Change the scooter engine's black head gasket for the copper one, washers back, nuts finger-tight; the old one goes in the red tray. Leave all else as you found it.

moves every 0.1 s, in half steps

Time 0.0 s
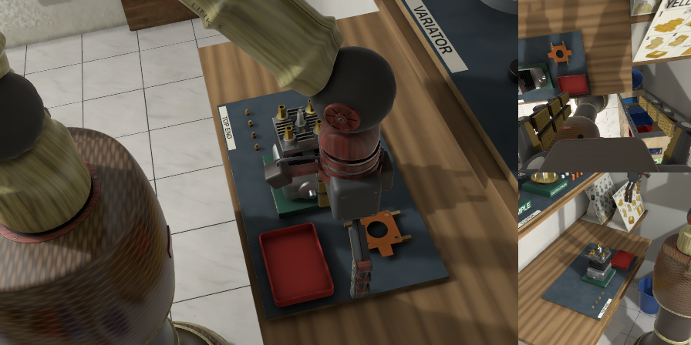C550 R513664356499600500513501401132e431536384

R498496502500500500460
R496498510500504500460
R493502522500512500460
R487506548500526500500
R482510574500540498500
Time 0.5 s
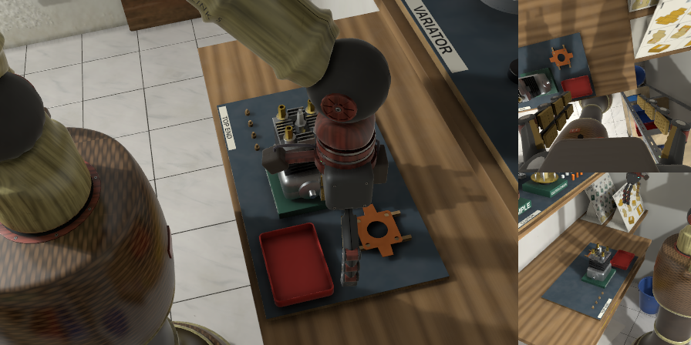C550 R512665362499600500500500400123e431535386

R478514597500550498460
R475516607502554500460
R477516609502556500460
R477518607502558500460
R477518607502558500460
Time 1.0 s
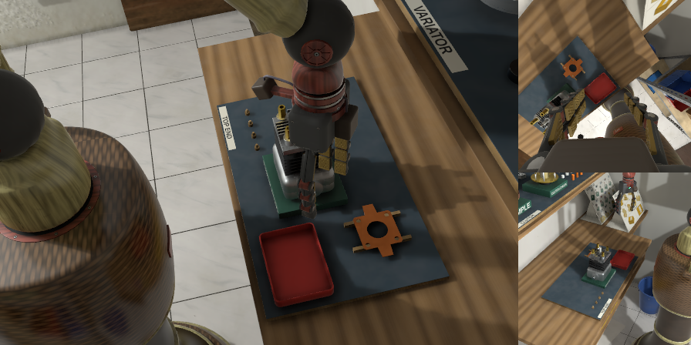C550 R507671389500600499452499412078e426534395

R477518607502558500460
R475518607504558498460
R475518607504558498460
R475518607504558500466
R479518607502560500500
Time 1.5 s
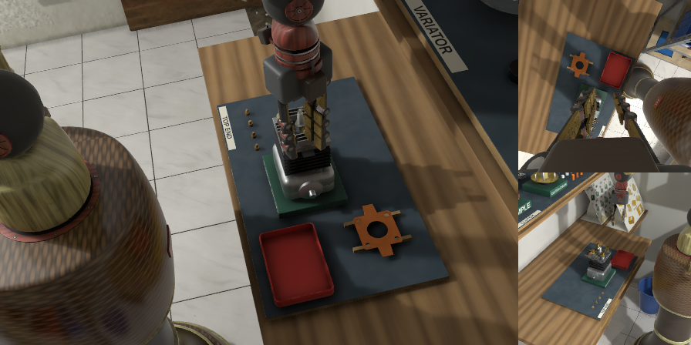C550 R501676417500600499415500448032e425534402

R479518605502560500500
R477518605504558500500
R477516607504558500500
R477516605504558500500
R477518605504558500500
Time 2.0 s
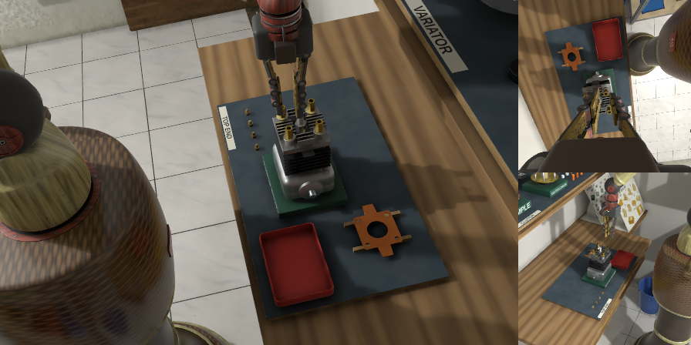C550 R495681444500600499400500497021e427537412

R477518605504558500500
R480520591504550500500
R486526564502536500500
R491526534502522500500
R496522512
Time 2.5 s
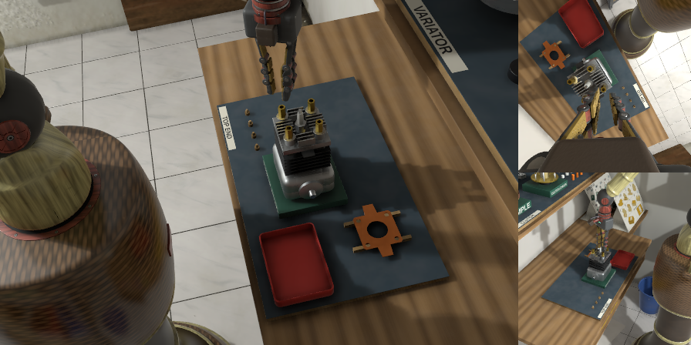C550 R492687461500600498405501530021e431541422

R498512498
R498506496
R498500496502500500500
hold
hold
hold
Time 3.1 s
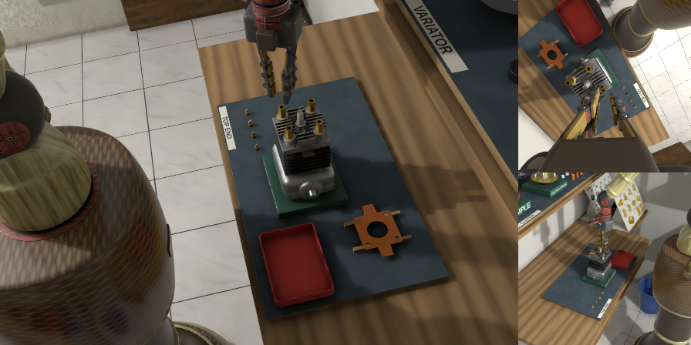C550 R492689461500600500405500531021e433542423

hold
hold
R496494496
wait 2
R498496496
hold
R498498496
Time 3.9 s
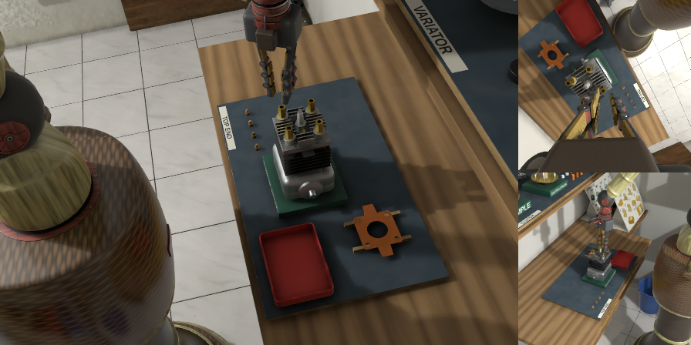C550 R491689461500600500405500531021e432541423

R498506494
R500514490
R500526488500498500500
R500534490500498500497
R500532492
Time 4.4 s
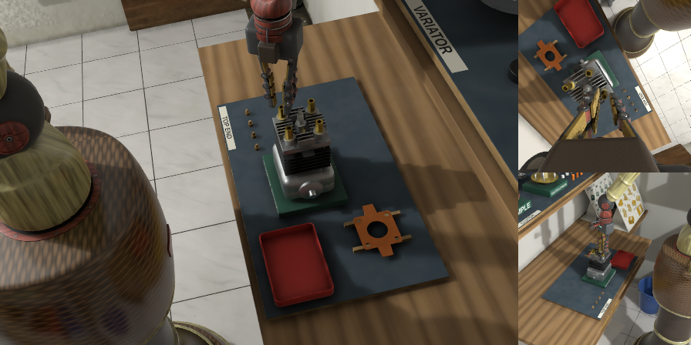C550 R492695459500600500405500530021e435544424

R500524496
R498512498
hold
hold
R498496496500500500482
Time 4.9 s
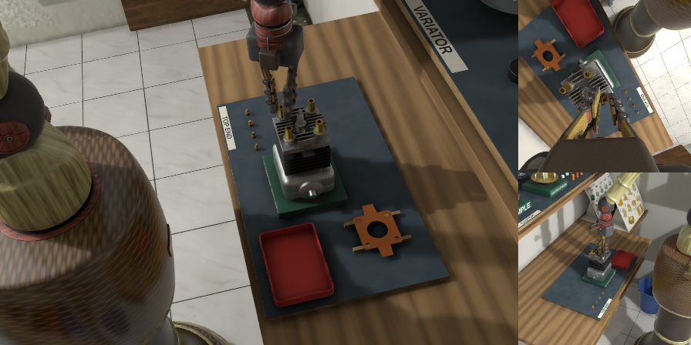C550 R492698459500600500405500530017e437545425

hold
hold
R498496498
hold
hold
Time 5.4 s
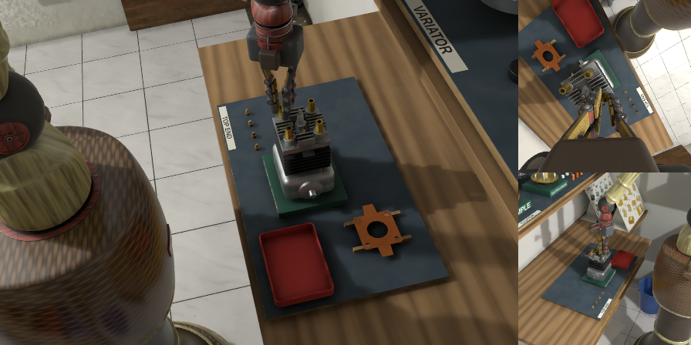C550 R492698459500600499405500530012e437545425

hold
hold
R498496498500454498500
R498496498500408498500
R498496498500386500500
R498496498500384500500
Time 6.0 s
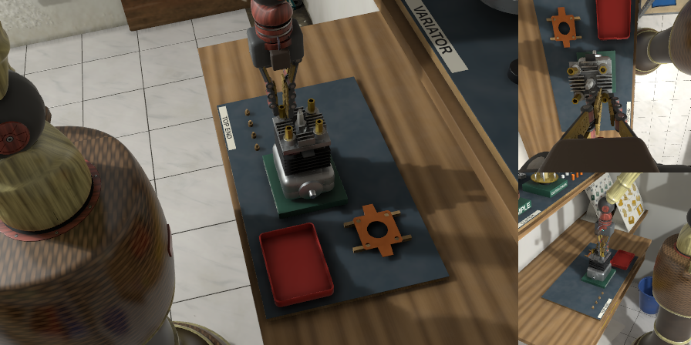C550 R492698459500600500405500470012e437545425

R498496498500384500500
R496496498500384500500
R496496498500384500500
R496496498500384500500
R496496496498384500500
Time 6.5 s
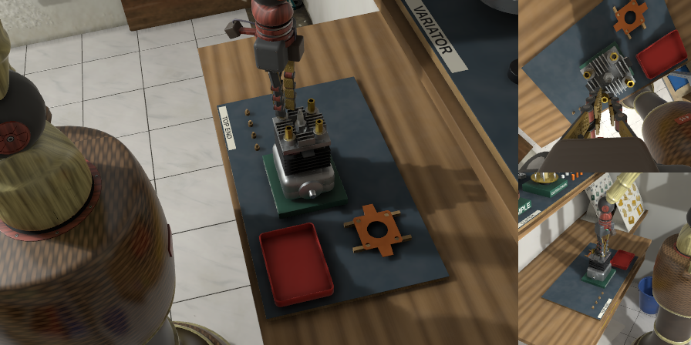C550 R492698459500600500477500403012e437545425

R494496496498384500500
R494496496498384500500
R494496494498384500500
R494496494498384500500
R496496494498384500500
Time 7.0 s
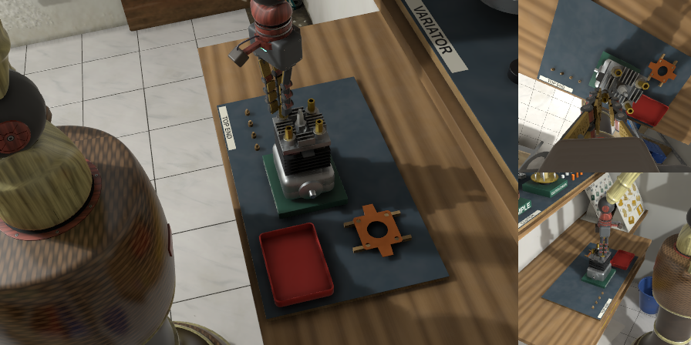C550 R492698460501600500572500430012e437545425

R496496494498384500500
R496496494498386500500
R496496492496386500500
R496496492496384500500
R498496492498382500500
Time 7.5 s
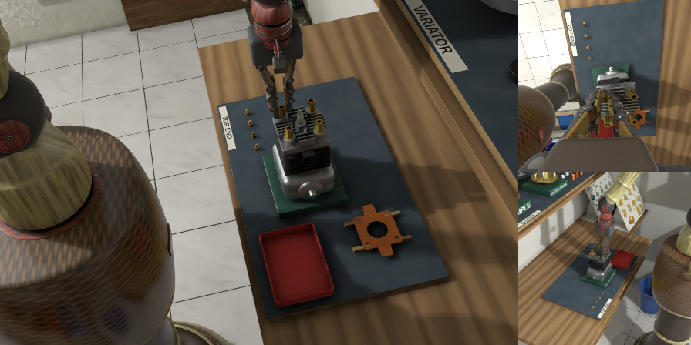C550 R492698460500600500597500525012e437545425

R498496492498384500500
R498496492498384498500
R500496492498384498500
R500496494498384498500
R500496494498384498500
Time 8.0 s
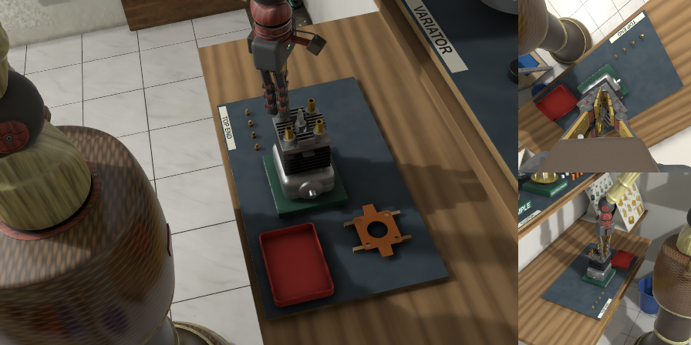C550 R491698460500600500529500596012e437545425

R500496494498384498500
R500496494498392498510
R500496496498430498507
hold
R500496496500496500500
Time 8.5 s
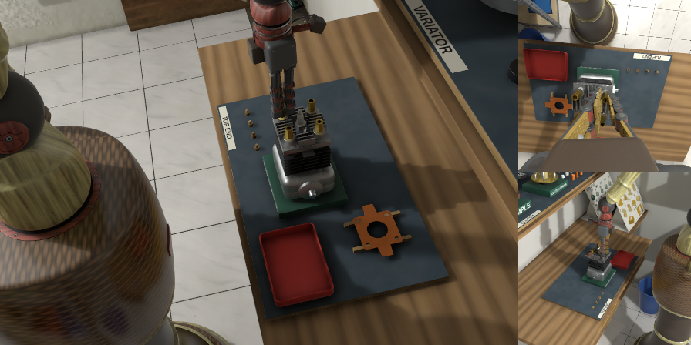C550 R492698459500600500467500595015e437545425

R500496496500500500500
hold
R498498498500508500500
R496498498500542500500
R498496498500582500500
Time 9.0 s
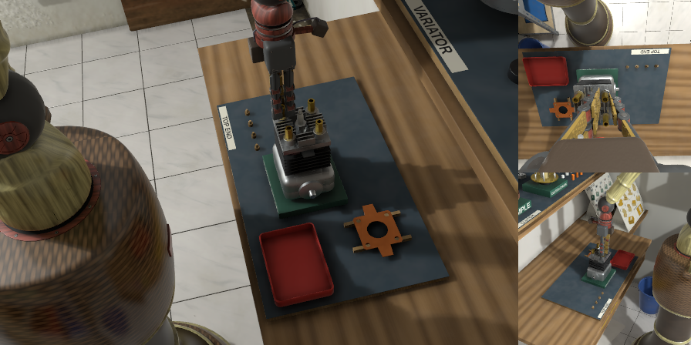C550 R492698459500600500486500599019e437545425

R498496498500602500500
R498496498500606500500
R498498496500608500500
R498496496502608500500
R498496498502608500500
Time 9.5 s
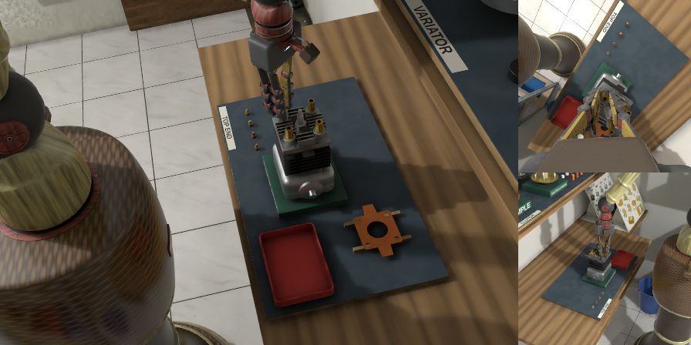C550 R492698459500600500572500569019e437545425

R498496498500608500500
R498498498500606500500
R498498498500606500500
R498496498500608500500
R500496496502608500500
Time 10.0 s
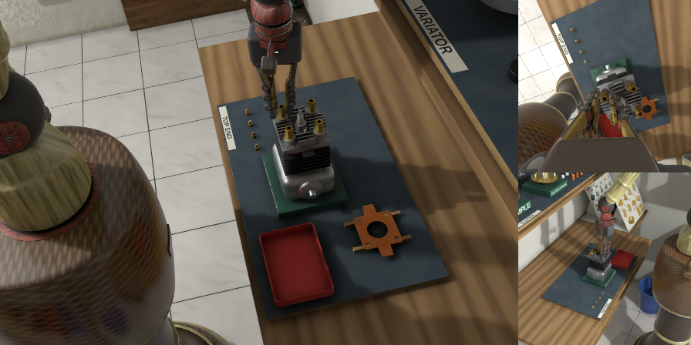C550 R492698459500600500598500481019e437545425

R498496496502606500500
R498496496500606500500
R498496498500608500500
R498498500500608500500
R498498498502606500500
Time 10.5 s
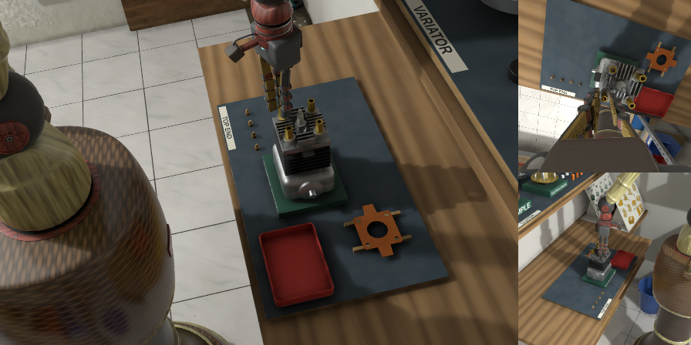C550 R492698459500600499542500409019e437545425

R498496498502606500500
R498496496502608500500
R498496496500608500500
R498496498500608500500
R498496498500600500500
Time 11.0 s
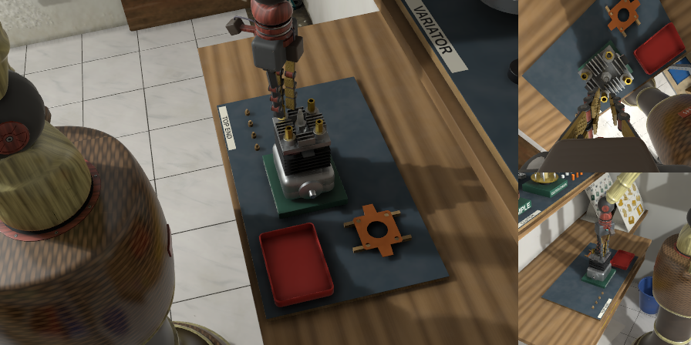C550 R492698459500600499450500413019e437545425

R498498498502564500500
R498498498502526500500
hold
R498496496500500500481
hold
hold
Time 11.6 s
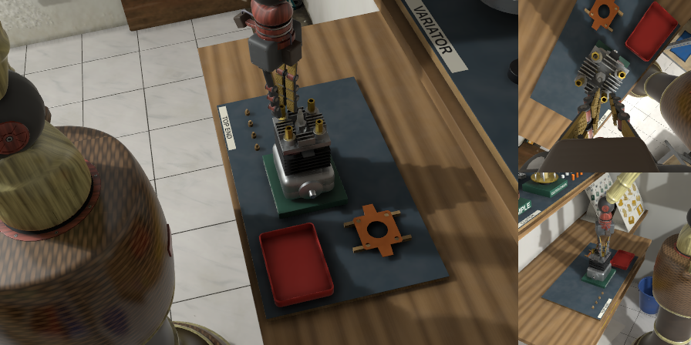C550 R492698459500600500434500425019e437545425

hold
hold
hold
hold
hold
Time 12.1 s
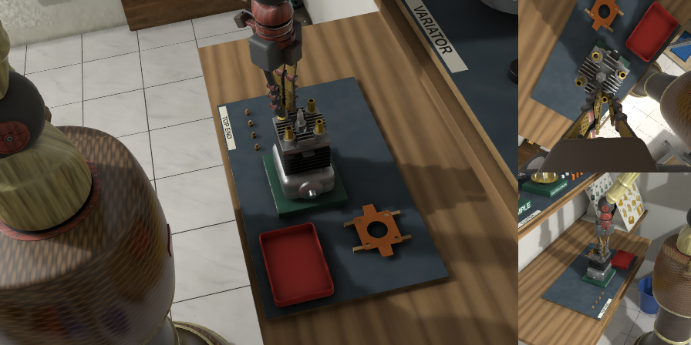C550 R492698459500600500434500425012e437545425

hold
hold
R498496498500458500500
R498496498500414500500
R498496496500394500500
R498496496498394500500
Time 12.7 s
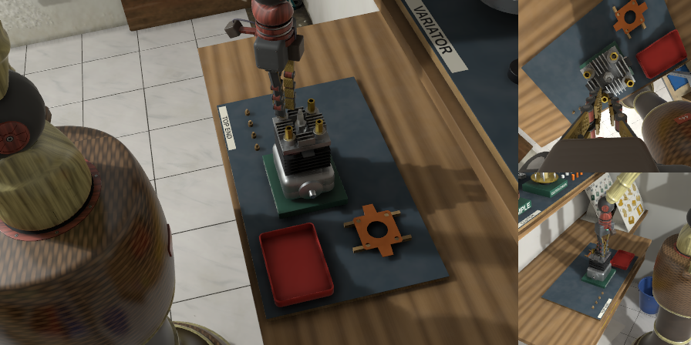C550 R492698459500600500476500403012e437545425

R496496496498392500500
R496496496500392500500
R496496496500394500500
R496496496500394498500
R498496494498392498500
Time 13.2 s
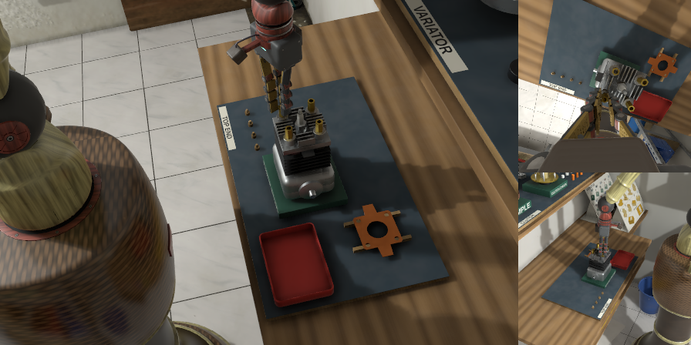C550 R492698460500600500565500424012e437545425

R498496494498392500500
R498496494498392500500
R498496494498392500500
R498496494498392500500
R498496494498394498500
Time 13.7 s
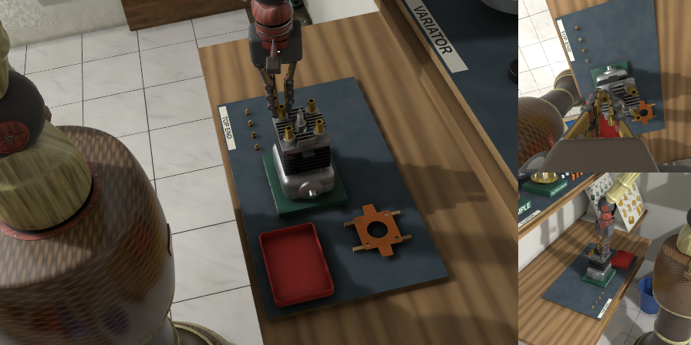C550 R492698460500600500600500509012e437545425

R498496494498394498500
R500496494498392498500
R500496494498392500500
R500496494498392498500
R500496494498394498500
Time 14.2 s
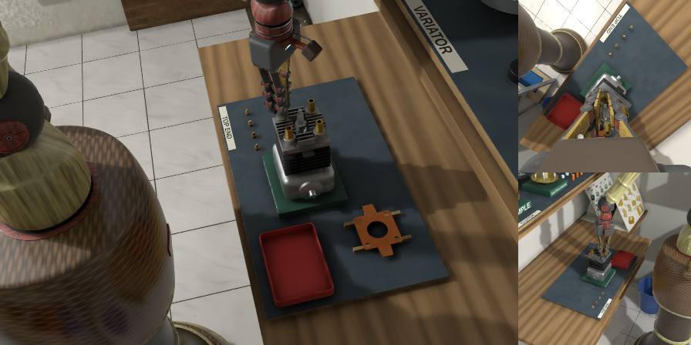C550 R492698460500600500550500586012e437545425

R500496494498394498500
R500496494498392500500
R500496496498398500510
R500496496500434498507
R500496496500474498500
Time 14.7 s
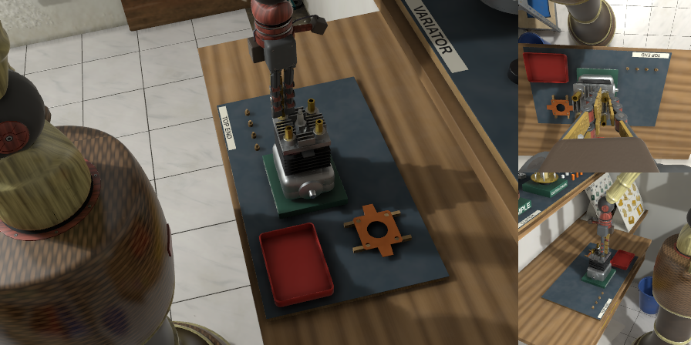C550 R492698459500600500469500595014e437545425

hold
R498498498500508500500
R498498500500546500500
R498496498500586500500
R498496498500608500500
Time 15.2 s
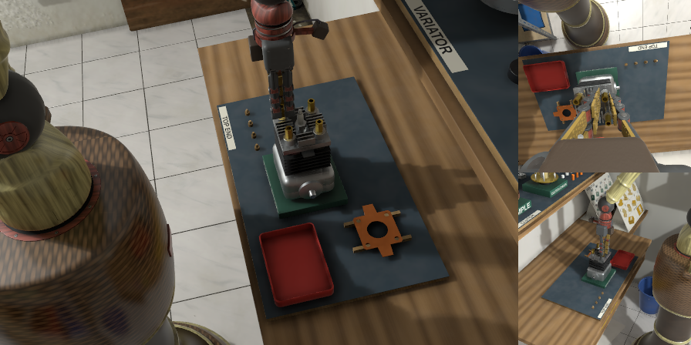C550 R492698459500600500497500600019e437545425

R498496496502614500500
R498496498502614500500
R498496498500614500500
R498498498500614500500
R498498498500614500500
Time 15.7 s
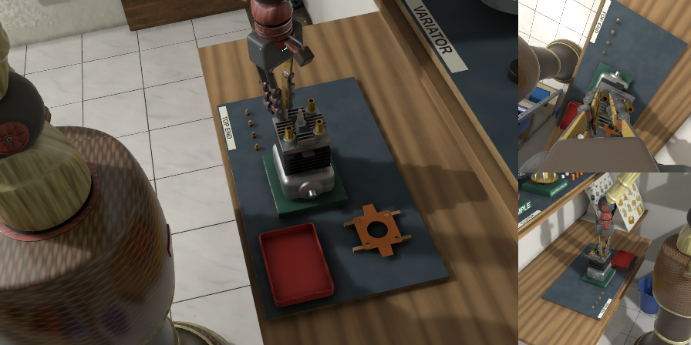C550 R492698459500600500583500556019e437545425

R498496498502612500500
R498496496502612500500
R498496496502614500500
R498496496500614500500
R500496498500614500500
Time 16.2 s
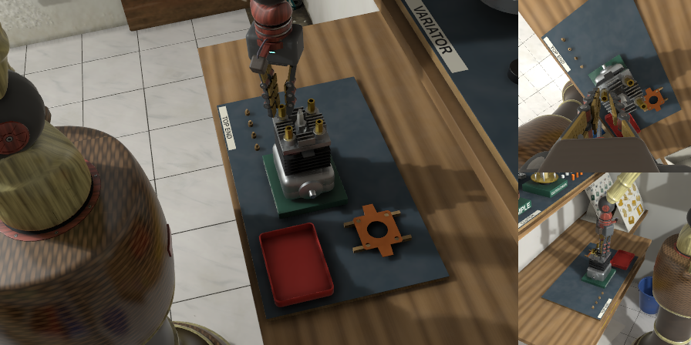C550 R492698459500600500592500460019e437545425

R498498498500614500500
R498498498502612500500
R498498498502612500500
R498496496502614500500
R498496496502614500500
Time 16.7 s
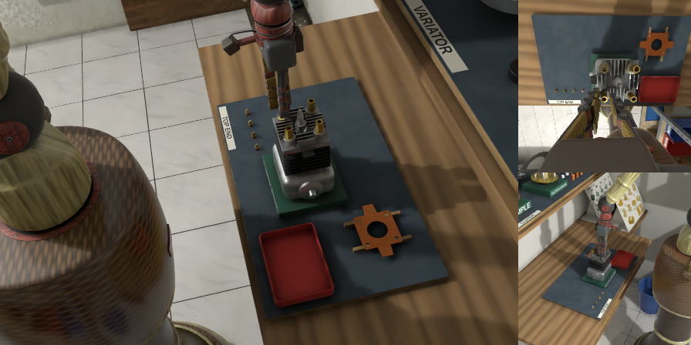C550 R492698459500600500515500401019e437545425

R498496498502614500500
R498496498502614500500
R498496498500612500500
R498496498500612500500
R498498498502614500500
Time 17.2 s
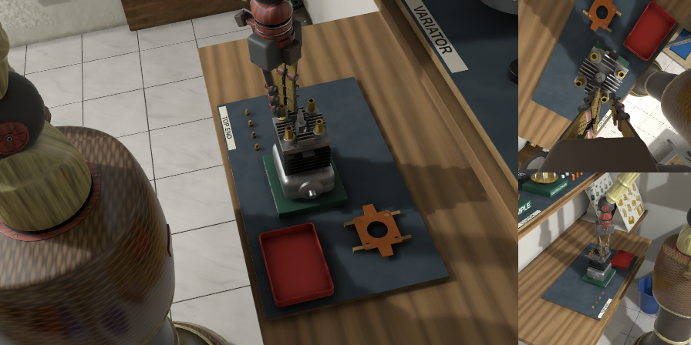C550 R492698459500600499425500434019e437545425

R498498498502614500500
R498496496502614500500
R498496498502606500500
R498496498500568500500
R498498498500528500500
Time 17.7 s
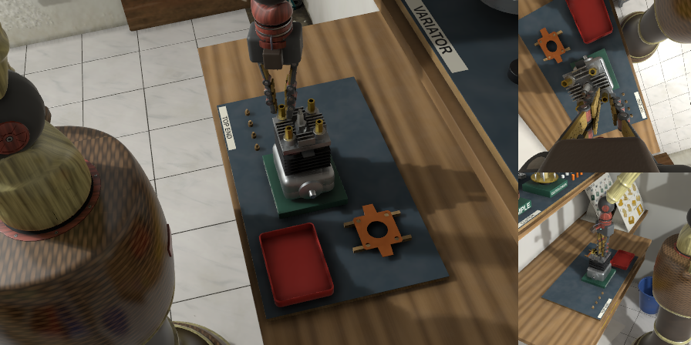C550 R492698459500600500401500517019e437545425

hold
R498496496500500500481
R498496496
hold
hold
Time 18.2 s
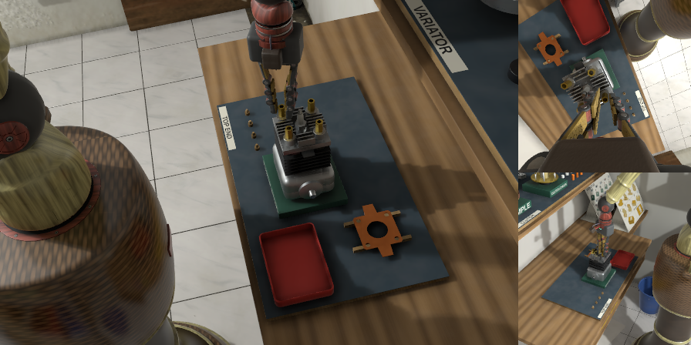C550 R492698459500600500402500520019e437545425

hold
hold
hold
hold
hold
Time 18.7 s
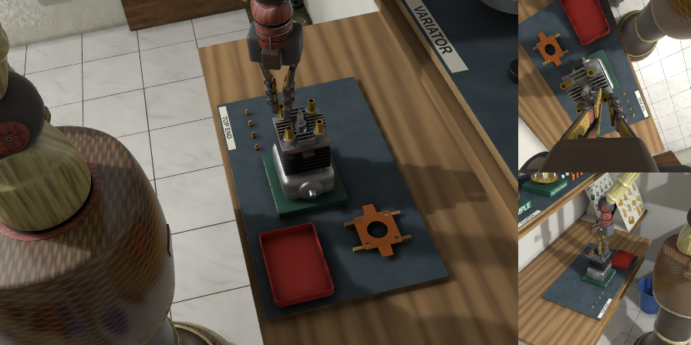C550 R492698459500600500402500520012e437545425

hold
R500496498500454500500
R500496498500410500500
R500496498500388500500
R498496498500386500500
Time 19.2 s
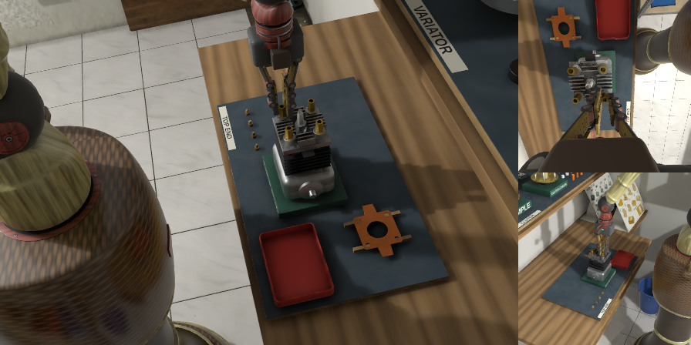C550 R492698459500600500405499470012e437545425

R498496498500386500500
R498496498500386500500
R498496498500386500500
R498496496500386498500
R496496496500388498500
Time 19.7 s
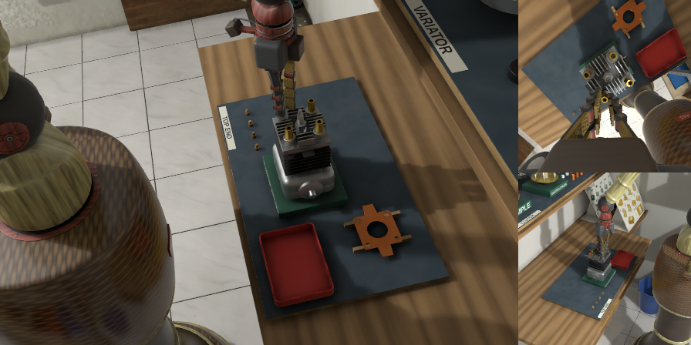C550 R492698459500600500475500403012e437545425

R496496496498388500500
R496496496498386500500
R496496496498386500500
R496496494498386500500
R496496494498386500500
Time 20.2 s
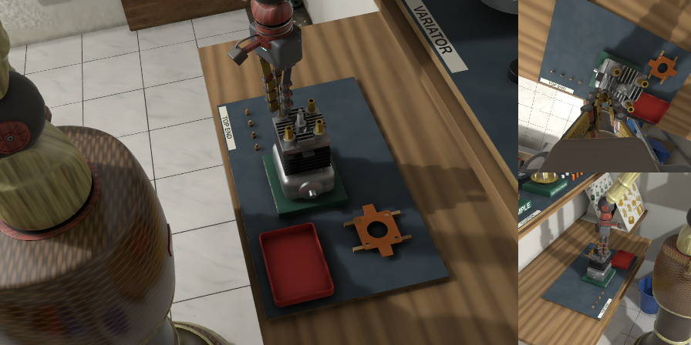C550 R492698460500600500568500427012e437545425

R498496494498386500500
R498496494498388500500
R498496494498388500500
R498496494498386498500
R498496494498386498500
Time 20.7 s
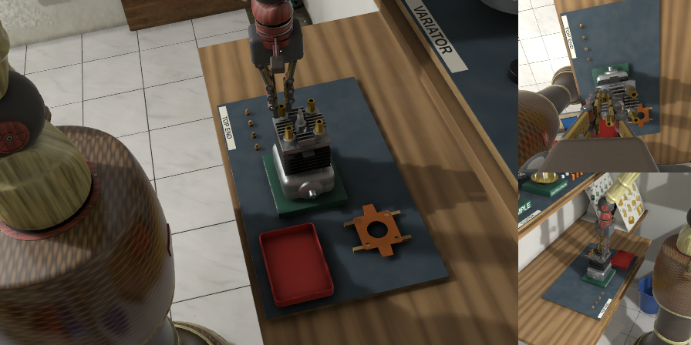C550 R492698460500600500598500518012e437545425

R500496494498386498500
R500496494498386498500
R500496494498386498500
R500496494498386498500
R500496494498386498500
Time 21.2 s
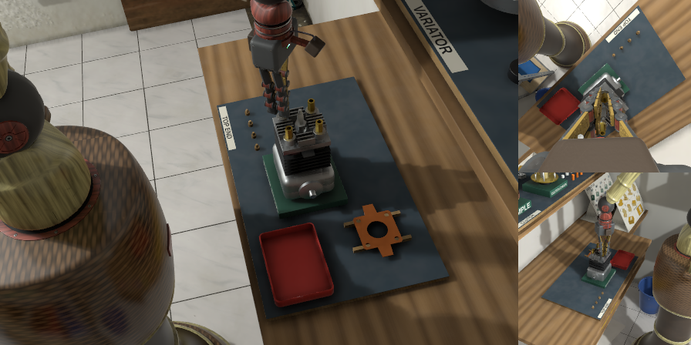C550 R492698460500600500537500593012e437545425

R502496494498386498500
R502496496498394498510
R502496496500432500507
R502496496500472500500
hold
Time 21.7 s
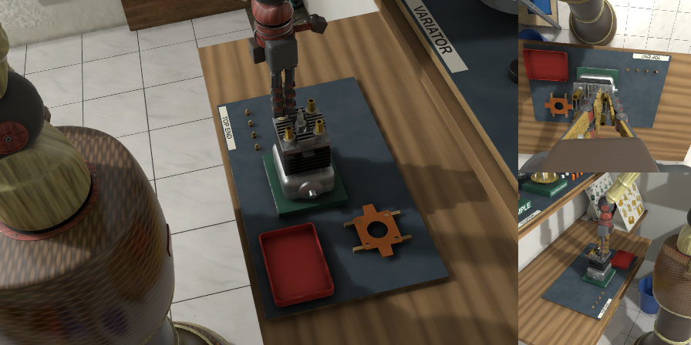C550 R492698459499600500467499594016e438545425

hold
hold
R496496498500508498500
R496496498500546498500
R498496498500586500500
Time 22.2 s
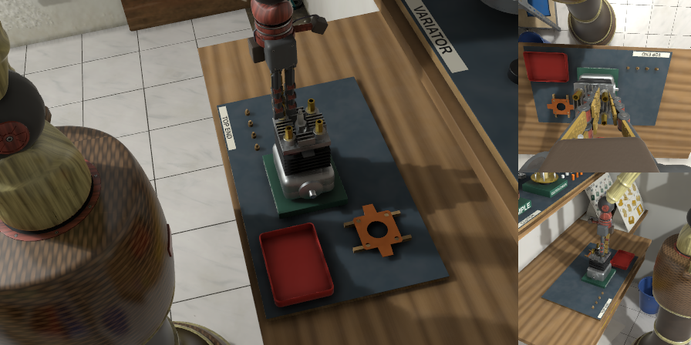C550 R492698459500600500479500598019e437545425

R498496496502608500500
R498498496502614500500
R498498496500614500500
R498496498500614500500
R498496500502614500500
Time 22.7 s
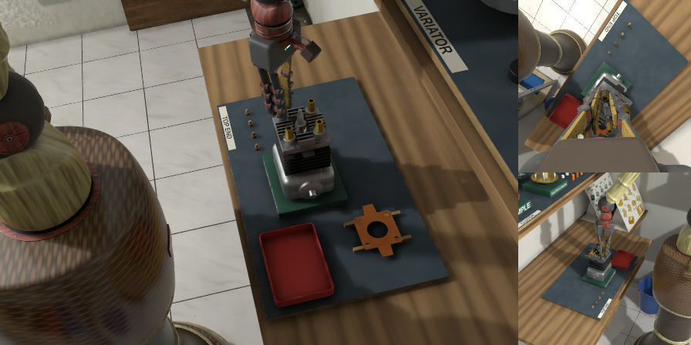C550 R492698459500600500570500572019e437545425

R498496498502614500500
R498498496500612500500
R498496496500612500500
R498496498502614500500
R498496498502614500500
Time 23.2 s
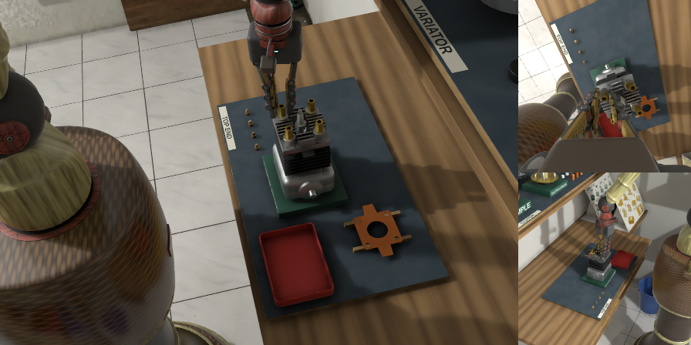C550 R492697459500600500598500479019e437545425

R498498498502614500500
R498498498502614500500
R498496498502612500500
R498496496500612502500
R498496496500614502500
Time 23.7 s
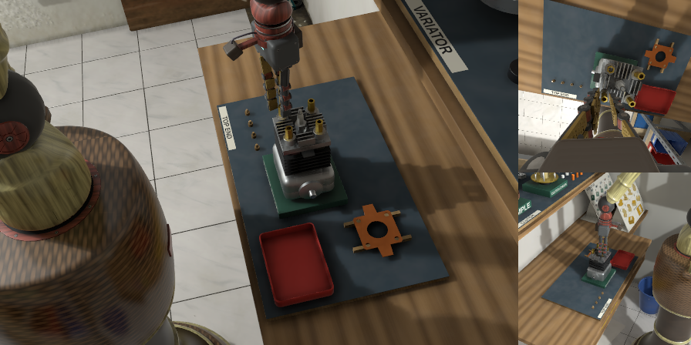C550 R492697459500600500535500406019e437545425

R498498498502614500500
R498496498502614500500
R496496498502614500500
R498496498500614500500
R498498498500612500500
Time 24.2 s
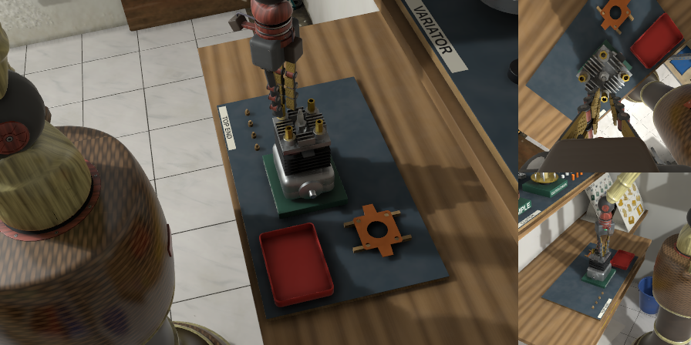C550 R492697459500600500439500421019e437545425

R498496498500612500500
R498496496502614500500
R498496496502614500500
R498498496502606500500
R498496498500568500500
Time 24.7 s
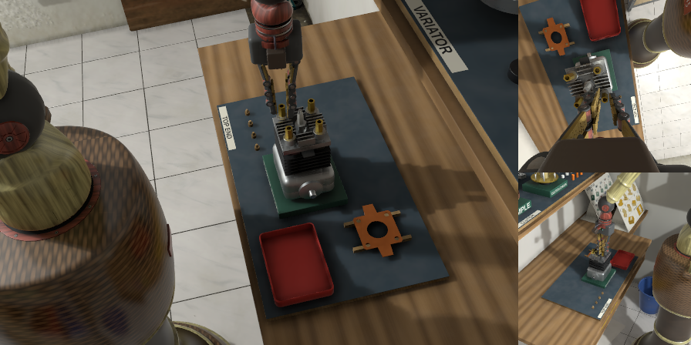C550 R492698459500600500400500507019e437545425

R498496498500528500500
hold
R498498498500500500481
hold
hold
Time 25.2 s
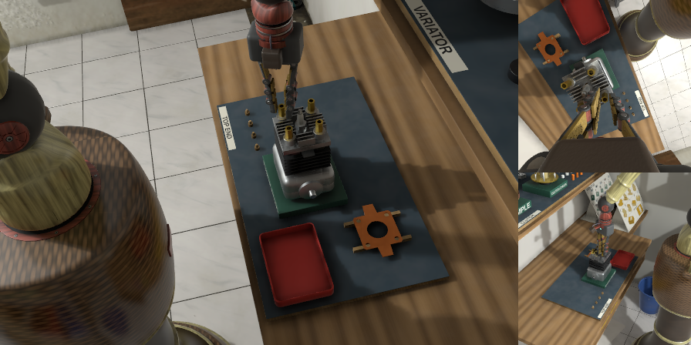C550 R492698459500600500402500520019e437545425

hold
hold
hold
hold
hold
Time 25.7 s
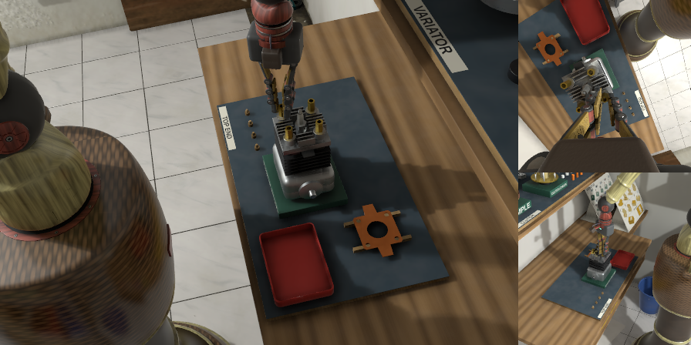C550 R492698459500600500402500519012e437545425

hold
hold
R498496496500454498500
R498494496500408498500
R498494496500386500500
R498494496500386500500
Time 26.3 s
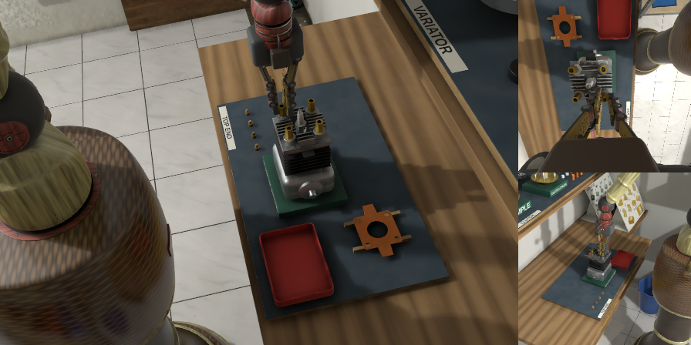C550 R492698459500600500405500469012e437545425

R498494496500384500500
R498494496498384498500
R498494496498384498500
R498494496498384500500
R498494496500384500500
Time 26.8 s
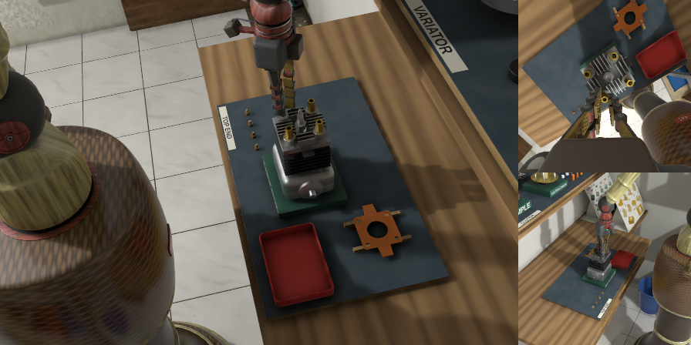C550 R492698459500600500477500403012e437545425

R498494496500386500500
R498492496498386500500
R498492496498384500500
R498492496498384500500
R498492494498384500500
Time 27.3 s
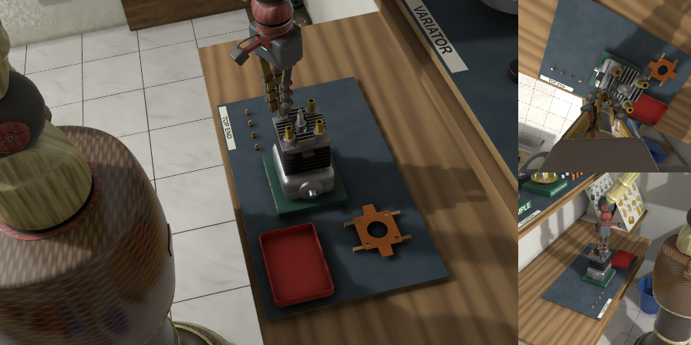C550 R492697460500600500571500430012e437545425

R498492494498384498500
R498492494498384498500
R498492494498386500500
R498492494498386500500
R498490494498384500500
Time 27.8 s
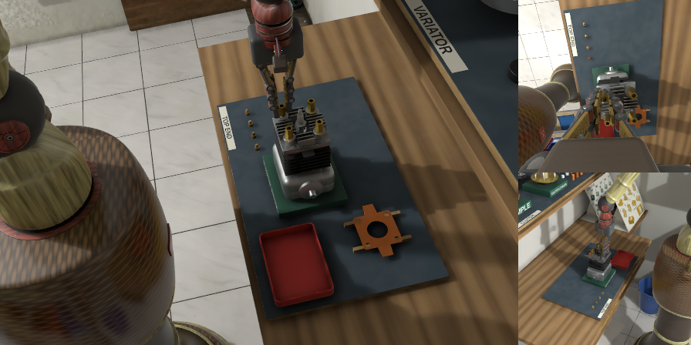C550 R492697460500600500597500524012e437545425

R498490494498384498500
R498490494498384498500
R500490494498384498500
R500490496498384500500
R500496496498392500500
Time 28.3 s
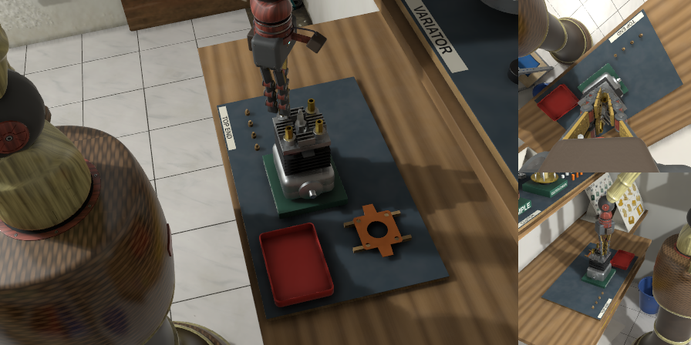C550 R492696459500600500530500596012e437544424

R500498496500430500500
hold
R498498496500496498500
hold
hold
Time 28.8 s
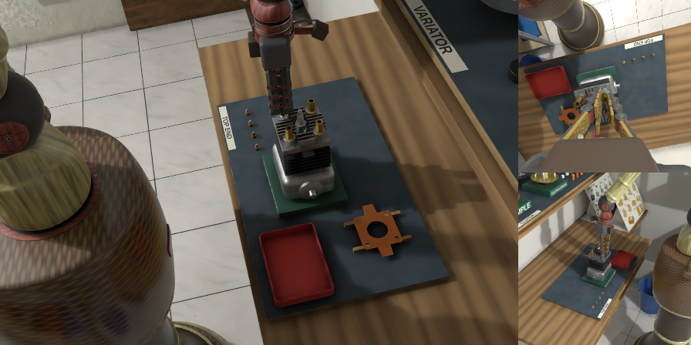C550 R492697459500600500499500600012e437544424

R498482496
R498470500500506500500
R494462520500536500500
R487466542500568500500
R484476562500592500500
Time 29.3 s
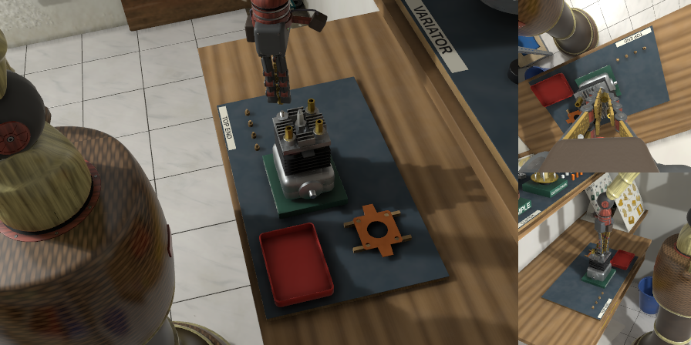C550 R491691463500600500522500597012e433542425

R482490570502604502500
R482500570502612502500
R484504566502614500500
R483512560502616500500
R483526552504616500500
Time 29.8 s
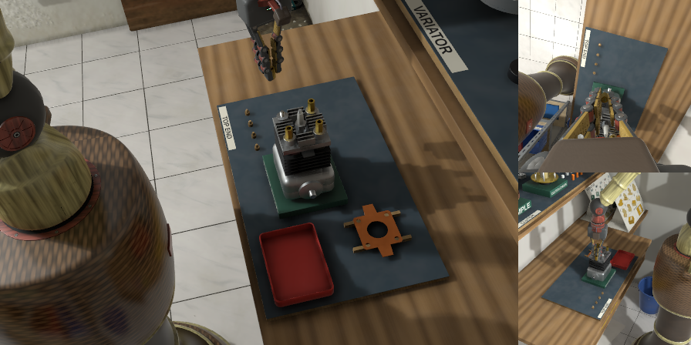C550 R487691482500600499593500537012e433545434

R485548538504616500500
R487568524502616500500
R488590510502614500500
R490604498502612500500
R492612492502610500500
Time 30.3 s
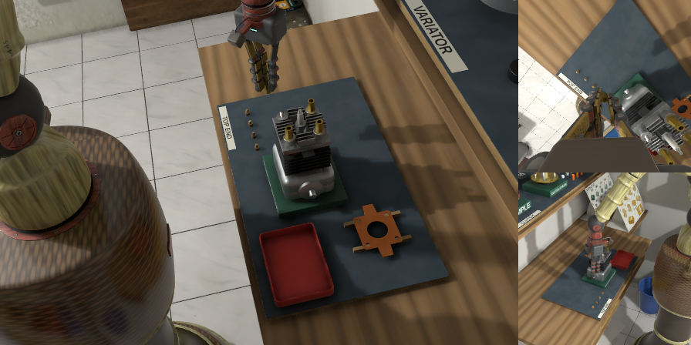C550 R484708488500600499586500448012e441556445

R492612490502608500500
R492612492502590498500
R492608492502570498500
R494588494502540498500
R496566494
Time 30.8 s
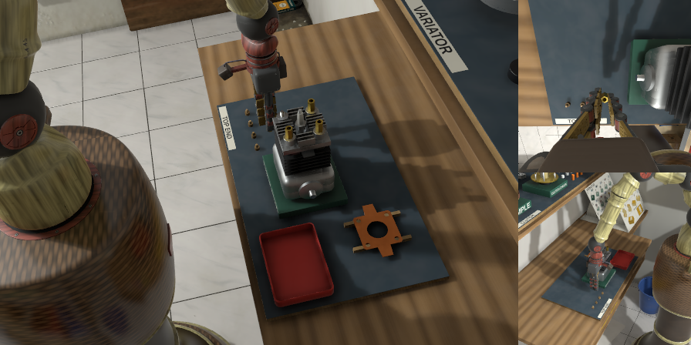C550 R483739487499600499522499403012e451574455

R500540496
R498524496502500500500
R498508498
R498500498
hold
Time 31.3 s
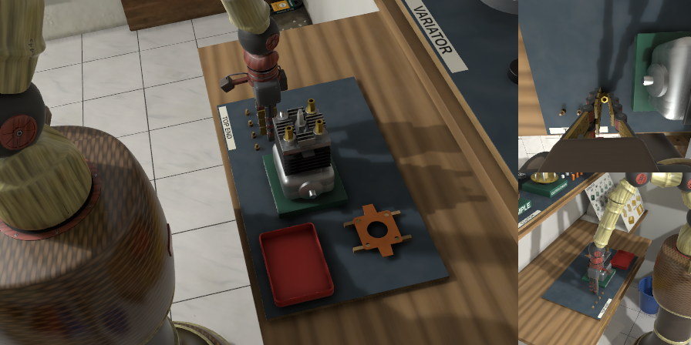C550 R483745487500600500521500402012e453579457

hold
R498500498500500500510
hold
hold
hold
hold
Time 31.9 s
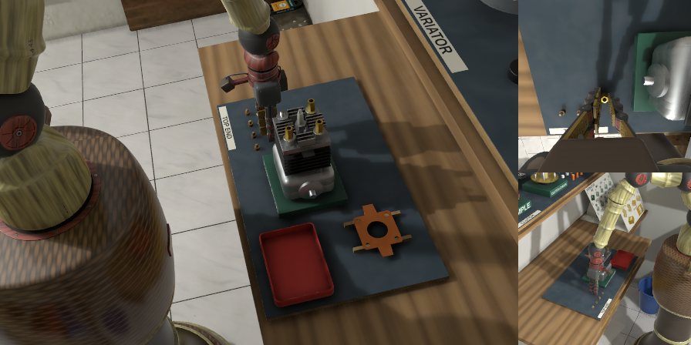C550 R483745487500600500521500402018e453579457

hold
hold
hold
hold
hold
R498482498
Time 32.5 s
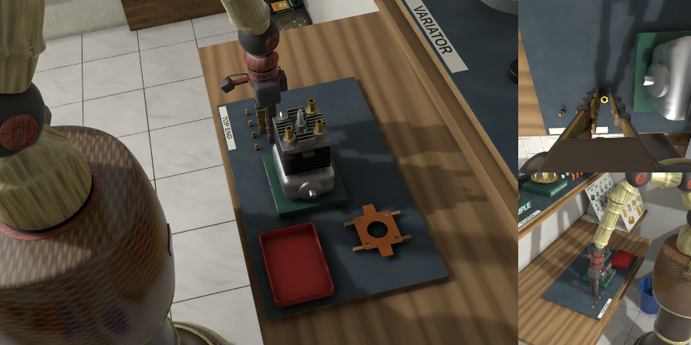C550 R483745487500600500521500402022e453579457

R500462498500502500500
R502430500500510500500
R504406500500524500500
R514390504500554500500
R524388505500582500500
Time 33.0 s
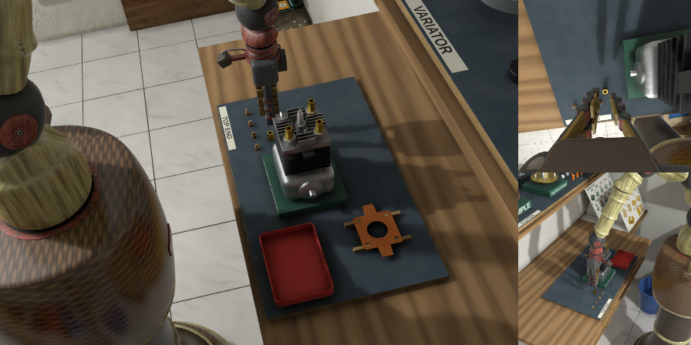C550 R484731487500600500510500400022e447566451

R530388507500598500500
R532388507500602502500
R532388503500604502500
R534390497500606502500
R537404473500608500500
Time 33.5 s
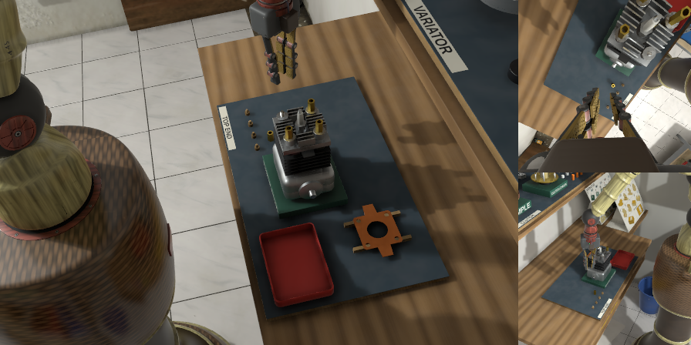C550 R493700489500600500423500436022e441552441

R543424445500608500500
R544456415500600500500
R544480401500588500500
R538496399500574500500
R532500413500560500500
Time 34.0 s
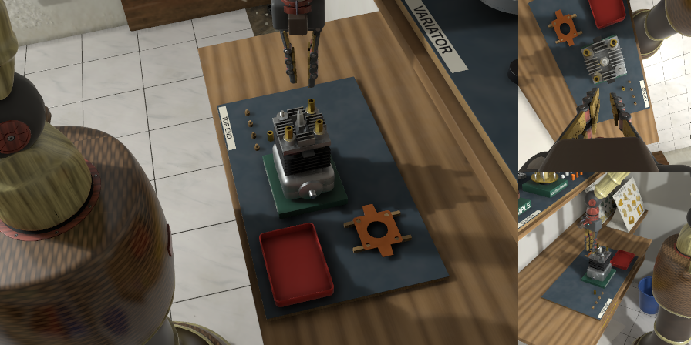C550 R504690469500600501401500514022e441546428

R519512446498538500500
R507518478
R500516496
hold
hold
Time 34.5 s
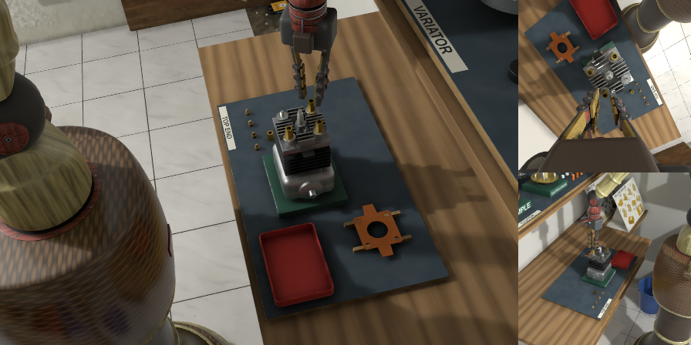C550 R507693463500600500405500530022e443547426

hold
hold
hold
R498508498
R498518500500498500495
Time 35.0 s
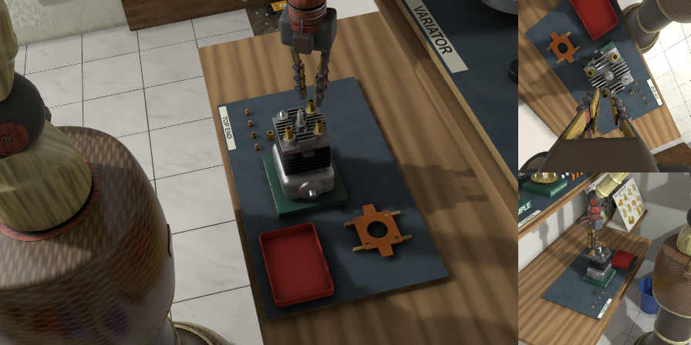C550 R507694462500600500405500530022e444548426

R496522498
R498518498
R498512496
hold
hold
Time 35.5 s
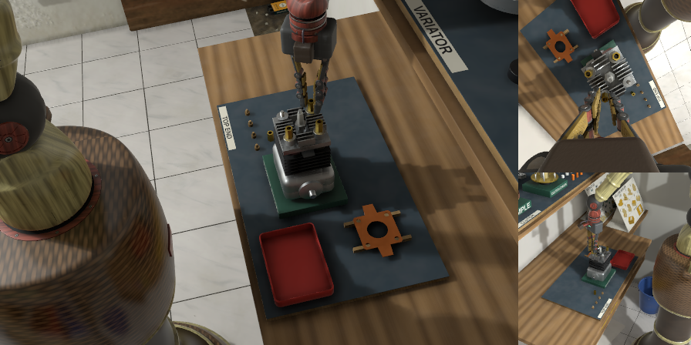C550 R507698462500600500404500529017e446550428

R496496498500500500483
hold
hold
hold
hold
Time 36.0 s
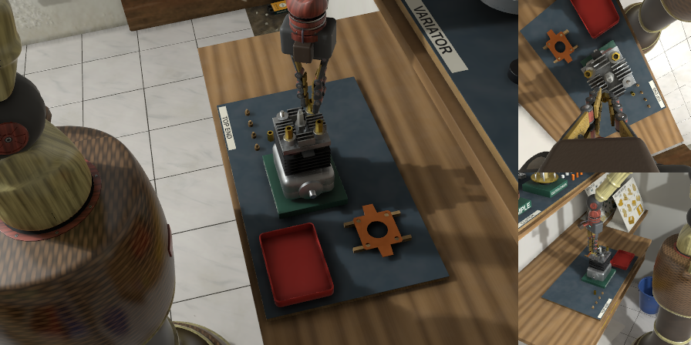C550 R506698462500600499404500529013e446550428

hold
hold
hold
R498496498500454500500
R498496498500410500500
R498496498500386500500
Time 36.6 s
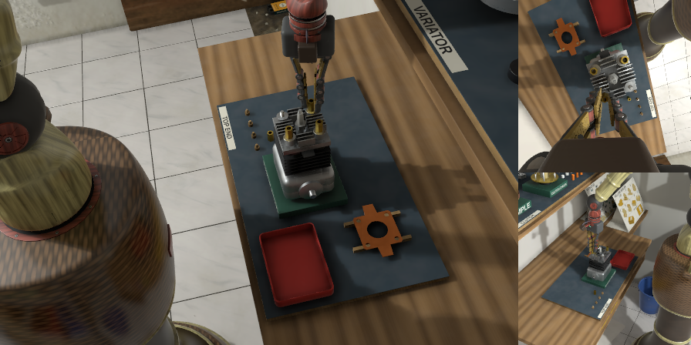C550 R506698462500600499400500509012e446550428

R498496498500386500500
R498496498500386500500
R498496498500386500500
R498496498500384500500
R498496498500384500500
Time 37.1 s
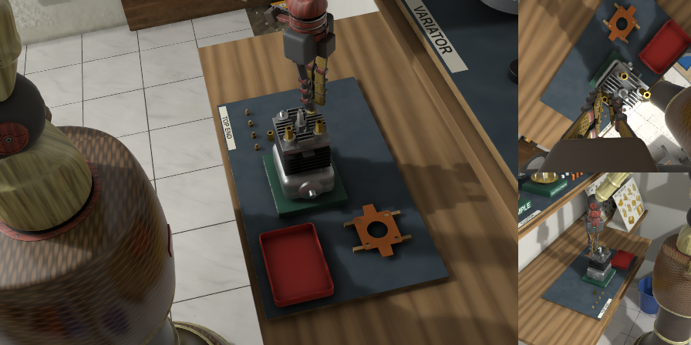C550 R507698463500600500448500415012e446550428

R496496498500386500500
R496496498500386500500
R496496496498384500500
R496496496498384500500
R496496496498386500500
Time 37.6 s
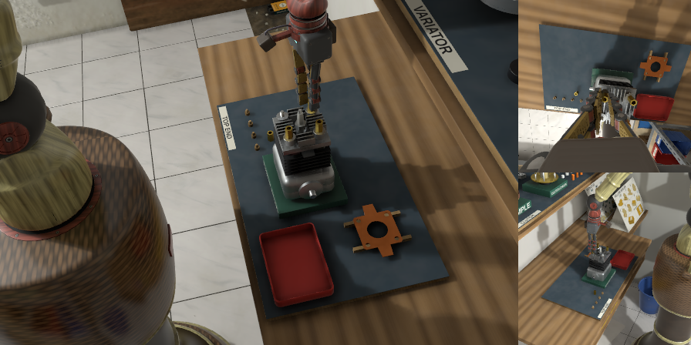C550 R507698463500600500546500411012e446550428

R496496496500386500500
R498496496500386500500
R498496496498384500500
R498496496498384498500
R498496496498384498500
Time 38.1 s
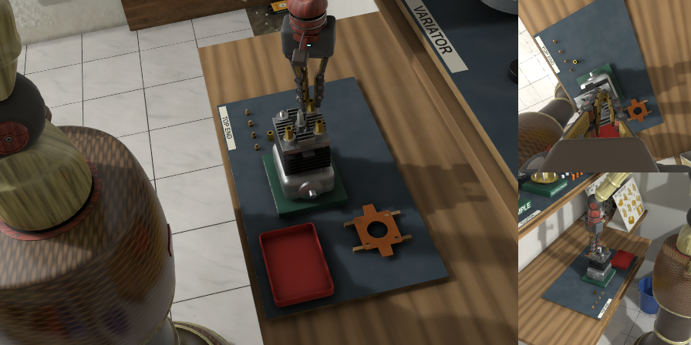C550 R506698463500600500600500492012e446550428

R498496496500386500500
R498496496500386500500
R498496496498386500500
R498496496498384498500
R498496496500384498500
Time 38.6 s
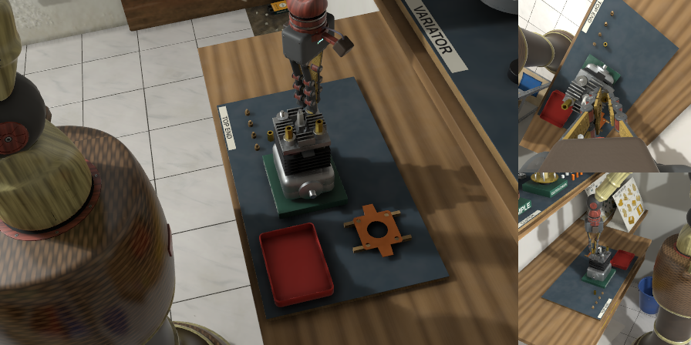C550 R506698463500600500559500581012e446550428

R500496496500386500500
R500496496500386500500
R500496496500392498510
R500496496500430498507
R500496496500472498500
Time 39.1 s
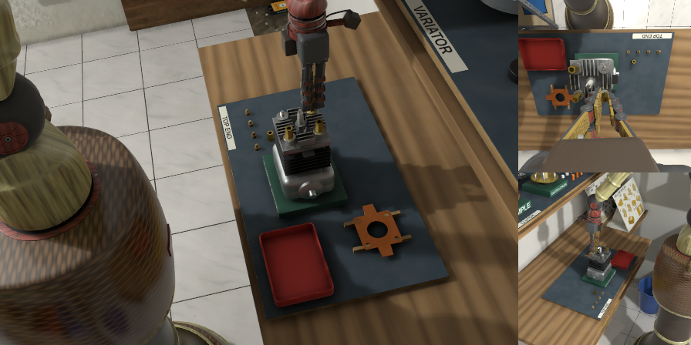C550 R506698463500600500476500597012e446550427

hold
hold
hold
R496496500500508500500
R496496500500542500500
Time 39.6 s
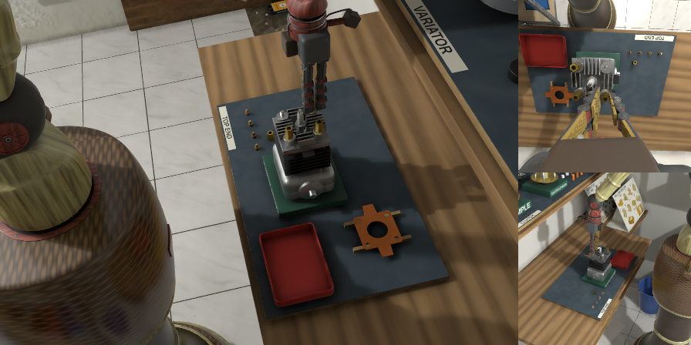C550 R506698462500600500473500596019e446549427

R498496498500580500500
R498498496500602500500
R498498496502608500500
R498498498502608500500
R498496498502606500500
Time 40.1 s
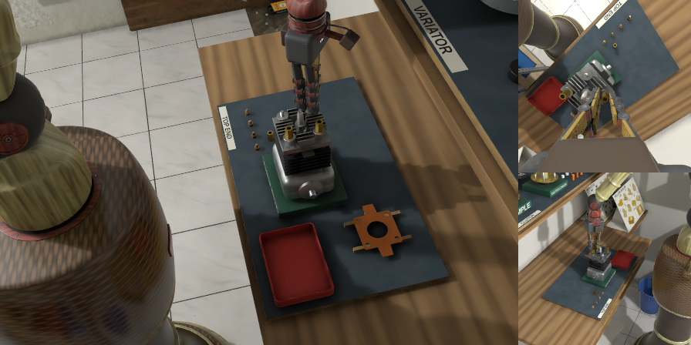C550 R506698463500600500553500585019e446550427

R498496498500606500500
R498496498500608500500
R498496498500608500500
R498496496502608500500
R498496496502606500500
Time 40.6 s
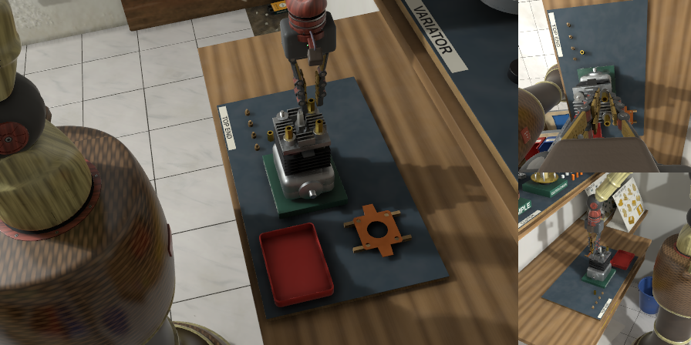C550 R506698463500600500600500506019e446550428

R498496496502606500500
R498498498500608500500
R498498498500608500500
R498498498502606500500
R498496498502606500500
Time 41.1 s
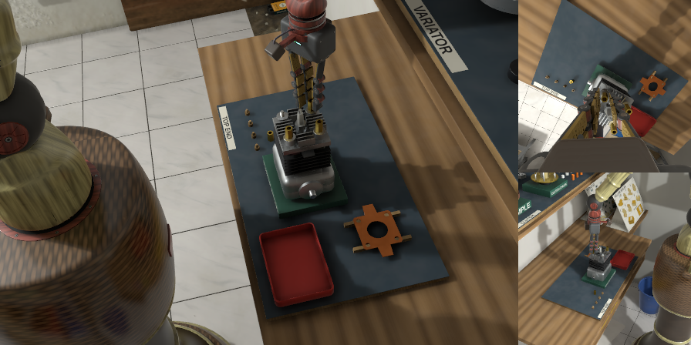C550 R506698463500600500563500422019e446550428

R498496496502608500500
R498496498502608500500
R498496498502608500500
R498496498500606500500
R498496498500606502500
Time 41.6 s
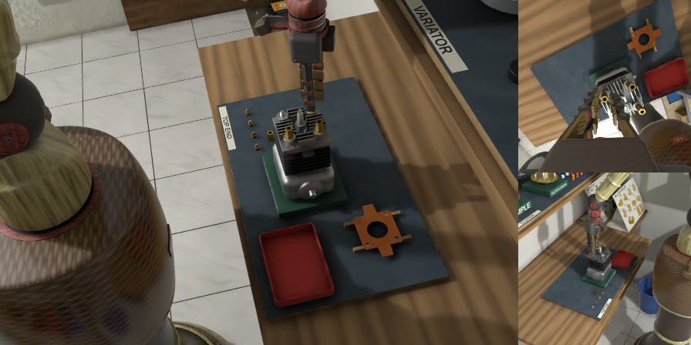C550 R506698463500600500473500404019e445550428

R498498498502600500500
R498498496502566500500
hold
R498496496500504500500
R498496498500500500481
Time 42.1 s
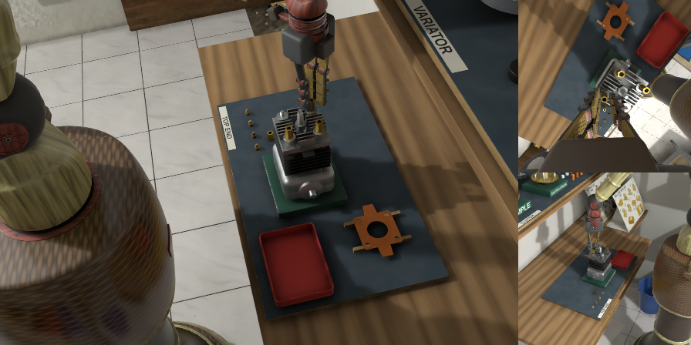C550 R506698463500600500431500427019e446550428

hold
hold
hold
hold
hold
hold
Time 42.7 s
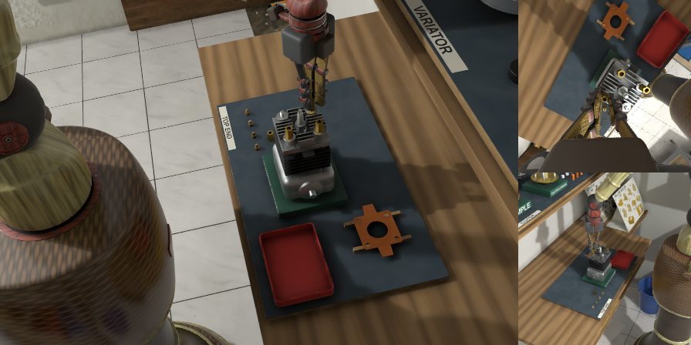C550 R506698463500600500431500427013e446550428

hold
hold
hold
hold
hold
R500496498500458498500
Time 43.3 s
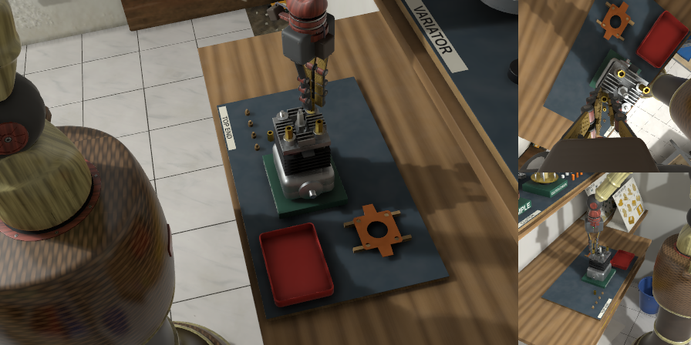C550 R506698463500600500431500427011e446550428

R500496498500416498500
R498496498500394500500
R498496498500392500500
R498496498500392500500
R498496498500392500500
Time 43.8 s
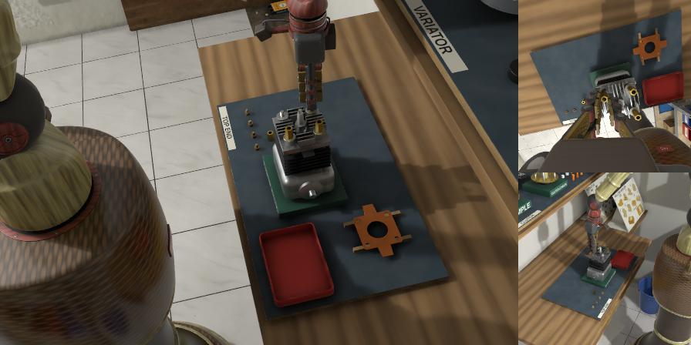C550 R506698463500600500500500400011e446550428

R498496498500392498500
R498496498500394498500
R498496498498394498500
R498496498498392500500
R498496498498392500500
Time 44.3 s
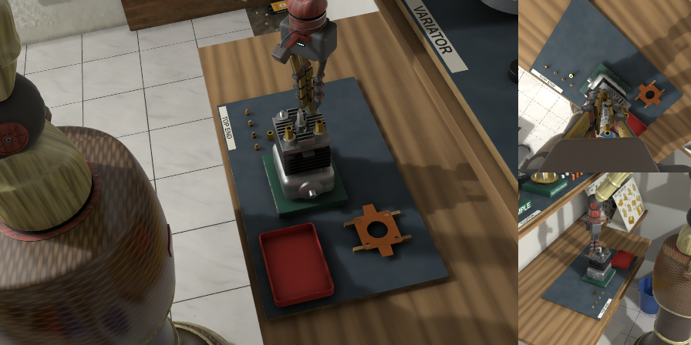C550 R507698463500600500587500450011e446550428

R498496498500394500500
R498496498500394500500
R498496496500392500500
R498496496500392500500
R498496496500392500500
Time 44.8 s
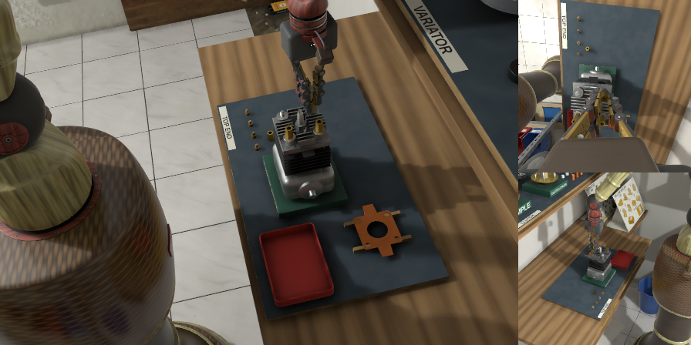C550 R507698463500600500591500542011e446550428

R498496496500394498500
R498496496498394498500
R498496496498392498500
R498496496498392500500
R498496496500392500500
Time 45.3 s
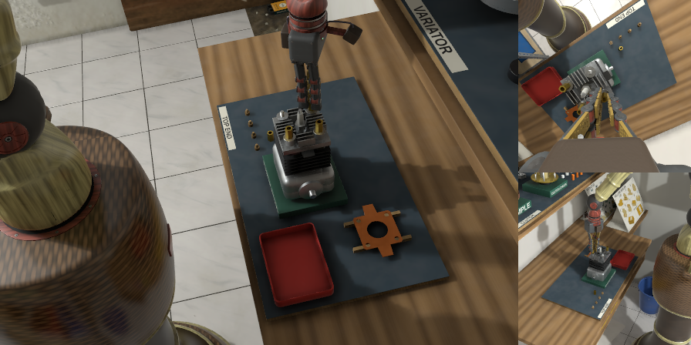C550 R506698463500600500519500598011e446550428

R498496496500400500510
R498496496500436498509
R498496496500474498500
hold
hold
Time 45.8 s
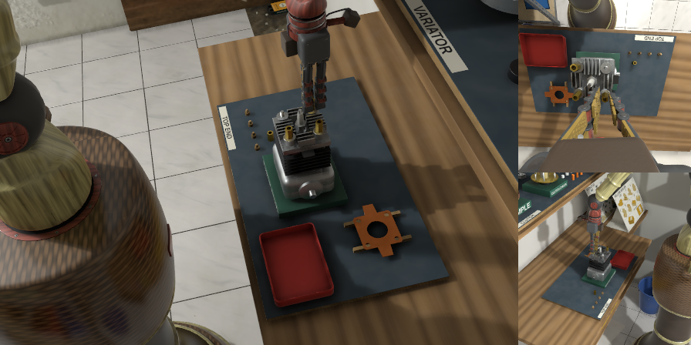C550 R506698462500600500471500596021e445549427

hold
R498496498500508500500
R498496498500544500500
R498496498500586500500
R498496498500608500500
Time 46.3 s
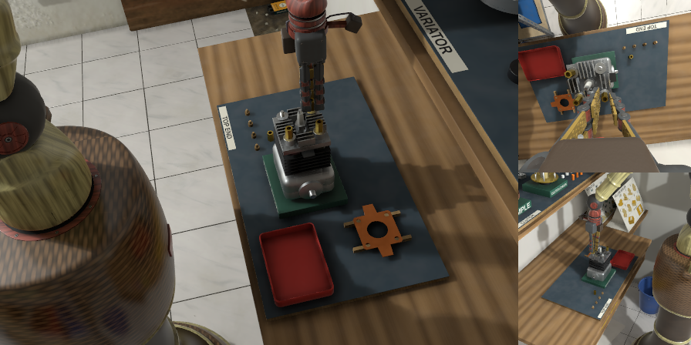C550 R506698463500600500501500600020e445550428

R498496496502614500500
R498498496502614500500
R498498496502614500500
R498496498500612500500
R498496498500612500500
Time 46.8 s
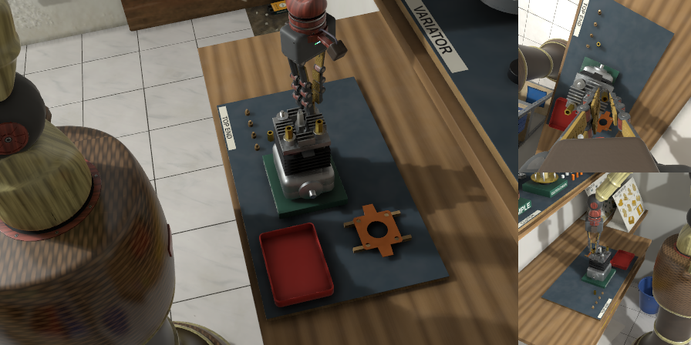C550 R506698462500600500585500553020e445550427

R498496498502614500500
R498498498502614500500
R498496498502614500500
R498496498500614502500
R498496496500614502500
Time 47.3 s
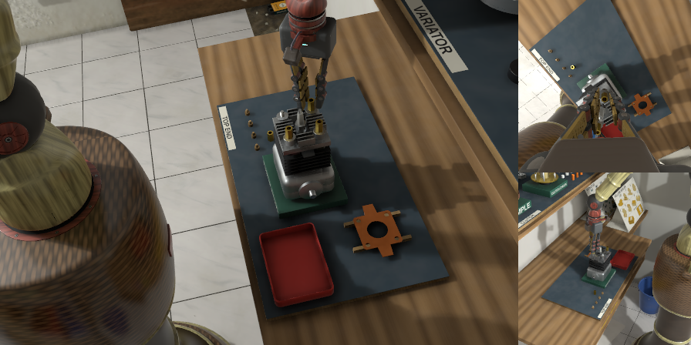C550 R507698463500600500594500466020e446550428

R498498496502612500500
R498498498502612498500
R496496498500614500500
R498496498500614500500
R498496498502614500500
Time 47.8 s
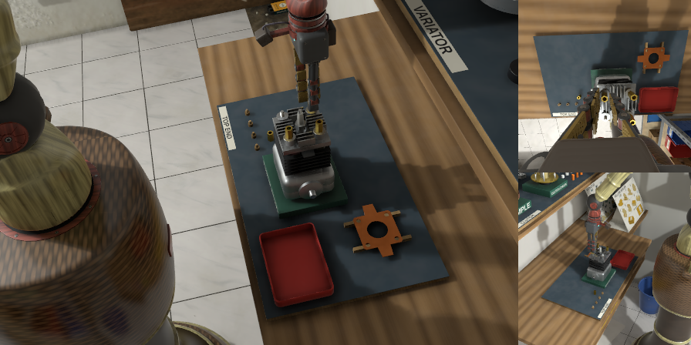C550 R506698463500600499511499401020e446550428

R498496496502612500500
R498496496502612500500
R498496496502614500500
R498498498502614500500
R498496498500614500500
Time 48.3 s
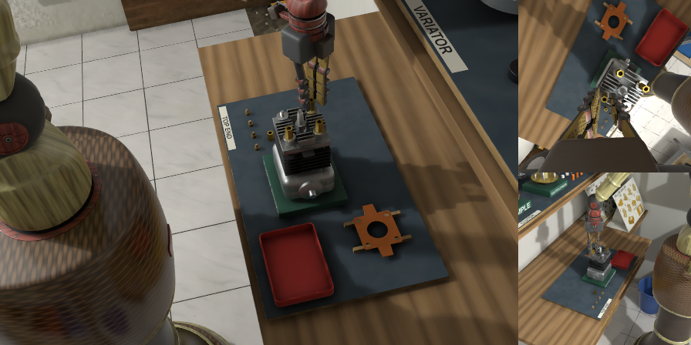C550 R507698462500600500422500437020e445550427

R498496498500614500500
R498496498502614500500
R498498498502606500500
R498496496500568500500
R498496498500526500500
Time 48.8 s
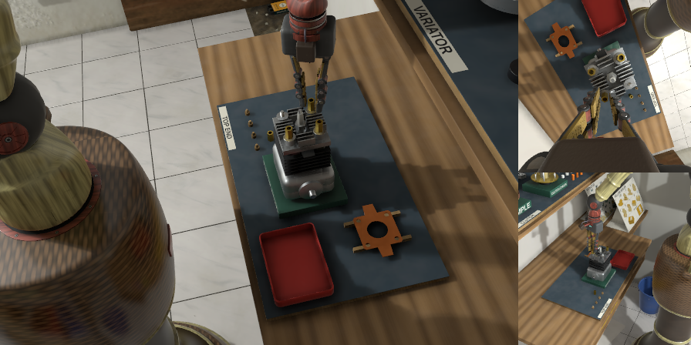C550 R507698463500600500402500521020e446550428

hold
R498498498500500500480
hold
hold
hold
hold
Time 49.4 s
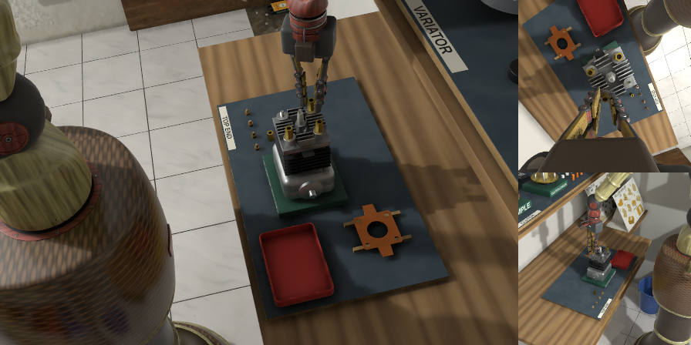C550 R507698463500600500403500523015e446550428

hold
hold
hold
hold
hold
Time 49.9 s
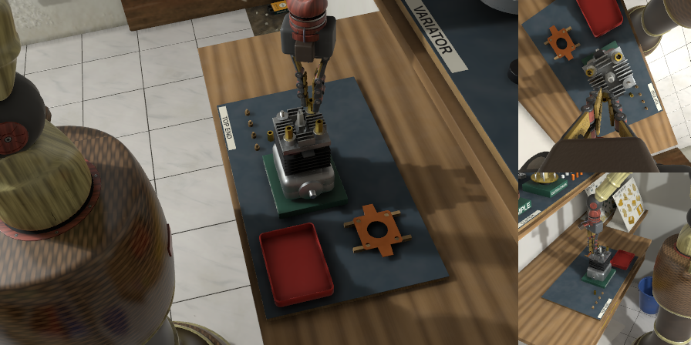C550 R506698463499600500403500523011e446550428

R500496496500456498500
R500494496500410498500
R500494496500388498500
R500494496500386500500
R500494498500386500500
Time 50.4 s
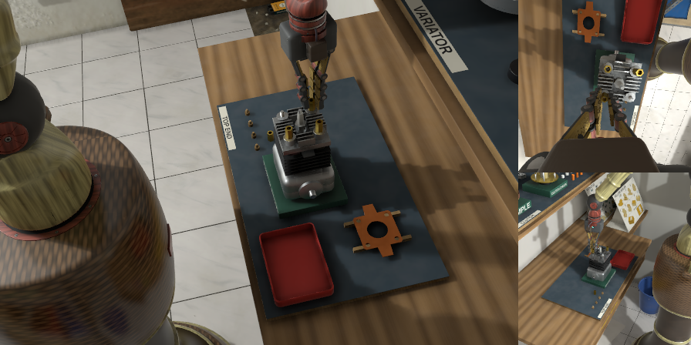C550 R506698463500600500410500456011e446550427

R500494498500384498500
R500494498500384498500
R500494498500386498500
R498494498500386498500
R498494498498386498500
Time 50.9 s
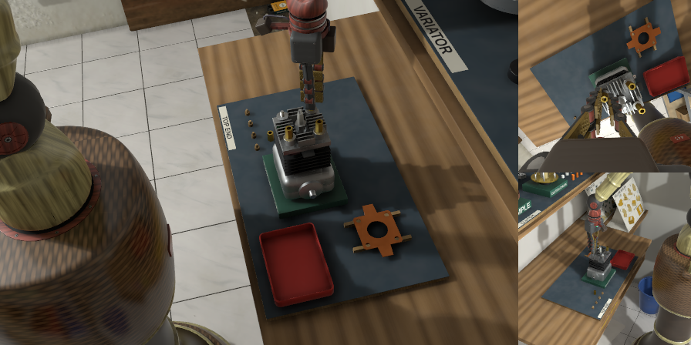C550 R506698463500600500491500400011e446550427

R498494498498386498500
R498494498500388500500
R498494498500388500500
R498494498500386500500
R498494498498386500500
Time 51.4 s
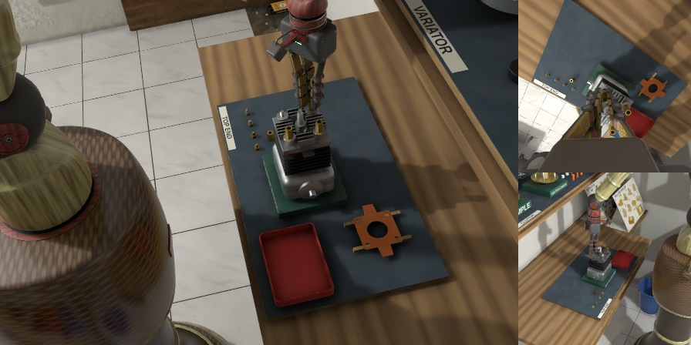C550 R507698463500600500579500439011e446550427

R498494498498386500500
R498496498500386500500
R498494496500386500500
R498494496500388498500
R498494496500388498500
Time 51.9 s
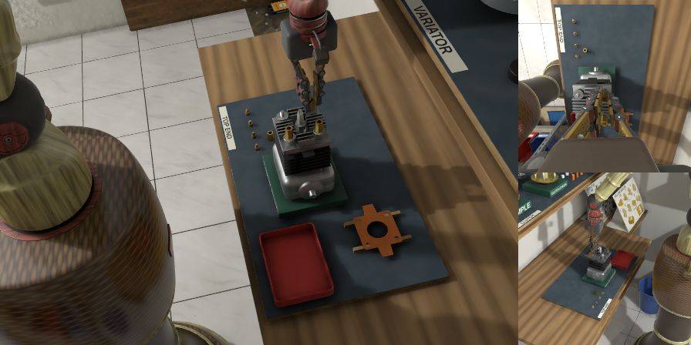C550 R507698463500600500594500534011e446550427

R498494496500386500500
R498494496498386500500
R498494496498386498500
R498494496500386498500
R498494496500386500500
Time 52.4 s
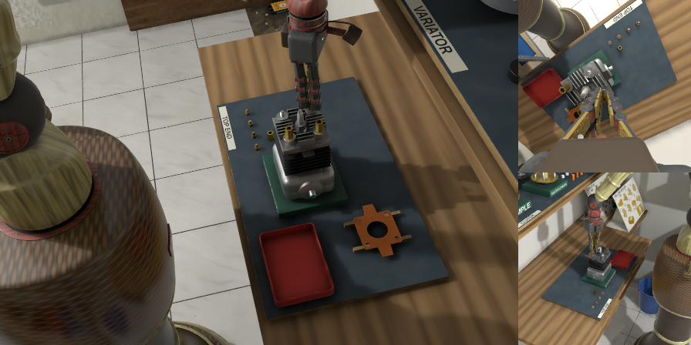C550 R506698463500600500521500598011e446550427

R498496496500394500510
R498496496500432498509
R498496496500472498500
hold
hold
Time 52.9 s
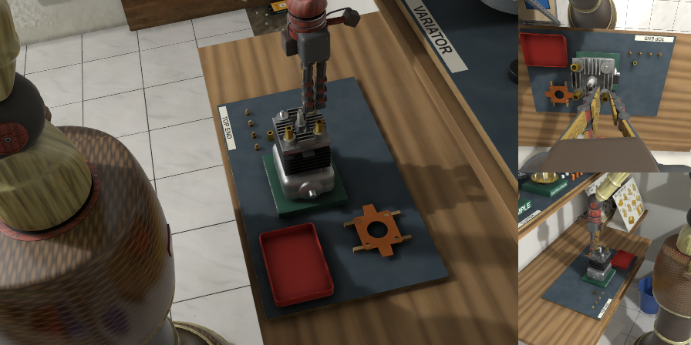C550 R506698462500600500471500596020e445549427

hold
R498496498500508500500
R498496498500546500500
R498496496500586500500
R498496496500608500500
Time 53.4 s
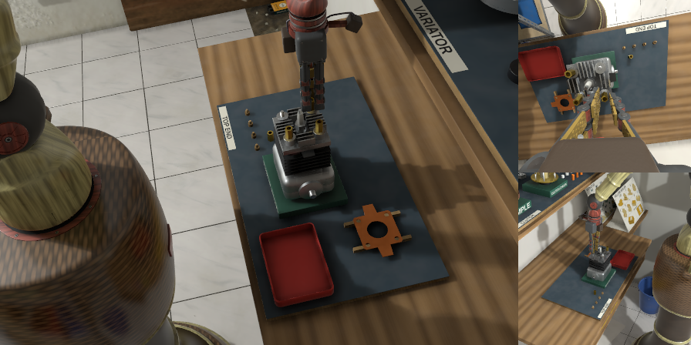C550 R507698463500600500501500600020e445549427

R498496498502612500500
R498496498502614500500
R496498498500614500500
R498498496500614500500
R498496498502614500500
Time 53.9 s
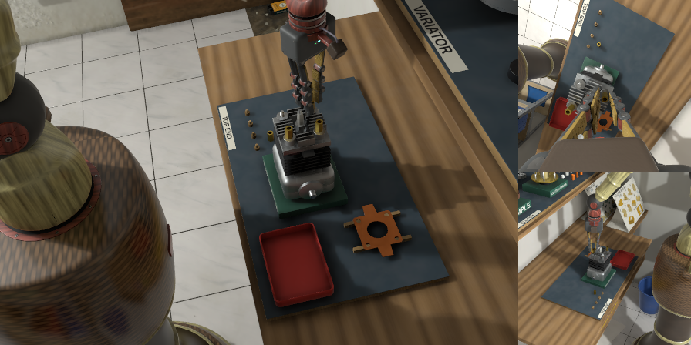C550 R506698463500600500585500553020e445550428

R498496498502614500500
R498496496500612500500
R498496496500612500500
R498496498502614500500
R498498498502614500500
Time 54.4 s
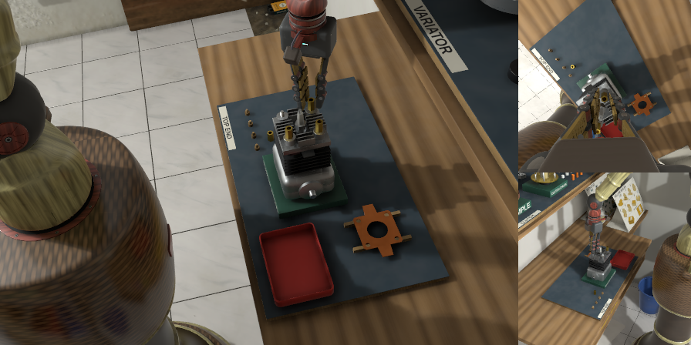C550 R507698463500600500590500457020e445549427

R498498498502614500500
R498496498500614500500
R498496498500614500500
R498496496502612500500
R498496496502612500500
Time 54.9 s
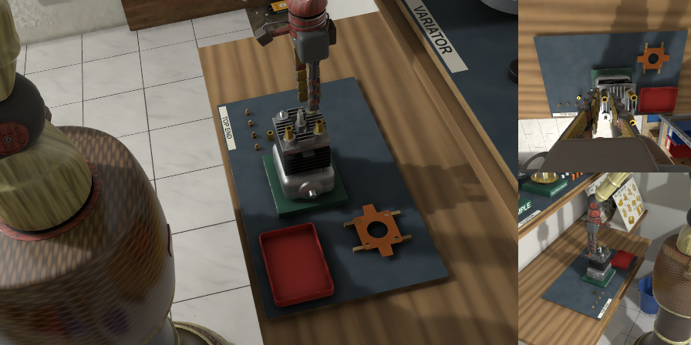C550 R507698463500600500512500401020e445550428

R498496496502614500500
R498496498502614500500
R498498498502614500500
R498496498500612500500
R498496498500612500500
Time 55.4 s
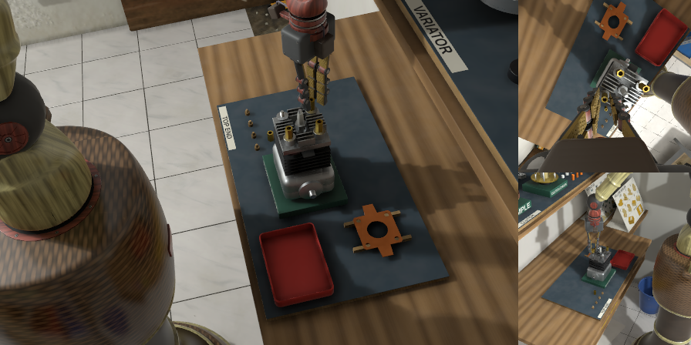C550 R507698463500600500422500437020e445550427

R498496498502614500500
R496498496502614500500
R496496496502606500500
R498496498500568500500
R498496498500528500500
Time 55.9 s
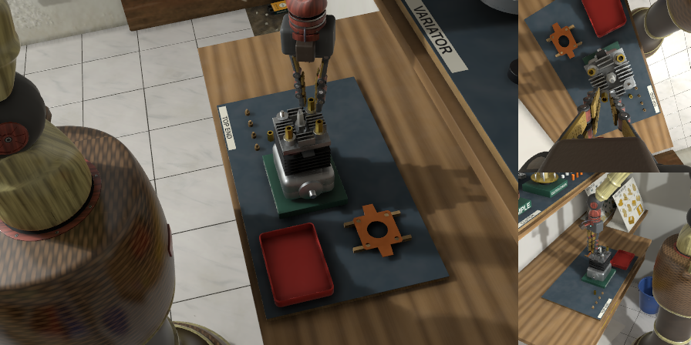C550 R506698462500600500402500521020e445550427

hold
R498496498500500500480
hold
hold
hold
hold
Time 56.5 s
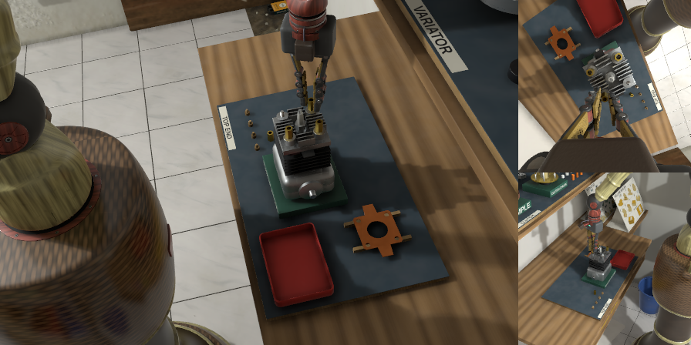C550 R506697463500600500403500523013e445550427

hold
hold
hold
hold
hold
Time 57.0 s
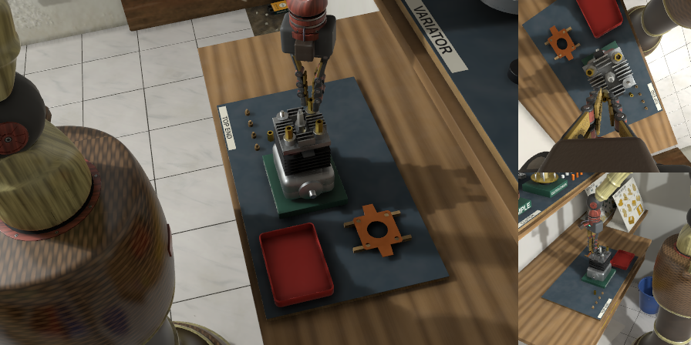C550 R506698463500600500403500523011e445550428

R500496496500454498500
R500496496500408498500
R500496496500384500500
R500496498500384500500
R498496498500384500500
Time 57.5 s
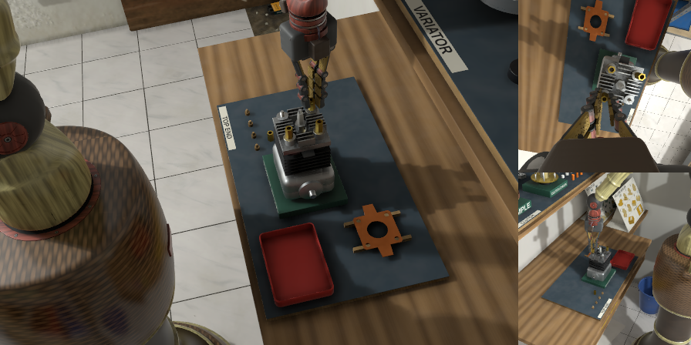C550 R506697463500600500416499445011e446550427

R498496498500382498500
R498496498500382498500
R498494498500384500500
R498494498498384500500
R498494498498384500500
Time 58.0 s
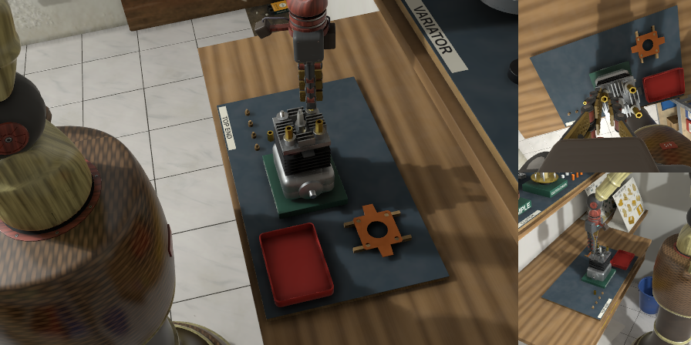C550 R506697463500600500505500400011e445549427

R498494498500384500500
R498494498500384500500
R498494498500382500500
R498494498500382500500
R498494498500384498500
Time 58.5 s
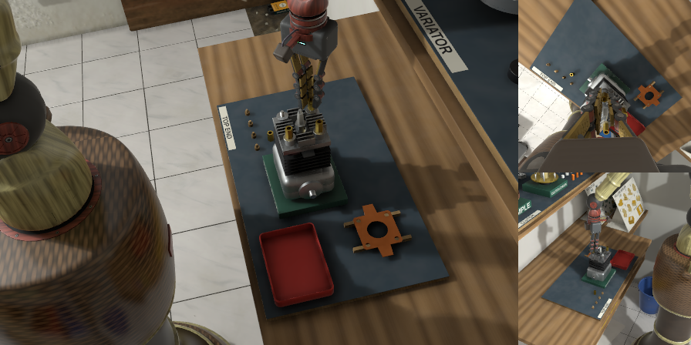C550 R507697463500600500589500454011e445549427

R498492498500384498500
R498492498498384500500
R498492496498384500500
R496492496500384500500
R496492496500384500500
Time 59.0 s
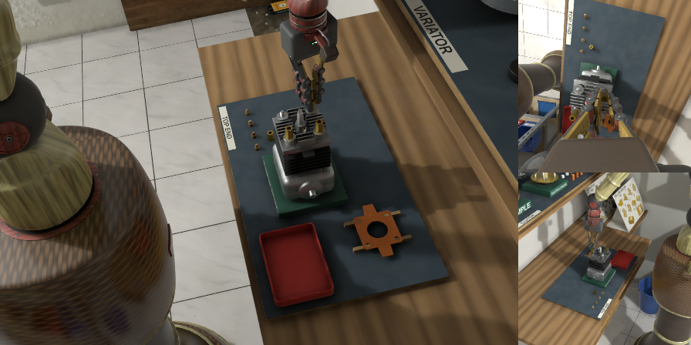C550 R507697463500600500586500552011e445549427

R496492496500384498500
R498492496500382498500
R498492496498382500500
R498496496498392500500
R498498498498430500500
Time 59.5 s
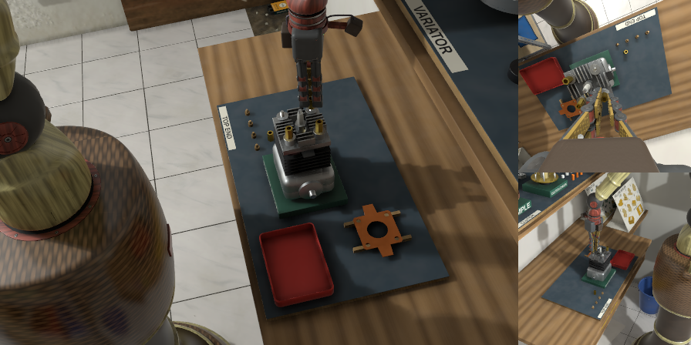C550 R507696463500600500511500599011e445549427

R498498496500472500500
hold
hold
R498484496
R496472500500504500500
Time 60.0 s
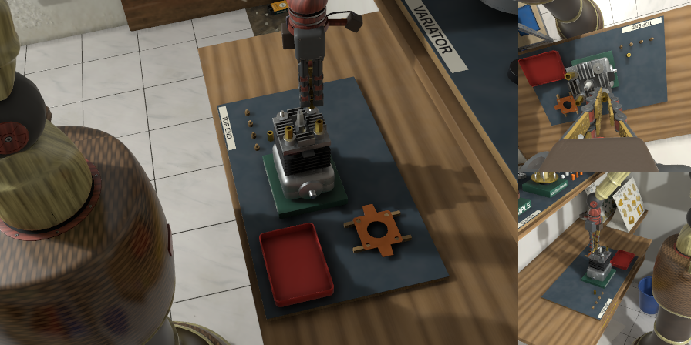C550 R507696463500600500499500600011e445549427

R490462514500528500500
R483462532500556500500
R477474553500582500500
R474490565502598500500
R470500567502606500500
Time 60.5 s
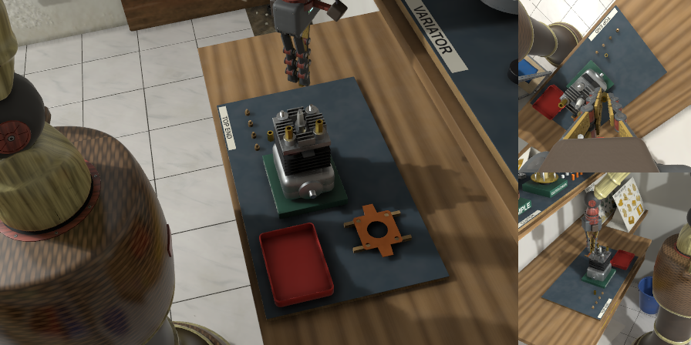C550 R502690474500600499558500582011e440547430

R472500565502608500500
R469504559502608500500
R469514555504608502500
R467532549504608500500
R467548541502608500500
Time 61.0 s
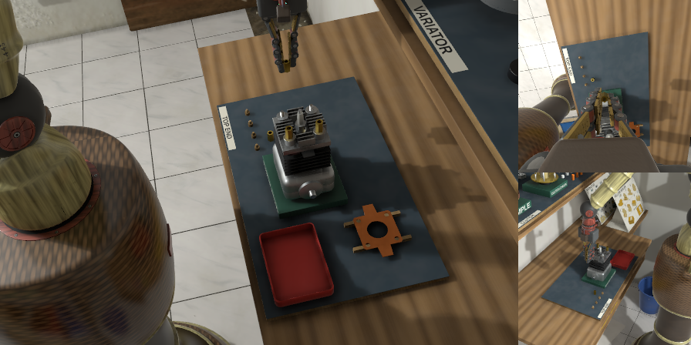C550 R494695489500600499600500500011e439550438

R463570531502606500500
R462586521502602500500
R464594515502598500500
R464596511504596500500
R464598511504596500500
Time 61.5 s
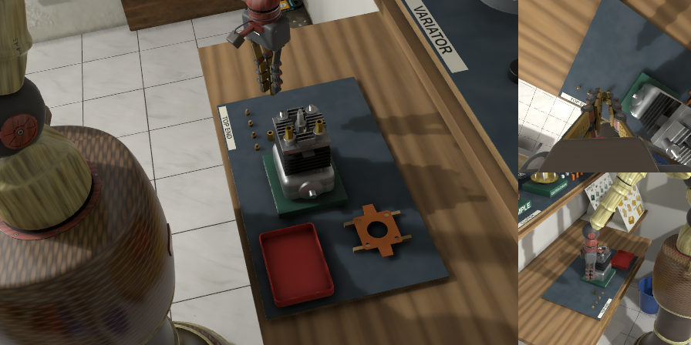C550 R485718495500600499563499422011e443561450

R464598509502592500500
R472596509502572500500
R482592504502548500500
R490574500502524500500
R496552496
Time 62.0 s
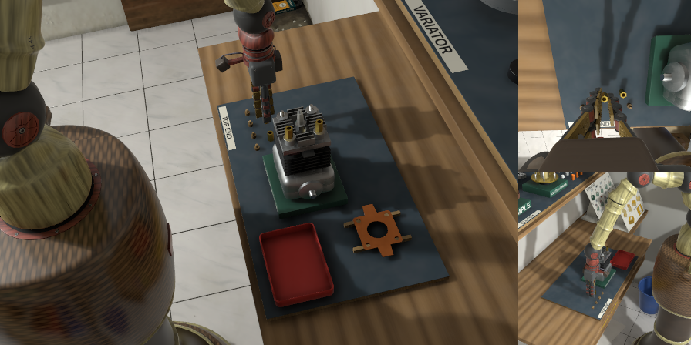C550 R481742497500600499521499402011e449577460

R498530496
R498518496
R498506498
hold
hold
R498502498500500500511
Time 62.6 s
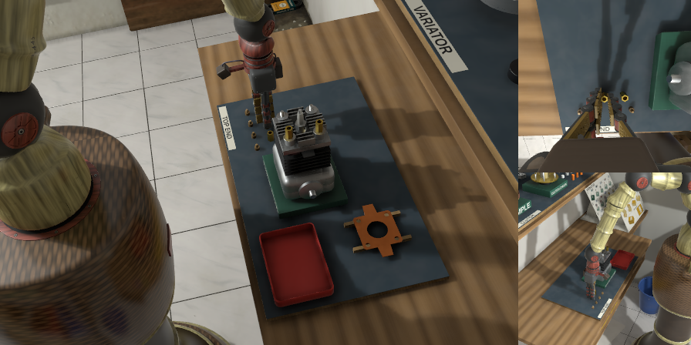C550 R481745497500600500521500402011e450581462

hold
hold
hold
hold
R498494496
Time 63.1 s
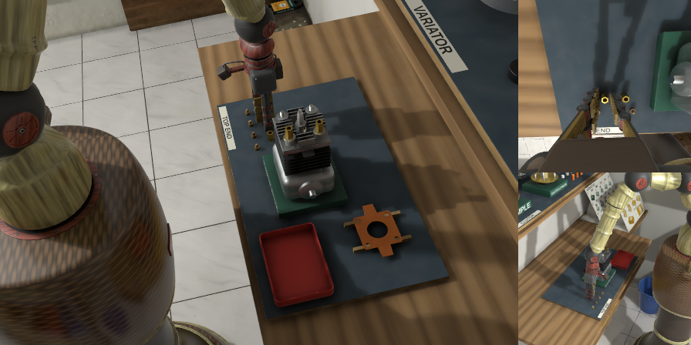C550 R481746497500600500521500402022e450582462

hold
hold
hold
hold
hold
R498484498
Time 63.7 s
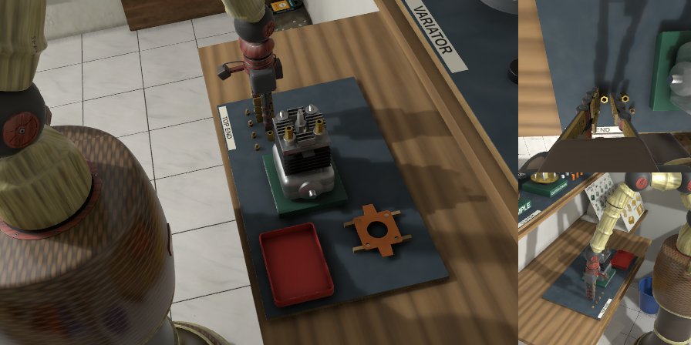C550 R481745497500600500521500402022e450581462

R498466498
R500438498500506500500
R500416494500516500500
R504400488500544500500
R508394484500572500500
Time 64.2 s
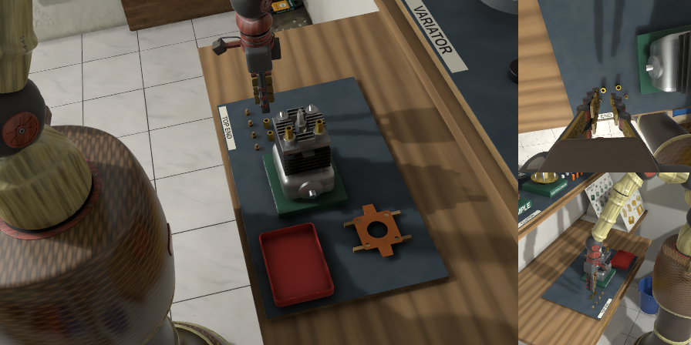C550 R481727495500600500500500400022e445569456

R510392480500590500500
R511392478500594502500
R511394478500596502500
R511396476500598502500
R513402462500598500500
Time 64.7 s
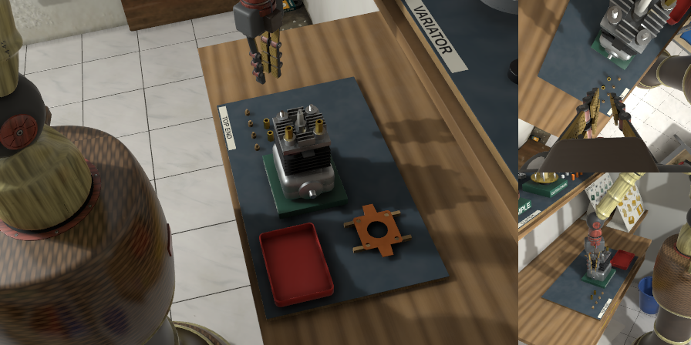C550 R484701490500600501426501433022e437552442

R517412444498596500500
R520438421498584502500
R522464405500570502500
R521486395500558500500
R521494393498552500500
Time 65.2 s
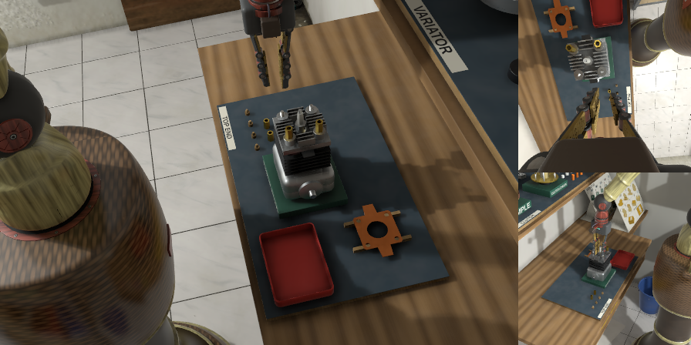C550 R490690469500600501400500493022e432543427

R521498391498548500500
R521498393498546500500
R520500403498542500500
R516504420498536500500
R509512450498522498500
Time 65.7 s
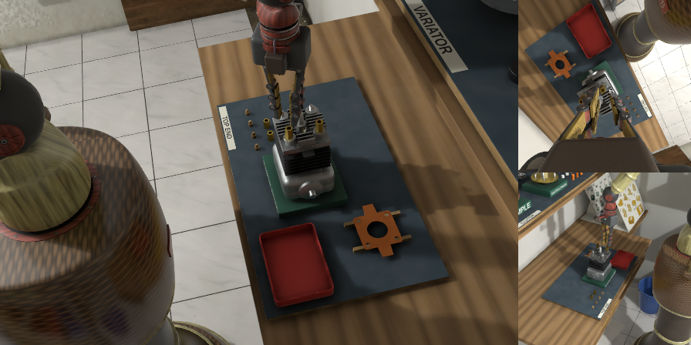C550 R495690446499600501404499530022e433541417

R503518478
R498514496
hold
R498498498
hold
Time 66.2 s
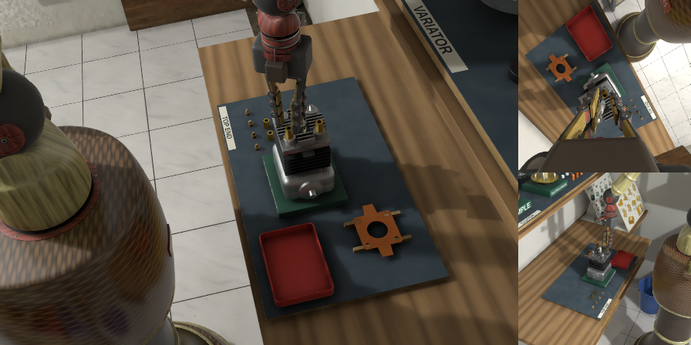C550 R495693445500600500405500531022e435542417

R498498496
R498508496500498500500
R498518498500496500496
R498522498
R500520498
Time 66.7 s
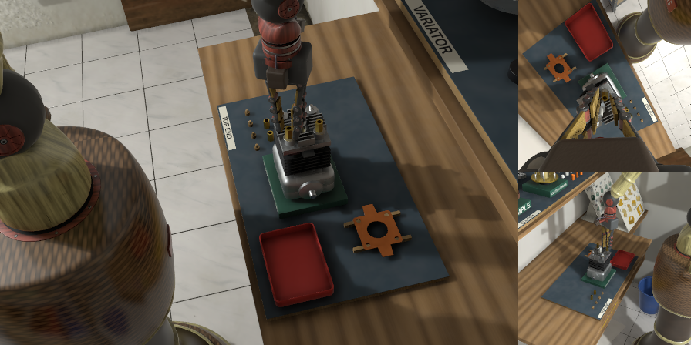C550 R495697445500600500404500529022e437544418

hold
R498502496
hold
R496498496500500500482
R498498498
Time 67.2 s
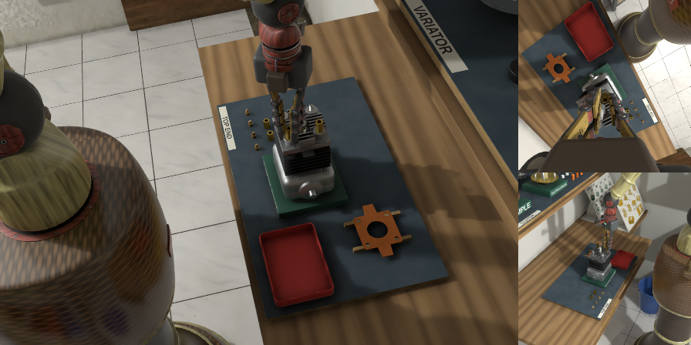C550 R495698445500600500404500529013e438544418

hold
hold
hold
hold
hold
hold
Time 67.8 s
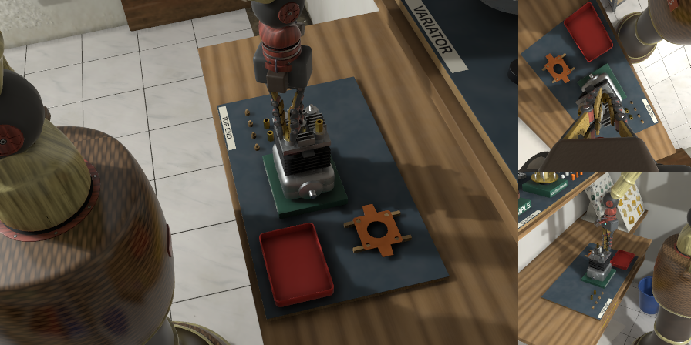C550 R495698445500600499404500529012e438545418

R500496498500454500500
R500496498500410500500
R500496498500388500500
R500496498500388500500
R498496498500388500500
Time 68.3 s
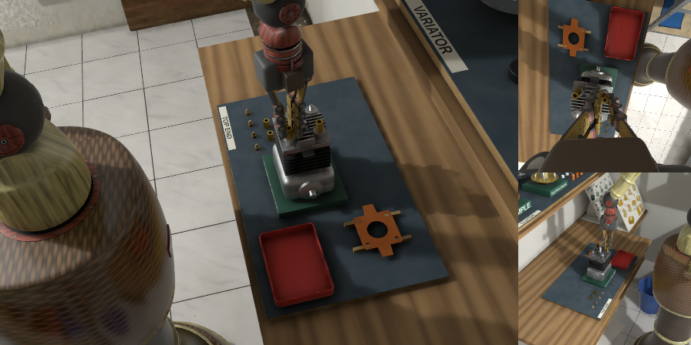C550 R495698445500600500412499452012e438544418

R498496498500388500500
R498496498500386500500
R496496498500386500500
R496496496500388500500
R496496496500388500500
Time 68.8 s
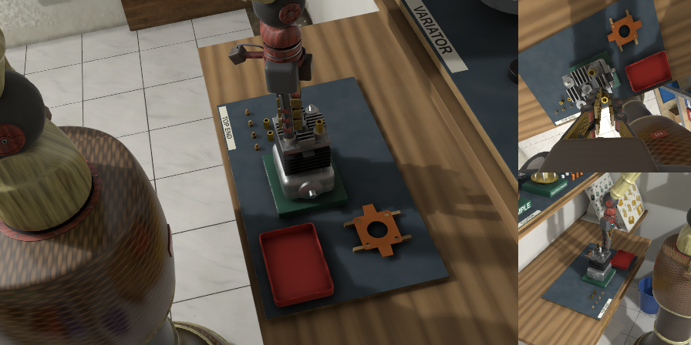C550 R495698445500600500493500400012e438544418

R496496496498388500500
R496496496498386500500
R496496494498386500500
R496496494500388500500
R496496494498388500500
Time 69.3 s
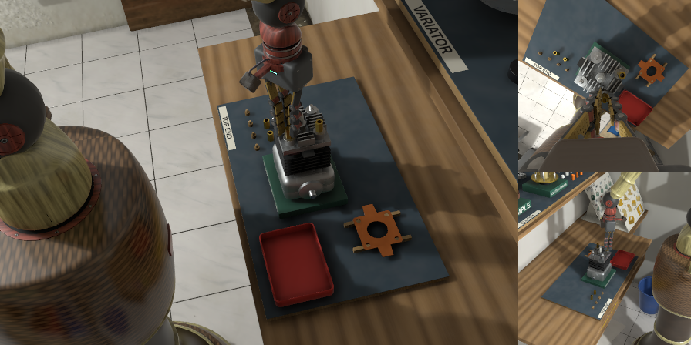C550 R495698445500600501580500441012e438544418

R498496492498388500500
R498496492498386500500
R498496492498386500500
R498496492498388498500
R500496492498388498500
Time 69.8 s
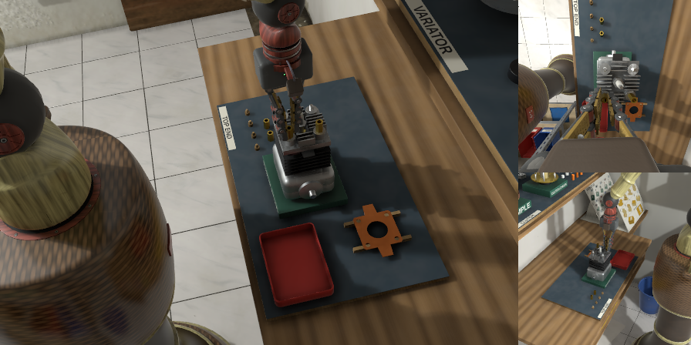C550 R495698445500600501593500536012e438544418

R500496492498386498500
R500496492498386498500
R502496492498388498500
R502496494498388498500
R502496494498388498500
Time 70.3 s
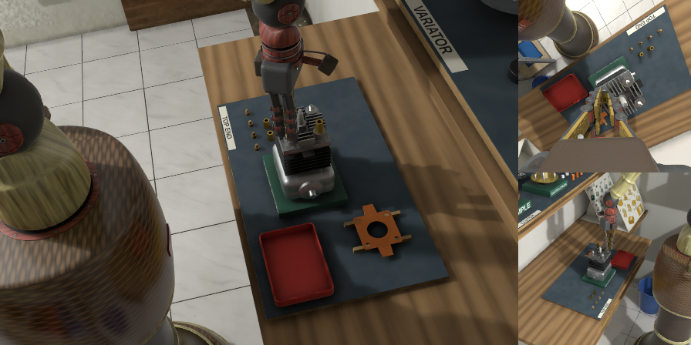C550 R494698445499600500520500598012e438544418

R502496494498394498510
R502496494498432498507
R502496496498472498500
hold
hold
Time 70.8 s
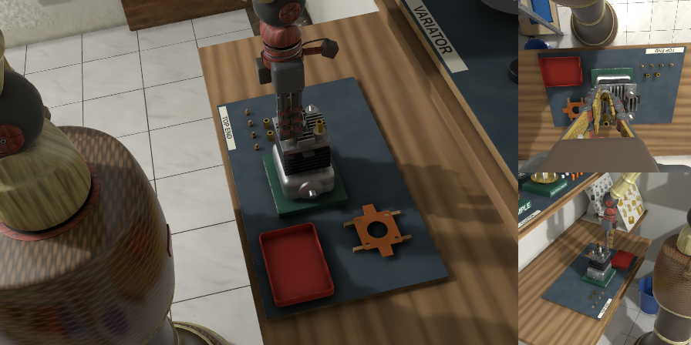C550 R495698445499600500479500598019e438544418

hold
R498498498500508498500
R496496498502542498500
R496496498502582500500
R498496498500604500500
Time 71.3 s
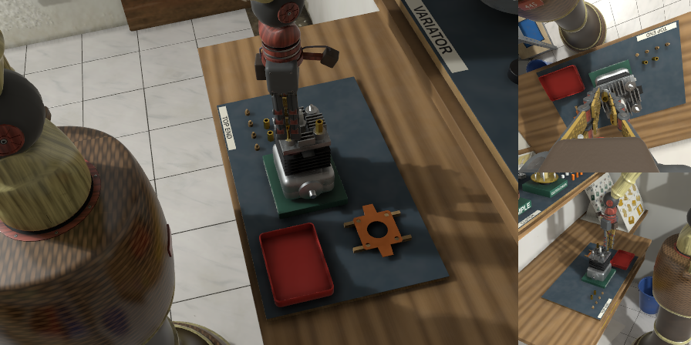C550 R495698445500600500518500598019e438544418

R500498498500606500500
R498498498502606500500
R498498496502608500500
R498496496500608500500
R498496498500608500500
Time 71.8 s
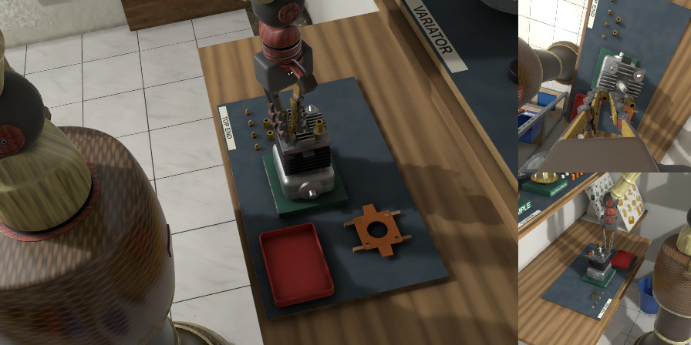C550 R495698445500600500590500543019e438544418

R498496498502606500500
R498498498502606500500
R498498496502608500500
R498498496500608500500
R498496498500606500500
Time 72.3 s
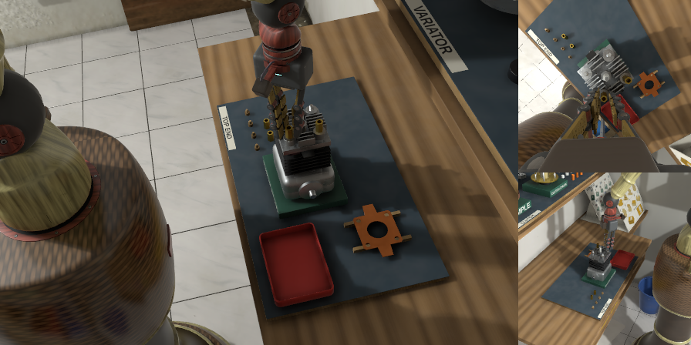C550 R495698445500600500587500451019e438544418

R496496498502606500500
R496496498502608500500
R498496496502608500500
R498496498500606500500
R498498498502606500500
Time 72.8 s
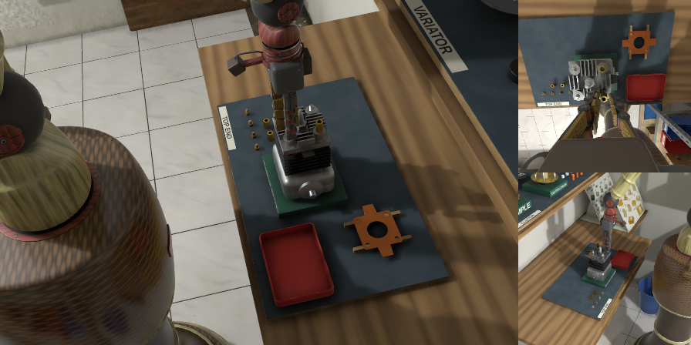C550 R495698445500600499511499401019e438544418

R498498498502608500500
R498498496502608500500
R498496496500608500500
R498496498500600500500
R498496498502564500500
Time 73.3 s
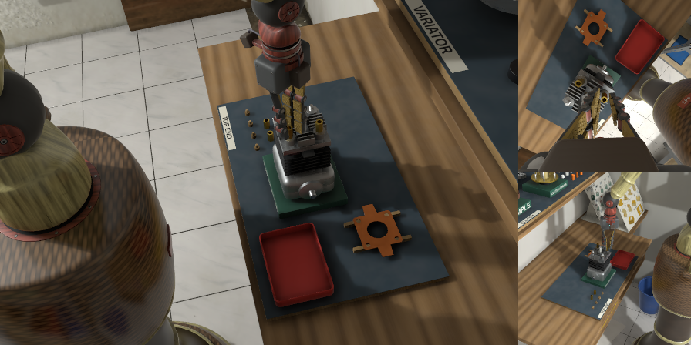C550 R495698445500600499433500426019e438544418

R498498498502526500500
hold
R498496498500500500481
hold
hold
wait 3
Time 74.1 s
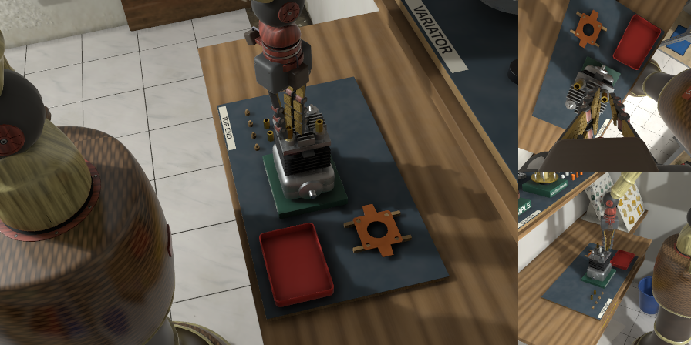C550 R495698445500600500425500434019e438544418

hold
hold
hold
hold
hold
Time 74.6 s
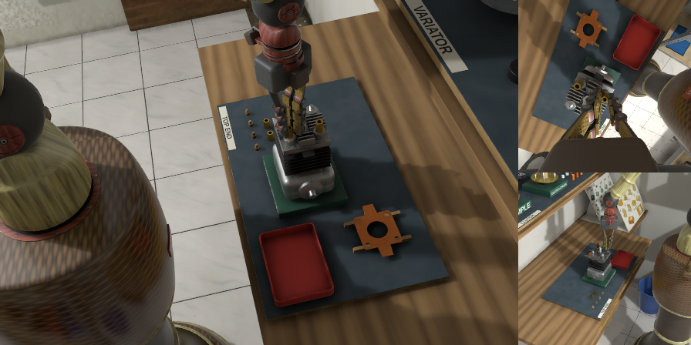C550 R495698445500600500425500434012e438544418

hold
R498498496500458500500
R498496496500414500500
R498496496500394500500
R496496496498394500500
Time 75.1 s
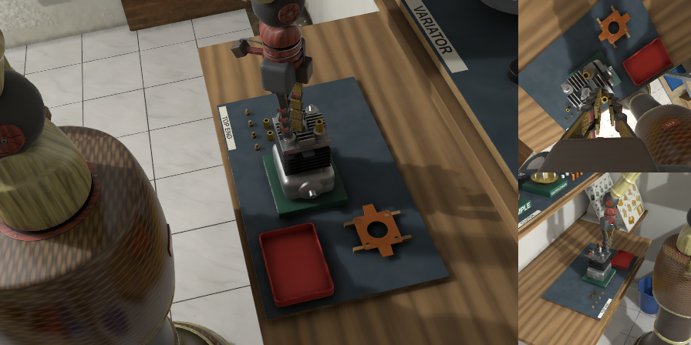C550 R495698445500600500464500407012e438544418

R496496496498394500500
R496496496498392500500
R496498496500392500500
R496498496498392500500
R496496494498392500500
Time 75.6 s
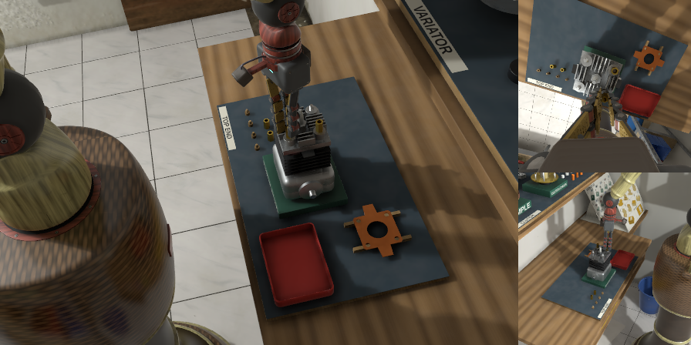C550 R495698445500600500563500422012e438544418

R496496494498392500500
R498496494498394500500
R498496494498394500500
R498496494498392500500
R498496494498392500500
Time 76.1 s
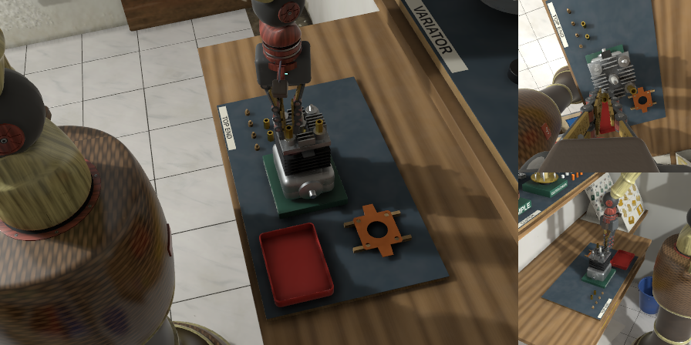C550 R495698445500600500600500506012e438544418

R498496494498392498500
R498498494498394498500
R498498494498394498500
R500496494498392500500
R500496494498392500500
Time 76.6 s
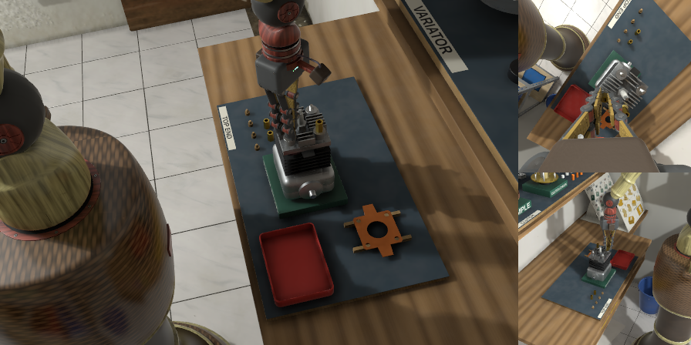C550 R495698445499600500553500585012e438544418

R500496494498392500500
R500496494498392498500
R500496494500400498510
R500496496500436498507
R500496496498474498500
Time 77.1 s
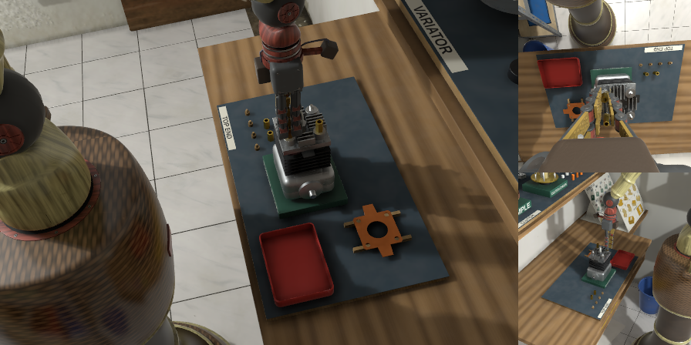C550 R495698445500600500480500598012e438544418

hold
hold
hold
R498498498500508500500
R498498498502546500500
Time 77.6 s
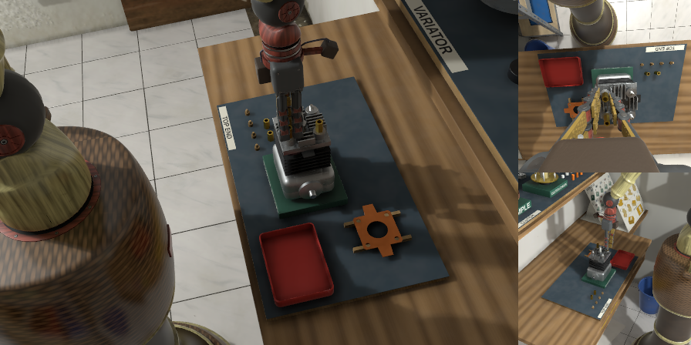C550 R495698445500600500484500599019e438544418

R498496498502586500500
R498496498502608500500
R498496498500612500500
R498498498500614500500
R498496498500614500500
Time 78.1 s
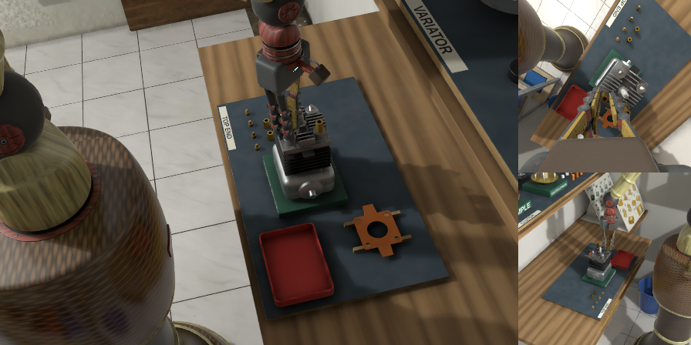C550 R495698445500600500564500577019e438544418

R498496496502614500500
R498496496502614500500
R498498496502614500500
R498498498500612500500
R498498498500612500500
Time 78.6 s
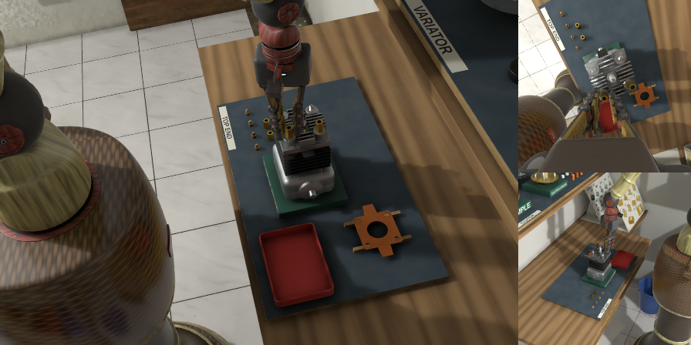C550 R495698445500600500599500487019e438544418

R498496498502614500500
R498496498502614500500
R498496498502614500500
R498496498500612500500
R498496498500612500500
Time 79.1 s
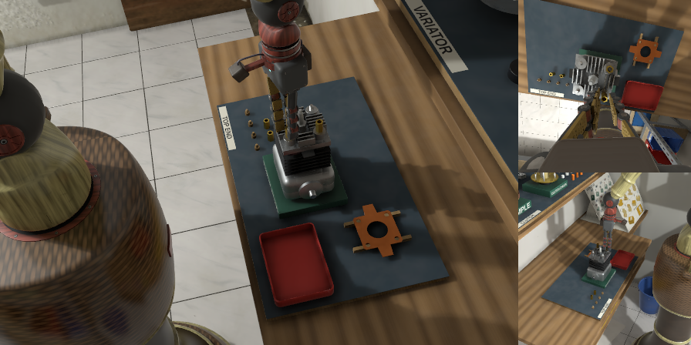C550 R495698445500600499533499405019e438544418

R498498498502614500500
R498498496502614500500
R498496496502614500500
R498496498502614500500
R498496498502614500500
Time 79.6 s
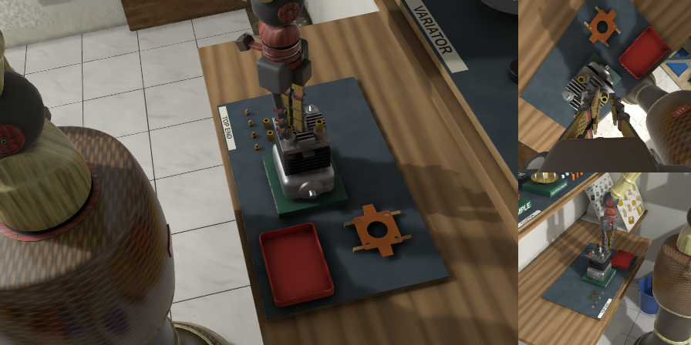C550 R495698445500600500437500422019e438544418

R498498498500612500500
R498496498500612500500
R498496498502614500500
R498496496502614500500
R498498496502606500500
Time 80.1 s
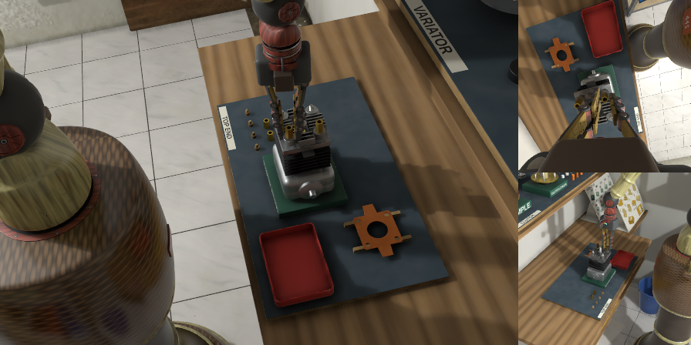C550 R495698445500600500401500511019e438544418

R498498498500568500500
R498496498500528500500
R498496498
R498496498500500500481
hold
hold
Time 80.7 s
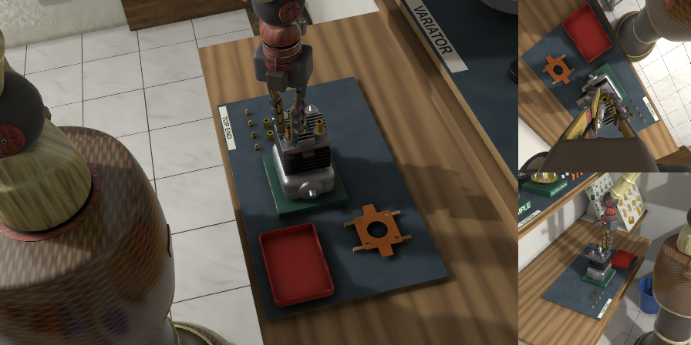C550 R495698445500600500405500532019e438544418

hold
hold
hold
hold
hold
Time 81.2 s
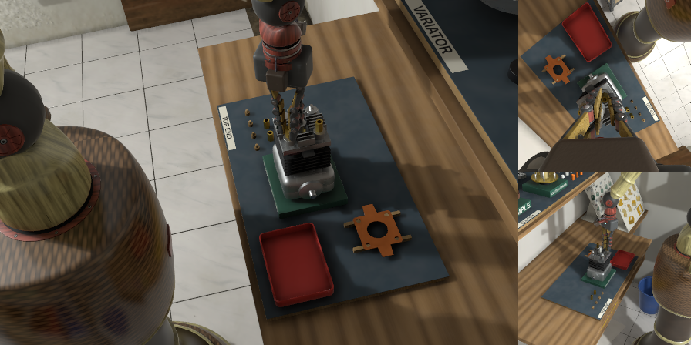C550 R495698445499600500405500532012e438544418

hold
hold
R500496496500454498500
R500496496500410498500
R500496496500388500500
R500496498500386500500
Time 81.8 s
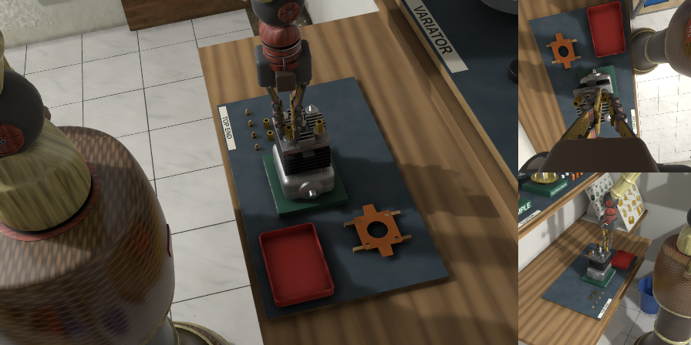C550 R495698445500600500401500483012e438544418

R498496498500386500500
R498496498500386498500
R498496496500386498500
R498496496498386500500
R498496496498386500500
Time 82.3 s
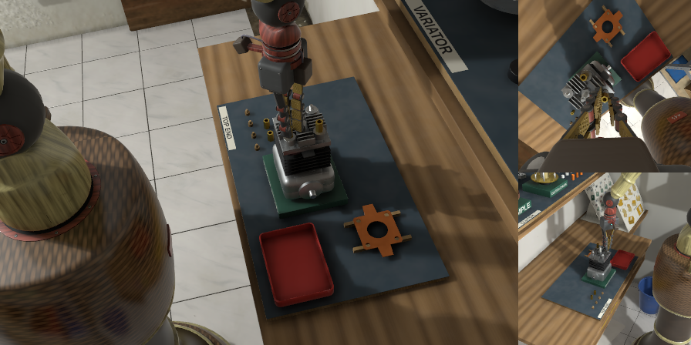C550 R495698445500600500453500412012e438544418

R498496496498386500500
R498496496500386500500
R498496496500386500500
R498496496498388500500
R498496496498388498500
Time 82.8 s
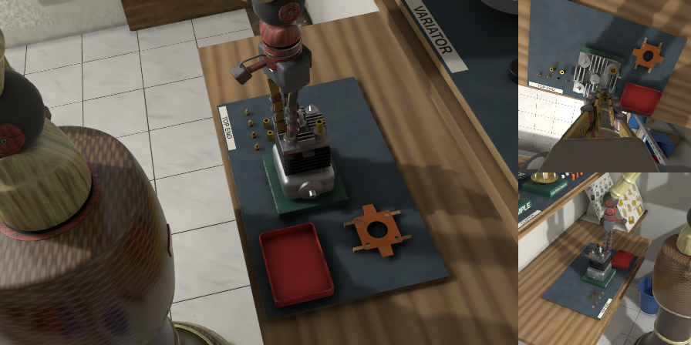C550 R495698445500600500558500419012e438544418

R498496496498386498500
R498496494498386500500
R498496494498386500500
R498496494498386500500
R498496494498386500500
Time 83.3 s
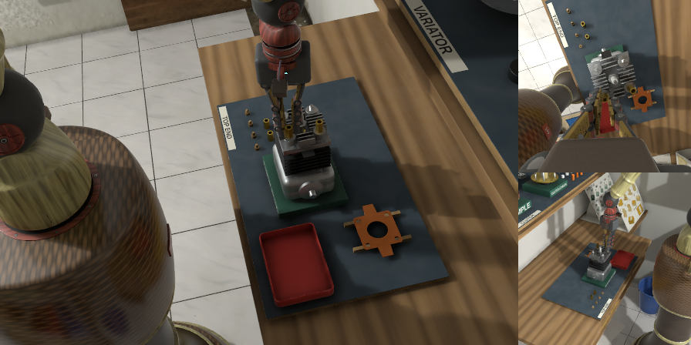C550 R495698445500600500600500506012e438544418

R498496494498386498500
R498496494498386498500
R500496494498386498500
R500496494498388500500
R500496494498388500500
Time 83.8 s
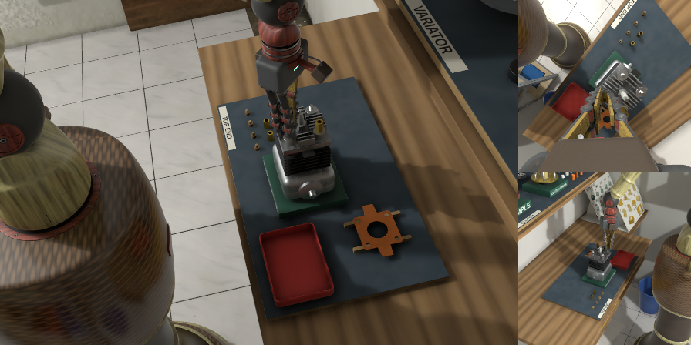C550 R495698445500600500549500587012e438544418

R500496494498386498500
R500496496500392498510
R500496496500430498507
hold
hold
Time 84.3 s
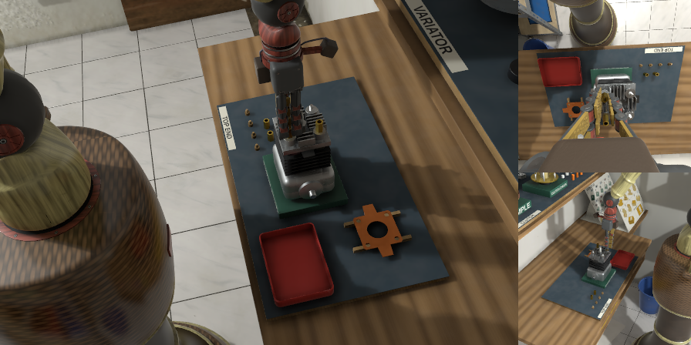C550 R495697445500600500480500598014e438544418

hold
hold
R496498498500508500500
R496498498500544500500
R498498498500586500500
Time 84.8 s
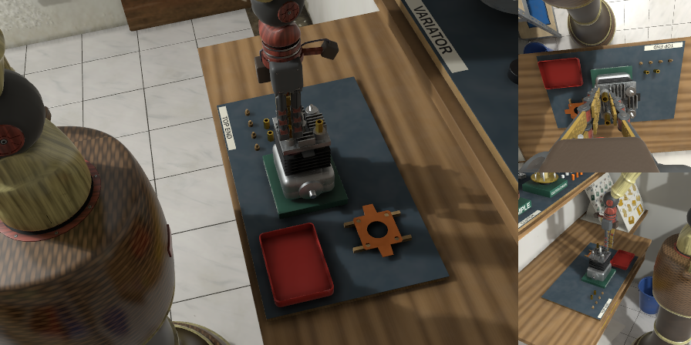C550 R495698445500600500492500600019e438544418

R498496498500608500500
R498496496500612500500
R498496496502614500500
R498498498502614500500
R498498498502614500500
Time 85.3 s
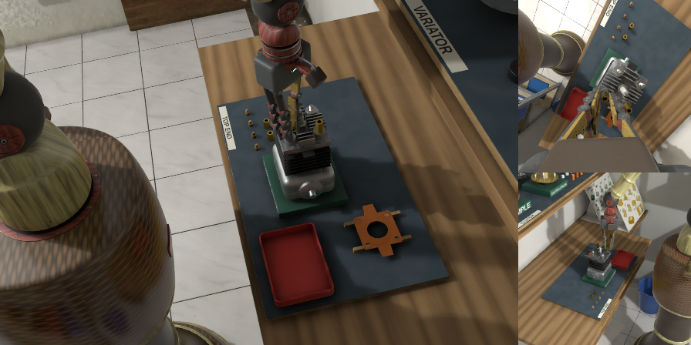C550 R495697445500600500578500562019e438544418

R498496498500614500500
R498496498500614500500
R498496498502612500500
R498498496502612500500
R498496496502614500500
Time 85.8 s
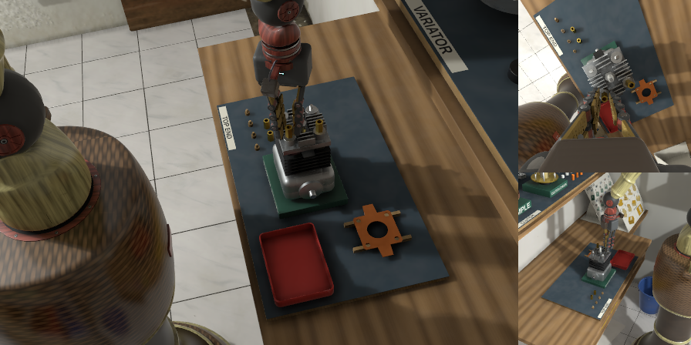C550 R495697445500600500594500467019e438544418

R498496498500614500500
R498496498500614500500
R498498498502612500500
R498498498502612500500
R498496496502614500500
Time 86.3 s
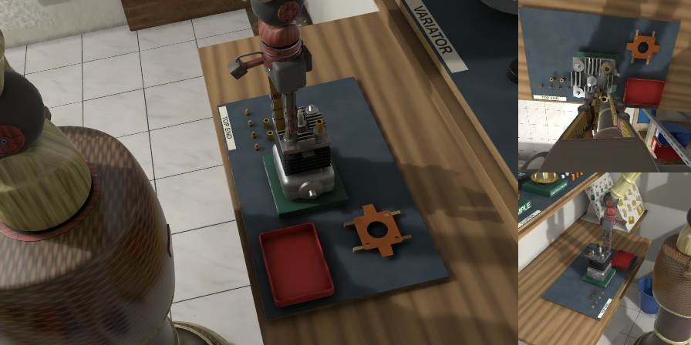C550 R495698445500600500533500405019e438544418

R498496496502614500500
R498496498502614500500
R498498498500614500500
R498498498500614500500
R498498498502612500500
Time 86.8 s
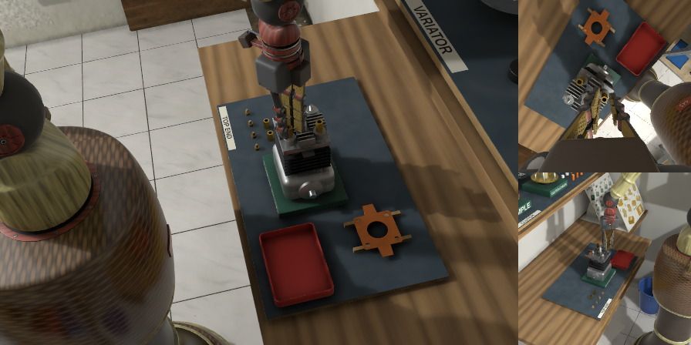C550 R495698445500600499429499429019e438544418

R498496498502612500500
R498496496502614500500
R498496496502614500500
R498496498500606500500
R498496498500568500500
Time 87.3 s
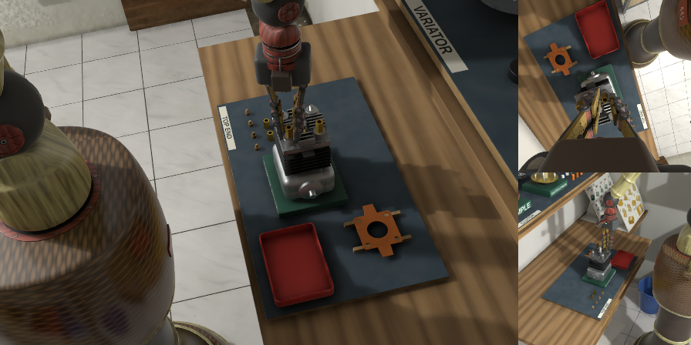C550 R495697445500600500402500520019e438544418

R498498498500528500500
hold
R498496498500500500481
hold
hold
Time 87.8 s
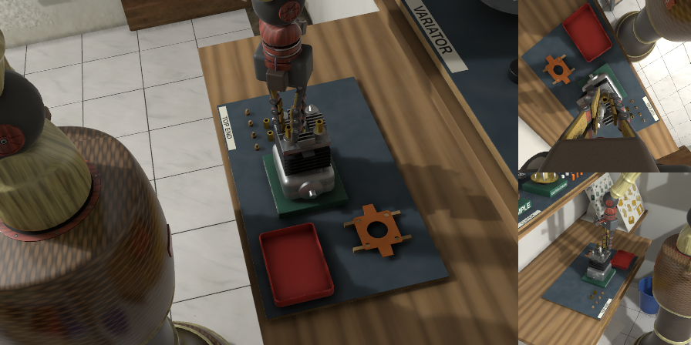C550 R495697445500600500405500532019e438544418

hold
hold
hold
hold
hold
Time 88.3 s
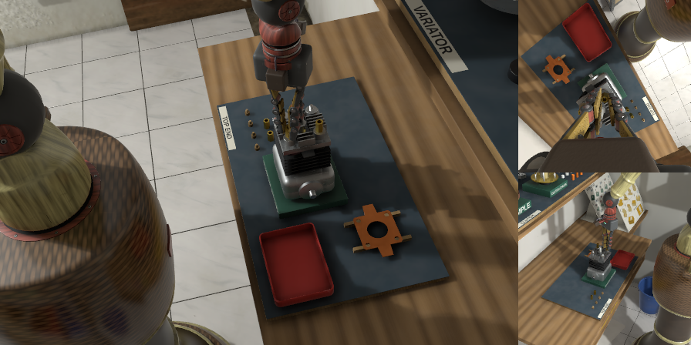C550 R495697445500600500405500532013e438544418

hold
hold
R500496496500456498500
R500496496500414498500
R500496496500392500500
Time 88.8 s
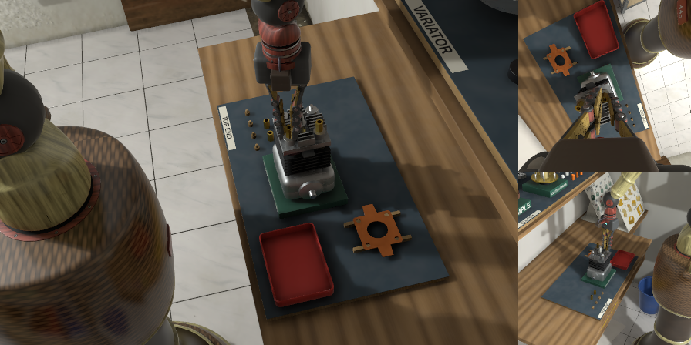C550 R495697445500600500400500504012e438544418

R500496498500390500500
R498496498500388500500
R498496498500388498500
R498496496500390498500
R498496496498392500500
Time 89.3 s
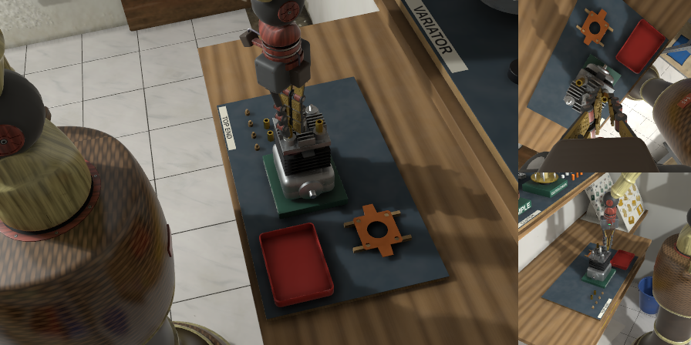C550 R495697445500600500441500419012e438544418

R498494496498390500500
R498494496498390500500
R498494496500390500500
R498494496500390500500
R498494496498390498500
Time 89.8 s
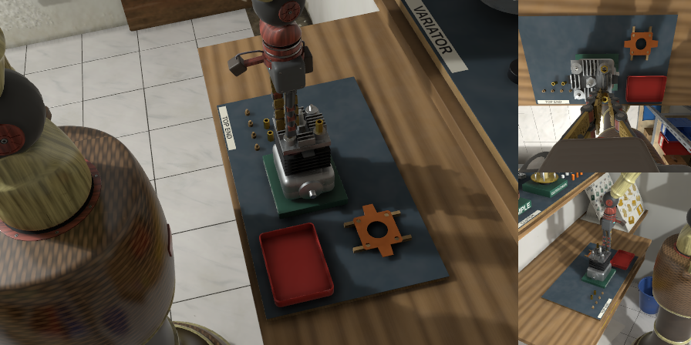C550 R495697445500600500534501406012e438544418

R498494496498390498500
R498494496498392500500
R498494496498392500500
R498494494498390500500
R498492494498390500500
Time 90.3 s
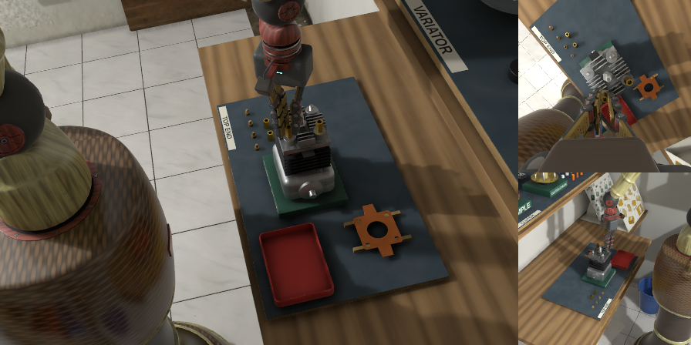C550 R495697445500600500597500474012e438544418

R498492494498390498500
R498492494498390498500
R498492494498390498500
R500492494498390500500
R500492494498390500500
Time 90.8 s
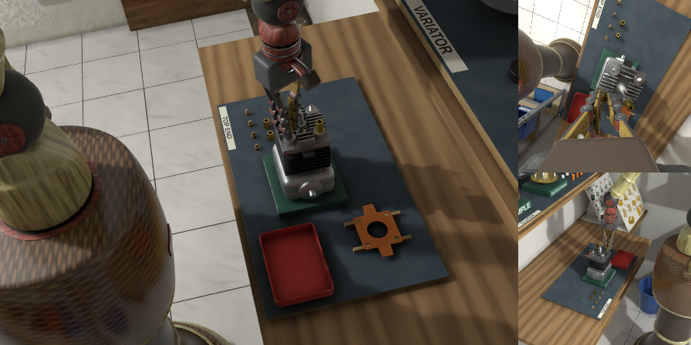C550 R495697445500600500576500566012e437544418

R500492494498390498500
R498494496500390498500
R498496496498398498500
R500496496498434500500
hold
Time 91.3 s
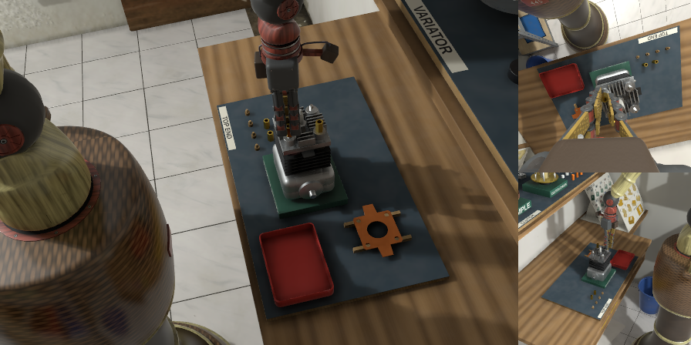C550 R495696445500600500499500600012e437543418

R500498496500496500500
hold
hold
R498484496
R498472500500506500500
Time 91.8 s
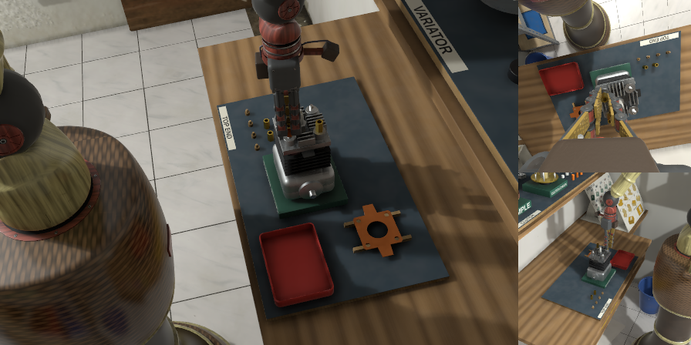C550 R495696445500600500497500600012e437543418

R493462522500526500500
R485464548500552500500
R482476578500578500500
R478490595502594500500
R476498601502602500500
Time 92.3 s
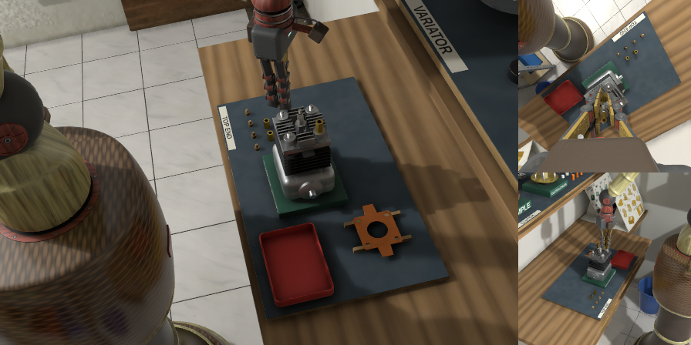C550 R492690459500600499546501589012e433541422

R476498599502606500500
R474502597504608502500
R474508597504610500500
R476524591504610500500
R478546581504610500500
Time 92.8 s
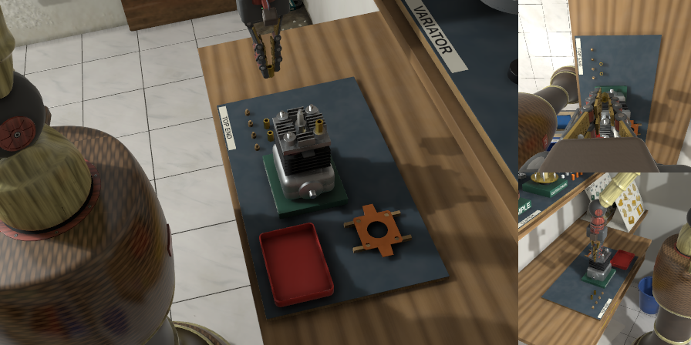C550 R486692485501600499599500514012e434546436

R478570565504606502500
R481586552502602500500
R481596542502598500500
R481598540504596500500
R481598538504596500500
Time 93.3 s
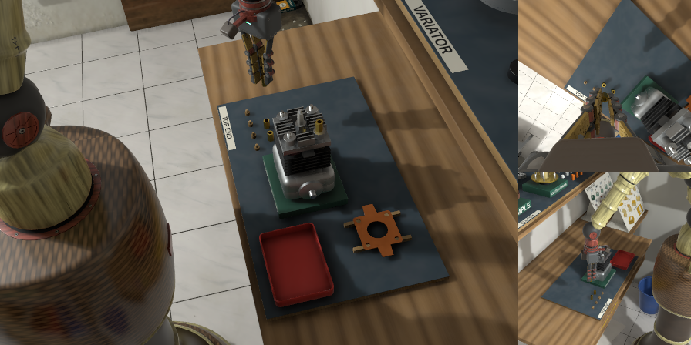C550 R482714499500600499573499431012e440560452

R483598538504594500500
R485600530502578500500
R488598520502556500500
R494582508502532498500
R498560500
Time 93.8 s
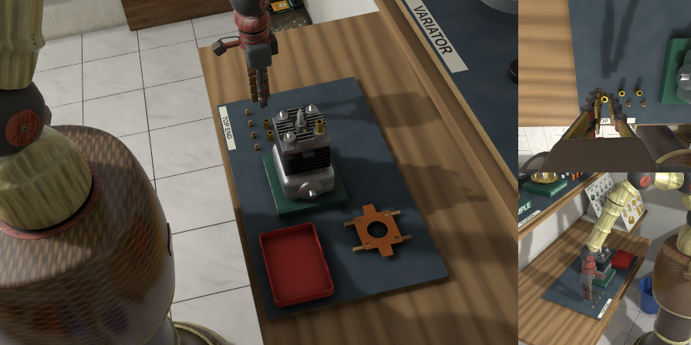C550 R479739507500600499522499402012e446578465

R498538496
R498522494502500500500
R500510496
R500502498
hold
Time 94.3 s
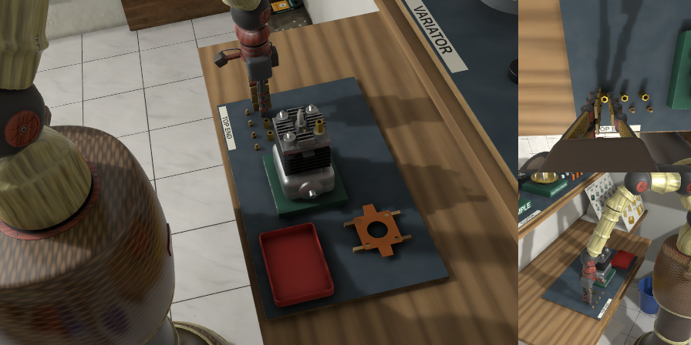C550 R478745507500600500521500402012e448583467

hold
R500500498500500500510
hold
hold
hold
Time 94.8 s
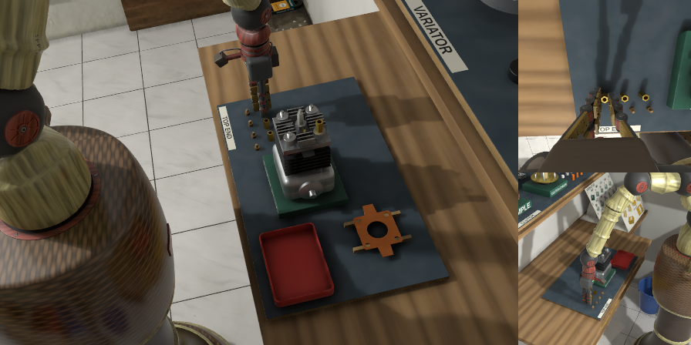C550 R479745507499600500521500402017e448583467

hold
hold
hold
R498496498
hold
hold
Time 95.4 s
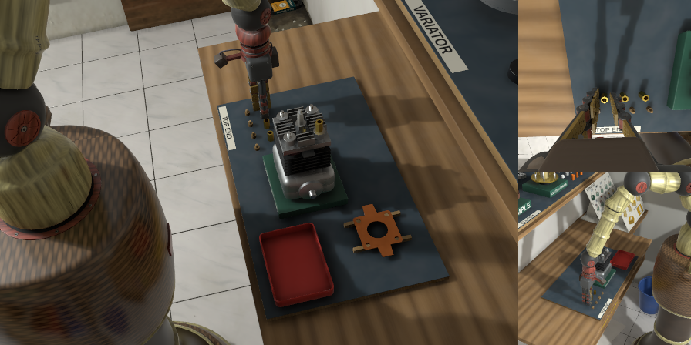C550 R479745507500600500521500402022e448583467

R498482498
R498464498
R502434496500508500500
R506412488500520500500
R519396478500546500500
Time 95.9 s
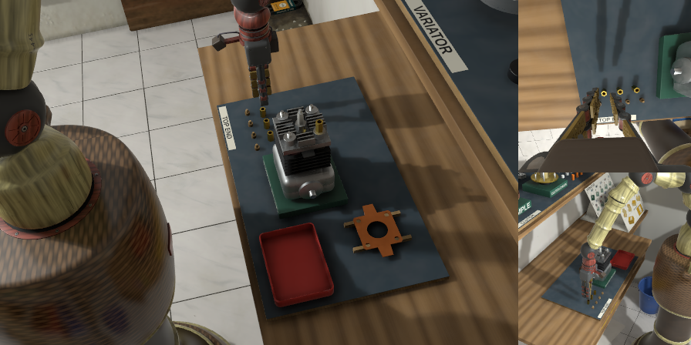C550 R479734506500600500515500401022e445574463

R527396465500572500500
R535398461500588500500
R537400463500592502500
R537400461500592502500
R537400459498592502500
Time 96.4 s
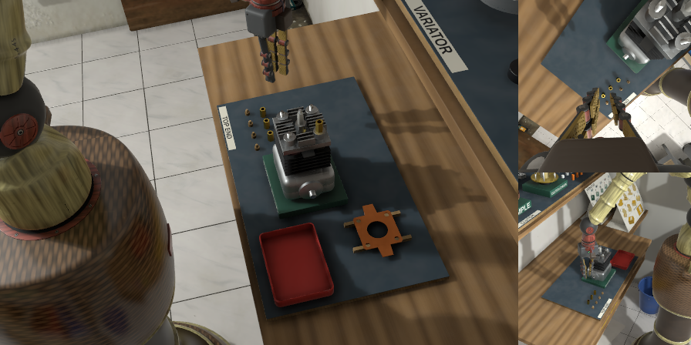C550 R489706497500600501439501421022e442558448

R539404449498592500500
R540414437498590500500
R540436421500582500500
R540460405500572500500
R537480395498560500500
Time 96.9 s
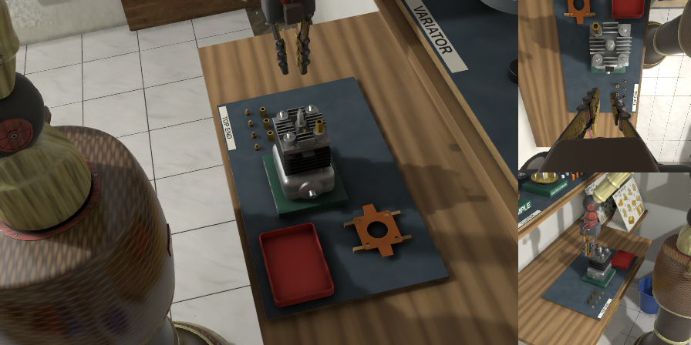C550 R499690478500600501402500481022e439547433

R535492393498554500500
R533498391498550500500
R531500393498548500500
R530498399498544500500
R526502413498538500500
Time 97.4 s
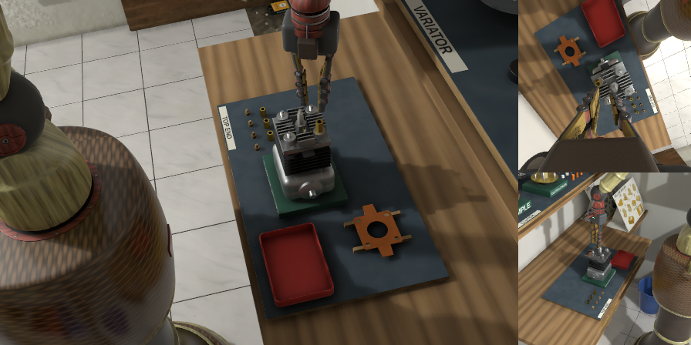C550 R508690452499600500403499524022e441545421

R517512446500524500500
R505520476
R498516496498502498500
R498504500
hold
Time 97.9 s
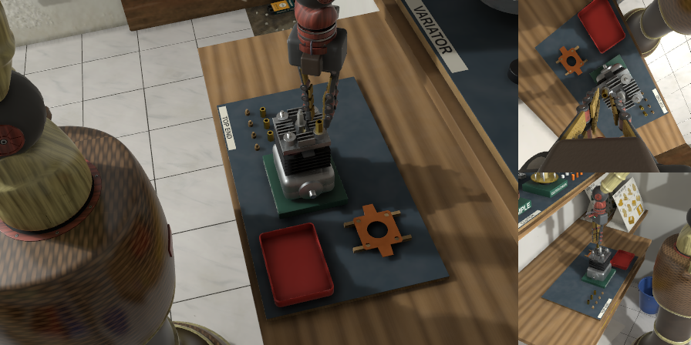C550 R510693448500600500405500531022e444546419

hold
hold
hold
R498508498500498500500
R498518498500496500495
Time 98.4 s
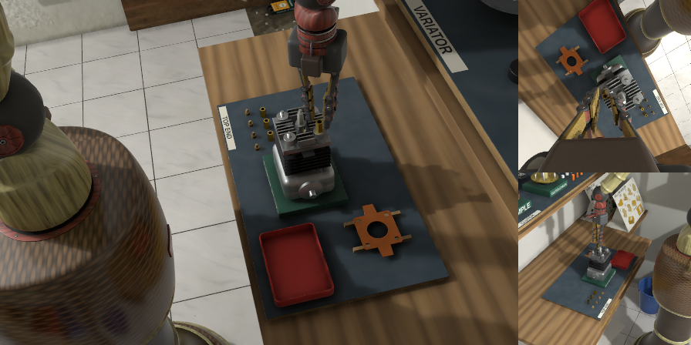C550 R510694448500600500405500530022e444546420

R498524498500496500500
R500520498
R498512498
hold
hold
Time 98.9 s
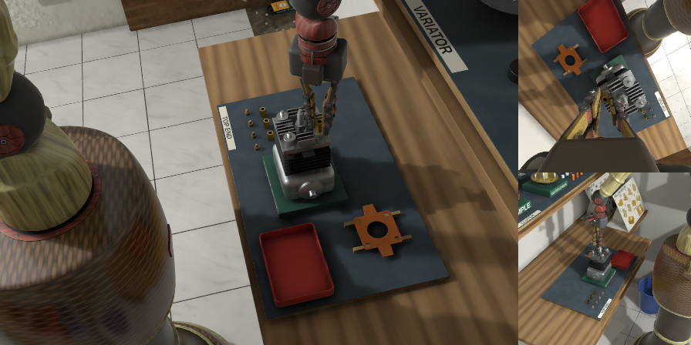C550 R510698448500600500404500529017e447549421

R496496496500500500483
hold
hold
hold
hold
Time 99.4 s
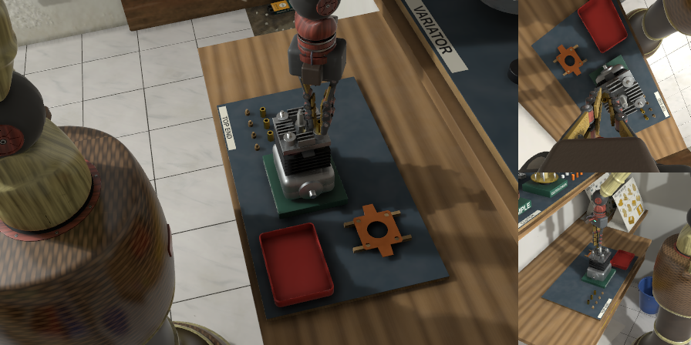C550 R509698448500600500404500529013e447548421

hold
hold
hold
R500496498500456500500
R500496498500410500500
R500496498500388500500
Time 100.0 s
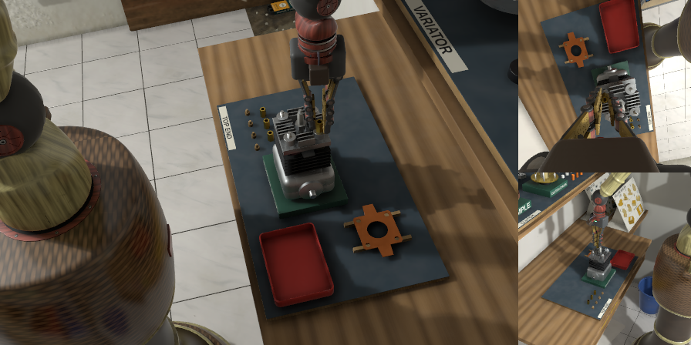C550 R510698448500600500401500490012e447549421

R500496498500388500500
R498496498500388500500
R498496498500388498500
R498496498500388498500
R498496496498388500500
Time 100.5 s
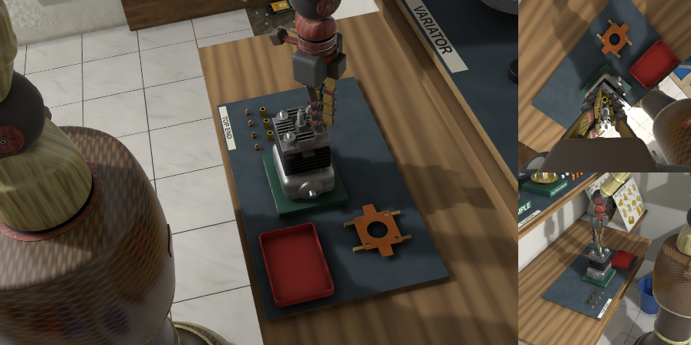C550 R510698448500600500454500411012e447548421

R498496496498388500500
R498496496498388500500
R496496496500388500500
R496496496500388500500
R496496496498386500500
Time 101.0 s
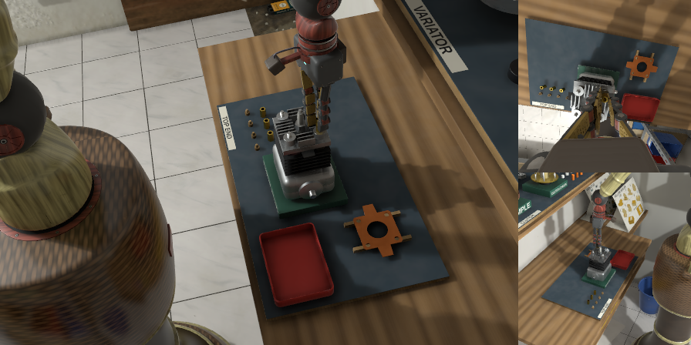C550 R510698448500600500541500409012e447548420

R498496494498386500500
R498496494498388500500
R498496494498388500500
R498496494498388498500
R498496494498388498500
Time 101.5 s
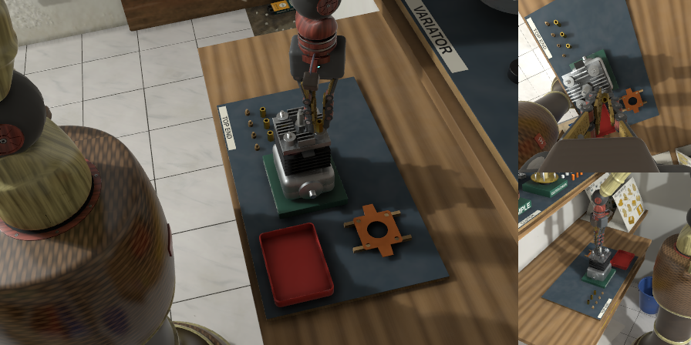C550 R510698448500600500600500495012e447548420

R498496494498388498500
R500496494498388500500
R500496494498388500500
R500496494498386498500
R500496494498386498500
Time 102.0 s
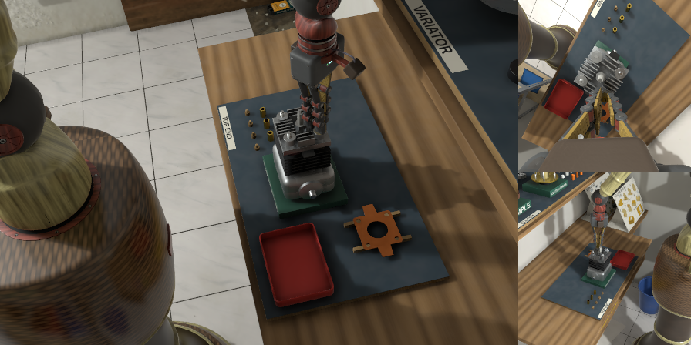C550 R509698448499600500558500581012e447548420

R500496494498388498500
R500496494498388498500
R500496494498394498510
R502496496500432498507
R502496496500472500500
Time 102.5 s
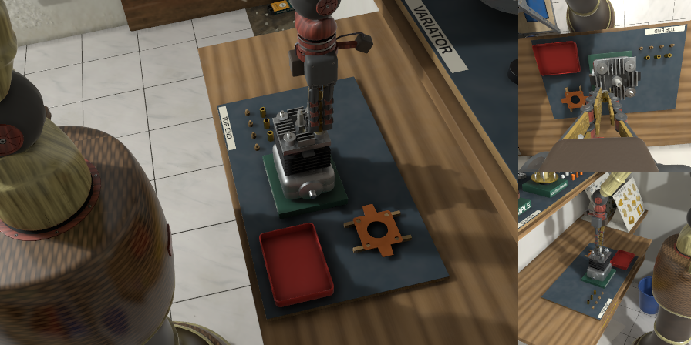C550 R509698448500600500484500599012e447548420

hold
R498498496
R496498498
R496496498500508498500
R498496498500544498500
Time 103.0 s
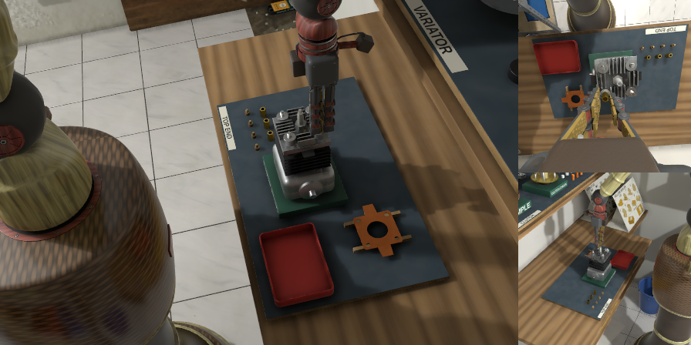C550 R510698448500600500487500599019e447548420

R498496498500582500500
R498498498500602500500
R498498498500606500500
R498498498502608500500
R498496498502608500500
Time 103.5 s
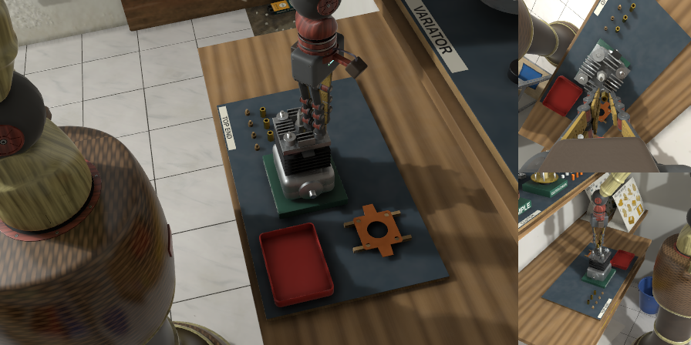C550 R510698448500600500570500572019e447548421

R498496496502608500500
R498496496500606500500
R498496498500606500500
R498496498500606500500
R498498498502608500500
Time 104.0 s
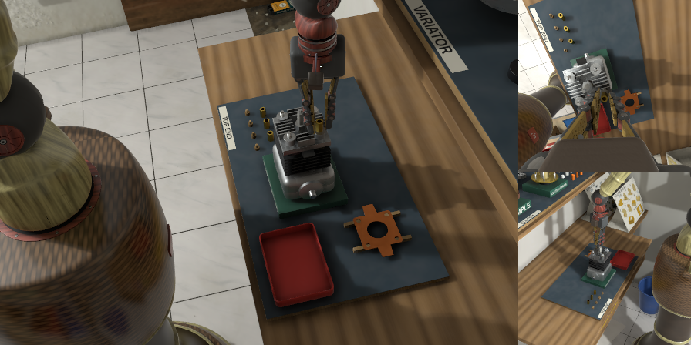C550 R510698448500600499599500485019e447548421

R498498498502608500500
R498496496502608500500
R498496498500606500500
R498496498500606500500
R498496498502608500500
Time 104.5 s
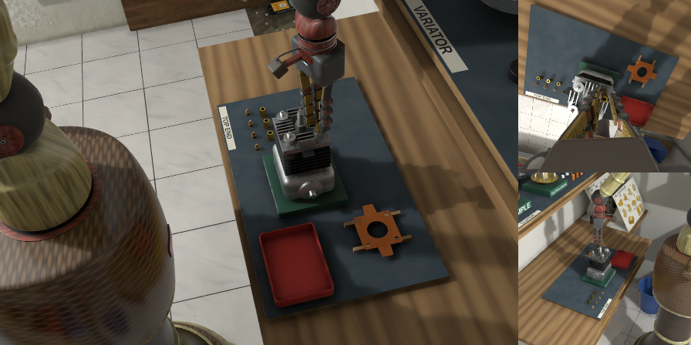C550 R510698448500600499545500411019e447548421

R498496498502608500500
R496498496502606500500
R498498496500606500500
R498496498500608500500
R498496498502608500500
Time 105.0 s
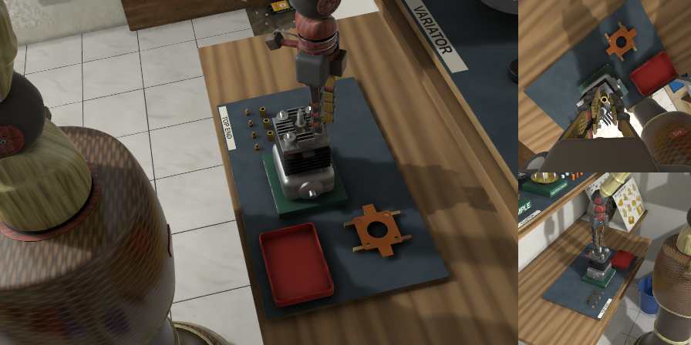C550 R510698448500600499462499408019e447548421

R498496498502600500500
R498496496500564500500
R498496498500526500500
hold
R498498498500500500481
hold
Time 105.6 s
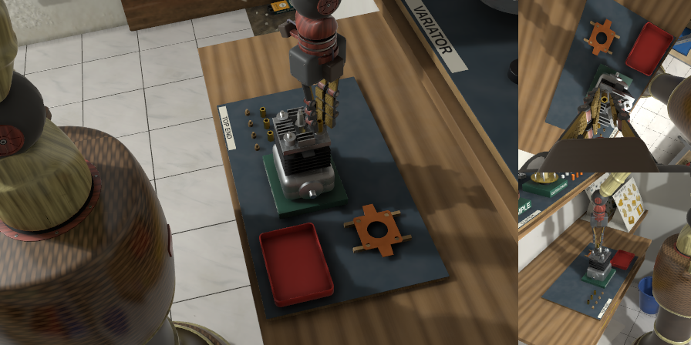C550 R510698448500600499423499436019e447548421

hold
hold
hold
hold
hold
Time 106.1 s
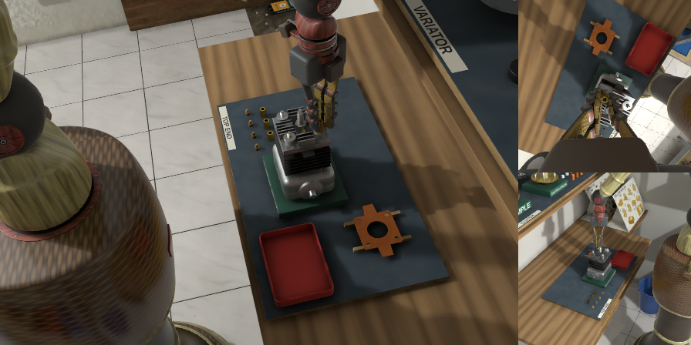C550 R510698448500600499423499436013e447549421

hold
hold
hold
R498496498500458500500
R498496498500416500500
R498496496500394500500
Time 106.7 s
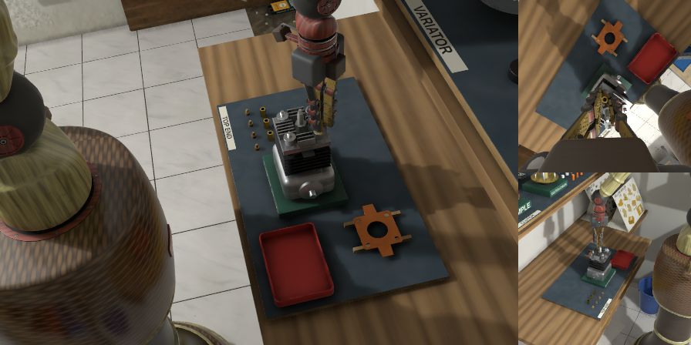C550 R510698448500600500445499417012e447549421

R498496496500392500500
R498496496500392500500
R498496496500394500500
R496496496500394500500
R496496496498392500500
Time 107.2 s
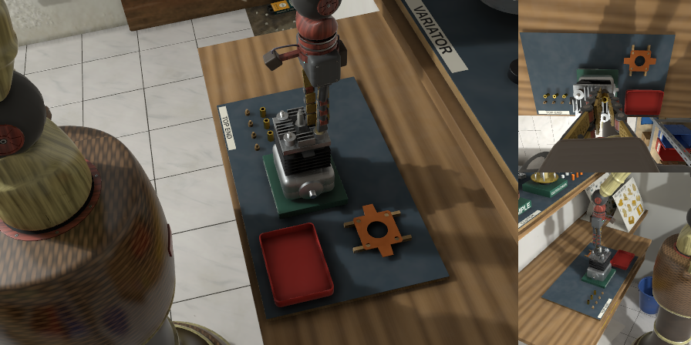C550 R510698448500600500535500406012e447548420

R498496496498392500500
R498496496498392500500
R498496494500394500500
R498496494500394500500
R498496494498392498500
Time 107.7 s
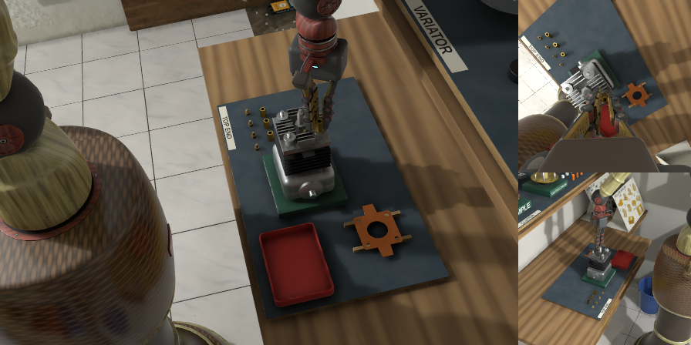C550 R510698448499600501597501474012e447548420

R498496494498392498500
R498496494498392498500
R498496494498394500500
R500496494498392500500
R500496494498392500500
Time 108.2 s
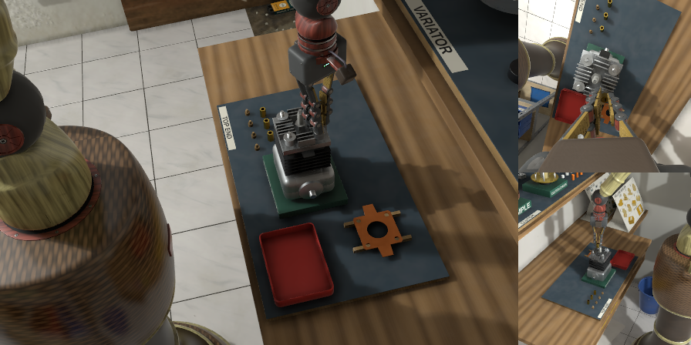C550 R509698448499600500577500564012e447548420

R500496494498392498500
R500496494498394498500
R500496496498394498500
R500496496500400500510
R500496496500434500507
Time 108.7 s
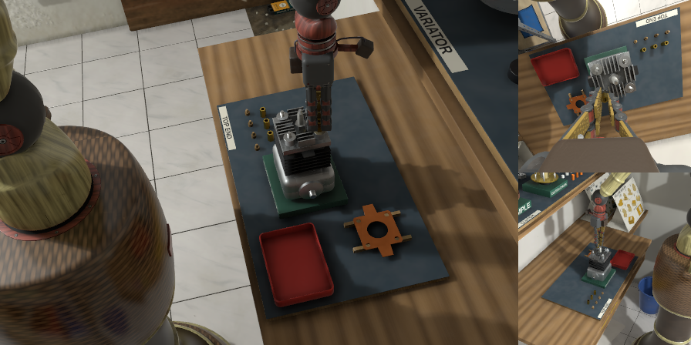C550 R509698448500600500502500600012e447548420

hold
R500496496498496498500
hold
hold
R498496498500508500500
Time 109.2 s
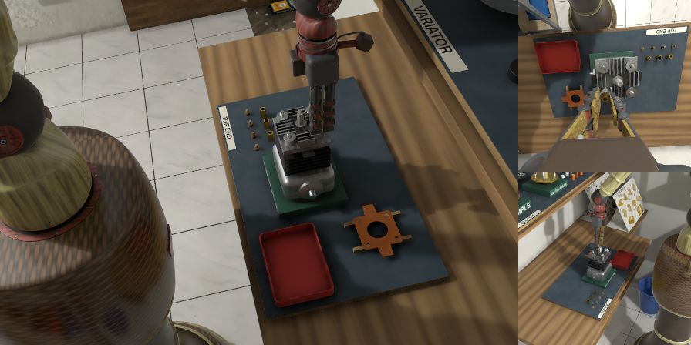C550 R510698448500600500482500598019e447548421

R498496498502544500500
R498496498502586500500
R498498498500608500500
R498498498500614500500
R498498498500614500500
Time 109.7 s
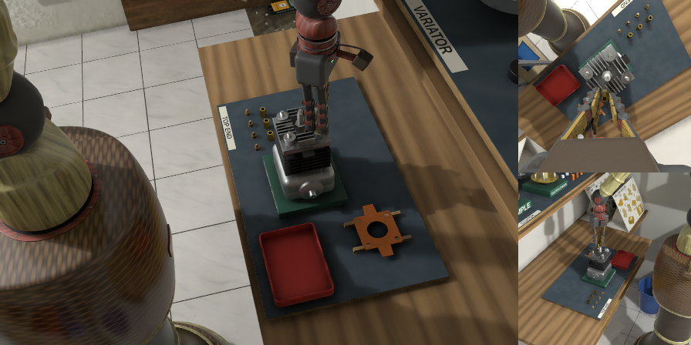C550 R510698448500600500550500587019e447548421

R498496496500614500500
R498496496500614500500
R498496498502614498500
R498496498502612498500
R496496498502612500500
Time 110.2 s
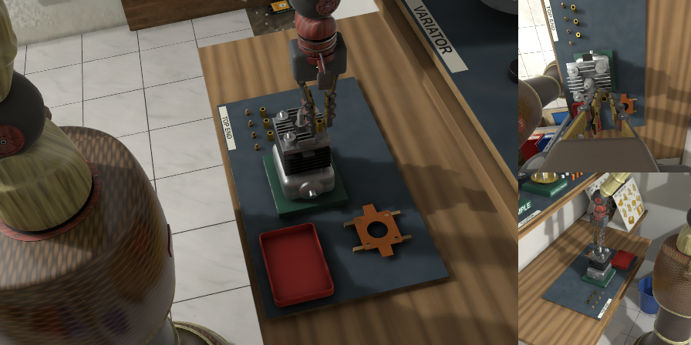C550 R510698448500600500600500504019e446548420

R498496498500614502500
R498498498500614502500
R498498498500614500500
R498498496502614498500
R498496496502612498500
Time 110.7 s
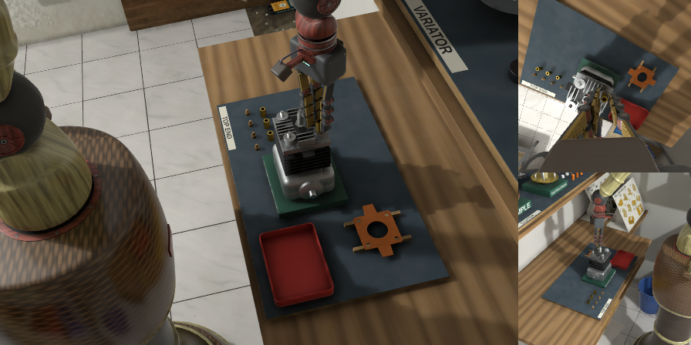C550 R510698448500600500557500418019e447548421

R498496496502612500500
R498496498502614502500
R498496498502614500500
R498496498500614500500
R498496498500614500500
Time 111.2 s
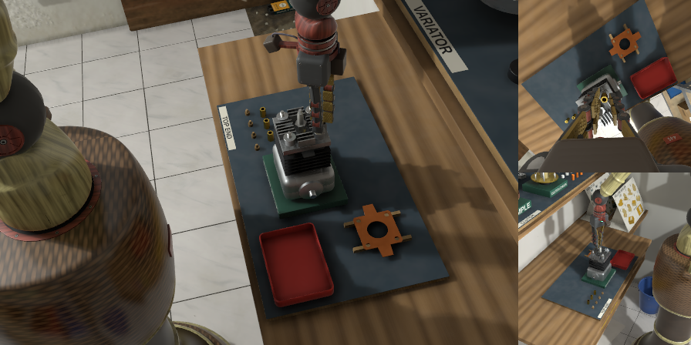C550 R510698448500600500461500408019e446548421

R498496498502612500500
R498498498502612500500
R498498496502614500500
R498496498500614500500
R498496498500614500500
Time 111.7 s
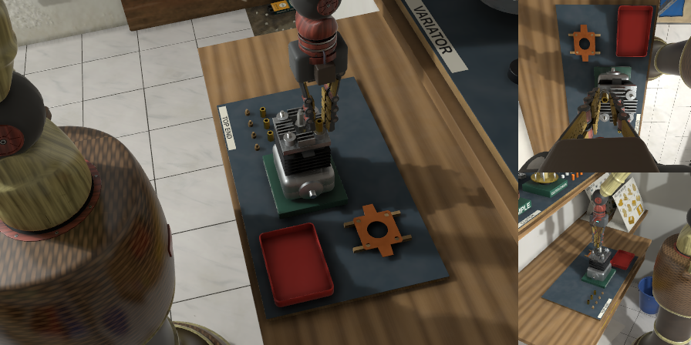C550 R510698448500600500403500474019e447548421

R498496498502606500500
R498498496502568500500
R498496496500528500500
hold
R498496500500500500481
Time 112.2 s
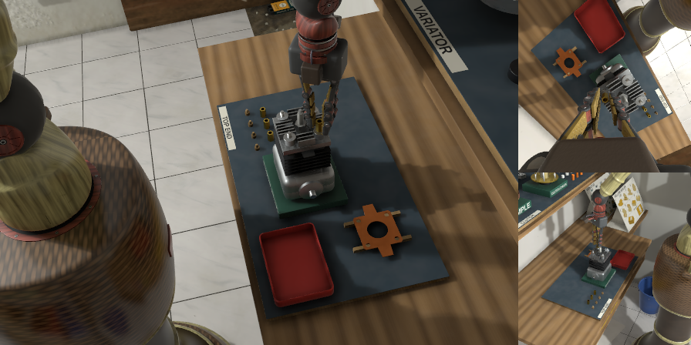C550 R510698448500600500406500535019e447548421

hold
hold
hold
hold
hold
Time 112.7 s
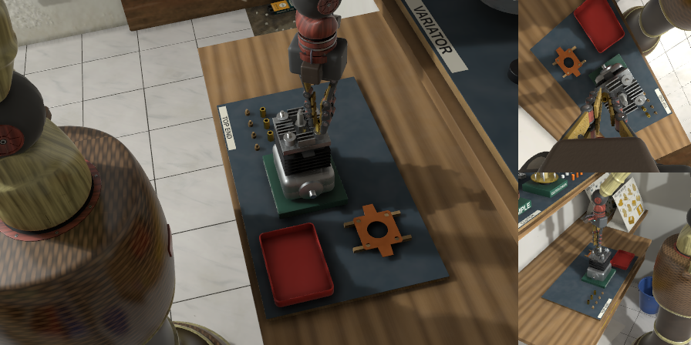C550 R510698448499600500406499534013e447548421

hold
hold
hold
hold
R500496496500454498500
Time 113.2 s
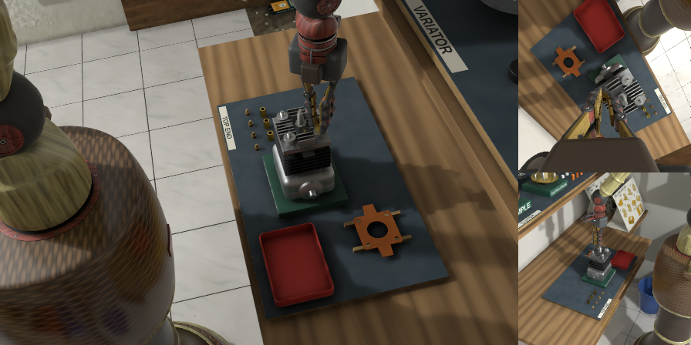C550 R509698448499600500406499534011e447548421

R500496496500410498500
R500496496500388498500
R500496496500386498500
R500496496498386498500
R500496496498386498500
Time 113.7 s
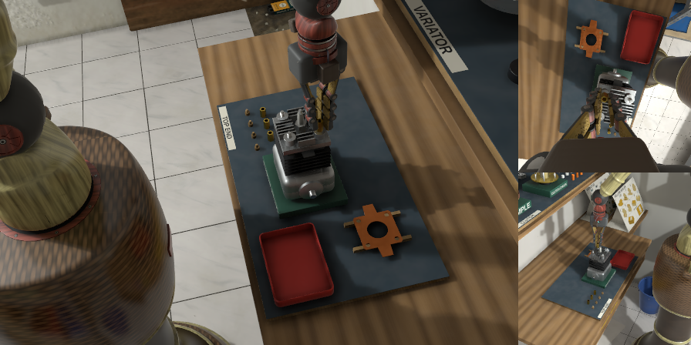C550 R509698448500600500415500448011e447548421

R500496496500384498500
R500496496500384500500
R500496496498386500500
R500496498498386498500
R498496498500384498500
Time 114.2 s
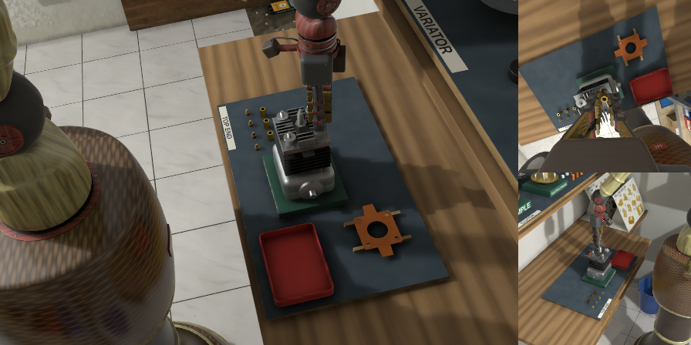C550 R510698448500600500498500400011e447548420

R498496498500384500500
R498496496498386500500
R498496496498388500500
R498496496500388498500
R498496496500386498500
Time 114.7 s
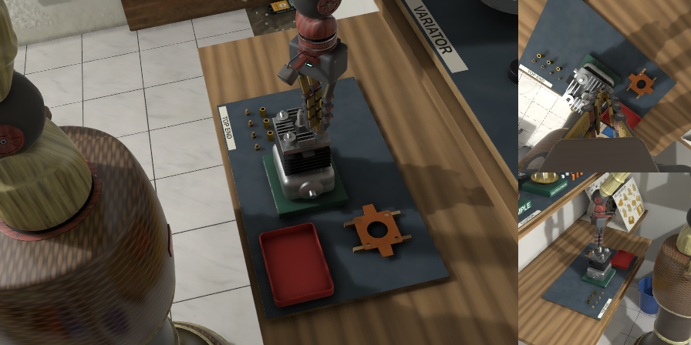C550 R510698448500600500584500445011e447548420

R498496496498386500500
R498496496498386500500
R498496496498386498500
R498496496498386498500
R498496496498386500500
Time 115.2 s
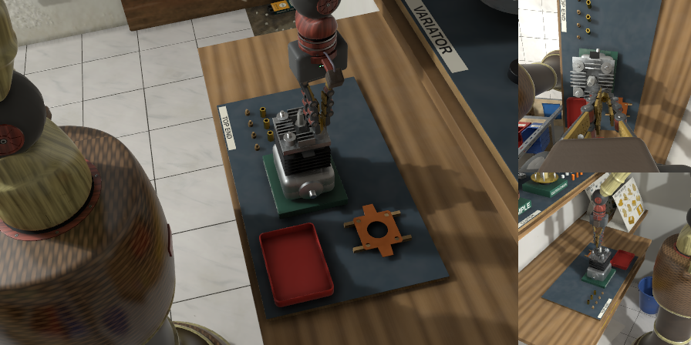C550 R510698448500600500591500542011e446548420

R498496496498386500500
R498496496498388500500
R498496496498388500500
R498496494500386500500
R498496494500392498510
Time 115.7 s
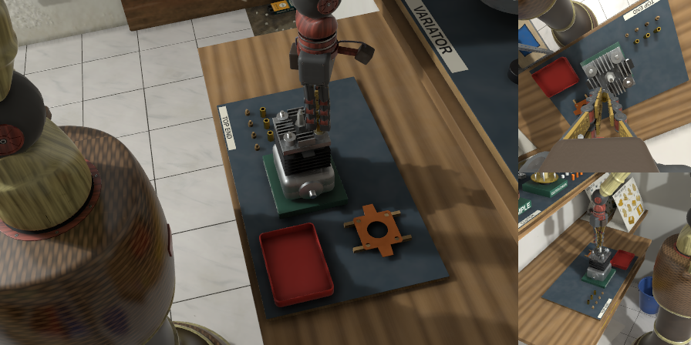C550 R510698448499600500513500599011e447548420

R498496494498430498509
hold
hold
hold
hold
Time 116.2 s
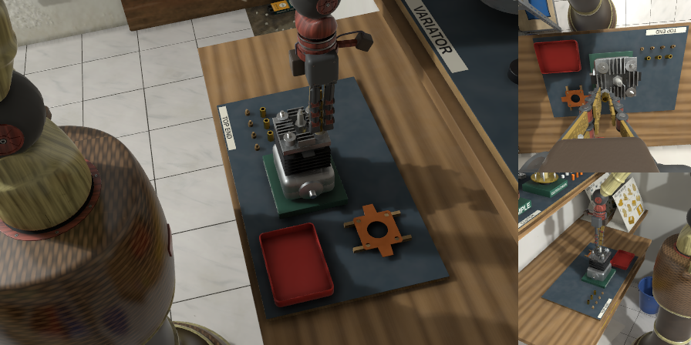C550 R510698448500600500482500598019e446548420

R498498500500508500500
R498498500500544500500
R498496500500586500500
R498496498502608500500
R498496498502612500500
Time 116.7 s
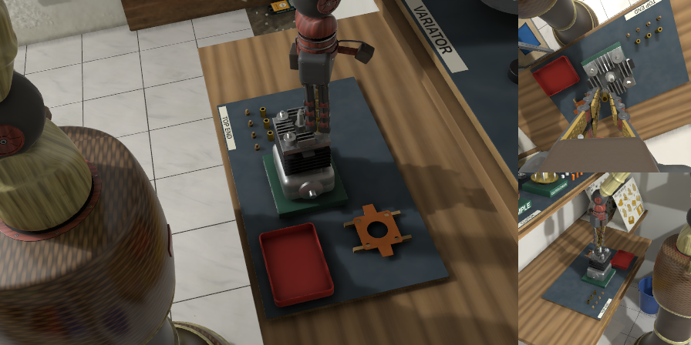C550 R510698448500600500531500595020e446548421

R498496496502614500500
R498496496500614500500
R498498498500614500500
R498498498500614500500
R498496498502614500500
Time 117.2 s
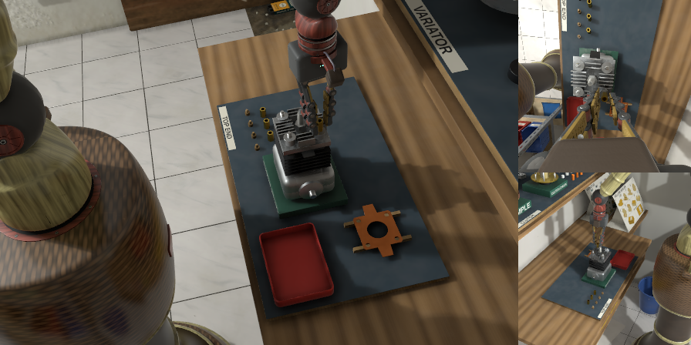C550 R510698448500600500597500524020e447548421

R498496496502614500500
R498496496502612500500
R498498498500612500500
R498496498500614500500
R498496498500614500500
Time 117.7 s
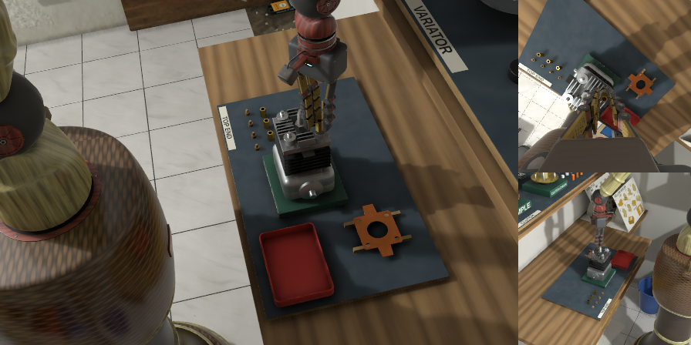C550 R510698448500600500579500439020e446548421

R498496498502614500500
R498498498502614500500
R498496496502614500500
R498496496502612500500
R498496498502612500500
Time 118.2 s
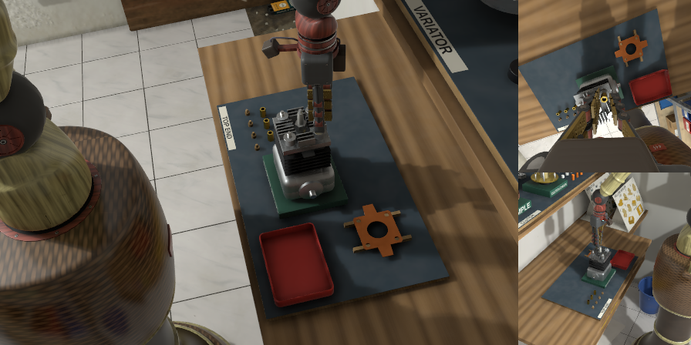C550 R510697448500600500480500402020e446548420

R498498498500614500500
R498496498500614500500
R498496498502614500500
R498496498502612500500
R496498496502612500500
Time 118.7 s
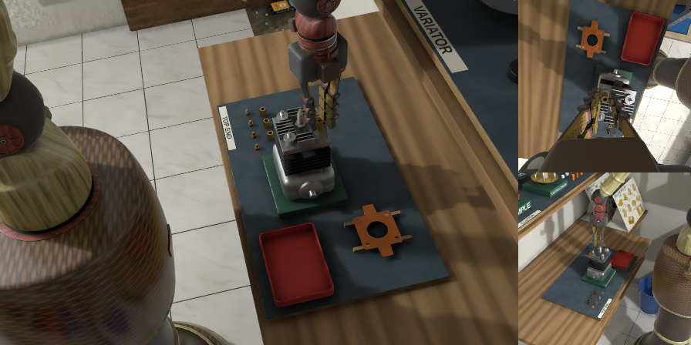C550 R510697448500600500406500465020e446548420

R498498498500614500500
R498496498500606500500
R498496498500568500500
R498496498500528500500
hold
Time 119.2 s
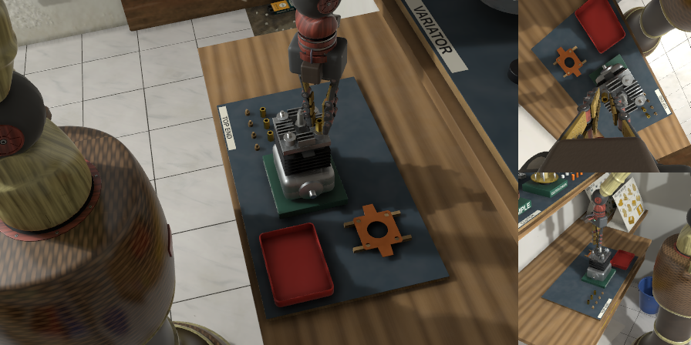C550 R510698448500600499406500534020e447548421

R498496498502500500480
hold
hold
hold
hold
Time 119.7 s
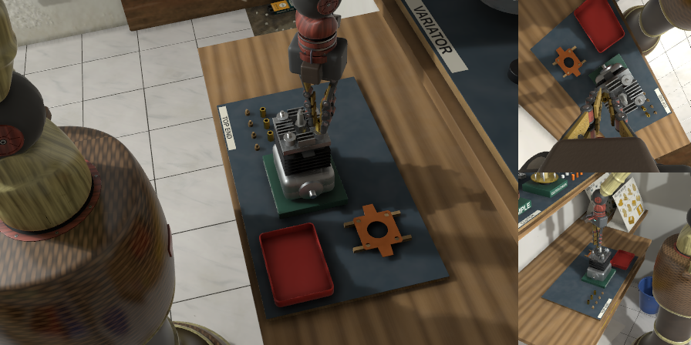C550 R510697448499600500406499534013e447548420

hold
hold
hold
hold
hold
R500496496500456498500
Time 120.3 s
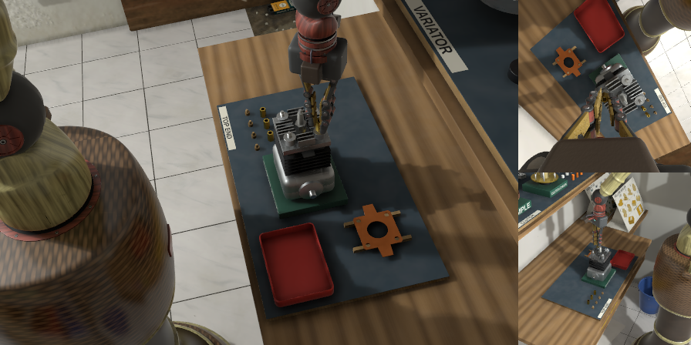C550 R509698448499600500406499534012e447548420

R500496496500412498500
R500496496498390498500
R500496496498390498500
R498496496500390500500
R500496496500390500500
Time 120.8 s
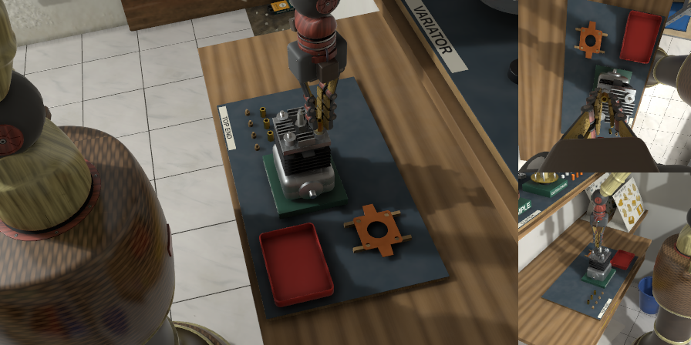C550 R509697448500600500413500450011e446548420

R500496496500388500500
R498494498500388498500
R498494498500388498500
R498494498498390498500
R498494498498390500500
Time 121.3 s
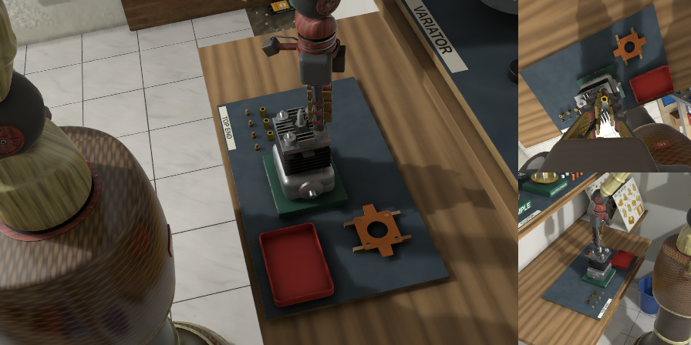C550 R510697448500600500493500400011e446548420

R498494498498390500500
R498494496500390500500
R498494496500390500500
R498494496498390500500
R498492496498390500500
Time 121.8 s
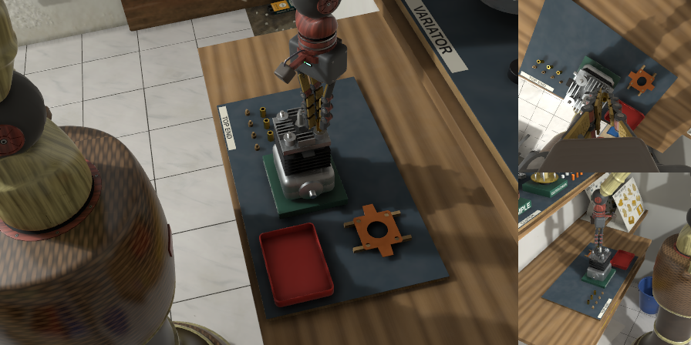C550 R510697448500600500579500439011e446548420

R498492496500390500500
R498492496500390500500
R498492496498390498500
R498492496498390498500
R498492496500390500500
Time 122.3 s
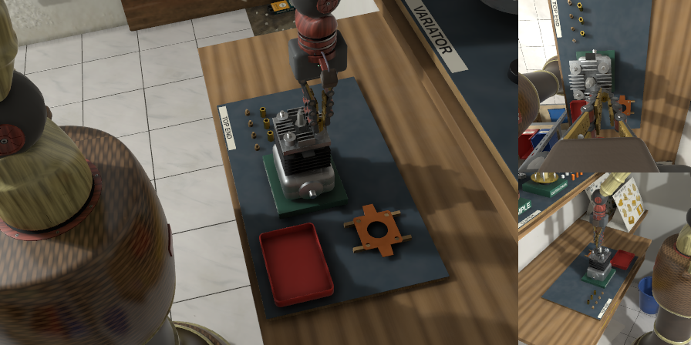C550 R510697448500600500595500531011e446548420

R498492496500390500500
R498492496498390500500
R498492496498390498500
R498492496498390498500
R498496496500398500500
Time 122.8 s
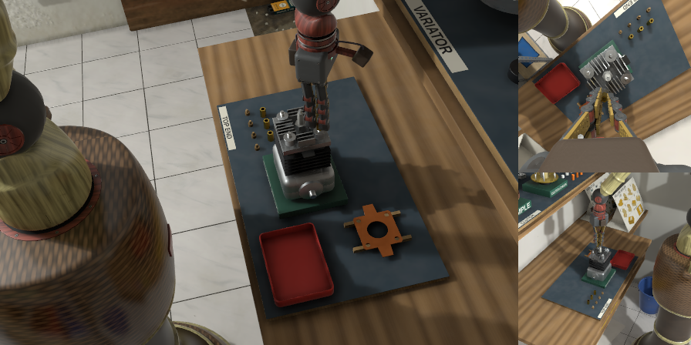C550 R510697448500600500528500596011e446548420

R498496496500434500500
R498498496500472500500
hold
hold
R498484496
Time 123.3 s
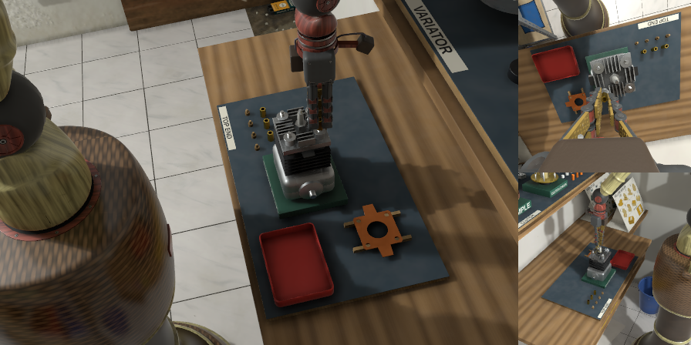C550 R510696448500600500497500600011e446548420

R496470500500506500500
R489460524500530500500
R477464553500558500500
R470478581500582500500
R466492595500596500500
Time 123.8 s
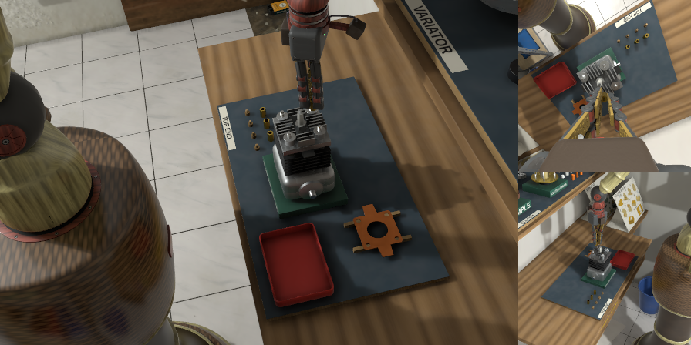C550 R506690457501600500533500594011e441545423

R466498599502604502500
R466498599504608502500
R464502599504610500500
R460510595502610500500
R458526591504610500500
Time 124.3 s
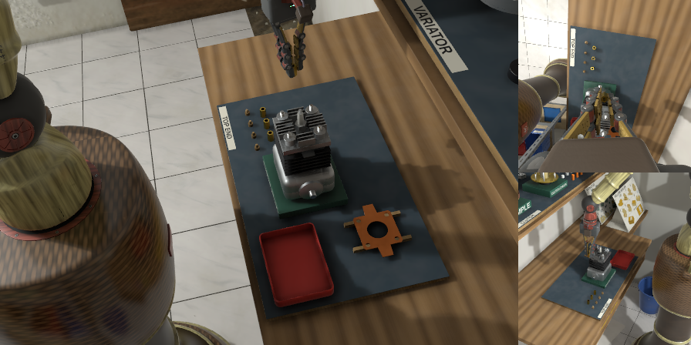C550 R498691484500600499596500529011e439548436

R456548585504608500500
R456568573504602500500
R458582563502594502500
R457588555504590502500
R457590551504588500500
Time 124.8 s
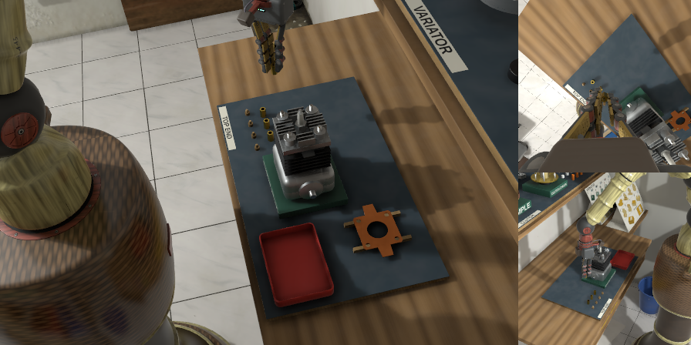C550 R487709503499600499583500445011e441560452

R457590551504586498500
R457590551502586500500
R461592547502578500500
R471596539502564500500
R480588520504540500500
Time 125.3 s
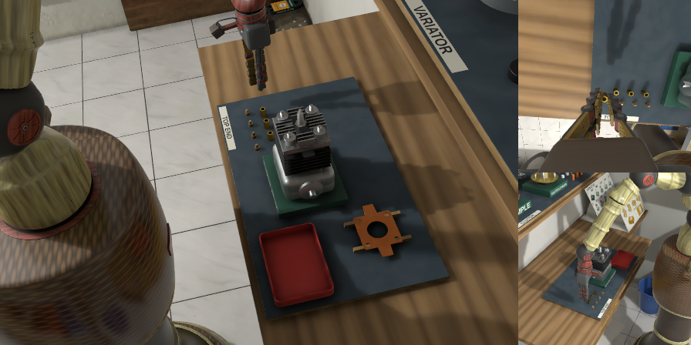C550 R477733516500600498528498404011e443577468

R492570504504518500500
R498544496
R500526494
R500512498
hold
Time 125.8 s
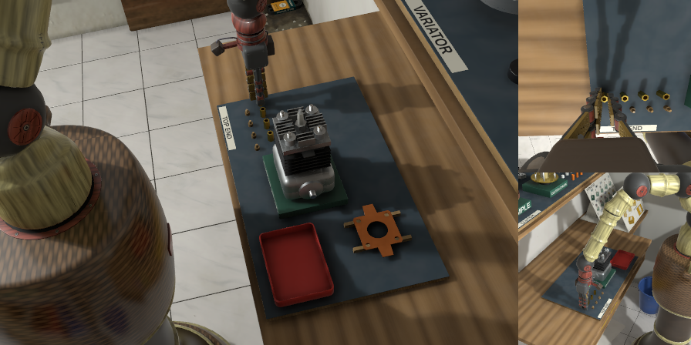C550 R476745517500600500521500402011e445585471

R498500498
hold
R498500498500500500511
hold
hold
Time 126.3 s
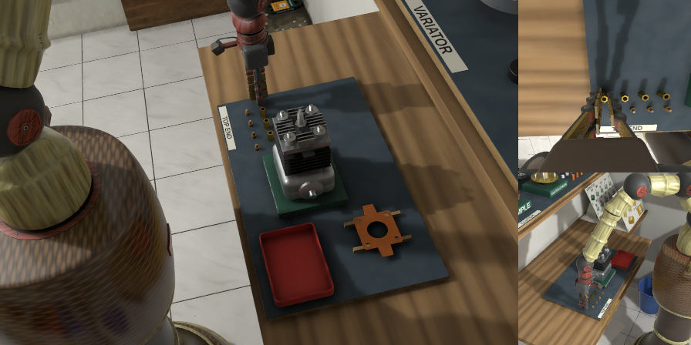C550 R476745517500600500521500402011e445585472

hold
hold
hold
hold
hold
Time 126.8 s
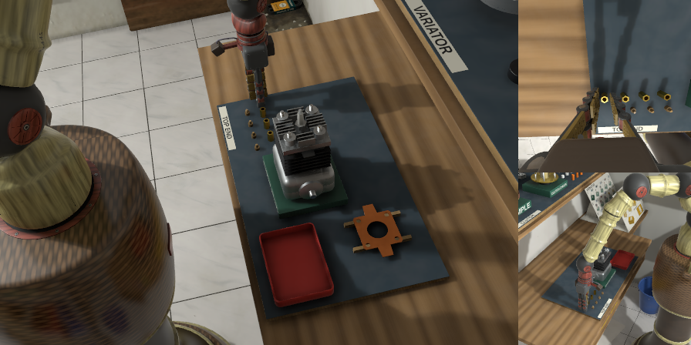C550 R476745517500600500521500402022e445586472

hold
hold
R500482498
R500464498
R502434494
R504412484
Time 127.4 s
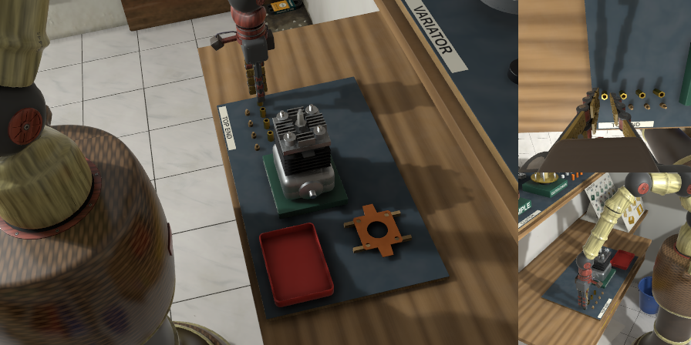C550 R477739517500600500521500402022e444581469

R513400468
R521402449500500500540
R527406441500500500540
R529406439498500500540
R529406441498500500540
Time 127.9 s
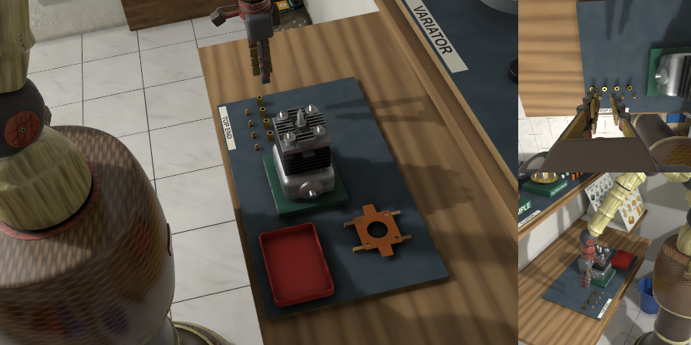C550 R482715505500600501521501402023e441562455

R529406441498500500540
R528408437498500502540
R528414431498500502540
R530430417498500500540
R532446407498500500540
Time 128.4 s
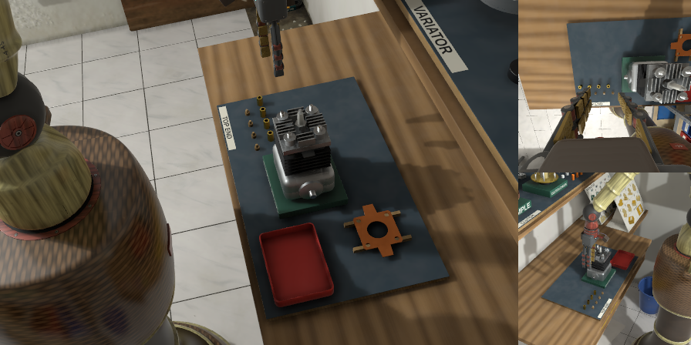C550 R490694489500600501521501402062e436548438

R531468395498500500540
R531486391498500500539
R529496389
R529500393
R524508409
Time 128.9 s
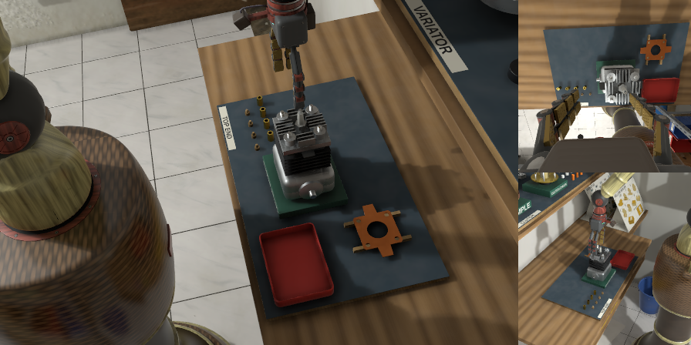C550 R498690463499600501521501402106e437544424

R516520432
R507528462
R502526486
R500516498
hold
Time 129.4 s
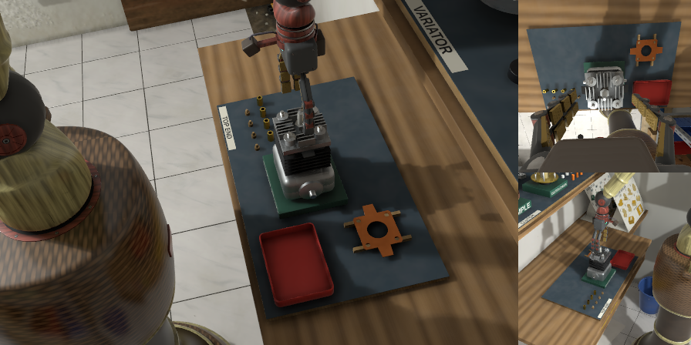C550 R501696454499600500521500402110e441546422

hold
hold
hold
R498506498
R498518498
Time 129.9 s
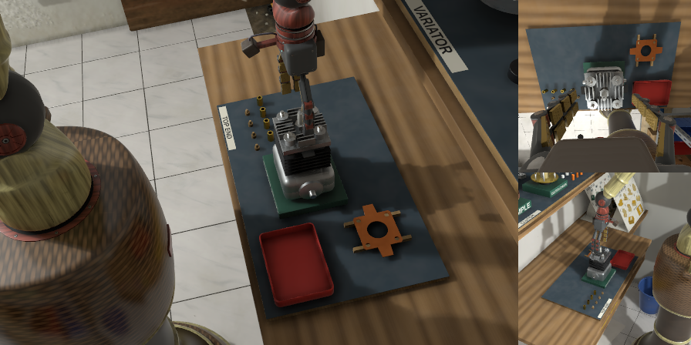C550 R501696454500600500521500402110e441546422

R498532498
R500540498
R498542496
R498536496500500498493
R498526498
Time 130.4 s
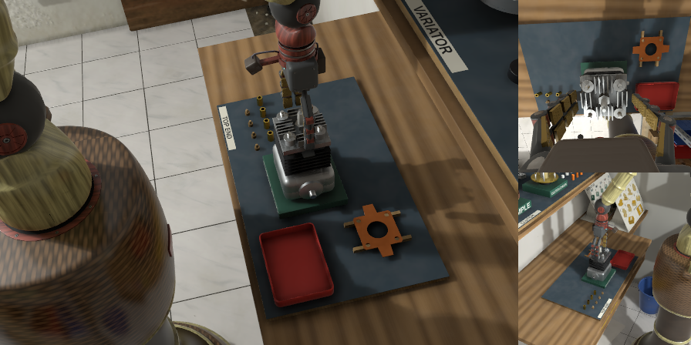C550 R501706453500600500521500402110e447551425

R496520498
R498510498
hold
hold
R498496496500500500460
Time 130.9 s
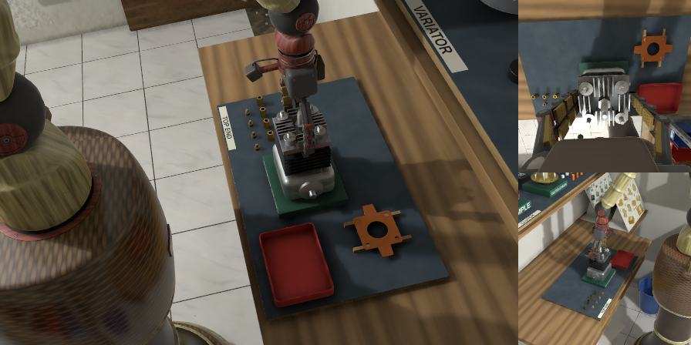C550 R501710454500600500521500402103e448553426

R498496498500500500460
R498496498500500500460
R498498498500500500490
R498498498500500500490
R498498498500500500490
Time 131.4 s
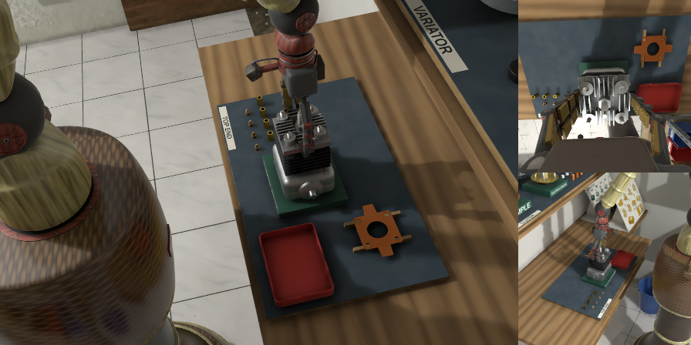C550 R501709454500600500521500402096e448553426

hold
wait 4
R498488498
R498476498
R498462498
R498456496
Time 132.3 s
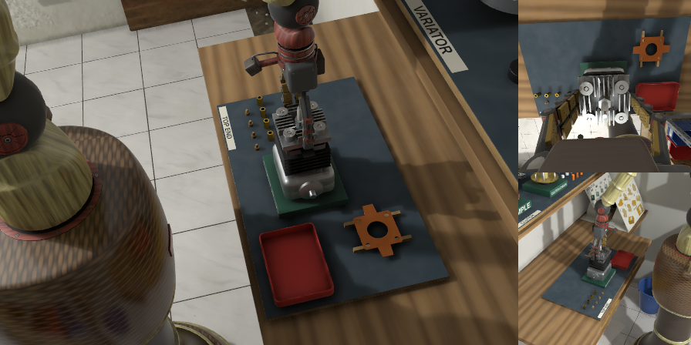C550 R501705454500600500521500402096e446551425

R498452496
R498452498
R498448500
R496450506
R493460538
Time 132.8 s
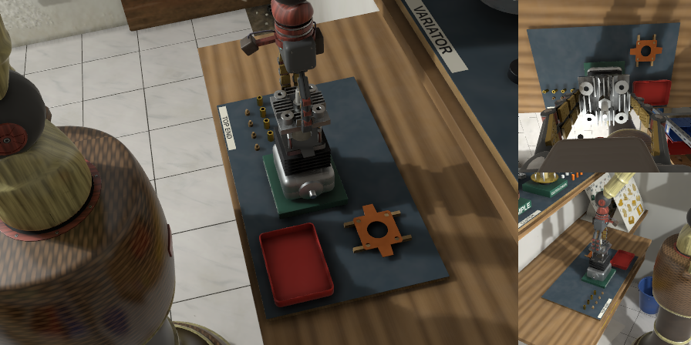C550 R500694455500600500521500402096e440545422

R488474574
R484488602
R481494610
R481496613
R483500606
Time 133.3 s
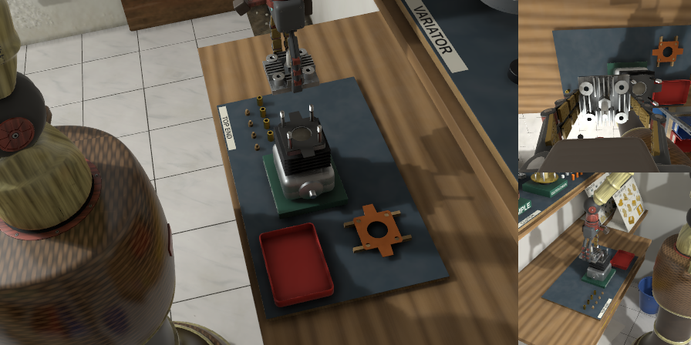C550 R497693482500600498521498402096e439548434

R490528590504500500500
R500560568
R509590542
R517602522
R518608508
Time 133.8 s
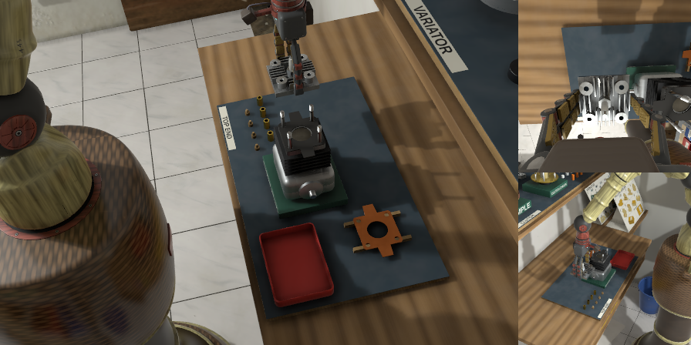C550 R498713496499600499521499402096e447561448

R520606506
R516606504
R512606504
R508596502
R504580498
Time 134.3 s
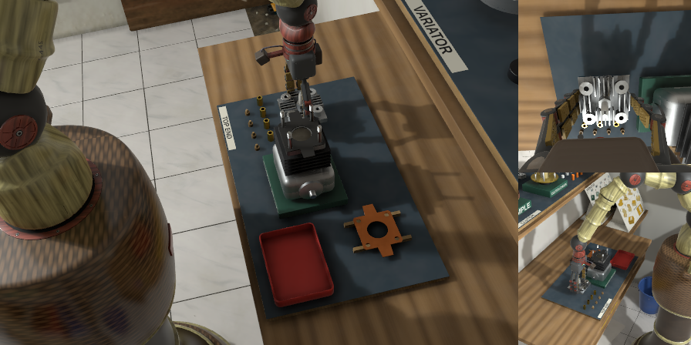C550 R502740498500600499521499402096e458581458

R500556494
R498534494
R498518496
R500510498
R500504498
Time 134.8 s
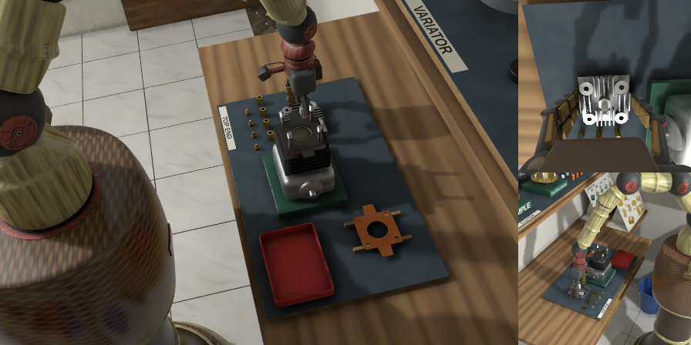C550 R502749497500600500521500402096e461589460

hold
hold
R498500496500500500512
hold
hold
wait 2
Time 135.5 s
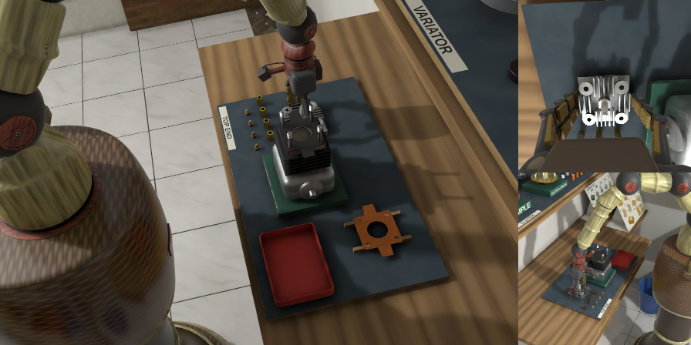C550 R502749497500600500521500402098e462590460

hold
hold
hold
R498496498
hold
hold
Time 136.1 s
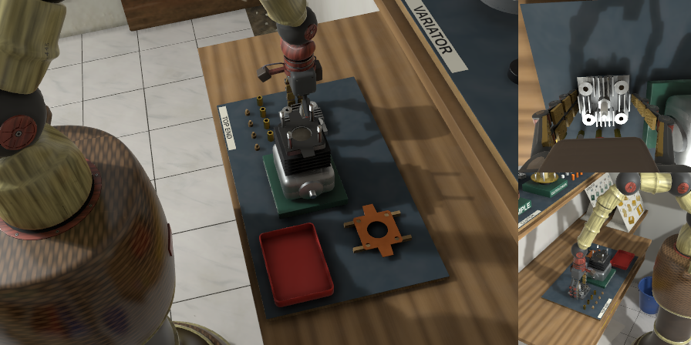C550 R502749497500600500521499402108e461589460

R498482498
R498464498
R498436498
R498414496
R496396494500508500500
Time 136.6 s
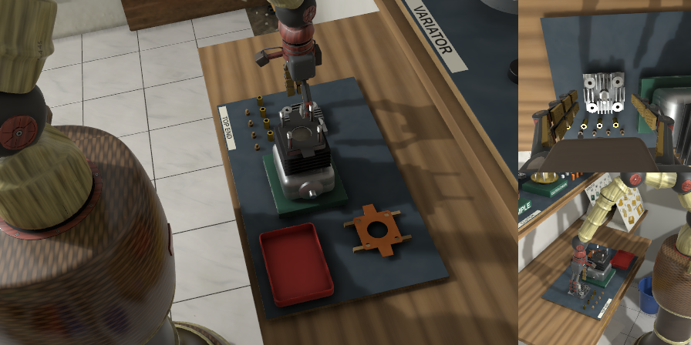C550 R502736497501600500520500402108e458581457

R492390490500516502460
R486388486500528502460
R482390482500538502460
R479390478500544500500
R479392476498544502500
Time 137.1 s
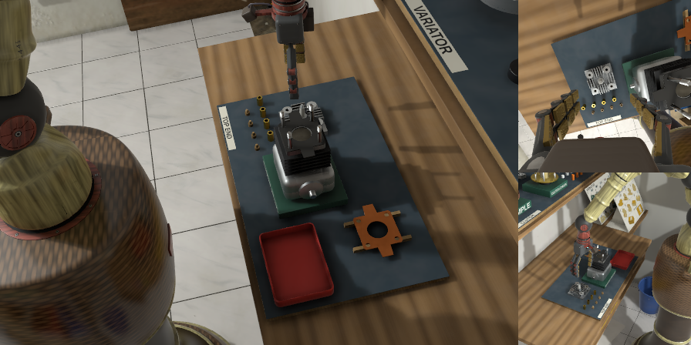C550 R498708494501600501491501400100e448561447

R483398464498550502460
R489410446500556502460
R498436422500562502460
R506464402500564502460
R513488390498564502466
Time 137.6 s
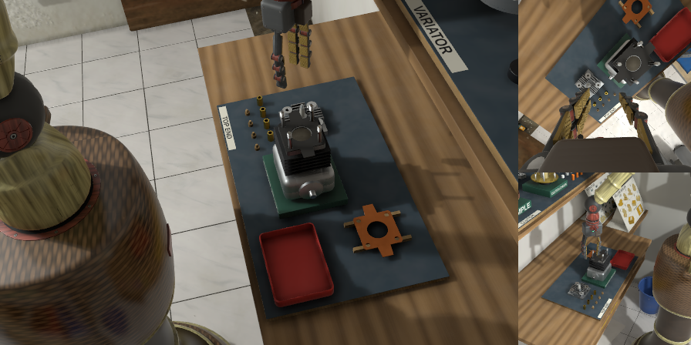C550 R497692479500600501448501415061e439547433

R517496390498562500500
R517498390498562500500
R515498390498562500500
R515498388500562500500
R515502392500558500500
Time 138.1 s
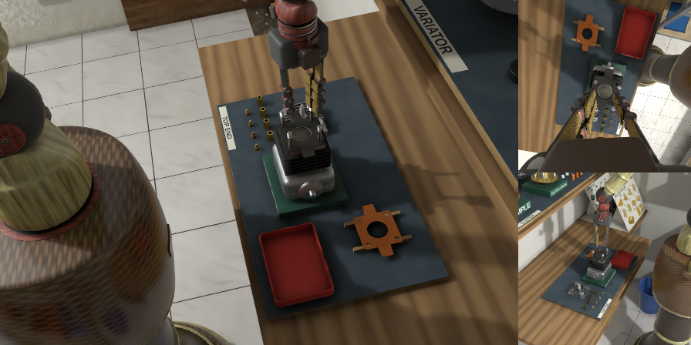C550 R502692448500600501409500460036e439544420

R512522412498548500500
R509546440498534500500
R503562470498518500500
R502562490
R500548498
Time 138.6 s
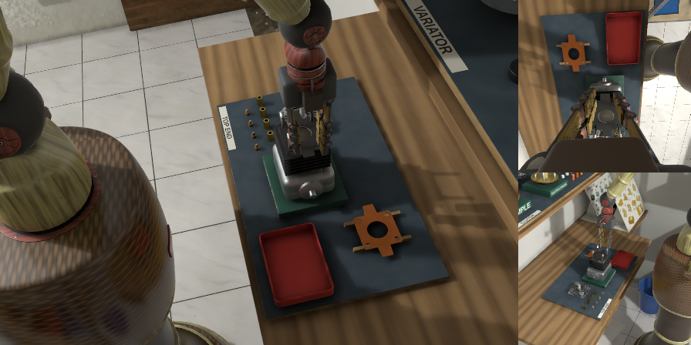C550 R504705438499600500402499480036e446549417

R498532498498498498495
R496522496
R496516496500500498464
R498510496
hold
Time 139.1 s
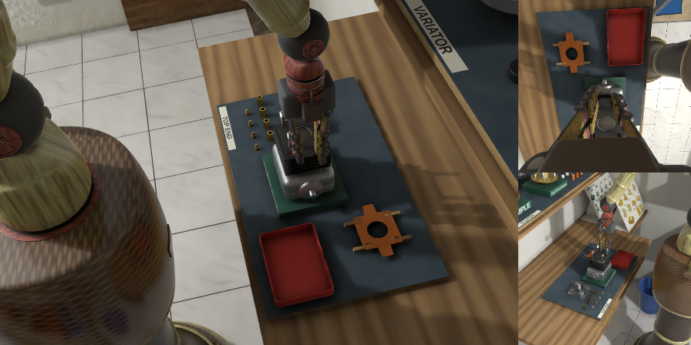C550 R504710438500600500402500479028e450552418

R498498498
hold
hold
hold
hold
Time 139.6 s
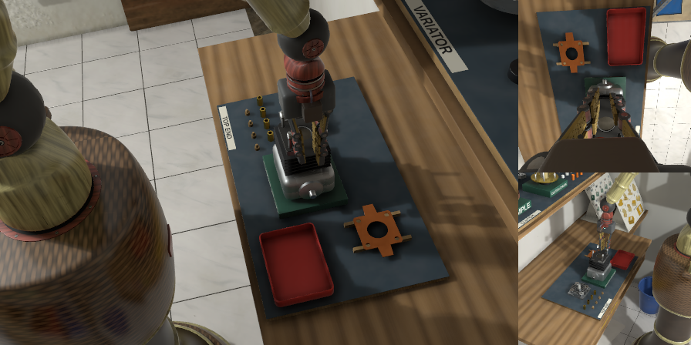C550 R504710438500600499402500479021e450552418

R498484498
R498472498
R498462498
R498458496
R500454498
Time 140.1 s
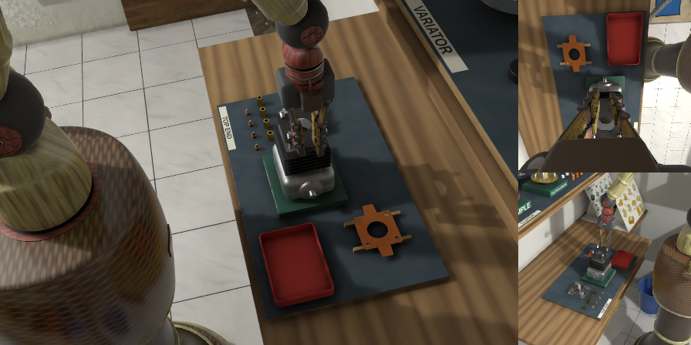C550 R504704438501600500402500479021e446549417

R498454498
R498450498
R498448490
R497456458500496502500
R492472420500490502500
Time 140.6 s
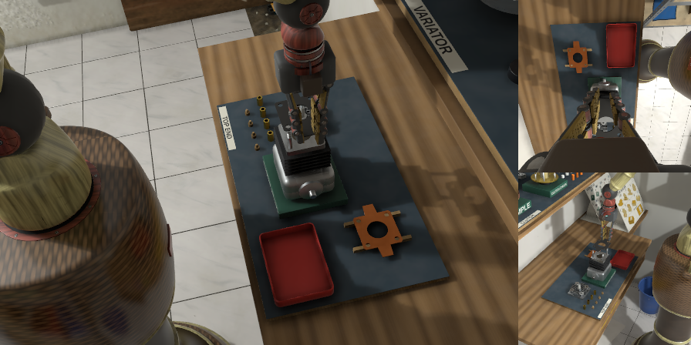C550 R504692433500600500403500477021e439543413

R491486394500488500500
R491494388500488500500
R491498388498486500500
R491500388498486500500
R491502390498486500500
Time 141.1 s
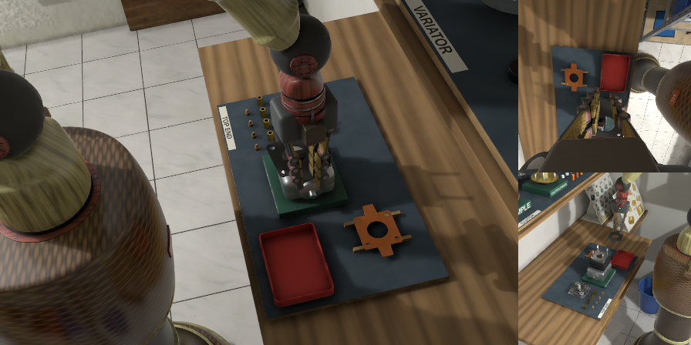C550 R502691405500600501406500466021e436540401

R489510392498486500500
R492536404496488500500
R494564424496492500500
R497590454498494500500
R498602480
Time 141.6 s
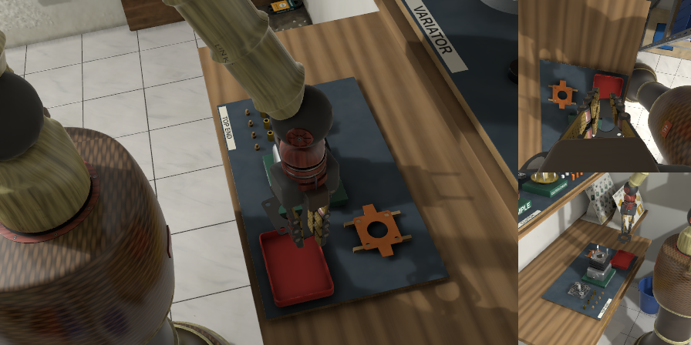C550 R501706387499600501409499458021e444546393

R498608496
R496606502
R496594502
R496578502
R498556500
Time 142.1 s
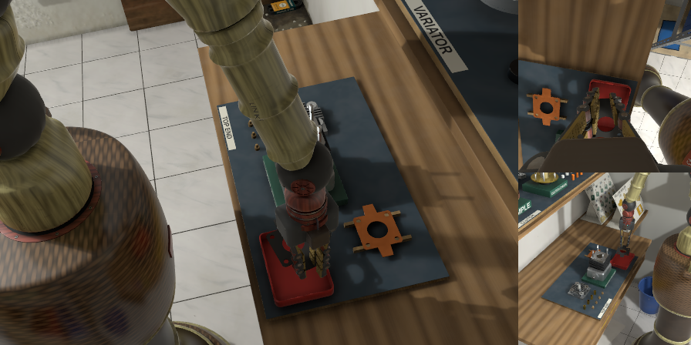C550 R501730387499600500409499458021e461562391

R498538500
R498524500
R498518500
R498510500
hold
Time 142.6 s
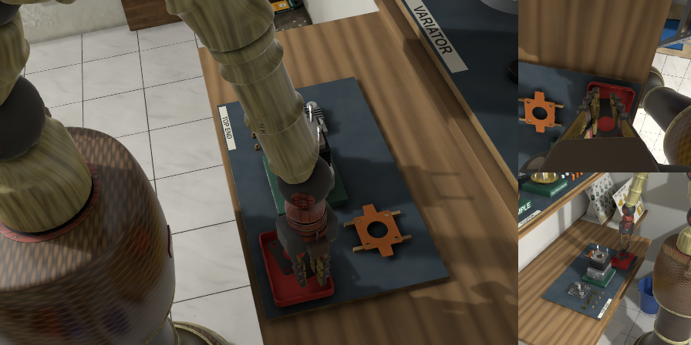C550 R501736387500600500409500458021e465568390

hold
hold
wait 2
R498496502
hold
R498496502
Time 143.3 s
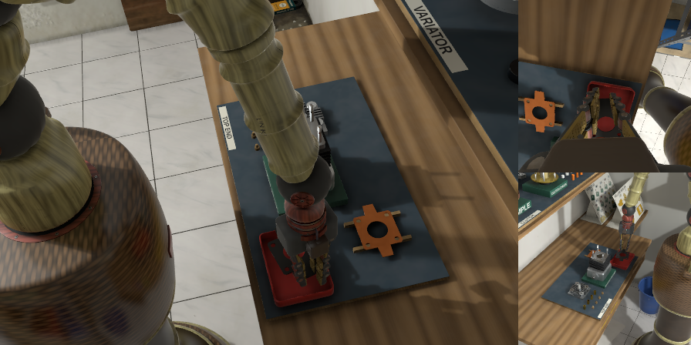C550 R501736387500600500409500458021e465568390

hold
hold
R494508502500502500500
R492520504500504500500
R492532504
R496534502
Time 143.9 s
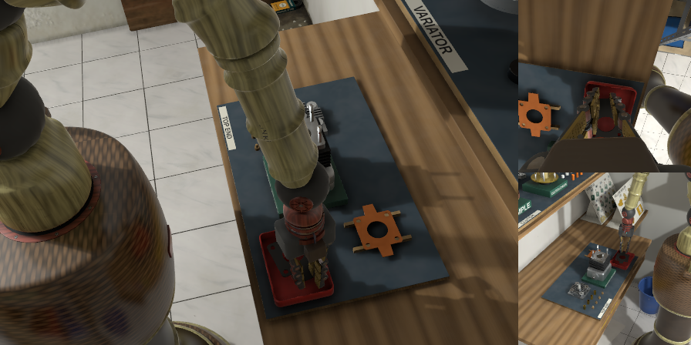C550 R500741388499600500408499460021e467571391

R498534500
R500528500
R496520500
R496512500
R498504498
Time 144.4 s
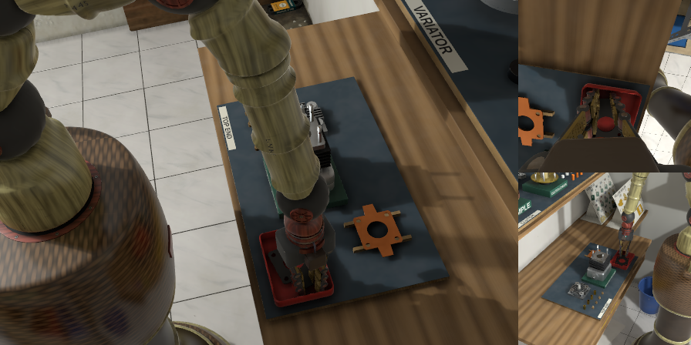C550 R500747388500600500408500460021e471576390

hold
hold
R498504500500502500510
hold
hold
R498504498500500498500
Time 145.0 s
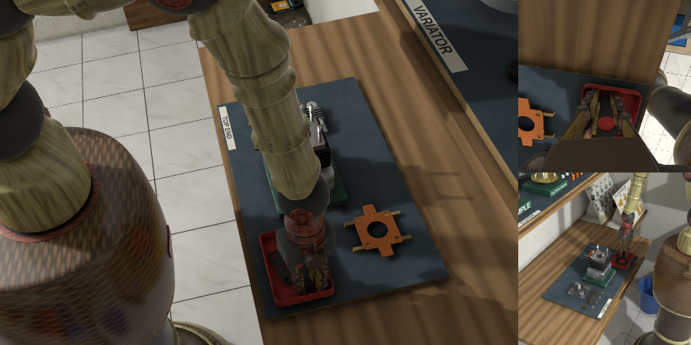C550 R500747388499600500408499460025e471577390

hold
hold
hold
hold
R498490498
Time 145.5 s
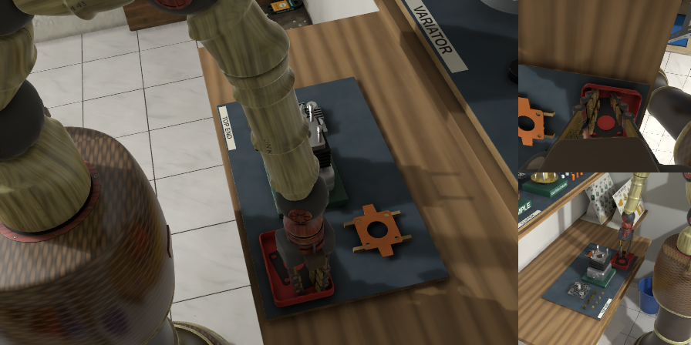C550 R500747388500600500408500460030e471577390

R498472498
R498440500
R502418504500500500540
R527428525500504500540
R555454549500510500540
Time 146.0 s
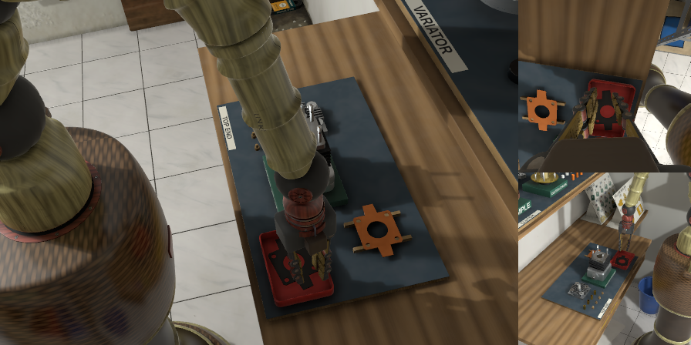C550 R502733389501600500408501461031e464566392

R578482566500512502540
R586494570500512502540
R584498570500512500540
R580494568502512498540
R576494566502512498540
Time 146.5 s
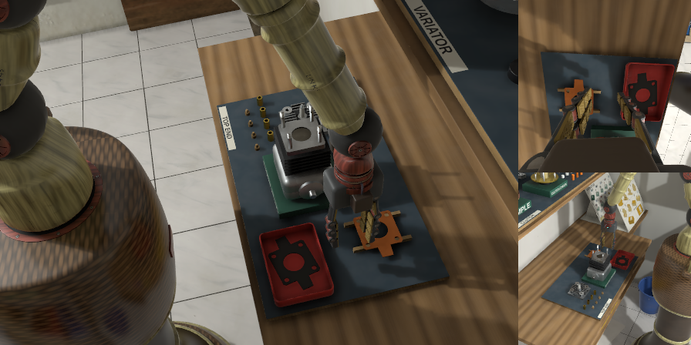C550 R523732407500600499404499471059e471570403

R574496562502512500535
R559508551502510498500
R541518533502506498500
R516522514
R504516502
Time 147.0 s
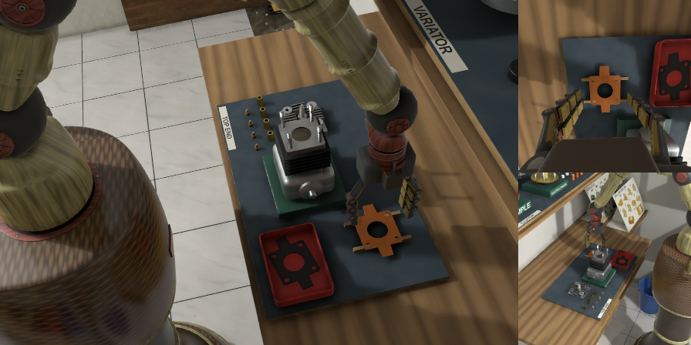C550 R537735418499600499402499478094e478578410

R498508496
R498502496
R498498498
hold
hold
hold
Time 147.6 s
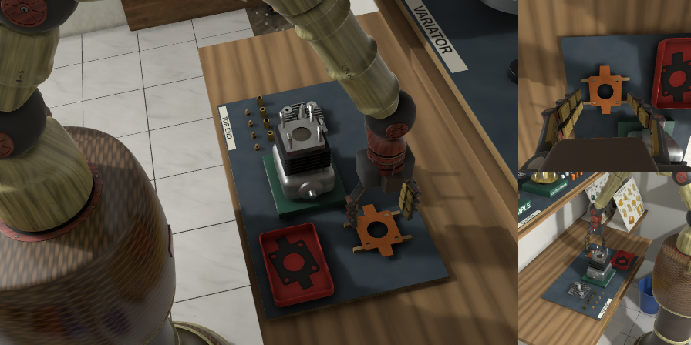C550 R537737418500600500402500478094e479579410

hold
hold
R498496496
hold
R498496496
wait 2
R498510498500502500500
R496524498
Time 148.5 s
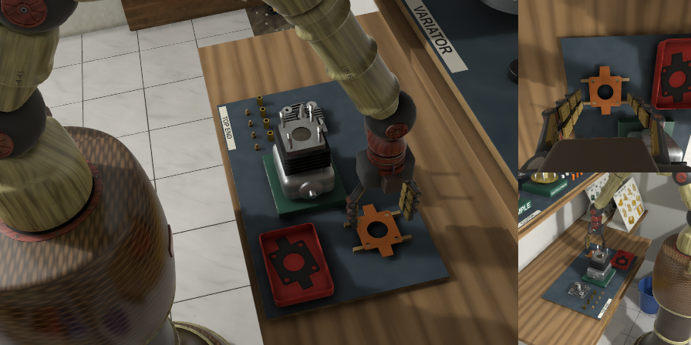C550 R537736418500600500402500478094e479579410

R494536498
R496540498500500500493
R496536498
R498524498
R498508498
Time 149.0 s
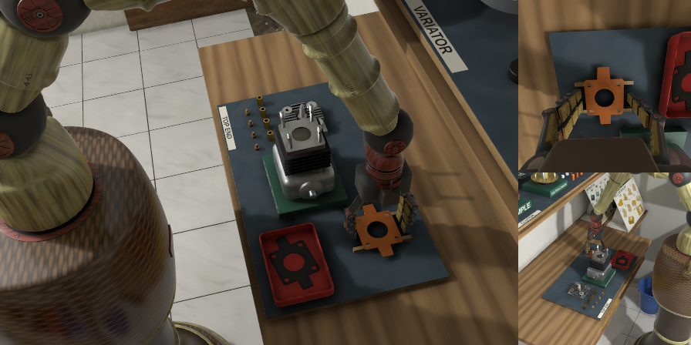C550 R536747418499600500402499479093e483586410

hold
hold
R498496498500500500487
hold
R500498498
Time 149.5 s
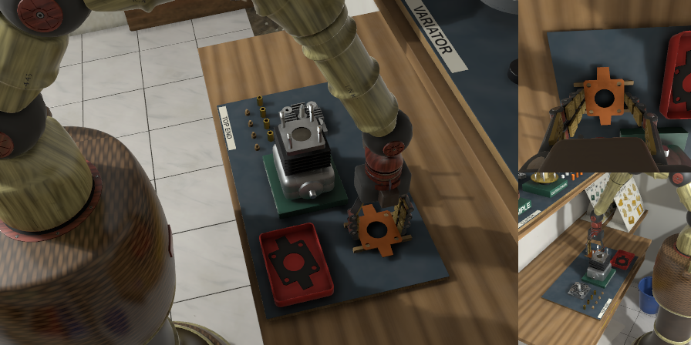C550 R536747418500600500402500479080e483587410

hold
hold
R498498498500500500494
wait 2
R498488498
R498478498
R498454498
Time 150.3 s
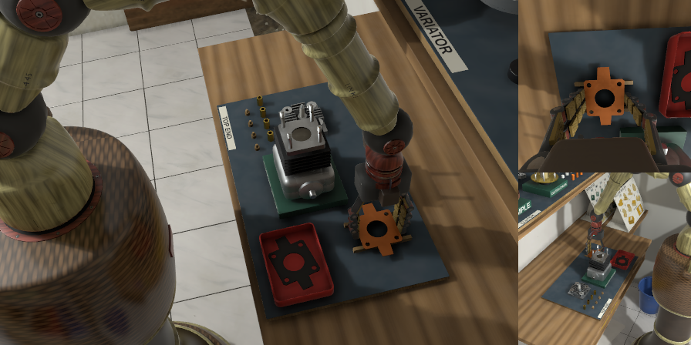C550 R536745418500600500402500479079e482585410

R492434496
R478410495
R460400493
R446394491
R440396491
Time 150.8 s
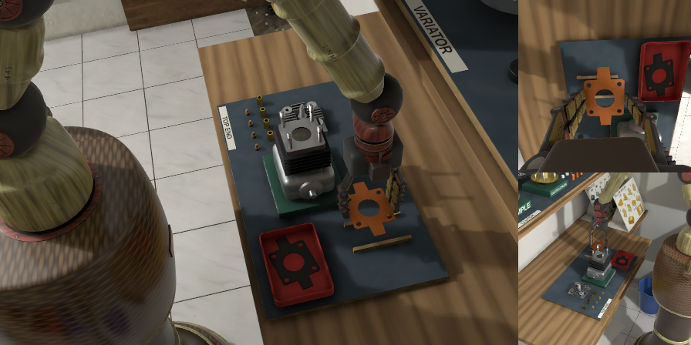C550 R529724417501600500402501479079e470567409

R440398491
R440398491
R440398493
R440402503
R443422535
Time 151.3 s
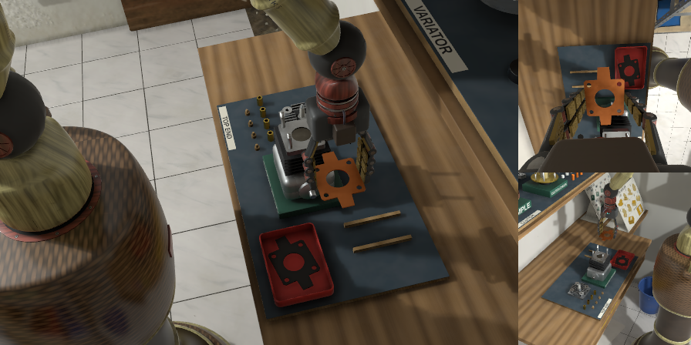C550 R514699416501600500402501479079e448548406

R448446569500500502500
R458474597
R467490611
R471498615
R473500609
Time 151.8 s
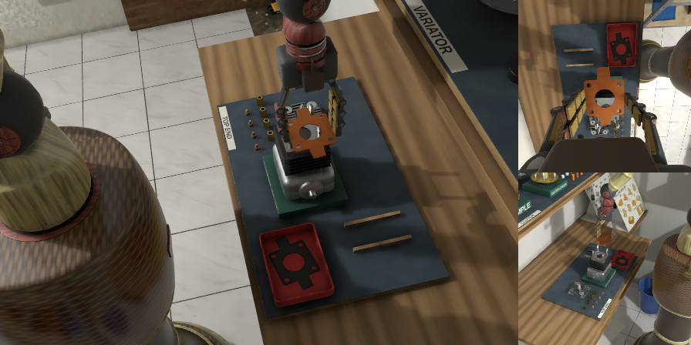C550 R504692440500600498402500479079e439543415

R476508587
R480516563
R487522532
R496520510
R500512498
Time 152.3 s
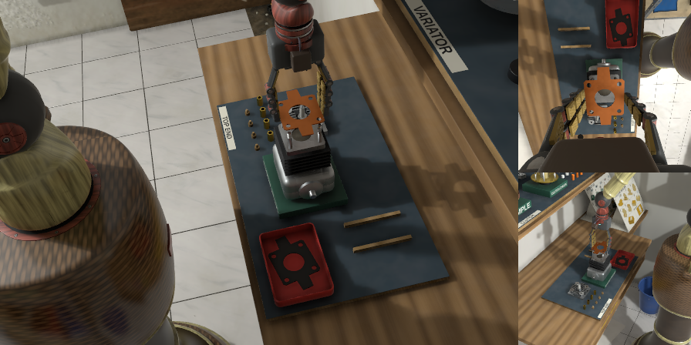C550 R501696454500600499402500479079e441546422

R498502496502500500500
hold
R498496498
R498498498
R500504498
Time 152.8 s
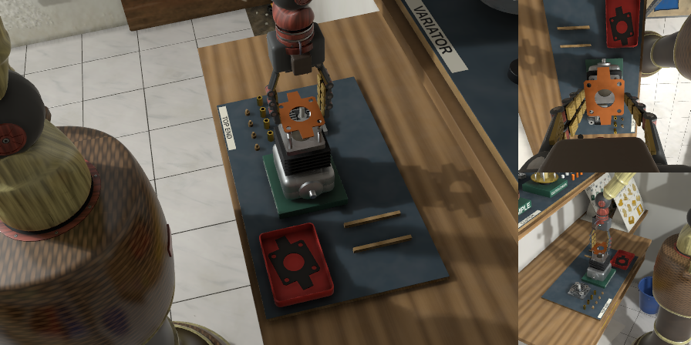C550 R501697454500600500402500479079e441547422

R500508498
R498510498500502500500
R498508498
R498506498
R498504498
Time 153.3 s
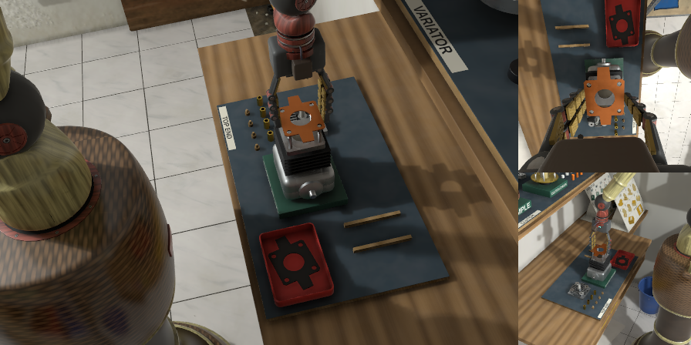C550 R501700454500600500402500480079e443548423

R498502496
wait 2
R498496498
hold
R498504498
R498514498
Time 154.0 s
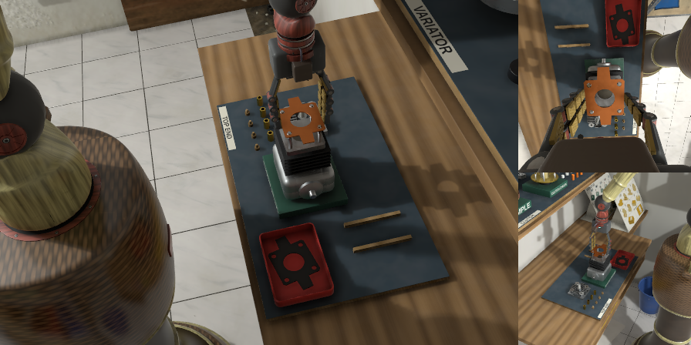C550 R501701454500600500402500480079e443549424

R498524498
R498528498
R498526496
R498520496
R498514498
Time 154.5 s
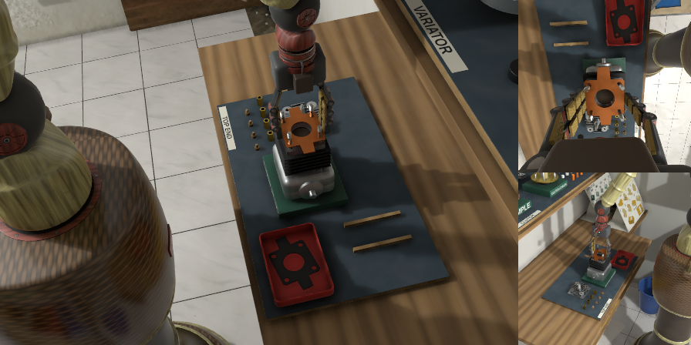C550 R501708454500600500402499480079e447553426

R498510498
R498504498
hold
hold
R498498498500500498513
hold
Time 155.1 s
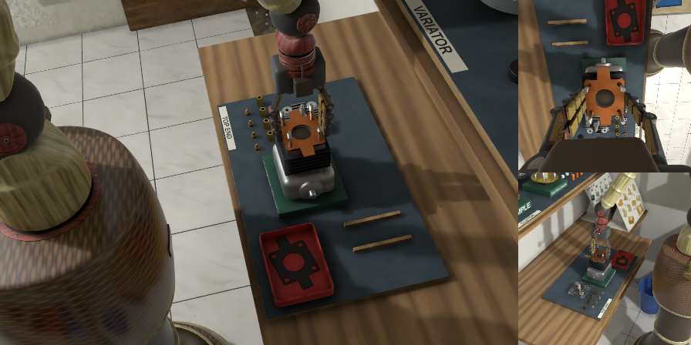C550 R501710454500600500402500480079e448554426

hold
hold
hold
hold
hold
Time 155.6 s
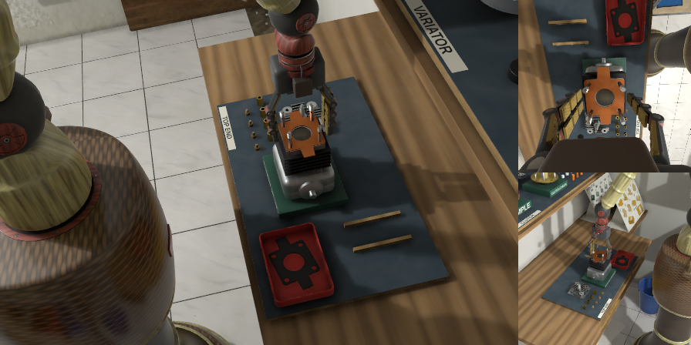C550 R501710454500600500402500480093e448554426

hold
R498482496
R498462496
R498430498500498500500
R496412504500490502500
R493424538500458500500
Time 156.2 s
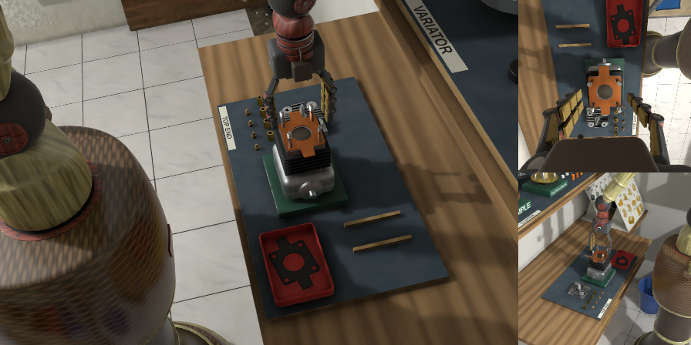C550 R501698454500600500403500477093e442547423

R486454572500420500518
R482482596498394502500
R485494604498386502500
R485498604500384500500
R482500600502386500500
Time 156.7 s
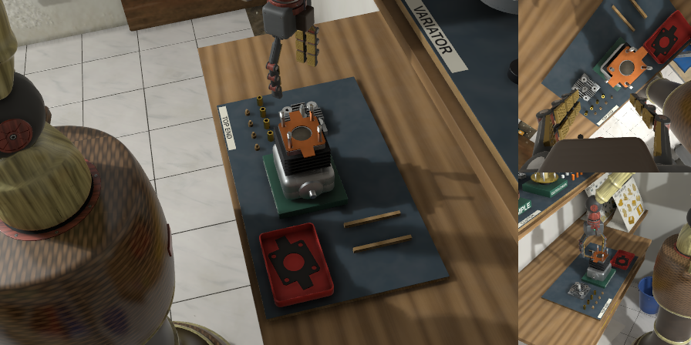C550 R498693477500600499455499411106e439548433

R484516594502392500500
R492538586502404500500
R505572560502438500500
R519596534502472500500
R524610513502492500500
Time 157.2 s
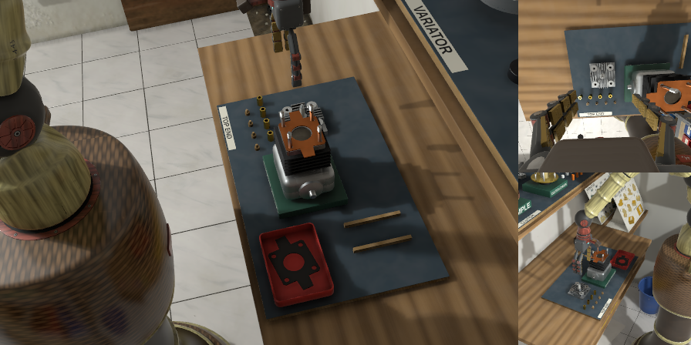C550 R497703495500600499519499402111e446559447

R524608507502498500500
R516596504
R510578502
R504550500
R500528496
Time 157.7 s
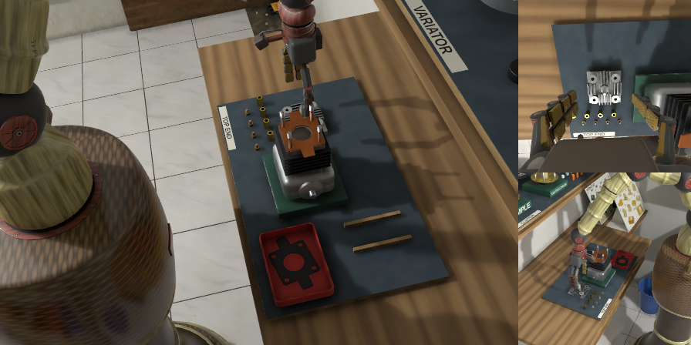C550 R502729497499600499521499402111e455575455

R500512498
hold
R498500498
hold
hold
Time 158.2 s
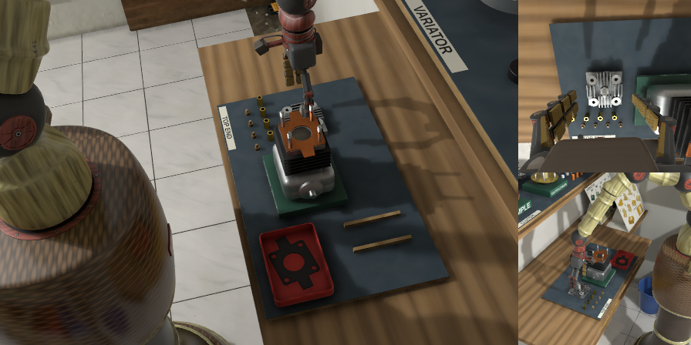C550 R502731497500600500521500402111e456576455

hold
R498508498
R498522498
R498546496
R498558498
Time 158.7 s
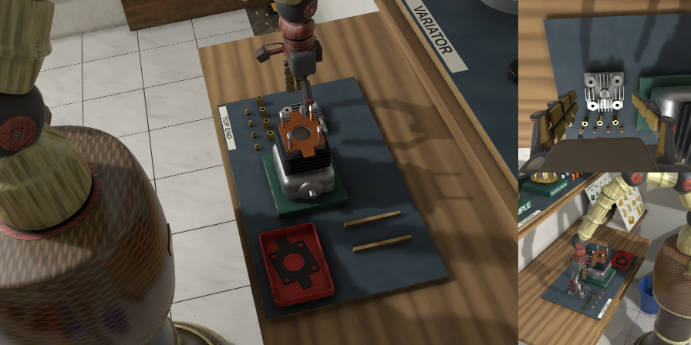C550 R502738497500600500521500402111e458580457

R498558498
R498544500502500498493
R498532498
R496524496
R498512496500500500500
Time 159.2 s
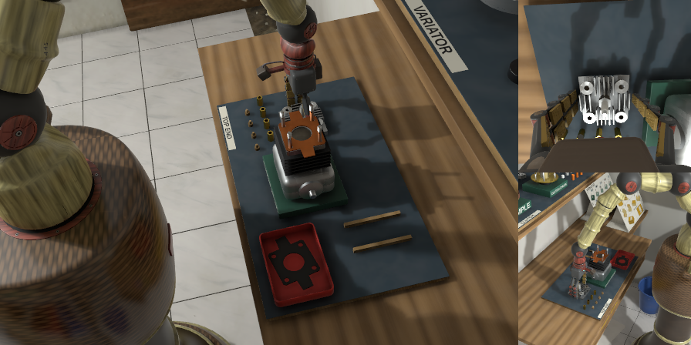C550 R502749497500600500521500402108e461589460

hold
hold
R498496498500500500460
R498496498500500500460
R498498498500500500460
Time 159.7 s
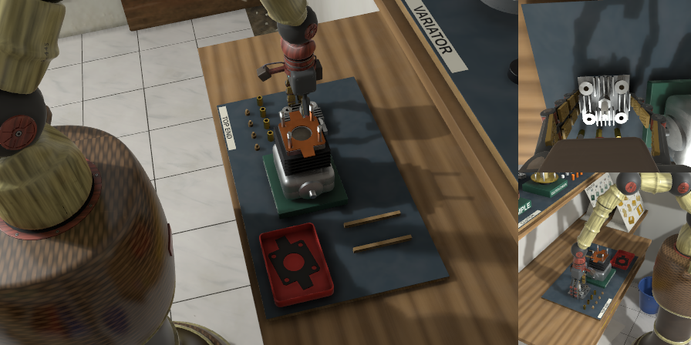C550 R502749497500600500521500402096e461589460

R498498498500500500490
R498498498500500500490
R498498498500500500490
hold
hold
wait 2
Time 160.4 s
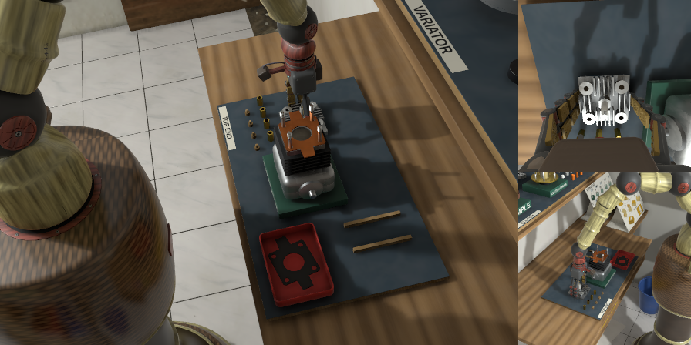C550 R502749497500600500521500402096e461589460

R498486498
R498472498
R500446500
R498422498
R494396494
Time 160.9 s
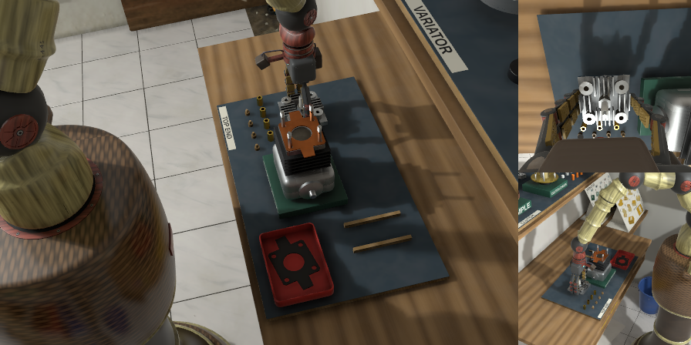C550 R502738497500600500521500402096e459583458

R488384490
R484380490
R482384490
R480386488
R482386486
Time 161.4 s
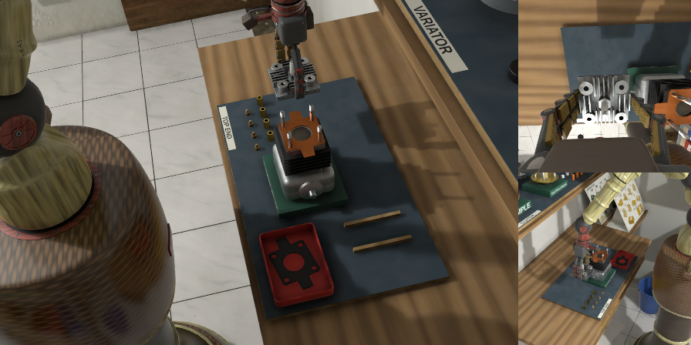C550 R498710495500600500521500402096e448562448

R483388476
R487396462
R496424432
R506456406
R513482390
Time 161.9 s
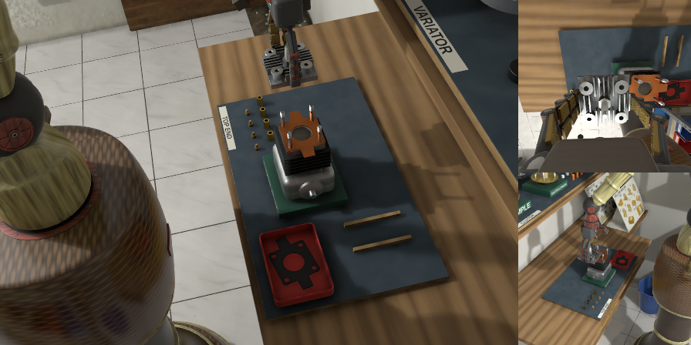C550 R497692480500600500521500402096e439548435

R517492388
R515494392
R512496398
R508504420
R507514446
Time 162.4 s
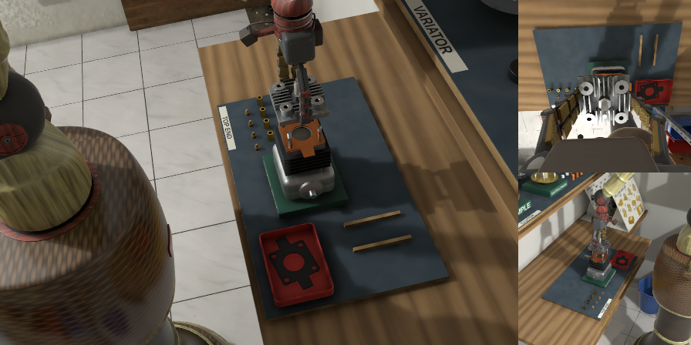C550 R500693456499600500521501402096e438545422

R503520474
R502518490
R500508498
R498498498
R496494496
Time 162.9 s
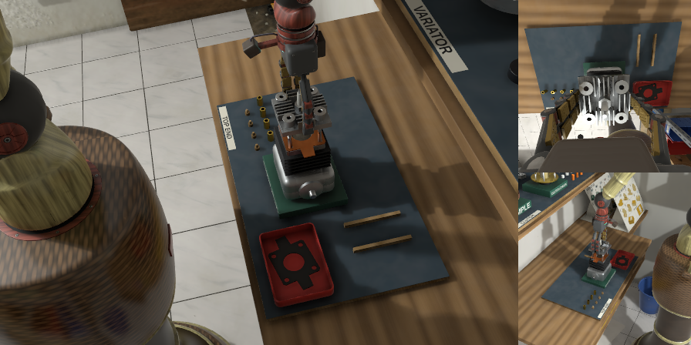C550 R501697454500600500521500402096e441546422

hold
hold
hold
hold
R500494500
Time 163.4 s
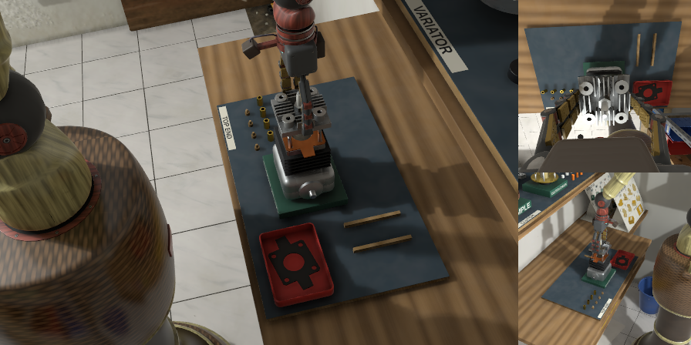C550 R501697454500600500521500402096e441547422

hold
hold
R498494496
hold
R498498496
R498506496
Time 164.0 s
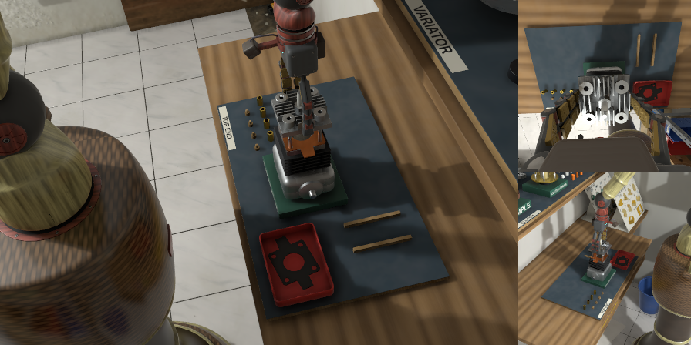C550 R501697454500600500521500402096e441547423

R498510496
R498510498
R498504498
R498498498
hold
hold
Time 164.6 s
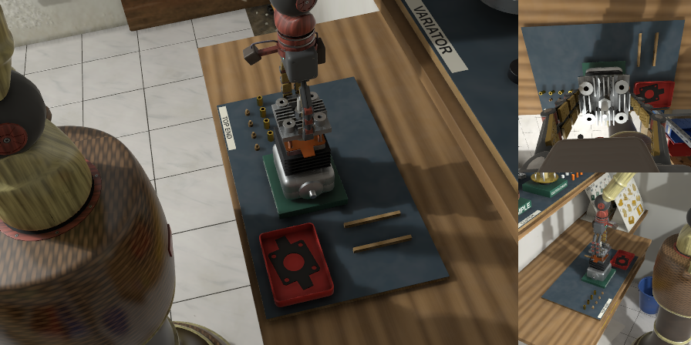C550 R501700454500600500521500402096e443548423

hold
R498504498
R498514498
R498520498
R498520496
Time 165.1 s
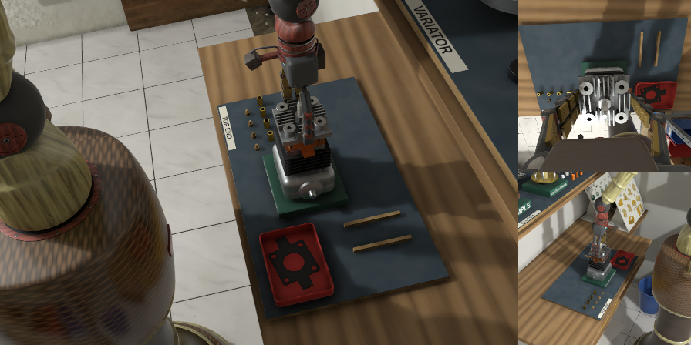C550 R501704454499600500521500402096e445550424

R498516496
R498510496
R498508498
R498508498
R498510498
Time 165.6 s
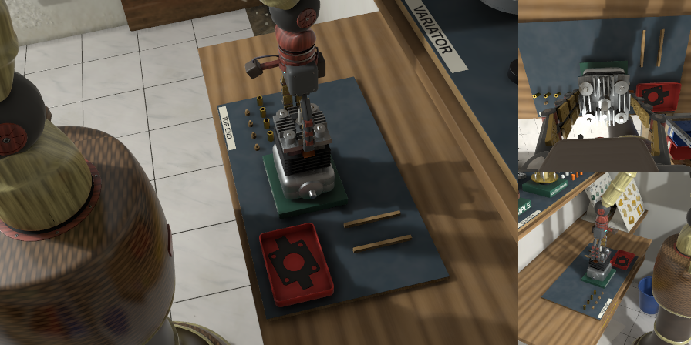C550 R501708454499600500521500402096e447552426

R498508498
R498504498
hold
hold
R498500498500500498512
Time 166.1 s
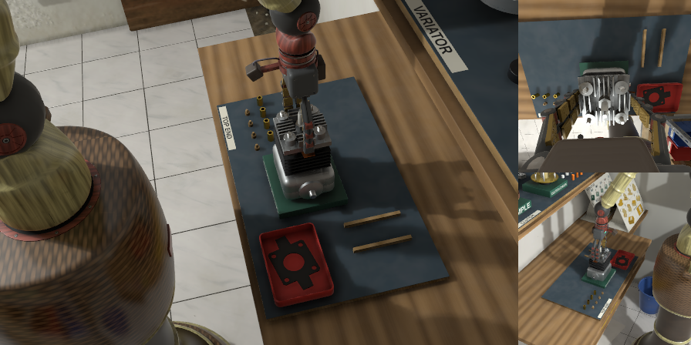C550 R501710454500600500521500402096e448553426

hold
hold
hold
hold
hold
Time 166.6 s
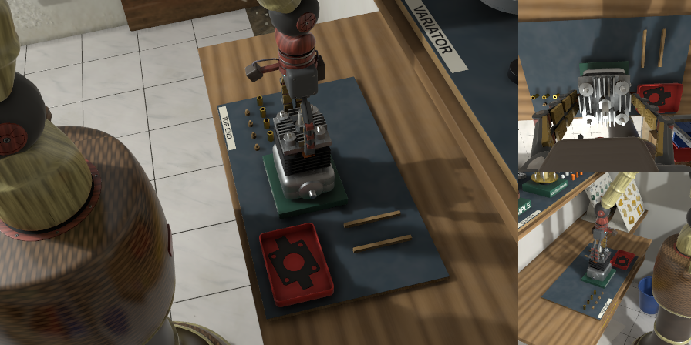C550 R501710454500600500521500402108e448554426

hold
R498496496
hold
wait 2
R498484498
R498466498
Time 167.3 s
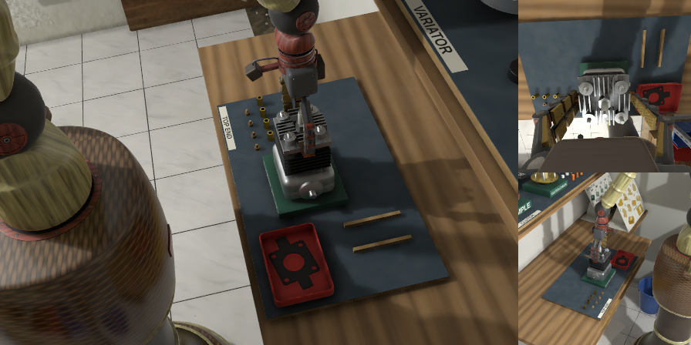C550 R501708454500600500521499402108e448553426

R498436498
R496416500
R492412518
R485428542500500502460
R476458573500500502460
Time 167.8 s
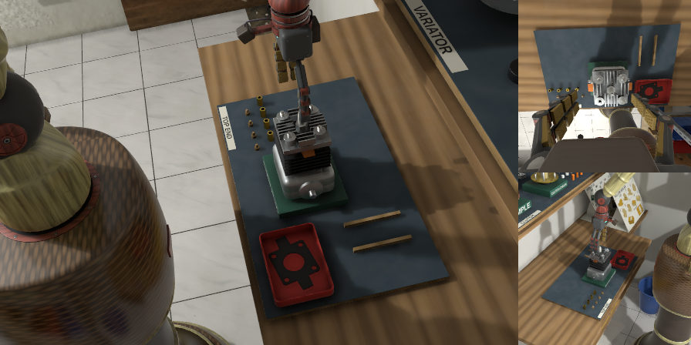C550 R499690460500600500521500402108e438544423

R472484595500500502460
R470498603
R468502603
R466514597504500500460
R464528591504500500460
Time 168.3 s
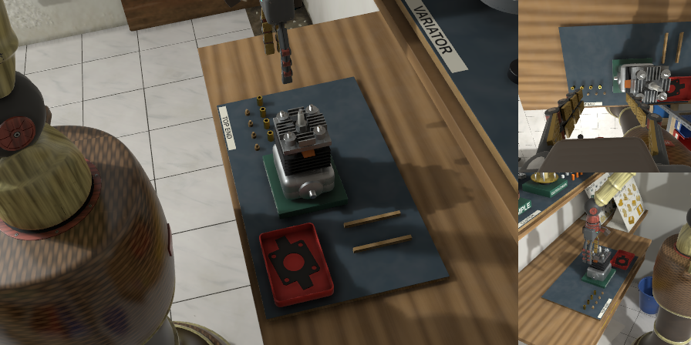C550 R493691484500600499521499402089e436547435

R464550581502498500460
R468566573502498500460
R468582563502498500460
R469586557504498500460
R469586553504496500466
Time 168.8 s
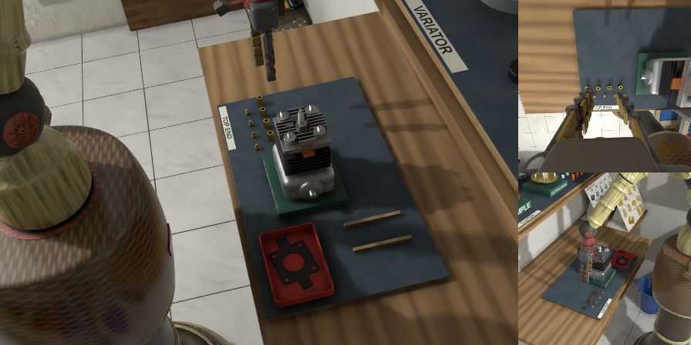C550 R484711504500600499523499403043e440559451

R469584553
R467586553502498500500
R469586549502498500500
R477574537
R487558522
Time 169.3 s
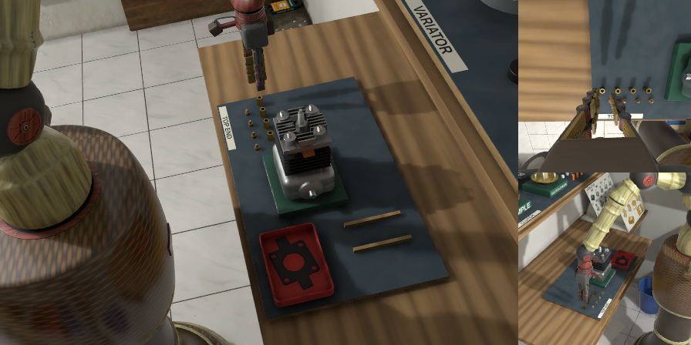C550 R477732516500600499524499403022e442575466

R494538508
R498522498
R498508496
R498502498
hold
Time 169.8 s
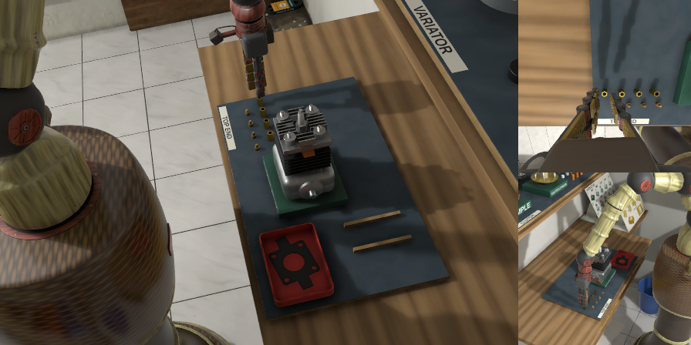C550 R477737517500600500524500403022e443580469

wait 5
R498496496
hold
hold
hold
R498504498500498500500
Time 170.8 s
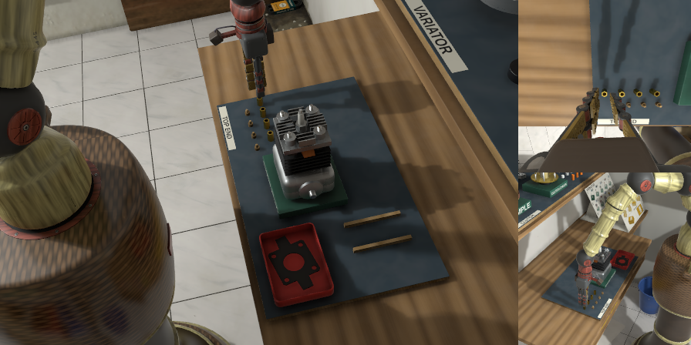C550 R477737517500600500524500403022e443580469

R498512498
R498524496500498500500
R498530496500498500496
R498528496
R498518500
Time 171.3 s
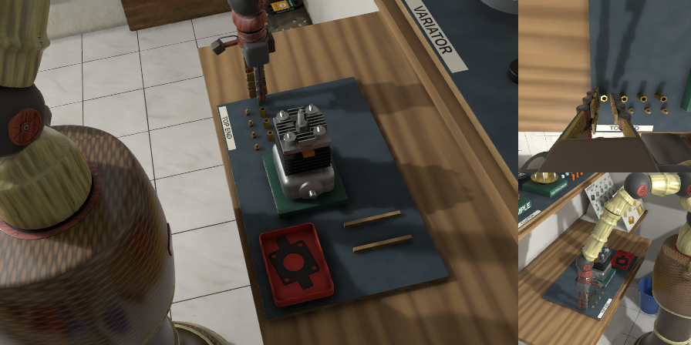C550 R477744517500600499526500403022e445585471

R498508498
hold
hold
R498496498500500500482
R498496498
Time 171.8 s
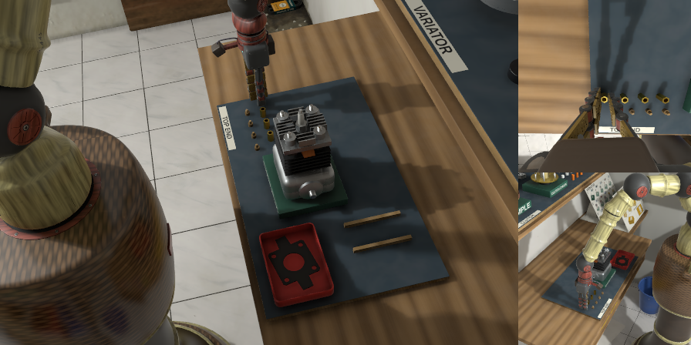C550 R477745517500600500526500403013e445586471

hold
hold
hold
hold
hold
hold
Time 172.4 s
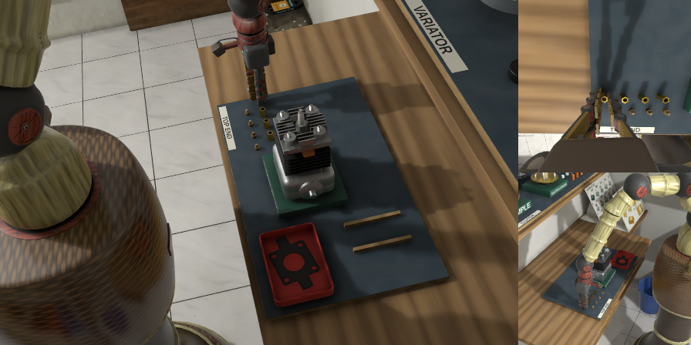C550 R477745517500600499526500403011e445586471

R498482498
R500464496
R502436494502494500500
R506416486500484500500
R517404470500460500500
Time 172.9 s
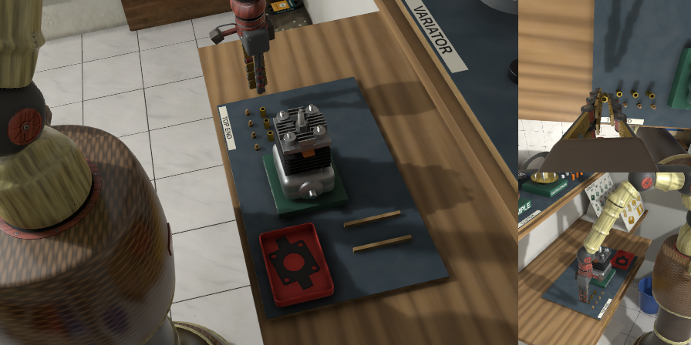C550 R478732515500600500534500406011e443577467

R529404455498438500500
R537406447498426500500
R539408445498422500500
R537410445498420500500
R537410445498420498500
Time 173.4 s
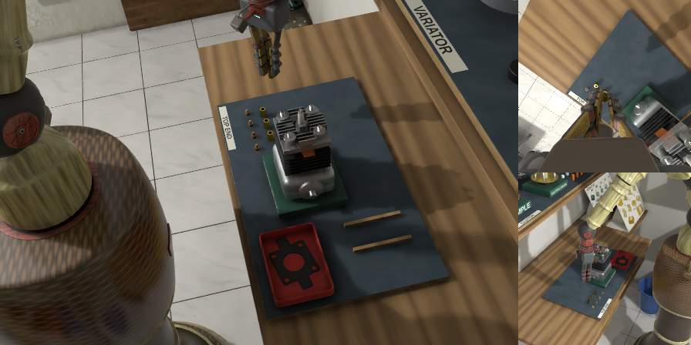C550 R487709502500600501585501447011e441561452

R539410443498418498500
R538414437498414498500
R538426427498406500500
R538442417496398500500
R538462411498392498500
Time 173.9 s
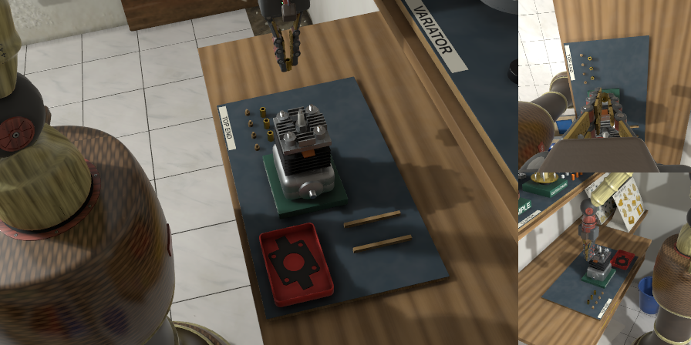C550 R497691485500600500597500526011e439549437

R534480405498390498500
R532492403498390498500
R530496401496390498500
R530496401498390498500
R530498403498392498500
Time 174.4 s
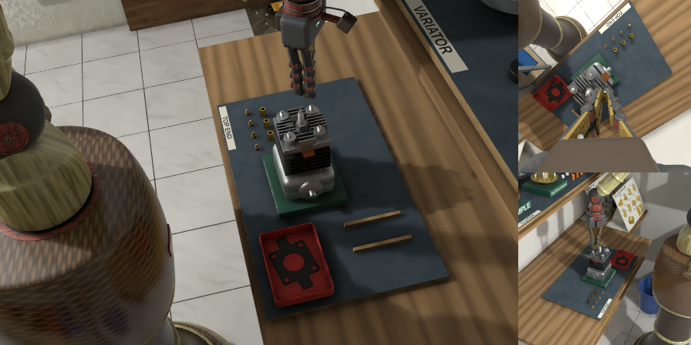C550 R505690461500600501533499595011e440545425

R528500411498400498500
R522506423496414498500
R513512452498448500500
R504518480498478500500
R500514496
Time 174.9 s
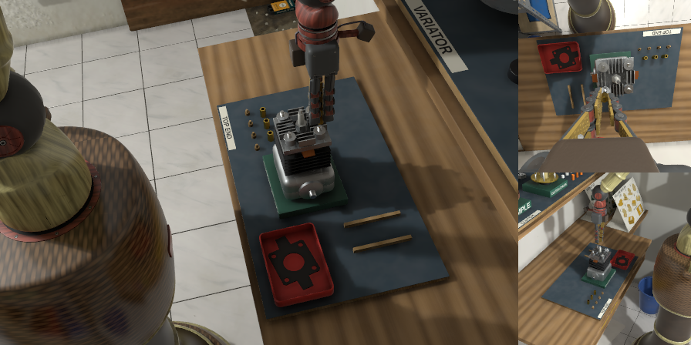C550 R510693448500600500483500598011e444546419

hold
hold
hold
R498498498
R498502500
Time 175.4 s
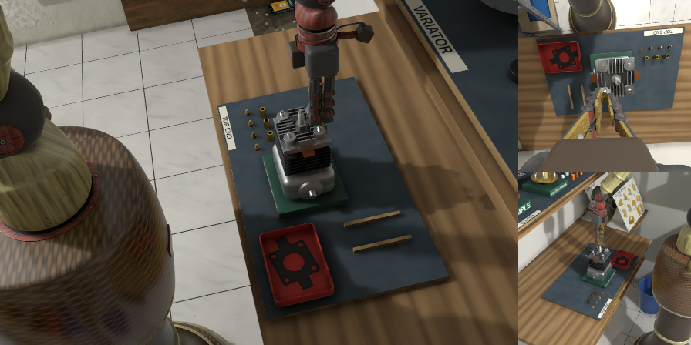C550 R510693448500600500483500598011e444547419

R498506500
R498506498
R498506498
R498506496
R498510496
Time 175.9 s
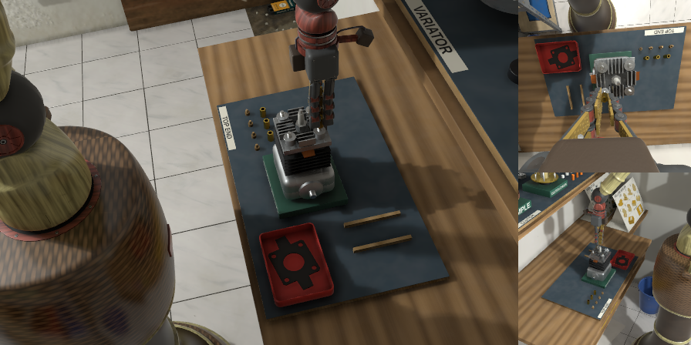C550 R510696448500600500483500598011e445548420

R498514496
R498514498
R500502498
hold
hold
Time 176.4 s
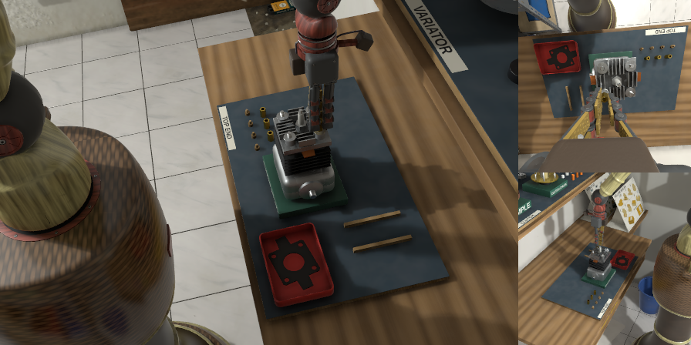C550 R510698448500600500483500598011e446549421

R500500498500544498500
R500500498502586498500
R500500496502608500500
R500500496502610500500
R500500496500610500500
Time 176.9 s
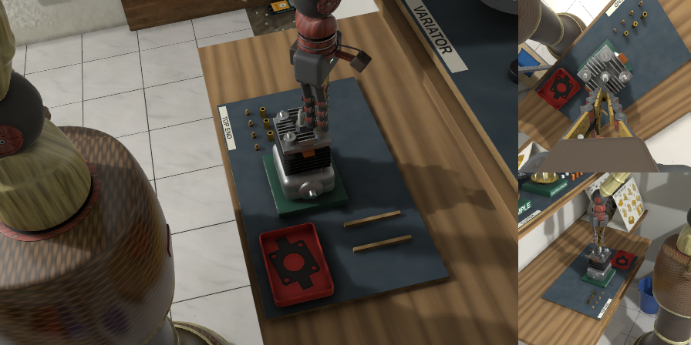C550 R510698448500600500548500588011e447549421

R500500496500610500500
R500500496502612500500
R500500496502612498500
R500500496500610500500
R500500496500610500500
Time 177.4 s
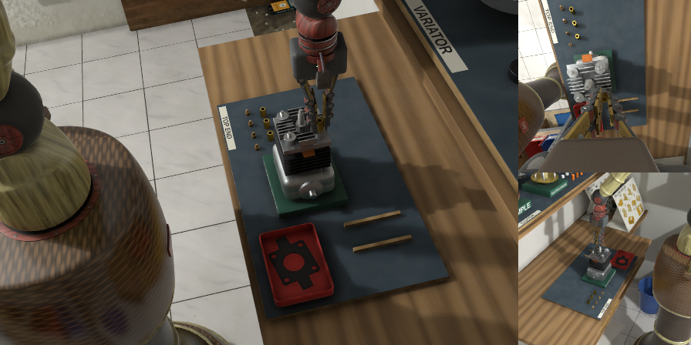C550 R510698448499600500600501501011e447549421

R498500496500610500500
R498500496500610498500
R498500496502610498500
R498500496502612500500
R498500496502612500500
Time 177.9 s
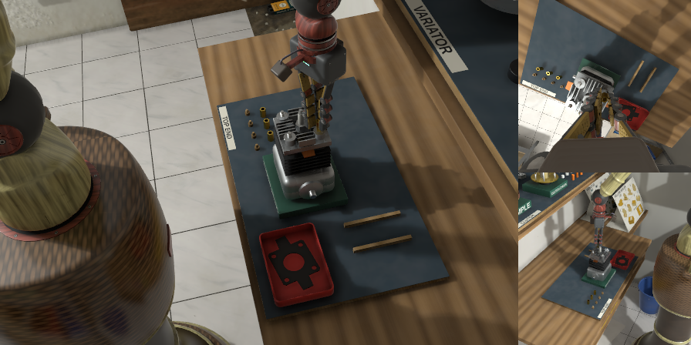C550 R510698448500600500557500418011e446549420

R498500496500610500500
R498500496500610500500
R498500498502610500500
R498500498502610500500
R498500498502610500500
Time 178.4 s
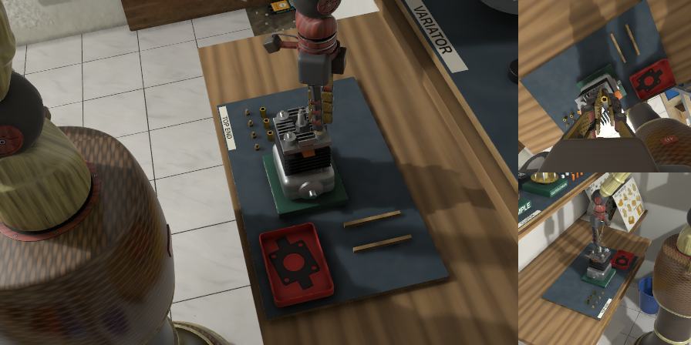C550 R510698448499600500465499406011e447549421

R498500498502612498500
R498500498502612498500
R498500498502610500500
R498500498502610500500
R498500498502610498500
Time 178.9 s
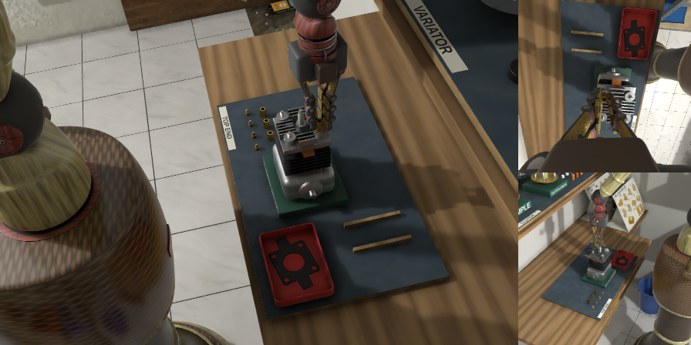C550 R509698448500600500403499476011e447549421

R500500498502610498500
R500500498502610500500
R500500498502612500500
R500500498500612498500
R500500498500604500510
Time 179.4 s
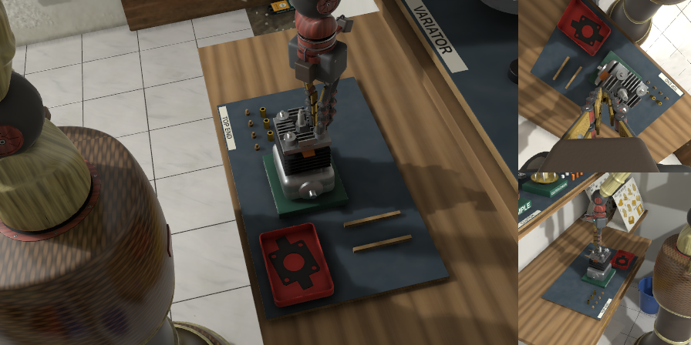C550 R509698448500600499426500567011e447549421

R500500498502566500509
R500500498502528498500
R500500498500506498500
hold
hold
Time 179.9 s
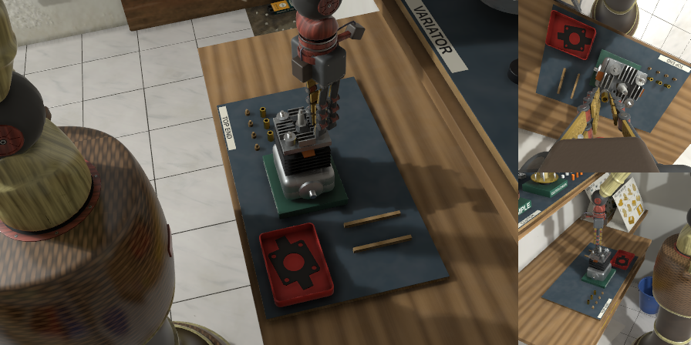C550 R510699448500600500441500581020e447549421

R496494498500492500500
R496494496500456500500
R496496496500414500500
R498496496500392500500
R498496498500388500500
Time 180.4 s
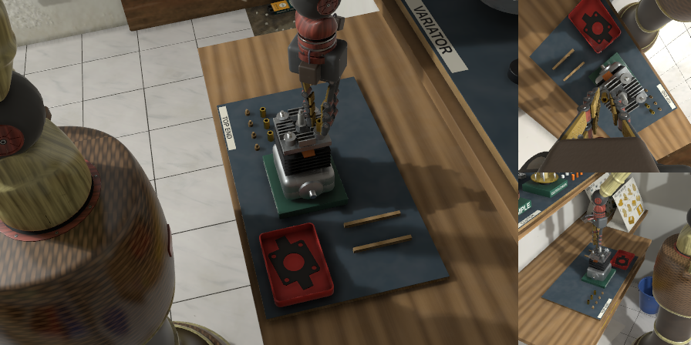C550 R510698448500600500409500542020e447549421

R500496498500386500500
R498496498500386500500
R498496498500386500500
R498496498500386500500
R498496496500388500500
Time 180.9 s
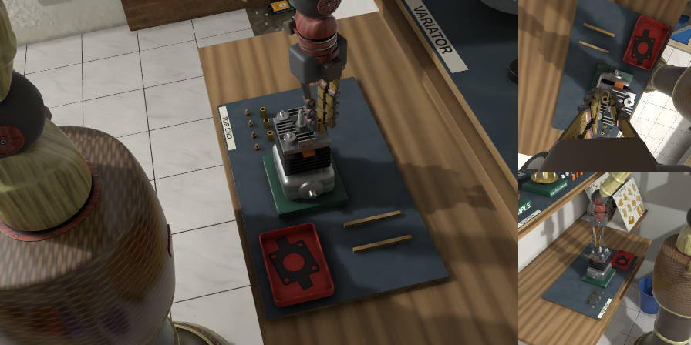C550 R510698448500600500422500438020e447549421

R498496496500388500500
R498496496500386500500
R498496498500386500500
R498496498500386498500
R498496498500386498500
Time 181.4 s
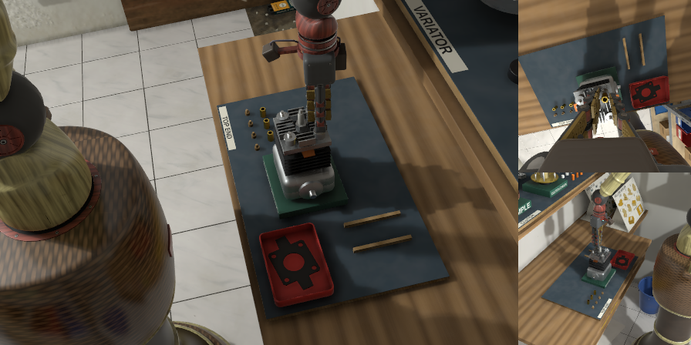C550 R510698448500600500511500401020e446549420

R498496498498386500500
R498496496498388500500
R498498498500388500500
R498498496500386500500
R498496498500386500500
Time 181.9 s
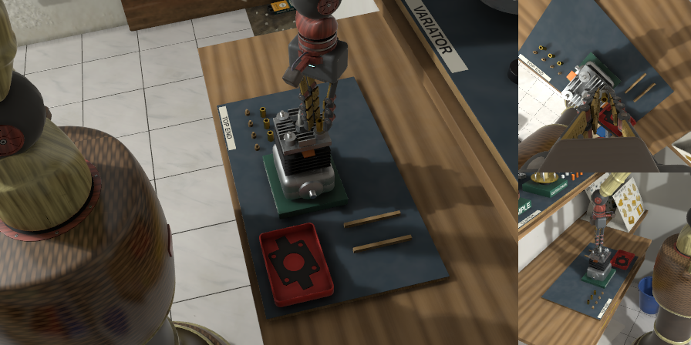C550 R510698448500600500590500456020e447549420

R498494498500386498500
R498496498500388498500
R498496496498388500500
R498496496498386500500
R500496498500386500500
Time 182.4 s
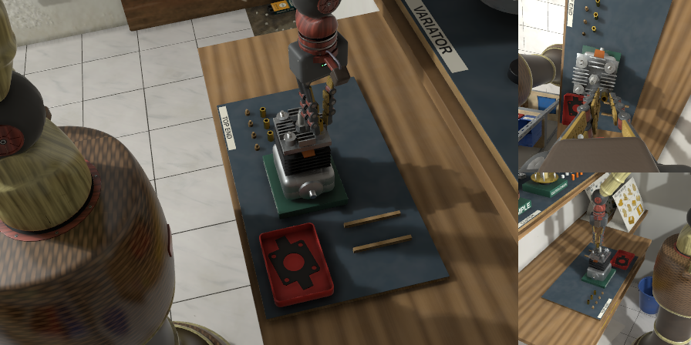C550 R510698448500600500585500552020e446549421

R498496498500386500500
R498496498500394500500
R496496498500432498500
R498498496500472498500
hold
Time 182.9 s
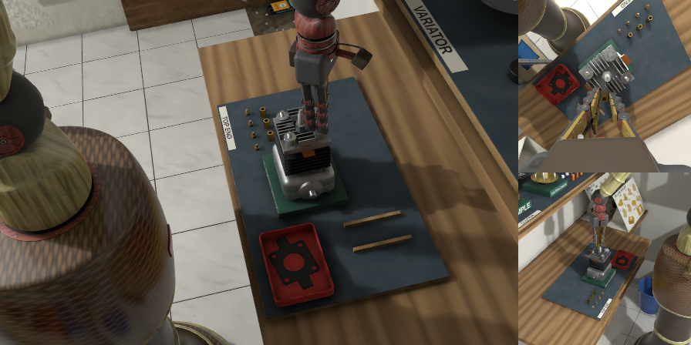C550 R510698448500600500539500592020e446548420

R498496498500500500480
R498496498
hold
hold
hold
hold
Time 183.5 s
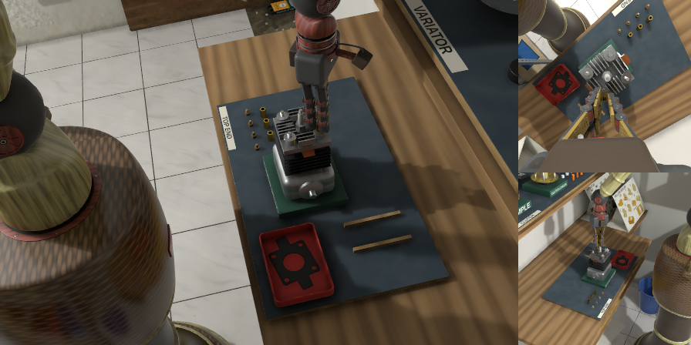C550 R510698448500600500540500592013e446548420

hold
hold
hold
hold
R498496498500546500500
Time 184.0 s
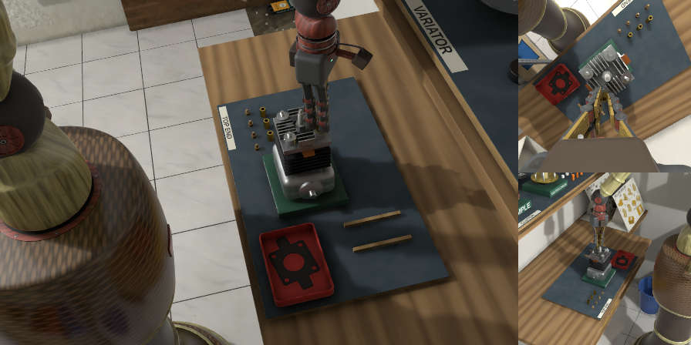C550 R510698448500600500540500592012e446548420

R498496498502590500500
R498496498502612500500
R498496498502612500500
R498496498502614500500
R498496498502614500500
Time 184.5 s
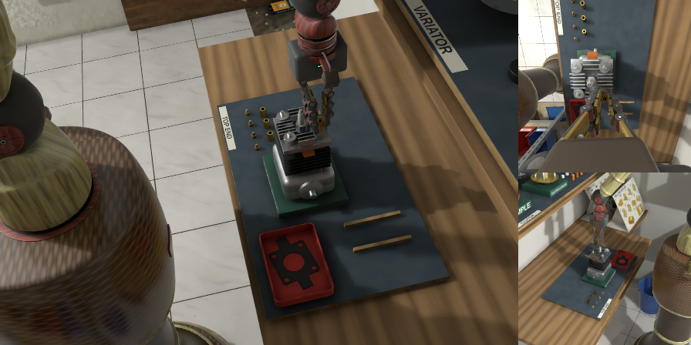C550 R510698448500600500599500515012e446548421

R498496498502614500500
R500496498502612500500
R500496498502614500500
R500496498502614500500
R500496498502614500500
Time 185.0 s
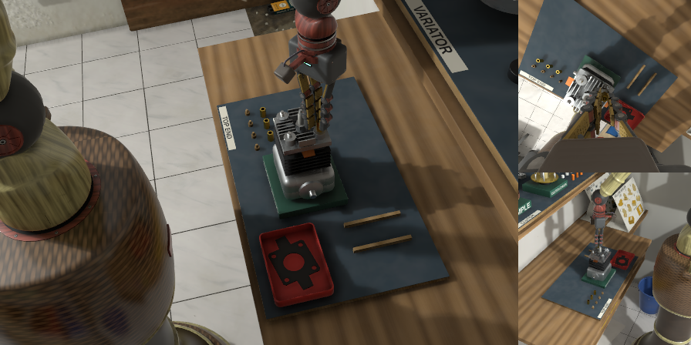C550 R509698448500600499573500432012e446549421

R500496498502614500500
R500496498502614498500
R500496498502612498500
R500496498502612498500
R502496498502614500500
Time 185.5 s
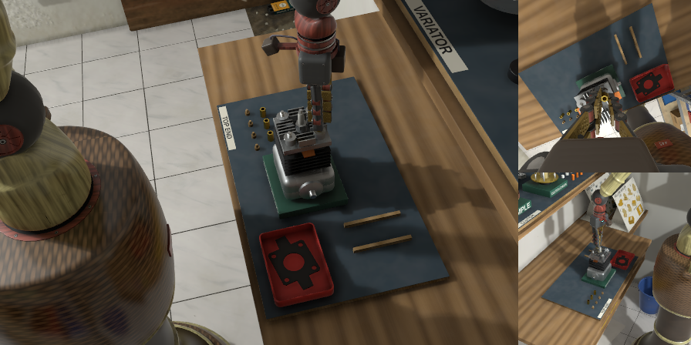C550 R509698448500600500472499404012e446549421

R502496498502614500500
R500496496502614500500
R500496496500614498500
R500496496500614498500
R500496496500614498500
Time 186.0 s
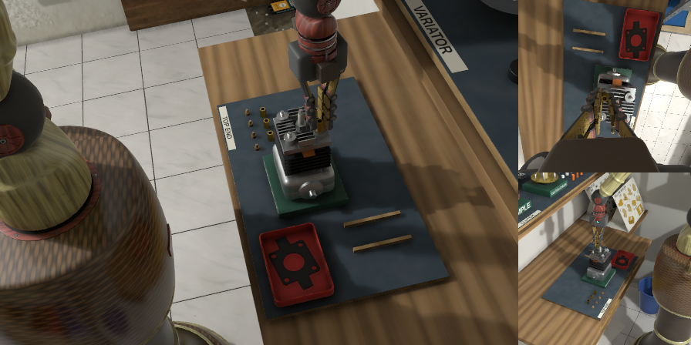C550 R510698448499600500404499473012e447549421

R500496496502614498500
R500496496502612498500
R500496496500612500500
R500496496500614500500
R498496496500606500510
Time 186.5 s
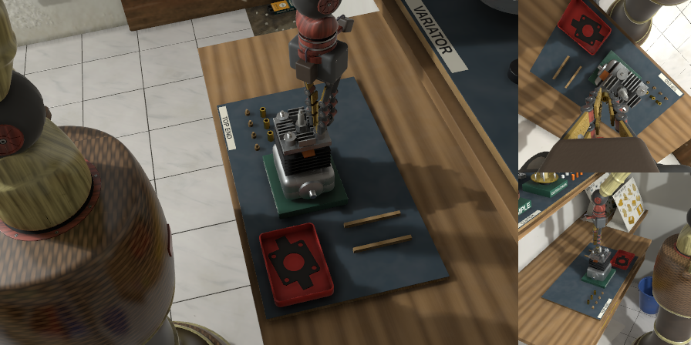C550 R510698448499600500419500559012e447549421

R498496496500570498507
hold
hold
hold
hold
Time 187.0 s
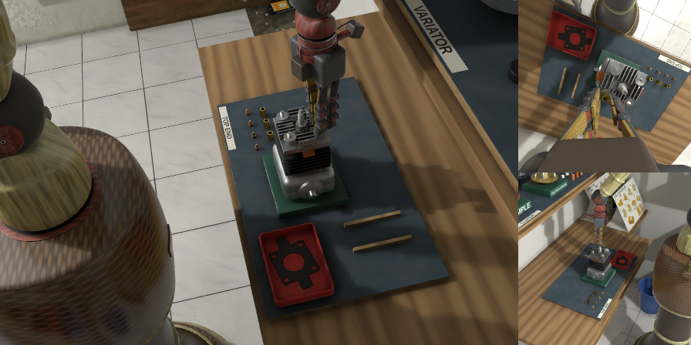C550 R510698448500600500441500581019e446548420

R498498498500492500500
R498498498500456500500
R498496498500414500500
R498496496500392500500
R498496496500388500500
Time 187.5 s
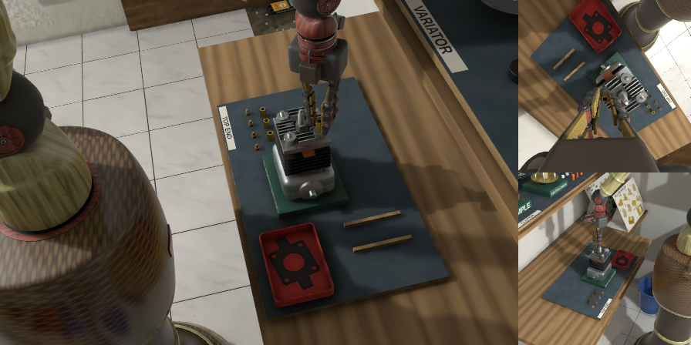C550 R510698448500600500406500533019e446548420

R498496498500386500500
R498496498498386500500
R498498498498386500500
R498498498500386500500
R498496498500386500500
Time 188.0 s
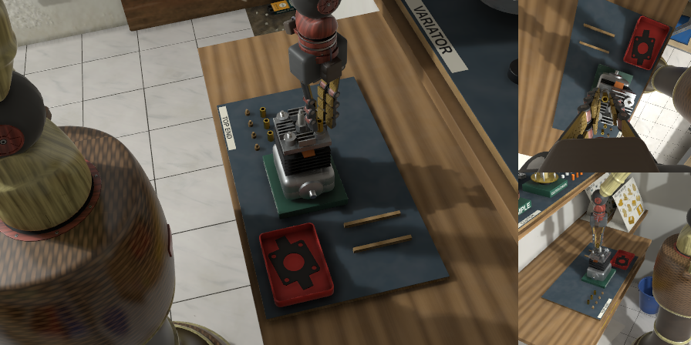C550 R510698448500600500416500446019e447549421

R498496496500388500500
R498496496500388500500
R498498496500386500500
R498496498498386500500
R498496498498386500500
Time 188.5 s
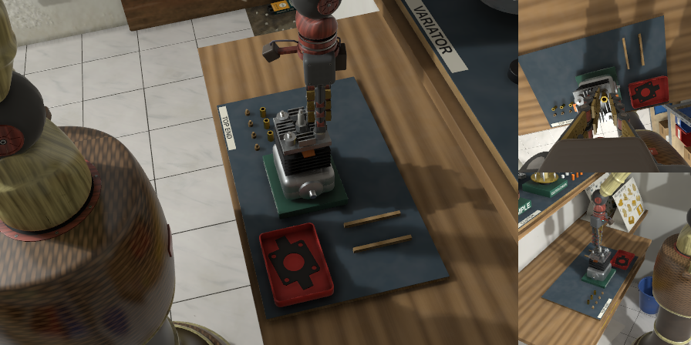C550 R510698448500600500511500401019e447549420

R498496498500388500500
R498498498500388500500
R498498498500386500500
R498496498500386500500
R498496496500386500500
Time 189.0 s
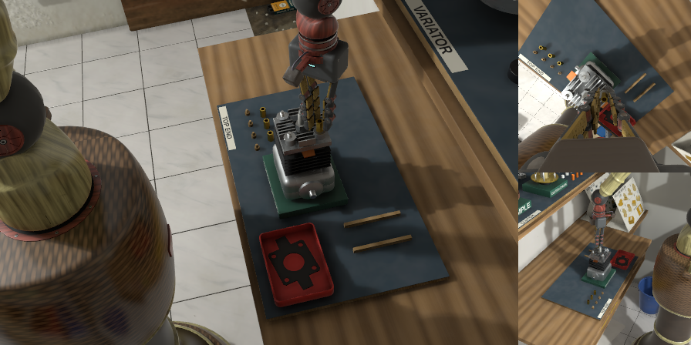C550 R510698448499600500590500456019e447549421

R498496496500386498500
R498498498500386498500
R498496498500388500500
R498496498498388500500
R498496498498386500500
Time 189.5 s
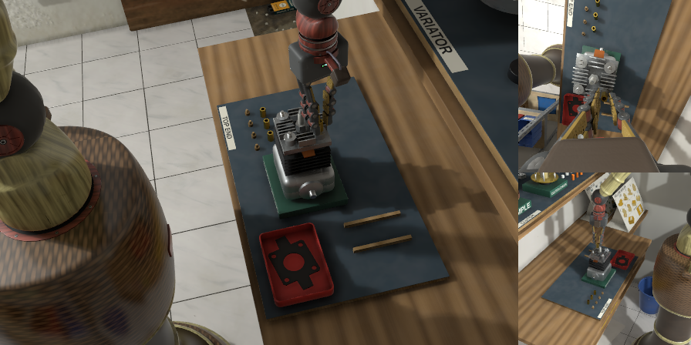C550 R510698448500600500585500552019e447549421

R498498498500386500500
R498498498500394500500
R498496496500432498500
R496496496500472498500
hold
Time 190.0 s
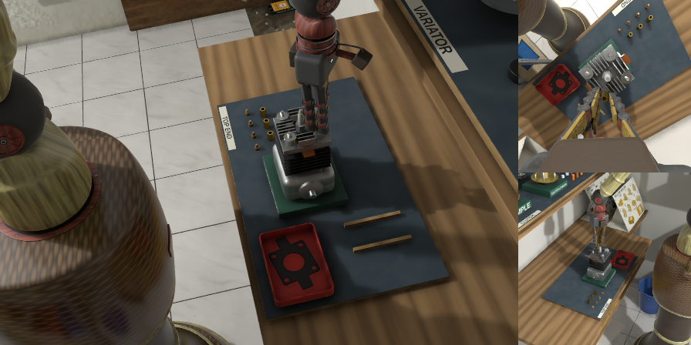C550 R510698448500600500540500592019e446548421

R498496498500500500481
hold
hold
hold
hold
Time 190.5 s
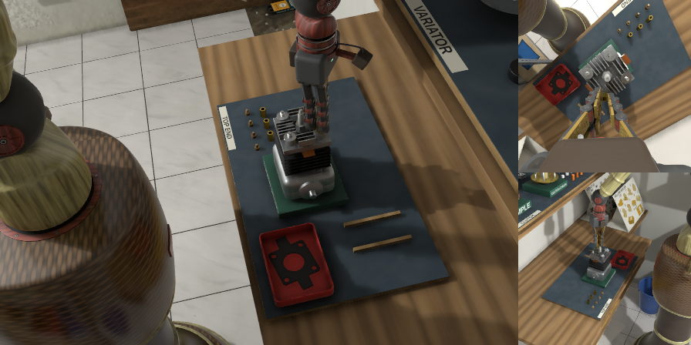C550 R510698448500600499540500592013e446548421

hold
hold
hold
hold
hold
R498498498502546500500
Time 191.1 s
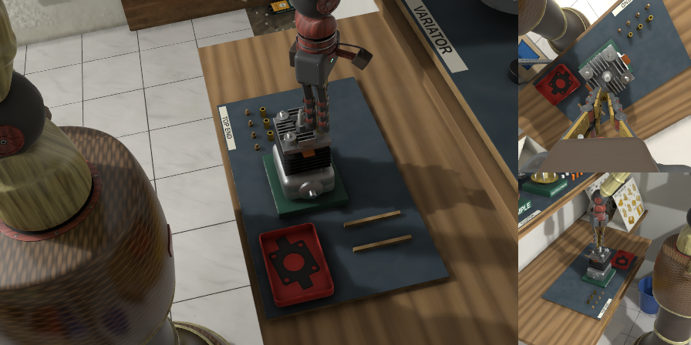C550 R510698448500600500542500591012e446548421

R498498498502590500500
R498498498502612500500
R498498498502612500500
R498498498502614500500
R498498498502614500500
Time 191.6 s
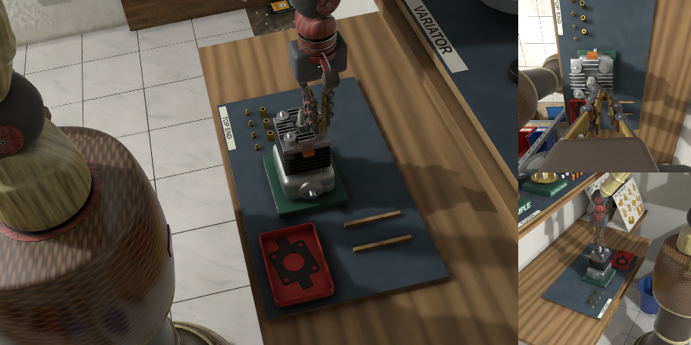C550 R510698448500600500599500515012e446549421

R498498498502614500500
R500498498502612500500
R500498498502612500500
R500498498502614500500
R500498498502614500500
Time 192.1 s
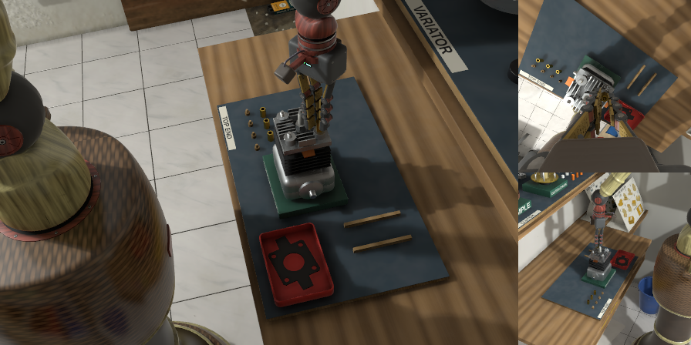C550 R509698448500600499566500425012e447549421

R500498498502614500500
R500498498502614498500
R500498498502614498500
R500498498502614498500
R500498498502614500500
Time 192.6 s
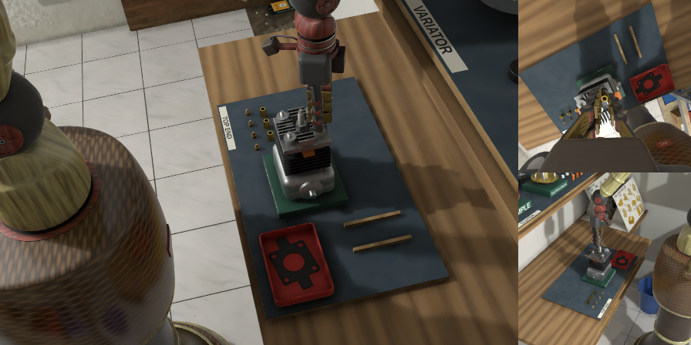C550 R509698448500600500471500404012e447549421

R500496498502614500500
R500496496502612500500
R500496496500612498500
R500496496500614498500
R500498496500614498500
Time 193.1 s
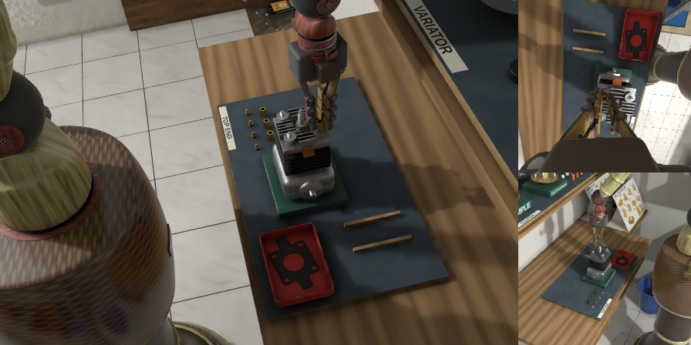C550 R509698448500600500404499473012e447549421

R500498496502614500500
R500498496502614498500
R500498496500614498500
R500498496500614500500
R498498496500606500510
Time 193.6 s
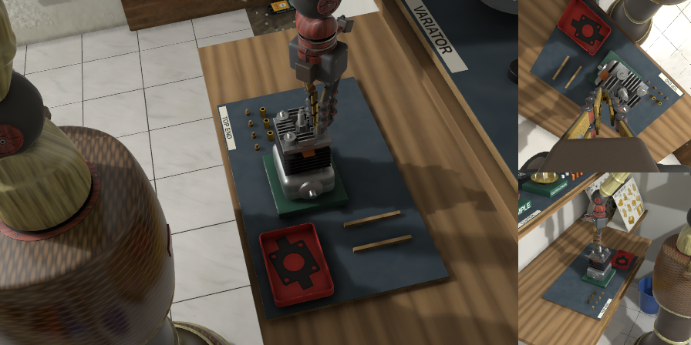C550 R510698448500600500426500567012e447549421

R498498496500568500507
hold
R498496496500504500500
hold
hold
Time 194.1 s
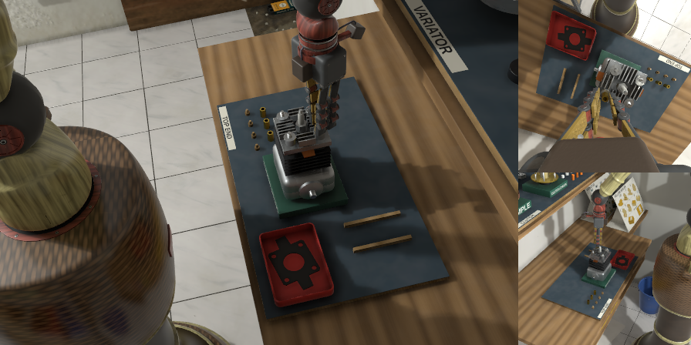C550 R510698448499600500441500581019e447549421

R498498498500494498500
R498498498500458498500
R496496498500418500500
R498496498500398500500
R498496496500394500500
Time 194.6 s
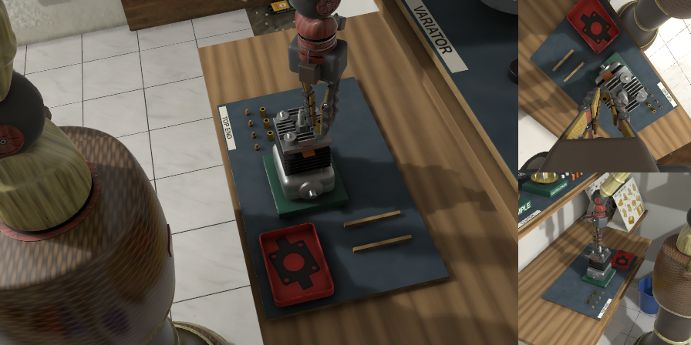C550 R510698448500600500407500536019e446549421

R498498496500392500500
R498496498498392500500
R498496498498394500500
R498496498500394500500
R498498496500392500500
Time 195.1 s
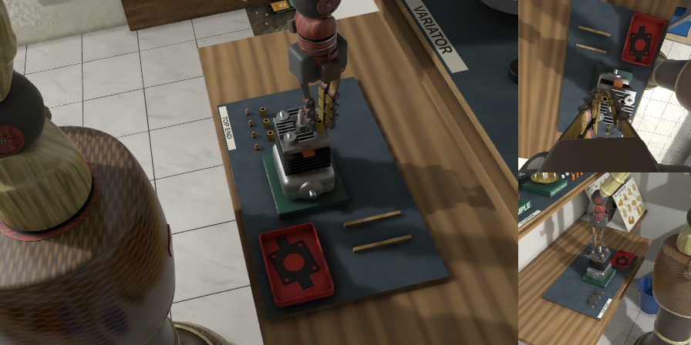C550 R510698448500600500411500453019e447549421

R498498496500392500500
R498496498500392500500
R498496498500394500500
R498496498500394500500
R498496498500392500500
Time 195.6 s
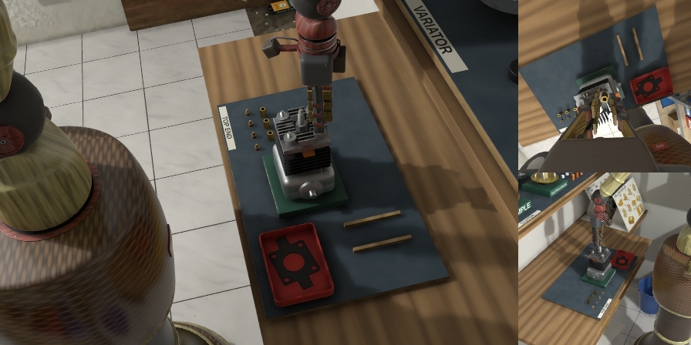C550 R510698448500600500496500400019e447549421

R498496498498392500500
R498498496498394498500
R498498498500394500500
R498496498500392500500
R500496498500392500500
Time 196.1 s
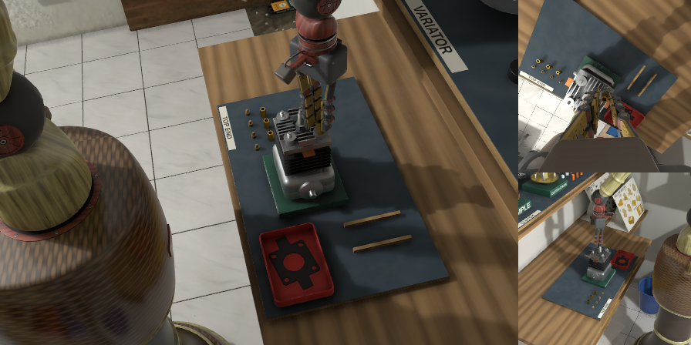C550 R510698448500600500573500432019e447549421

R498498496500392500500
R498498496500394500500
R498496498500400500500
R498496498500436498500
R498496498500474498500
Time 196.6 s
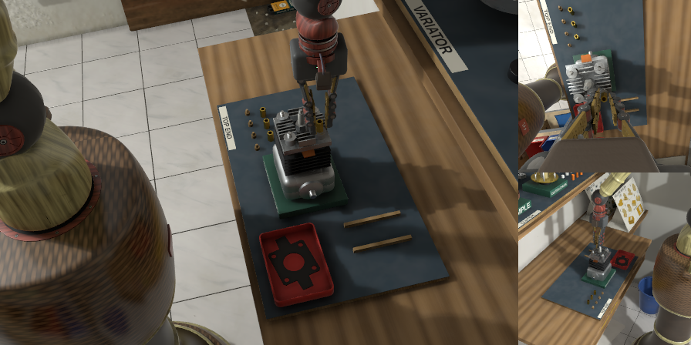C550 R510698448500600500600500509019e447549421

hold
R496496498500500500481
hold
hold
hold
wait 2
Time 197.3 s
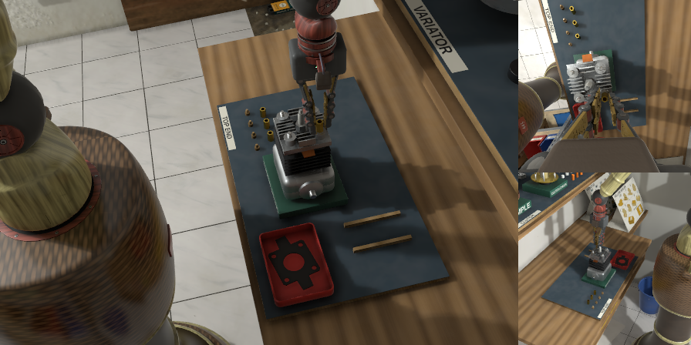C550 R510698448500600500599500511014e446549421

hold
hold
hold
hold
R498496496500506500500
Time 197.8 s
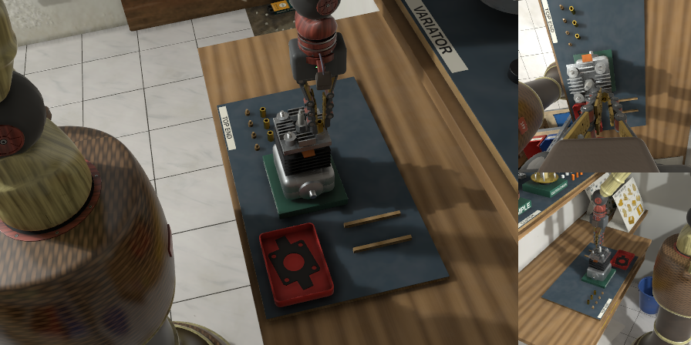C550 R510698448500600500599500511011e446549421

R498496496500542500500
R498496496500582500500
R498496496500604500500
R498496498502608500500
R498496498502608500500
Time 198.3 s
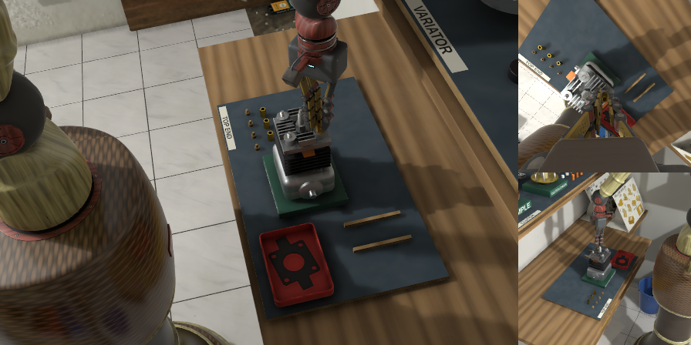C550 R510698448500600500579500439011e446549421

R498496498502608500500
R498496498502606500500
R498496498502606500500
R498496498502608500500
R498496498502608500500
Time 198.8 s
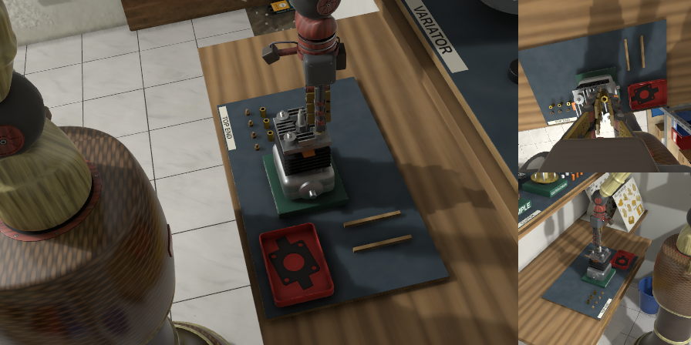C550 R510698448500600499496499400011e447549421

R498496498502608500500
R498496498502608500500
R500496498502608500500
R500496498502606500500
R500496498502600498500
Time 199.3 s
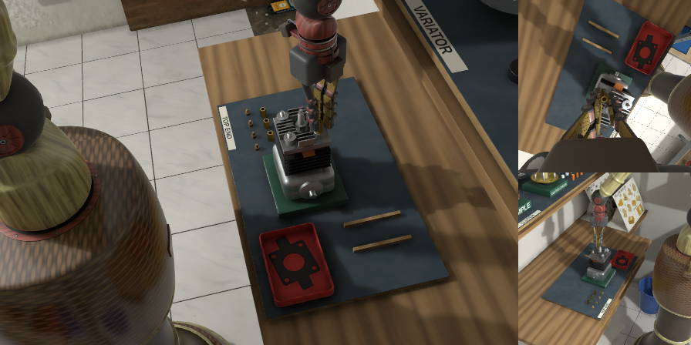C550 R509698448499600500417499444011e447549421

R500496498502594498500
R500496498500592498500
R500496496500586500500
R500496496500556500500
R500496494
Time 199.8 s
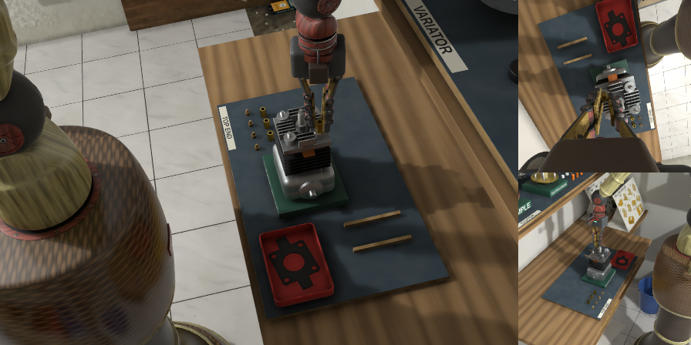C550 R509698449499600500400499505013e447549421

R500496494500504498500
hold
hold
R500496492500500498510
R500496492500500498508
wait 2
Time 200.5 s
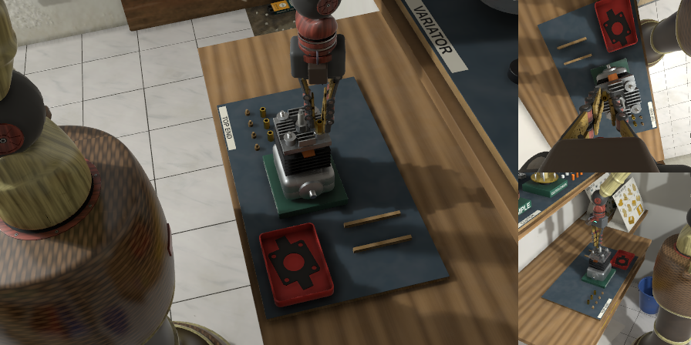C550 R510698449500600500400500506018e447549421

hold
hold
hold
hold
R496480492
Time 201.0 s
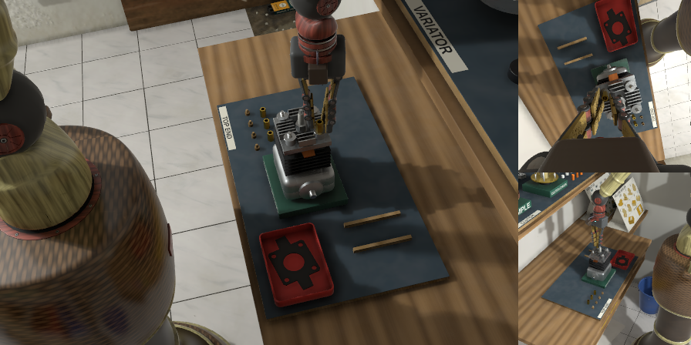C550 R510698449500600500400500506020e447549420

R496464498
R488450520498490500500
R477454553500482500500
R468472585500474500500
R465488605500470500500
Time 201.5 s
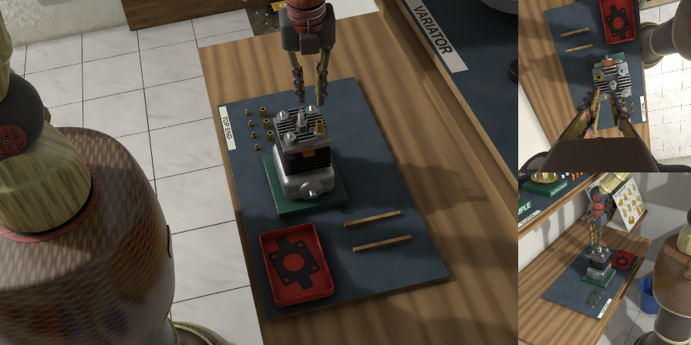C550 R505689461500600500400500493021e441545423

R463498611500468502500
R463502607500466502500
R458512599502454500500
R454530587502438500500
R453560559502418500500
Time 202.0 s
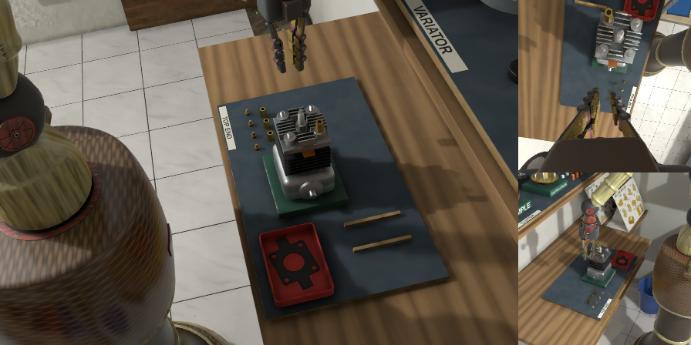C550 R495694487500600499412500452021e439549437

R457588529500400502500
R462604505502392502500
R466608491502390500500
R466610483502390500500
R466606483502396500500
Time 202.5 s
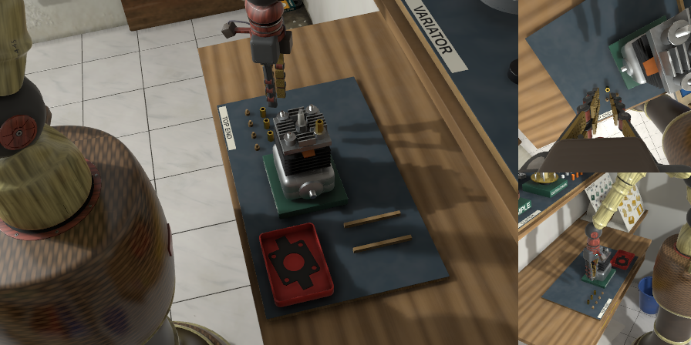C550 R487718488500600499479499402021e445561448

R474592487502416500500
R480574490502440498500
R488550494500468498500
R494528496500488500500
R500512498
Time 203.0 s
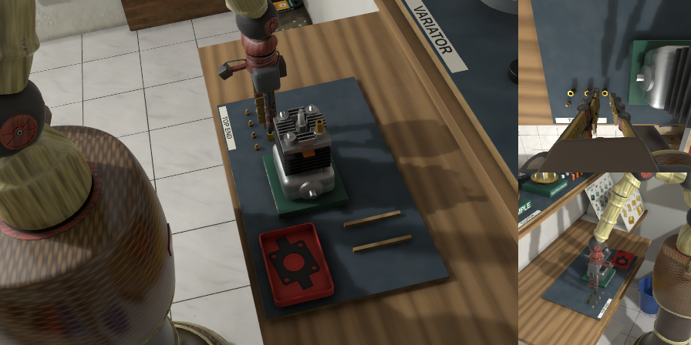C550 R483736487500600499525499403021e450572454

hold
hold
R498496498
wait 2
R498504498
R498514498500498500500
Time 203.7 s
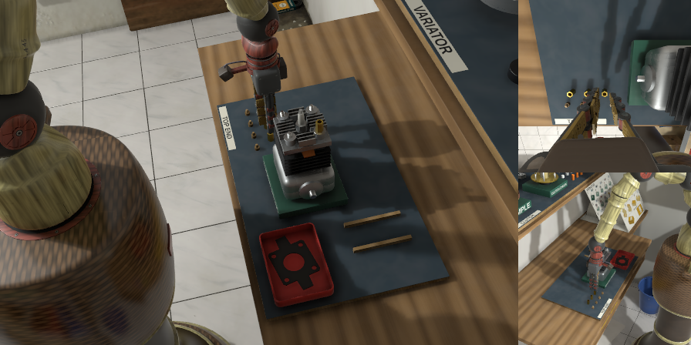C550 R483737487500600500525500403021e450573454

R498526496500496500500
R498530498500496498497
R498526498
R498518500502500500500
R498508496
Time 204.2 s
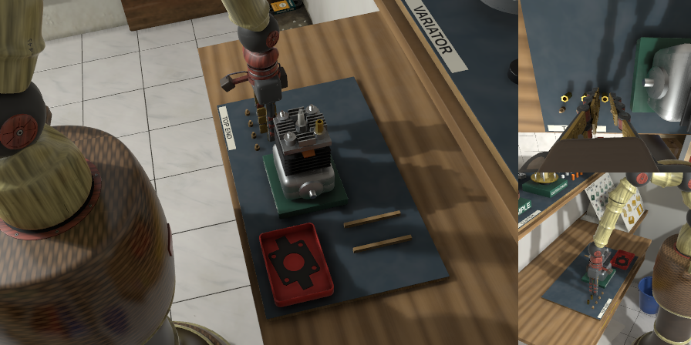C550 R483745487500600500527500404019e452579457

hold
hold
R498496498500500498482
hold
R498496498500500500500
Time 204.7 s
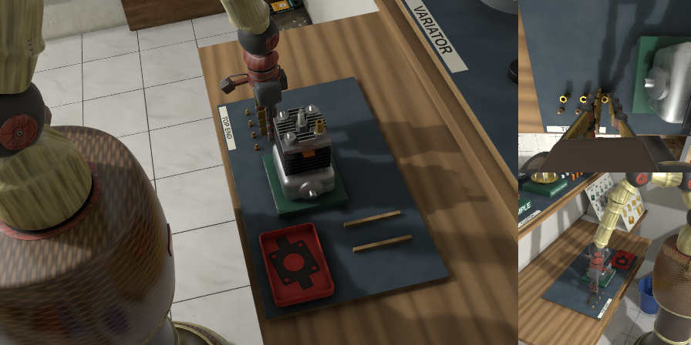C550 R483745487500600500527500404013e453579457

R498496498
hold
hold
hold
hold
R498482498
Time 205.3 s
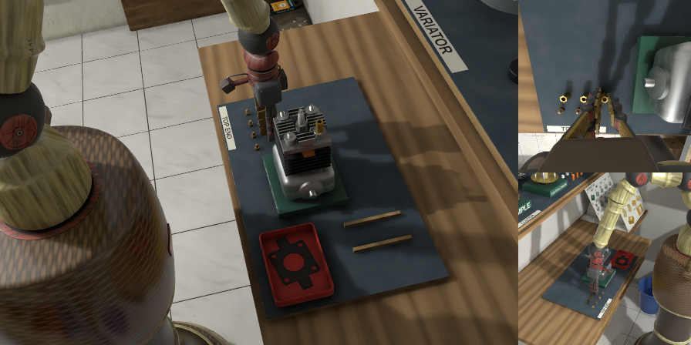C550 R483745487500600500527500404012e453579457

R498462498500498500500
R500432498500490500500
R500408498500476500500
R502390502500448500500
R504384502498420500500
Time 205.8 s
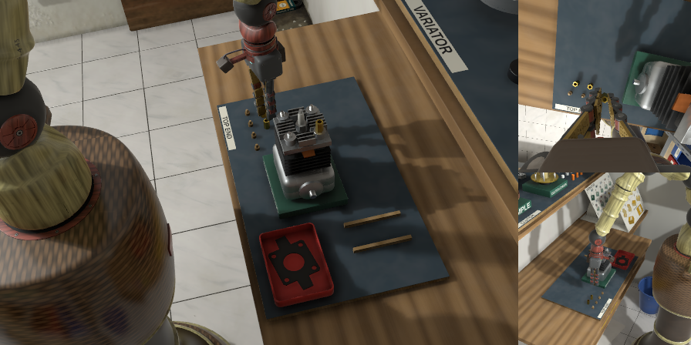C550 R483725487500600500551500414012e446566450

R506382504498404500500
R506384504498398500500
R506388500498396500500
R506396492498392500500
R510416480498390500500
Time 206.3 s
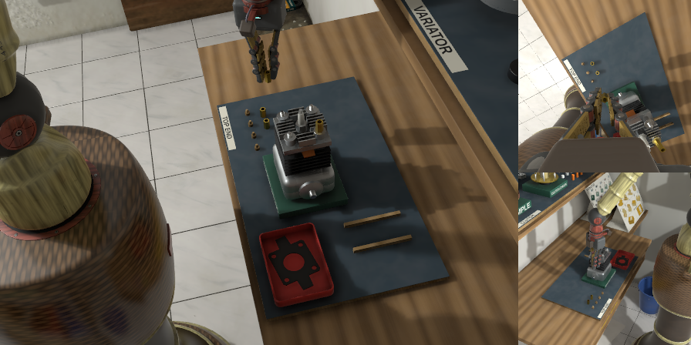C550 R485697487500600500599500488012e436550439

R511438468498386500500
R511460456498386500500
R511472450498386500500
R511484442498386500500
R512490438498386500500
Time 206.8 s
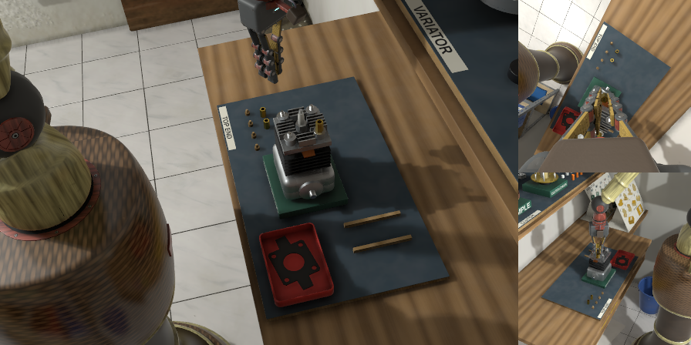C550 R489690475499600500563500578012e433544430

R512496436500386498500
R512498436500386498500
R510500438498388498500
R509504442498396498500
R505512462498432500500
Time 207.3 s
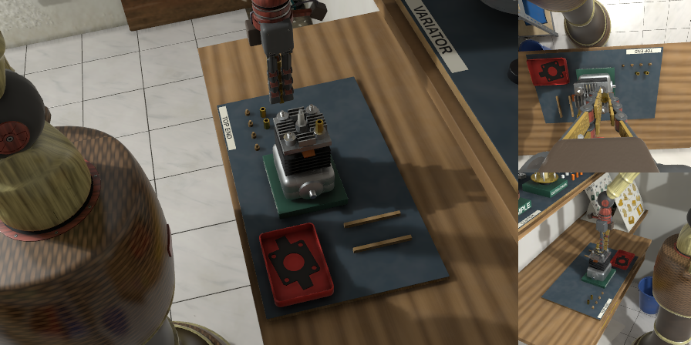C550 R492691460500600501474499596012e433542423

R502518482498470500500
R498514496
hold
hold
R498494496
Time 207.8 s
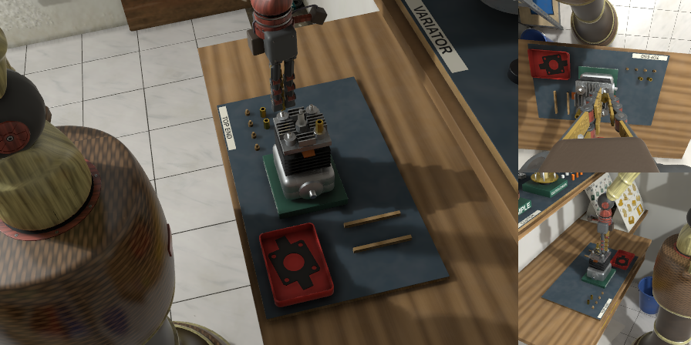C550 R492693460500600499468500595012e435543424

hold
hold
R498500498
R498502498
R498504498
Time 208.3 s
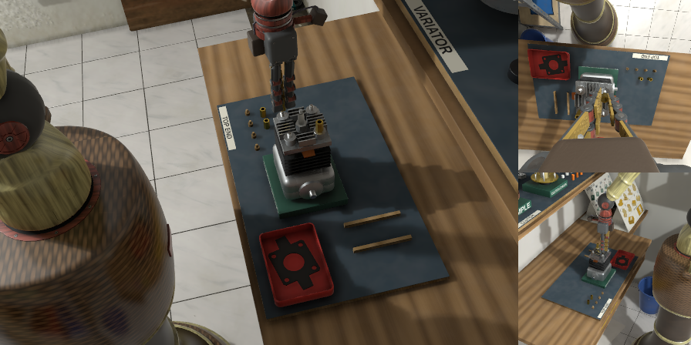C550 R492694459500600499468500595012e435543424

R498506498
R498508498
R498508498
R498510498
R498516496
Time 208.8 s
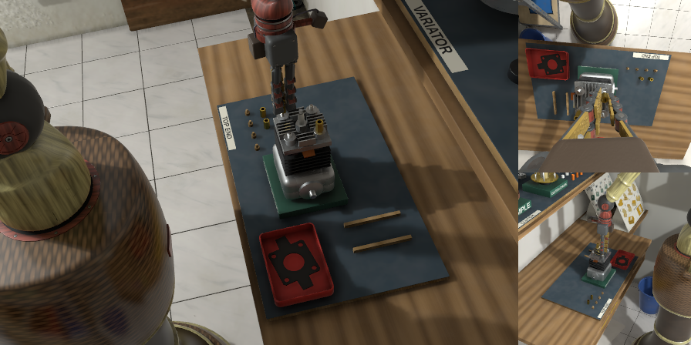C550 R492696460500600500468500595012e436544424

R496516496
hold
hold
hold
R498500496
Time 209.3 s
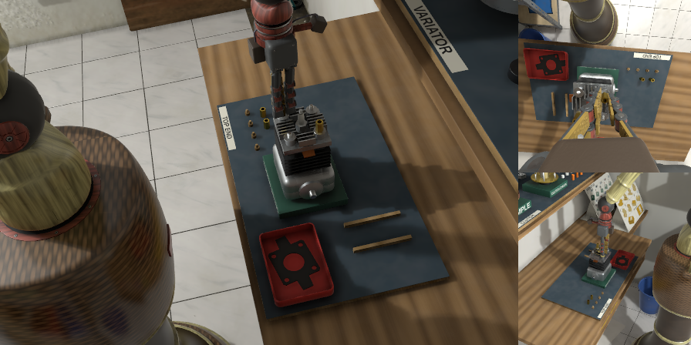C550 R492698459500600500468500595012e437545425

hold
hold
R498502498500544500500
R498502498502586500500
R498502498502608500500
R498502498502610500500
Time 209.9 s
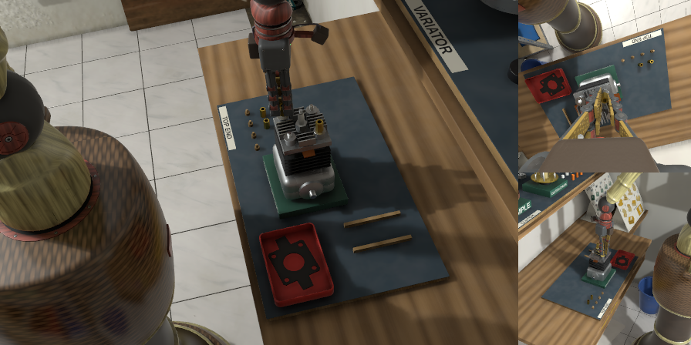C550 R492698459500600500515500599012e437545425

R498502498500610502500
R498502498500610502500
R498502498502610500500
R498502498502612500500
R498502498502612500500
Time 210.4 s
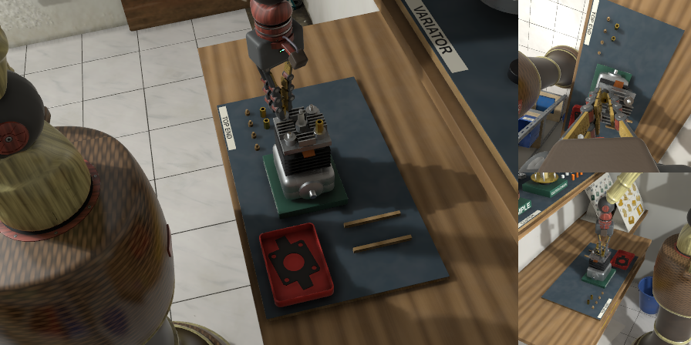C550 R492698459500600500590500544012e437545425

R498502498502610502500
R498502498502610500500
R498502498502610500500
R500502498502610500500
R500502498502612500500
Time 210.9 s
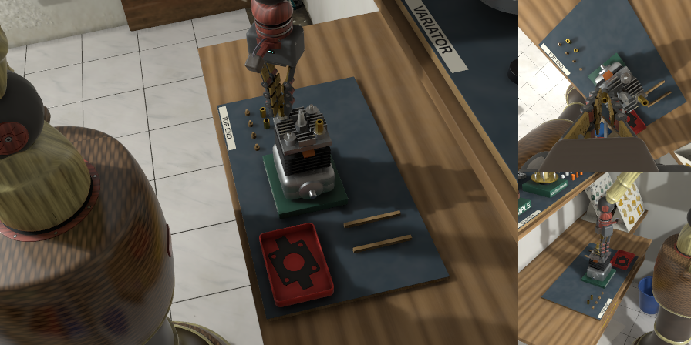C550 R492698459500600500587500451012e438546425

R500502498502612500500
R500502498502610498500
R500502498502610498500
R500502498500610498500
R500502498500612500500
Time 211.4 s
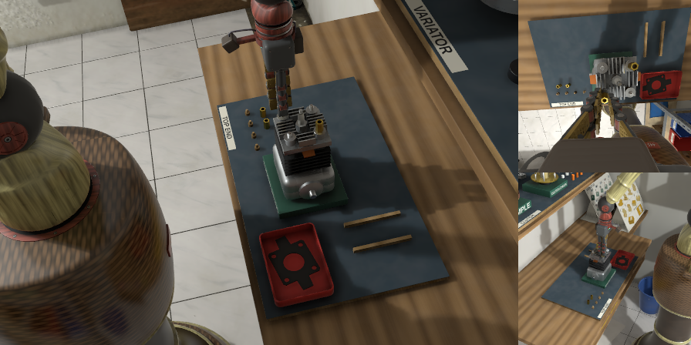C550 R492698459500600500508500400012e438546425

R500502498502612500500
R500502498502610498500
R500502498502610498500
R500502498500610498500
R500502498500612498500
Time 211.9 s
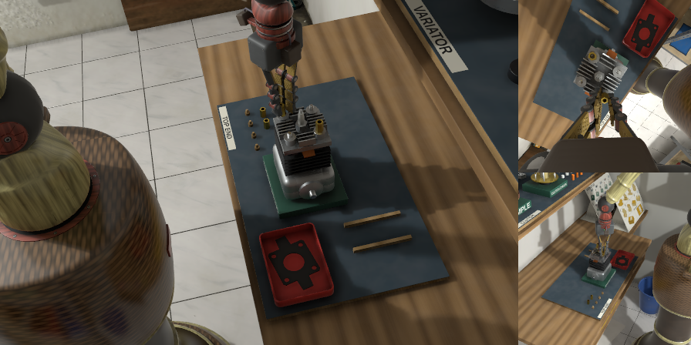C550 R492698459499600500422500437012e438546425

R500504496500612500500
R500504496502610500500
R500504496500610500500
R498504496500610498500
R498504498500612498500
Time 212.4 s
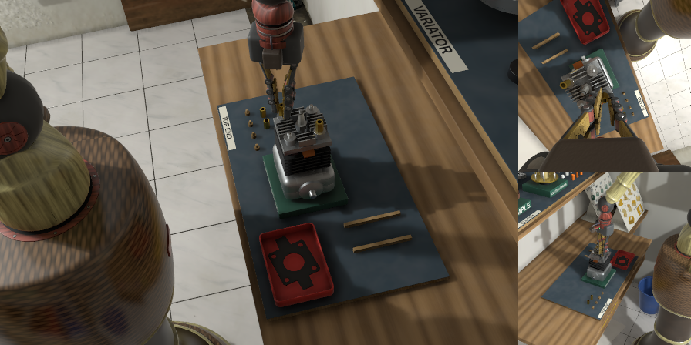C550 R492698459500600500404499529012e438546425

R498504498500604500510
R500504498500568500507
R500504496500528500500
hold
R498498498
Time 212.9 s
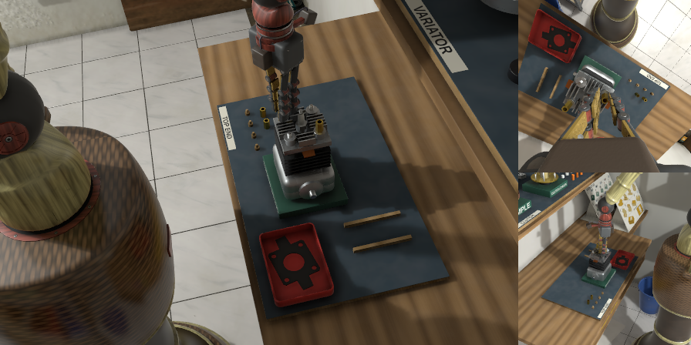C550 R492699459500600500429500571021e438546425

hold
R496494496500492500500
R496494496500456500500
R498496498500414500500
R500496498500392500500
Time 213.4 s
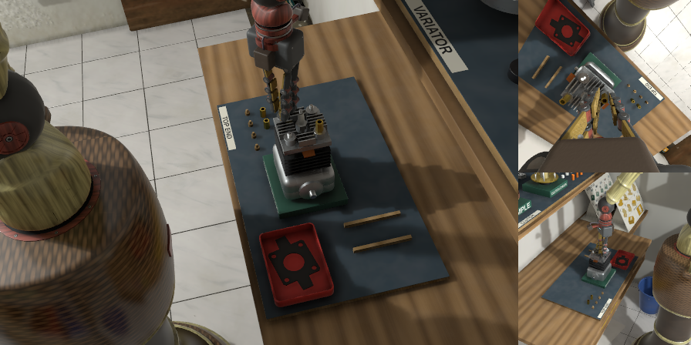C550 R492699459500600500412500547019e438546425

R500496498500388498500
R498496498500386498500
R496496498500386500500
R498496498498386500500
R500496498498386500500
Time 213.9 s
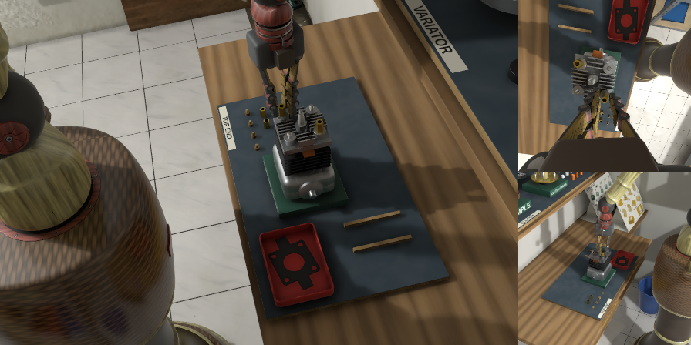C550 R492698459500600500413500451019e437546425

R498496498500386500500
R498496496500388500500
R498496496500388500500
R498496496500386500500
R498496498500386500500
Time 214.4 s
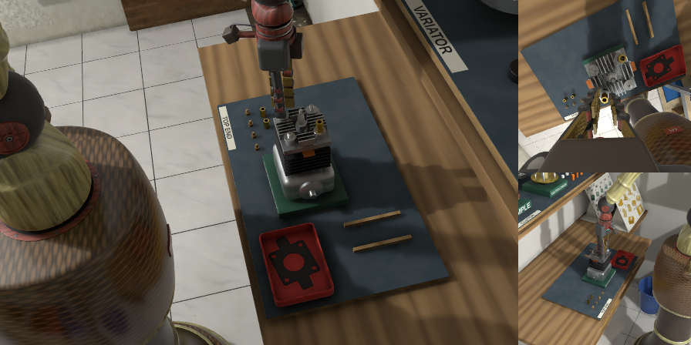C550 R492698459500600500495500400019e437546425

R498496498500386500500
R498496498500386498500
R498496498500388498500
R498494498498388500500
R498494498498386500500
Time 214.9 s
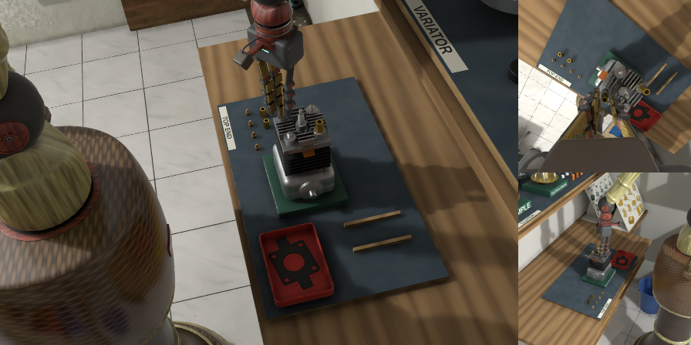C550 R492698459500600500576500435019e437545425

R498496498500386500500
R498498496500386500500
R498496496500388498500
R498496496500386498500
R498496498500386500500
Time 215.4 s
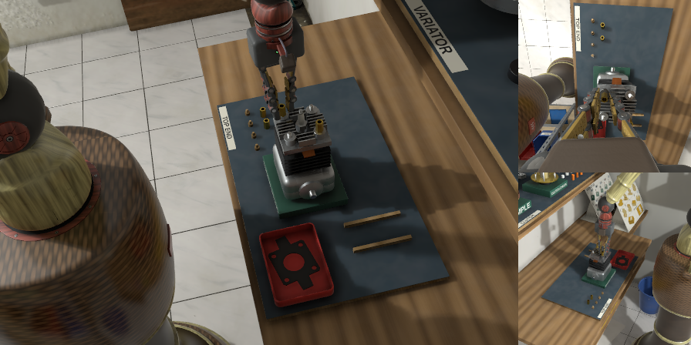C550 R492698459500600500592500539019e437545425

R498496498498386500500
R498496498498388500500
R498496498500394500500
R498496498500432500500
R498496496500472500500
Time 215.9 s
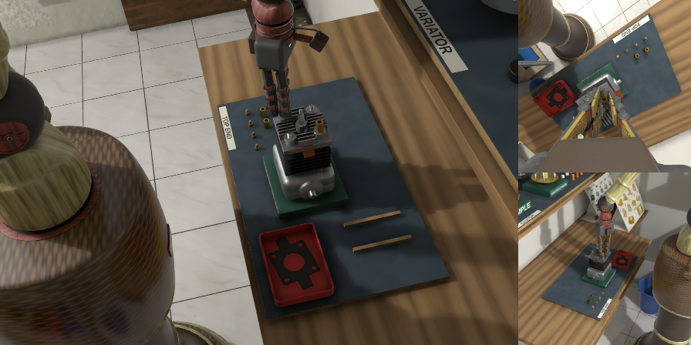C550 R492698460500600500531500595019e437545425

hold
R498496498502500500481
hold
hold
hold
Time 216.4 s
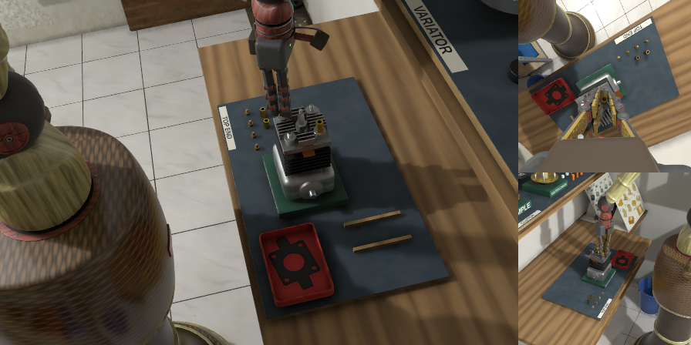C550 R492697460500600500526500597015e437545425

hold
hold
hold
hold
hold
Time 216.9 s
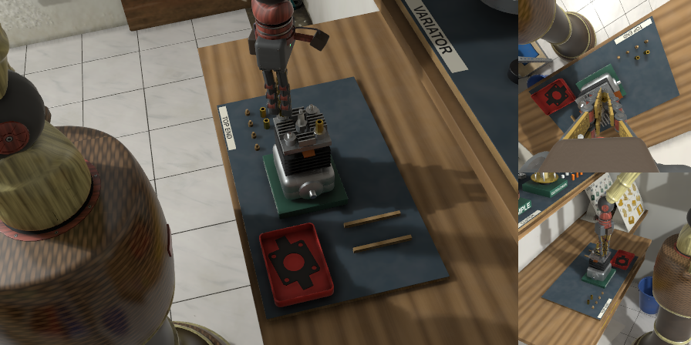C550 R492698460499600500526500597011e437545425

hold
R498496496500546498500
R498496496500590500500
R498496496500612500500
R498496496500612500500
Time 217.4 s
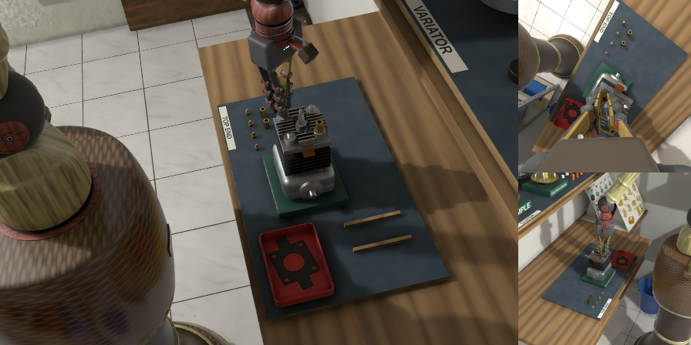C550 R492698459500600500576500565011e437545425

R498496496500612500500
R498496498502614500500
R498496498502614500500
R498496498502614500500
R498496498500614500500
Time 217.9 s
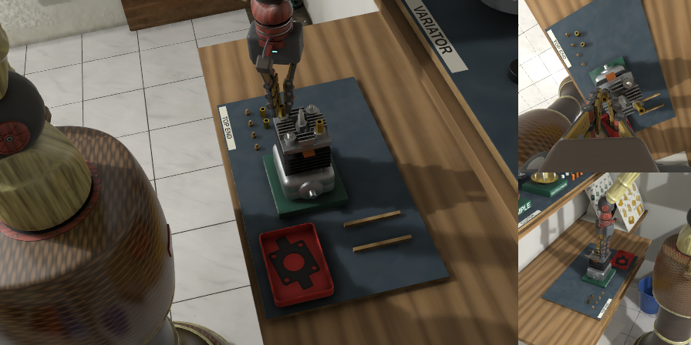C550 R492698459500600500598500480011e437545425

R498496498502614500500
R498496498502612500500
R498496498502612500500
R498496498502614500500
R498496498502614500500
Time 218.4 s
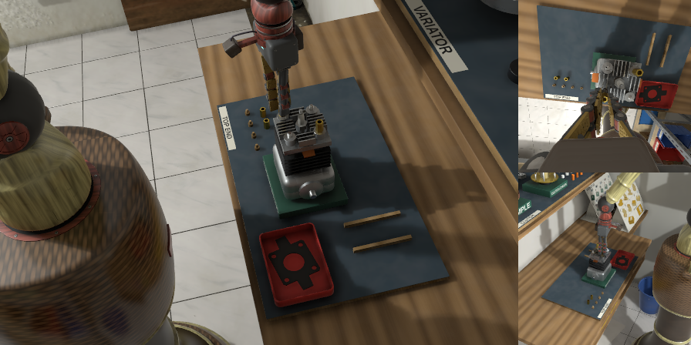C550 R492698459500600499526499403011e437545425

R498496498502614500500
R498496498502614500500
R498496498502614500500
R498496498502614498500
R500496498502614498500
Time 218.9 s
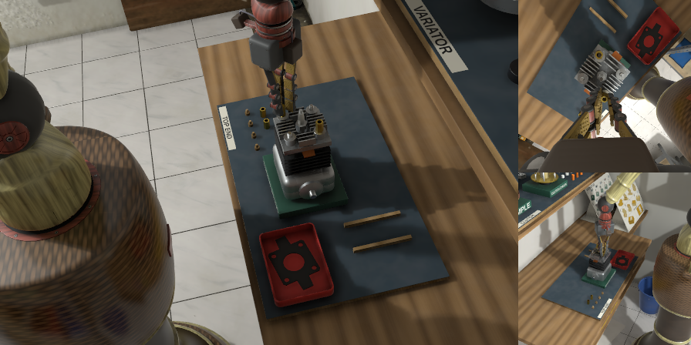C550 R492698459500600499432499427011e437545425

R500496498502612498500
R500496498502612498500
R500496498502614498500
R500496498502614498500
R500496498502614498500
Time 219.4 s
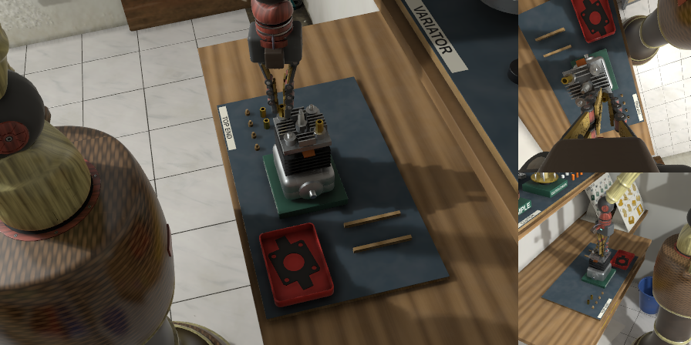C550 R492698459499600499402500518011e437545425

R500496498502614498500
R500496498502606498510
R500496498500568498509
R500496496500528500500
hold
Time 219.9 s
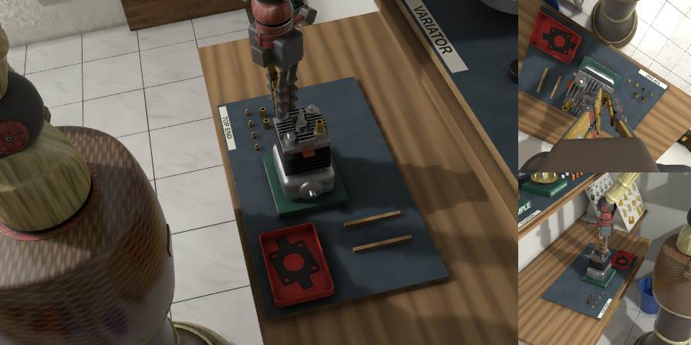C550 R492698460499600500430500571011e437545425

hold
R498496498500498498500
R496498498
hold
R498498498500492500500
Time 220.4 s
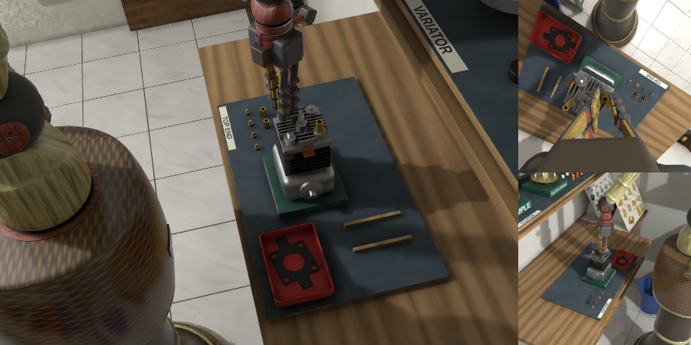C550 R492698459500600500429500571020e437545425

R498496498500454500500
R498496496500414500500
R498496496500392500500
R498496496500388500500
R498496498500386500500
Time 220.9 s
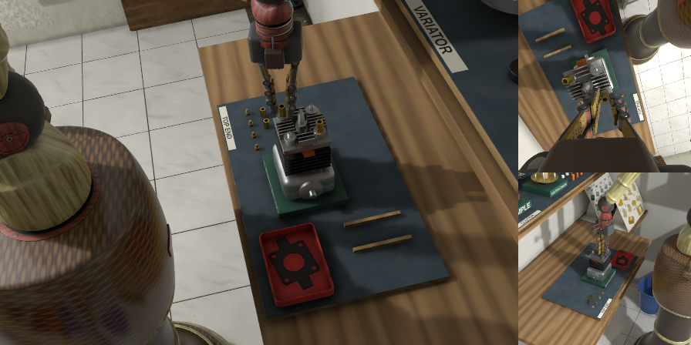C550 R492698459500600500400500499020e437545425

R498498498500386500500
R498498498500386500500
R498498498500388500500
R498496498500388500500
R498496496500386500500
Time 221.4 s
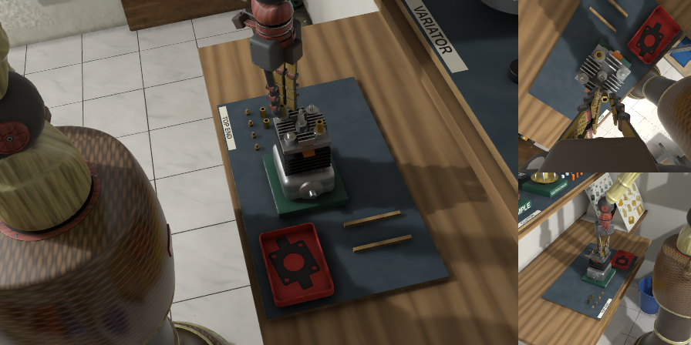C550 R492698460500600500448500415020e437545425

R498496496500386498500
R498496496500386498500
R498496498498386500500
R498496498498388500500
R498498498500388500500
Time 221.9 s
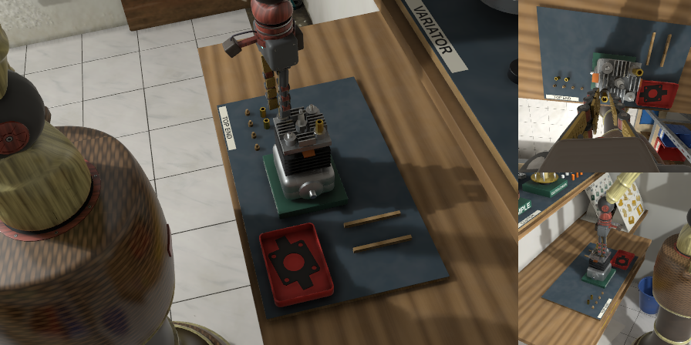C550 R492698459500600500544500410020e437545425

R498498498500386500500
R498496498500386500500
R498496498500386500500
R498496496500388498500
R498498496500386498500
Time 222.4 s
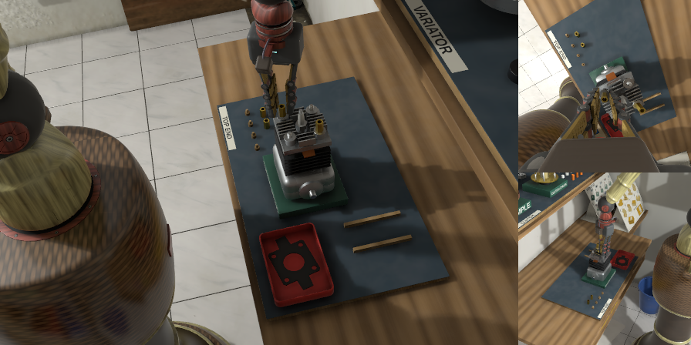C550 R492698459500600500598500479020e437545425

R498496498498386500500
R498496498498386500500
R500496498500388500500
R498498496500388500500
R498498498500386500500
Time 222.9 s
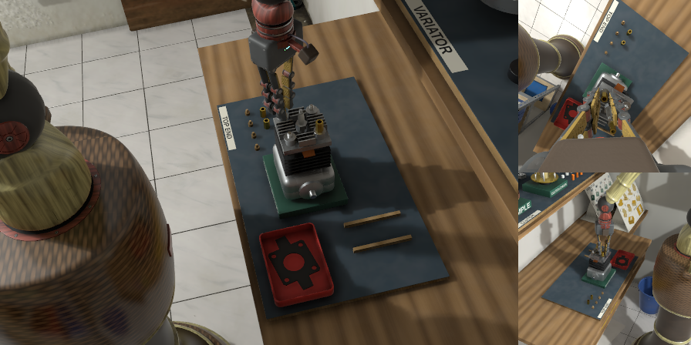C550 R492698459500600500562501578020e437545425

R496496498500394498500
R498496498500432498500
R498496498500472500500
hold
R498496498500500500480
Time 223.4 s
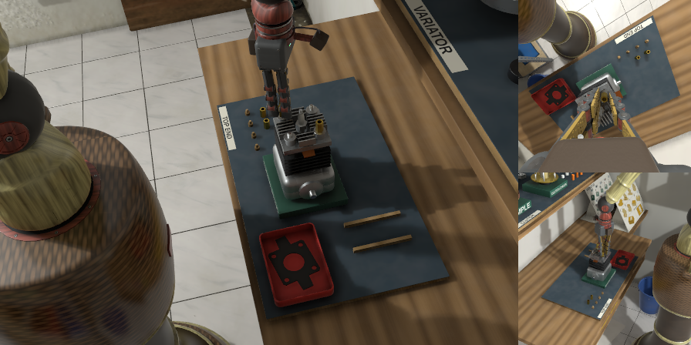C550 R492698460500600500526500597020e437545425

R498496496
hold
hold
R498498498
hold
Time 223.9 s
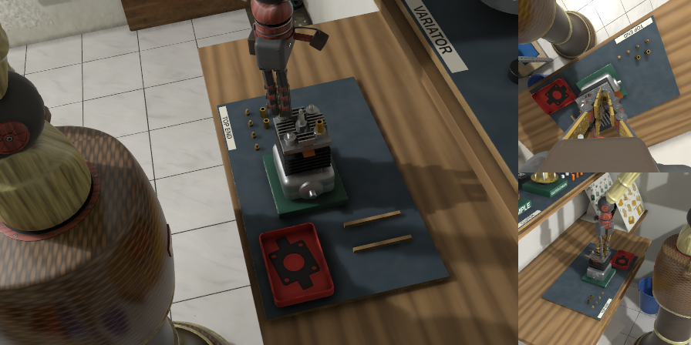C550 R492698459500600500526500597013e437545425

hold
hold
hold
hold
R498498496500544500500
R498498496502590500500
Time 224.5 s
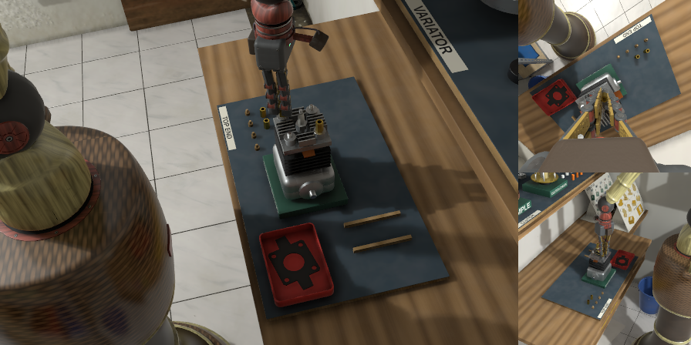C550 R492698460500600500536500593011e437545425

R498498496502612500500
R498498496500612500500
R498498496500614500500
R498498498502614500500
R498498498502614500500
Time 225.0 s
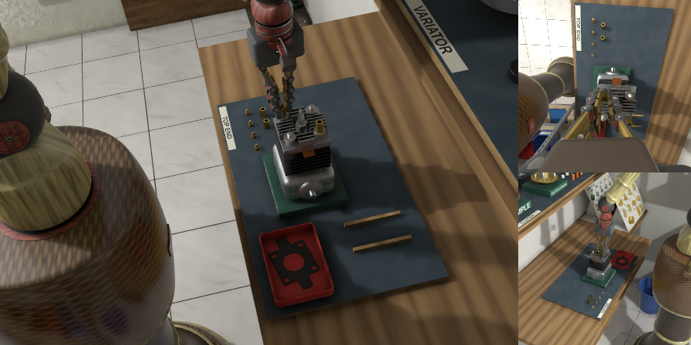C550 R492698459500600500598500520011e437545425

R498498498502614500500
R498498498502614500500
R498498498502612500500
R498498498502612500500
R498498498502614500500
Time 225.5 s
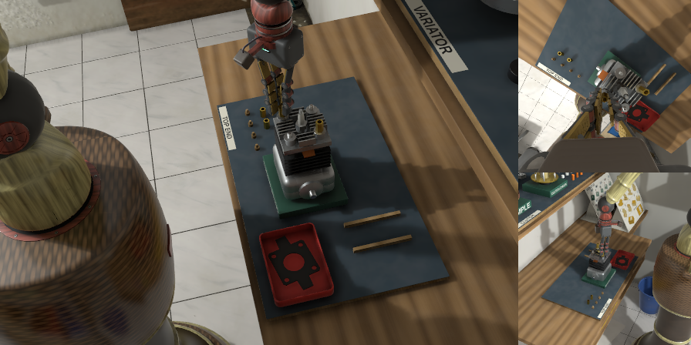C550 R492698459500600499570499428011e437545425

R498498498502614500500
R498498498502614500500
R498498498502614500500
R498498498502614500500
R498498498502614500500
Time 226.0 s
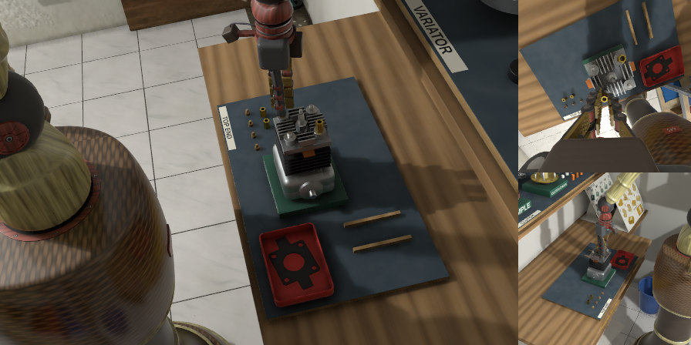C550 R492698459500600499476499403011e437545425

R500498498502612498500
R500498498502612498500
R500498498502614498500
R500498498502614498500
R500498498502614498500
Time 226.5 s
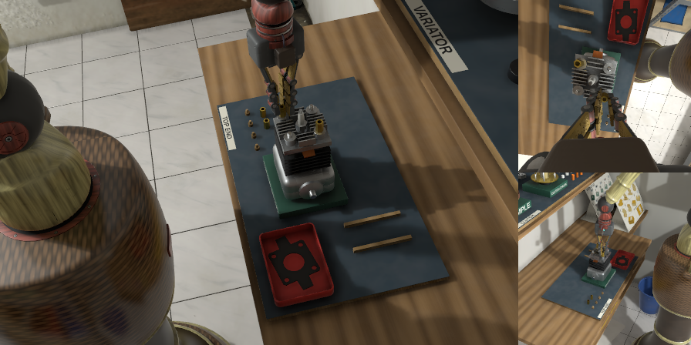C550 R492698459499600499405499468011e438546425

R500498498502614498500
R500498498502614498500
R500498498502614498500
R500498498502606498510
R500498496500568498509
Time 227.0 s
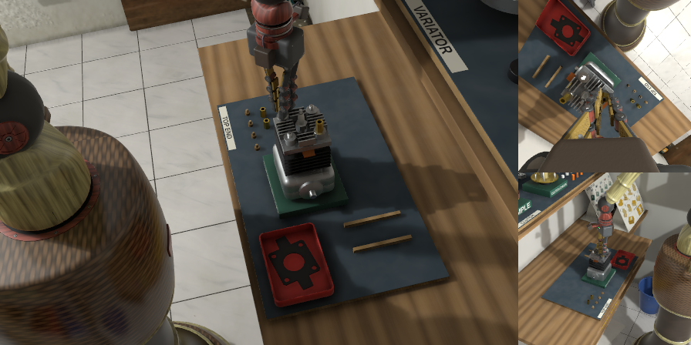C550 R492698460500600500421500562011e437546425

R500498496500528498500
hold
hold
R498496498500498500500
R496496498500492500500
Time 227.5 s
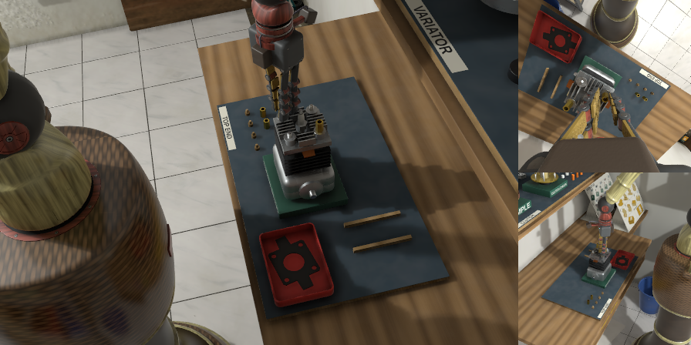C550 R492698459500600500430500571020e437546425

R496496498500456500500
R496496498500418500500
R498496498500398500500
R500496498500394500500
R500498496500392500500
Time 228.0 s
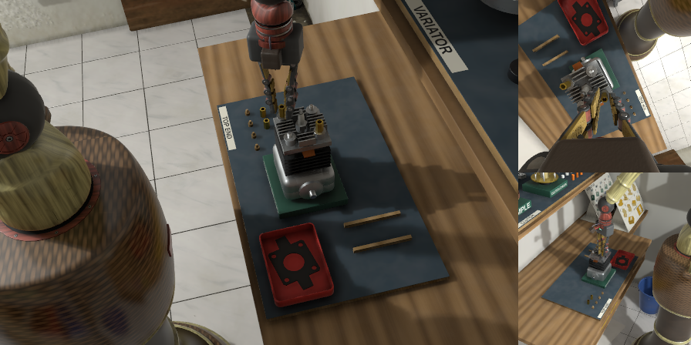C550 R492698459500600500401500513020e437545425

R498496498500392500500
R496496498500394500500
R498496498500394500500
R498498496500392500500
R498498496500392500500
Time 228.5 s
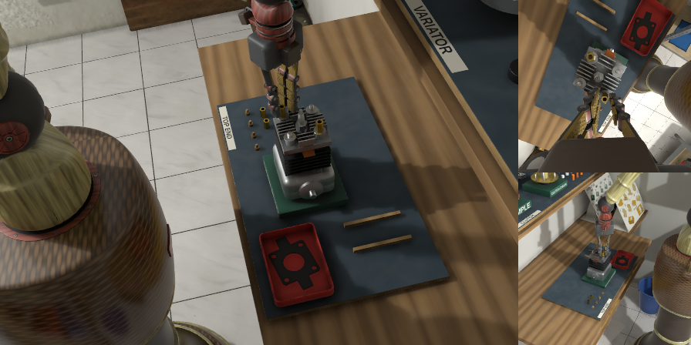C550 R492698459500600500432500426020e437545425

R498496498500394500500
R498496498500394498500
R498496498500392498500
R498498496500392500500
R500496498498394500500
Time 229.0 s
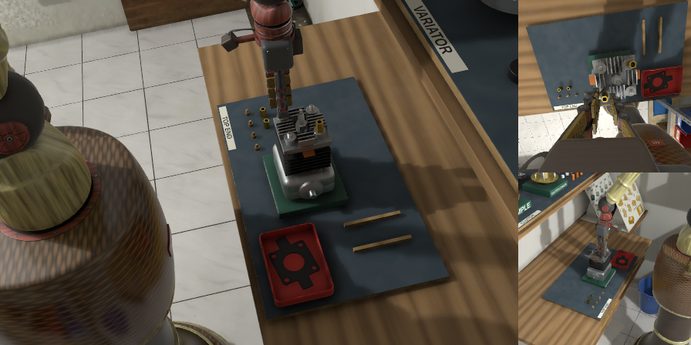C550 R492698459500600500521500402020e437545425

R500496498498394500500
R498496498500392500500
R496498496500392500500
R498498496500392500500
R498496498500394500500
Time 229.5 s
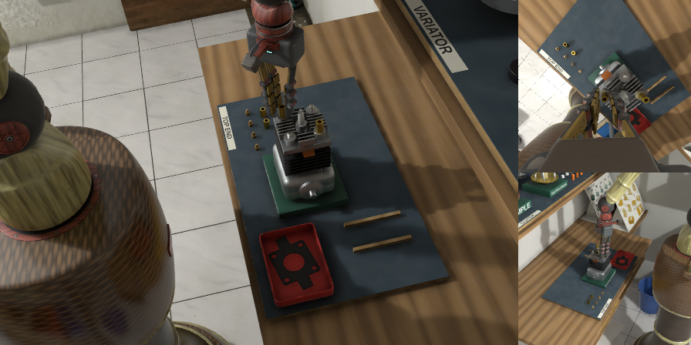C550 R492698459500600500592500460020e437545425

R498496498500394498500
R498496498500400498500
R498498496500434500500
R498496498500474500500
hold
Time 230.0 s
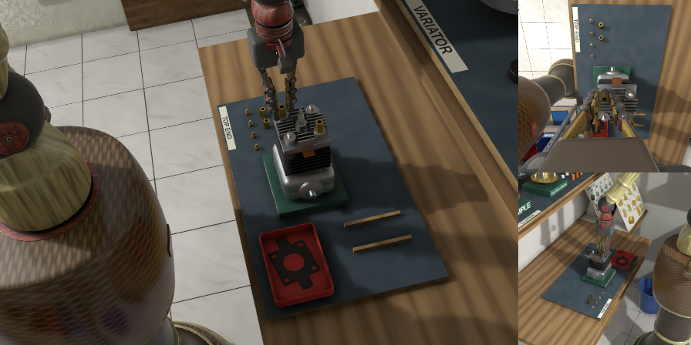C550 R492698459500600500597500526020e437545425

R498496498500500500480
hold
hold
hold
hold
hold
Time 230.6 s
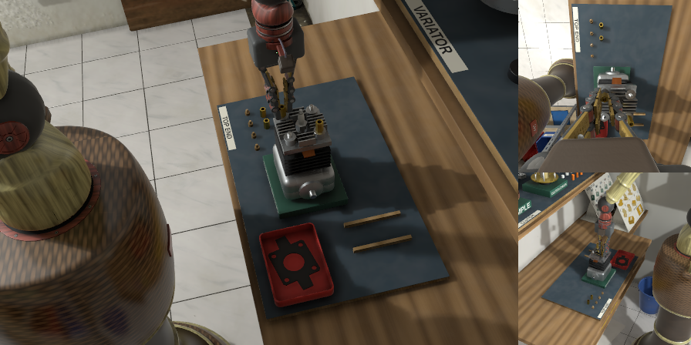C550 R492698459500600500597500526012e437545425

hold
hold
R498496498500508500500
R498496496500542500500
R498496496500582500500
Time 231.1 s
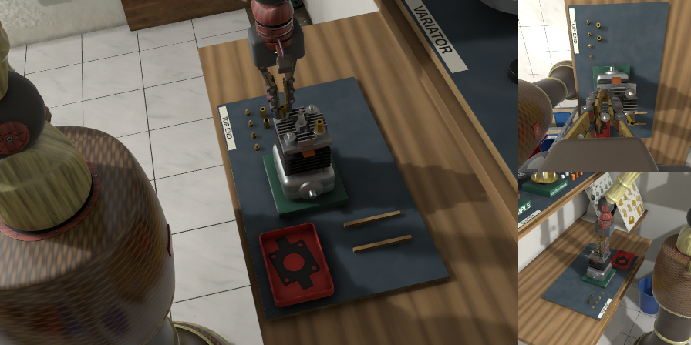C550 R492698459500600500599500515011e437545425

R498496498500602500500
R498496498502606500500
R498496498502608500500
R498496498502608500500
R498496498500608500500
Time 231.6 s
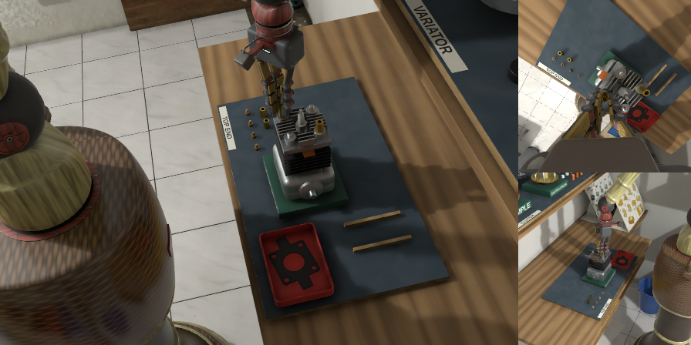C550 R492698459500600500571500429011e437545425

R498496498502608500500
R498496498502608500500
R498496498502606500500
R498496498502606500500
R498496498502608500500
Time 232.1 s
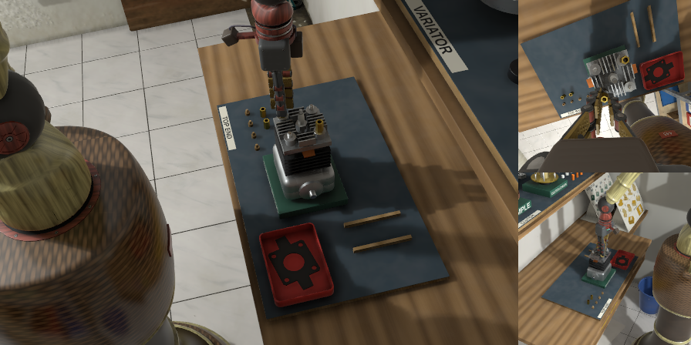C550 R492698459500600499484499401011e437545425

R498496498502608500500
R500496498502606500500
R500496498502600500500
R500496498502594498500
R500496498502590498500
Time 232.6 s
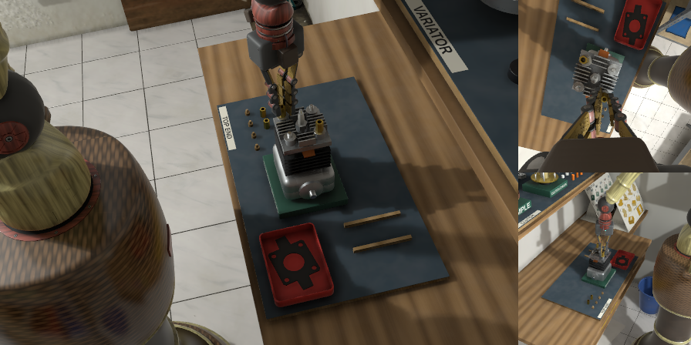C550 R492698459499600500412499452011e438546425

R500496498502582498500
R500496498500552500500
R500496498500522500500
hold
hold
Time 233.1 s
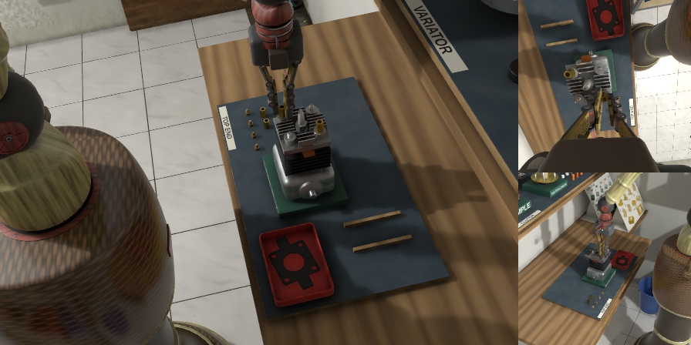C550 R492698459499600500400499491011e438546425

R500496498500498498510
hold
hold
hold
hold
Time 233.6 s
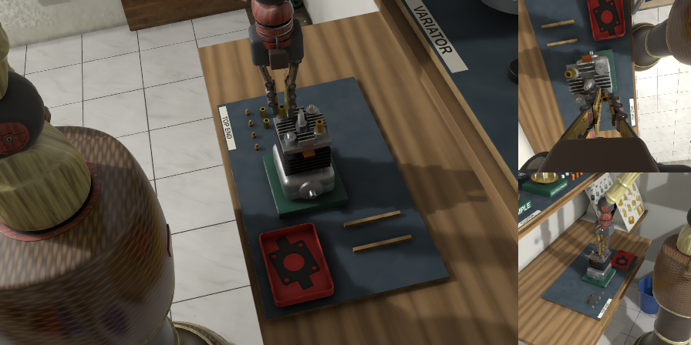C550 R492698459500600500400500490018e438546425

hold
hold
hold
hold
hold
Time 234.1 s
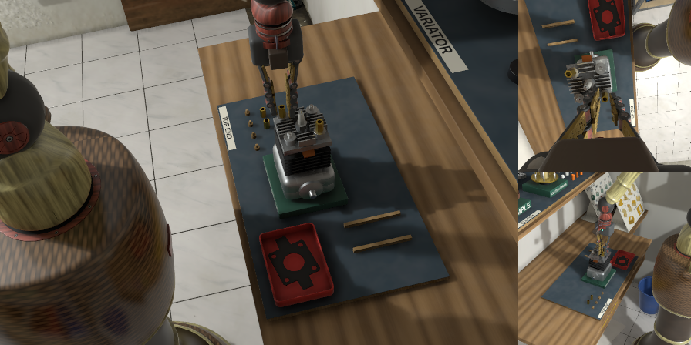C550 R492698459500600499401500490021e437545425

R498498496500460500500
R498498496500422500500
R498496498500402500500
R498496498500400500500
R498496498500400500500
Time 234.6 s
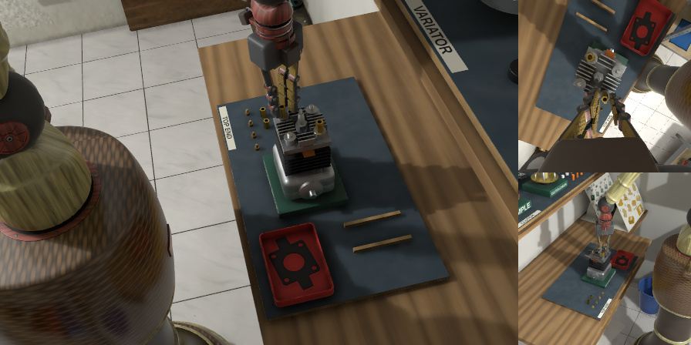C550 R492698459500600500431500428021e437545425

R498498496500408500500
R498496498500440500500
R498496498500476500500
R498496498
R498498496500500500479
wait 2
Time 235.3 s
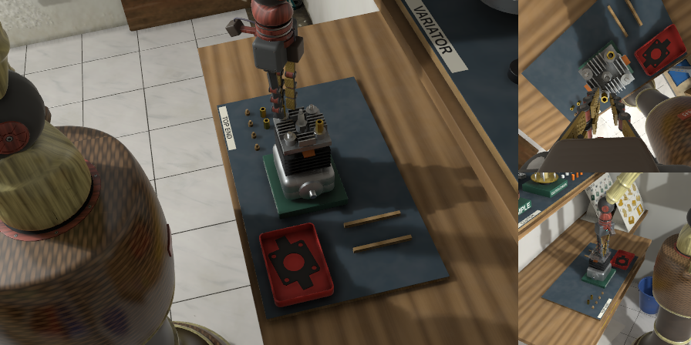C550 R492698459500600500461500408021e437545425

R498496498
hold
hold
hold
hold
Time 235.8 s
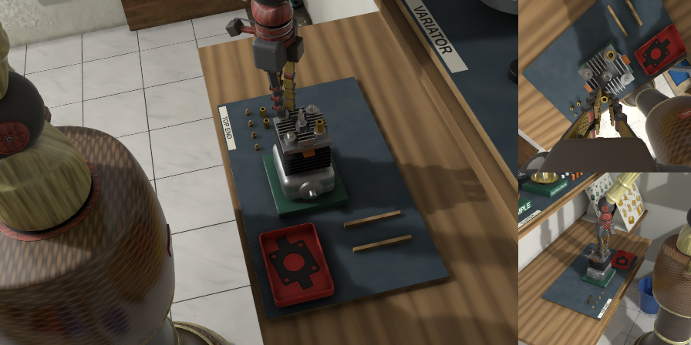C550 R492698459500600500461500408012e437545425

R498496498500508500500
R498496498500544500500
R498496498502582500500
R498496498502604500500
R500496498502610500500
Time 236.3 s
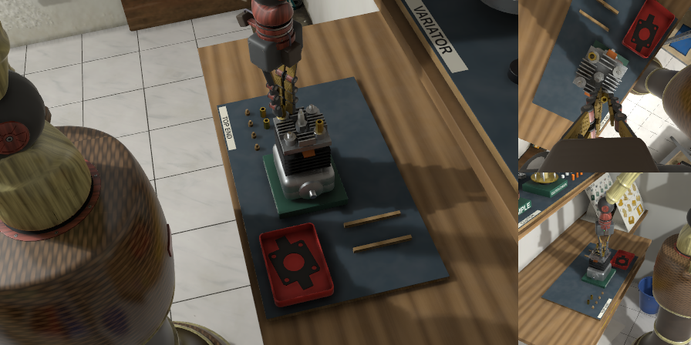C550 R492698459499600500422499437011e438546425

R500496498500612498500
R500496498500612498500
R500496498502610500500
R500496498502602500500
R500496498502566498500
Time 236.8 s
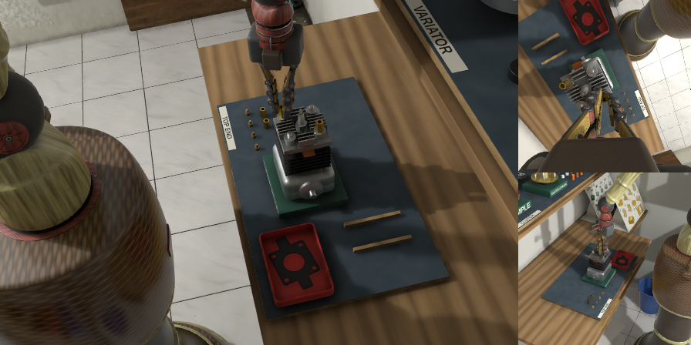C550 R492698459499600500404499528011e438546425

R500494498500528498500
hold
hold
R500494496500498498510
hold
hold
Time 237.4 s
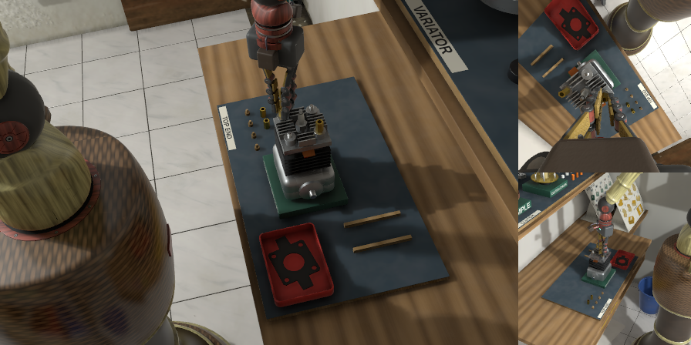C550 R492698459500600500408500540011e438546425

hold
R498496498500500500500
R496498498
hold
hold
hold
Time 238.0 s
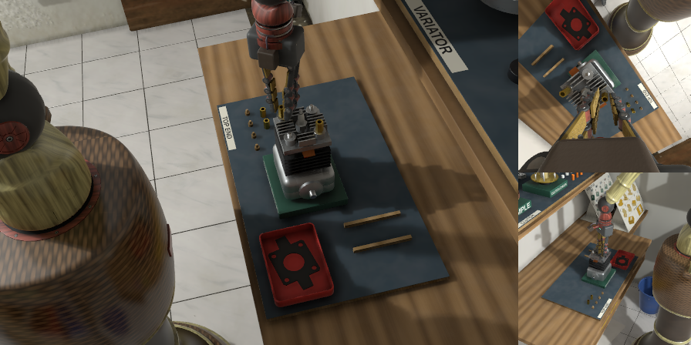C550 R492698459500600500408500540021e437545425

R498496498500460500500
R498496498500422500500
R498498498500402500500
R498498496500402500500
R498498496500400500500
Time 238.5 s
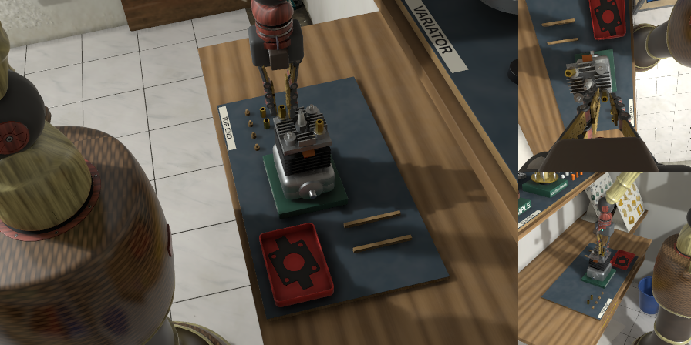C550 R492698459500600500402500479021e438546425

R498496498500400500500
R498496498500402500500
R498496498500402498500
R498496496500402498500
R498496496500400500500
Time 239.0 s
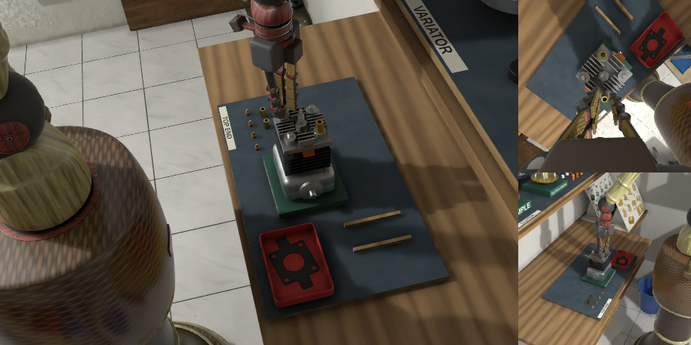C550 R492698459500600500453500412021e437545425

R498496498498400500500
R498498498498408500500
R498498498500440500500
hold
hold
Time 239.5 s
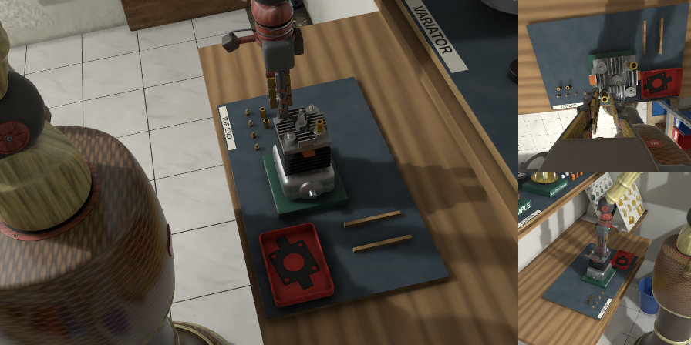C550 R492698459500600500514500401021e437545425

R498496498500500500479
R498496498
hold
hold
hold
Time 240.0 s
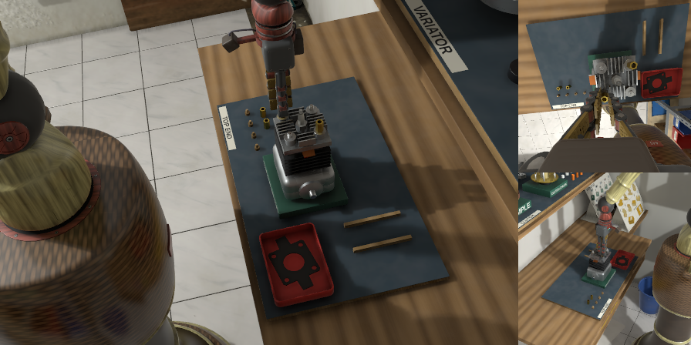C550 R492698459500600500514500401012e438545425

hold
hold
hold
R498496498500508500500
R498496498502544500500
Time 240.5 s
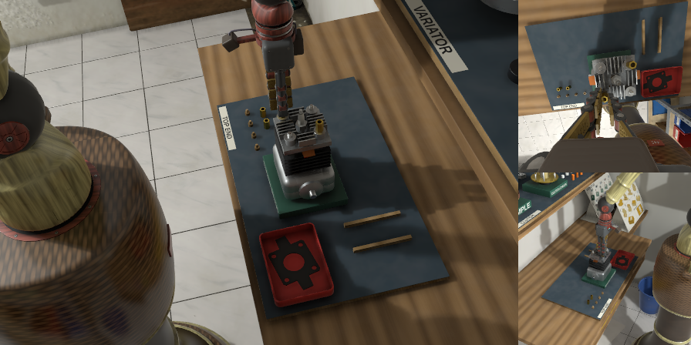C550 R492698459500600499509499400011e438545425

R498496498502584500500
R498496498502606500500
R498496498502610500500
R498496498502610500500
R498496498502610500500
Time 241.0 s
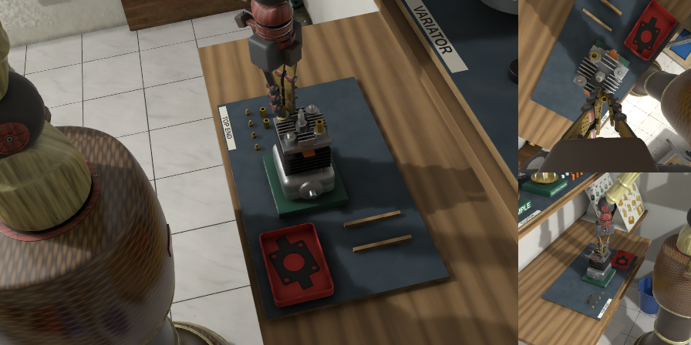C550 R492698459500600500426499433011e438545425

R500496498502610500500
R500496498502604500500
R500496498500568498500
hold
hold
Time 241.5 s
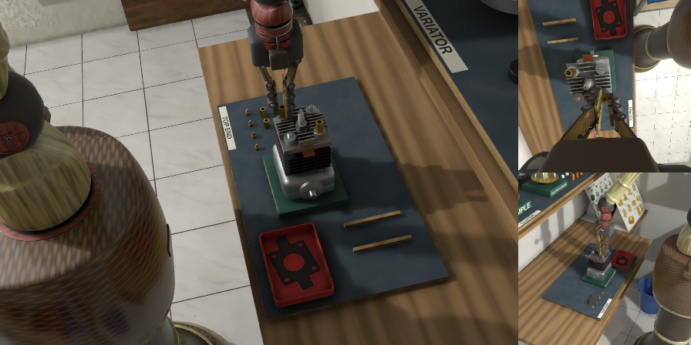C550 R492698459500600499401500486011e438546425

hold
R500496498500500500510
hold
hold
hold
hold
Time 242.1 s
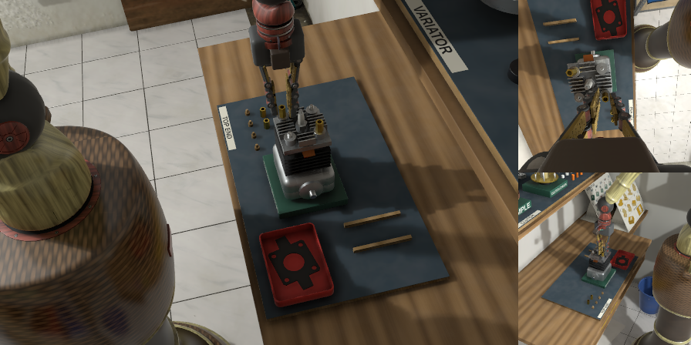C550 R492698460500600499401500487021e438546425

hold
R496496496
hold
hold
hold
R498498498500460500500
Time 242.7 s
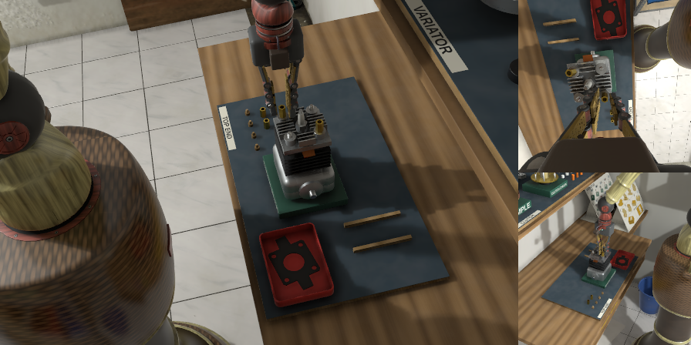C550 R492698459500600499401500486021e438545425

R498496498500422500500
R498496498500402500500
R498496498500402500500
R498498496500400500500
R498498496500400500500
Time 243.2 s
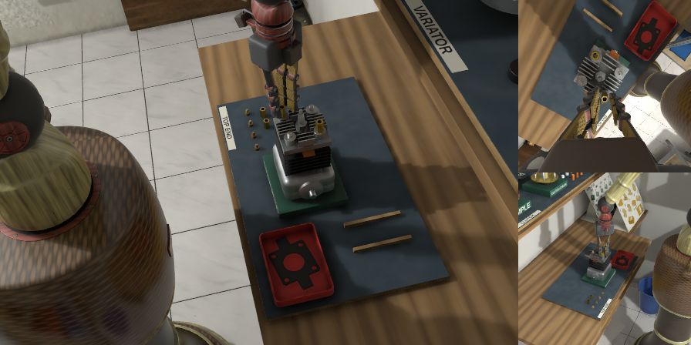C550 R492698459500600499440499420021e438545425

R498496498500402500500
R498496498500402500500
R498496498500402500500
R498498496500400500500
R498496498500400500500
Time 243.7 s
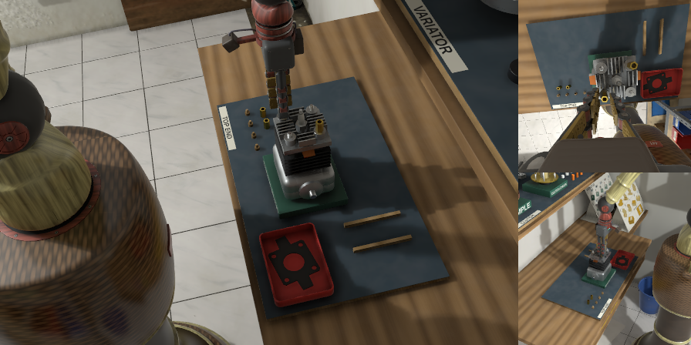C550 R492698459500600500514500401021e438545425

R498496498500408500500
R498496498500440498500
hold
R498498496500496500500
R498496498500500500479
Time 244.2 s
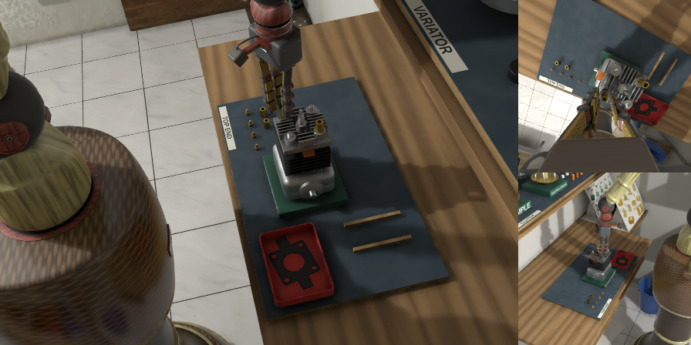C550 R492698459500600500563500422021e437545425

hold
R498496498
hold
hold
hold
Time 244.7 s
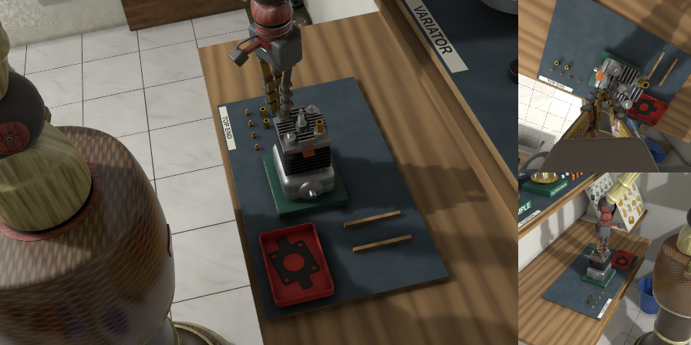C550 R492698459500600500563500422012e437545425

hold
hold
R498496498500508500500
R498496498500542500500
R498496498502580500500
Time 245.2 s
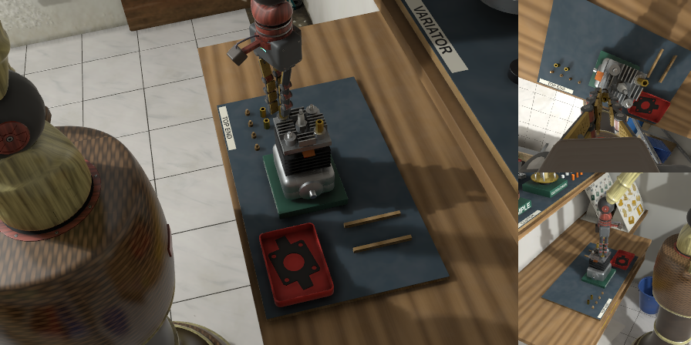C550 R492698459500600499554499416011e437545425

R498496498502600500500
R498496498502604500500
R498496498502606500500
R498496498502606500500
R498496498502606500500
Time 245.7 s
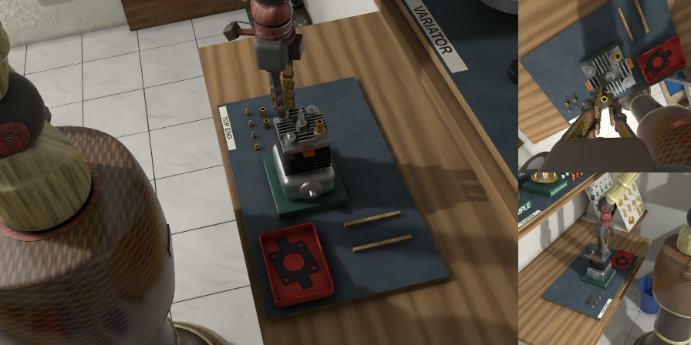C550 R492698459500600499466499406011e437545425

R498496498502604500500
R500496498502604500500
R500496498502606500500
R500496498502606498500
R500496498502606498500
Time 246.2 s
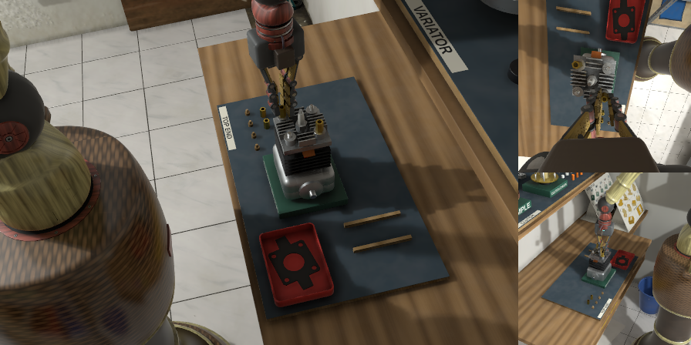C550 R492698459499600499404499471011e438546425

R500496498502606498500
R500496498502600500500
R500496496500566500500
hold
hold
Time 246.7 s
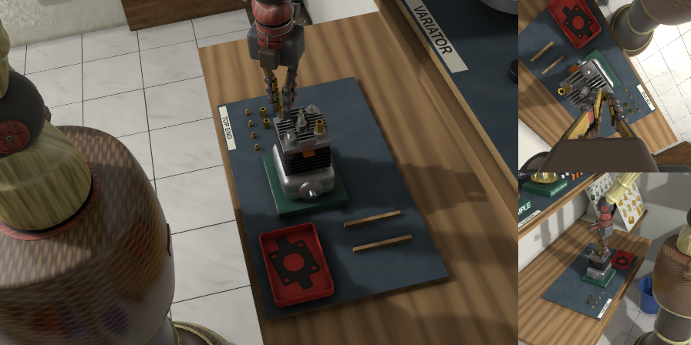C550 R492698460499600500407500536013e438546425

hold
R498496494500500498510
R498496494500500498508
hold
hold
R498496494500500500500
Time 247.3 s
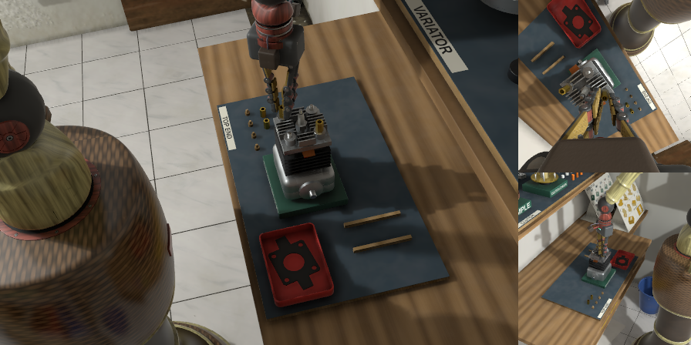C550 R492698460500600500407500536019e437545425

hold
hold
hold
hold
hold
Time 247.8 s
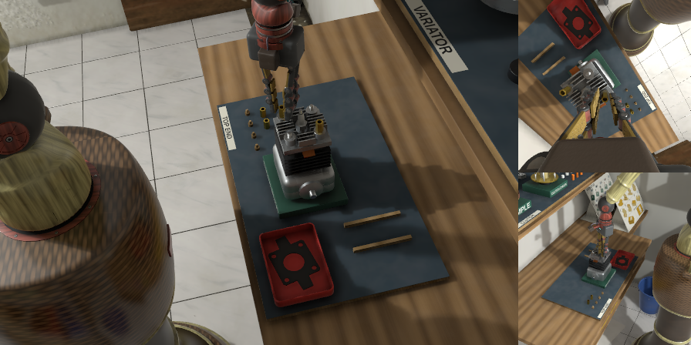C550 R492698459500600500407500536021e437545425

R498498500
hold
hold
hold
R496482496
R496466502500496500500
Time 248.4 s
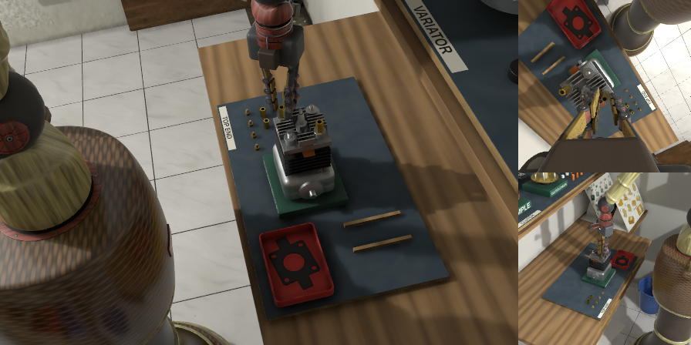C550 R492698459500600500407500536021e437545425

R491454528500478500500
R483456556500456500500
R478472589500436500500
R477492605500420500500
R473520607500406500500
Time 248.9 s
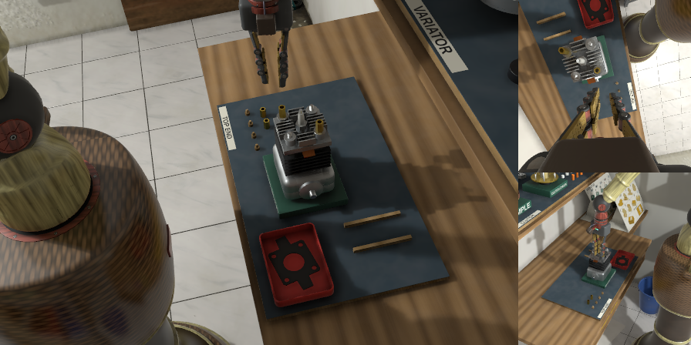C550 R488690476500600499400500494021e433544431

R474538599500398500500
R474564579500392500500
R478582563502390500500
R479598549502390502500
R479604545502392500500
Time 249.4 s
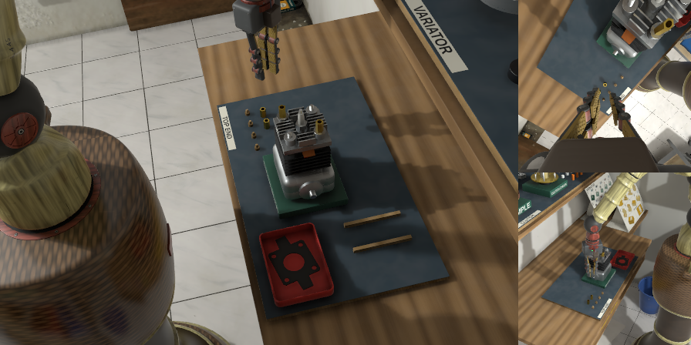C550 R483707497500600499446499416021e438556448

R481606540502394500500
R481602540502398500500
R483592530502416500500
R486576520502438500500
R494552508502466498500
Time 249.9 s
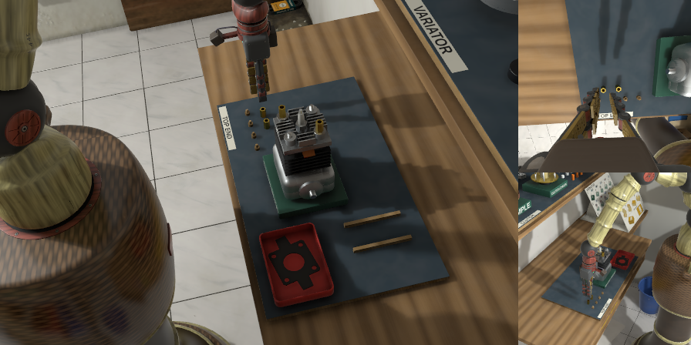C550 R478732506499600499522499403021e444573463

R498530500
R498512496
R498504496
R498500498502500500500
hold
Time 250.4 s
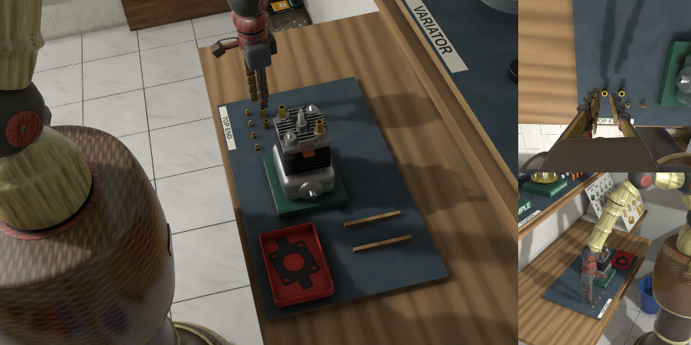C550 R478737507500600500528500404021e445577464

hold
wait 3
R500496496
hold
hold
hold
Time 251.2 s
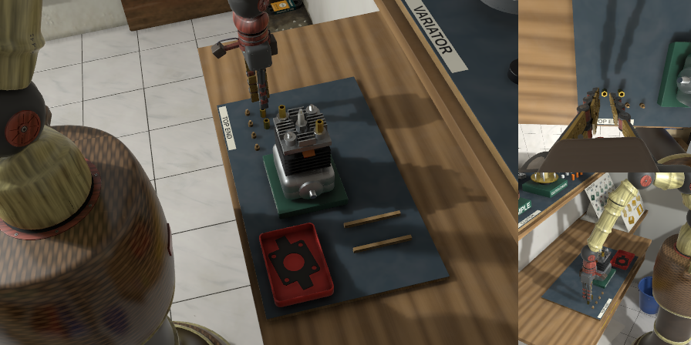C550 R479737507500600500528500404021e445577464

R498504498
R498512498
R498524496500498500500
R500528498500498500497
R498526498
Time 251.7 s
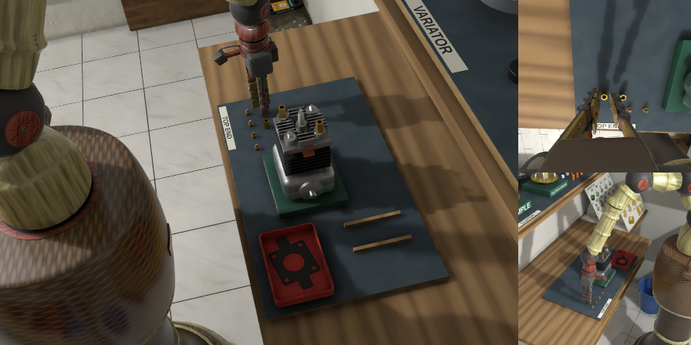C550 R479743507500600500529500404021e447581466

R498518498
R498508498
hold
hold
R498496498500500500482
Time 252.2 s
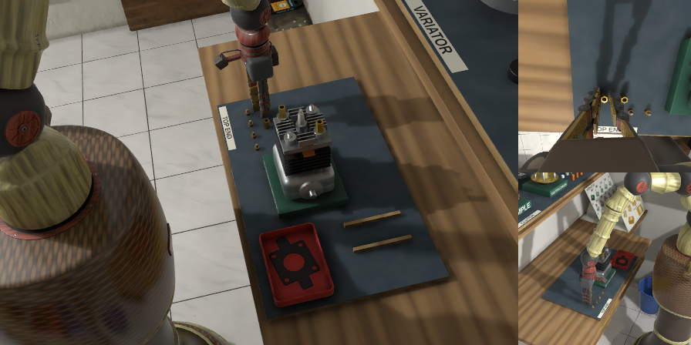C550 R479745507500600500529500404017e448583467

hold
hold
hold
hold
hold
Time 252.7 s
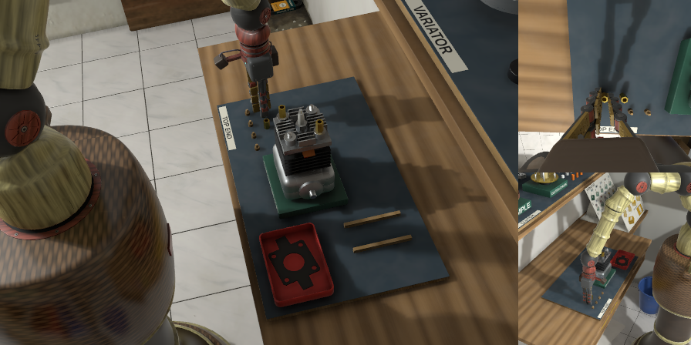C550 R478745507500600499529500404012e448583467

hold
hold
R498480498
R498462496
R500430492502490500500
R502408484500476500500
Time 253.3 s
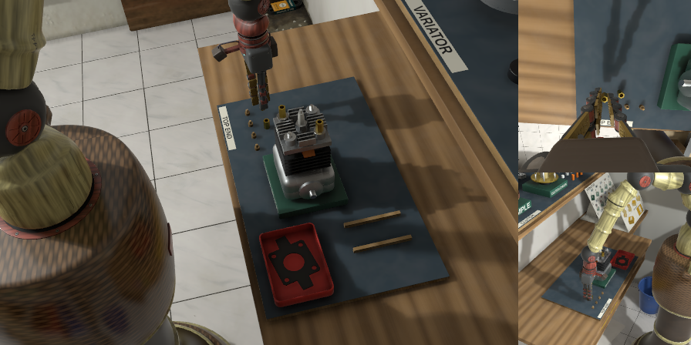C550 R479736506500600501533500406011e446577464

R509392474500450500500
R513390462498426500500
R515392456498412500500
R517392454498408500500
R517392452496406500500
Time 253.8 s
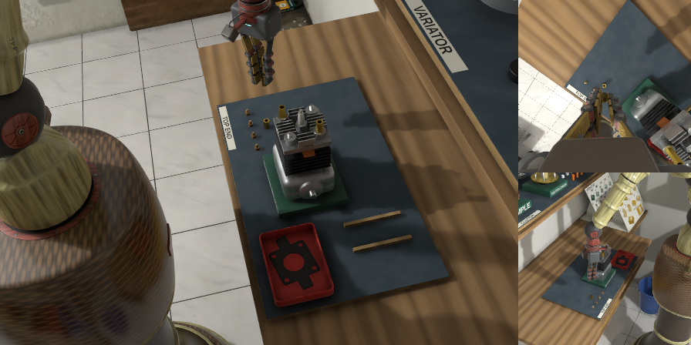C550 R483709497500600501585501448011e439558449

R517394450496404500500
R519408440498396498500
R518424428498390500500
R520450413498388500500
R520470407498388500500
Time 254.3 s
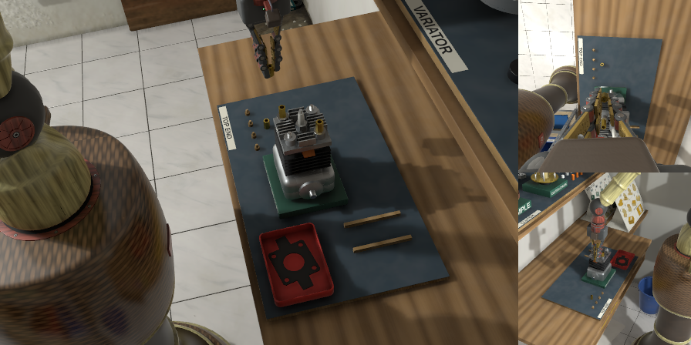C550 R487691482500600501596500528011e433545433

R520488403498390498500
R520494401498390498500
R520498401496392498500
R518498402496394498500
R518500406498398498500
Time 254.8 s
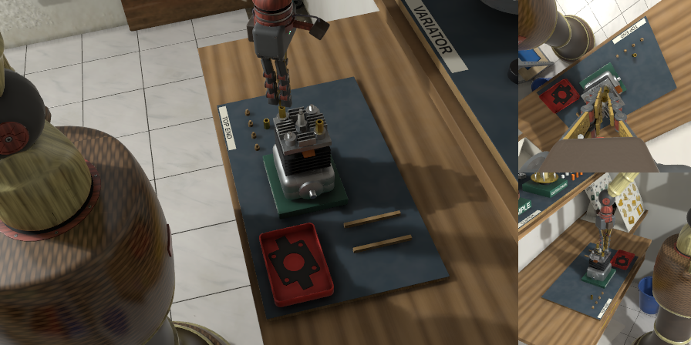C550 R493690456500600501523500597011e433541421

R516502410498402498500
R512510434498426498500
R505518466498462500500
R500518490498488500500
R500508498
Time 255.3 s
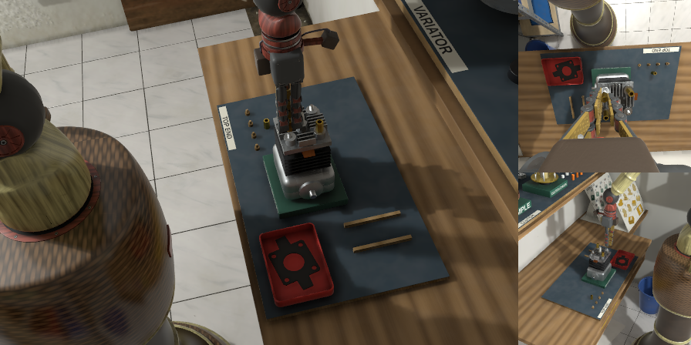C550 R495693445500600500480500598011e435542417

hold
hold
hold
hold
R498500498
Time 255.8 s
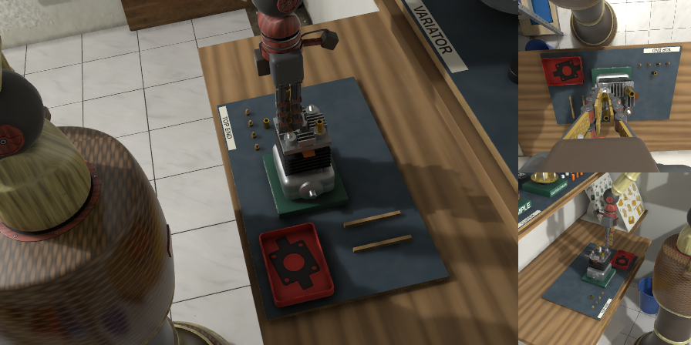C550 R495693445500600500480500598011e435542417

R498504500
R498506500
R498506498
R498506496
R498508496
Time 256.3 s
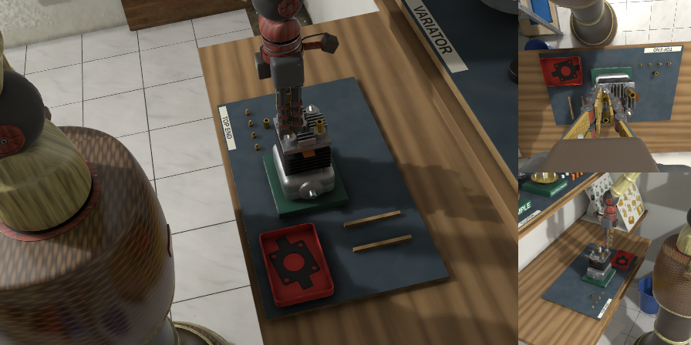C550 R495695445500600500480500598011e436543417

R498510498
R498516498
hold
hold
R500500498500544500500
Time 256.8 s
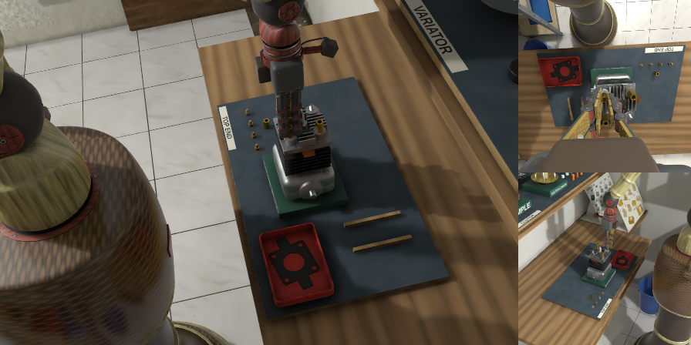C550 R495698445500600500482500598011e438544418

R500500498500586500500
R500500496500608500500
R500500496502610498500
R500500496502610498500
R500500496500610500500
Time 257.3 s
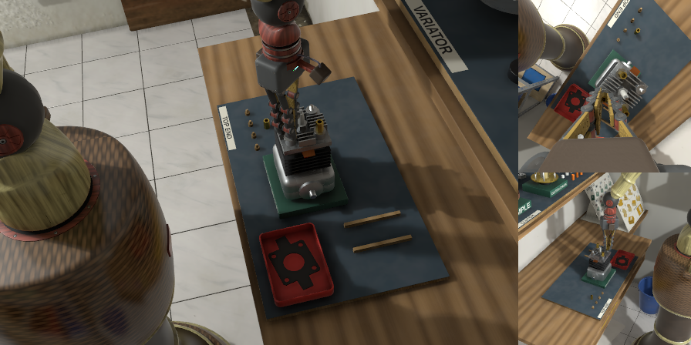C550 R495698445500600500569500573011e438544418

R500502496500610500500
R500502496502612500500
R500502496502612500500
R498502496502610500500
R498500496500610500500
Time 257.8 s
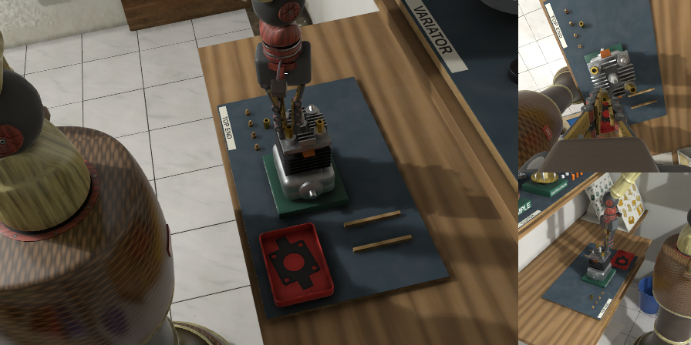C550 R495698445500600500600500494011e438544418

R498500496500610500500
R498500496502610500500
R498500496502610500500
R498500496502612500500
R498500496500612500500
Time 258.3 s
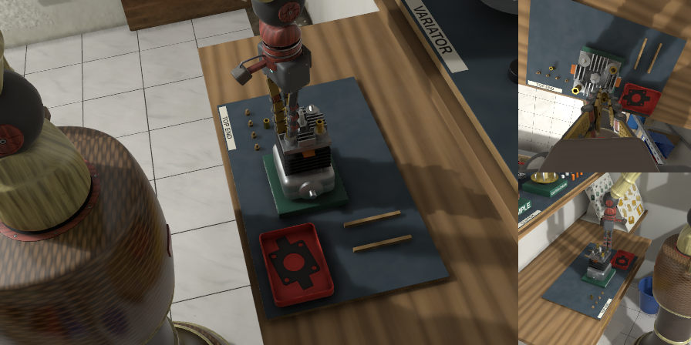C550 R495698445500600500542500409011e438544418

R498500496500610500500
R498500496502610500500
R498500496502612500500
R498500496502612500500
R498500498500610500500
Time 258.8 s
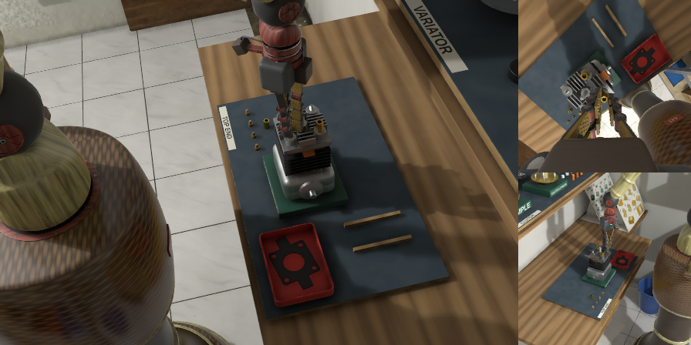C550 R495698445500600500449500414011e438544418

R498500498500610500500
R498500498502610498500
R498500498502612498500
R498500498502610500500
R498500498502610500500
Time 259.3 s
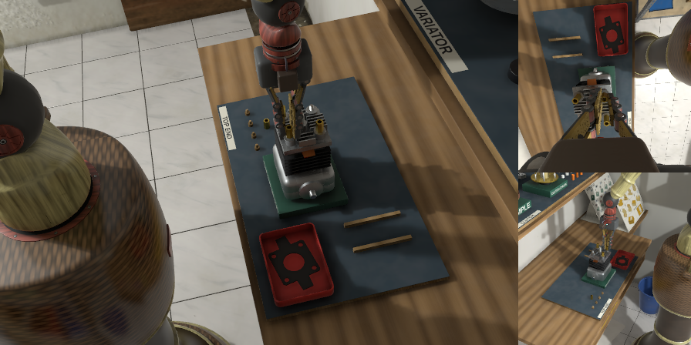C550 R495698445500600500400500493011e438544418

R498500498500610500500
R500500498500612500500
R500500498502612498500
R500500498502604498510
R500500498500566500509
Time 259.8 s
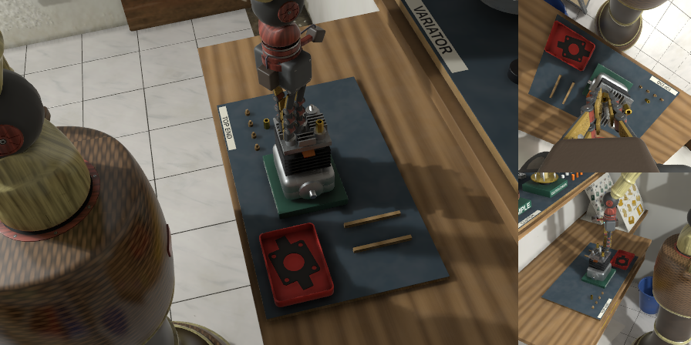C550 R495698445500600500435500576011e438544418

R500500496500528500500
hold
hold
hold
R496496498500492500500
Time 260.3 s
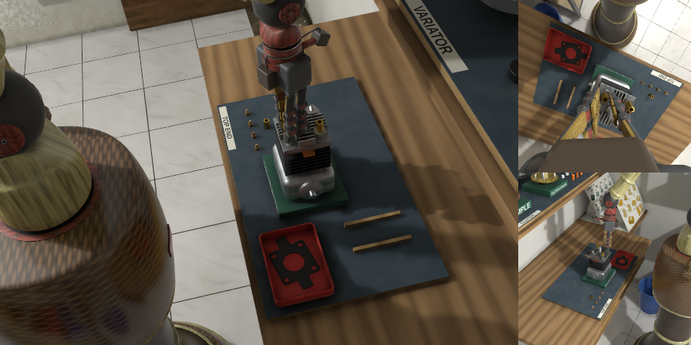C550 R495698445500600500439500579020e438544418

R496496498500456500500
R498496498500414500500
R500496498500392500500
R498496498500388500500
R498496498500386500500
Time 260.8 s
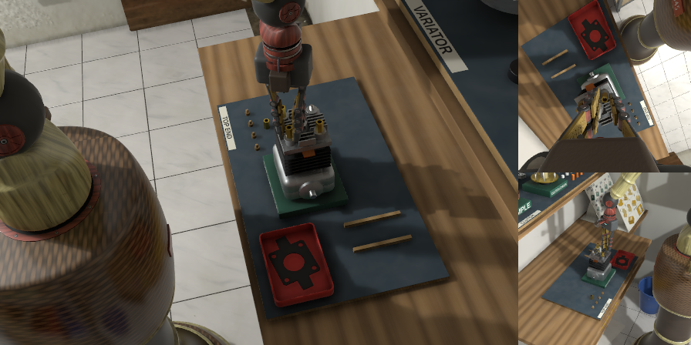C550 R495698445500600500401500511020e438544418

R498496498500386500500
R498496496500386500500
R498498496500386500500
R498496496500386500500
R498496498500388500500
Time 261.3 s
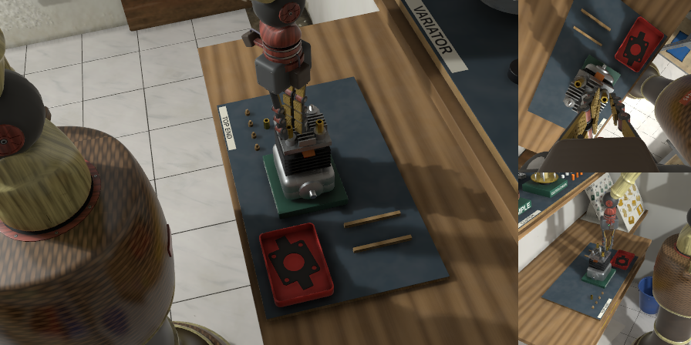C550 R495698445500600500438500422020e438544418

R498496498500388498500
R498498498500386498500
R498496496498386500500
R498496496498386500500
R498496498500386500500
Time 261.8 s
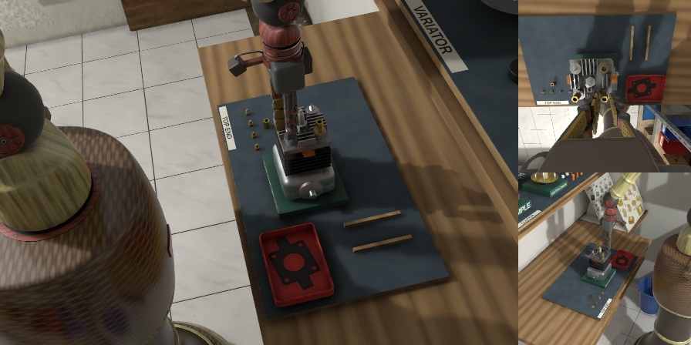C550 R495698445500600500533500406020e438544418

R498496498500388500500
R498496498500388500500
R498496496500386500500
R498496496500386500500
R498496498498386498500
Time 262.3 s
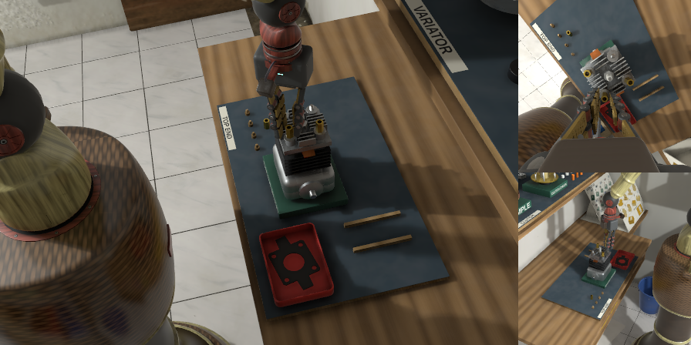C550 R495698445499600500597501477020e438544418

R498496498498386498500
R498496498500388500500
R498496496500388500500
R500498496500386500500
R498498498500386500500
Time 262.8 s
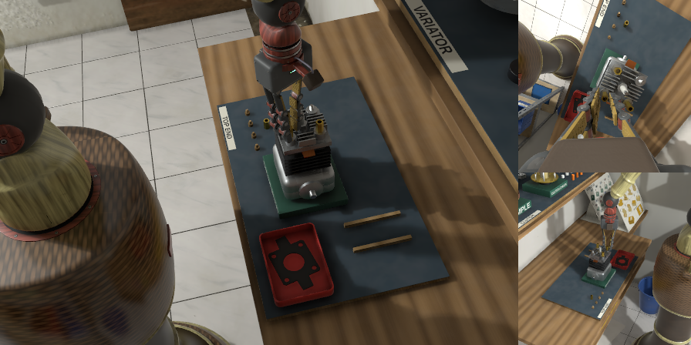C550 R495698445500600500571500570020e438544418

R498496498500394500500
R498496498500432498500
R498496498500472498500
hold
R498496498500500500480
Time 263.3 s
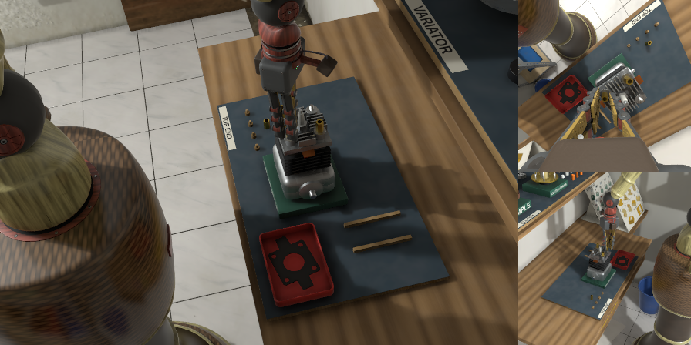C550 R495698445500600500537500593020e438544418

hold
hold
hold
hold
hold
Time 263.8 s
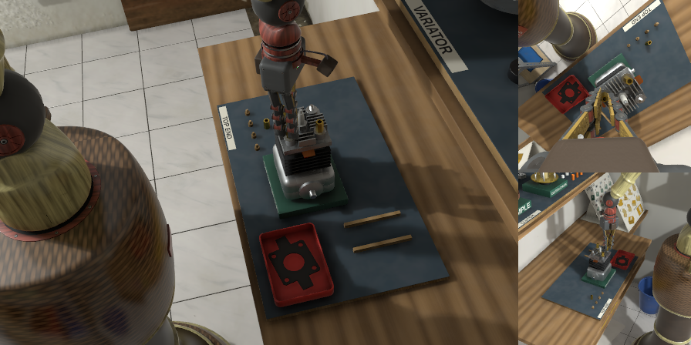C550 R495698445500600500538500593013e438544418

hold
hold
hold
hold
R498496496500546500500
R498496496500590500500
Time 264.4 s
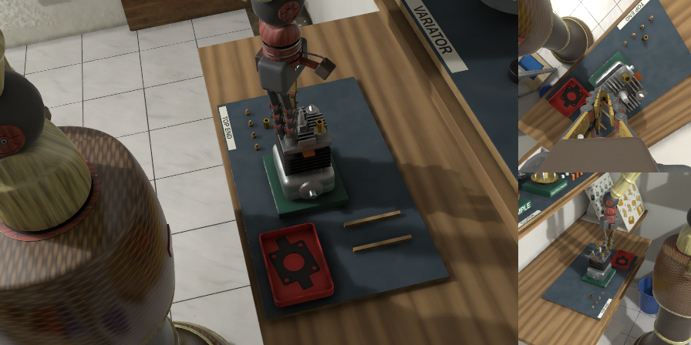C550 R495698445500600500556500583012e438544418

R498496496502612500500
R498496496502612500500
R498496496502614500500
R498496498500614500500
R498496498502614500500
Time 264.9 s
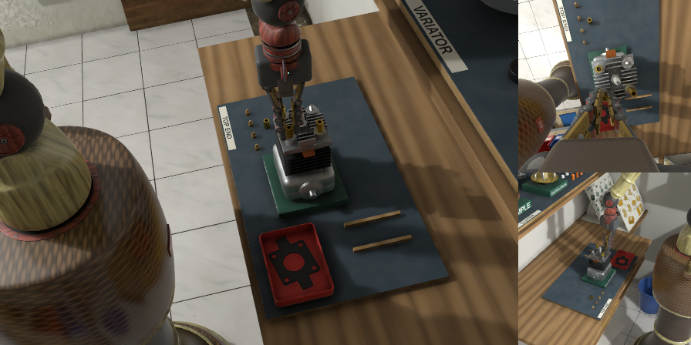C550 R495698445500600499600500498012e438544418

R498496498502612500500
R498496498502612500500
R498496498500614500500
R500496498502614500500
R500496498502614500500
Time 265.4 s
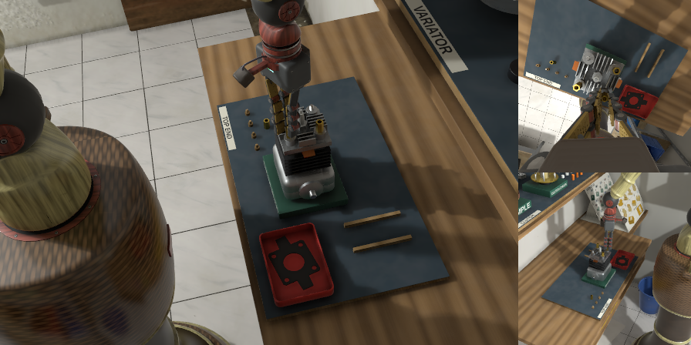C550 R495698445500600500552500414012e438544418

R500496496502614500500
R500496496502614500500
R500496496502612500500
R498496498500612498500
R498496498500614498500
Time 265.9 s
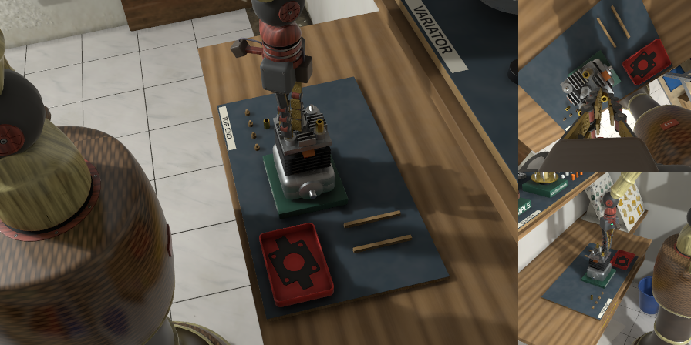C550 R495698445500600499456499410011e438544418

R500496498502614500500
R500496496502614500500
R500496496502614498500
R500496496500614498500
R500496496500614500500
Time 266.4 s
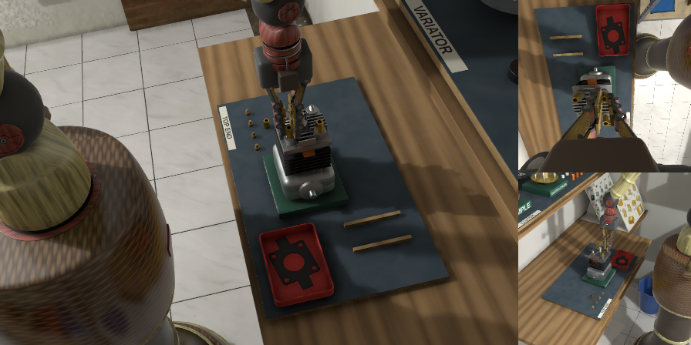C550 R495698445500600500400500490011e438544418

R500496496500614500500
R500496496500614500500
R500496496500612498500
R500496496500606498510
R500496496500570498508
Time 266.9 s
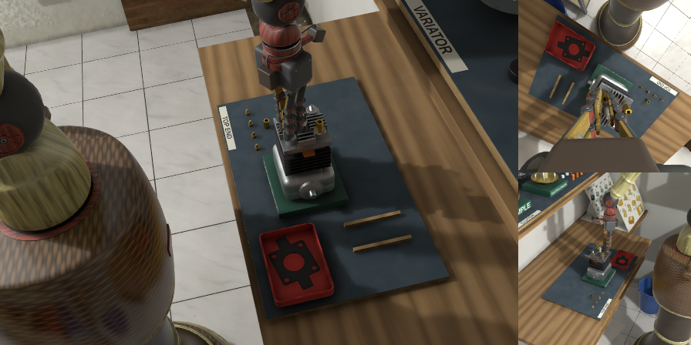C550 R495698445500600500435500576011e438544418

hold
hold
R498498496500500500500
R496498498
R496498498500492500500
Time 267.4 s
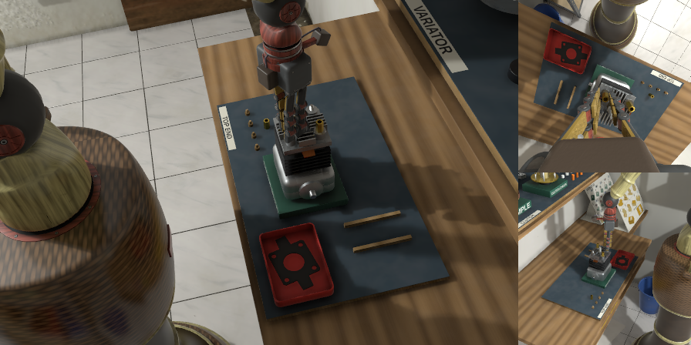C550 R495698445500600500439500579019e438544418

R496496498500454500500
R498496498500414500500
R498496498500392500500
R498498498500388500500
R498498496500386500500
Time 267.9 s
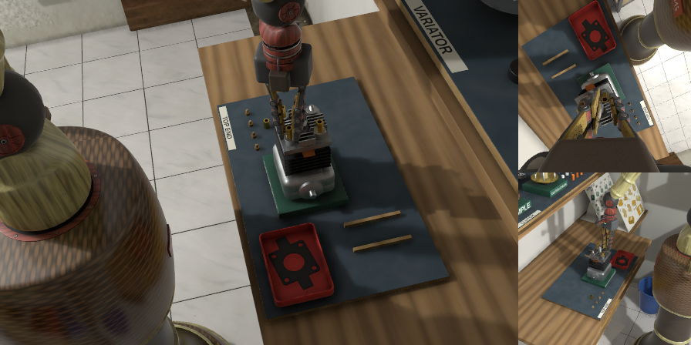C550 R495698445500600500401500511019e438544418

R498496496500386500500
R498496498500386500500
R498496498500386500500
R498498498500386500500
R498496498500388500500
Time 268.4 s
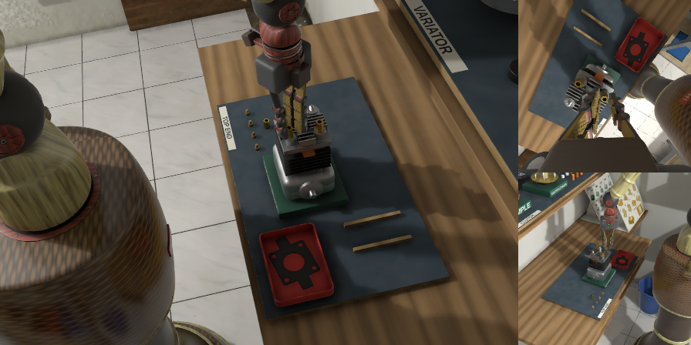C550 R495698445500600500430500428019e438544418

R498496498500388498500
R498496496500386498500
R498498496498386500500
R498498496498386500500
R498498498500388500500
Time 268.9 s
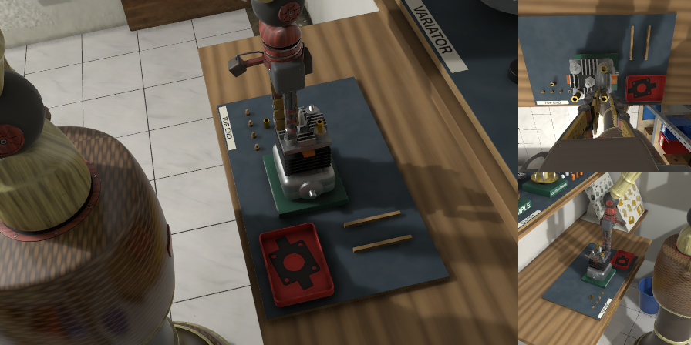C550 R495698445500600500533500406019e438544418

R498496498500388500500
R498496498500386500500
R498496498498386500500
R498496498498386500500
R498496498500386498500
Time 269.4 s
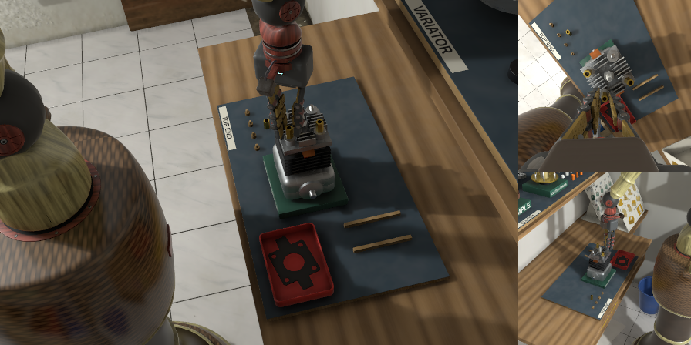C550 R495698445499600499595500468019e438544418

R498498498500386500500
R498498496500388500500
R498496496500388500500
R498496498500386500500
R498496498500386500500
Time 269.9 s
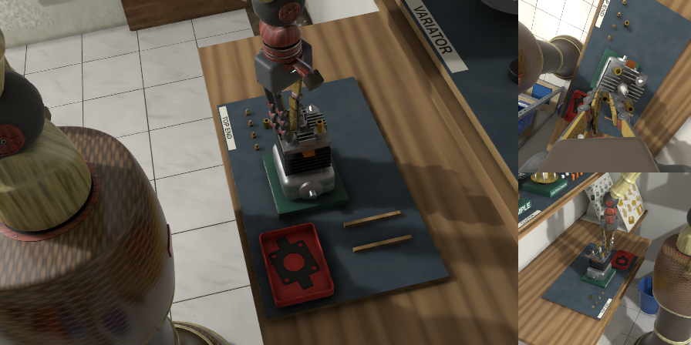C550 R495698445499600500571501570019e438544418

R498498498500394498500
R498496498500432498500
R498496496500472500500
hold
R498498498500500500481
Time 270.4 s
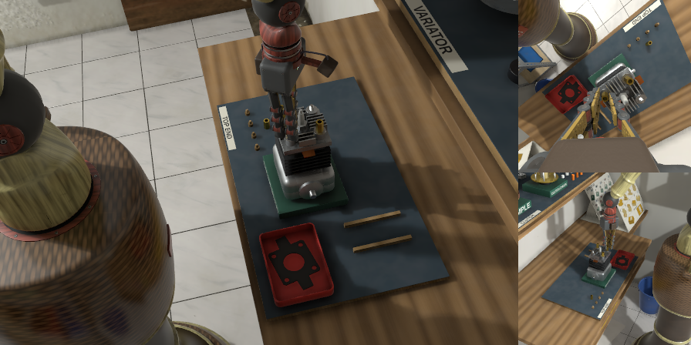C550 R495698445500600500537500593019e438544418

R498498498
hold
hold
hold
hold
hold
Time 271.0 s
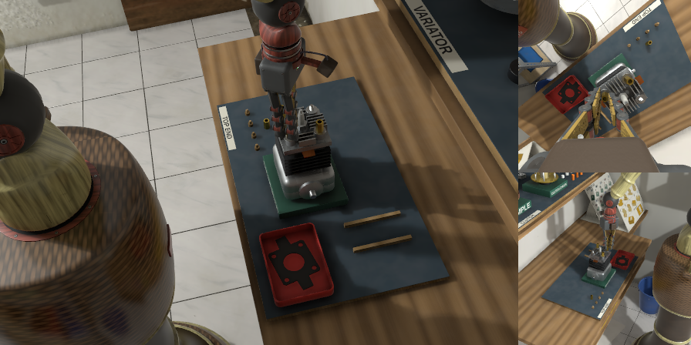C550 R495698445500600500538500593016e438544418

hold
hold
hold
hold
hold
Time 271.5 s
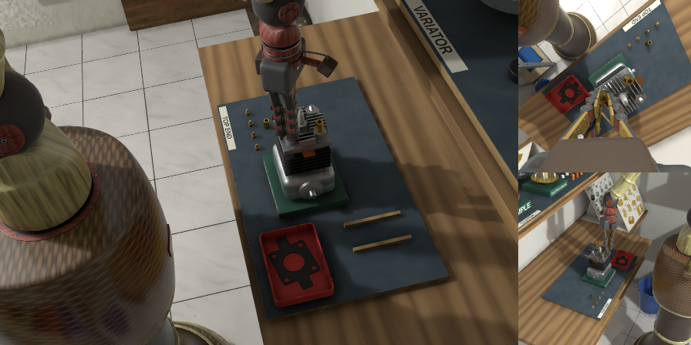C550 R495698445500600500538500593012e438544418

R498496496500546500500
R498496496500590500500
R498496496502612500500
R498496498502612500500
R498496498502614500500
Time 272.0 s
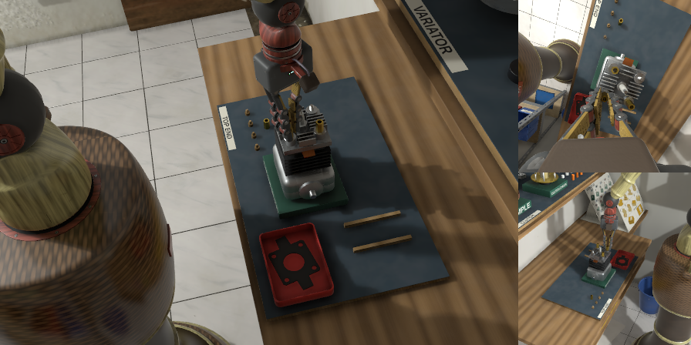C550 R495698445500600500588500547012e438544418

R498496498500614500500
R498496498500614500500
R498496498502614500500
R498496498502614500500
R500496498502612500500
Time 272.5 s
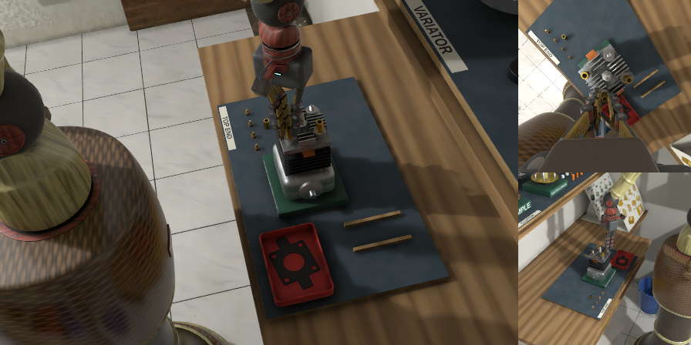C550 R495698445500600500586500450012e438544418

R500496498502612500500
R500496498502614500500
R500496498502614500500
R500496496502614500500
R500496496502614500500
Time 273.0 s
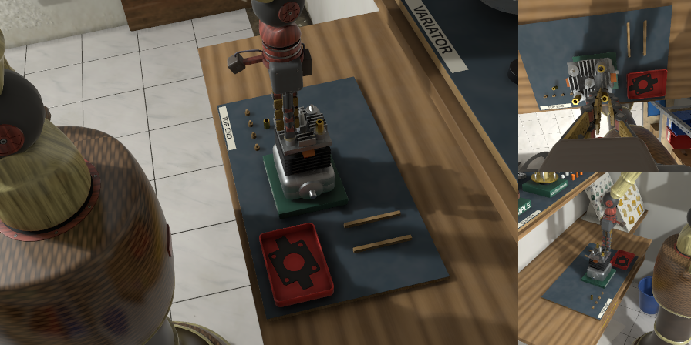C550 R495698445500600500504500400012e438544418

R500496496500614500500
R500496496500614498500
R500496496500614498500
R500496496502612498500
R500496496502612500500
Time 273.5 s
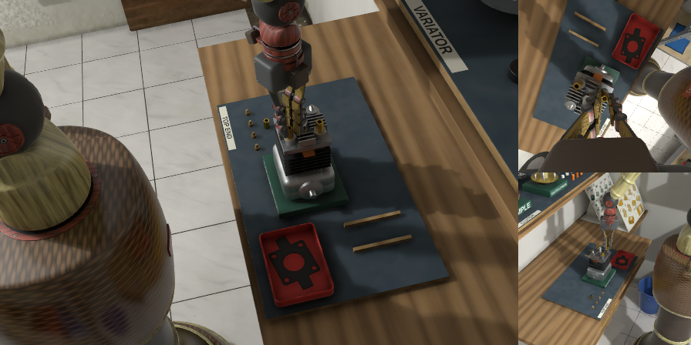C550 R495698445500600500418500443012e438544418

R500496496502614500500
R500496496500614500500
R500496496500614498500
R498496496500614500500
R498496496500614500500
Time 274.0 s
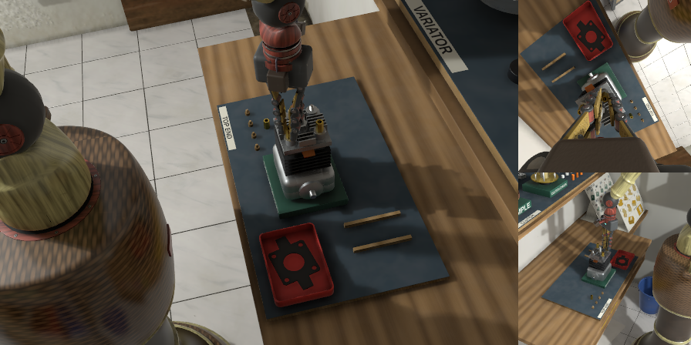C550 R495698445500600500405500530012e438544418

R498496496500606500510
R498496496500568500507
R498496496500528500500
hold
hold
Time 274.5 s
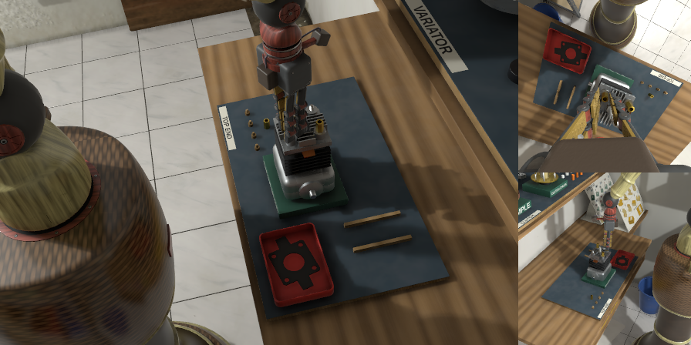C550 R495698445500600500439500579021e438544418

hold
R498498498500492500500
R498498496500458500500
R498496496500418500500
R498496498500398500500
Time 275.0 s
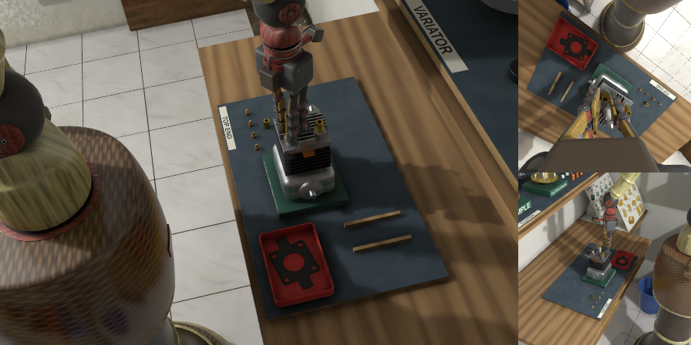C550 R495698445500600500419500559019e438544418

R498496498500394498500
R498498498500392498500
R498496498500392500500
R498496498498392500500
R498496496498394500500
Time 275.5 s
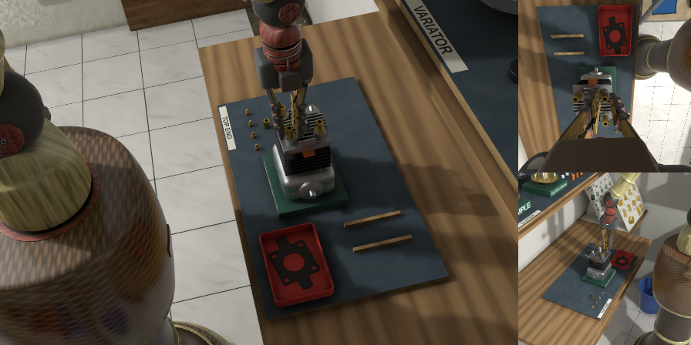C550 R495698445500600500405500468019e438544418

R498498496500394500500
R498498496500394500500
R498498498500392500500
R498496498500392500500
R498496498500392500500
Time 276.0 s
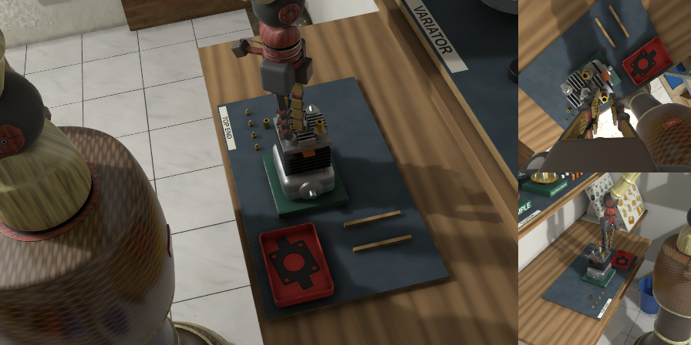C550 R495698445500600500471500404019e438544418

R498496498500394500500
R498496498498394500500
R498496496498392498500
R498498496500392500500
R498498496500392500500
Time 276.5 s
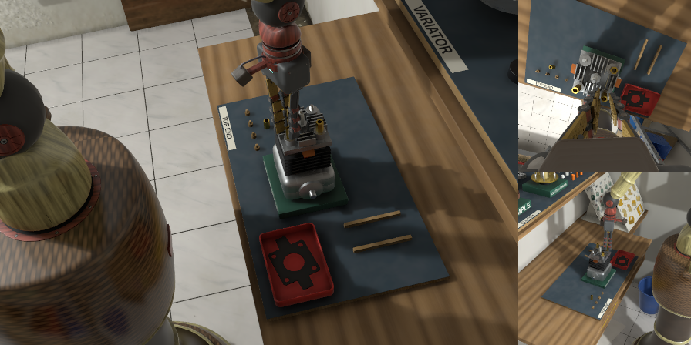C550 R495698445500600500561500421019e438544418

R498498498500394500500
R498496498500394500500
R498496498500394500500
R498496498500400498500
R498498498500434498500
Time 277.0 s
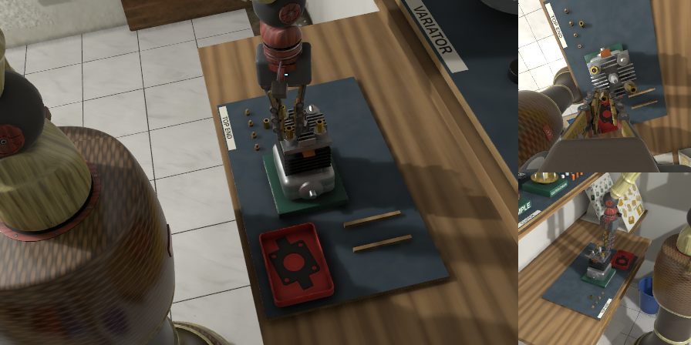C550 R495698445500600500600500502019e438544418

hold
R498496498500496500500
R498496498500500500481
hold
hold
hold
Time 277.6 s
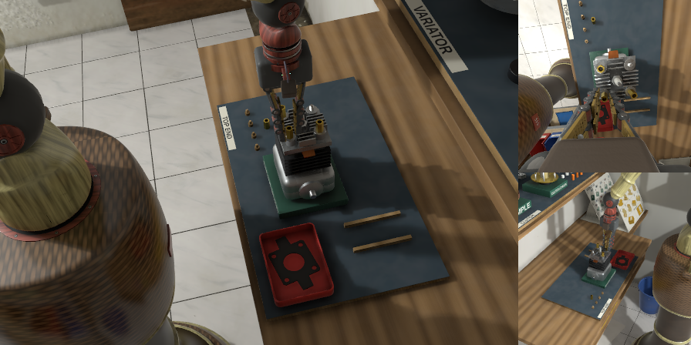C550 R495698445500600500599500514017e438544418

hold
hold
hold
hold
R498496496500508500500
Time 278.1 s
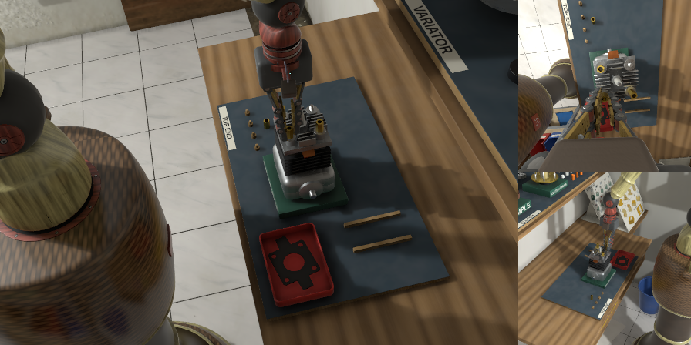C550 R495698445500600500599500513011e438544418

R498496496500542500500
R498496496500582500500
R498496496500602500500
R498496496502606500500
R498496496502608500500
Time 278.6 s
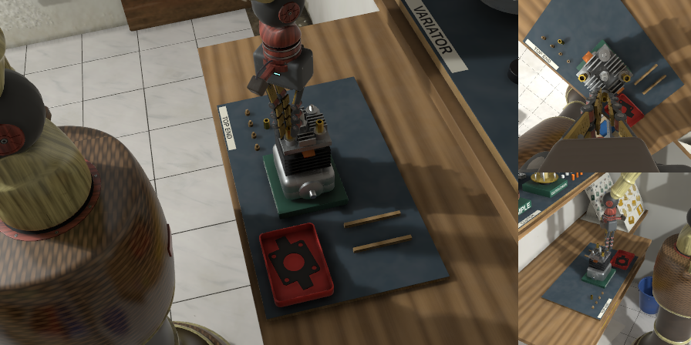C550 R495698445500600500581500442011e438544418

R498496496502608500500
R498496498500608500500
R498496498502608500500
R498496498502608500500
R498496498502608500500
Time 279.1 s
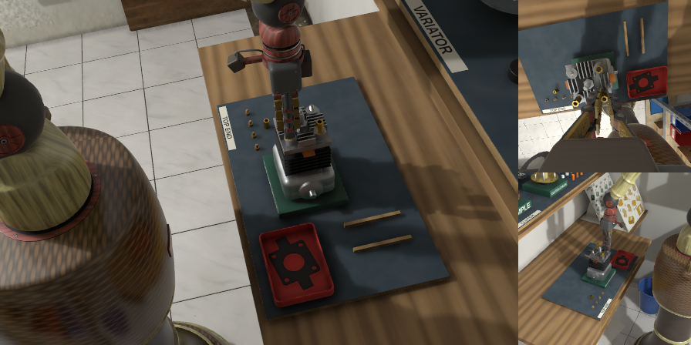C550 R495698445500600500508500400011e438544418

R500496498502608500500
R500496498502608500500
R500496498502608500500
R500496498502606500500
R500496496502600498500
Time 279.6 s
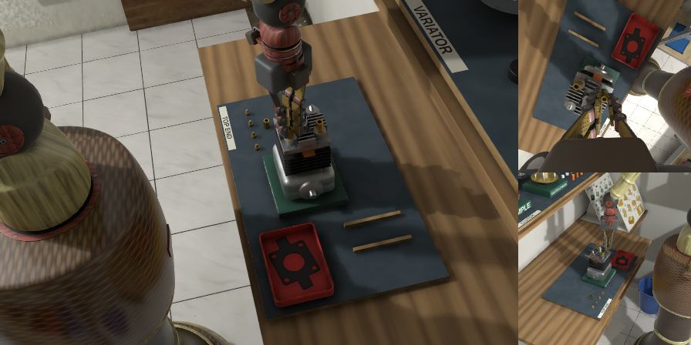C550 R495698445499600500418499442011e438544418

R500496496500594498500
R500496496500590498500
R500496496502584500500
R500496496502556500500
R500496494
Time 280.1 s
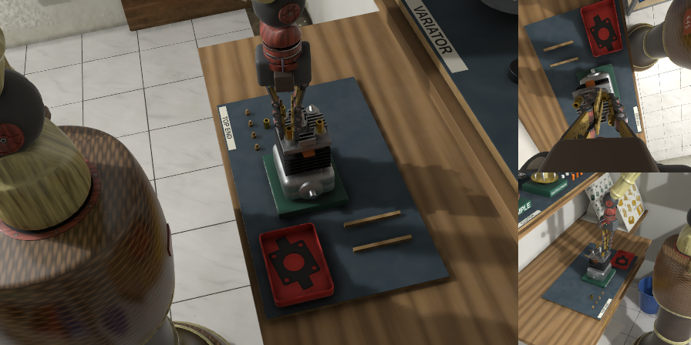C550 R495698445499600500400499502013e438544418

hold
hold
R500496492500500498510
R500496492500500498508
hold
hold
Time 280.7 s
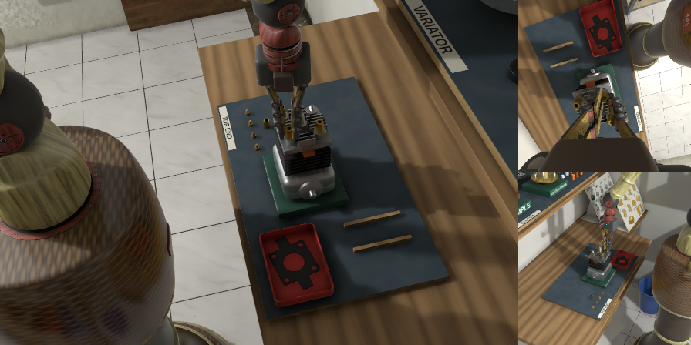C550 R495698445500600500400500503013e438544418

hold
hold
hold
R498496492498500500500
hold
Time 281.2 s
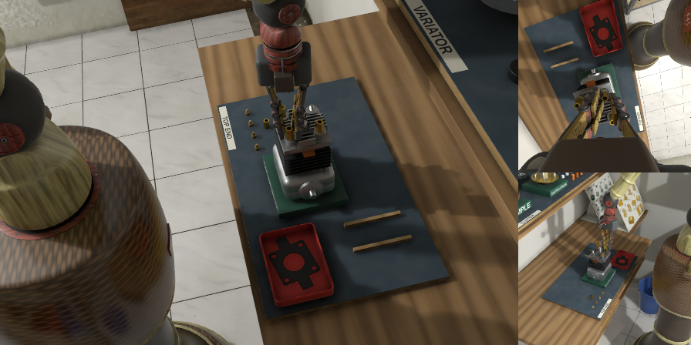C550 R495698445500600501400500503020e438544418

hold
R498480492
R496464496
R492452520500490498500
R483456554500482500500
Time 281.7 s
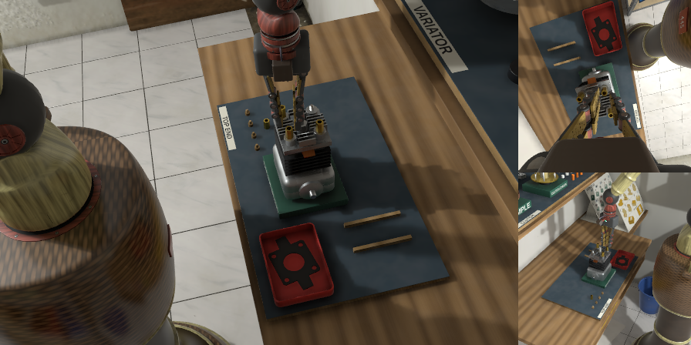C550 R494692448500600501400500500021e435542417

R478472591498476500500
R477488609498472500500
R475498613500470502500
R473500611502466502500
R473510605502456500500
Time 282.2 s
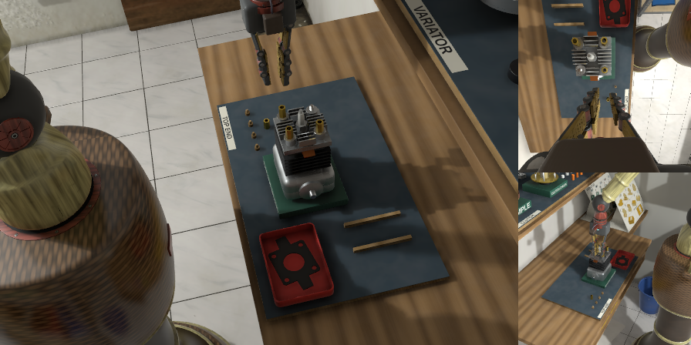C550 R489690476500600499404500473021e433543429

R472528597502444500500
R474558579502424502500
R479584559502404502500
R483604536502394500500
R485610522502390500500
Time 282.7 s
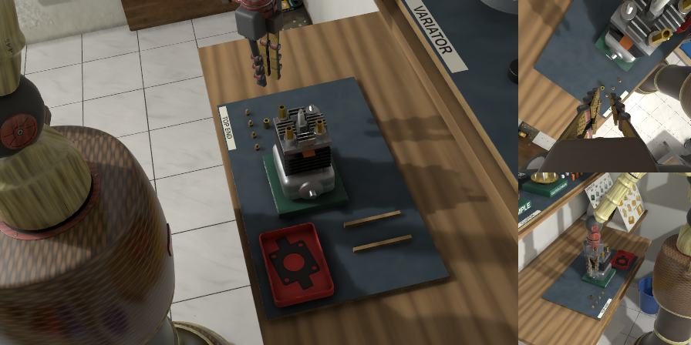C550 R484706492500600498441499419021e439554445

R484612516502390500500
R486608514502392500500
R488596512502412500500
R492578506502438500500
R494552502502468500500
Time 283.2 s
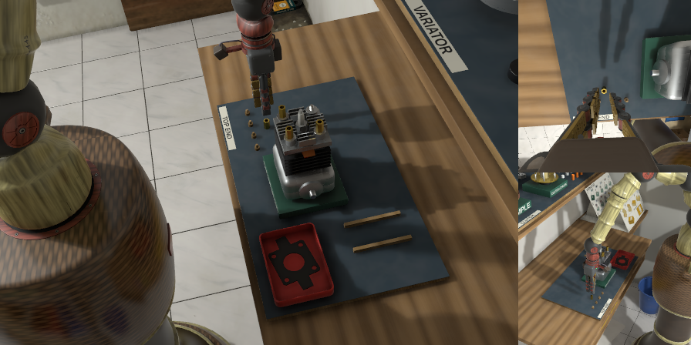C550 R481734497499600499521499402021e446571458

R498530498504488498500
R498512496
R498504494
R498498498500500500500
R498498498
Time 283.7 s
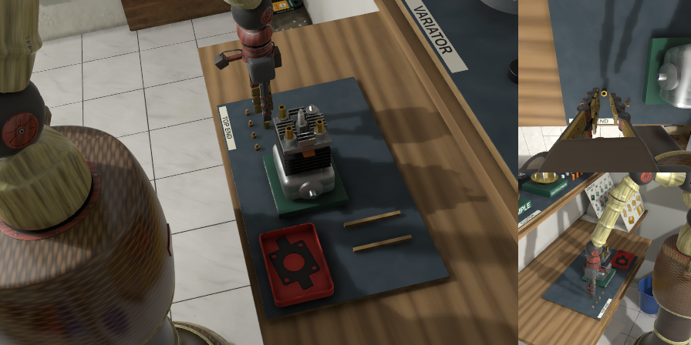C550 R481737497500600500523500403021e448575459

hold
hold
R498504498500504500500
R498514498500506500500
R498524498
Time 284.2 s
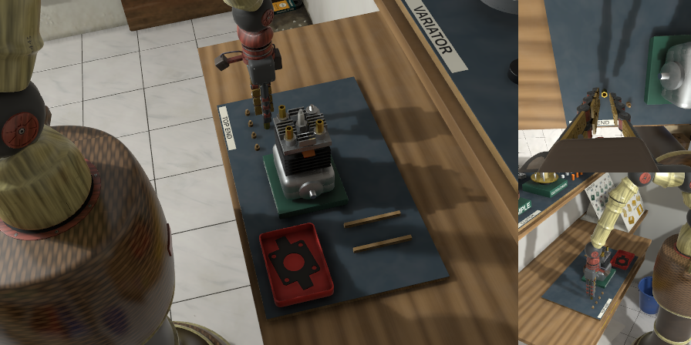C550 R481739497500600500521500402021e448576460

R500530498500504500497
R500526498
R498520496
R498506498
hold
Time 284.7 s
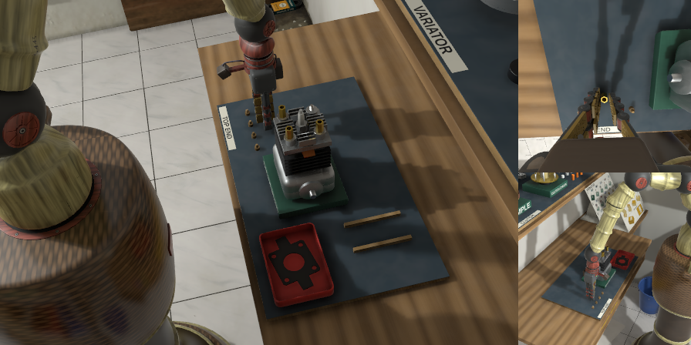C550 R481745497500600499520500402018e450581462

hold
R498496498500500500482
hold
hold
hold
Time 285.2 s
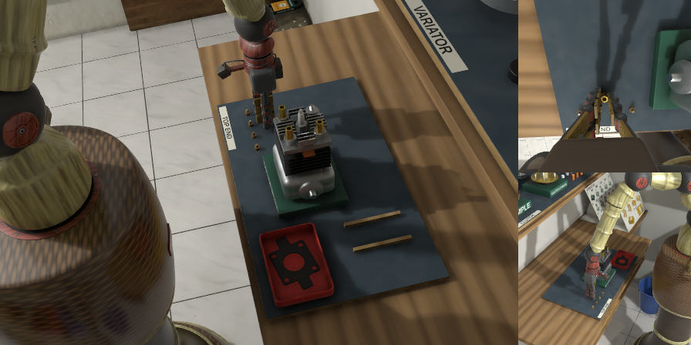C550 R481745497500600499519499402012e450581462

hold
hold
hold
hold
R498482498
R500462498502498500500
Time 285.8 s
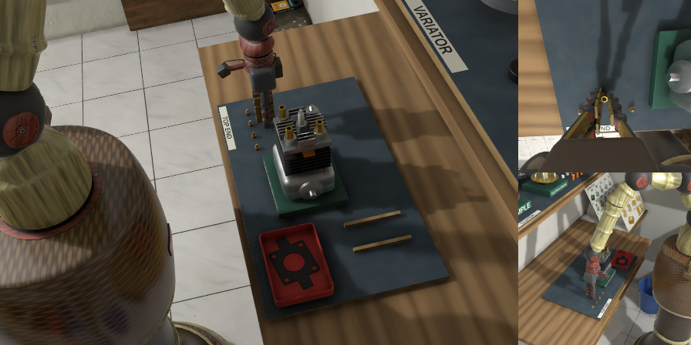C550 R481743497500600500520500402011e450580462

R504430496502488500500
R508406492500474500500
R518390490498446500500
R528390485498420500500
R536388483498404500500
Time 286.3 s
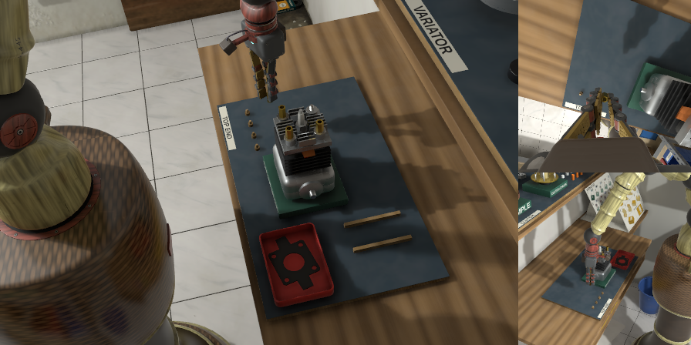C550 R485719495500600501560500420011e445564452

R536390481498398500500
R536390481498396500500
R533396477498394500500
R533412469498388498500
R533432457498386498500
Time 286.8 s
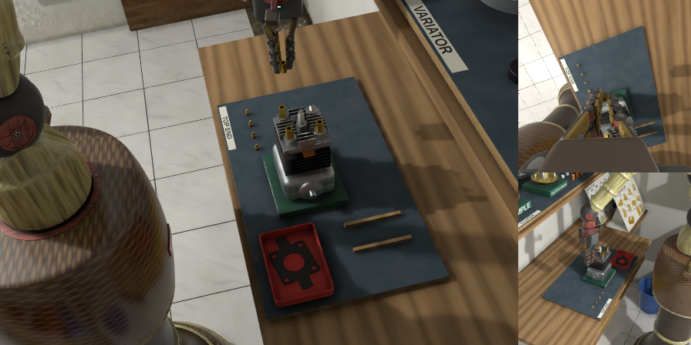C550 R494695489500600500600500502011e440551440

R529456449498384500500
R529470445498386500500
R525484441498384498500
R524490437498384498500
R520496435498384498500
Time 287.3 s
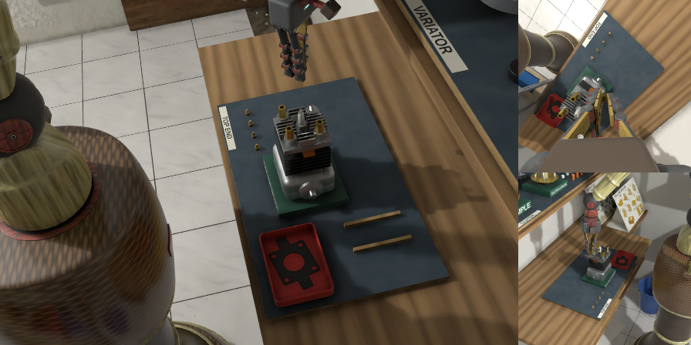C550 R502690475500600500551500586011e440547432

R522494435500386500500
R522498437498388500500
R521504441498396498500
R511514462498430498500
R502518482500468500500
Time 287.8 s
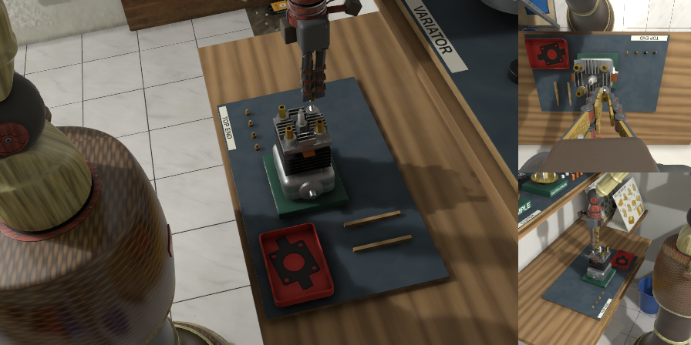C550 R507692462500600500473500596011e442546426

R498514496
hold
hold
hold
hold
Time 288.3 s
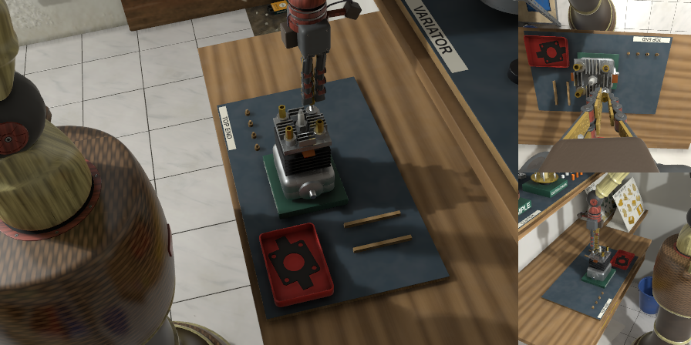C550 R506693462500600500471500596011e444547426

hold
R500500500
R500502500
R498504500
R498504498
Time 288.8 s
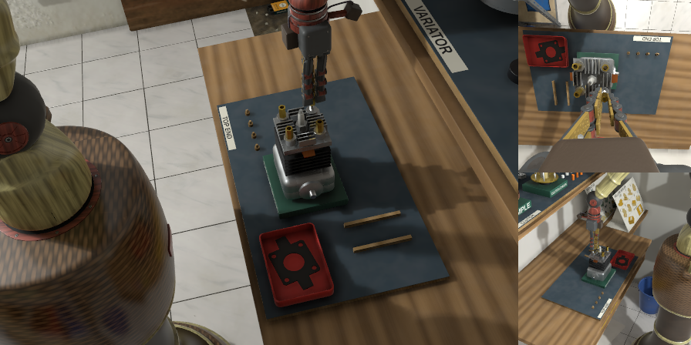C550 R507695463500600500471500596011e444548427

R498506496
R498506496
R498510498
R498514498
R498510498
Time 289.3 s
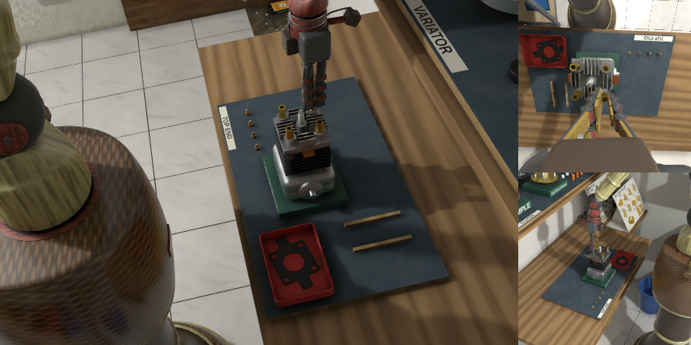C550 R507698463500600500471500596011e446550428

hold
hold
R500500498500544500500
R500500498500586500500
R500500496500608498500
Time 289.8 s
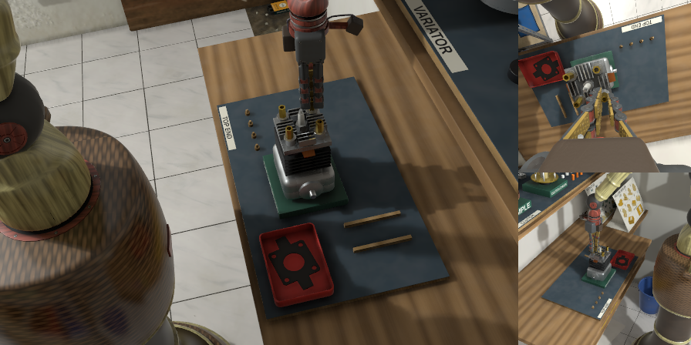C550 R507698463499600500509500600011e446550428

R500500496500610498500
R500500496502610500500
R500500496502610500500
R500500496500612500500
R500500496500612500500
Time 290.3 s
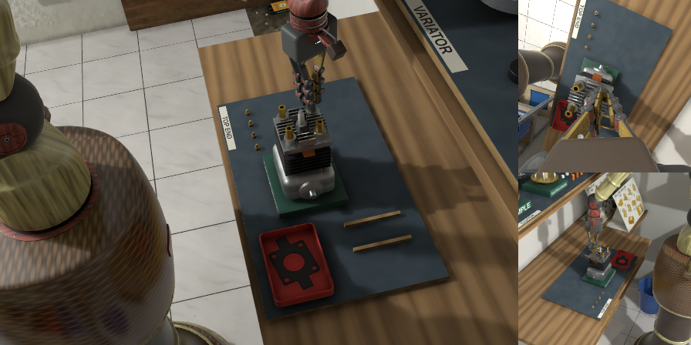C550 R507698463499600500587501549011e446550428

R498500496500610500500
R498500496502610500500
R498500496502612500500
R498500496500612500500
R498500496500610500500
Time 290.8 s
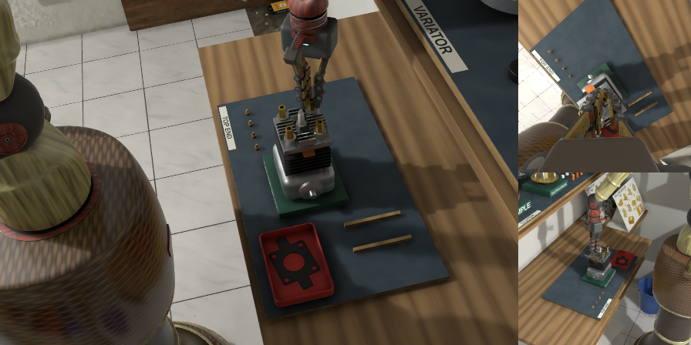C550 R507698462500600500589500455011e446550428

R498500496500610500500
R498500496502610500500
R498500496502612500500
R498500496500612500500
R496500496500610500500
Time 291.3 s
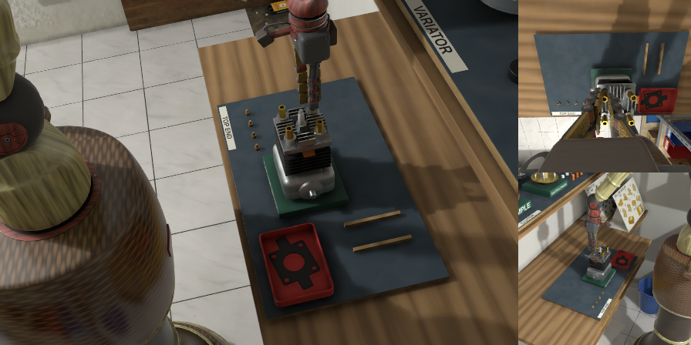C550 R507698462500600500514500401011e446550428

R496500498502610500500
R496500498502610500500
R498500498502612500500
R498500498502612500500
R498500498502610500500
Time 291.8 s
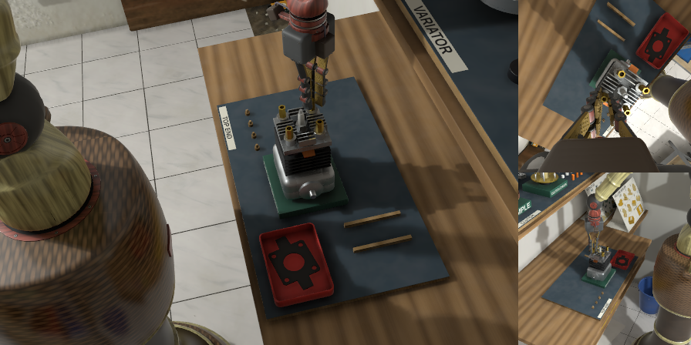C550 R506698462499600500433499426011e446550428

R498500498500610500500
R498500498500612500500
R498500498502612498500
R498500498502610498500
R498500498502610500500
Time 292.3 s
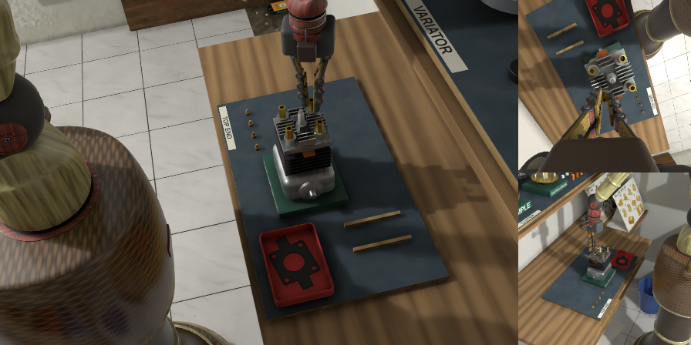C550 R506698463500600500403500523011e446550428

R500500498500610500500
R500500498500604500510
R500500498500568500509
R500500498502528498500
hold
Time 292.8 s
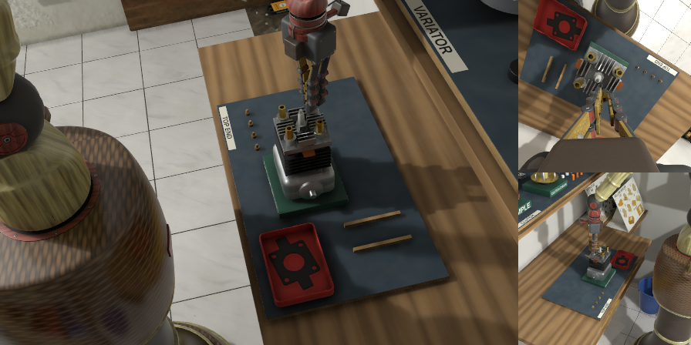C550 R507698463500600500432500573013e446550428

hold
R498498498
R496496498500494500500
R494494496500456500500
R496496496500414500500
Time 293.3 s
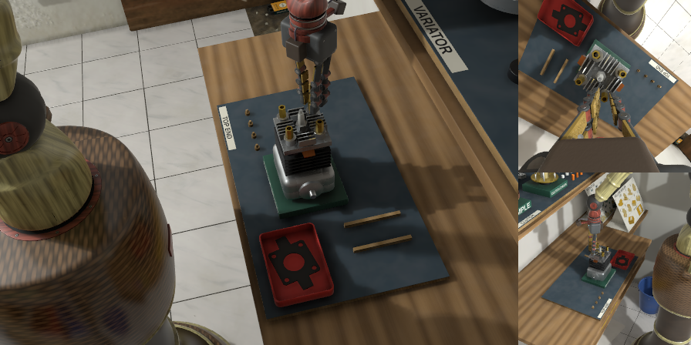C550 R507698463500600500424500565020e446550428

R498496496498392500500
R498496498498388500500
R498496498500386500500
R498496496500386500500
R498496496500386500500
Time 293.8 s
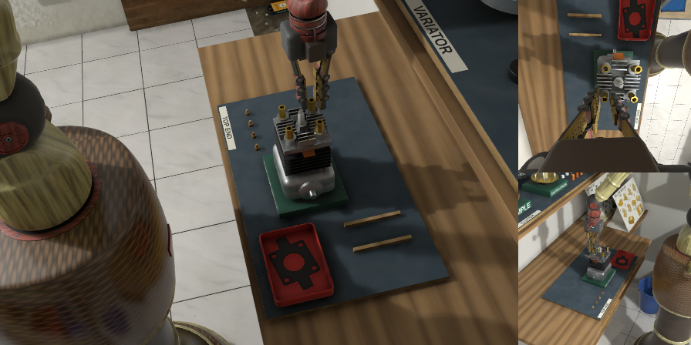C550 R507698463500600500407500463020e446550428

R498496498500386500500
R498496498500388500500
R498496496500388500500
R498496496500386500500
R498496496498386500500
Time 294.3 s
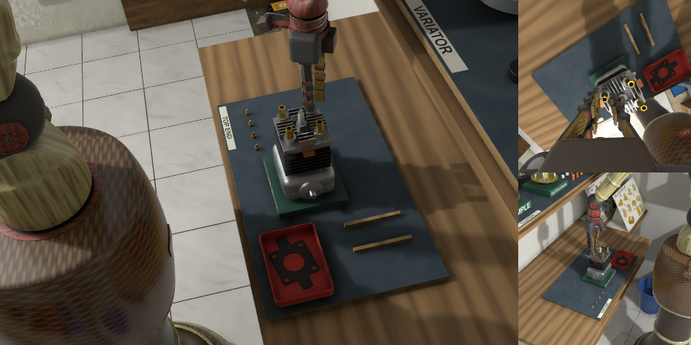C550 R507698463500600500482500402020e446550427

R498496498498386498500
R498496498500386498500
R498496498500388500500
R498496496500388500500
R498496498500386500500
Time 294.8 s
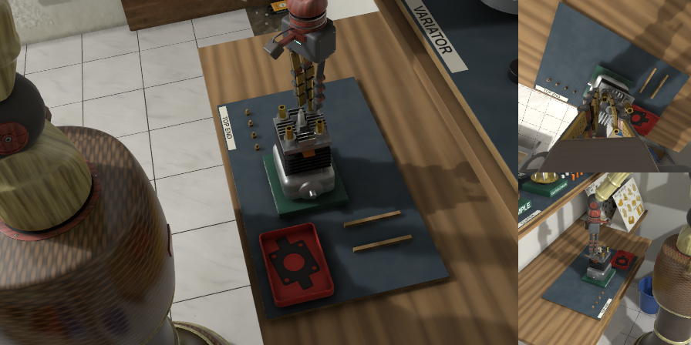C550 R507698463500600500566500425020e446550427

R498498496498386500500
R498496498498386500500
R498496498500386500500
R498496498500388500500
R498496496500388500500
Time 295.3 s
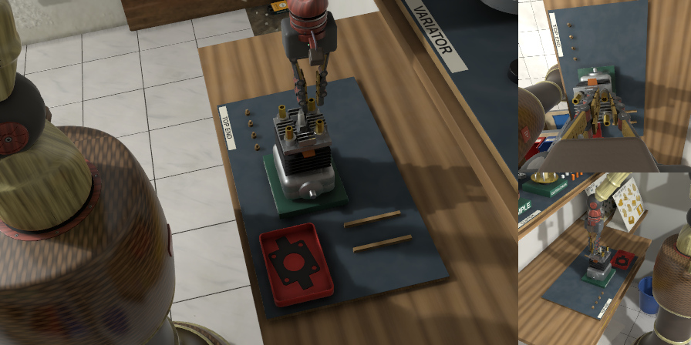C550 R507698463500600500597501525020e446550428

R498496496500386498500
R498496498500386498500
R498496498500386500500
R498496498500394500500
R498496498500432500500
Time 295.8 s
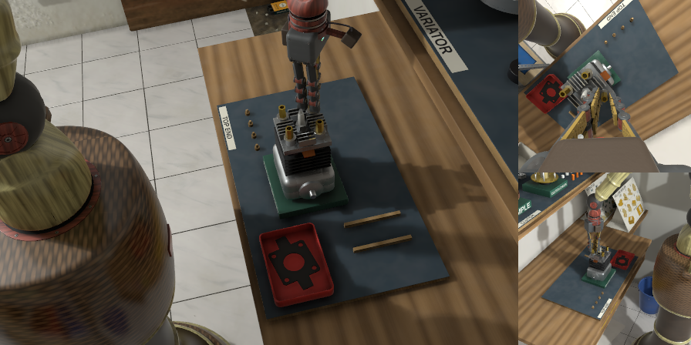C550 R507698463500600500534500594020e446549427

R498496496
R498496496500496500500
R498496496500500500480
hold
hold
hold
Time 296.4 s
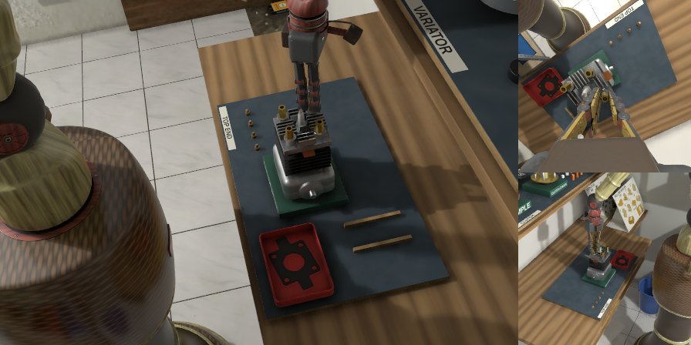C550 R507697462500600500530500595019e446549427

R498498498
hold
hold
hold
hold
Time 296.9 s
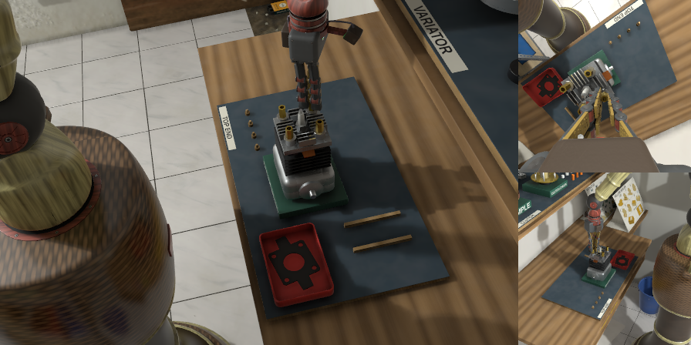C550 R507698463500600500530500595012e446549427

hold
R498498496500544500500
R498498496500590500500
R498498496500612500500
R498498498502612500500
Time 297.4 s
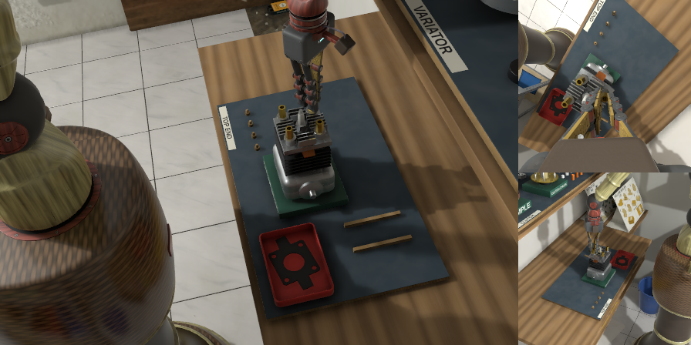C550 R507698463500600500572500569012e446549427

R498498498502612500500
R498498498502614500500
R498496498500614500500
R498496498500614500500
R498496498500614500500
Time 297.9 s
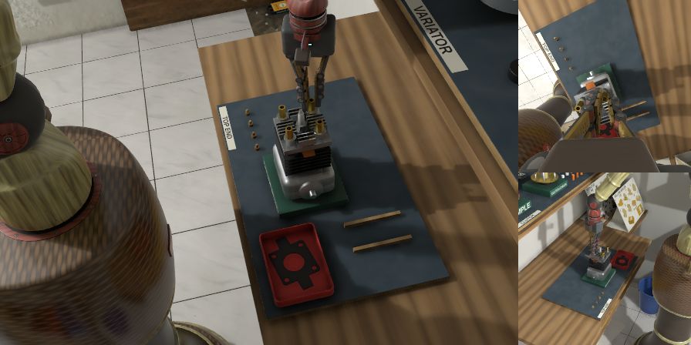C550 R507698462500600499597500477011e446550428

R498496498502614500500
R498496498502612500500
R498496498502612500500
R498496498502614500500
R498496498502614500500
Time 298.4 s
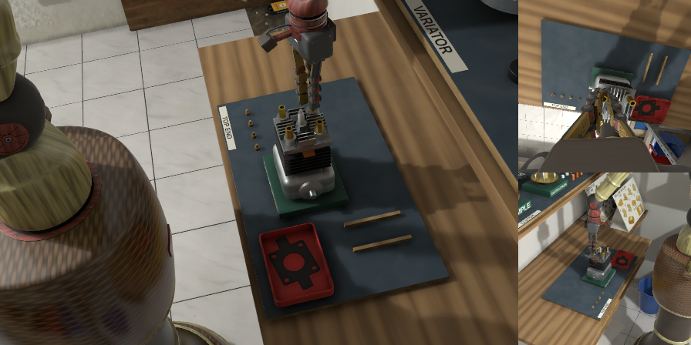C550 R507698462500600499532499405011e446550428

R498496498502614500500
R498496498502614500500
R498496498502614498500
R498496498502614498500
R498496498502612498500
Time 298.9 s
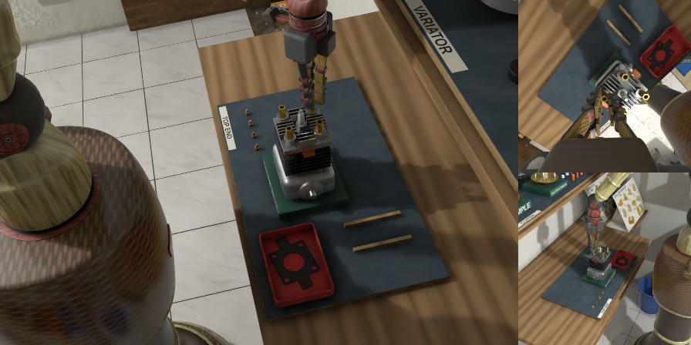C550 R506698462500600499437499422011e446550428

R500496498502612500500
R500496498502614500500
R500496498502614500500
R500496498502614498500
R500496498502614498500
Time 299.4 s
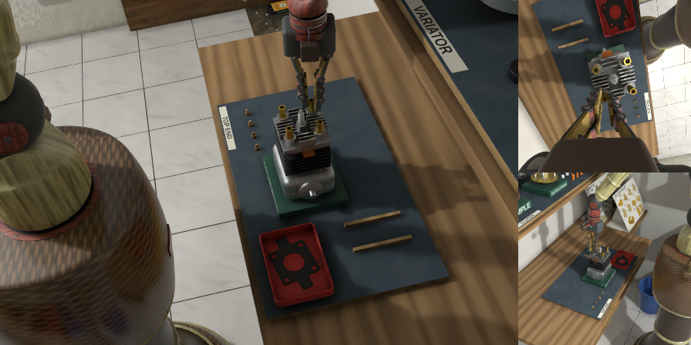C550 R506698463499600500401500512011e446550428

R500496496500614500500
R500496496500606500510
R500496496500568500508
R498496496500528498500
hold
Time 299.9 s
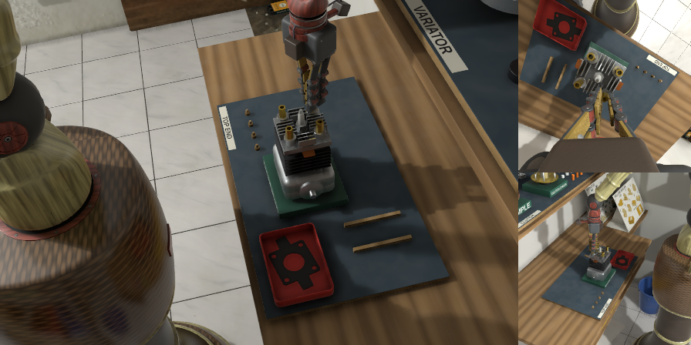C550 R506698463500600500432500574011e446550428

hold
hold
R498498498500492500500
R498498498500454500500
R498498498500414500500
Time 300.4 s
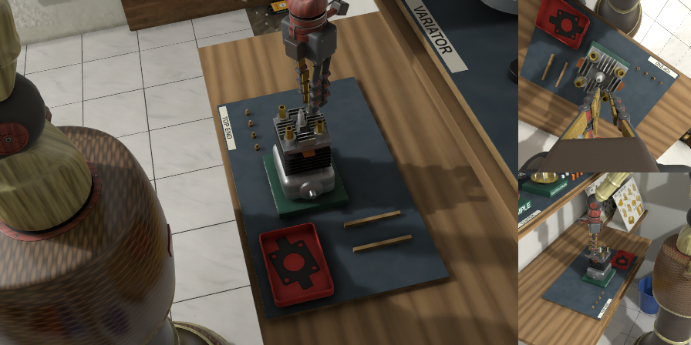C550 R507698462500600500424500565019e446550428

R498496498500392500500
R498496496500386500500
R498496496500386500500
R496496496500386500500
R498496498500388500500
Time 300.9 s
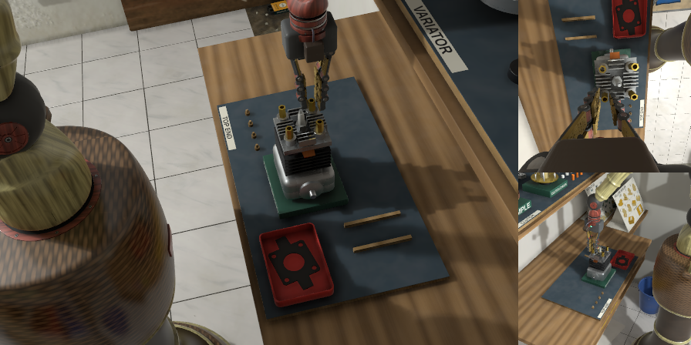C550 R507698462500600500404500472019e446550427

R498496498500386500500
R498498498498386500500
R498498498498386500500
R498496498500388500500
R498496496500388500500
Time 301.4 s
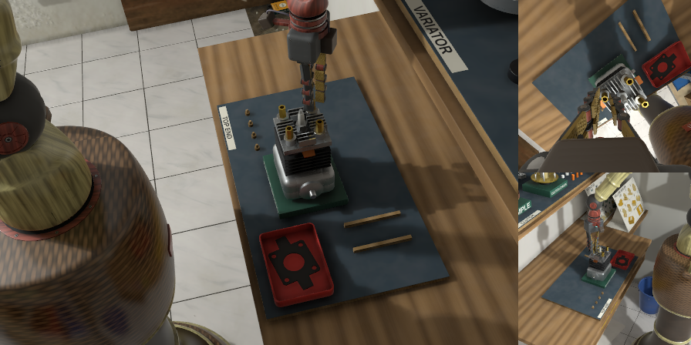C550 R507698463500600500472499404019e446550428

R498496496500386500500
R498498498500386500500
R498496498500386500500
R498496498500386500500
R498496498500388498500
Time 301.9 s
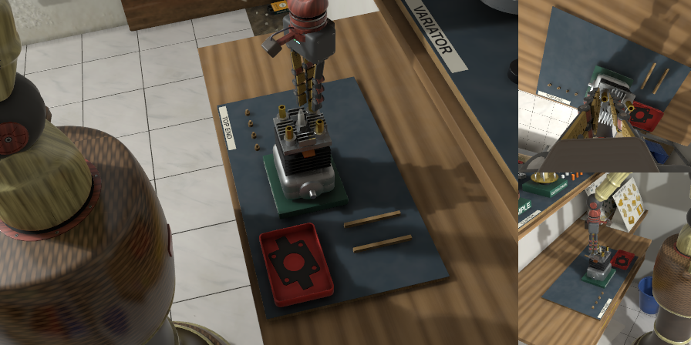C550 R507698463499600500566500425019e446550428

R498496496500388498500
R498496496500386500500
R498496498498386500500
R498498498498386500500
R498498498500386500500
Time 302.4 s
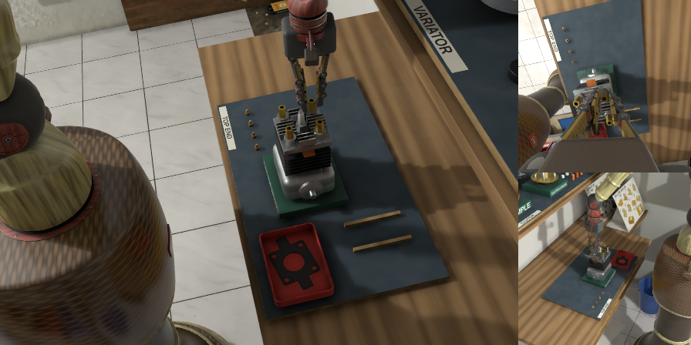C550 R507698463500600499599500516019e446550428

R498496498500388500500
R498496496500388498500
R498496496500386498500
R498496496500394500500
R498496498500432500500
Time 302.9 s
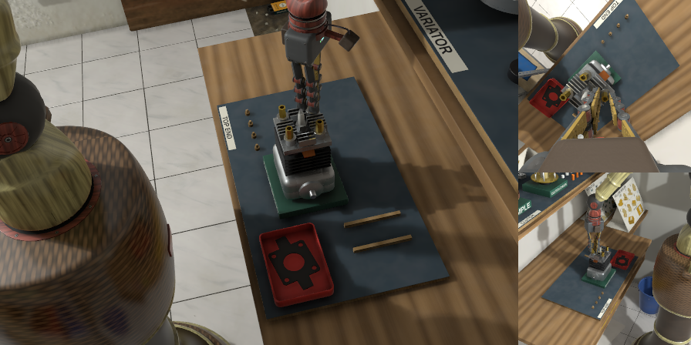C550 R507698462500600500541500591019e446549427

R498498498500472500500
hold
R498496498500500500481
hold
hold
hold
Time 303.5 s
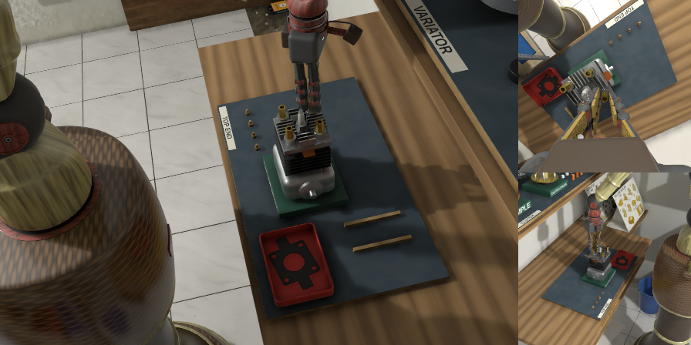C550 R507698463500600500529500596018e446550427

hold
hold
hold
hold
hold
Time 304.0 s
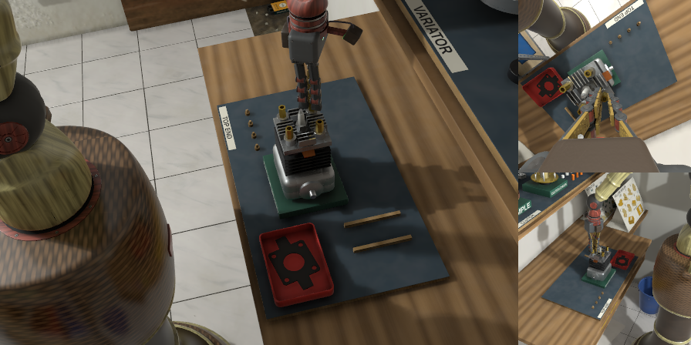C550 R507698463500600500530500596012e446550427

hold
R498498496500544500500
R498498496500590500500
R498498496500612500500
R498498496502612500500
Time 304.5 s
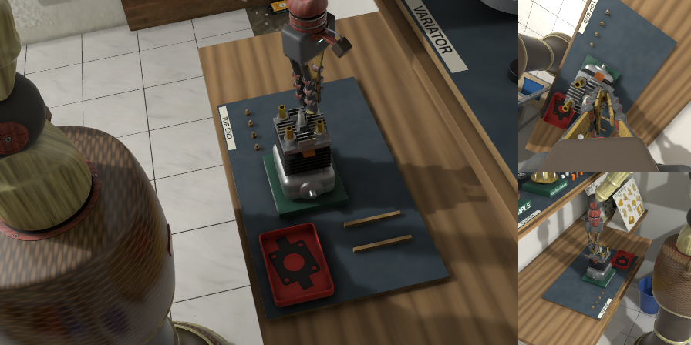C550 R507698463500600500578500562011e446550428

R498498496502614500500
R498498496502614500500
R498498496500614500500
R498496498500614500500
R498496498502614500500
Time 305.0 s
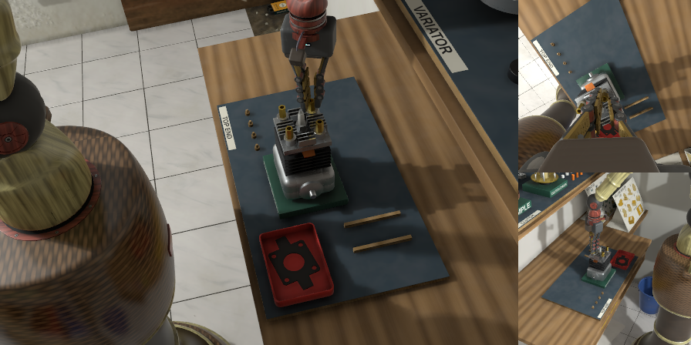C550 R507698462500600499594500467011e446550428

R498498498502612500500
R498498498502612500500
R498498498502614500500
R498498498502614500500
R498498498502614500500
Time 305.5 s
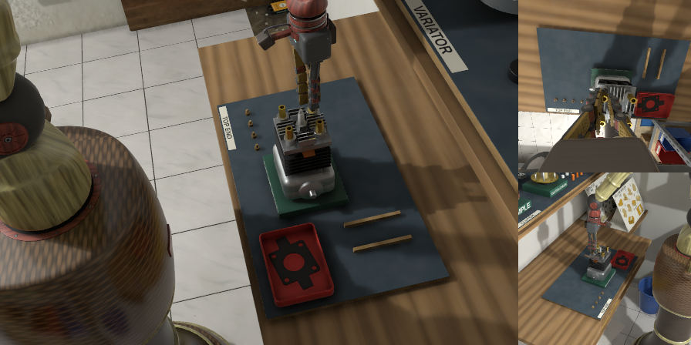C550 R507698462500600499523499403011e446550428

R498498498502614500500
R498498498502614500500
R498498498502612500500
R498496498502612498500
R498496498502614498500
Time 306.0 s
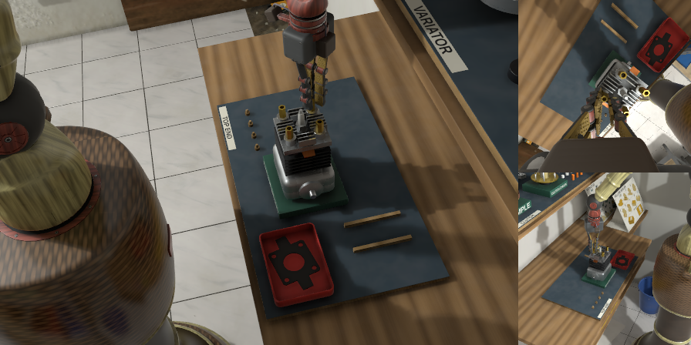C550 R506698462500600499430499429011e446550428

R500496498502614498500
R500496498502614500500
R500496498502614498500
R500498498502614498500
R500498498502612498500
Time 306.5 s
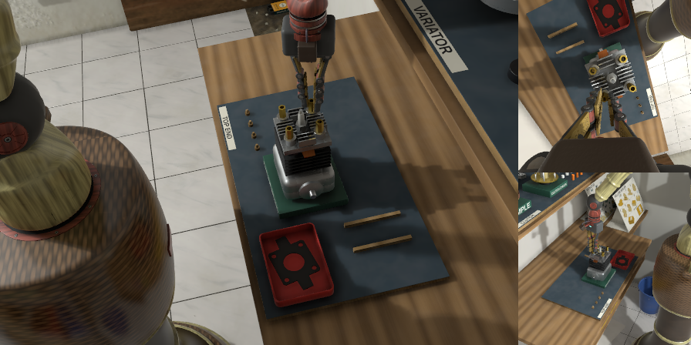C550 R506698463499600499401500512011e446550428

R500498496502612498500
R500498496502606500510
R500496496500570500509
hold
R498496496500504498500
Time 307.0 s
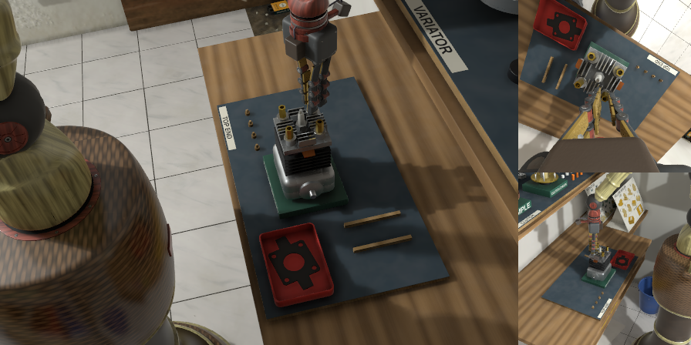C550 R507698462499600500432500573019e446550428

hold
hold
R496498498500492500500
R498498498500458500500
R500498498500420500500
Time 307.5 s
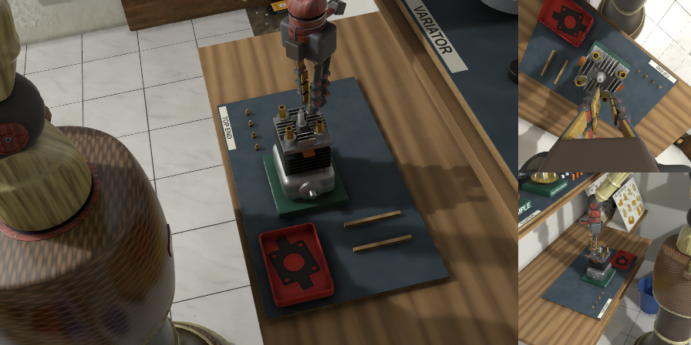C550 R507698463500600500419500559020e446550428

R500496498500398500500
R498496496500392500500
R496496496500392500500
R496496496500394500500
R498496498500394500500
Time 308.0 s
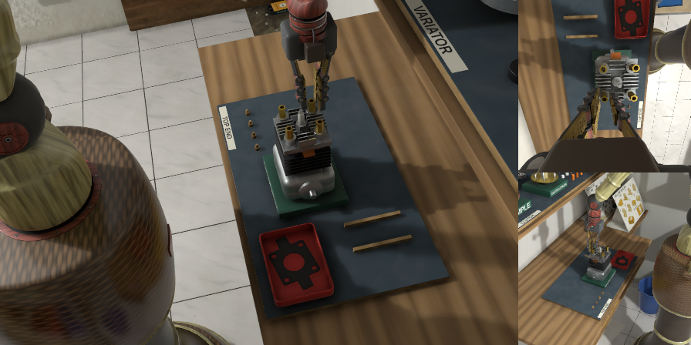C550 R506698462500600500405500469020e446550427

R500496498500392500500
R500498498500392500500
R498498498500394498500
R498496496500394498500
R496496496498392500500
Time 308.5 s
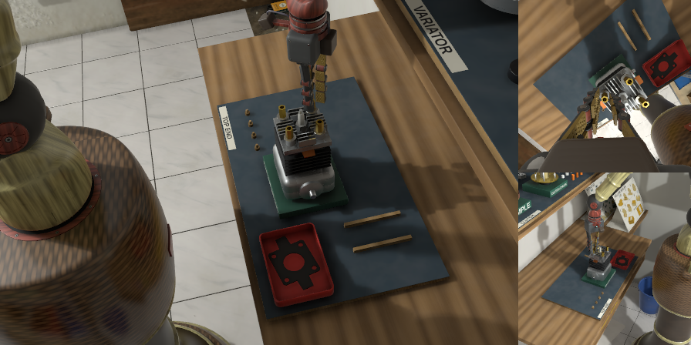C550 R507698462500600500461500408020e446550427

R498496496498392500500
R498498498500392500500
R500496498500394500500
R498496498500394500500
R498496498500392500500
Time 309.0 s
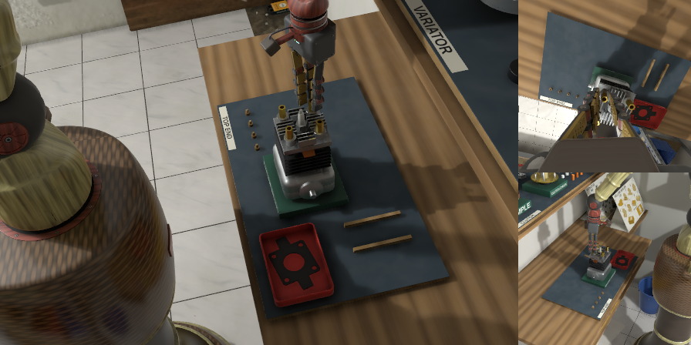C550 R507698463500600500560500420020e446550427

R498498498500392500500
R498498496500394498500
R498496496500394498500
R498496496498392498500
R498496498498400500500
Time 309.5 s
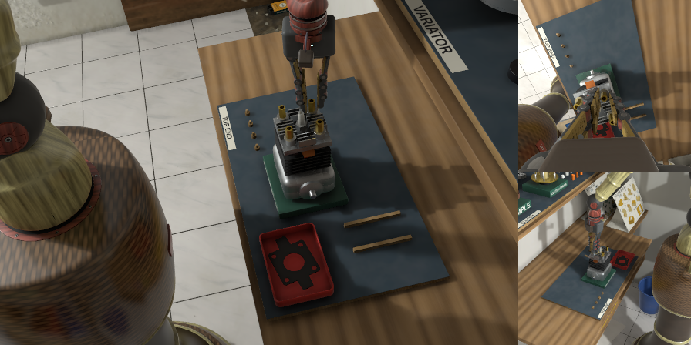C550 R507698462500600500600500503020e446550427

R498496498500436500500
R498496498500474500500
hold
R498498498500500500480
hold
hold
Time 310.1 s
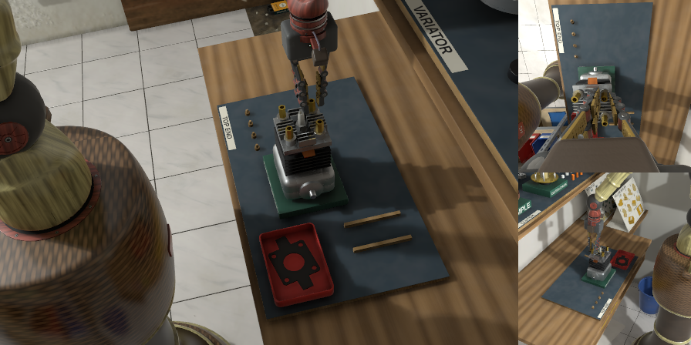C550 R507698462500600500597500522020e446550428

hold
hold
hold
hold
hold
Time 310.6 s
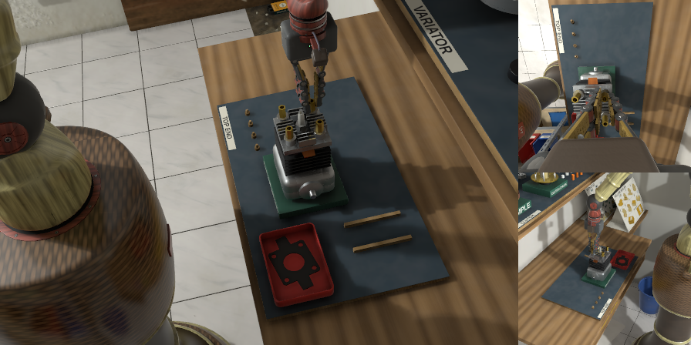C550 R507698462500600500598500522012e446550428

R498494498500508500500
R498494498502542500500
R498494498502580500500
R498494498502602500500
R498494498500608500500
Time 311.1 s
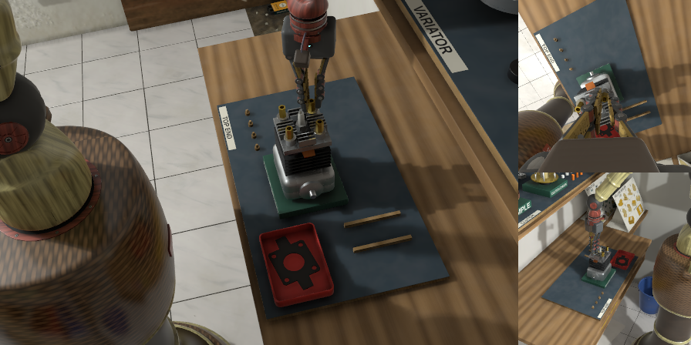C550 R507698462500600500597500475012e446550427

R498494498500608500500
R498494498500608500500
R498494498502608500500
R498494498502608500500
R498494498502608500500
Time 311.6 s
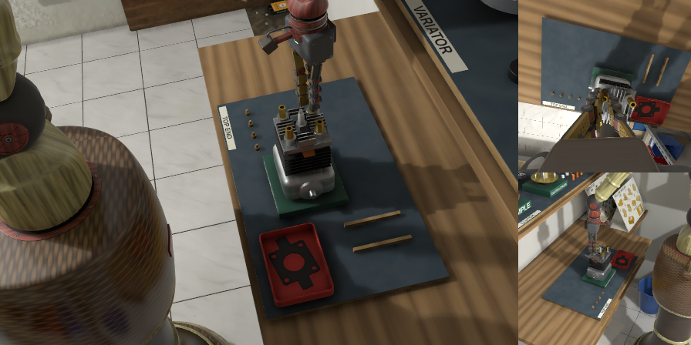C550 R507698462500600500535500407011e446550428

R500496498502608500500
R500496498502608498500
R500496498502608498500
R500496498502606500500
R500496498502606500500
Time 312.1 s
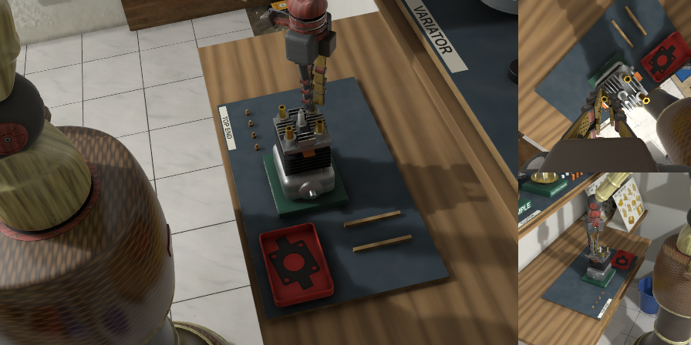C550 R506698462500600500444499417011e446550428

R500496498502600500500
R500494498500594498500
R500494498500590498500
R500496496500584498500
R502496496502556500500
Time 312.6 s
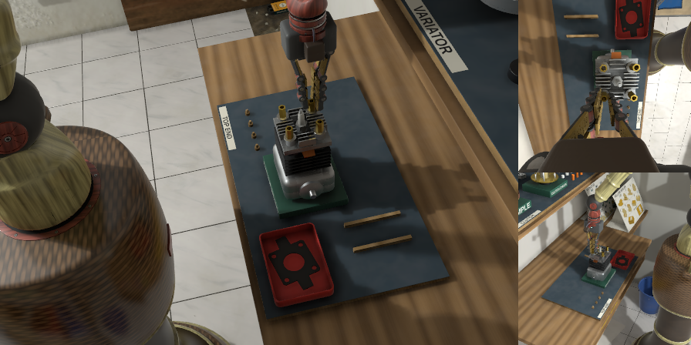C550 R506698463500600499401499484013e446550428

hold
hold
hold
R500494492500500498510
R500494492500500498508
hold
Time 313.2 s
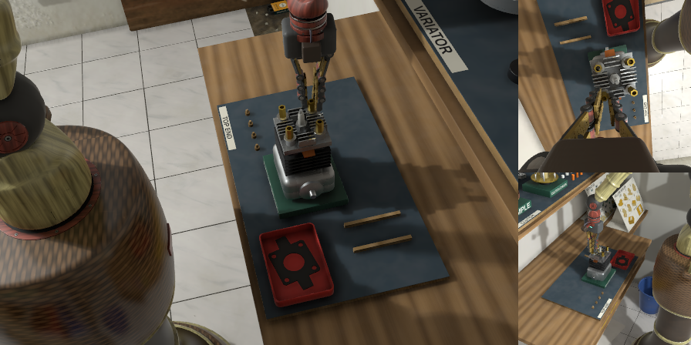C550 R506698463499600500400499494013e446550428

hold
hold
R500496492
hold
hold
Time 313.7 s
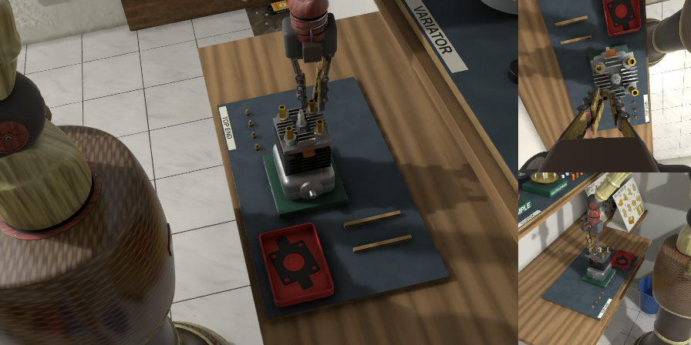C550 R507698463500600501400500494020e446550427

hold
R496484492
R496470490
R492448488
R482436486
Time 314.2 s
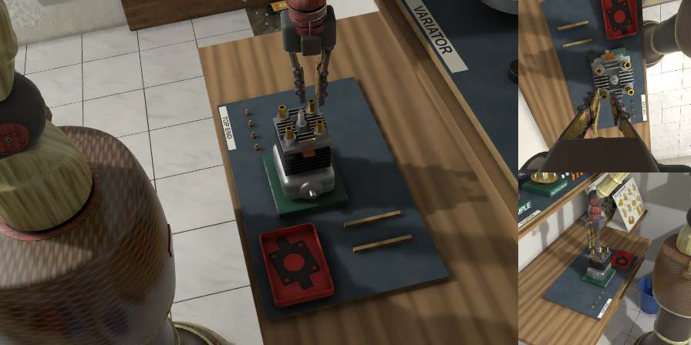C550 R506691461500600500400500494021e443547425

R474436483
R465446477500500500540
R463454473500500500540
R463454471498500502540
R463454469498500502540
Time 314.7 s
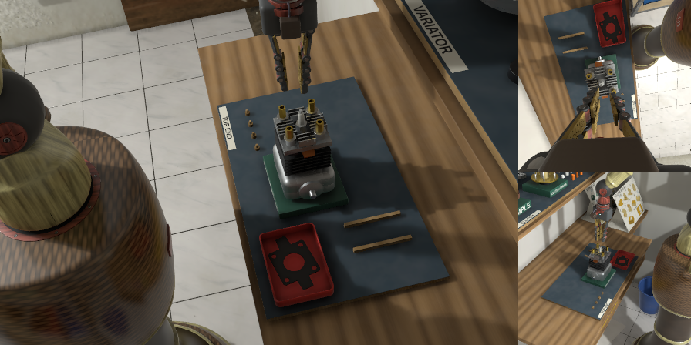C550 R498679456500600500400500494024e431539418

R465454471500500500540
R469462477500500500540
R478472485500500502540
R488486492500500502540
R496494496500500500540
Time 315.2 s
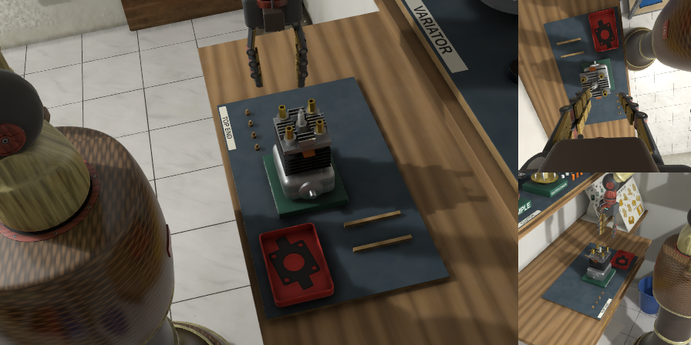C550 R492672452500600500400500494066e422534413

R498498496498500500539
hold
hold
hold
hold
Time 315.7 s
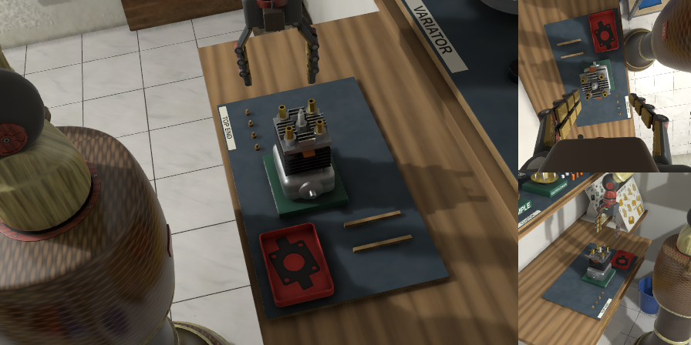C550 R492672452500600499400500494100e422534413

hold
hold
hold
hold
hold
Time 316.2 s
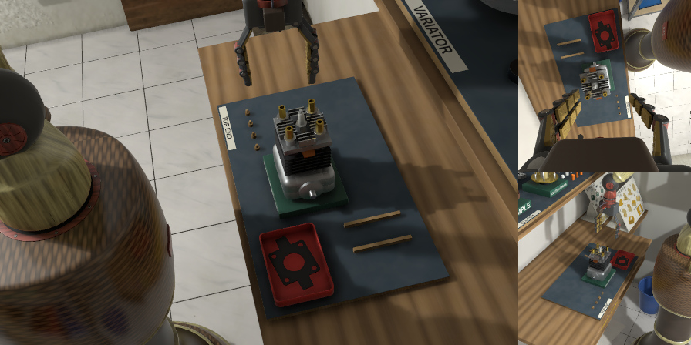C550 R492672452500600499400500494100e422534413

hold
hold
hold
hold
hold
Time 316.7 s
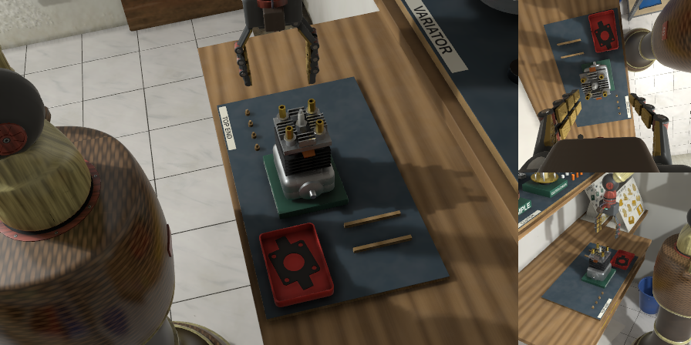C550 R492672452500600499400500494100e422534413

done
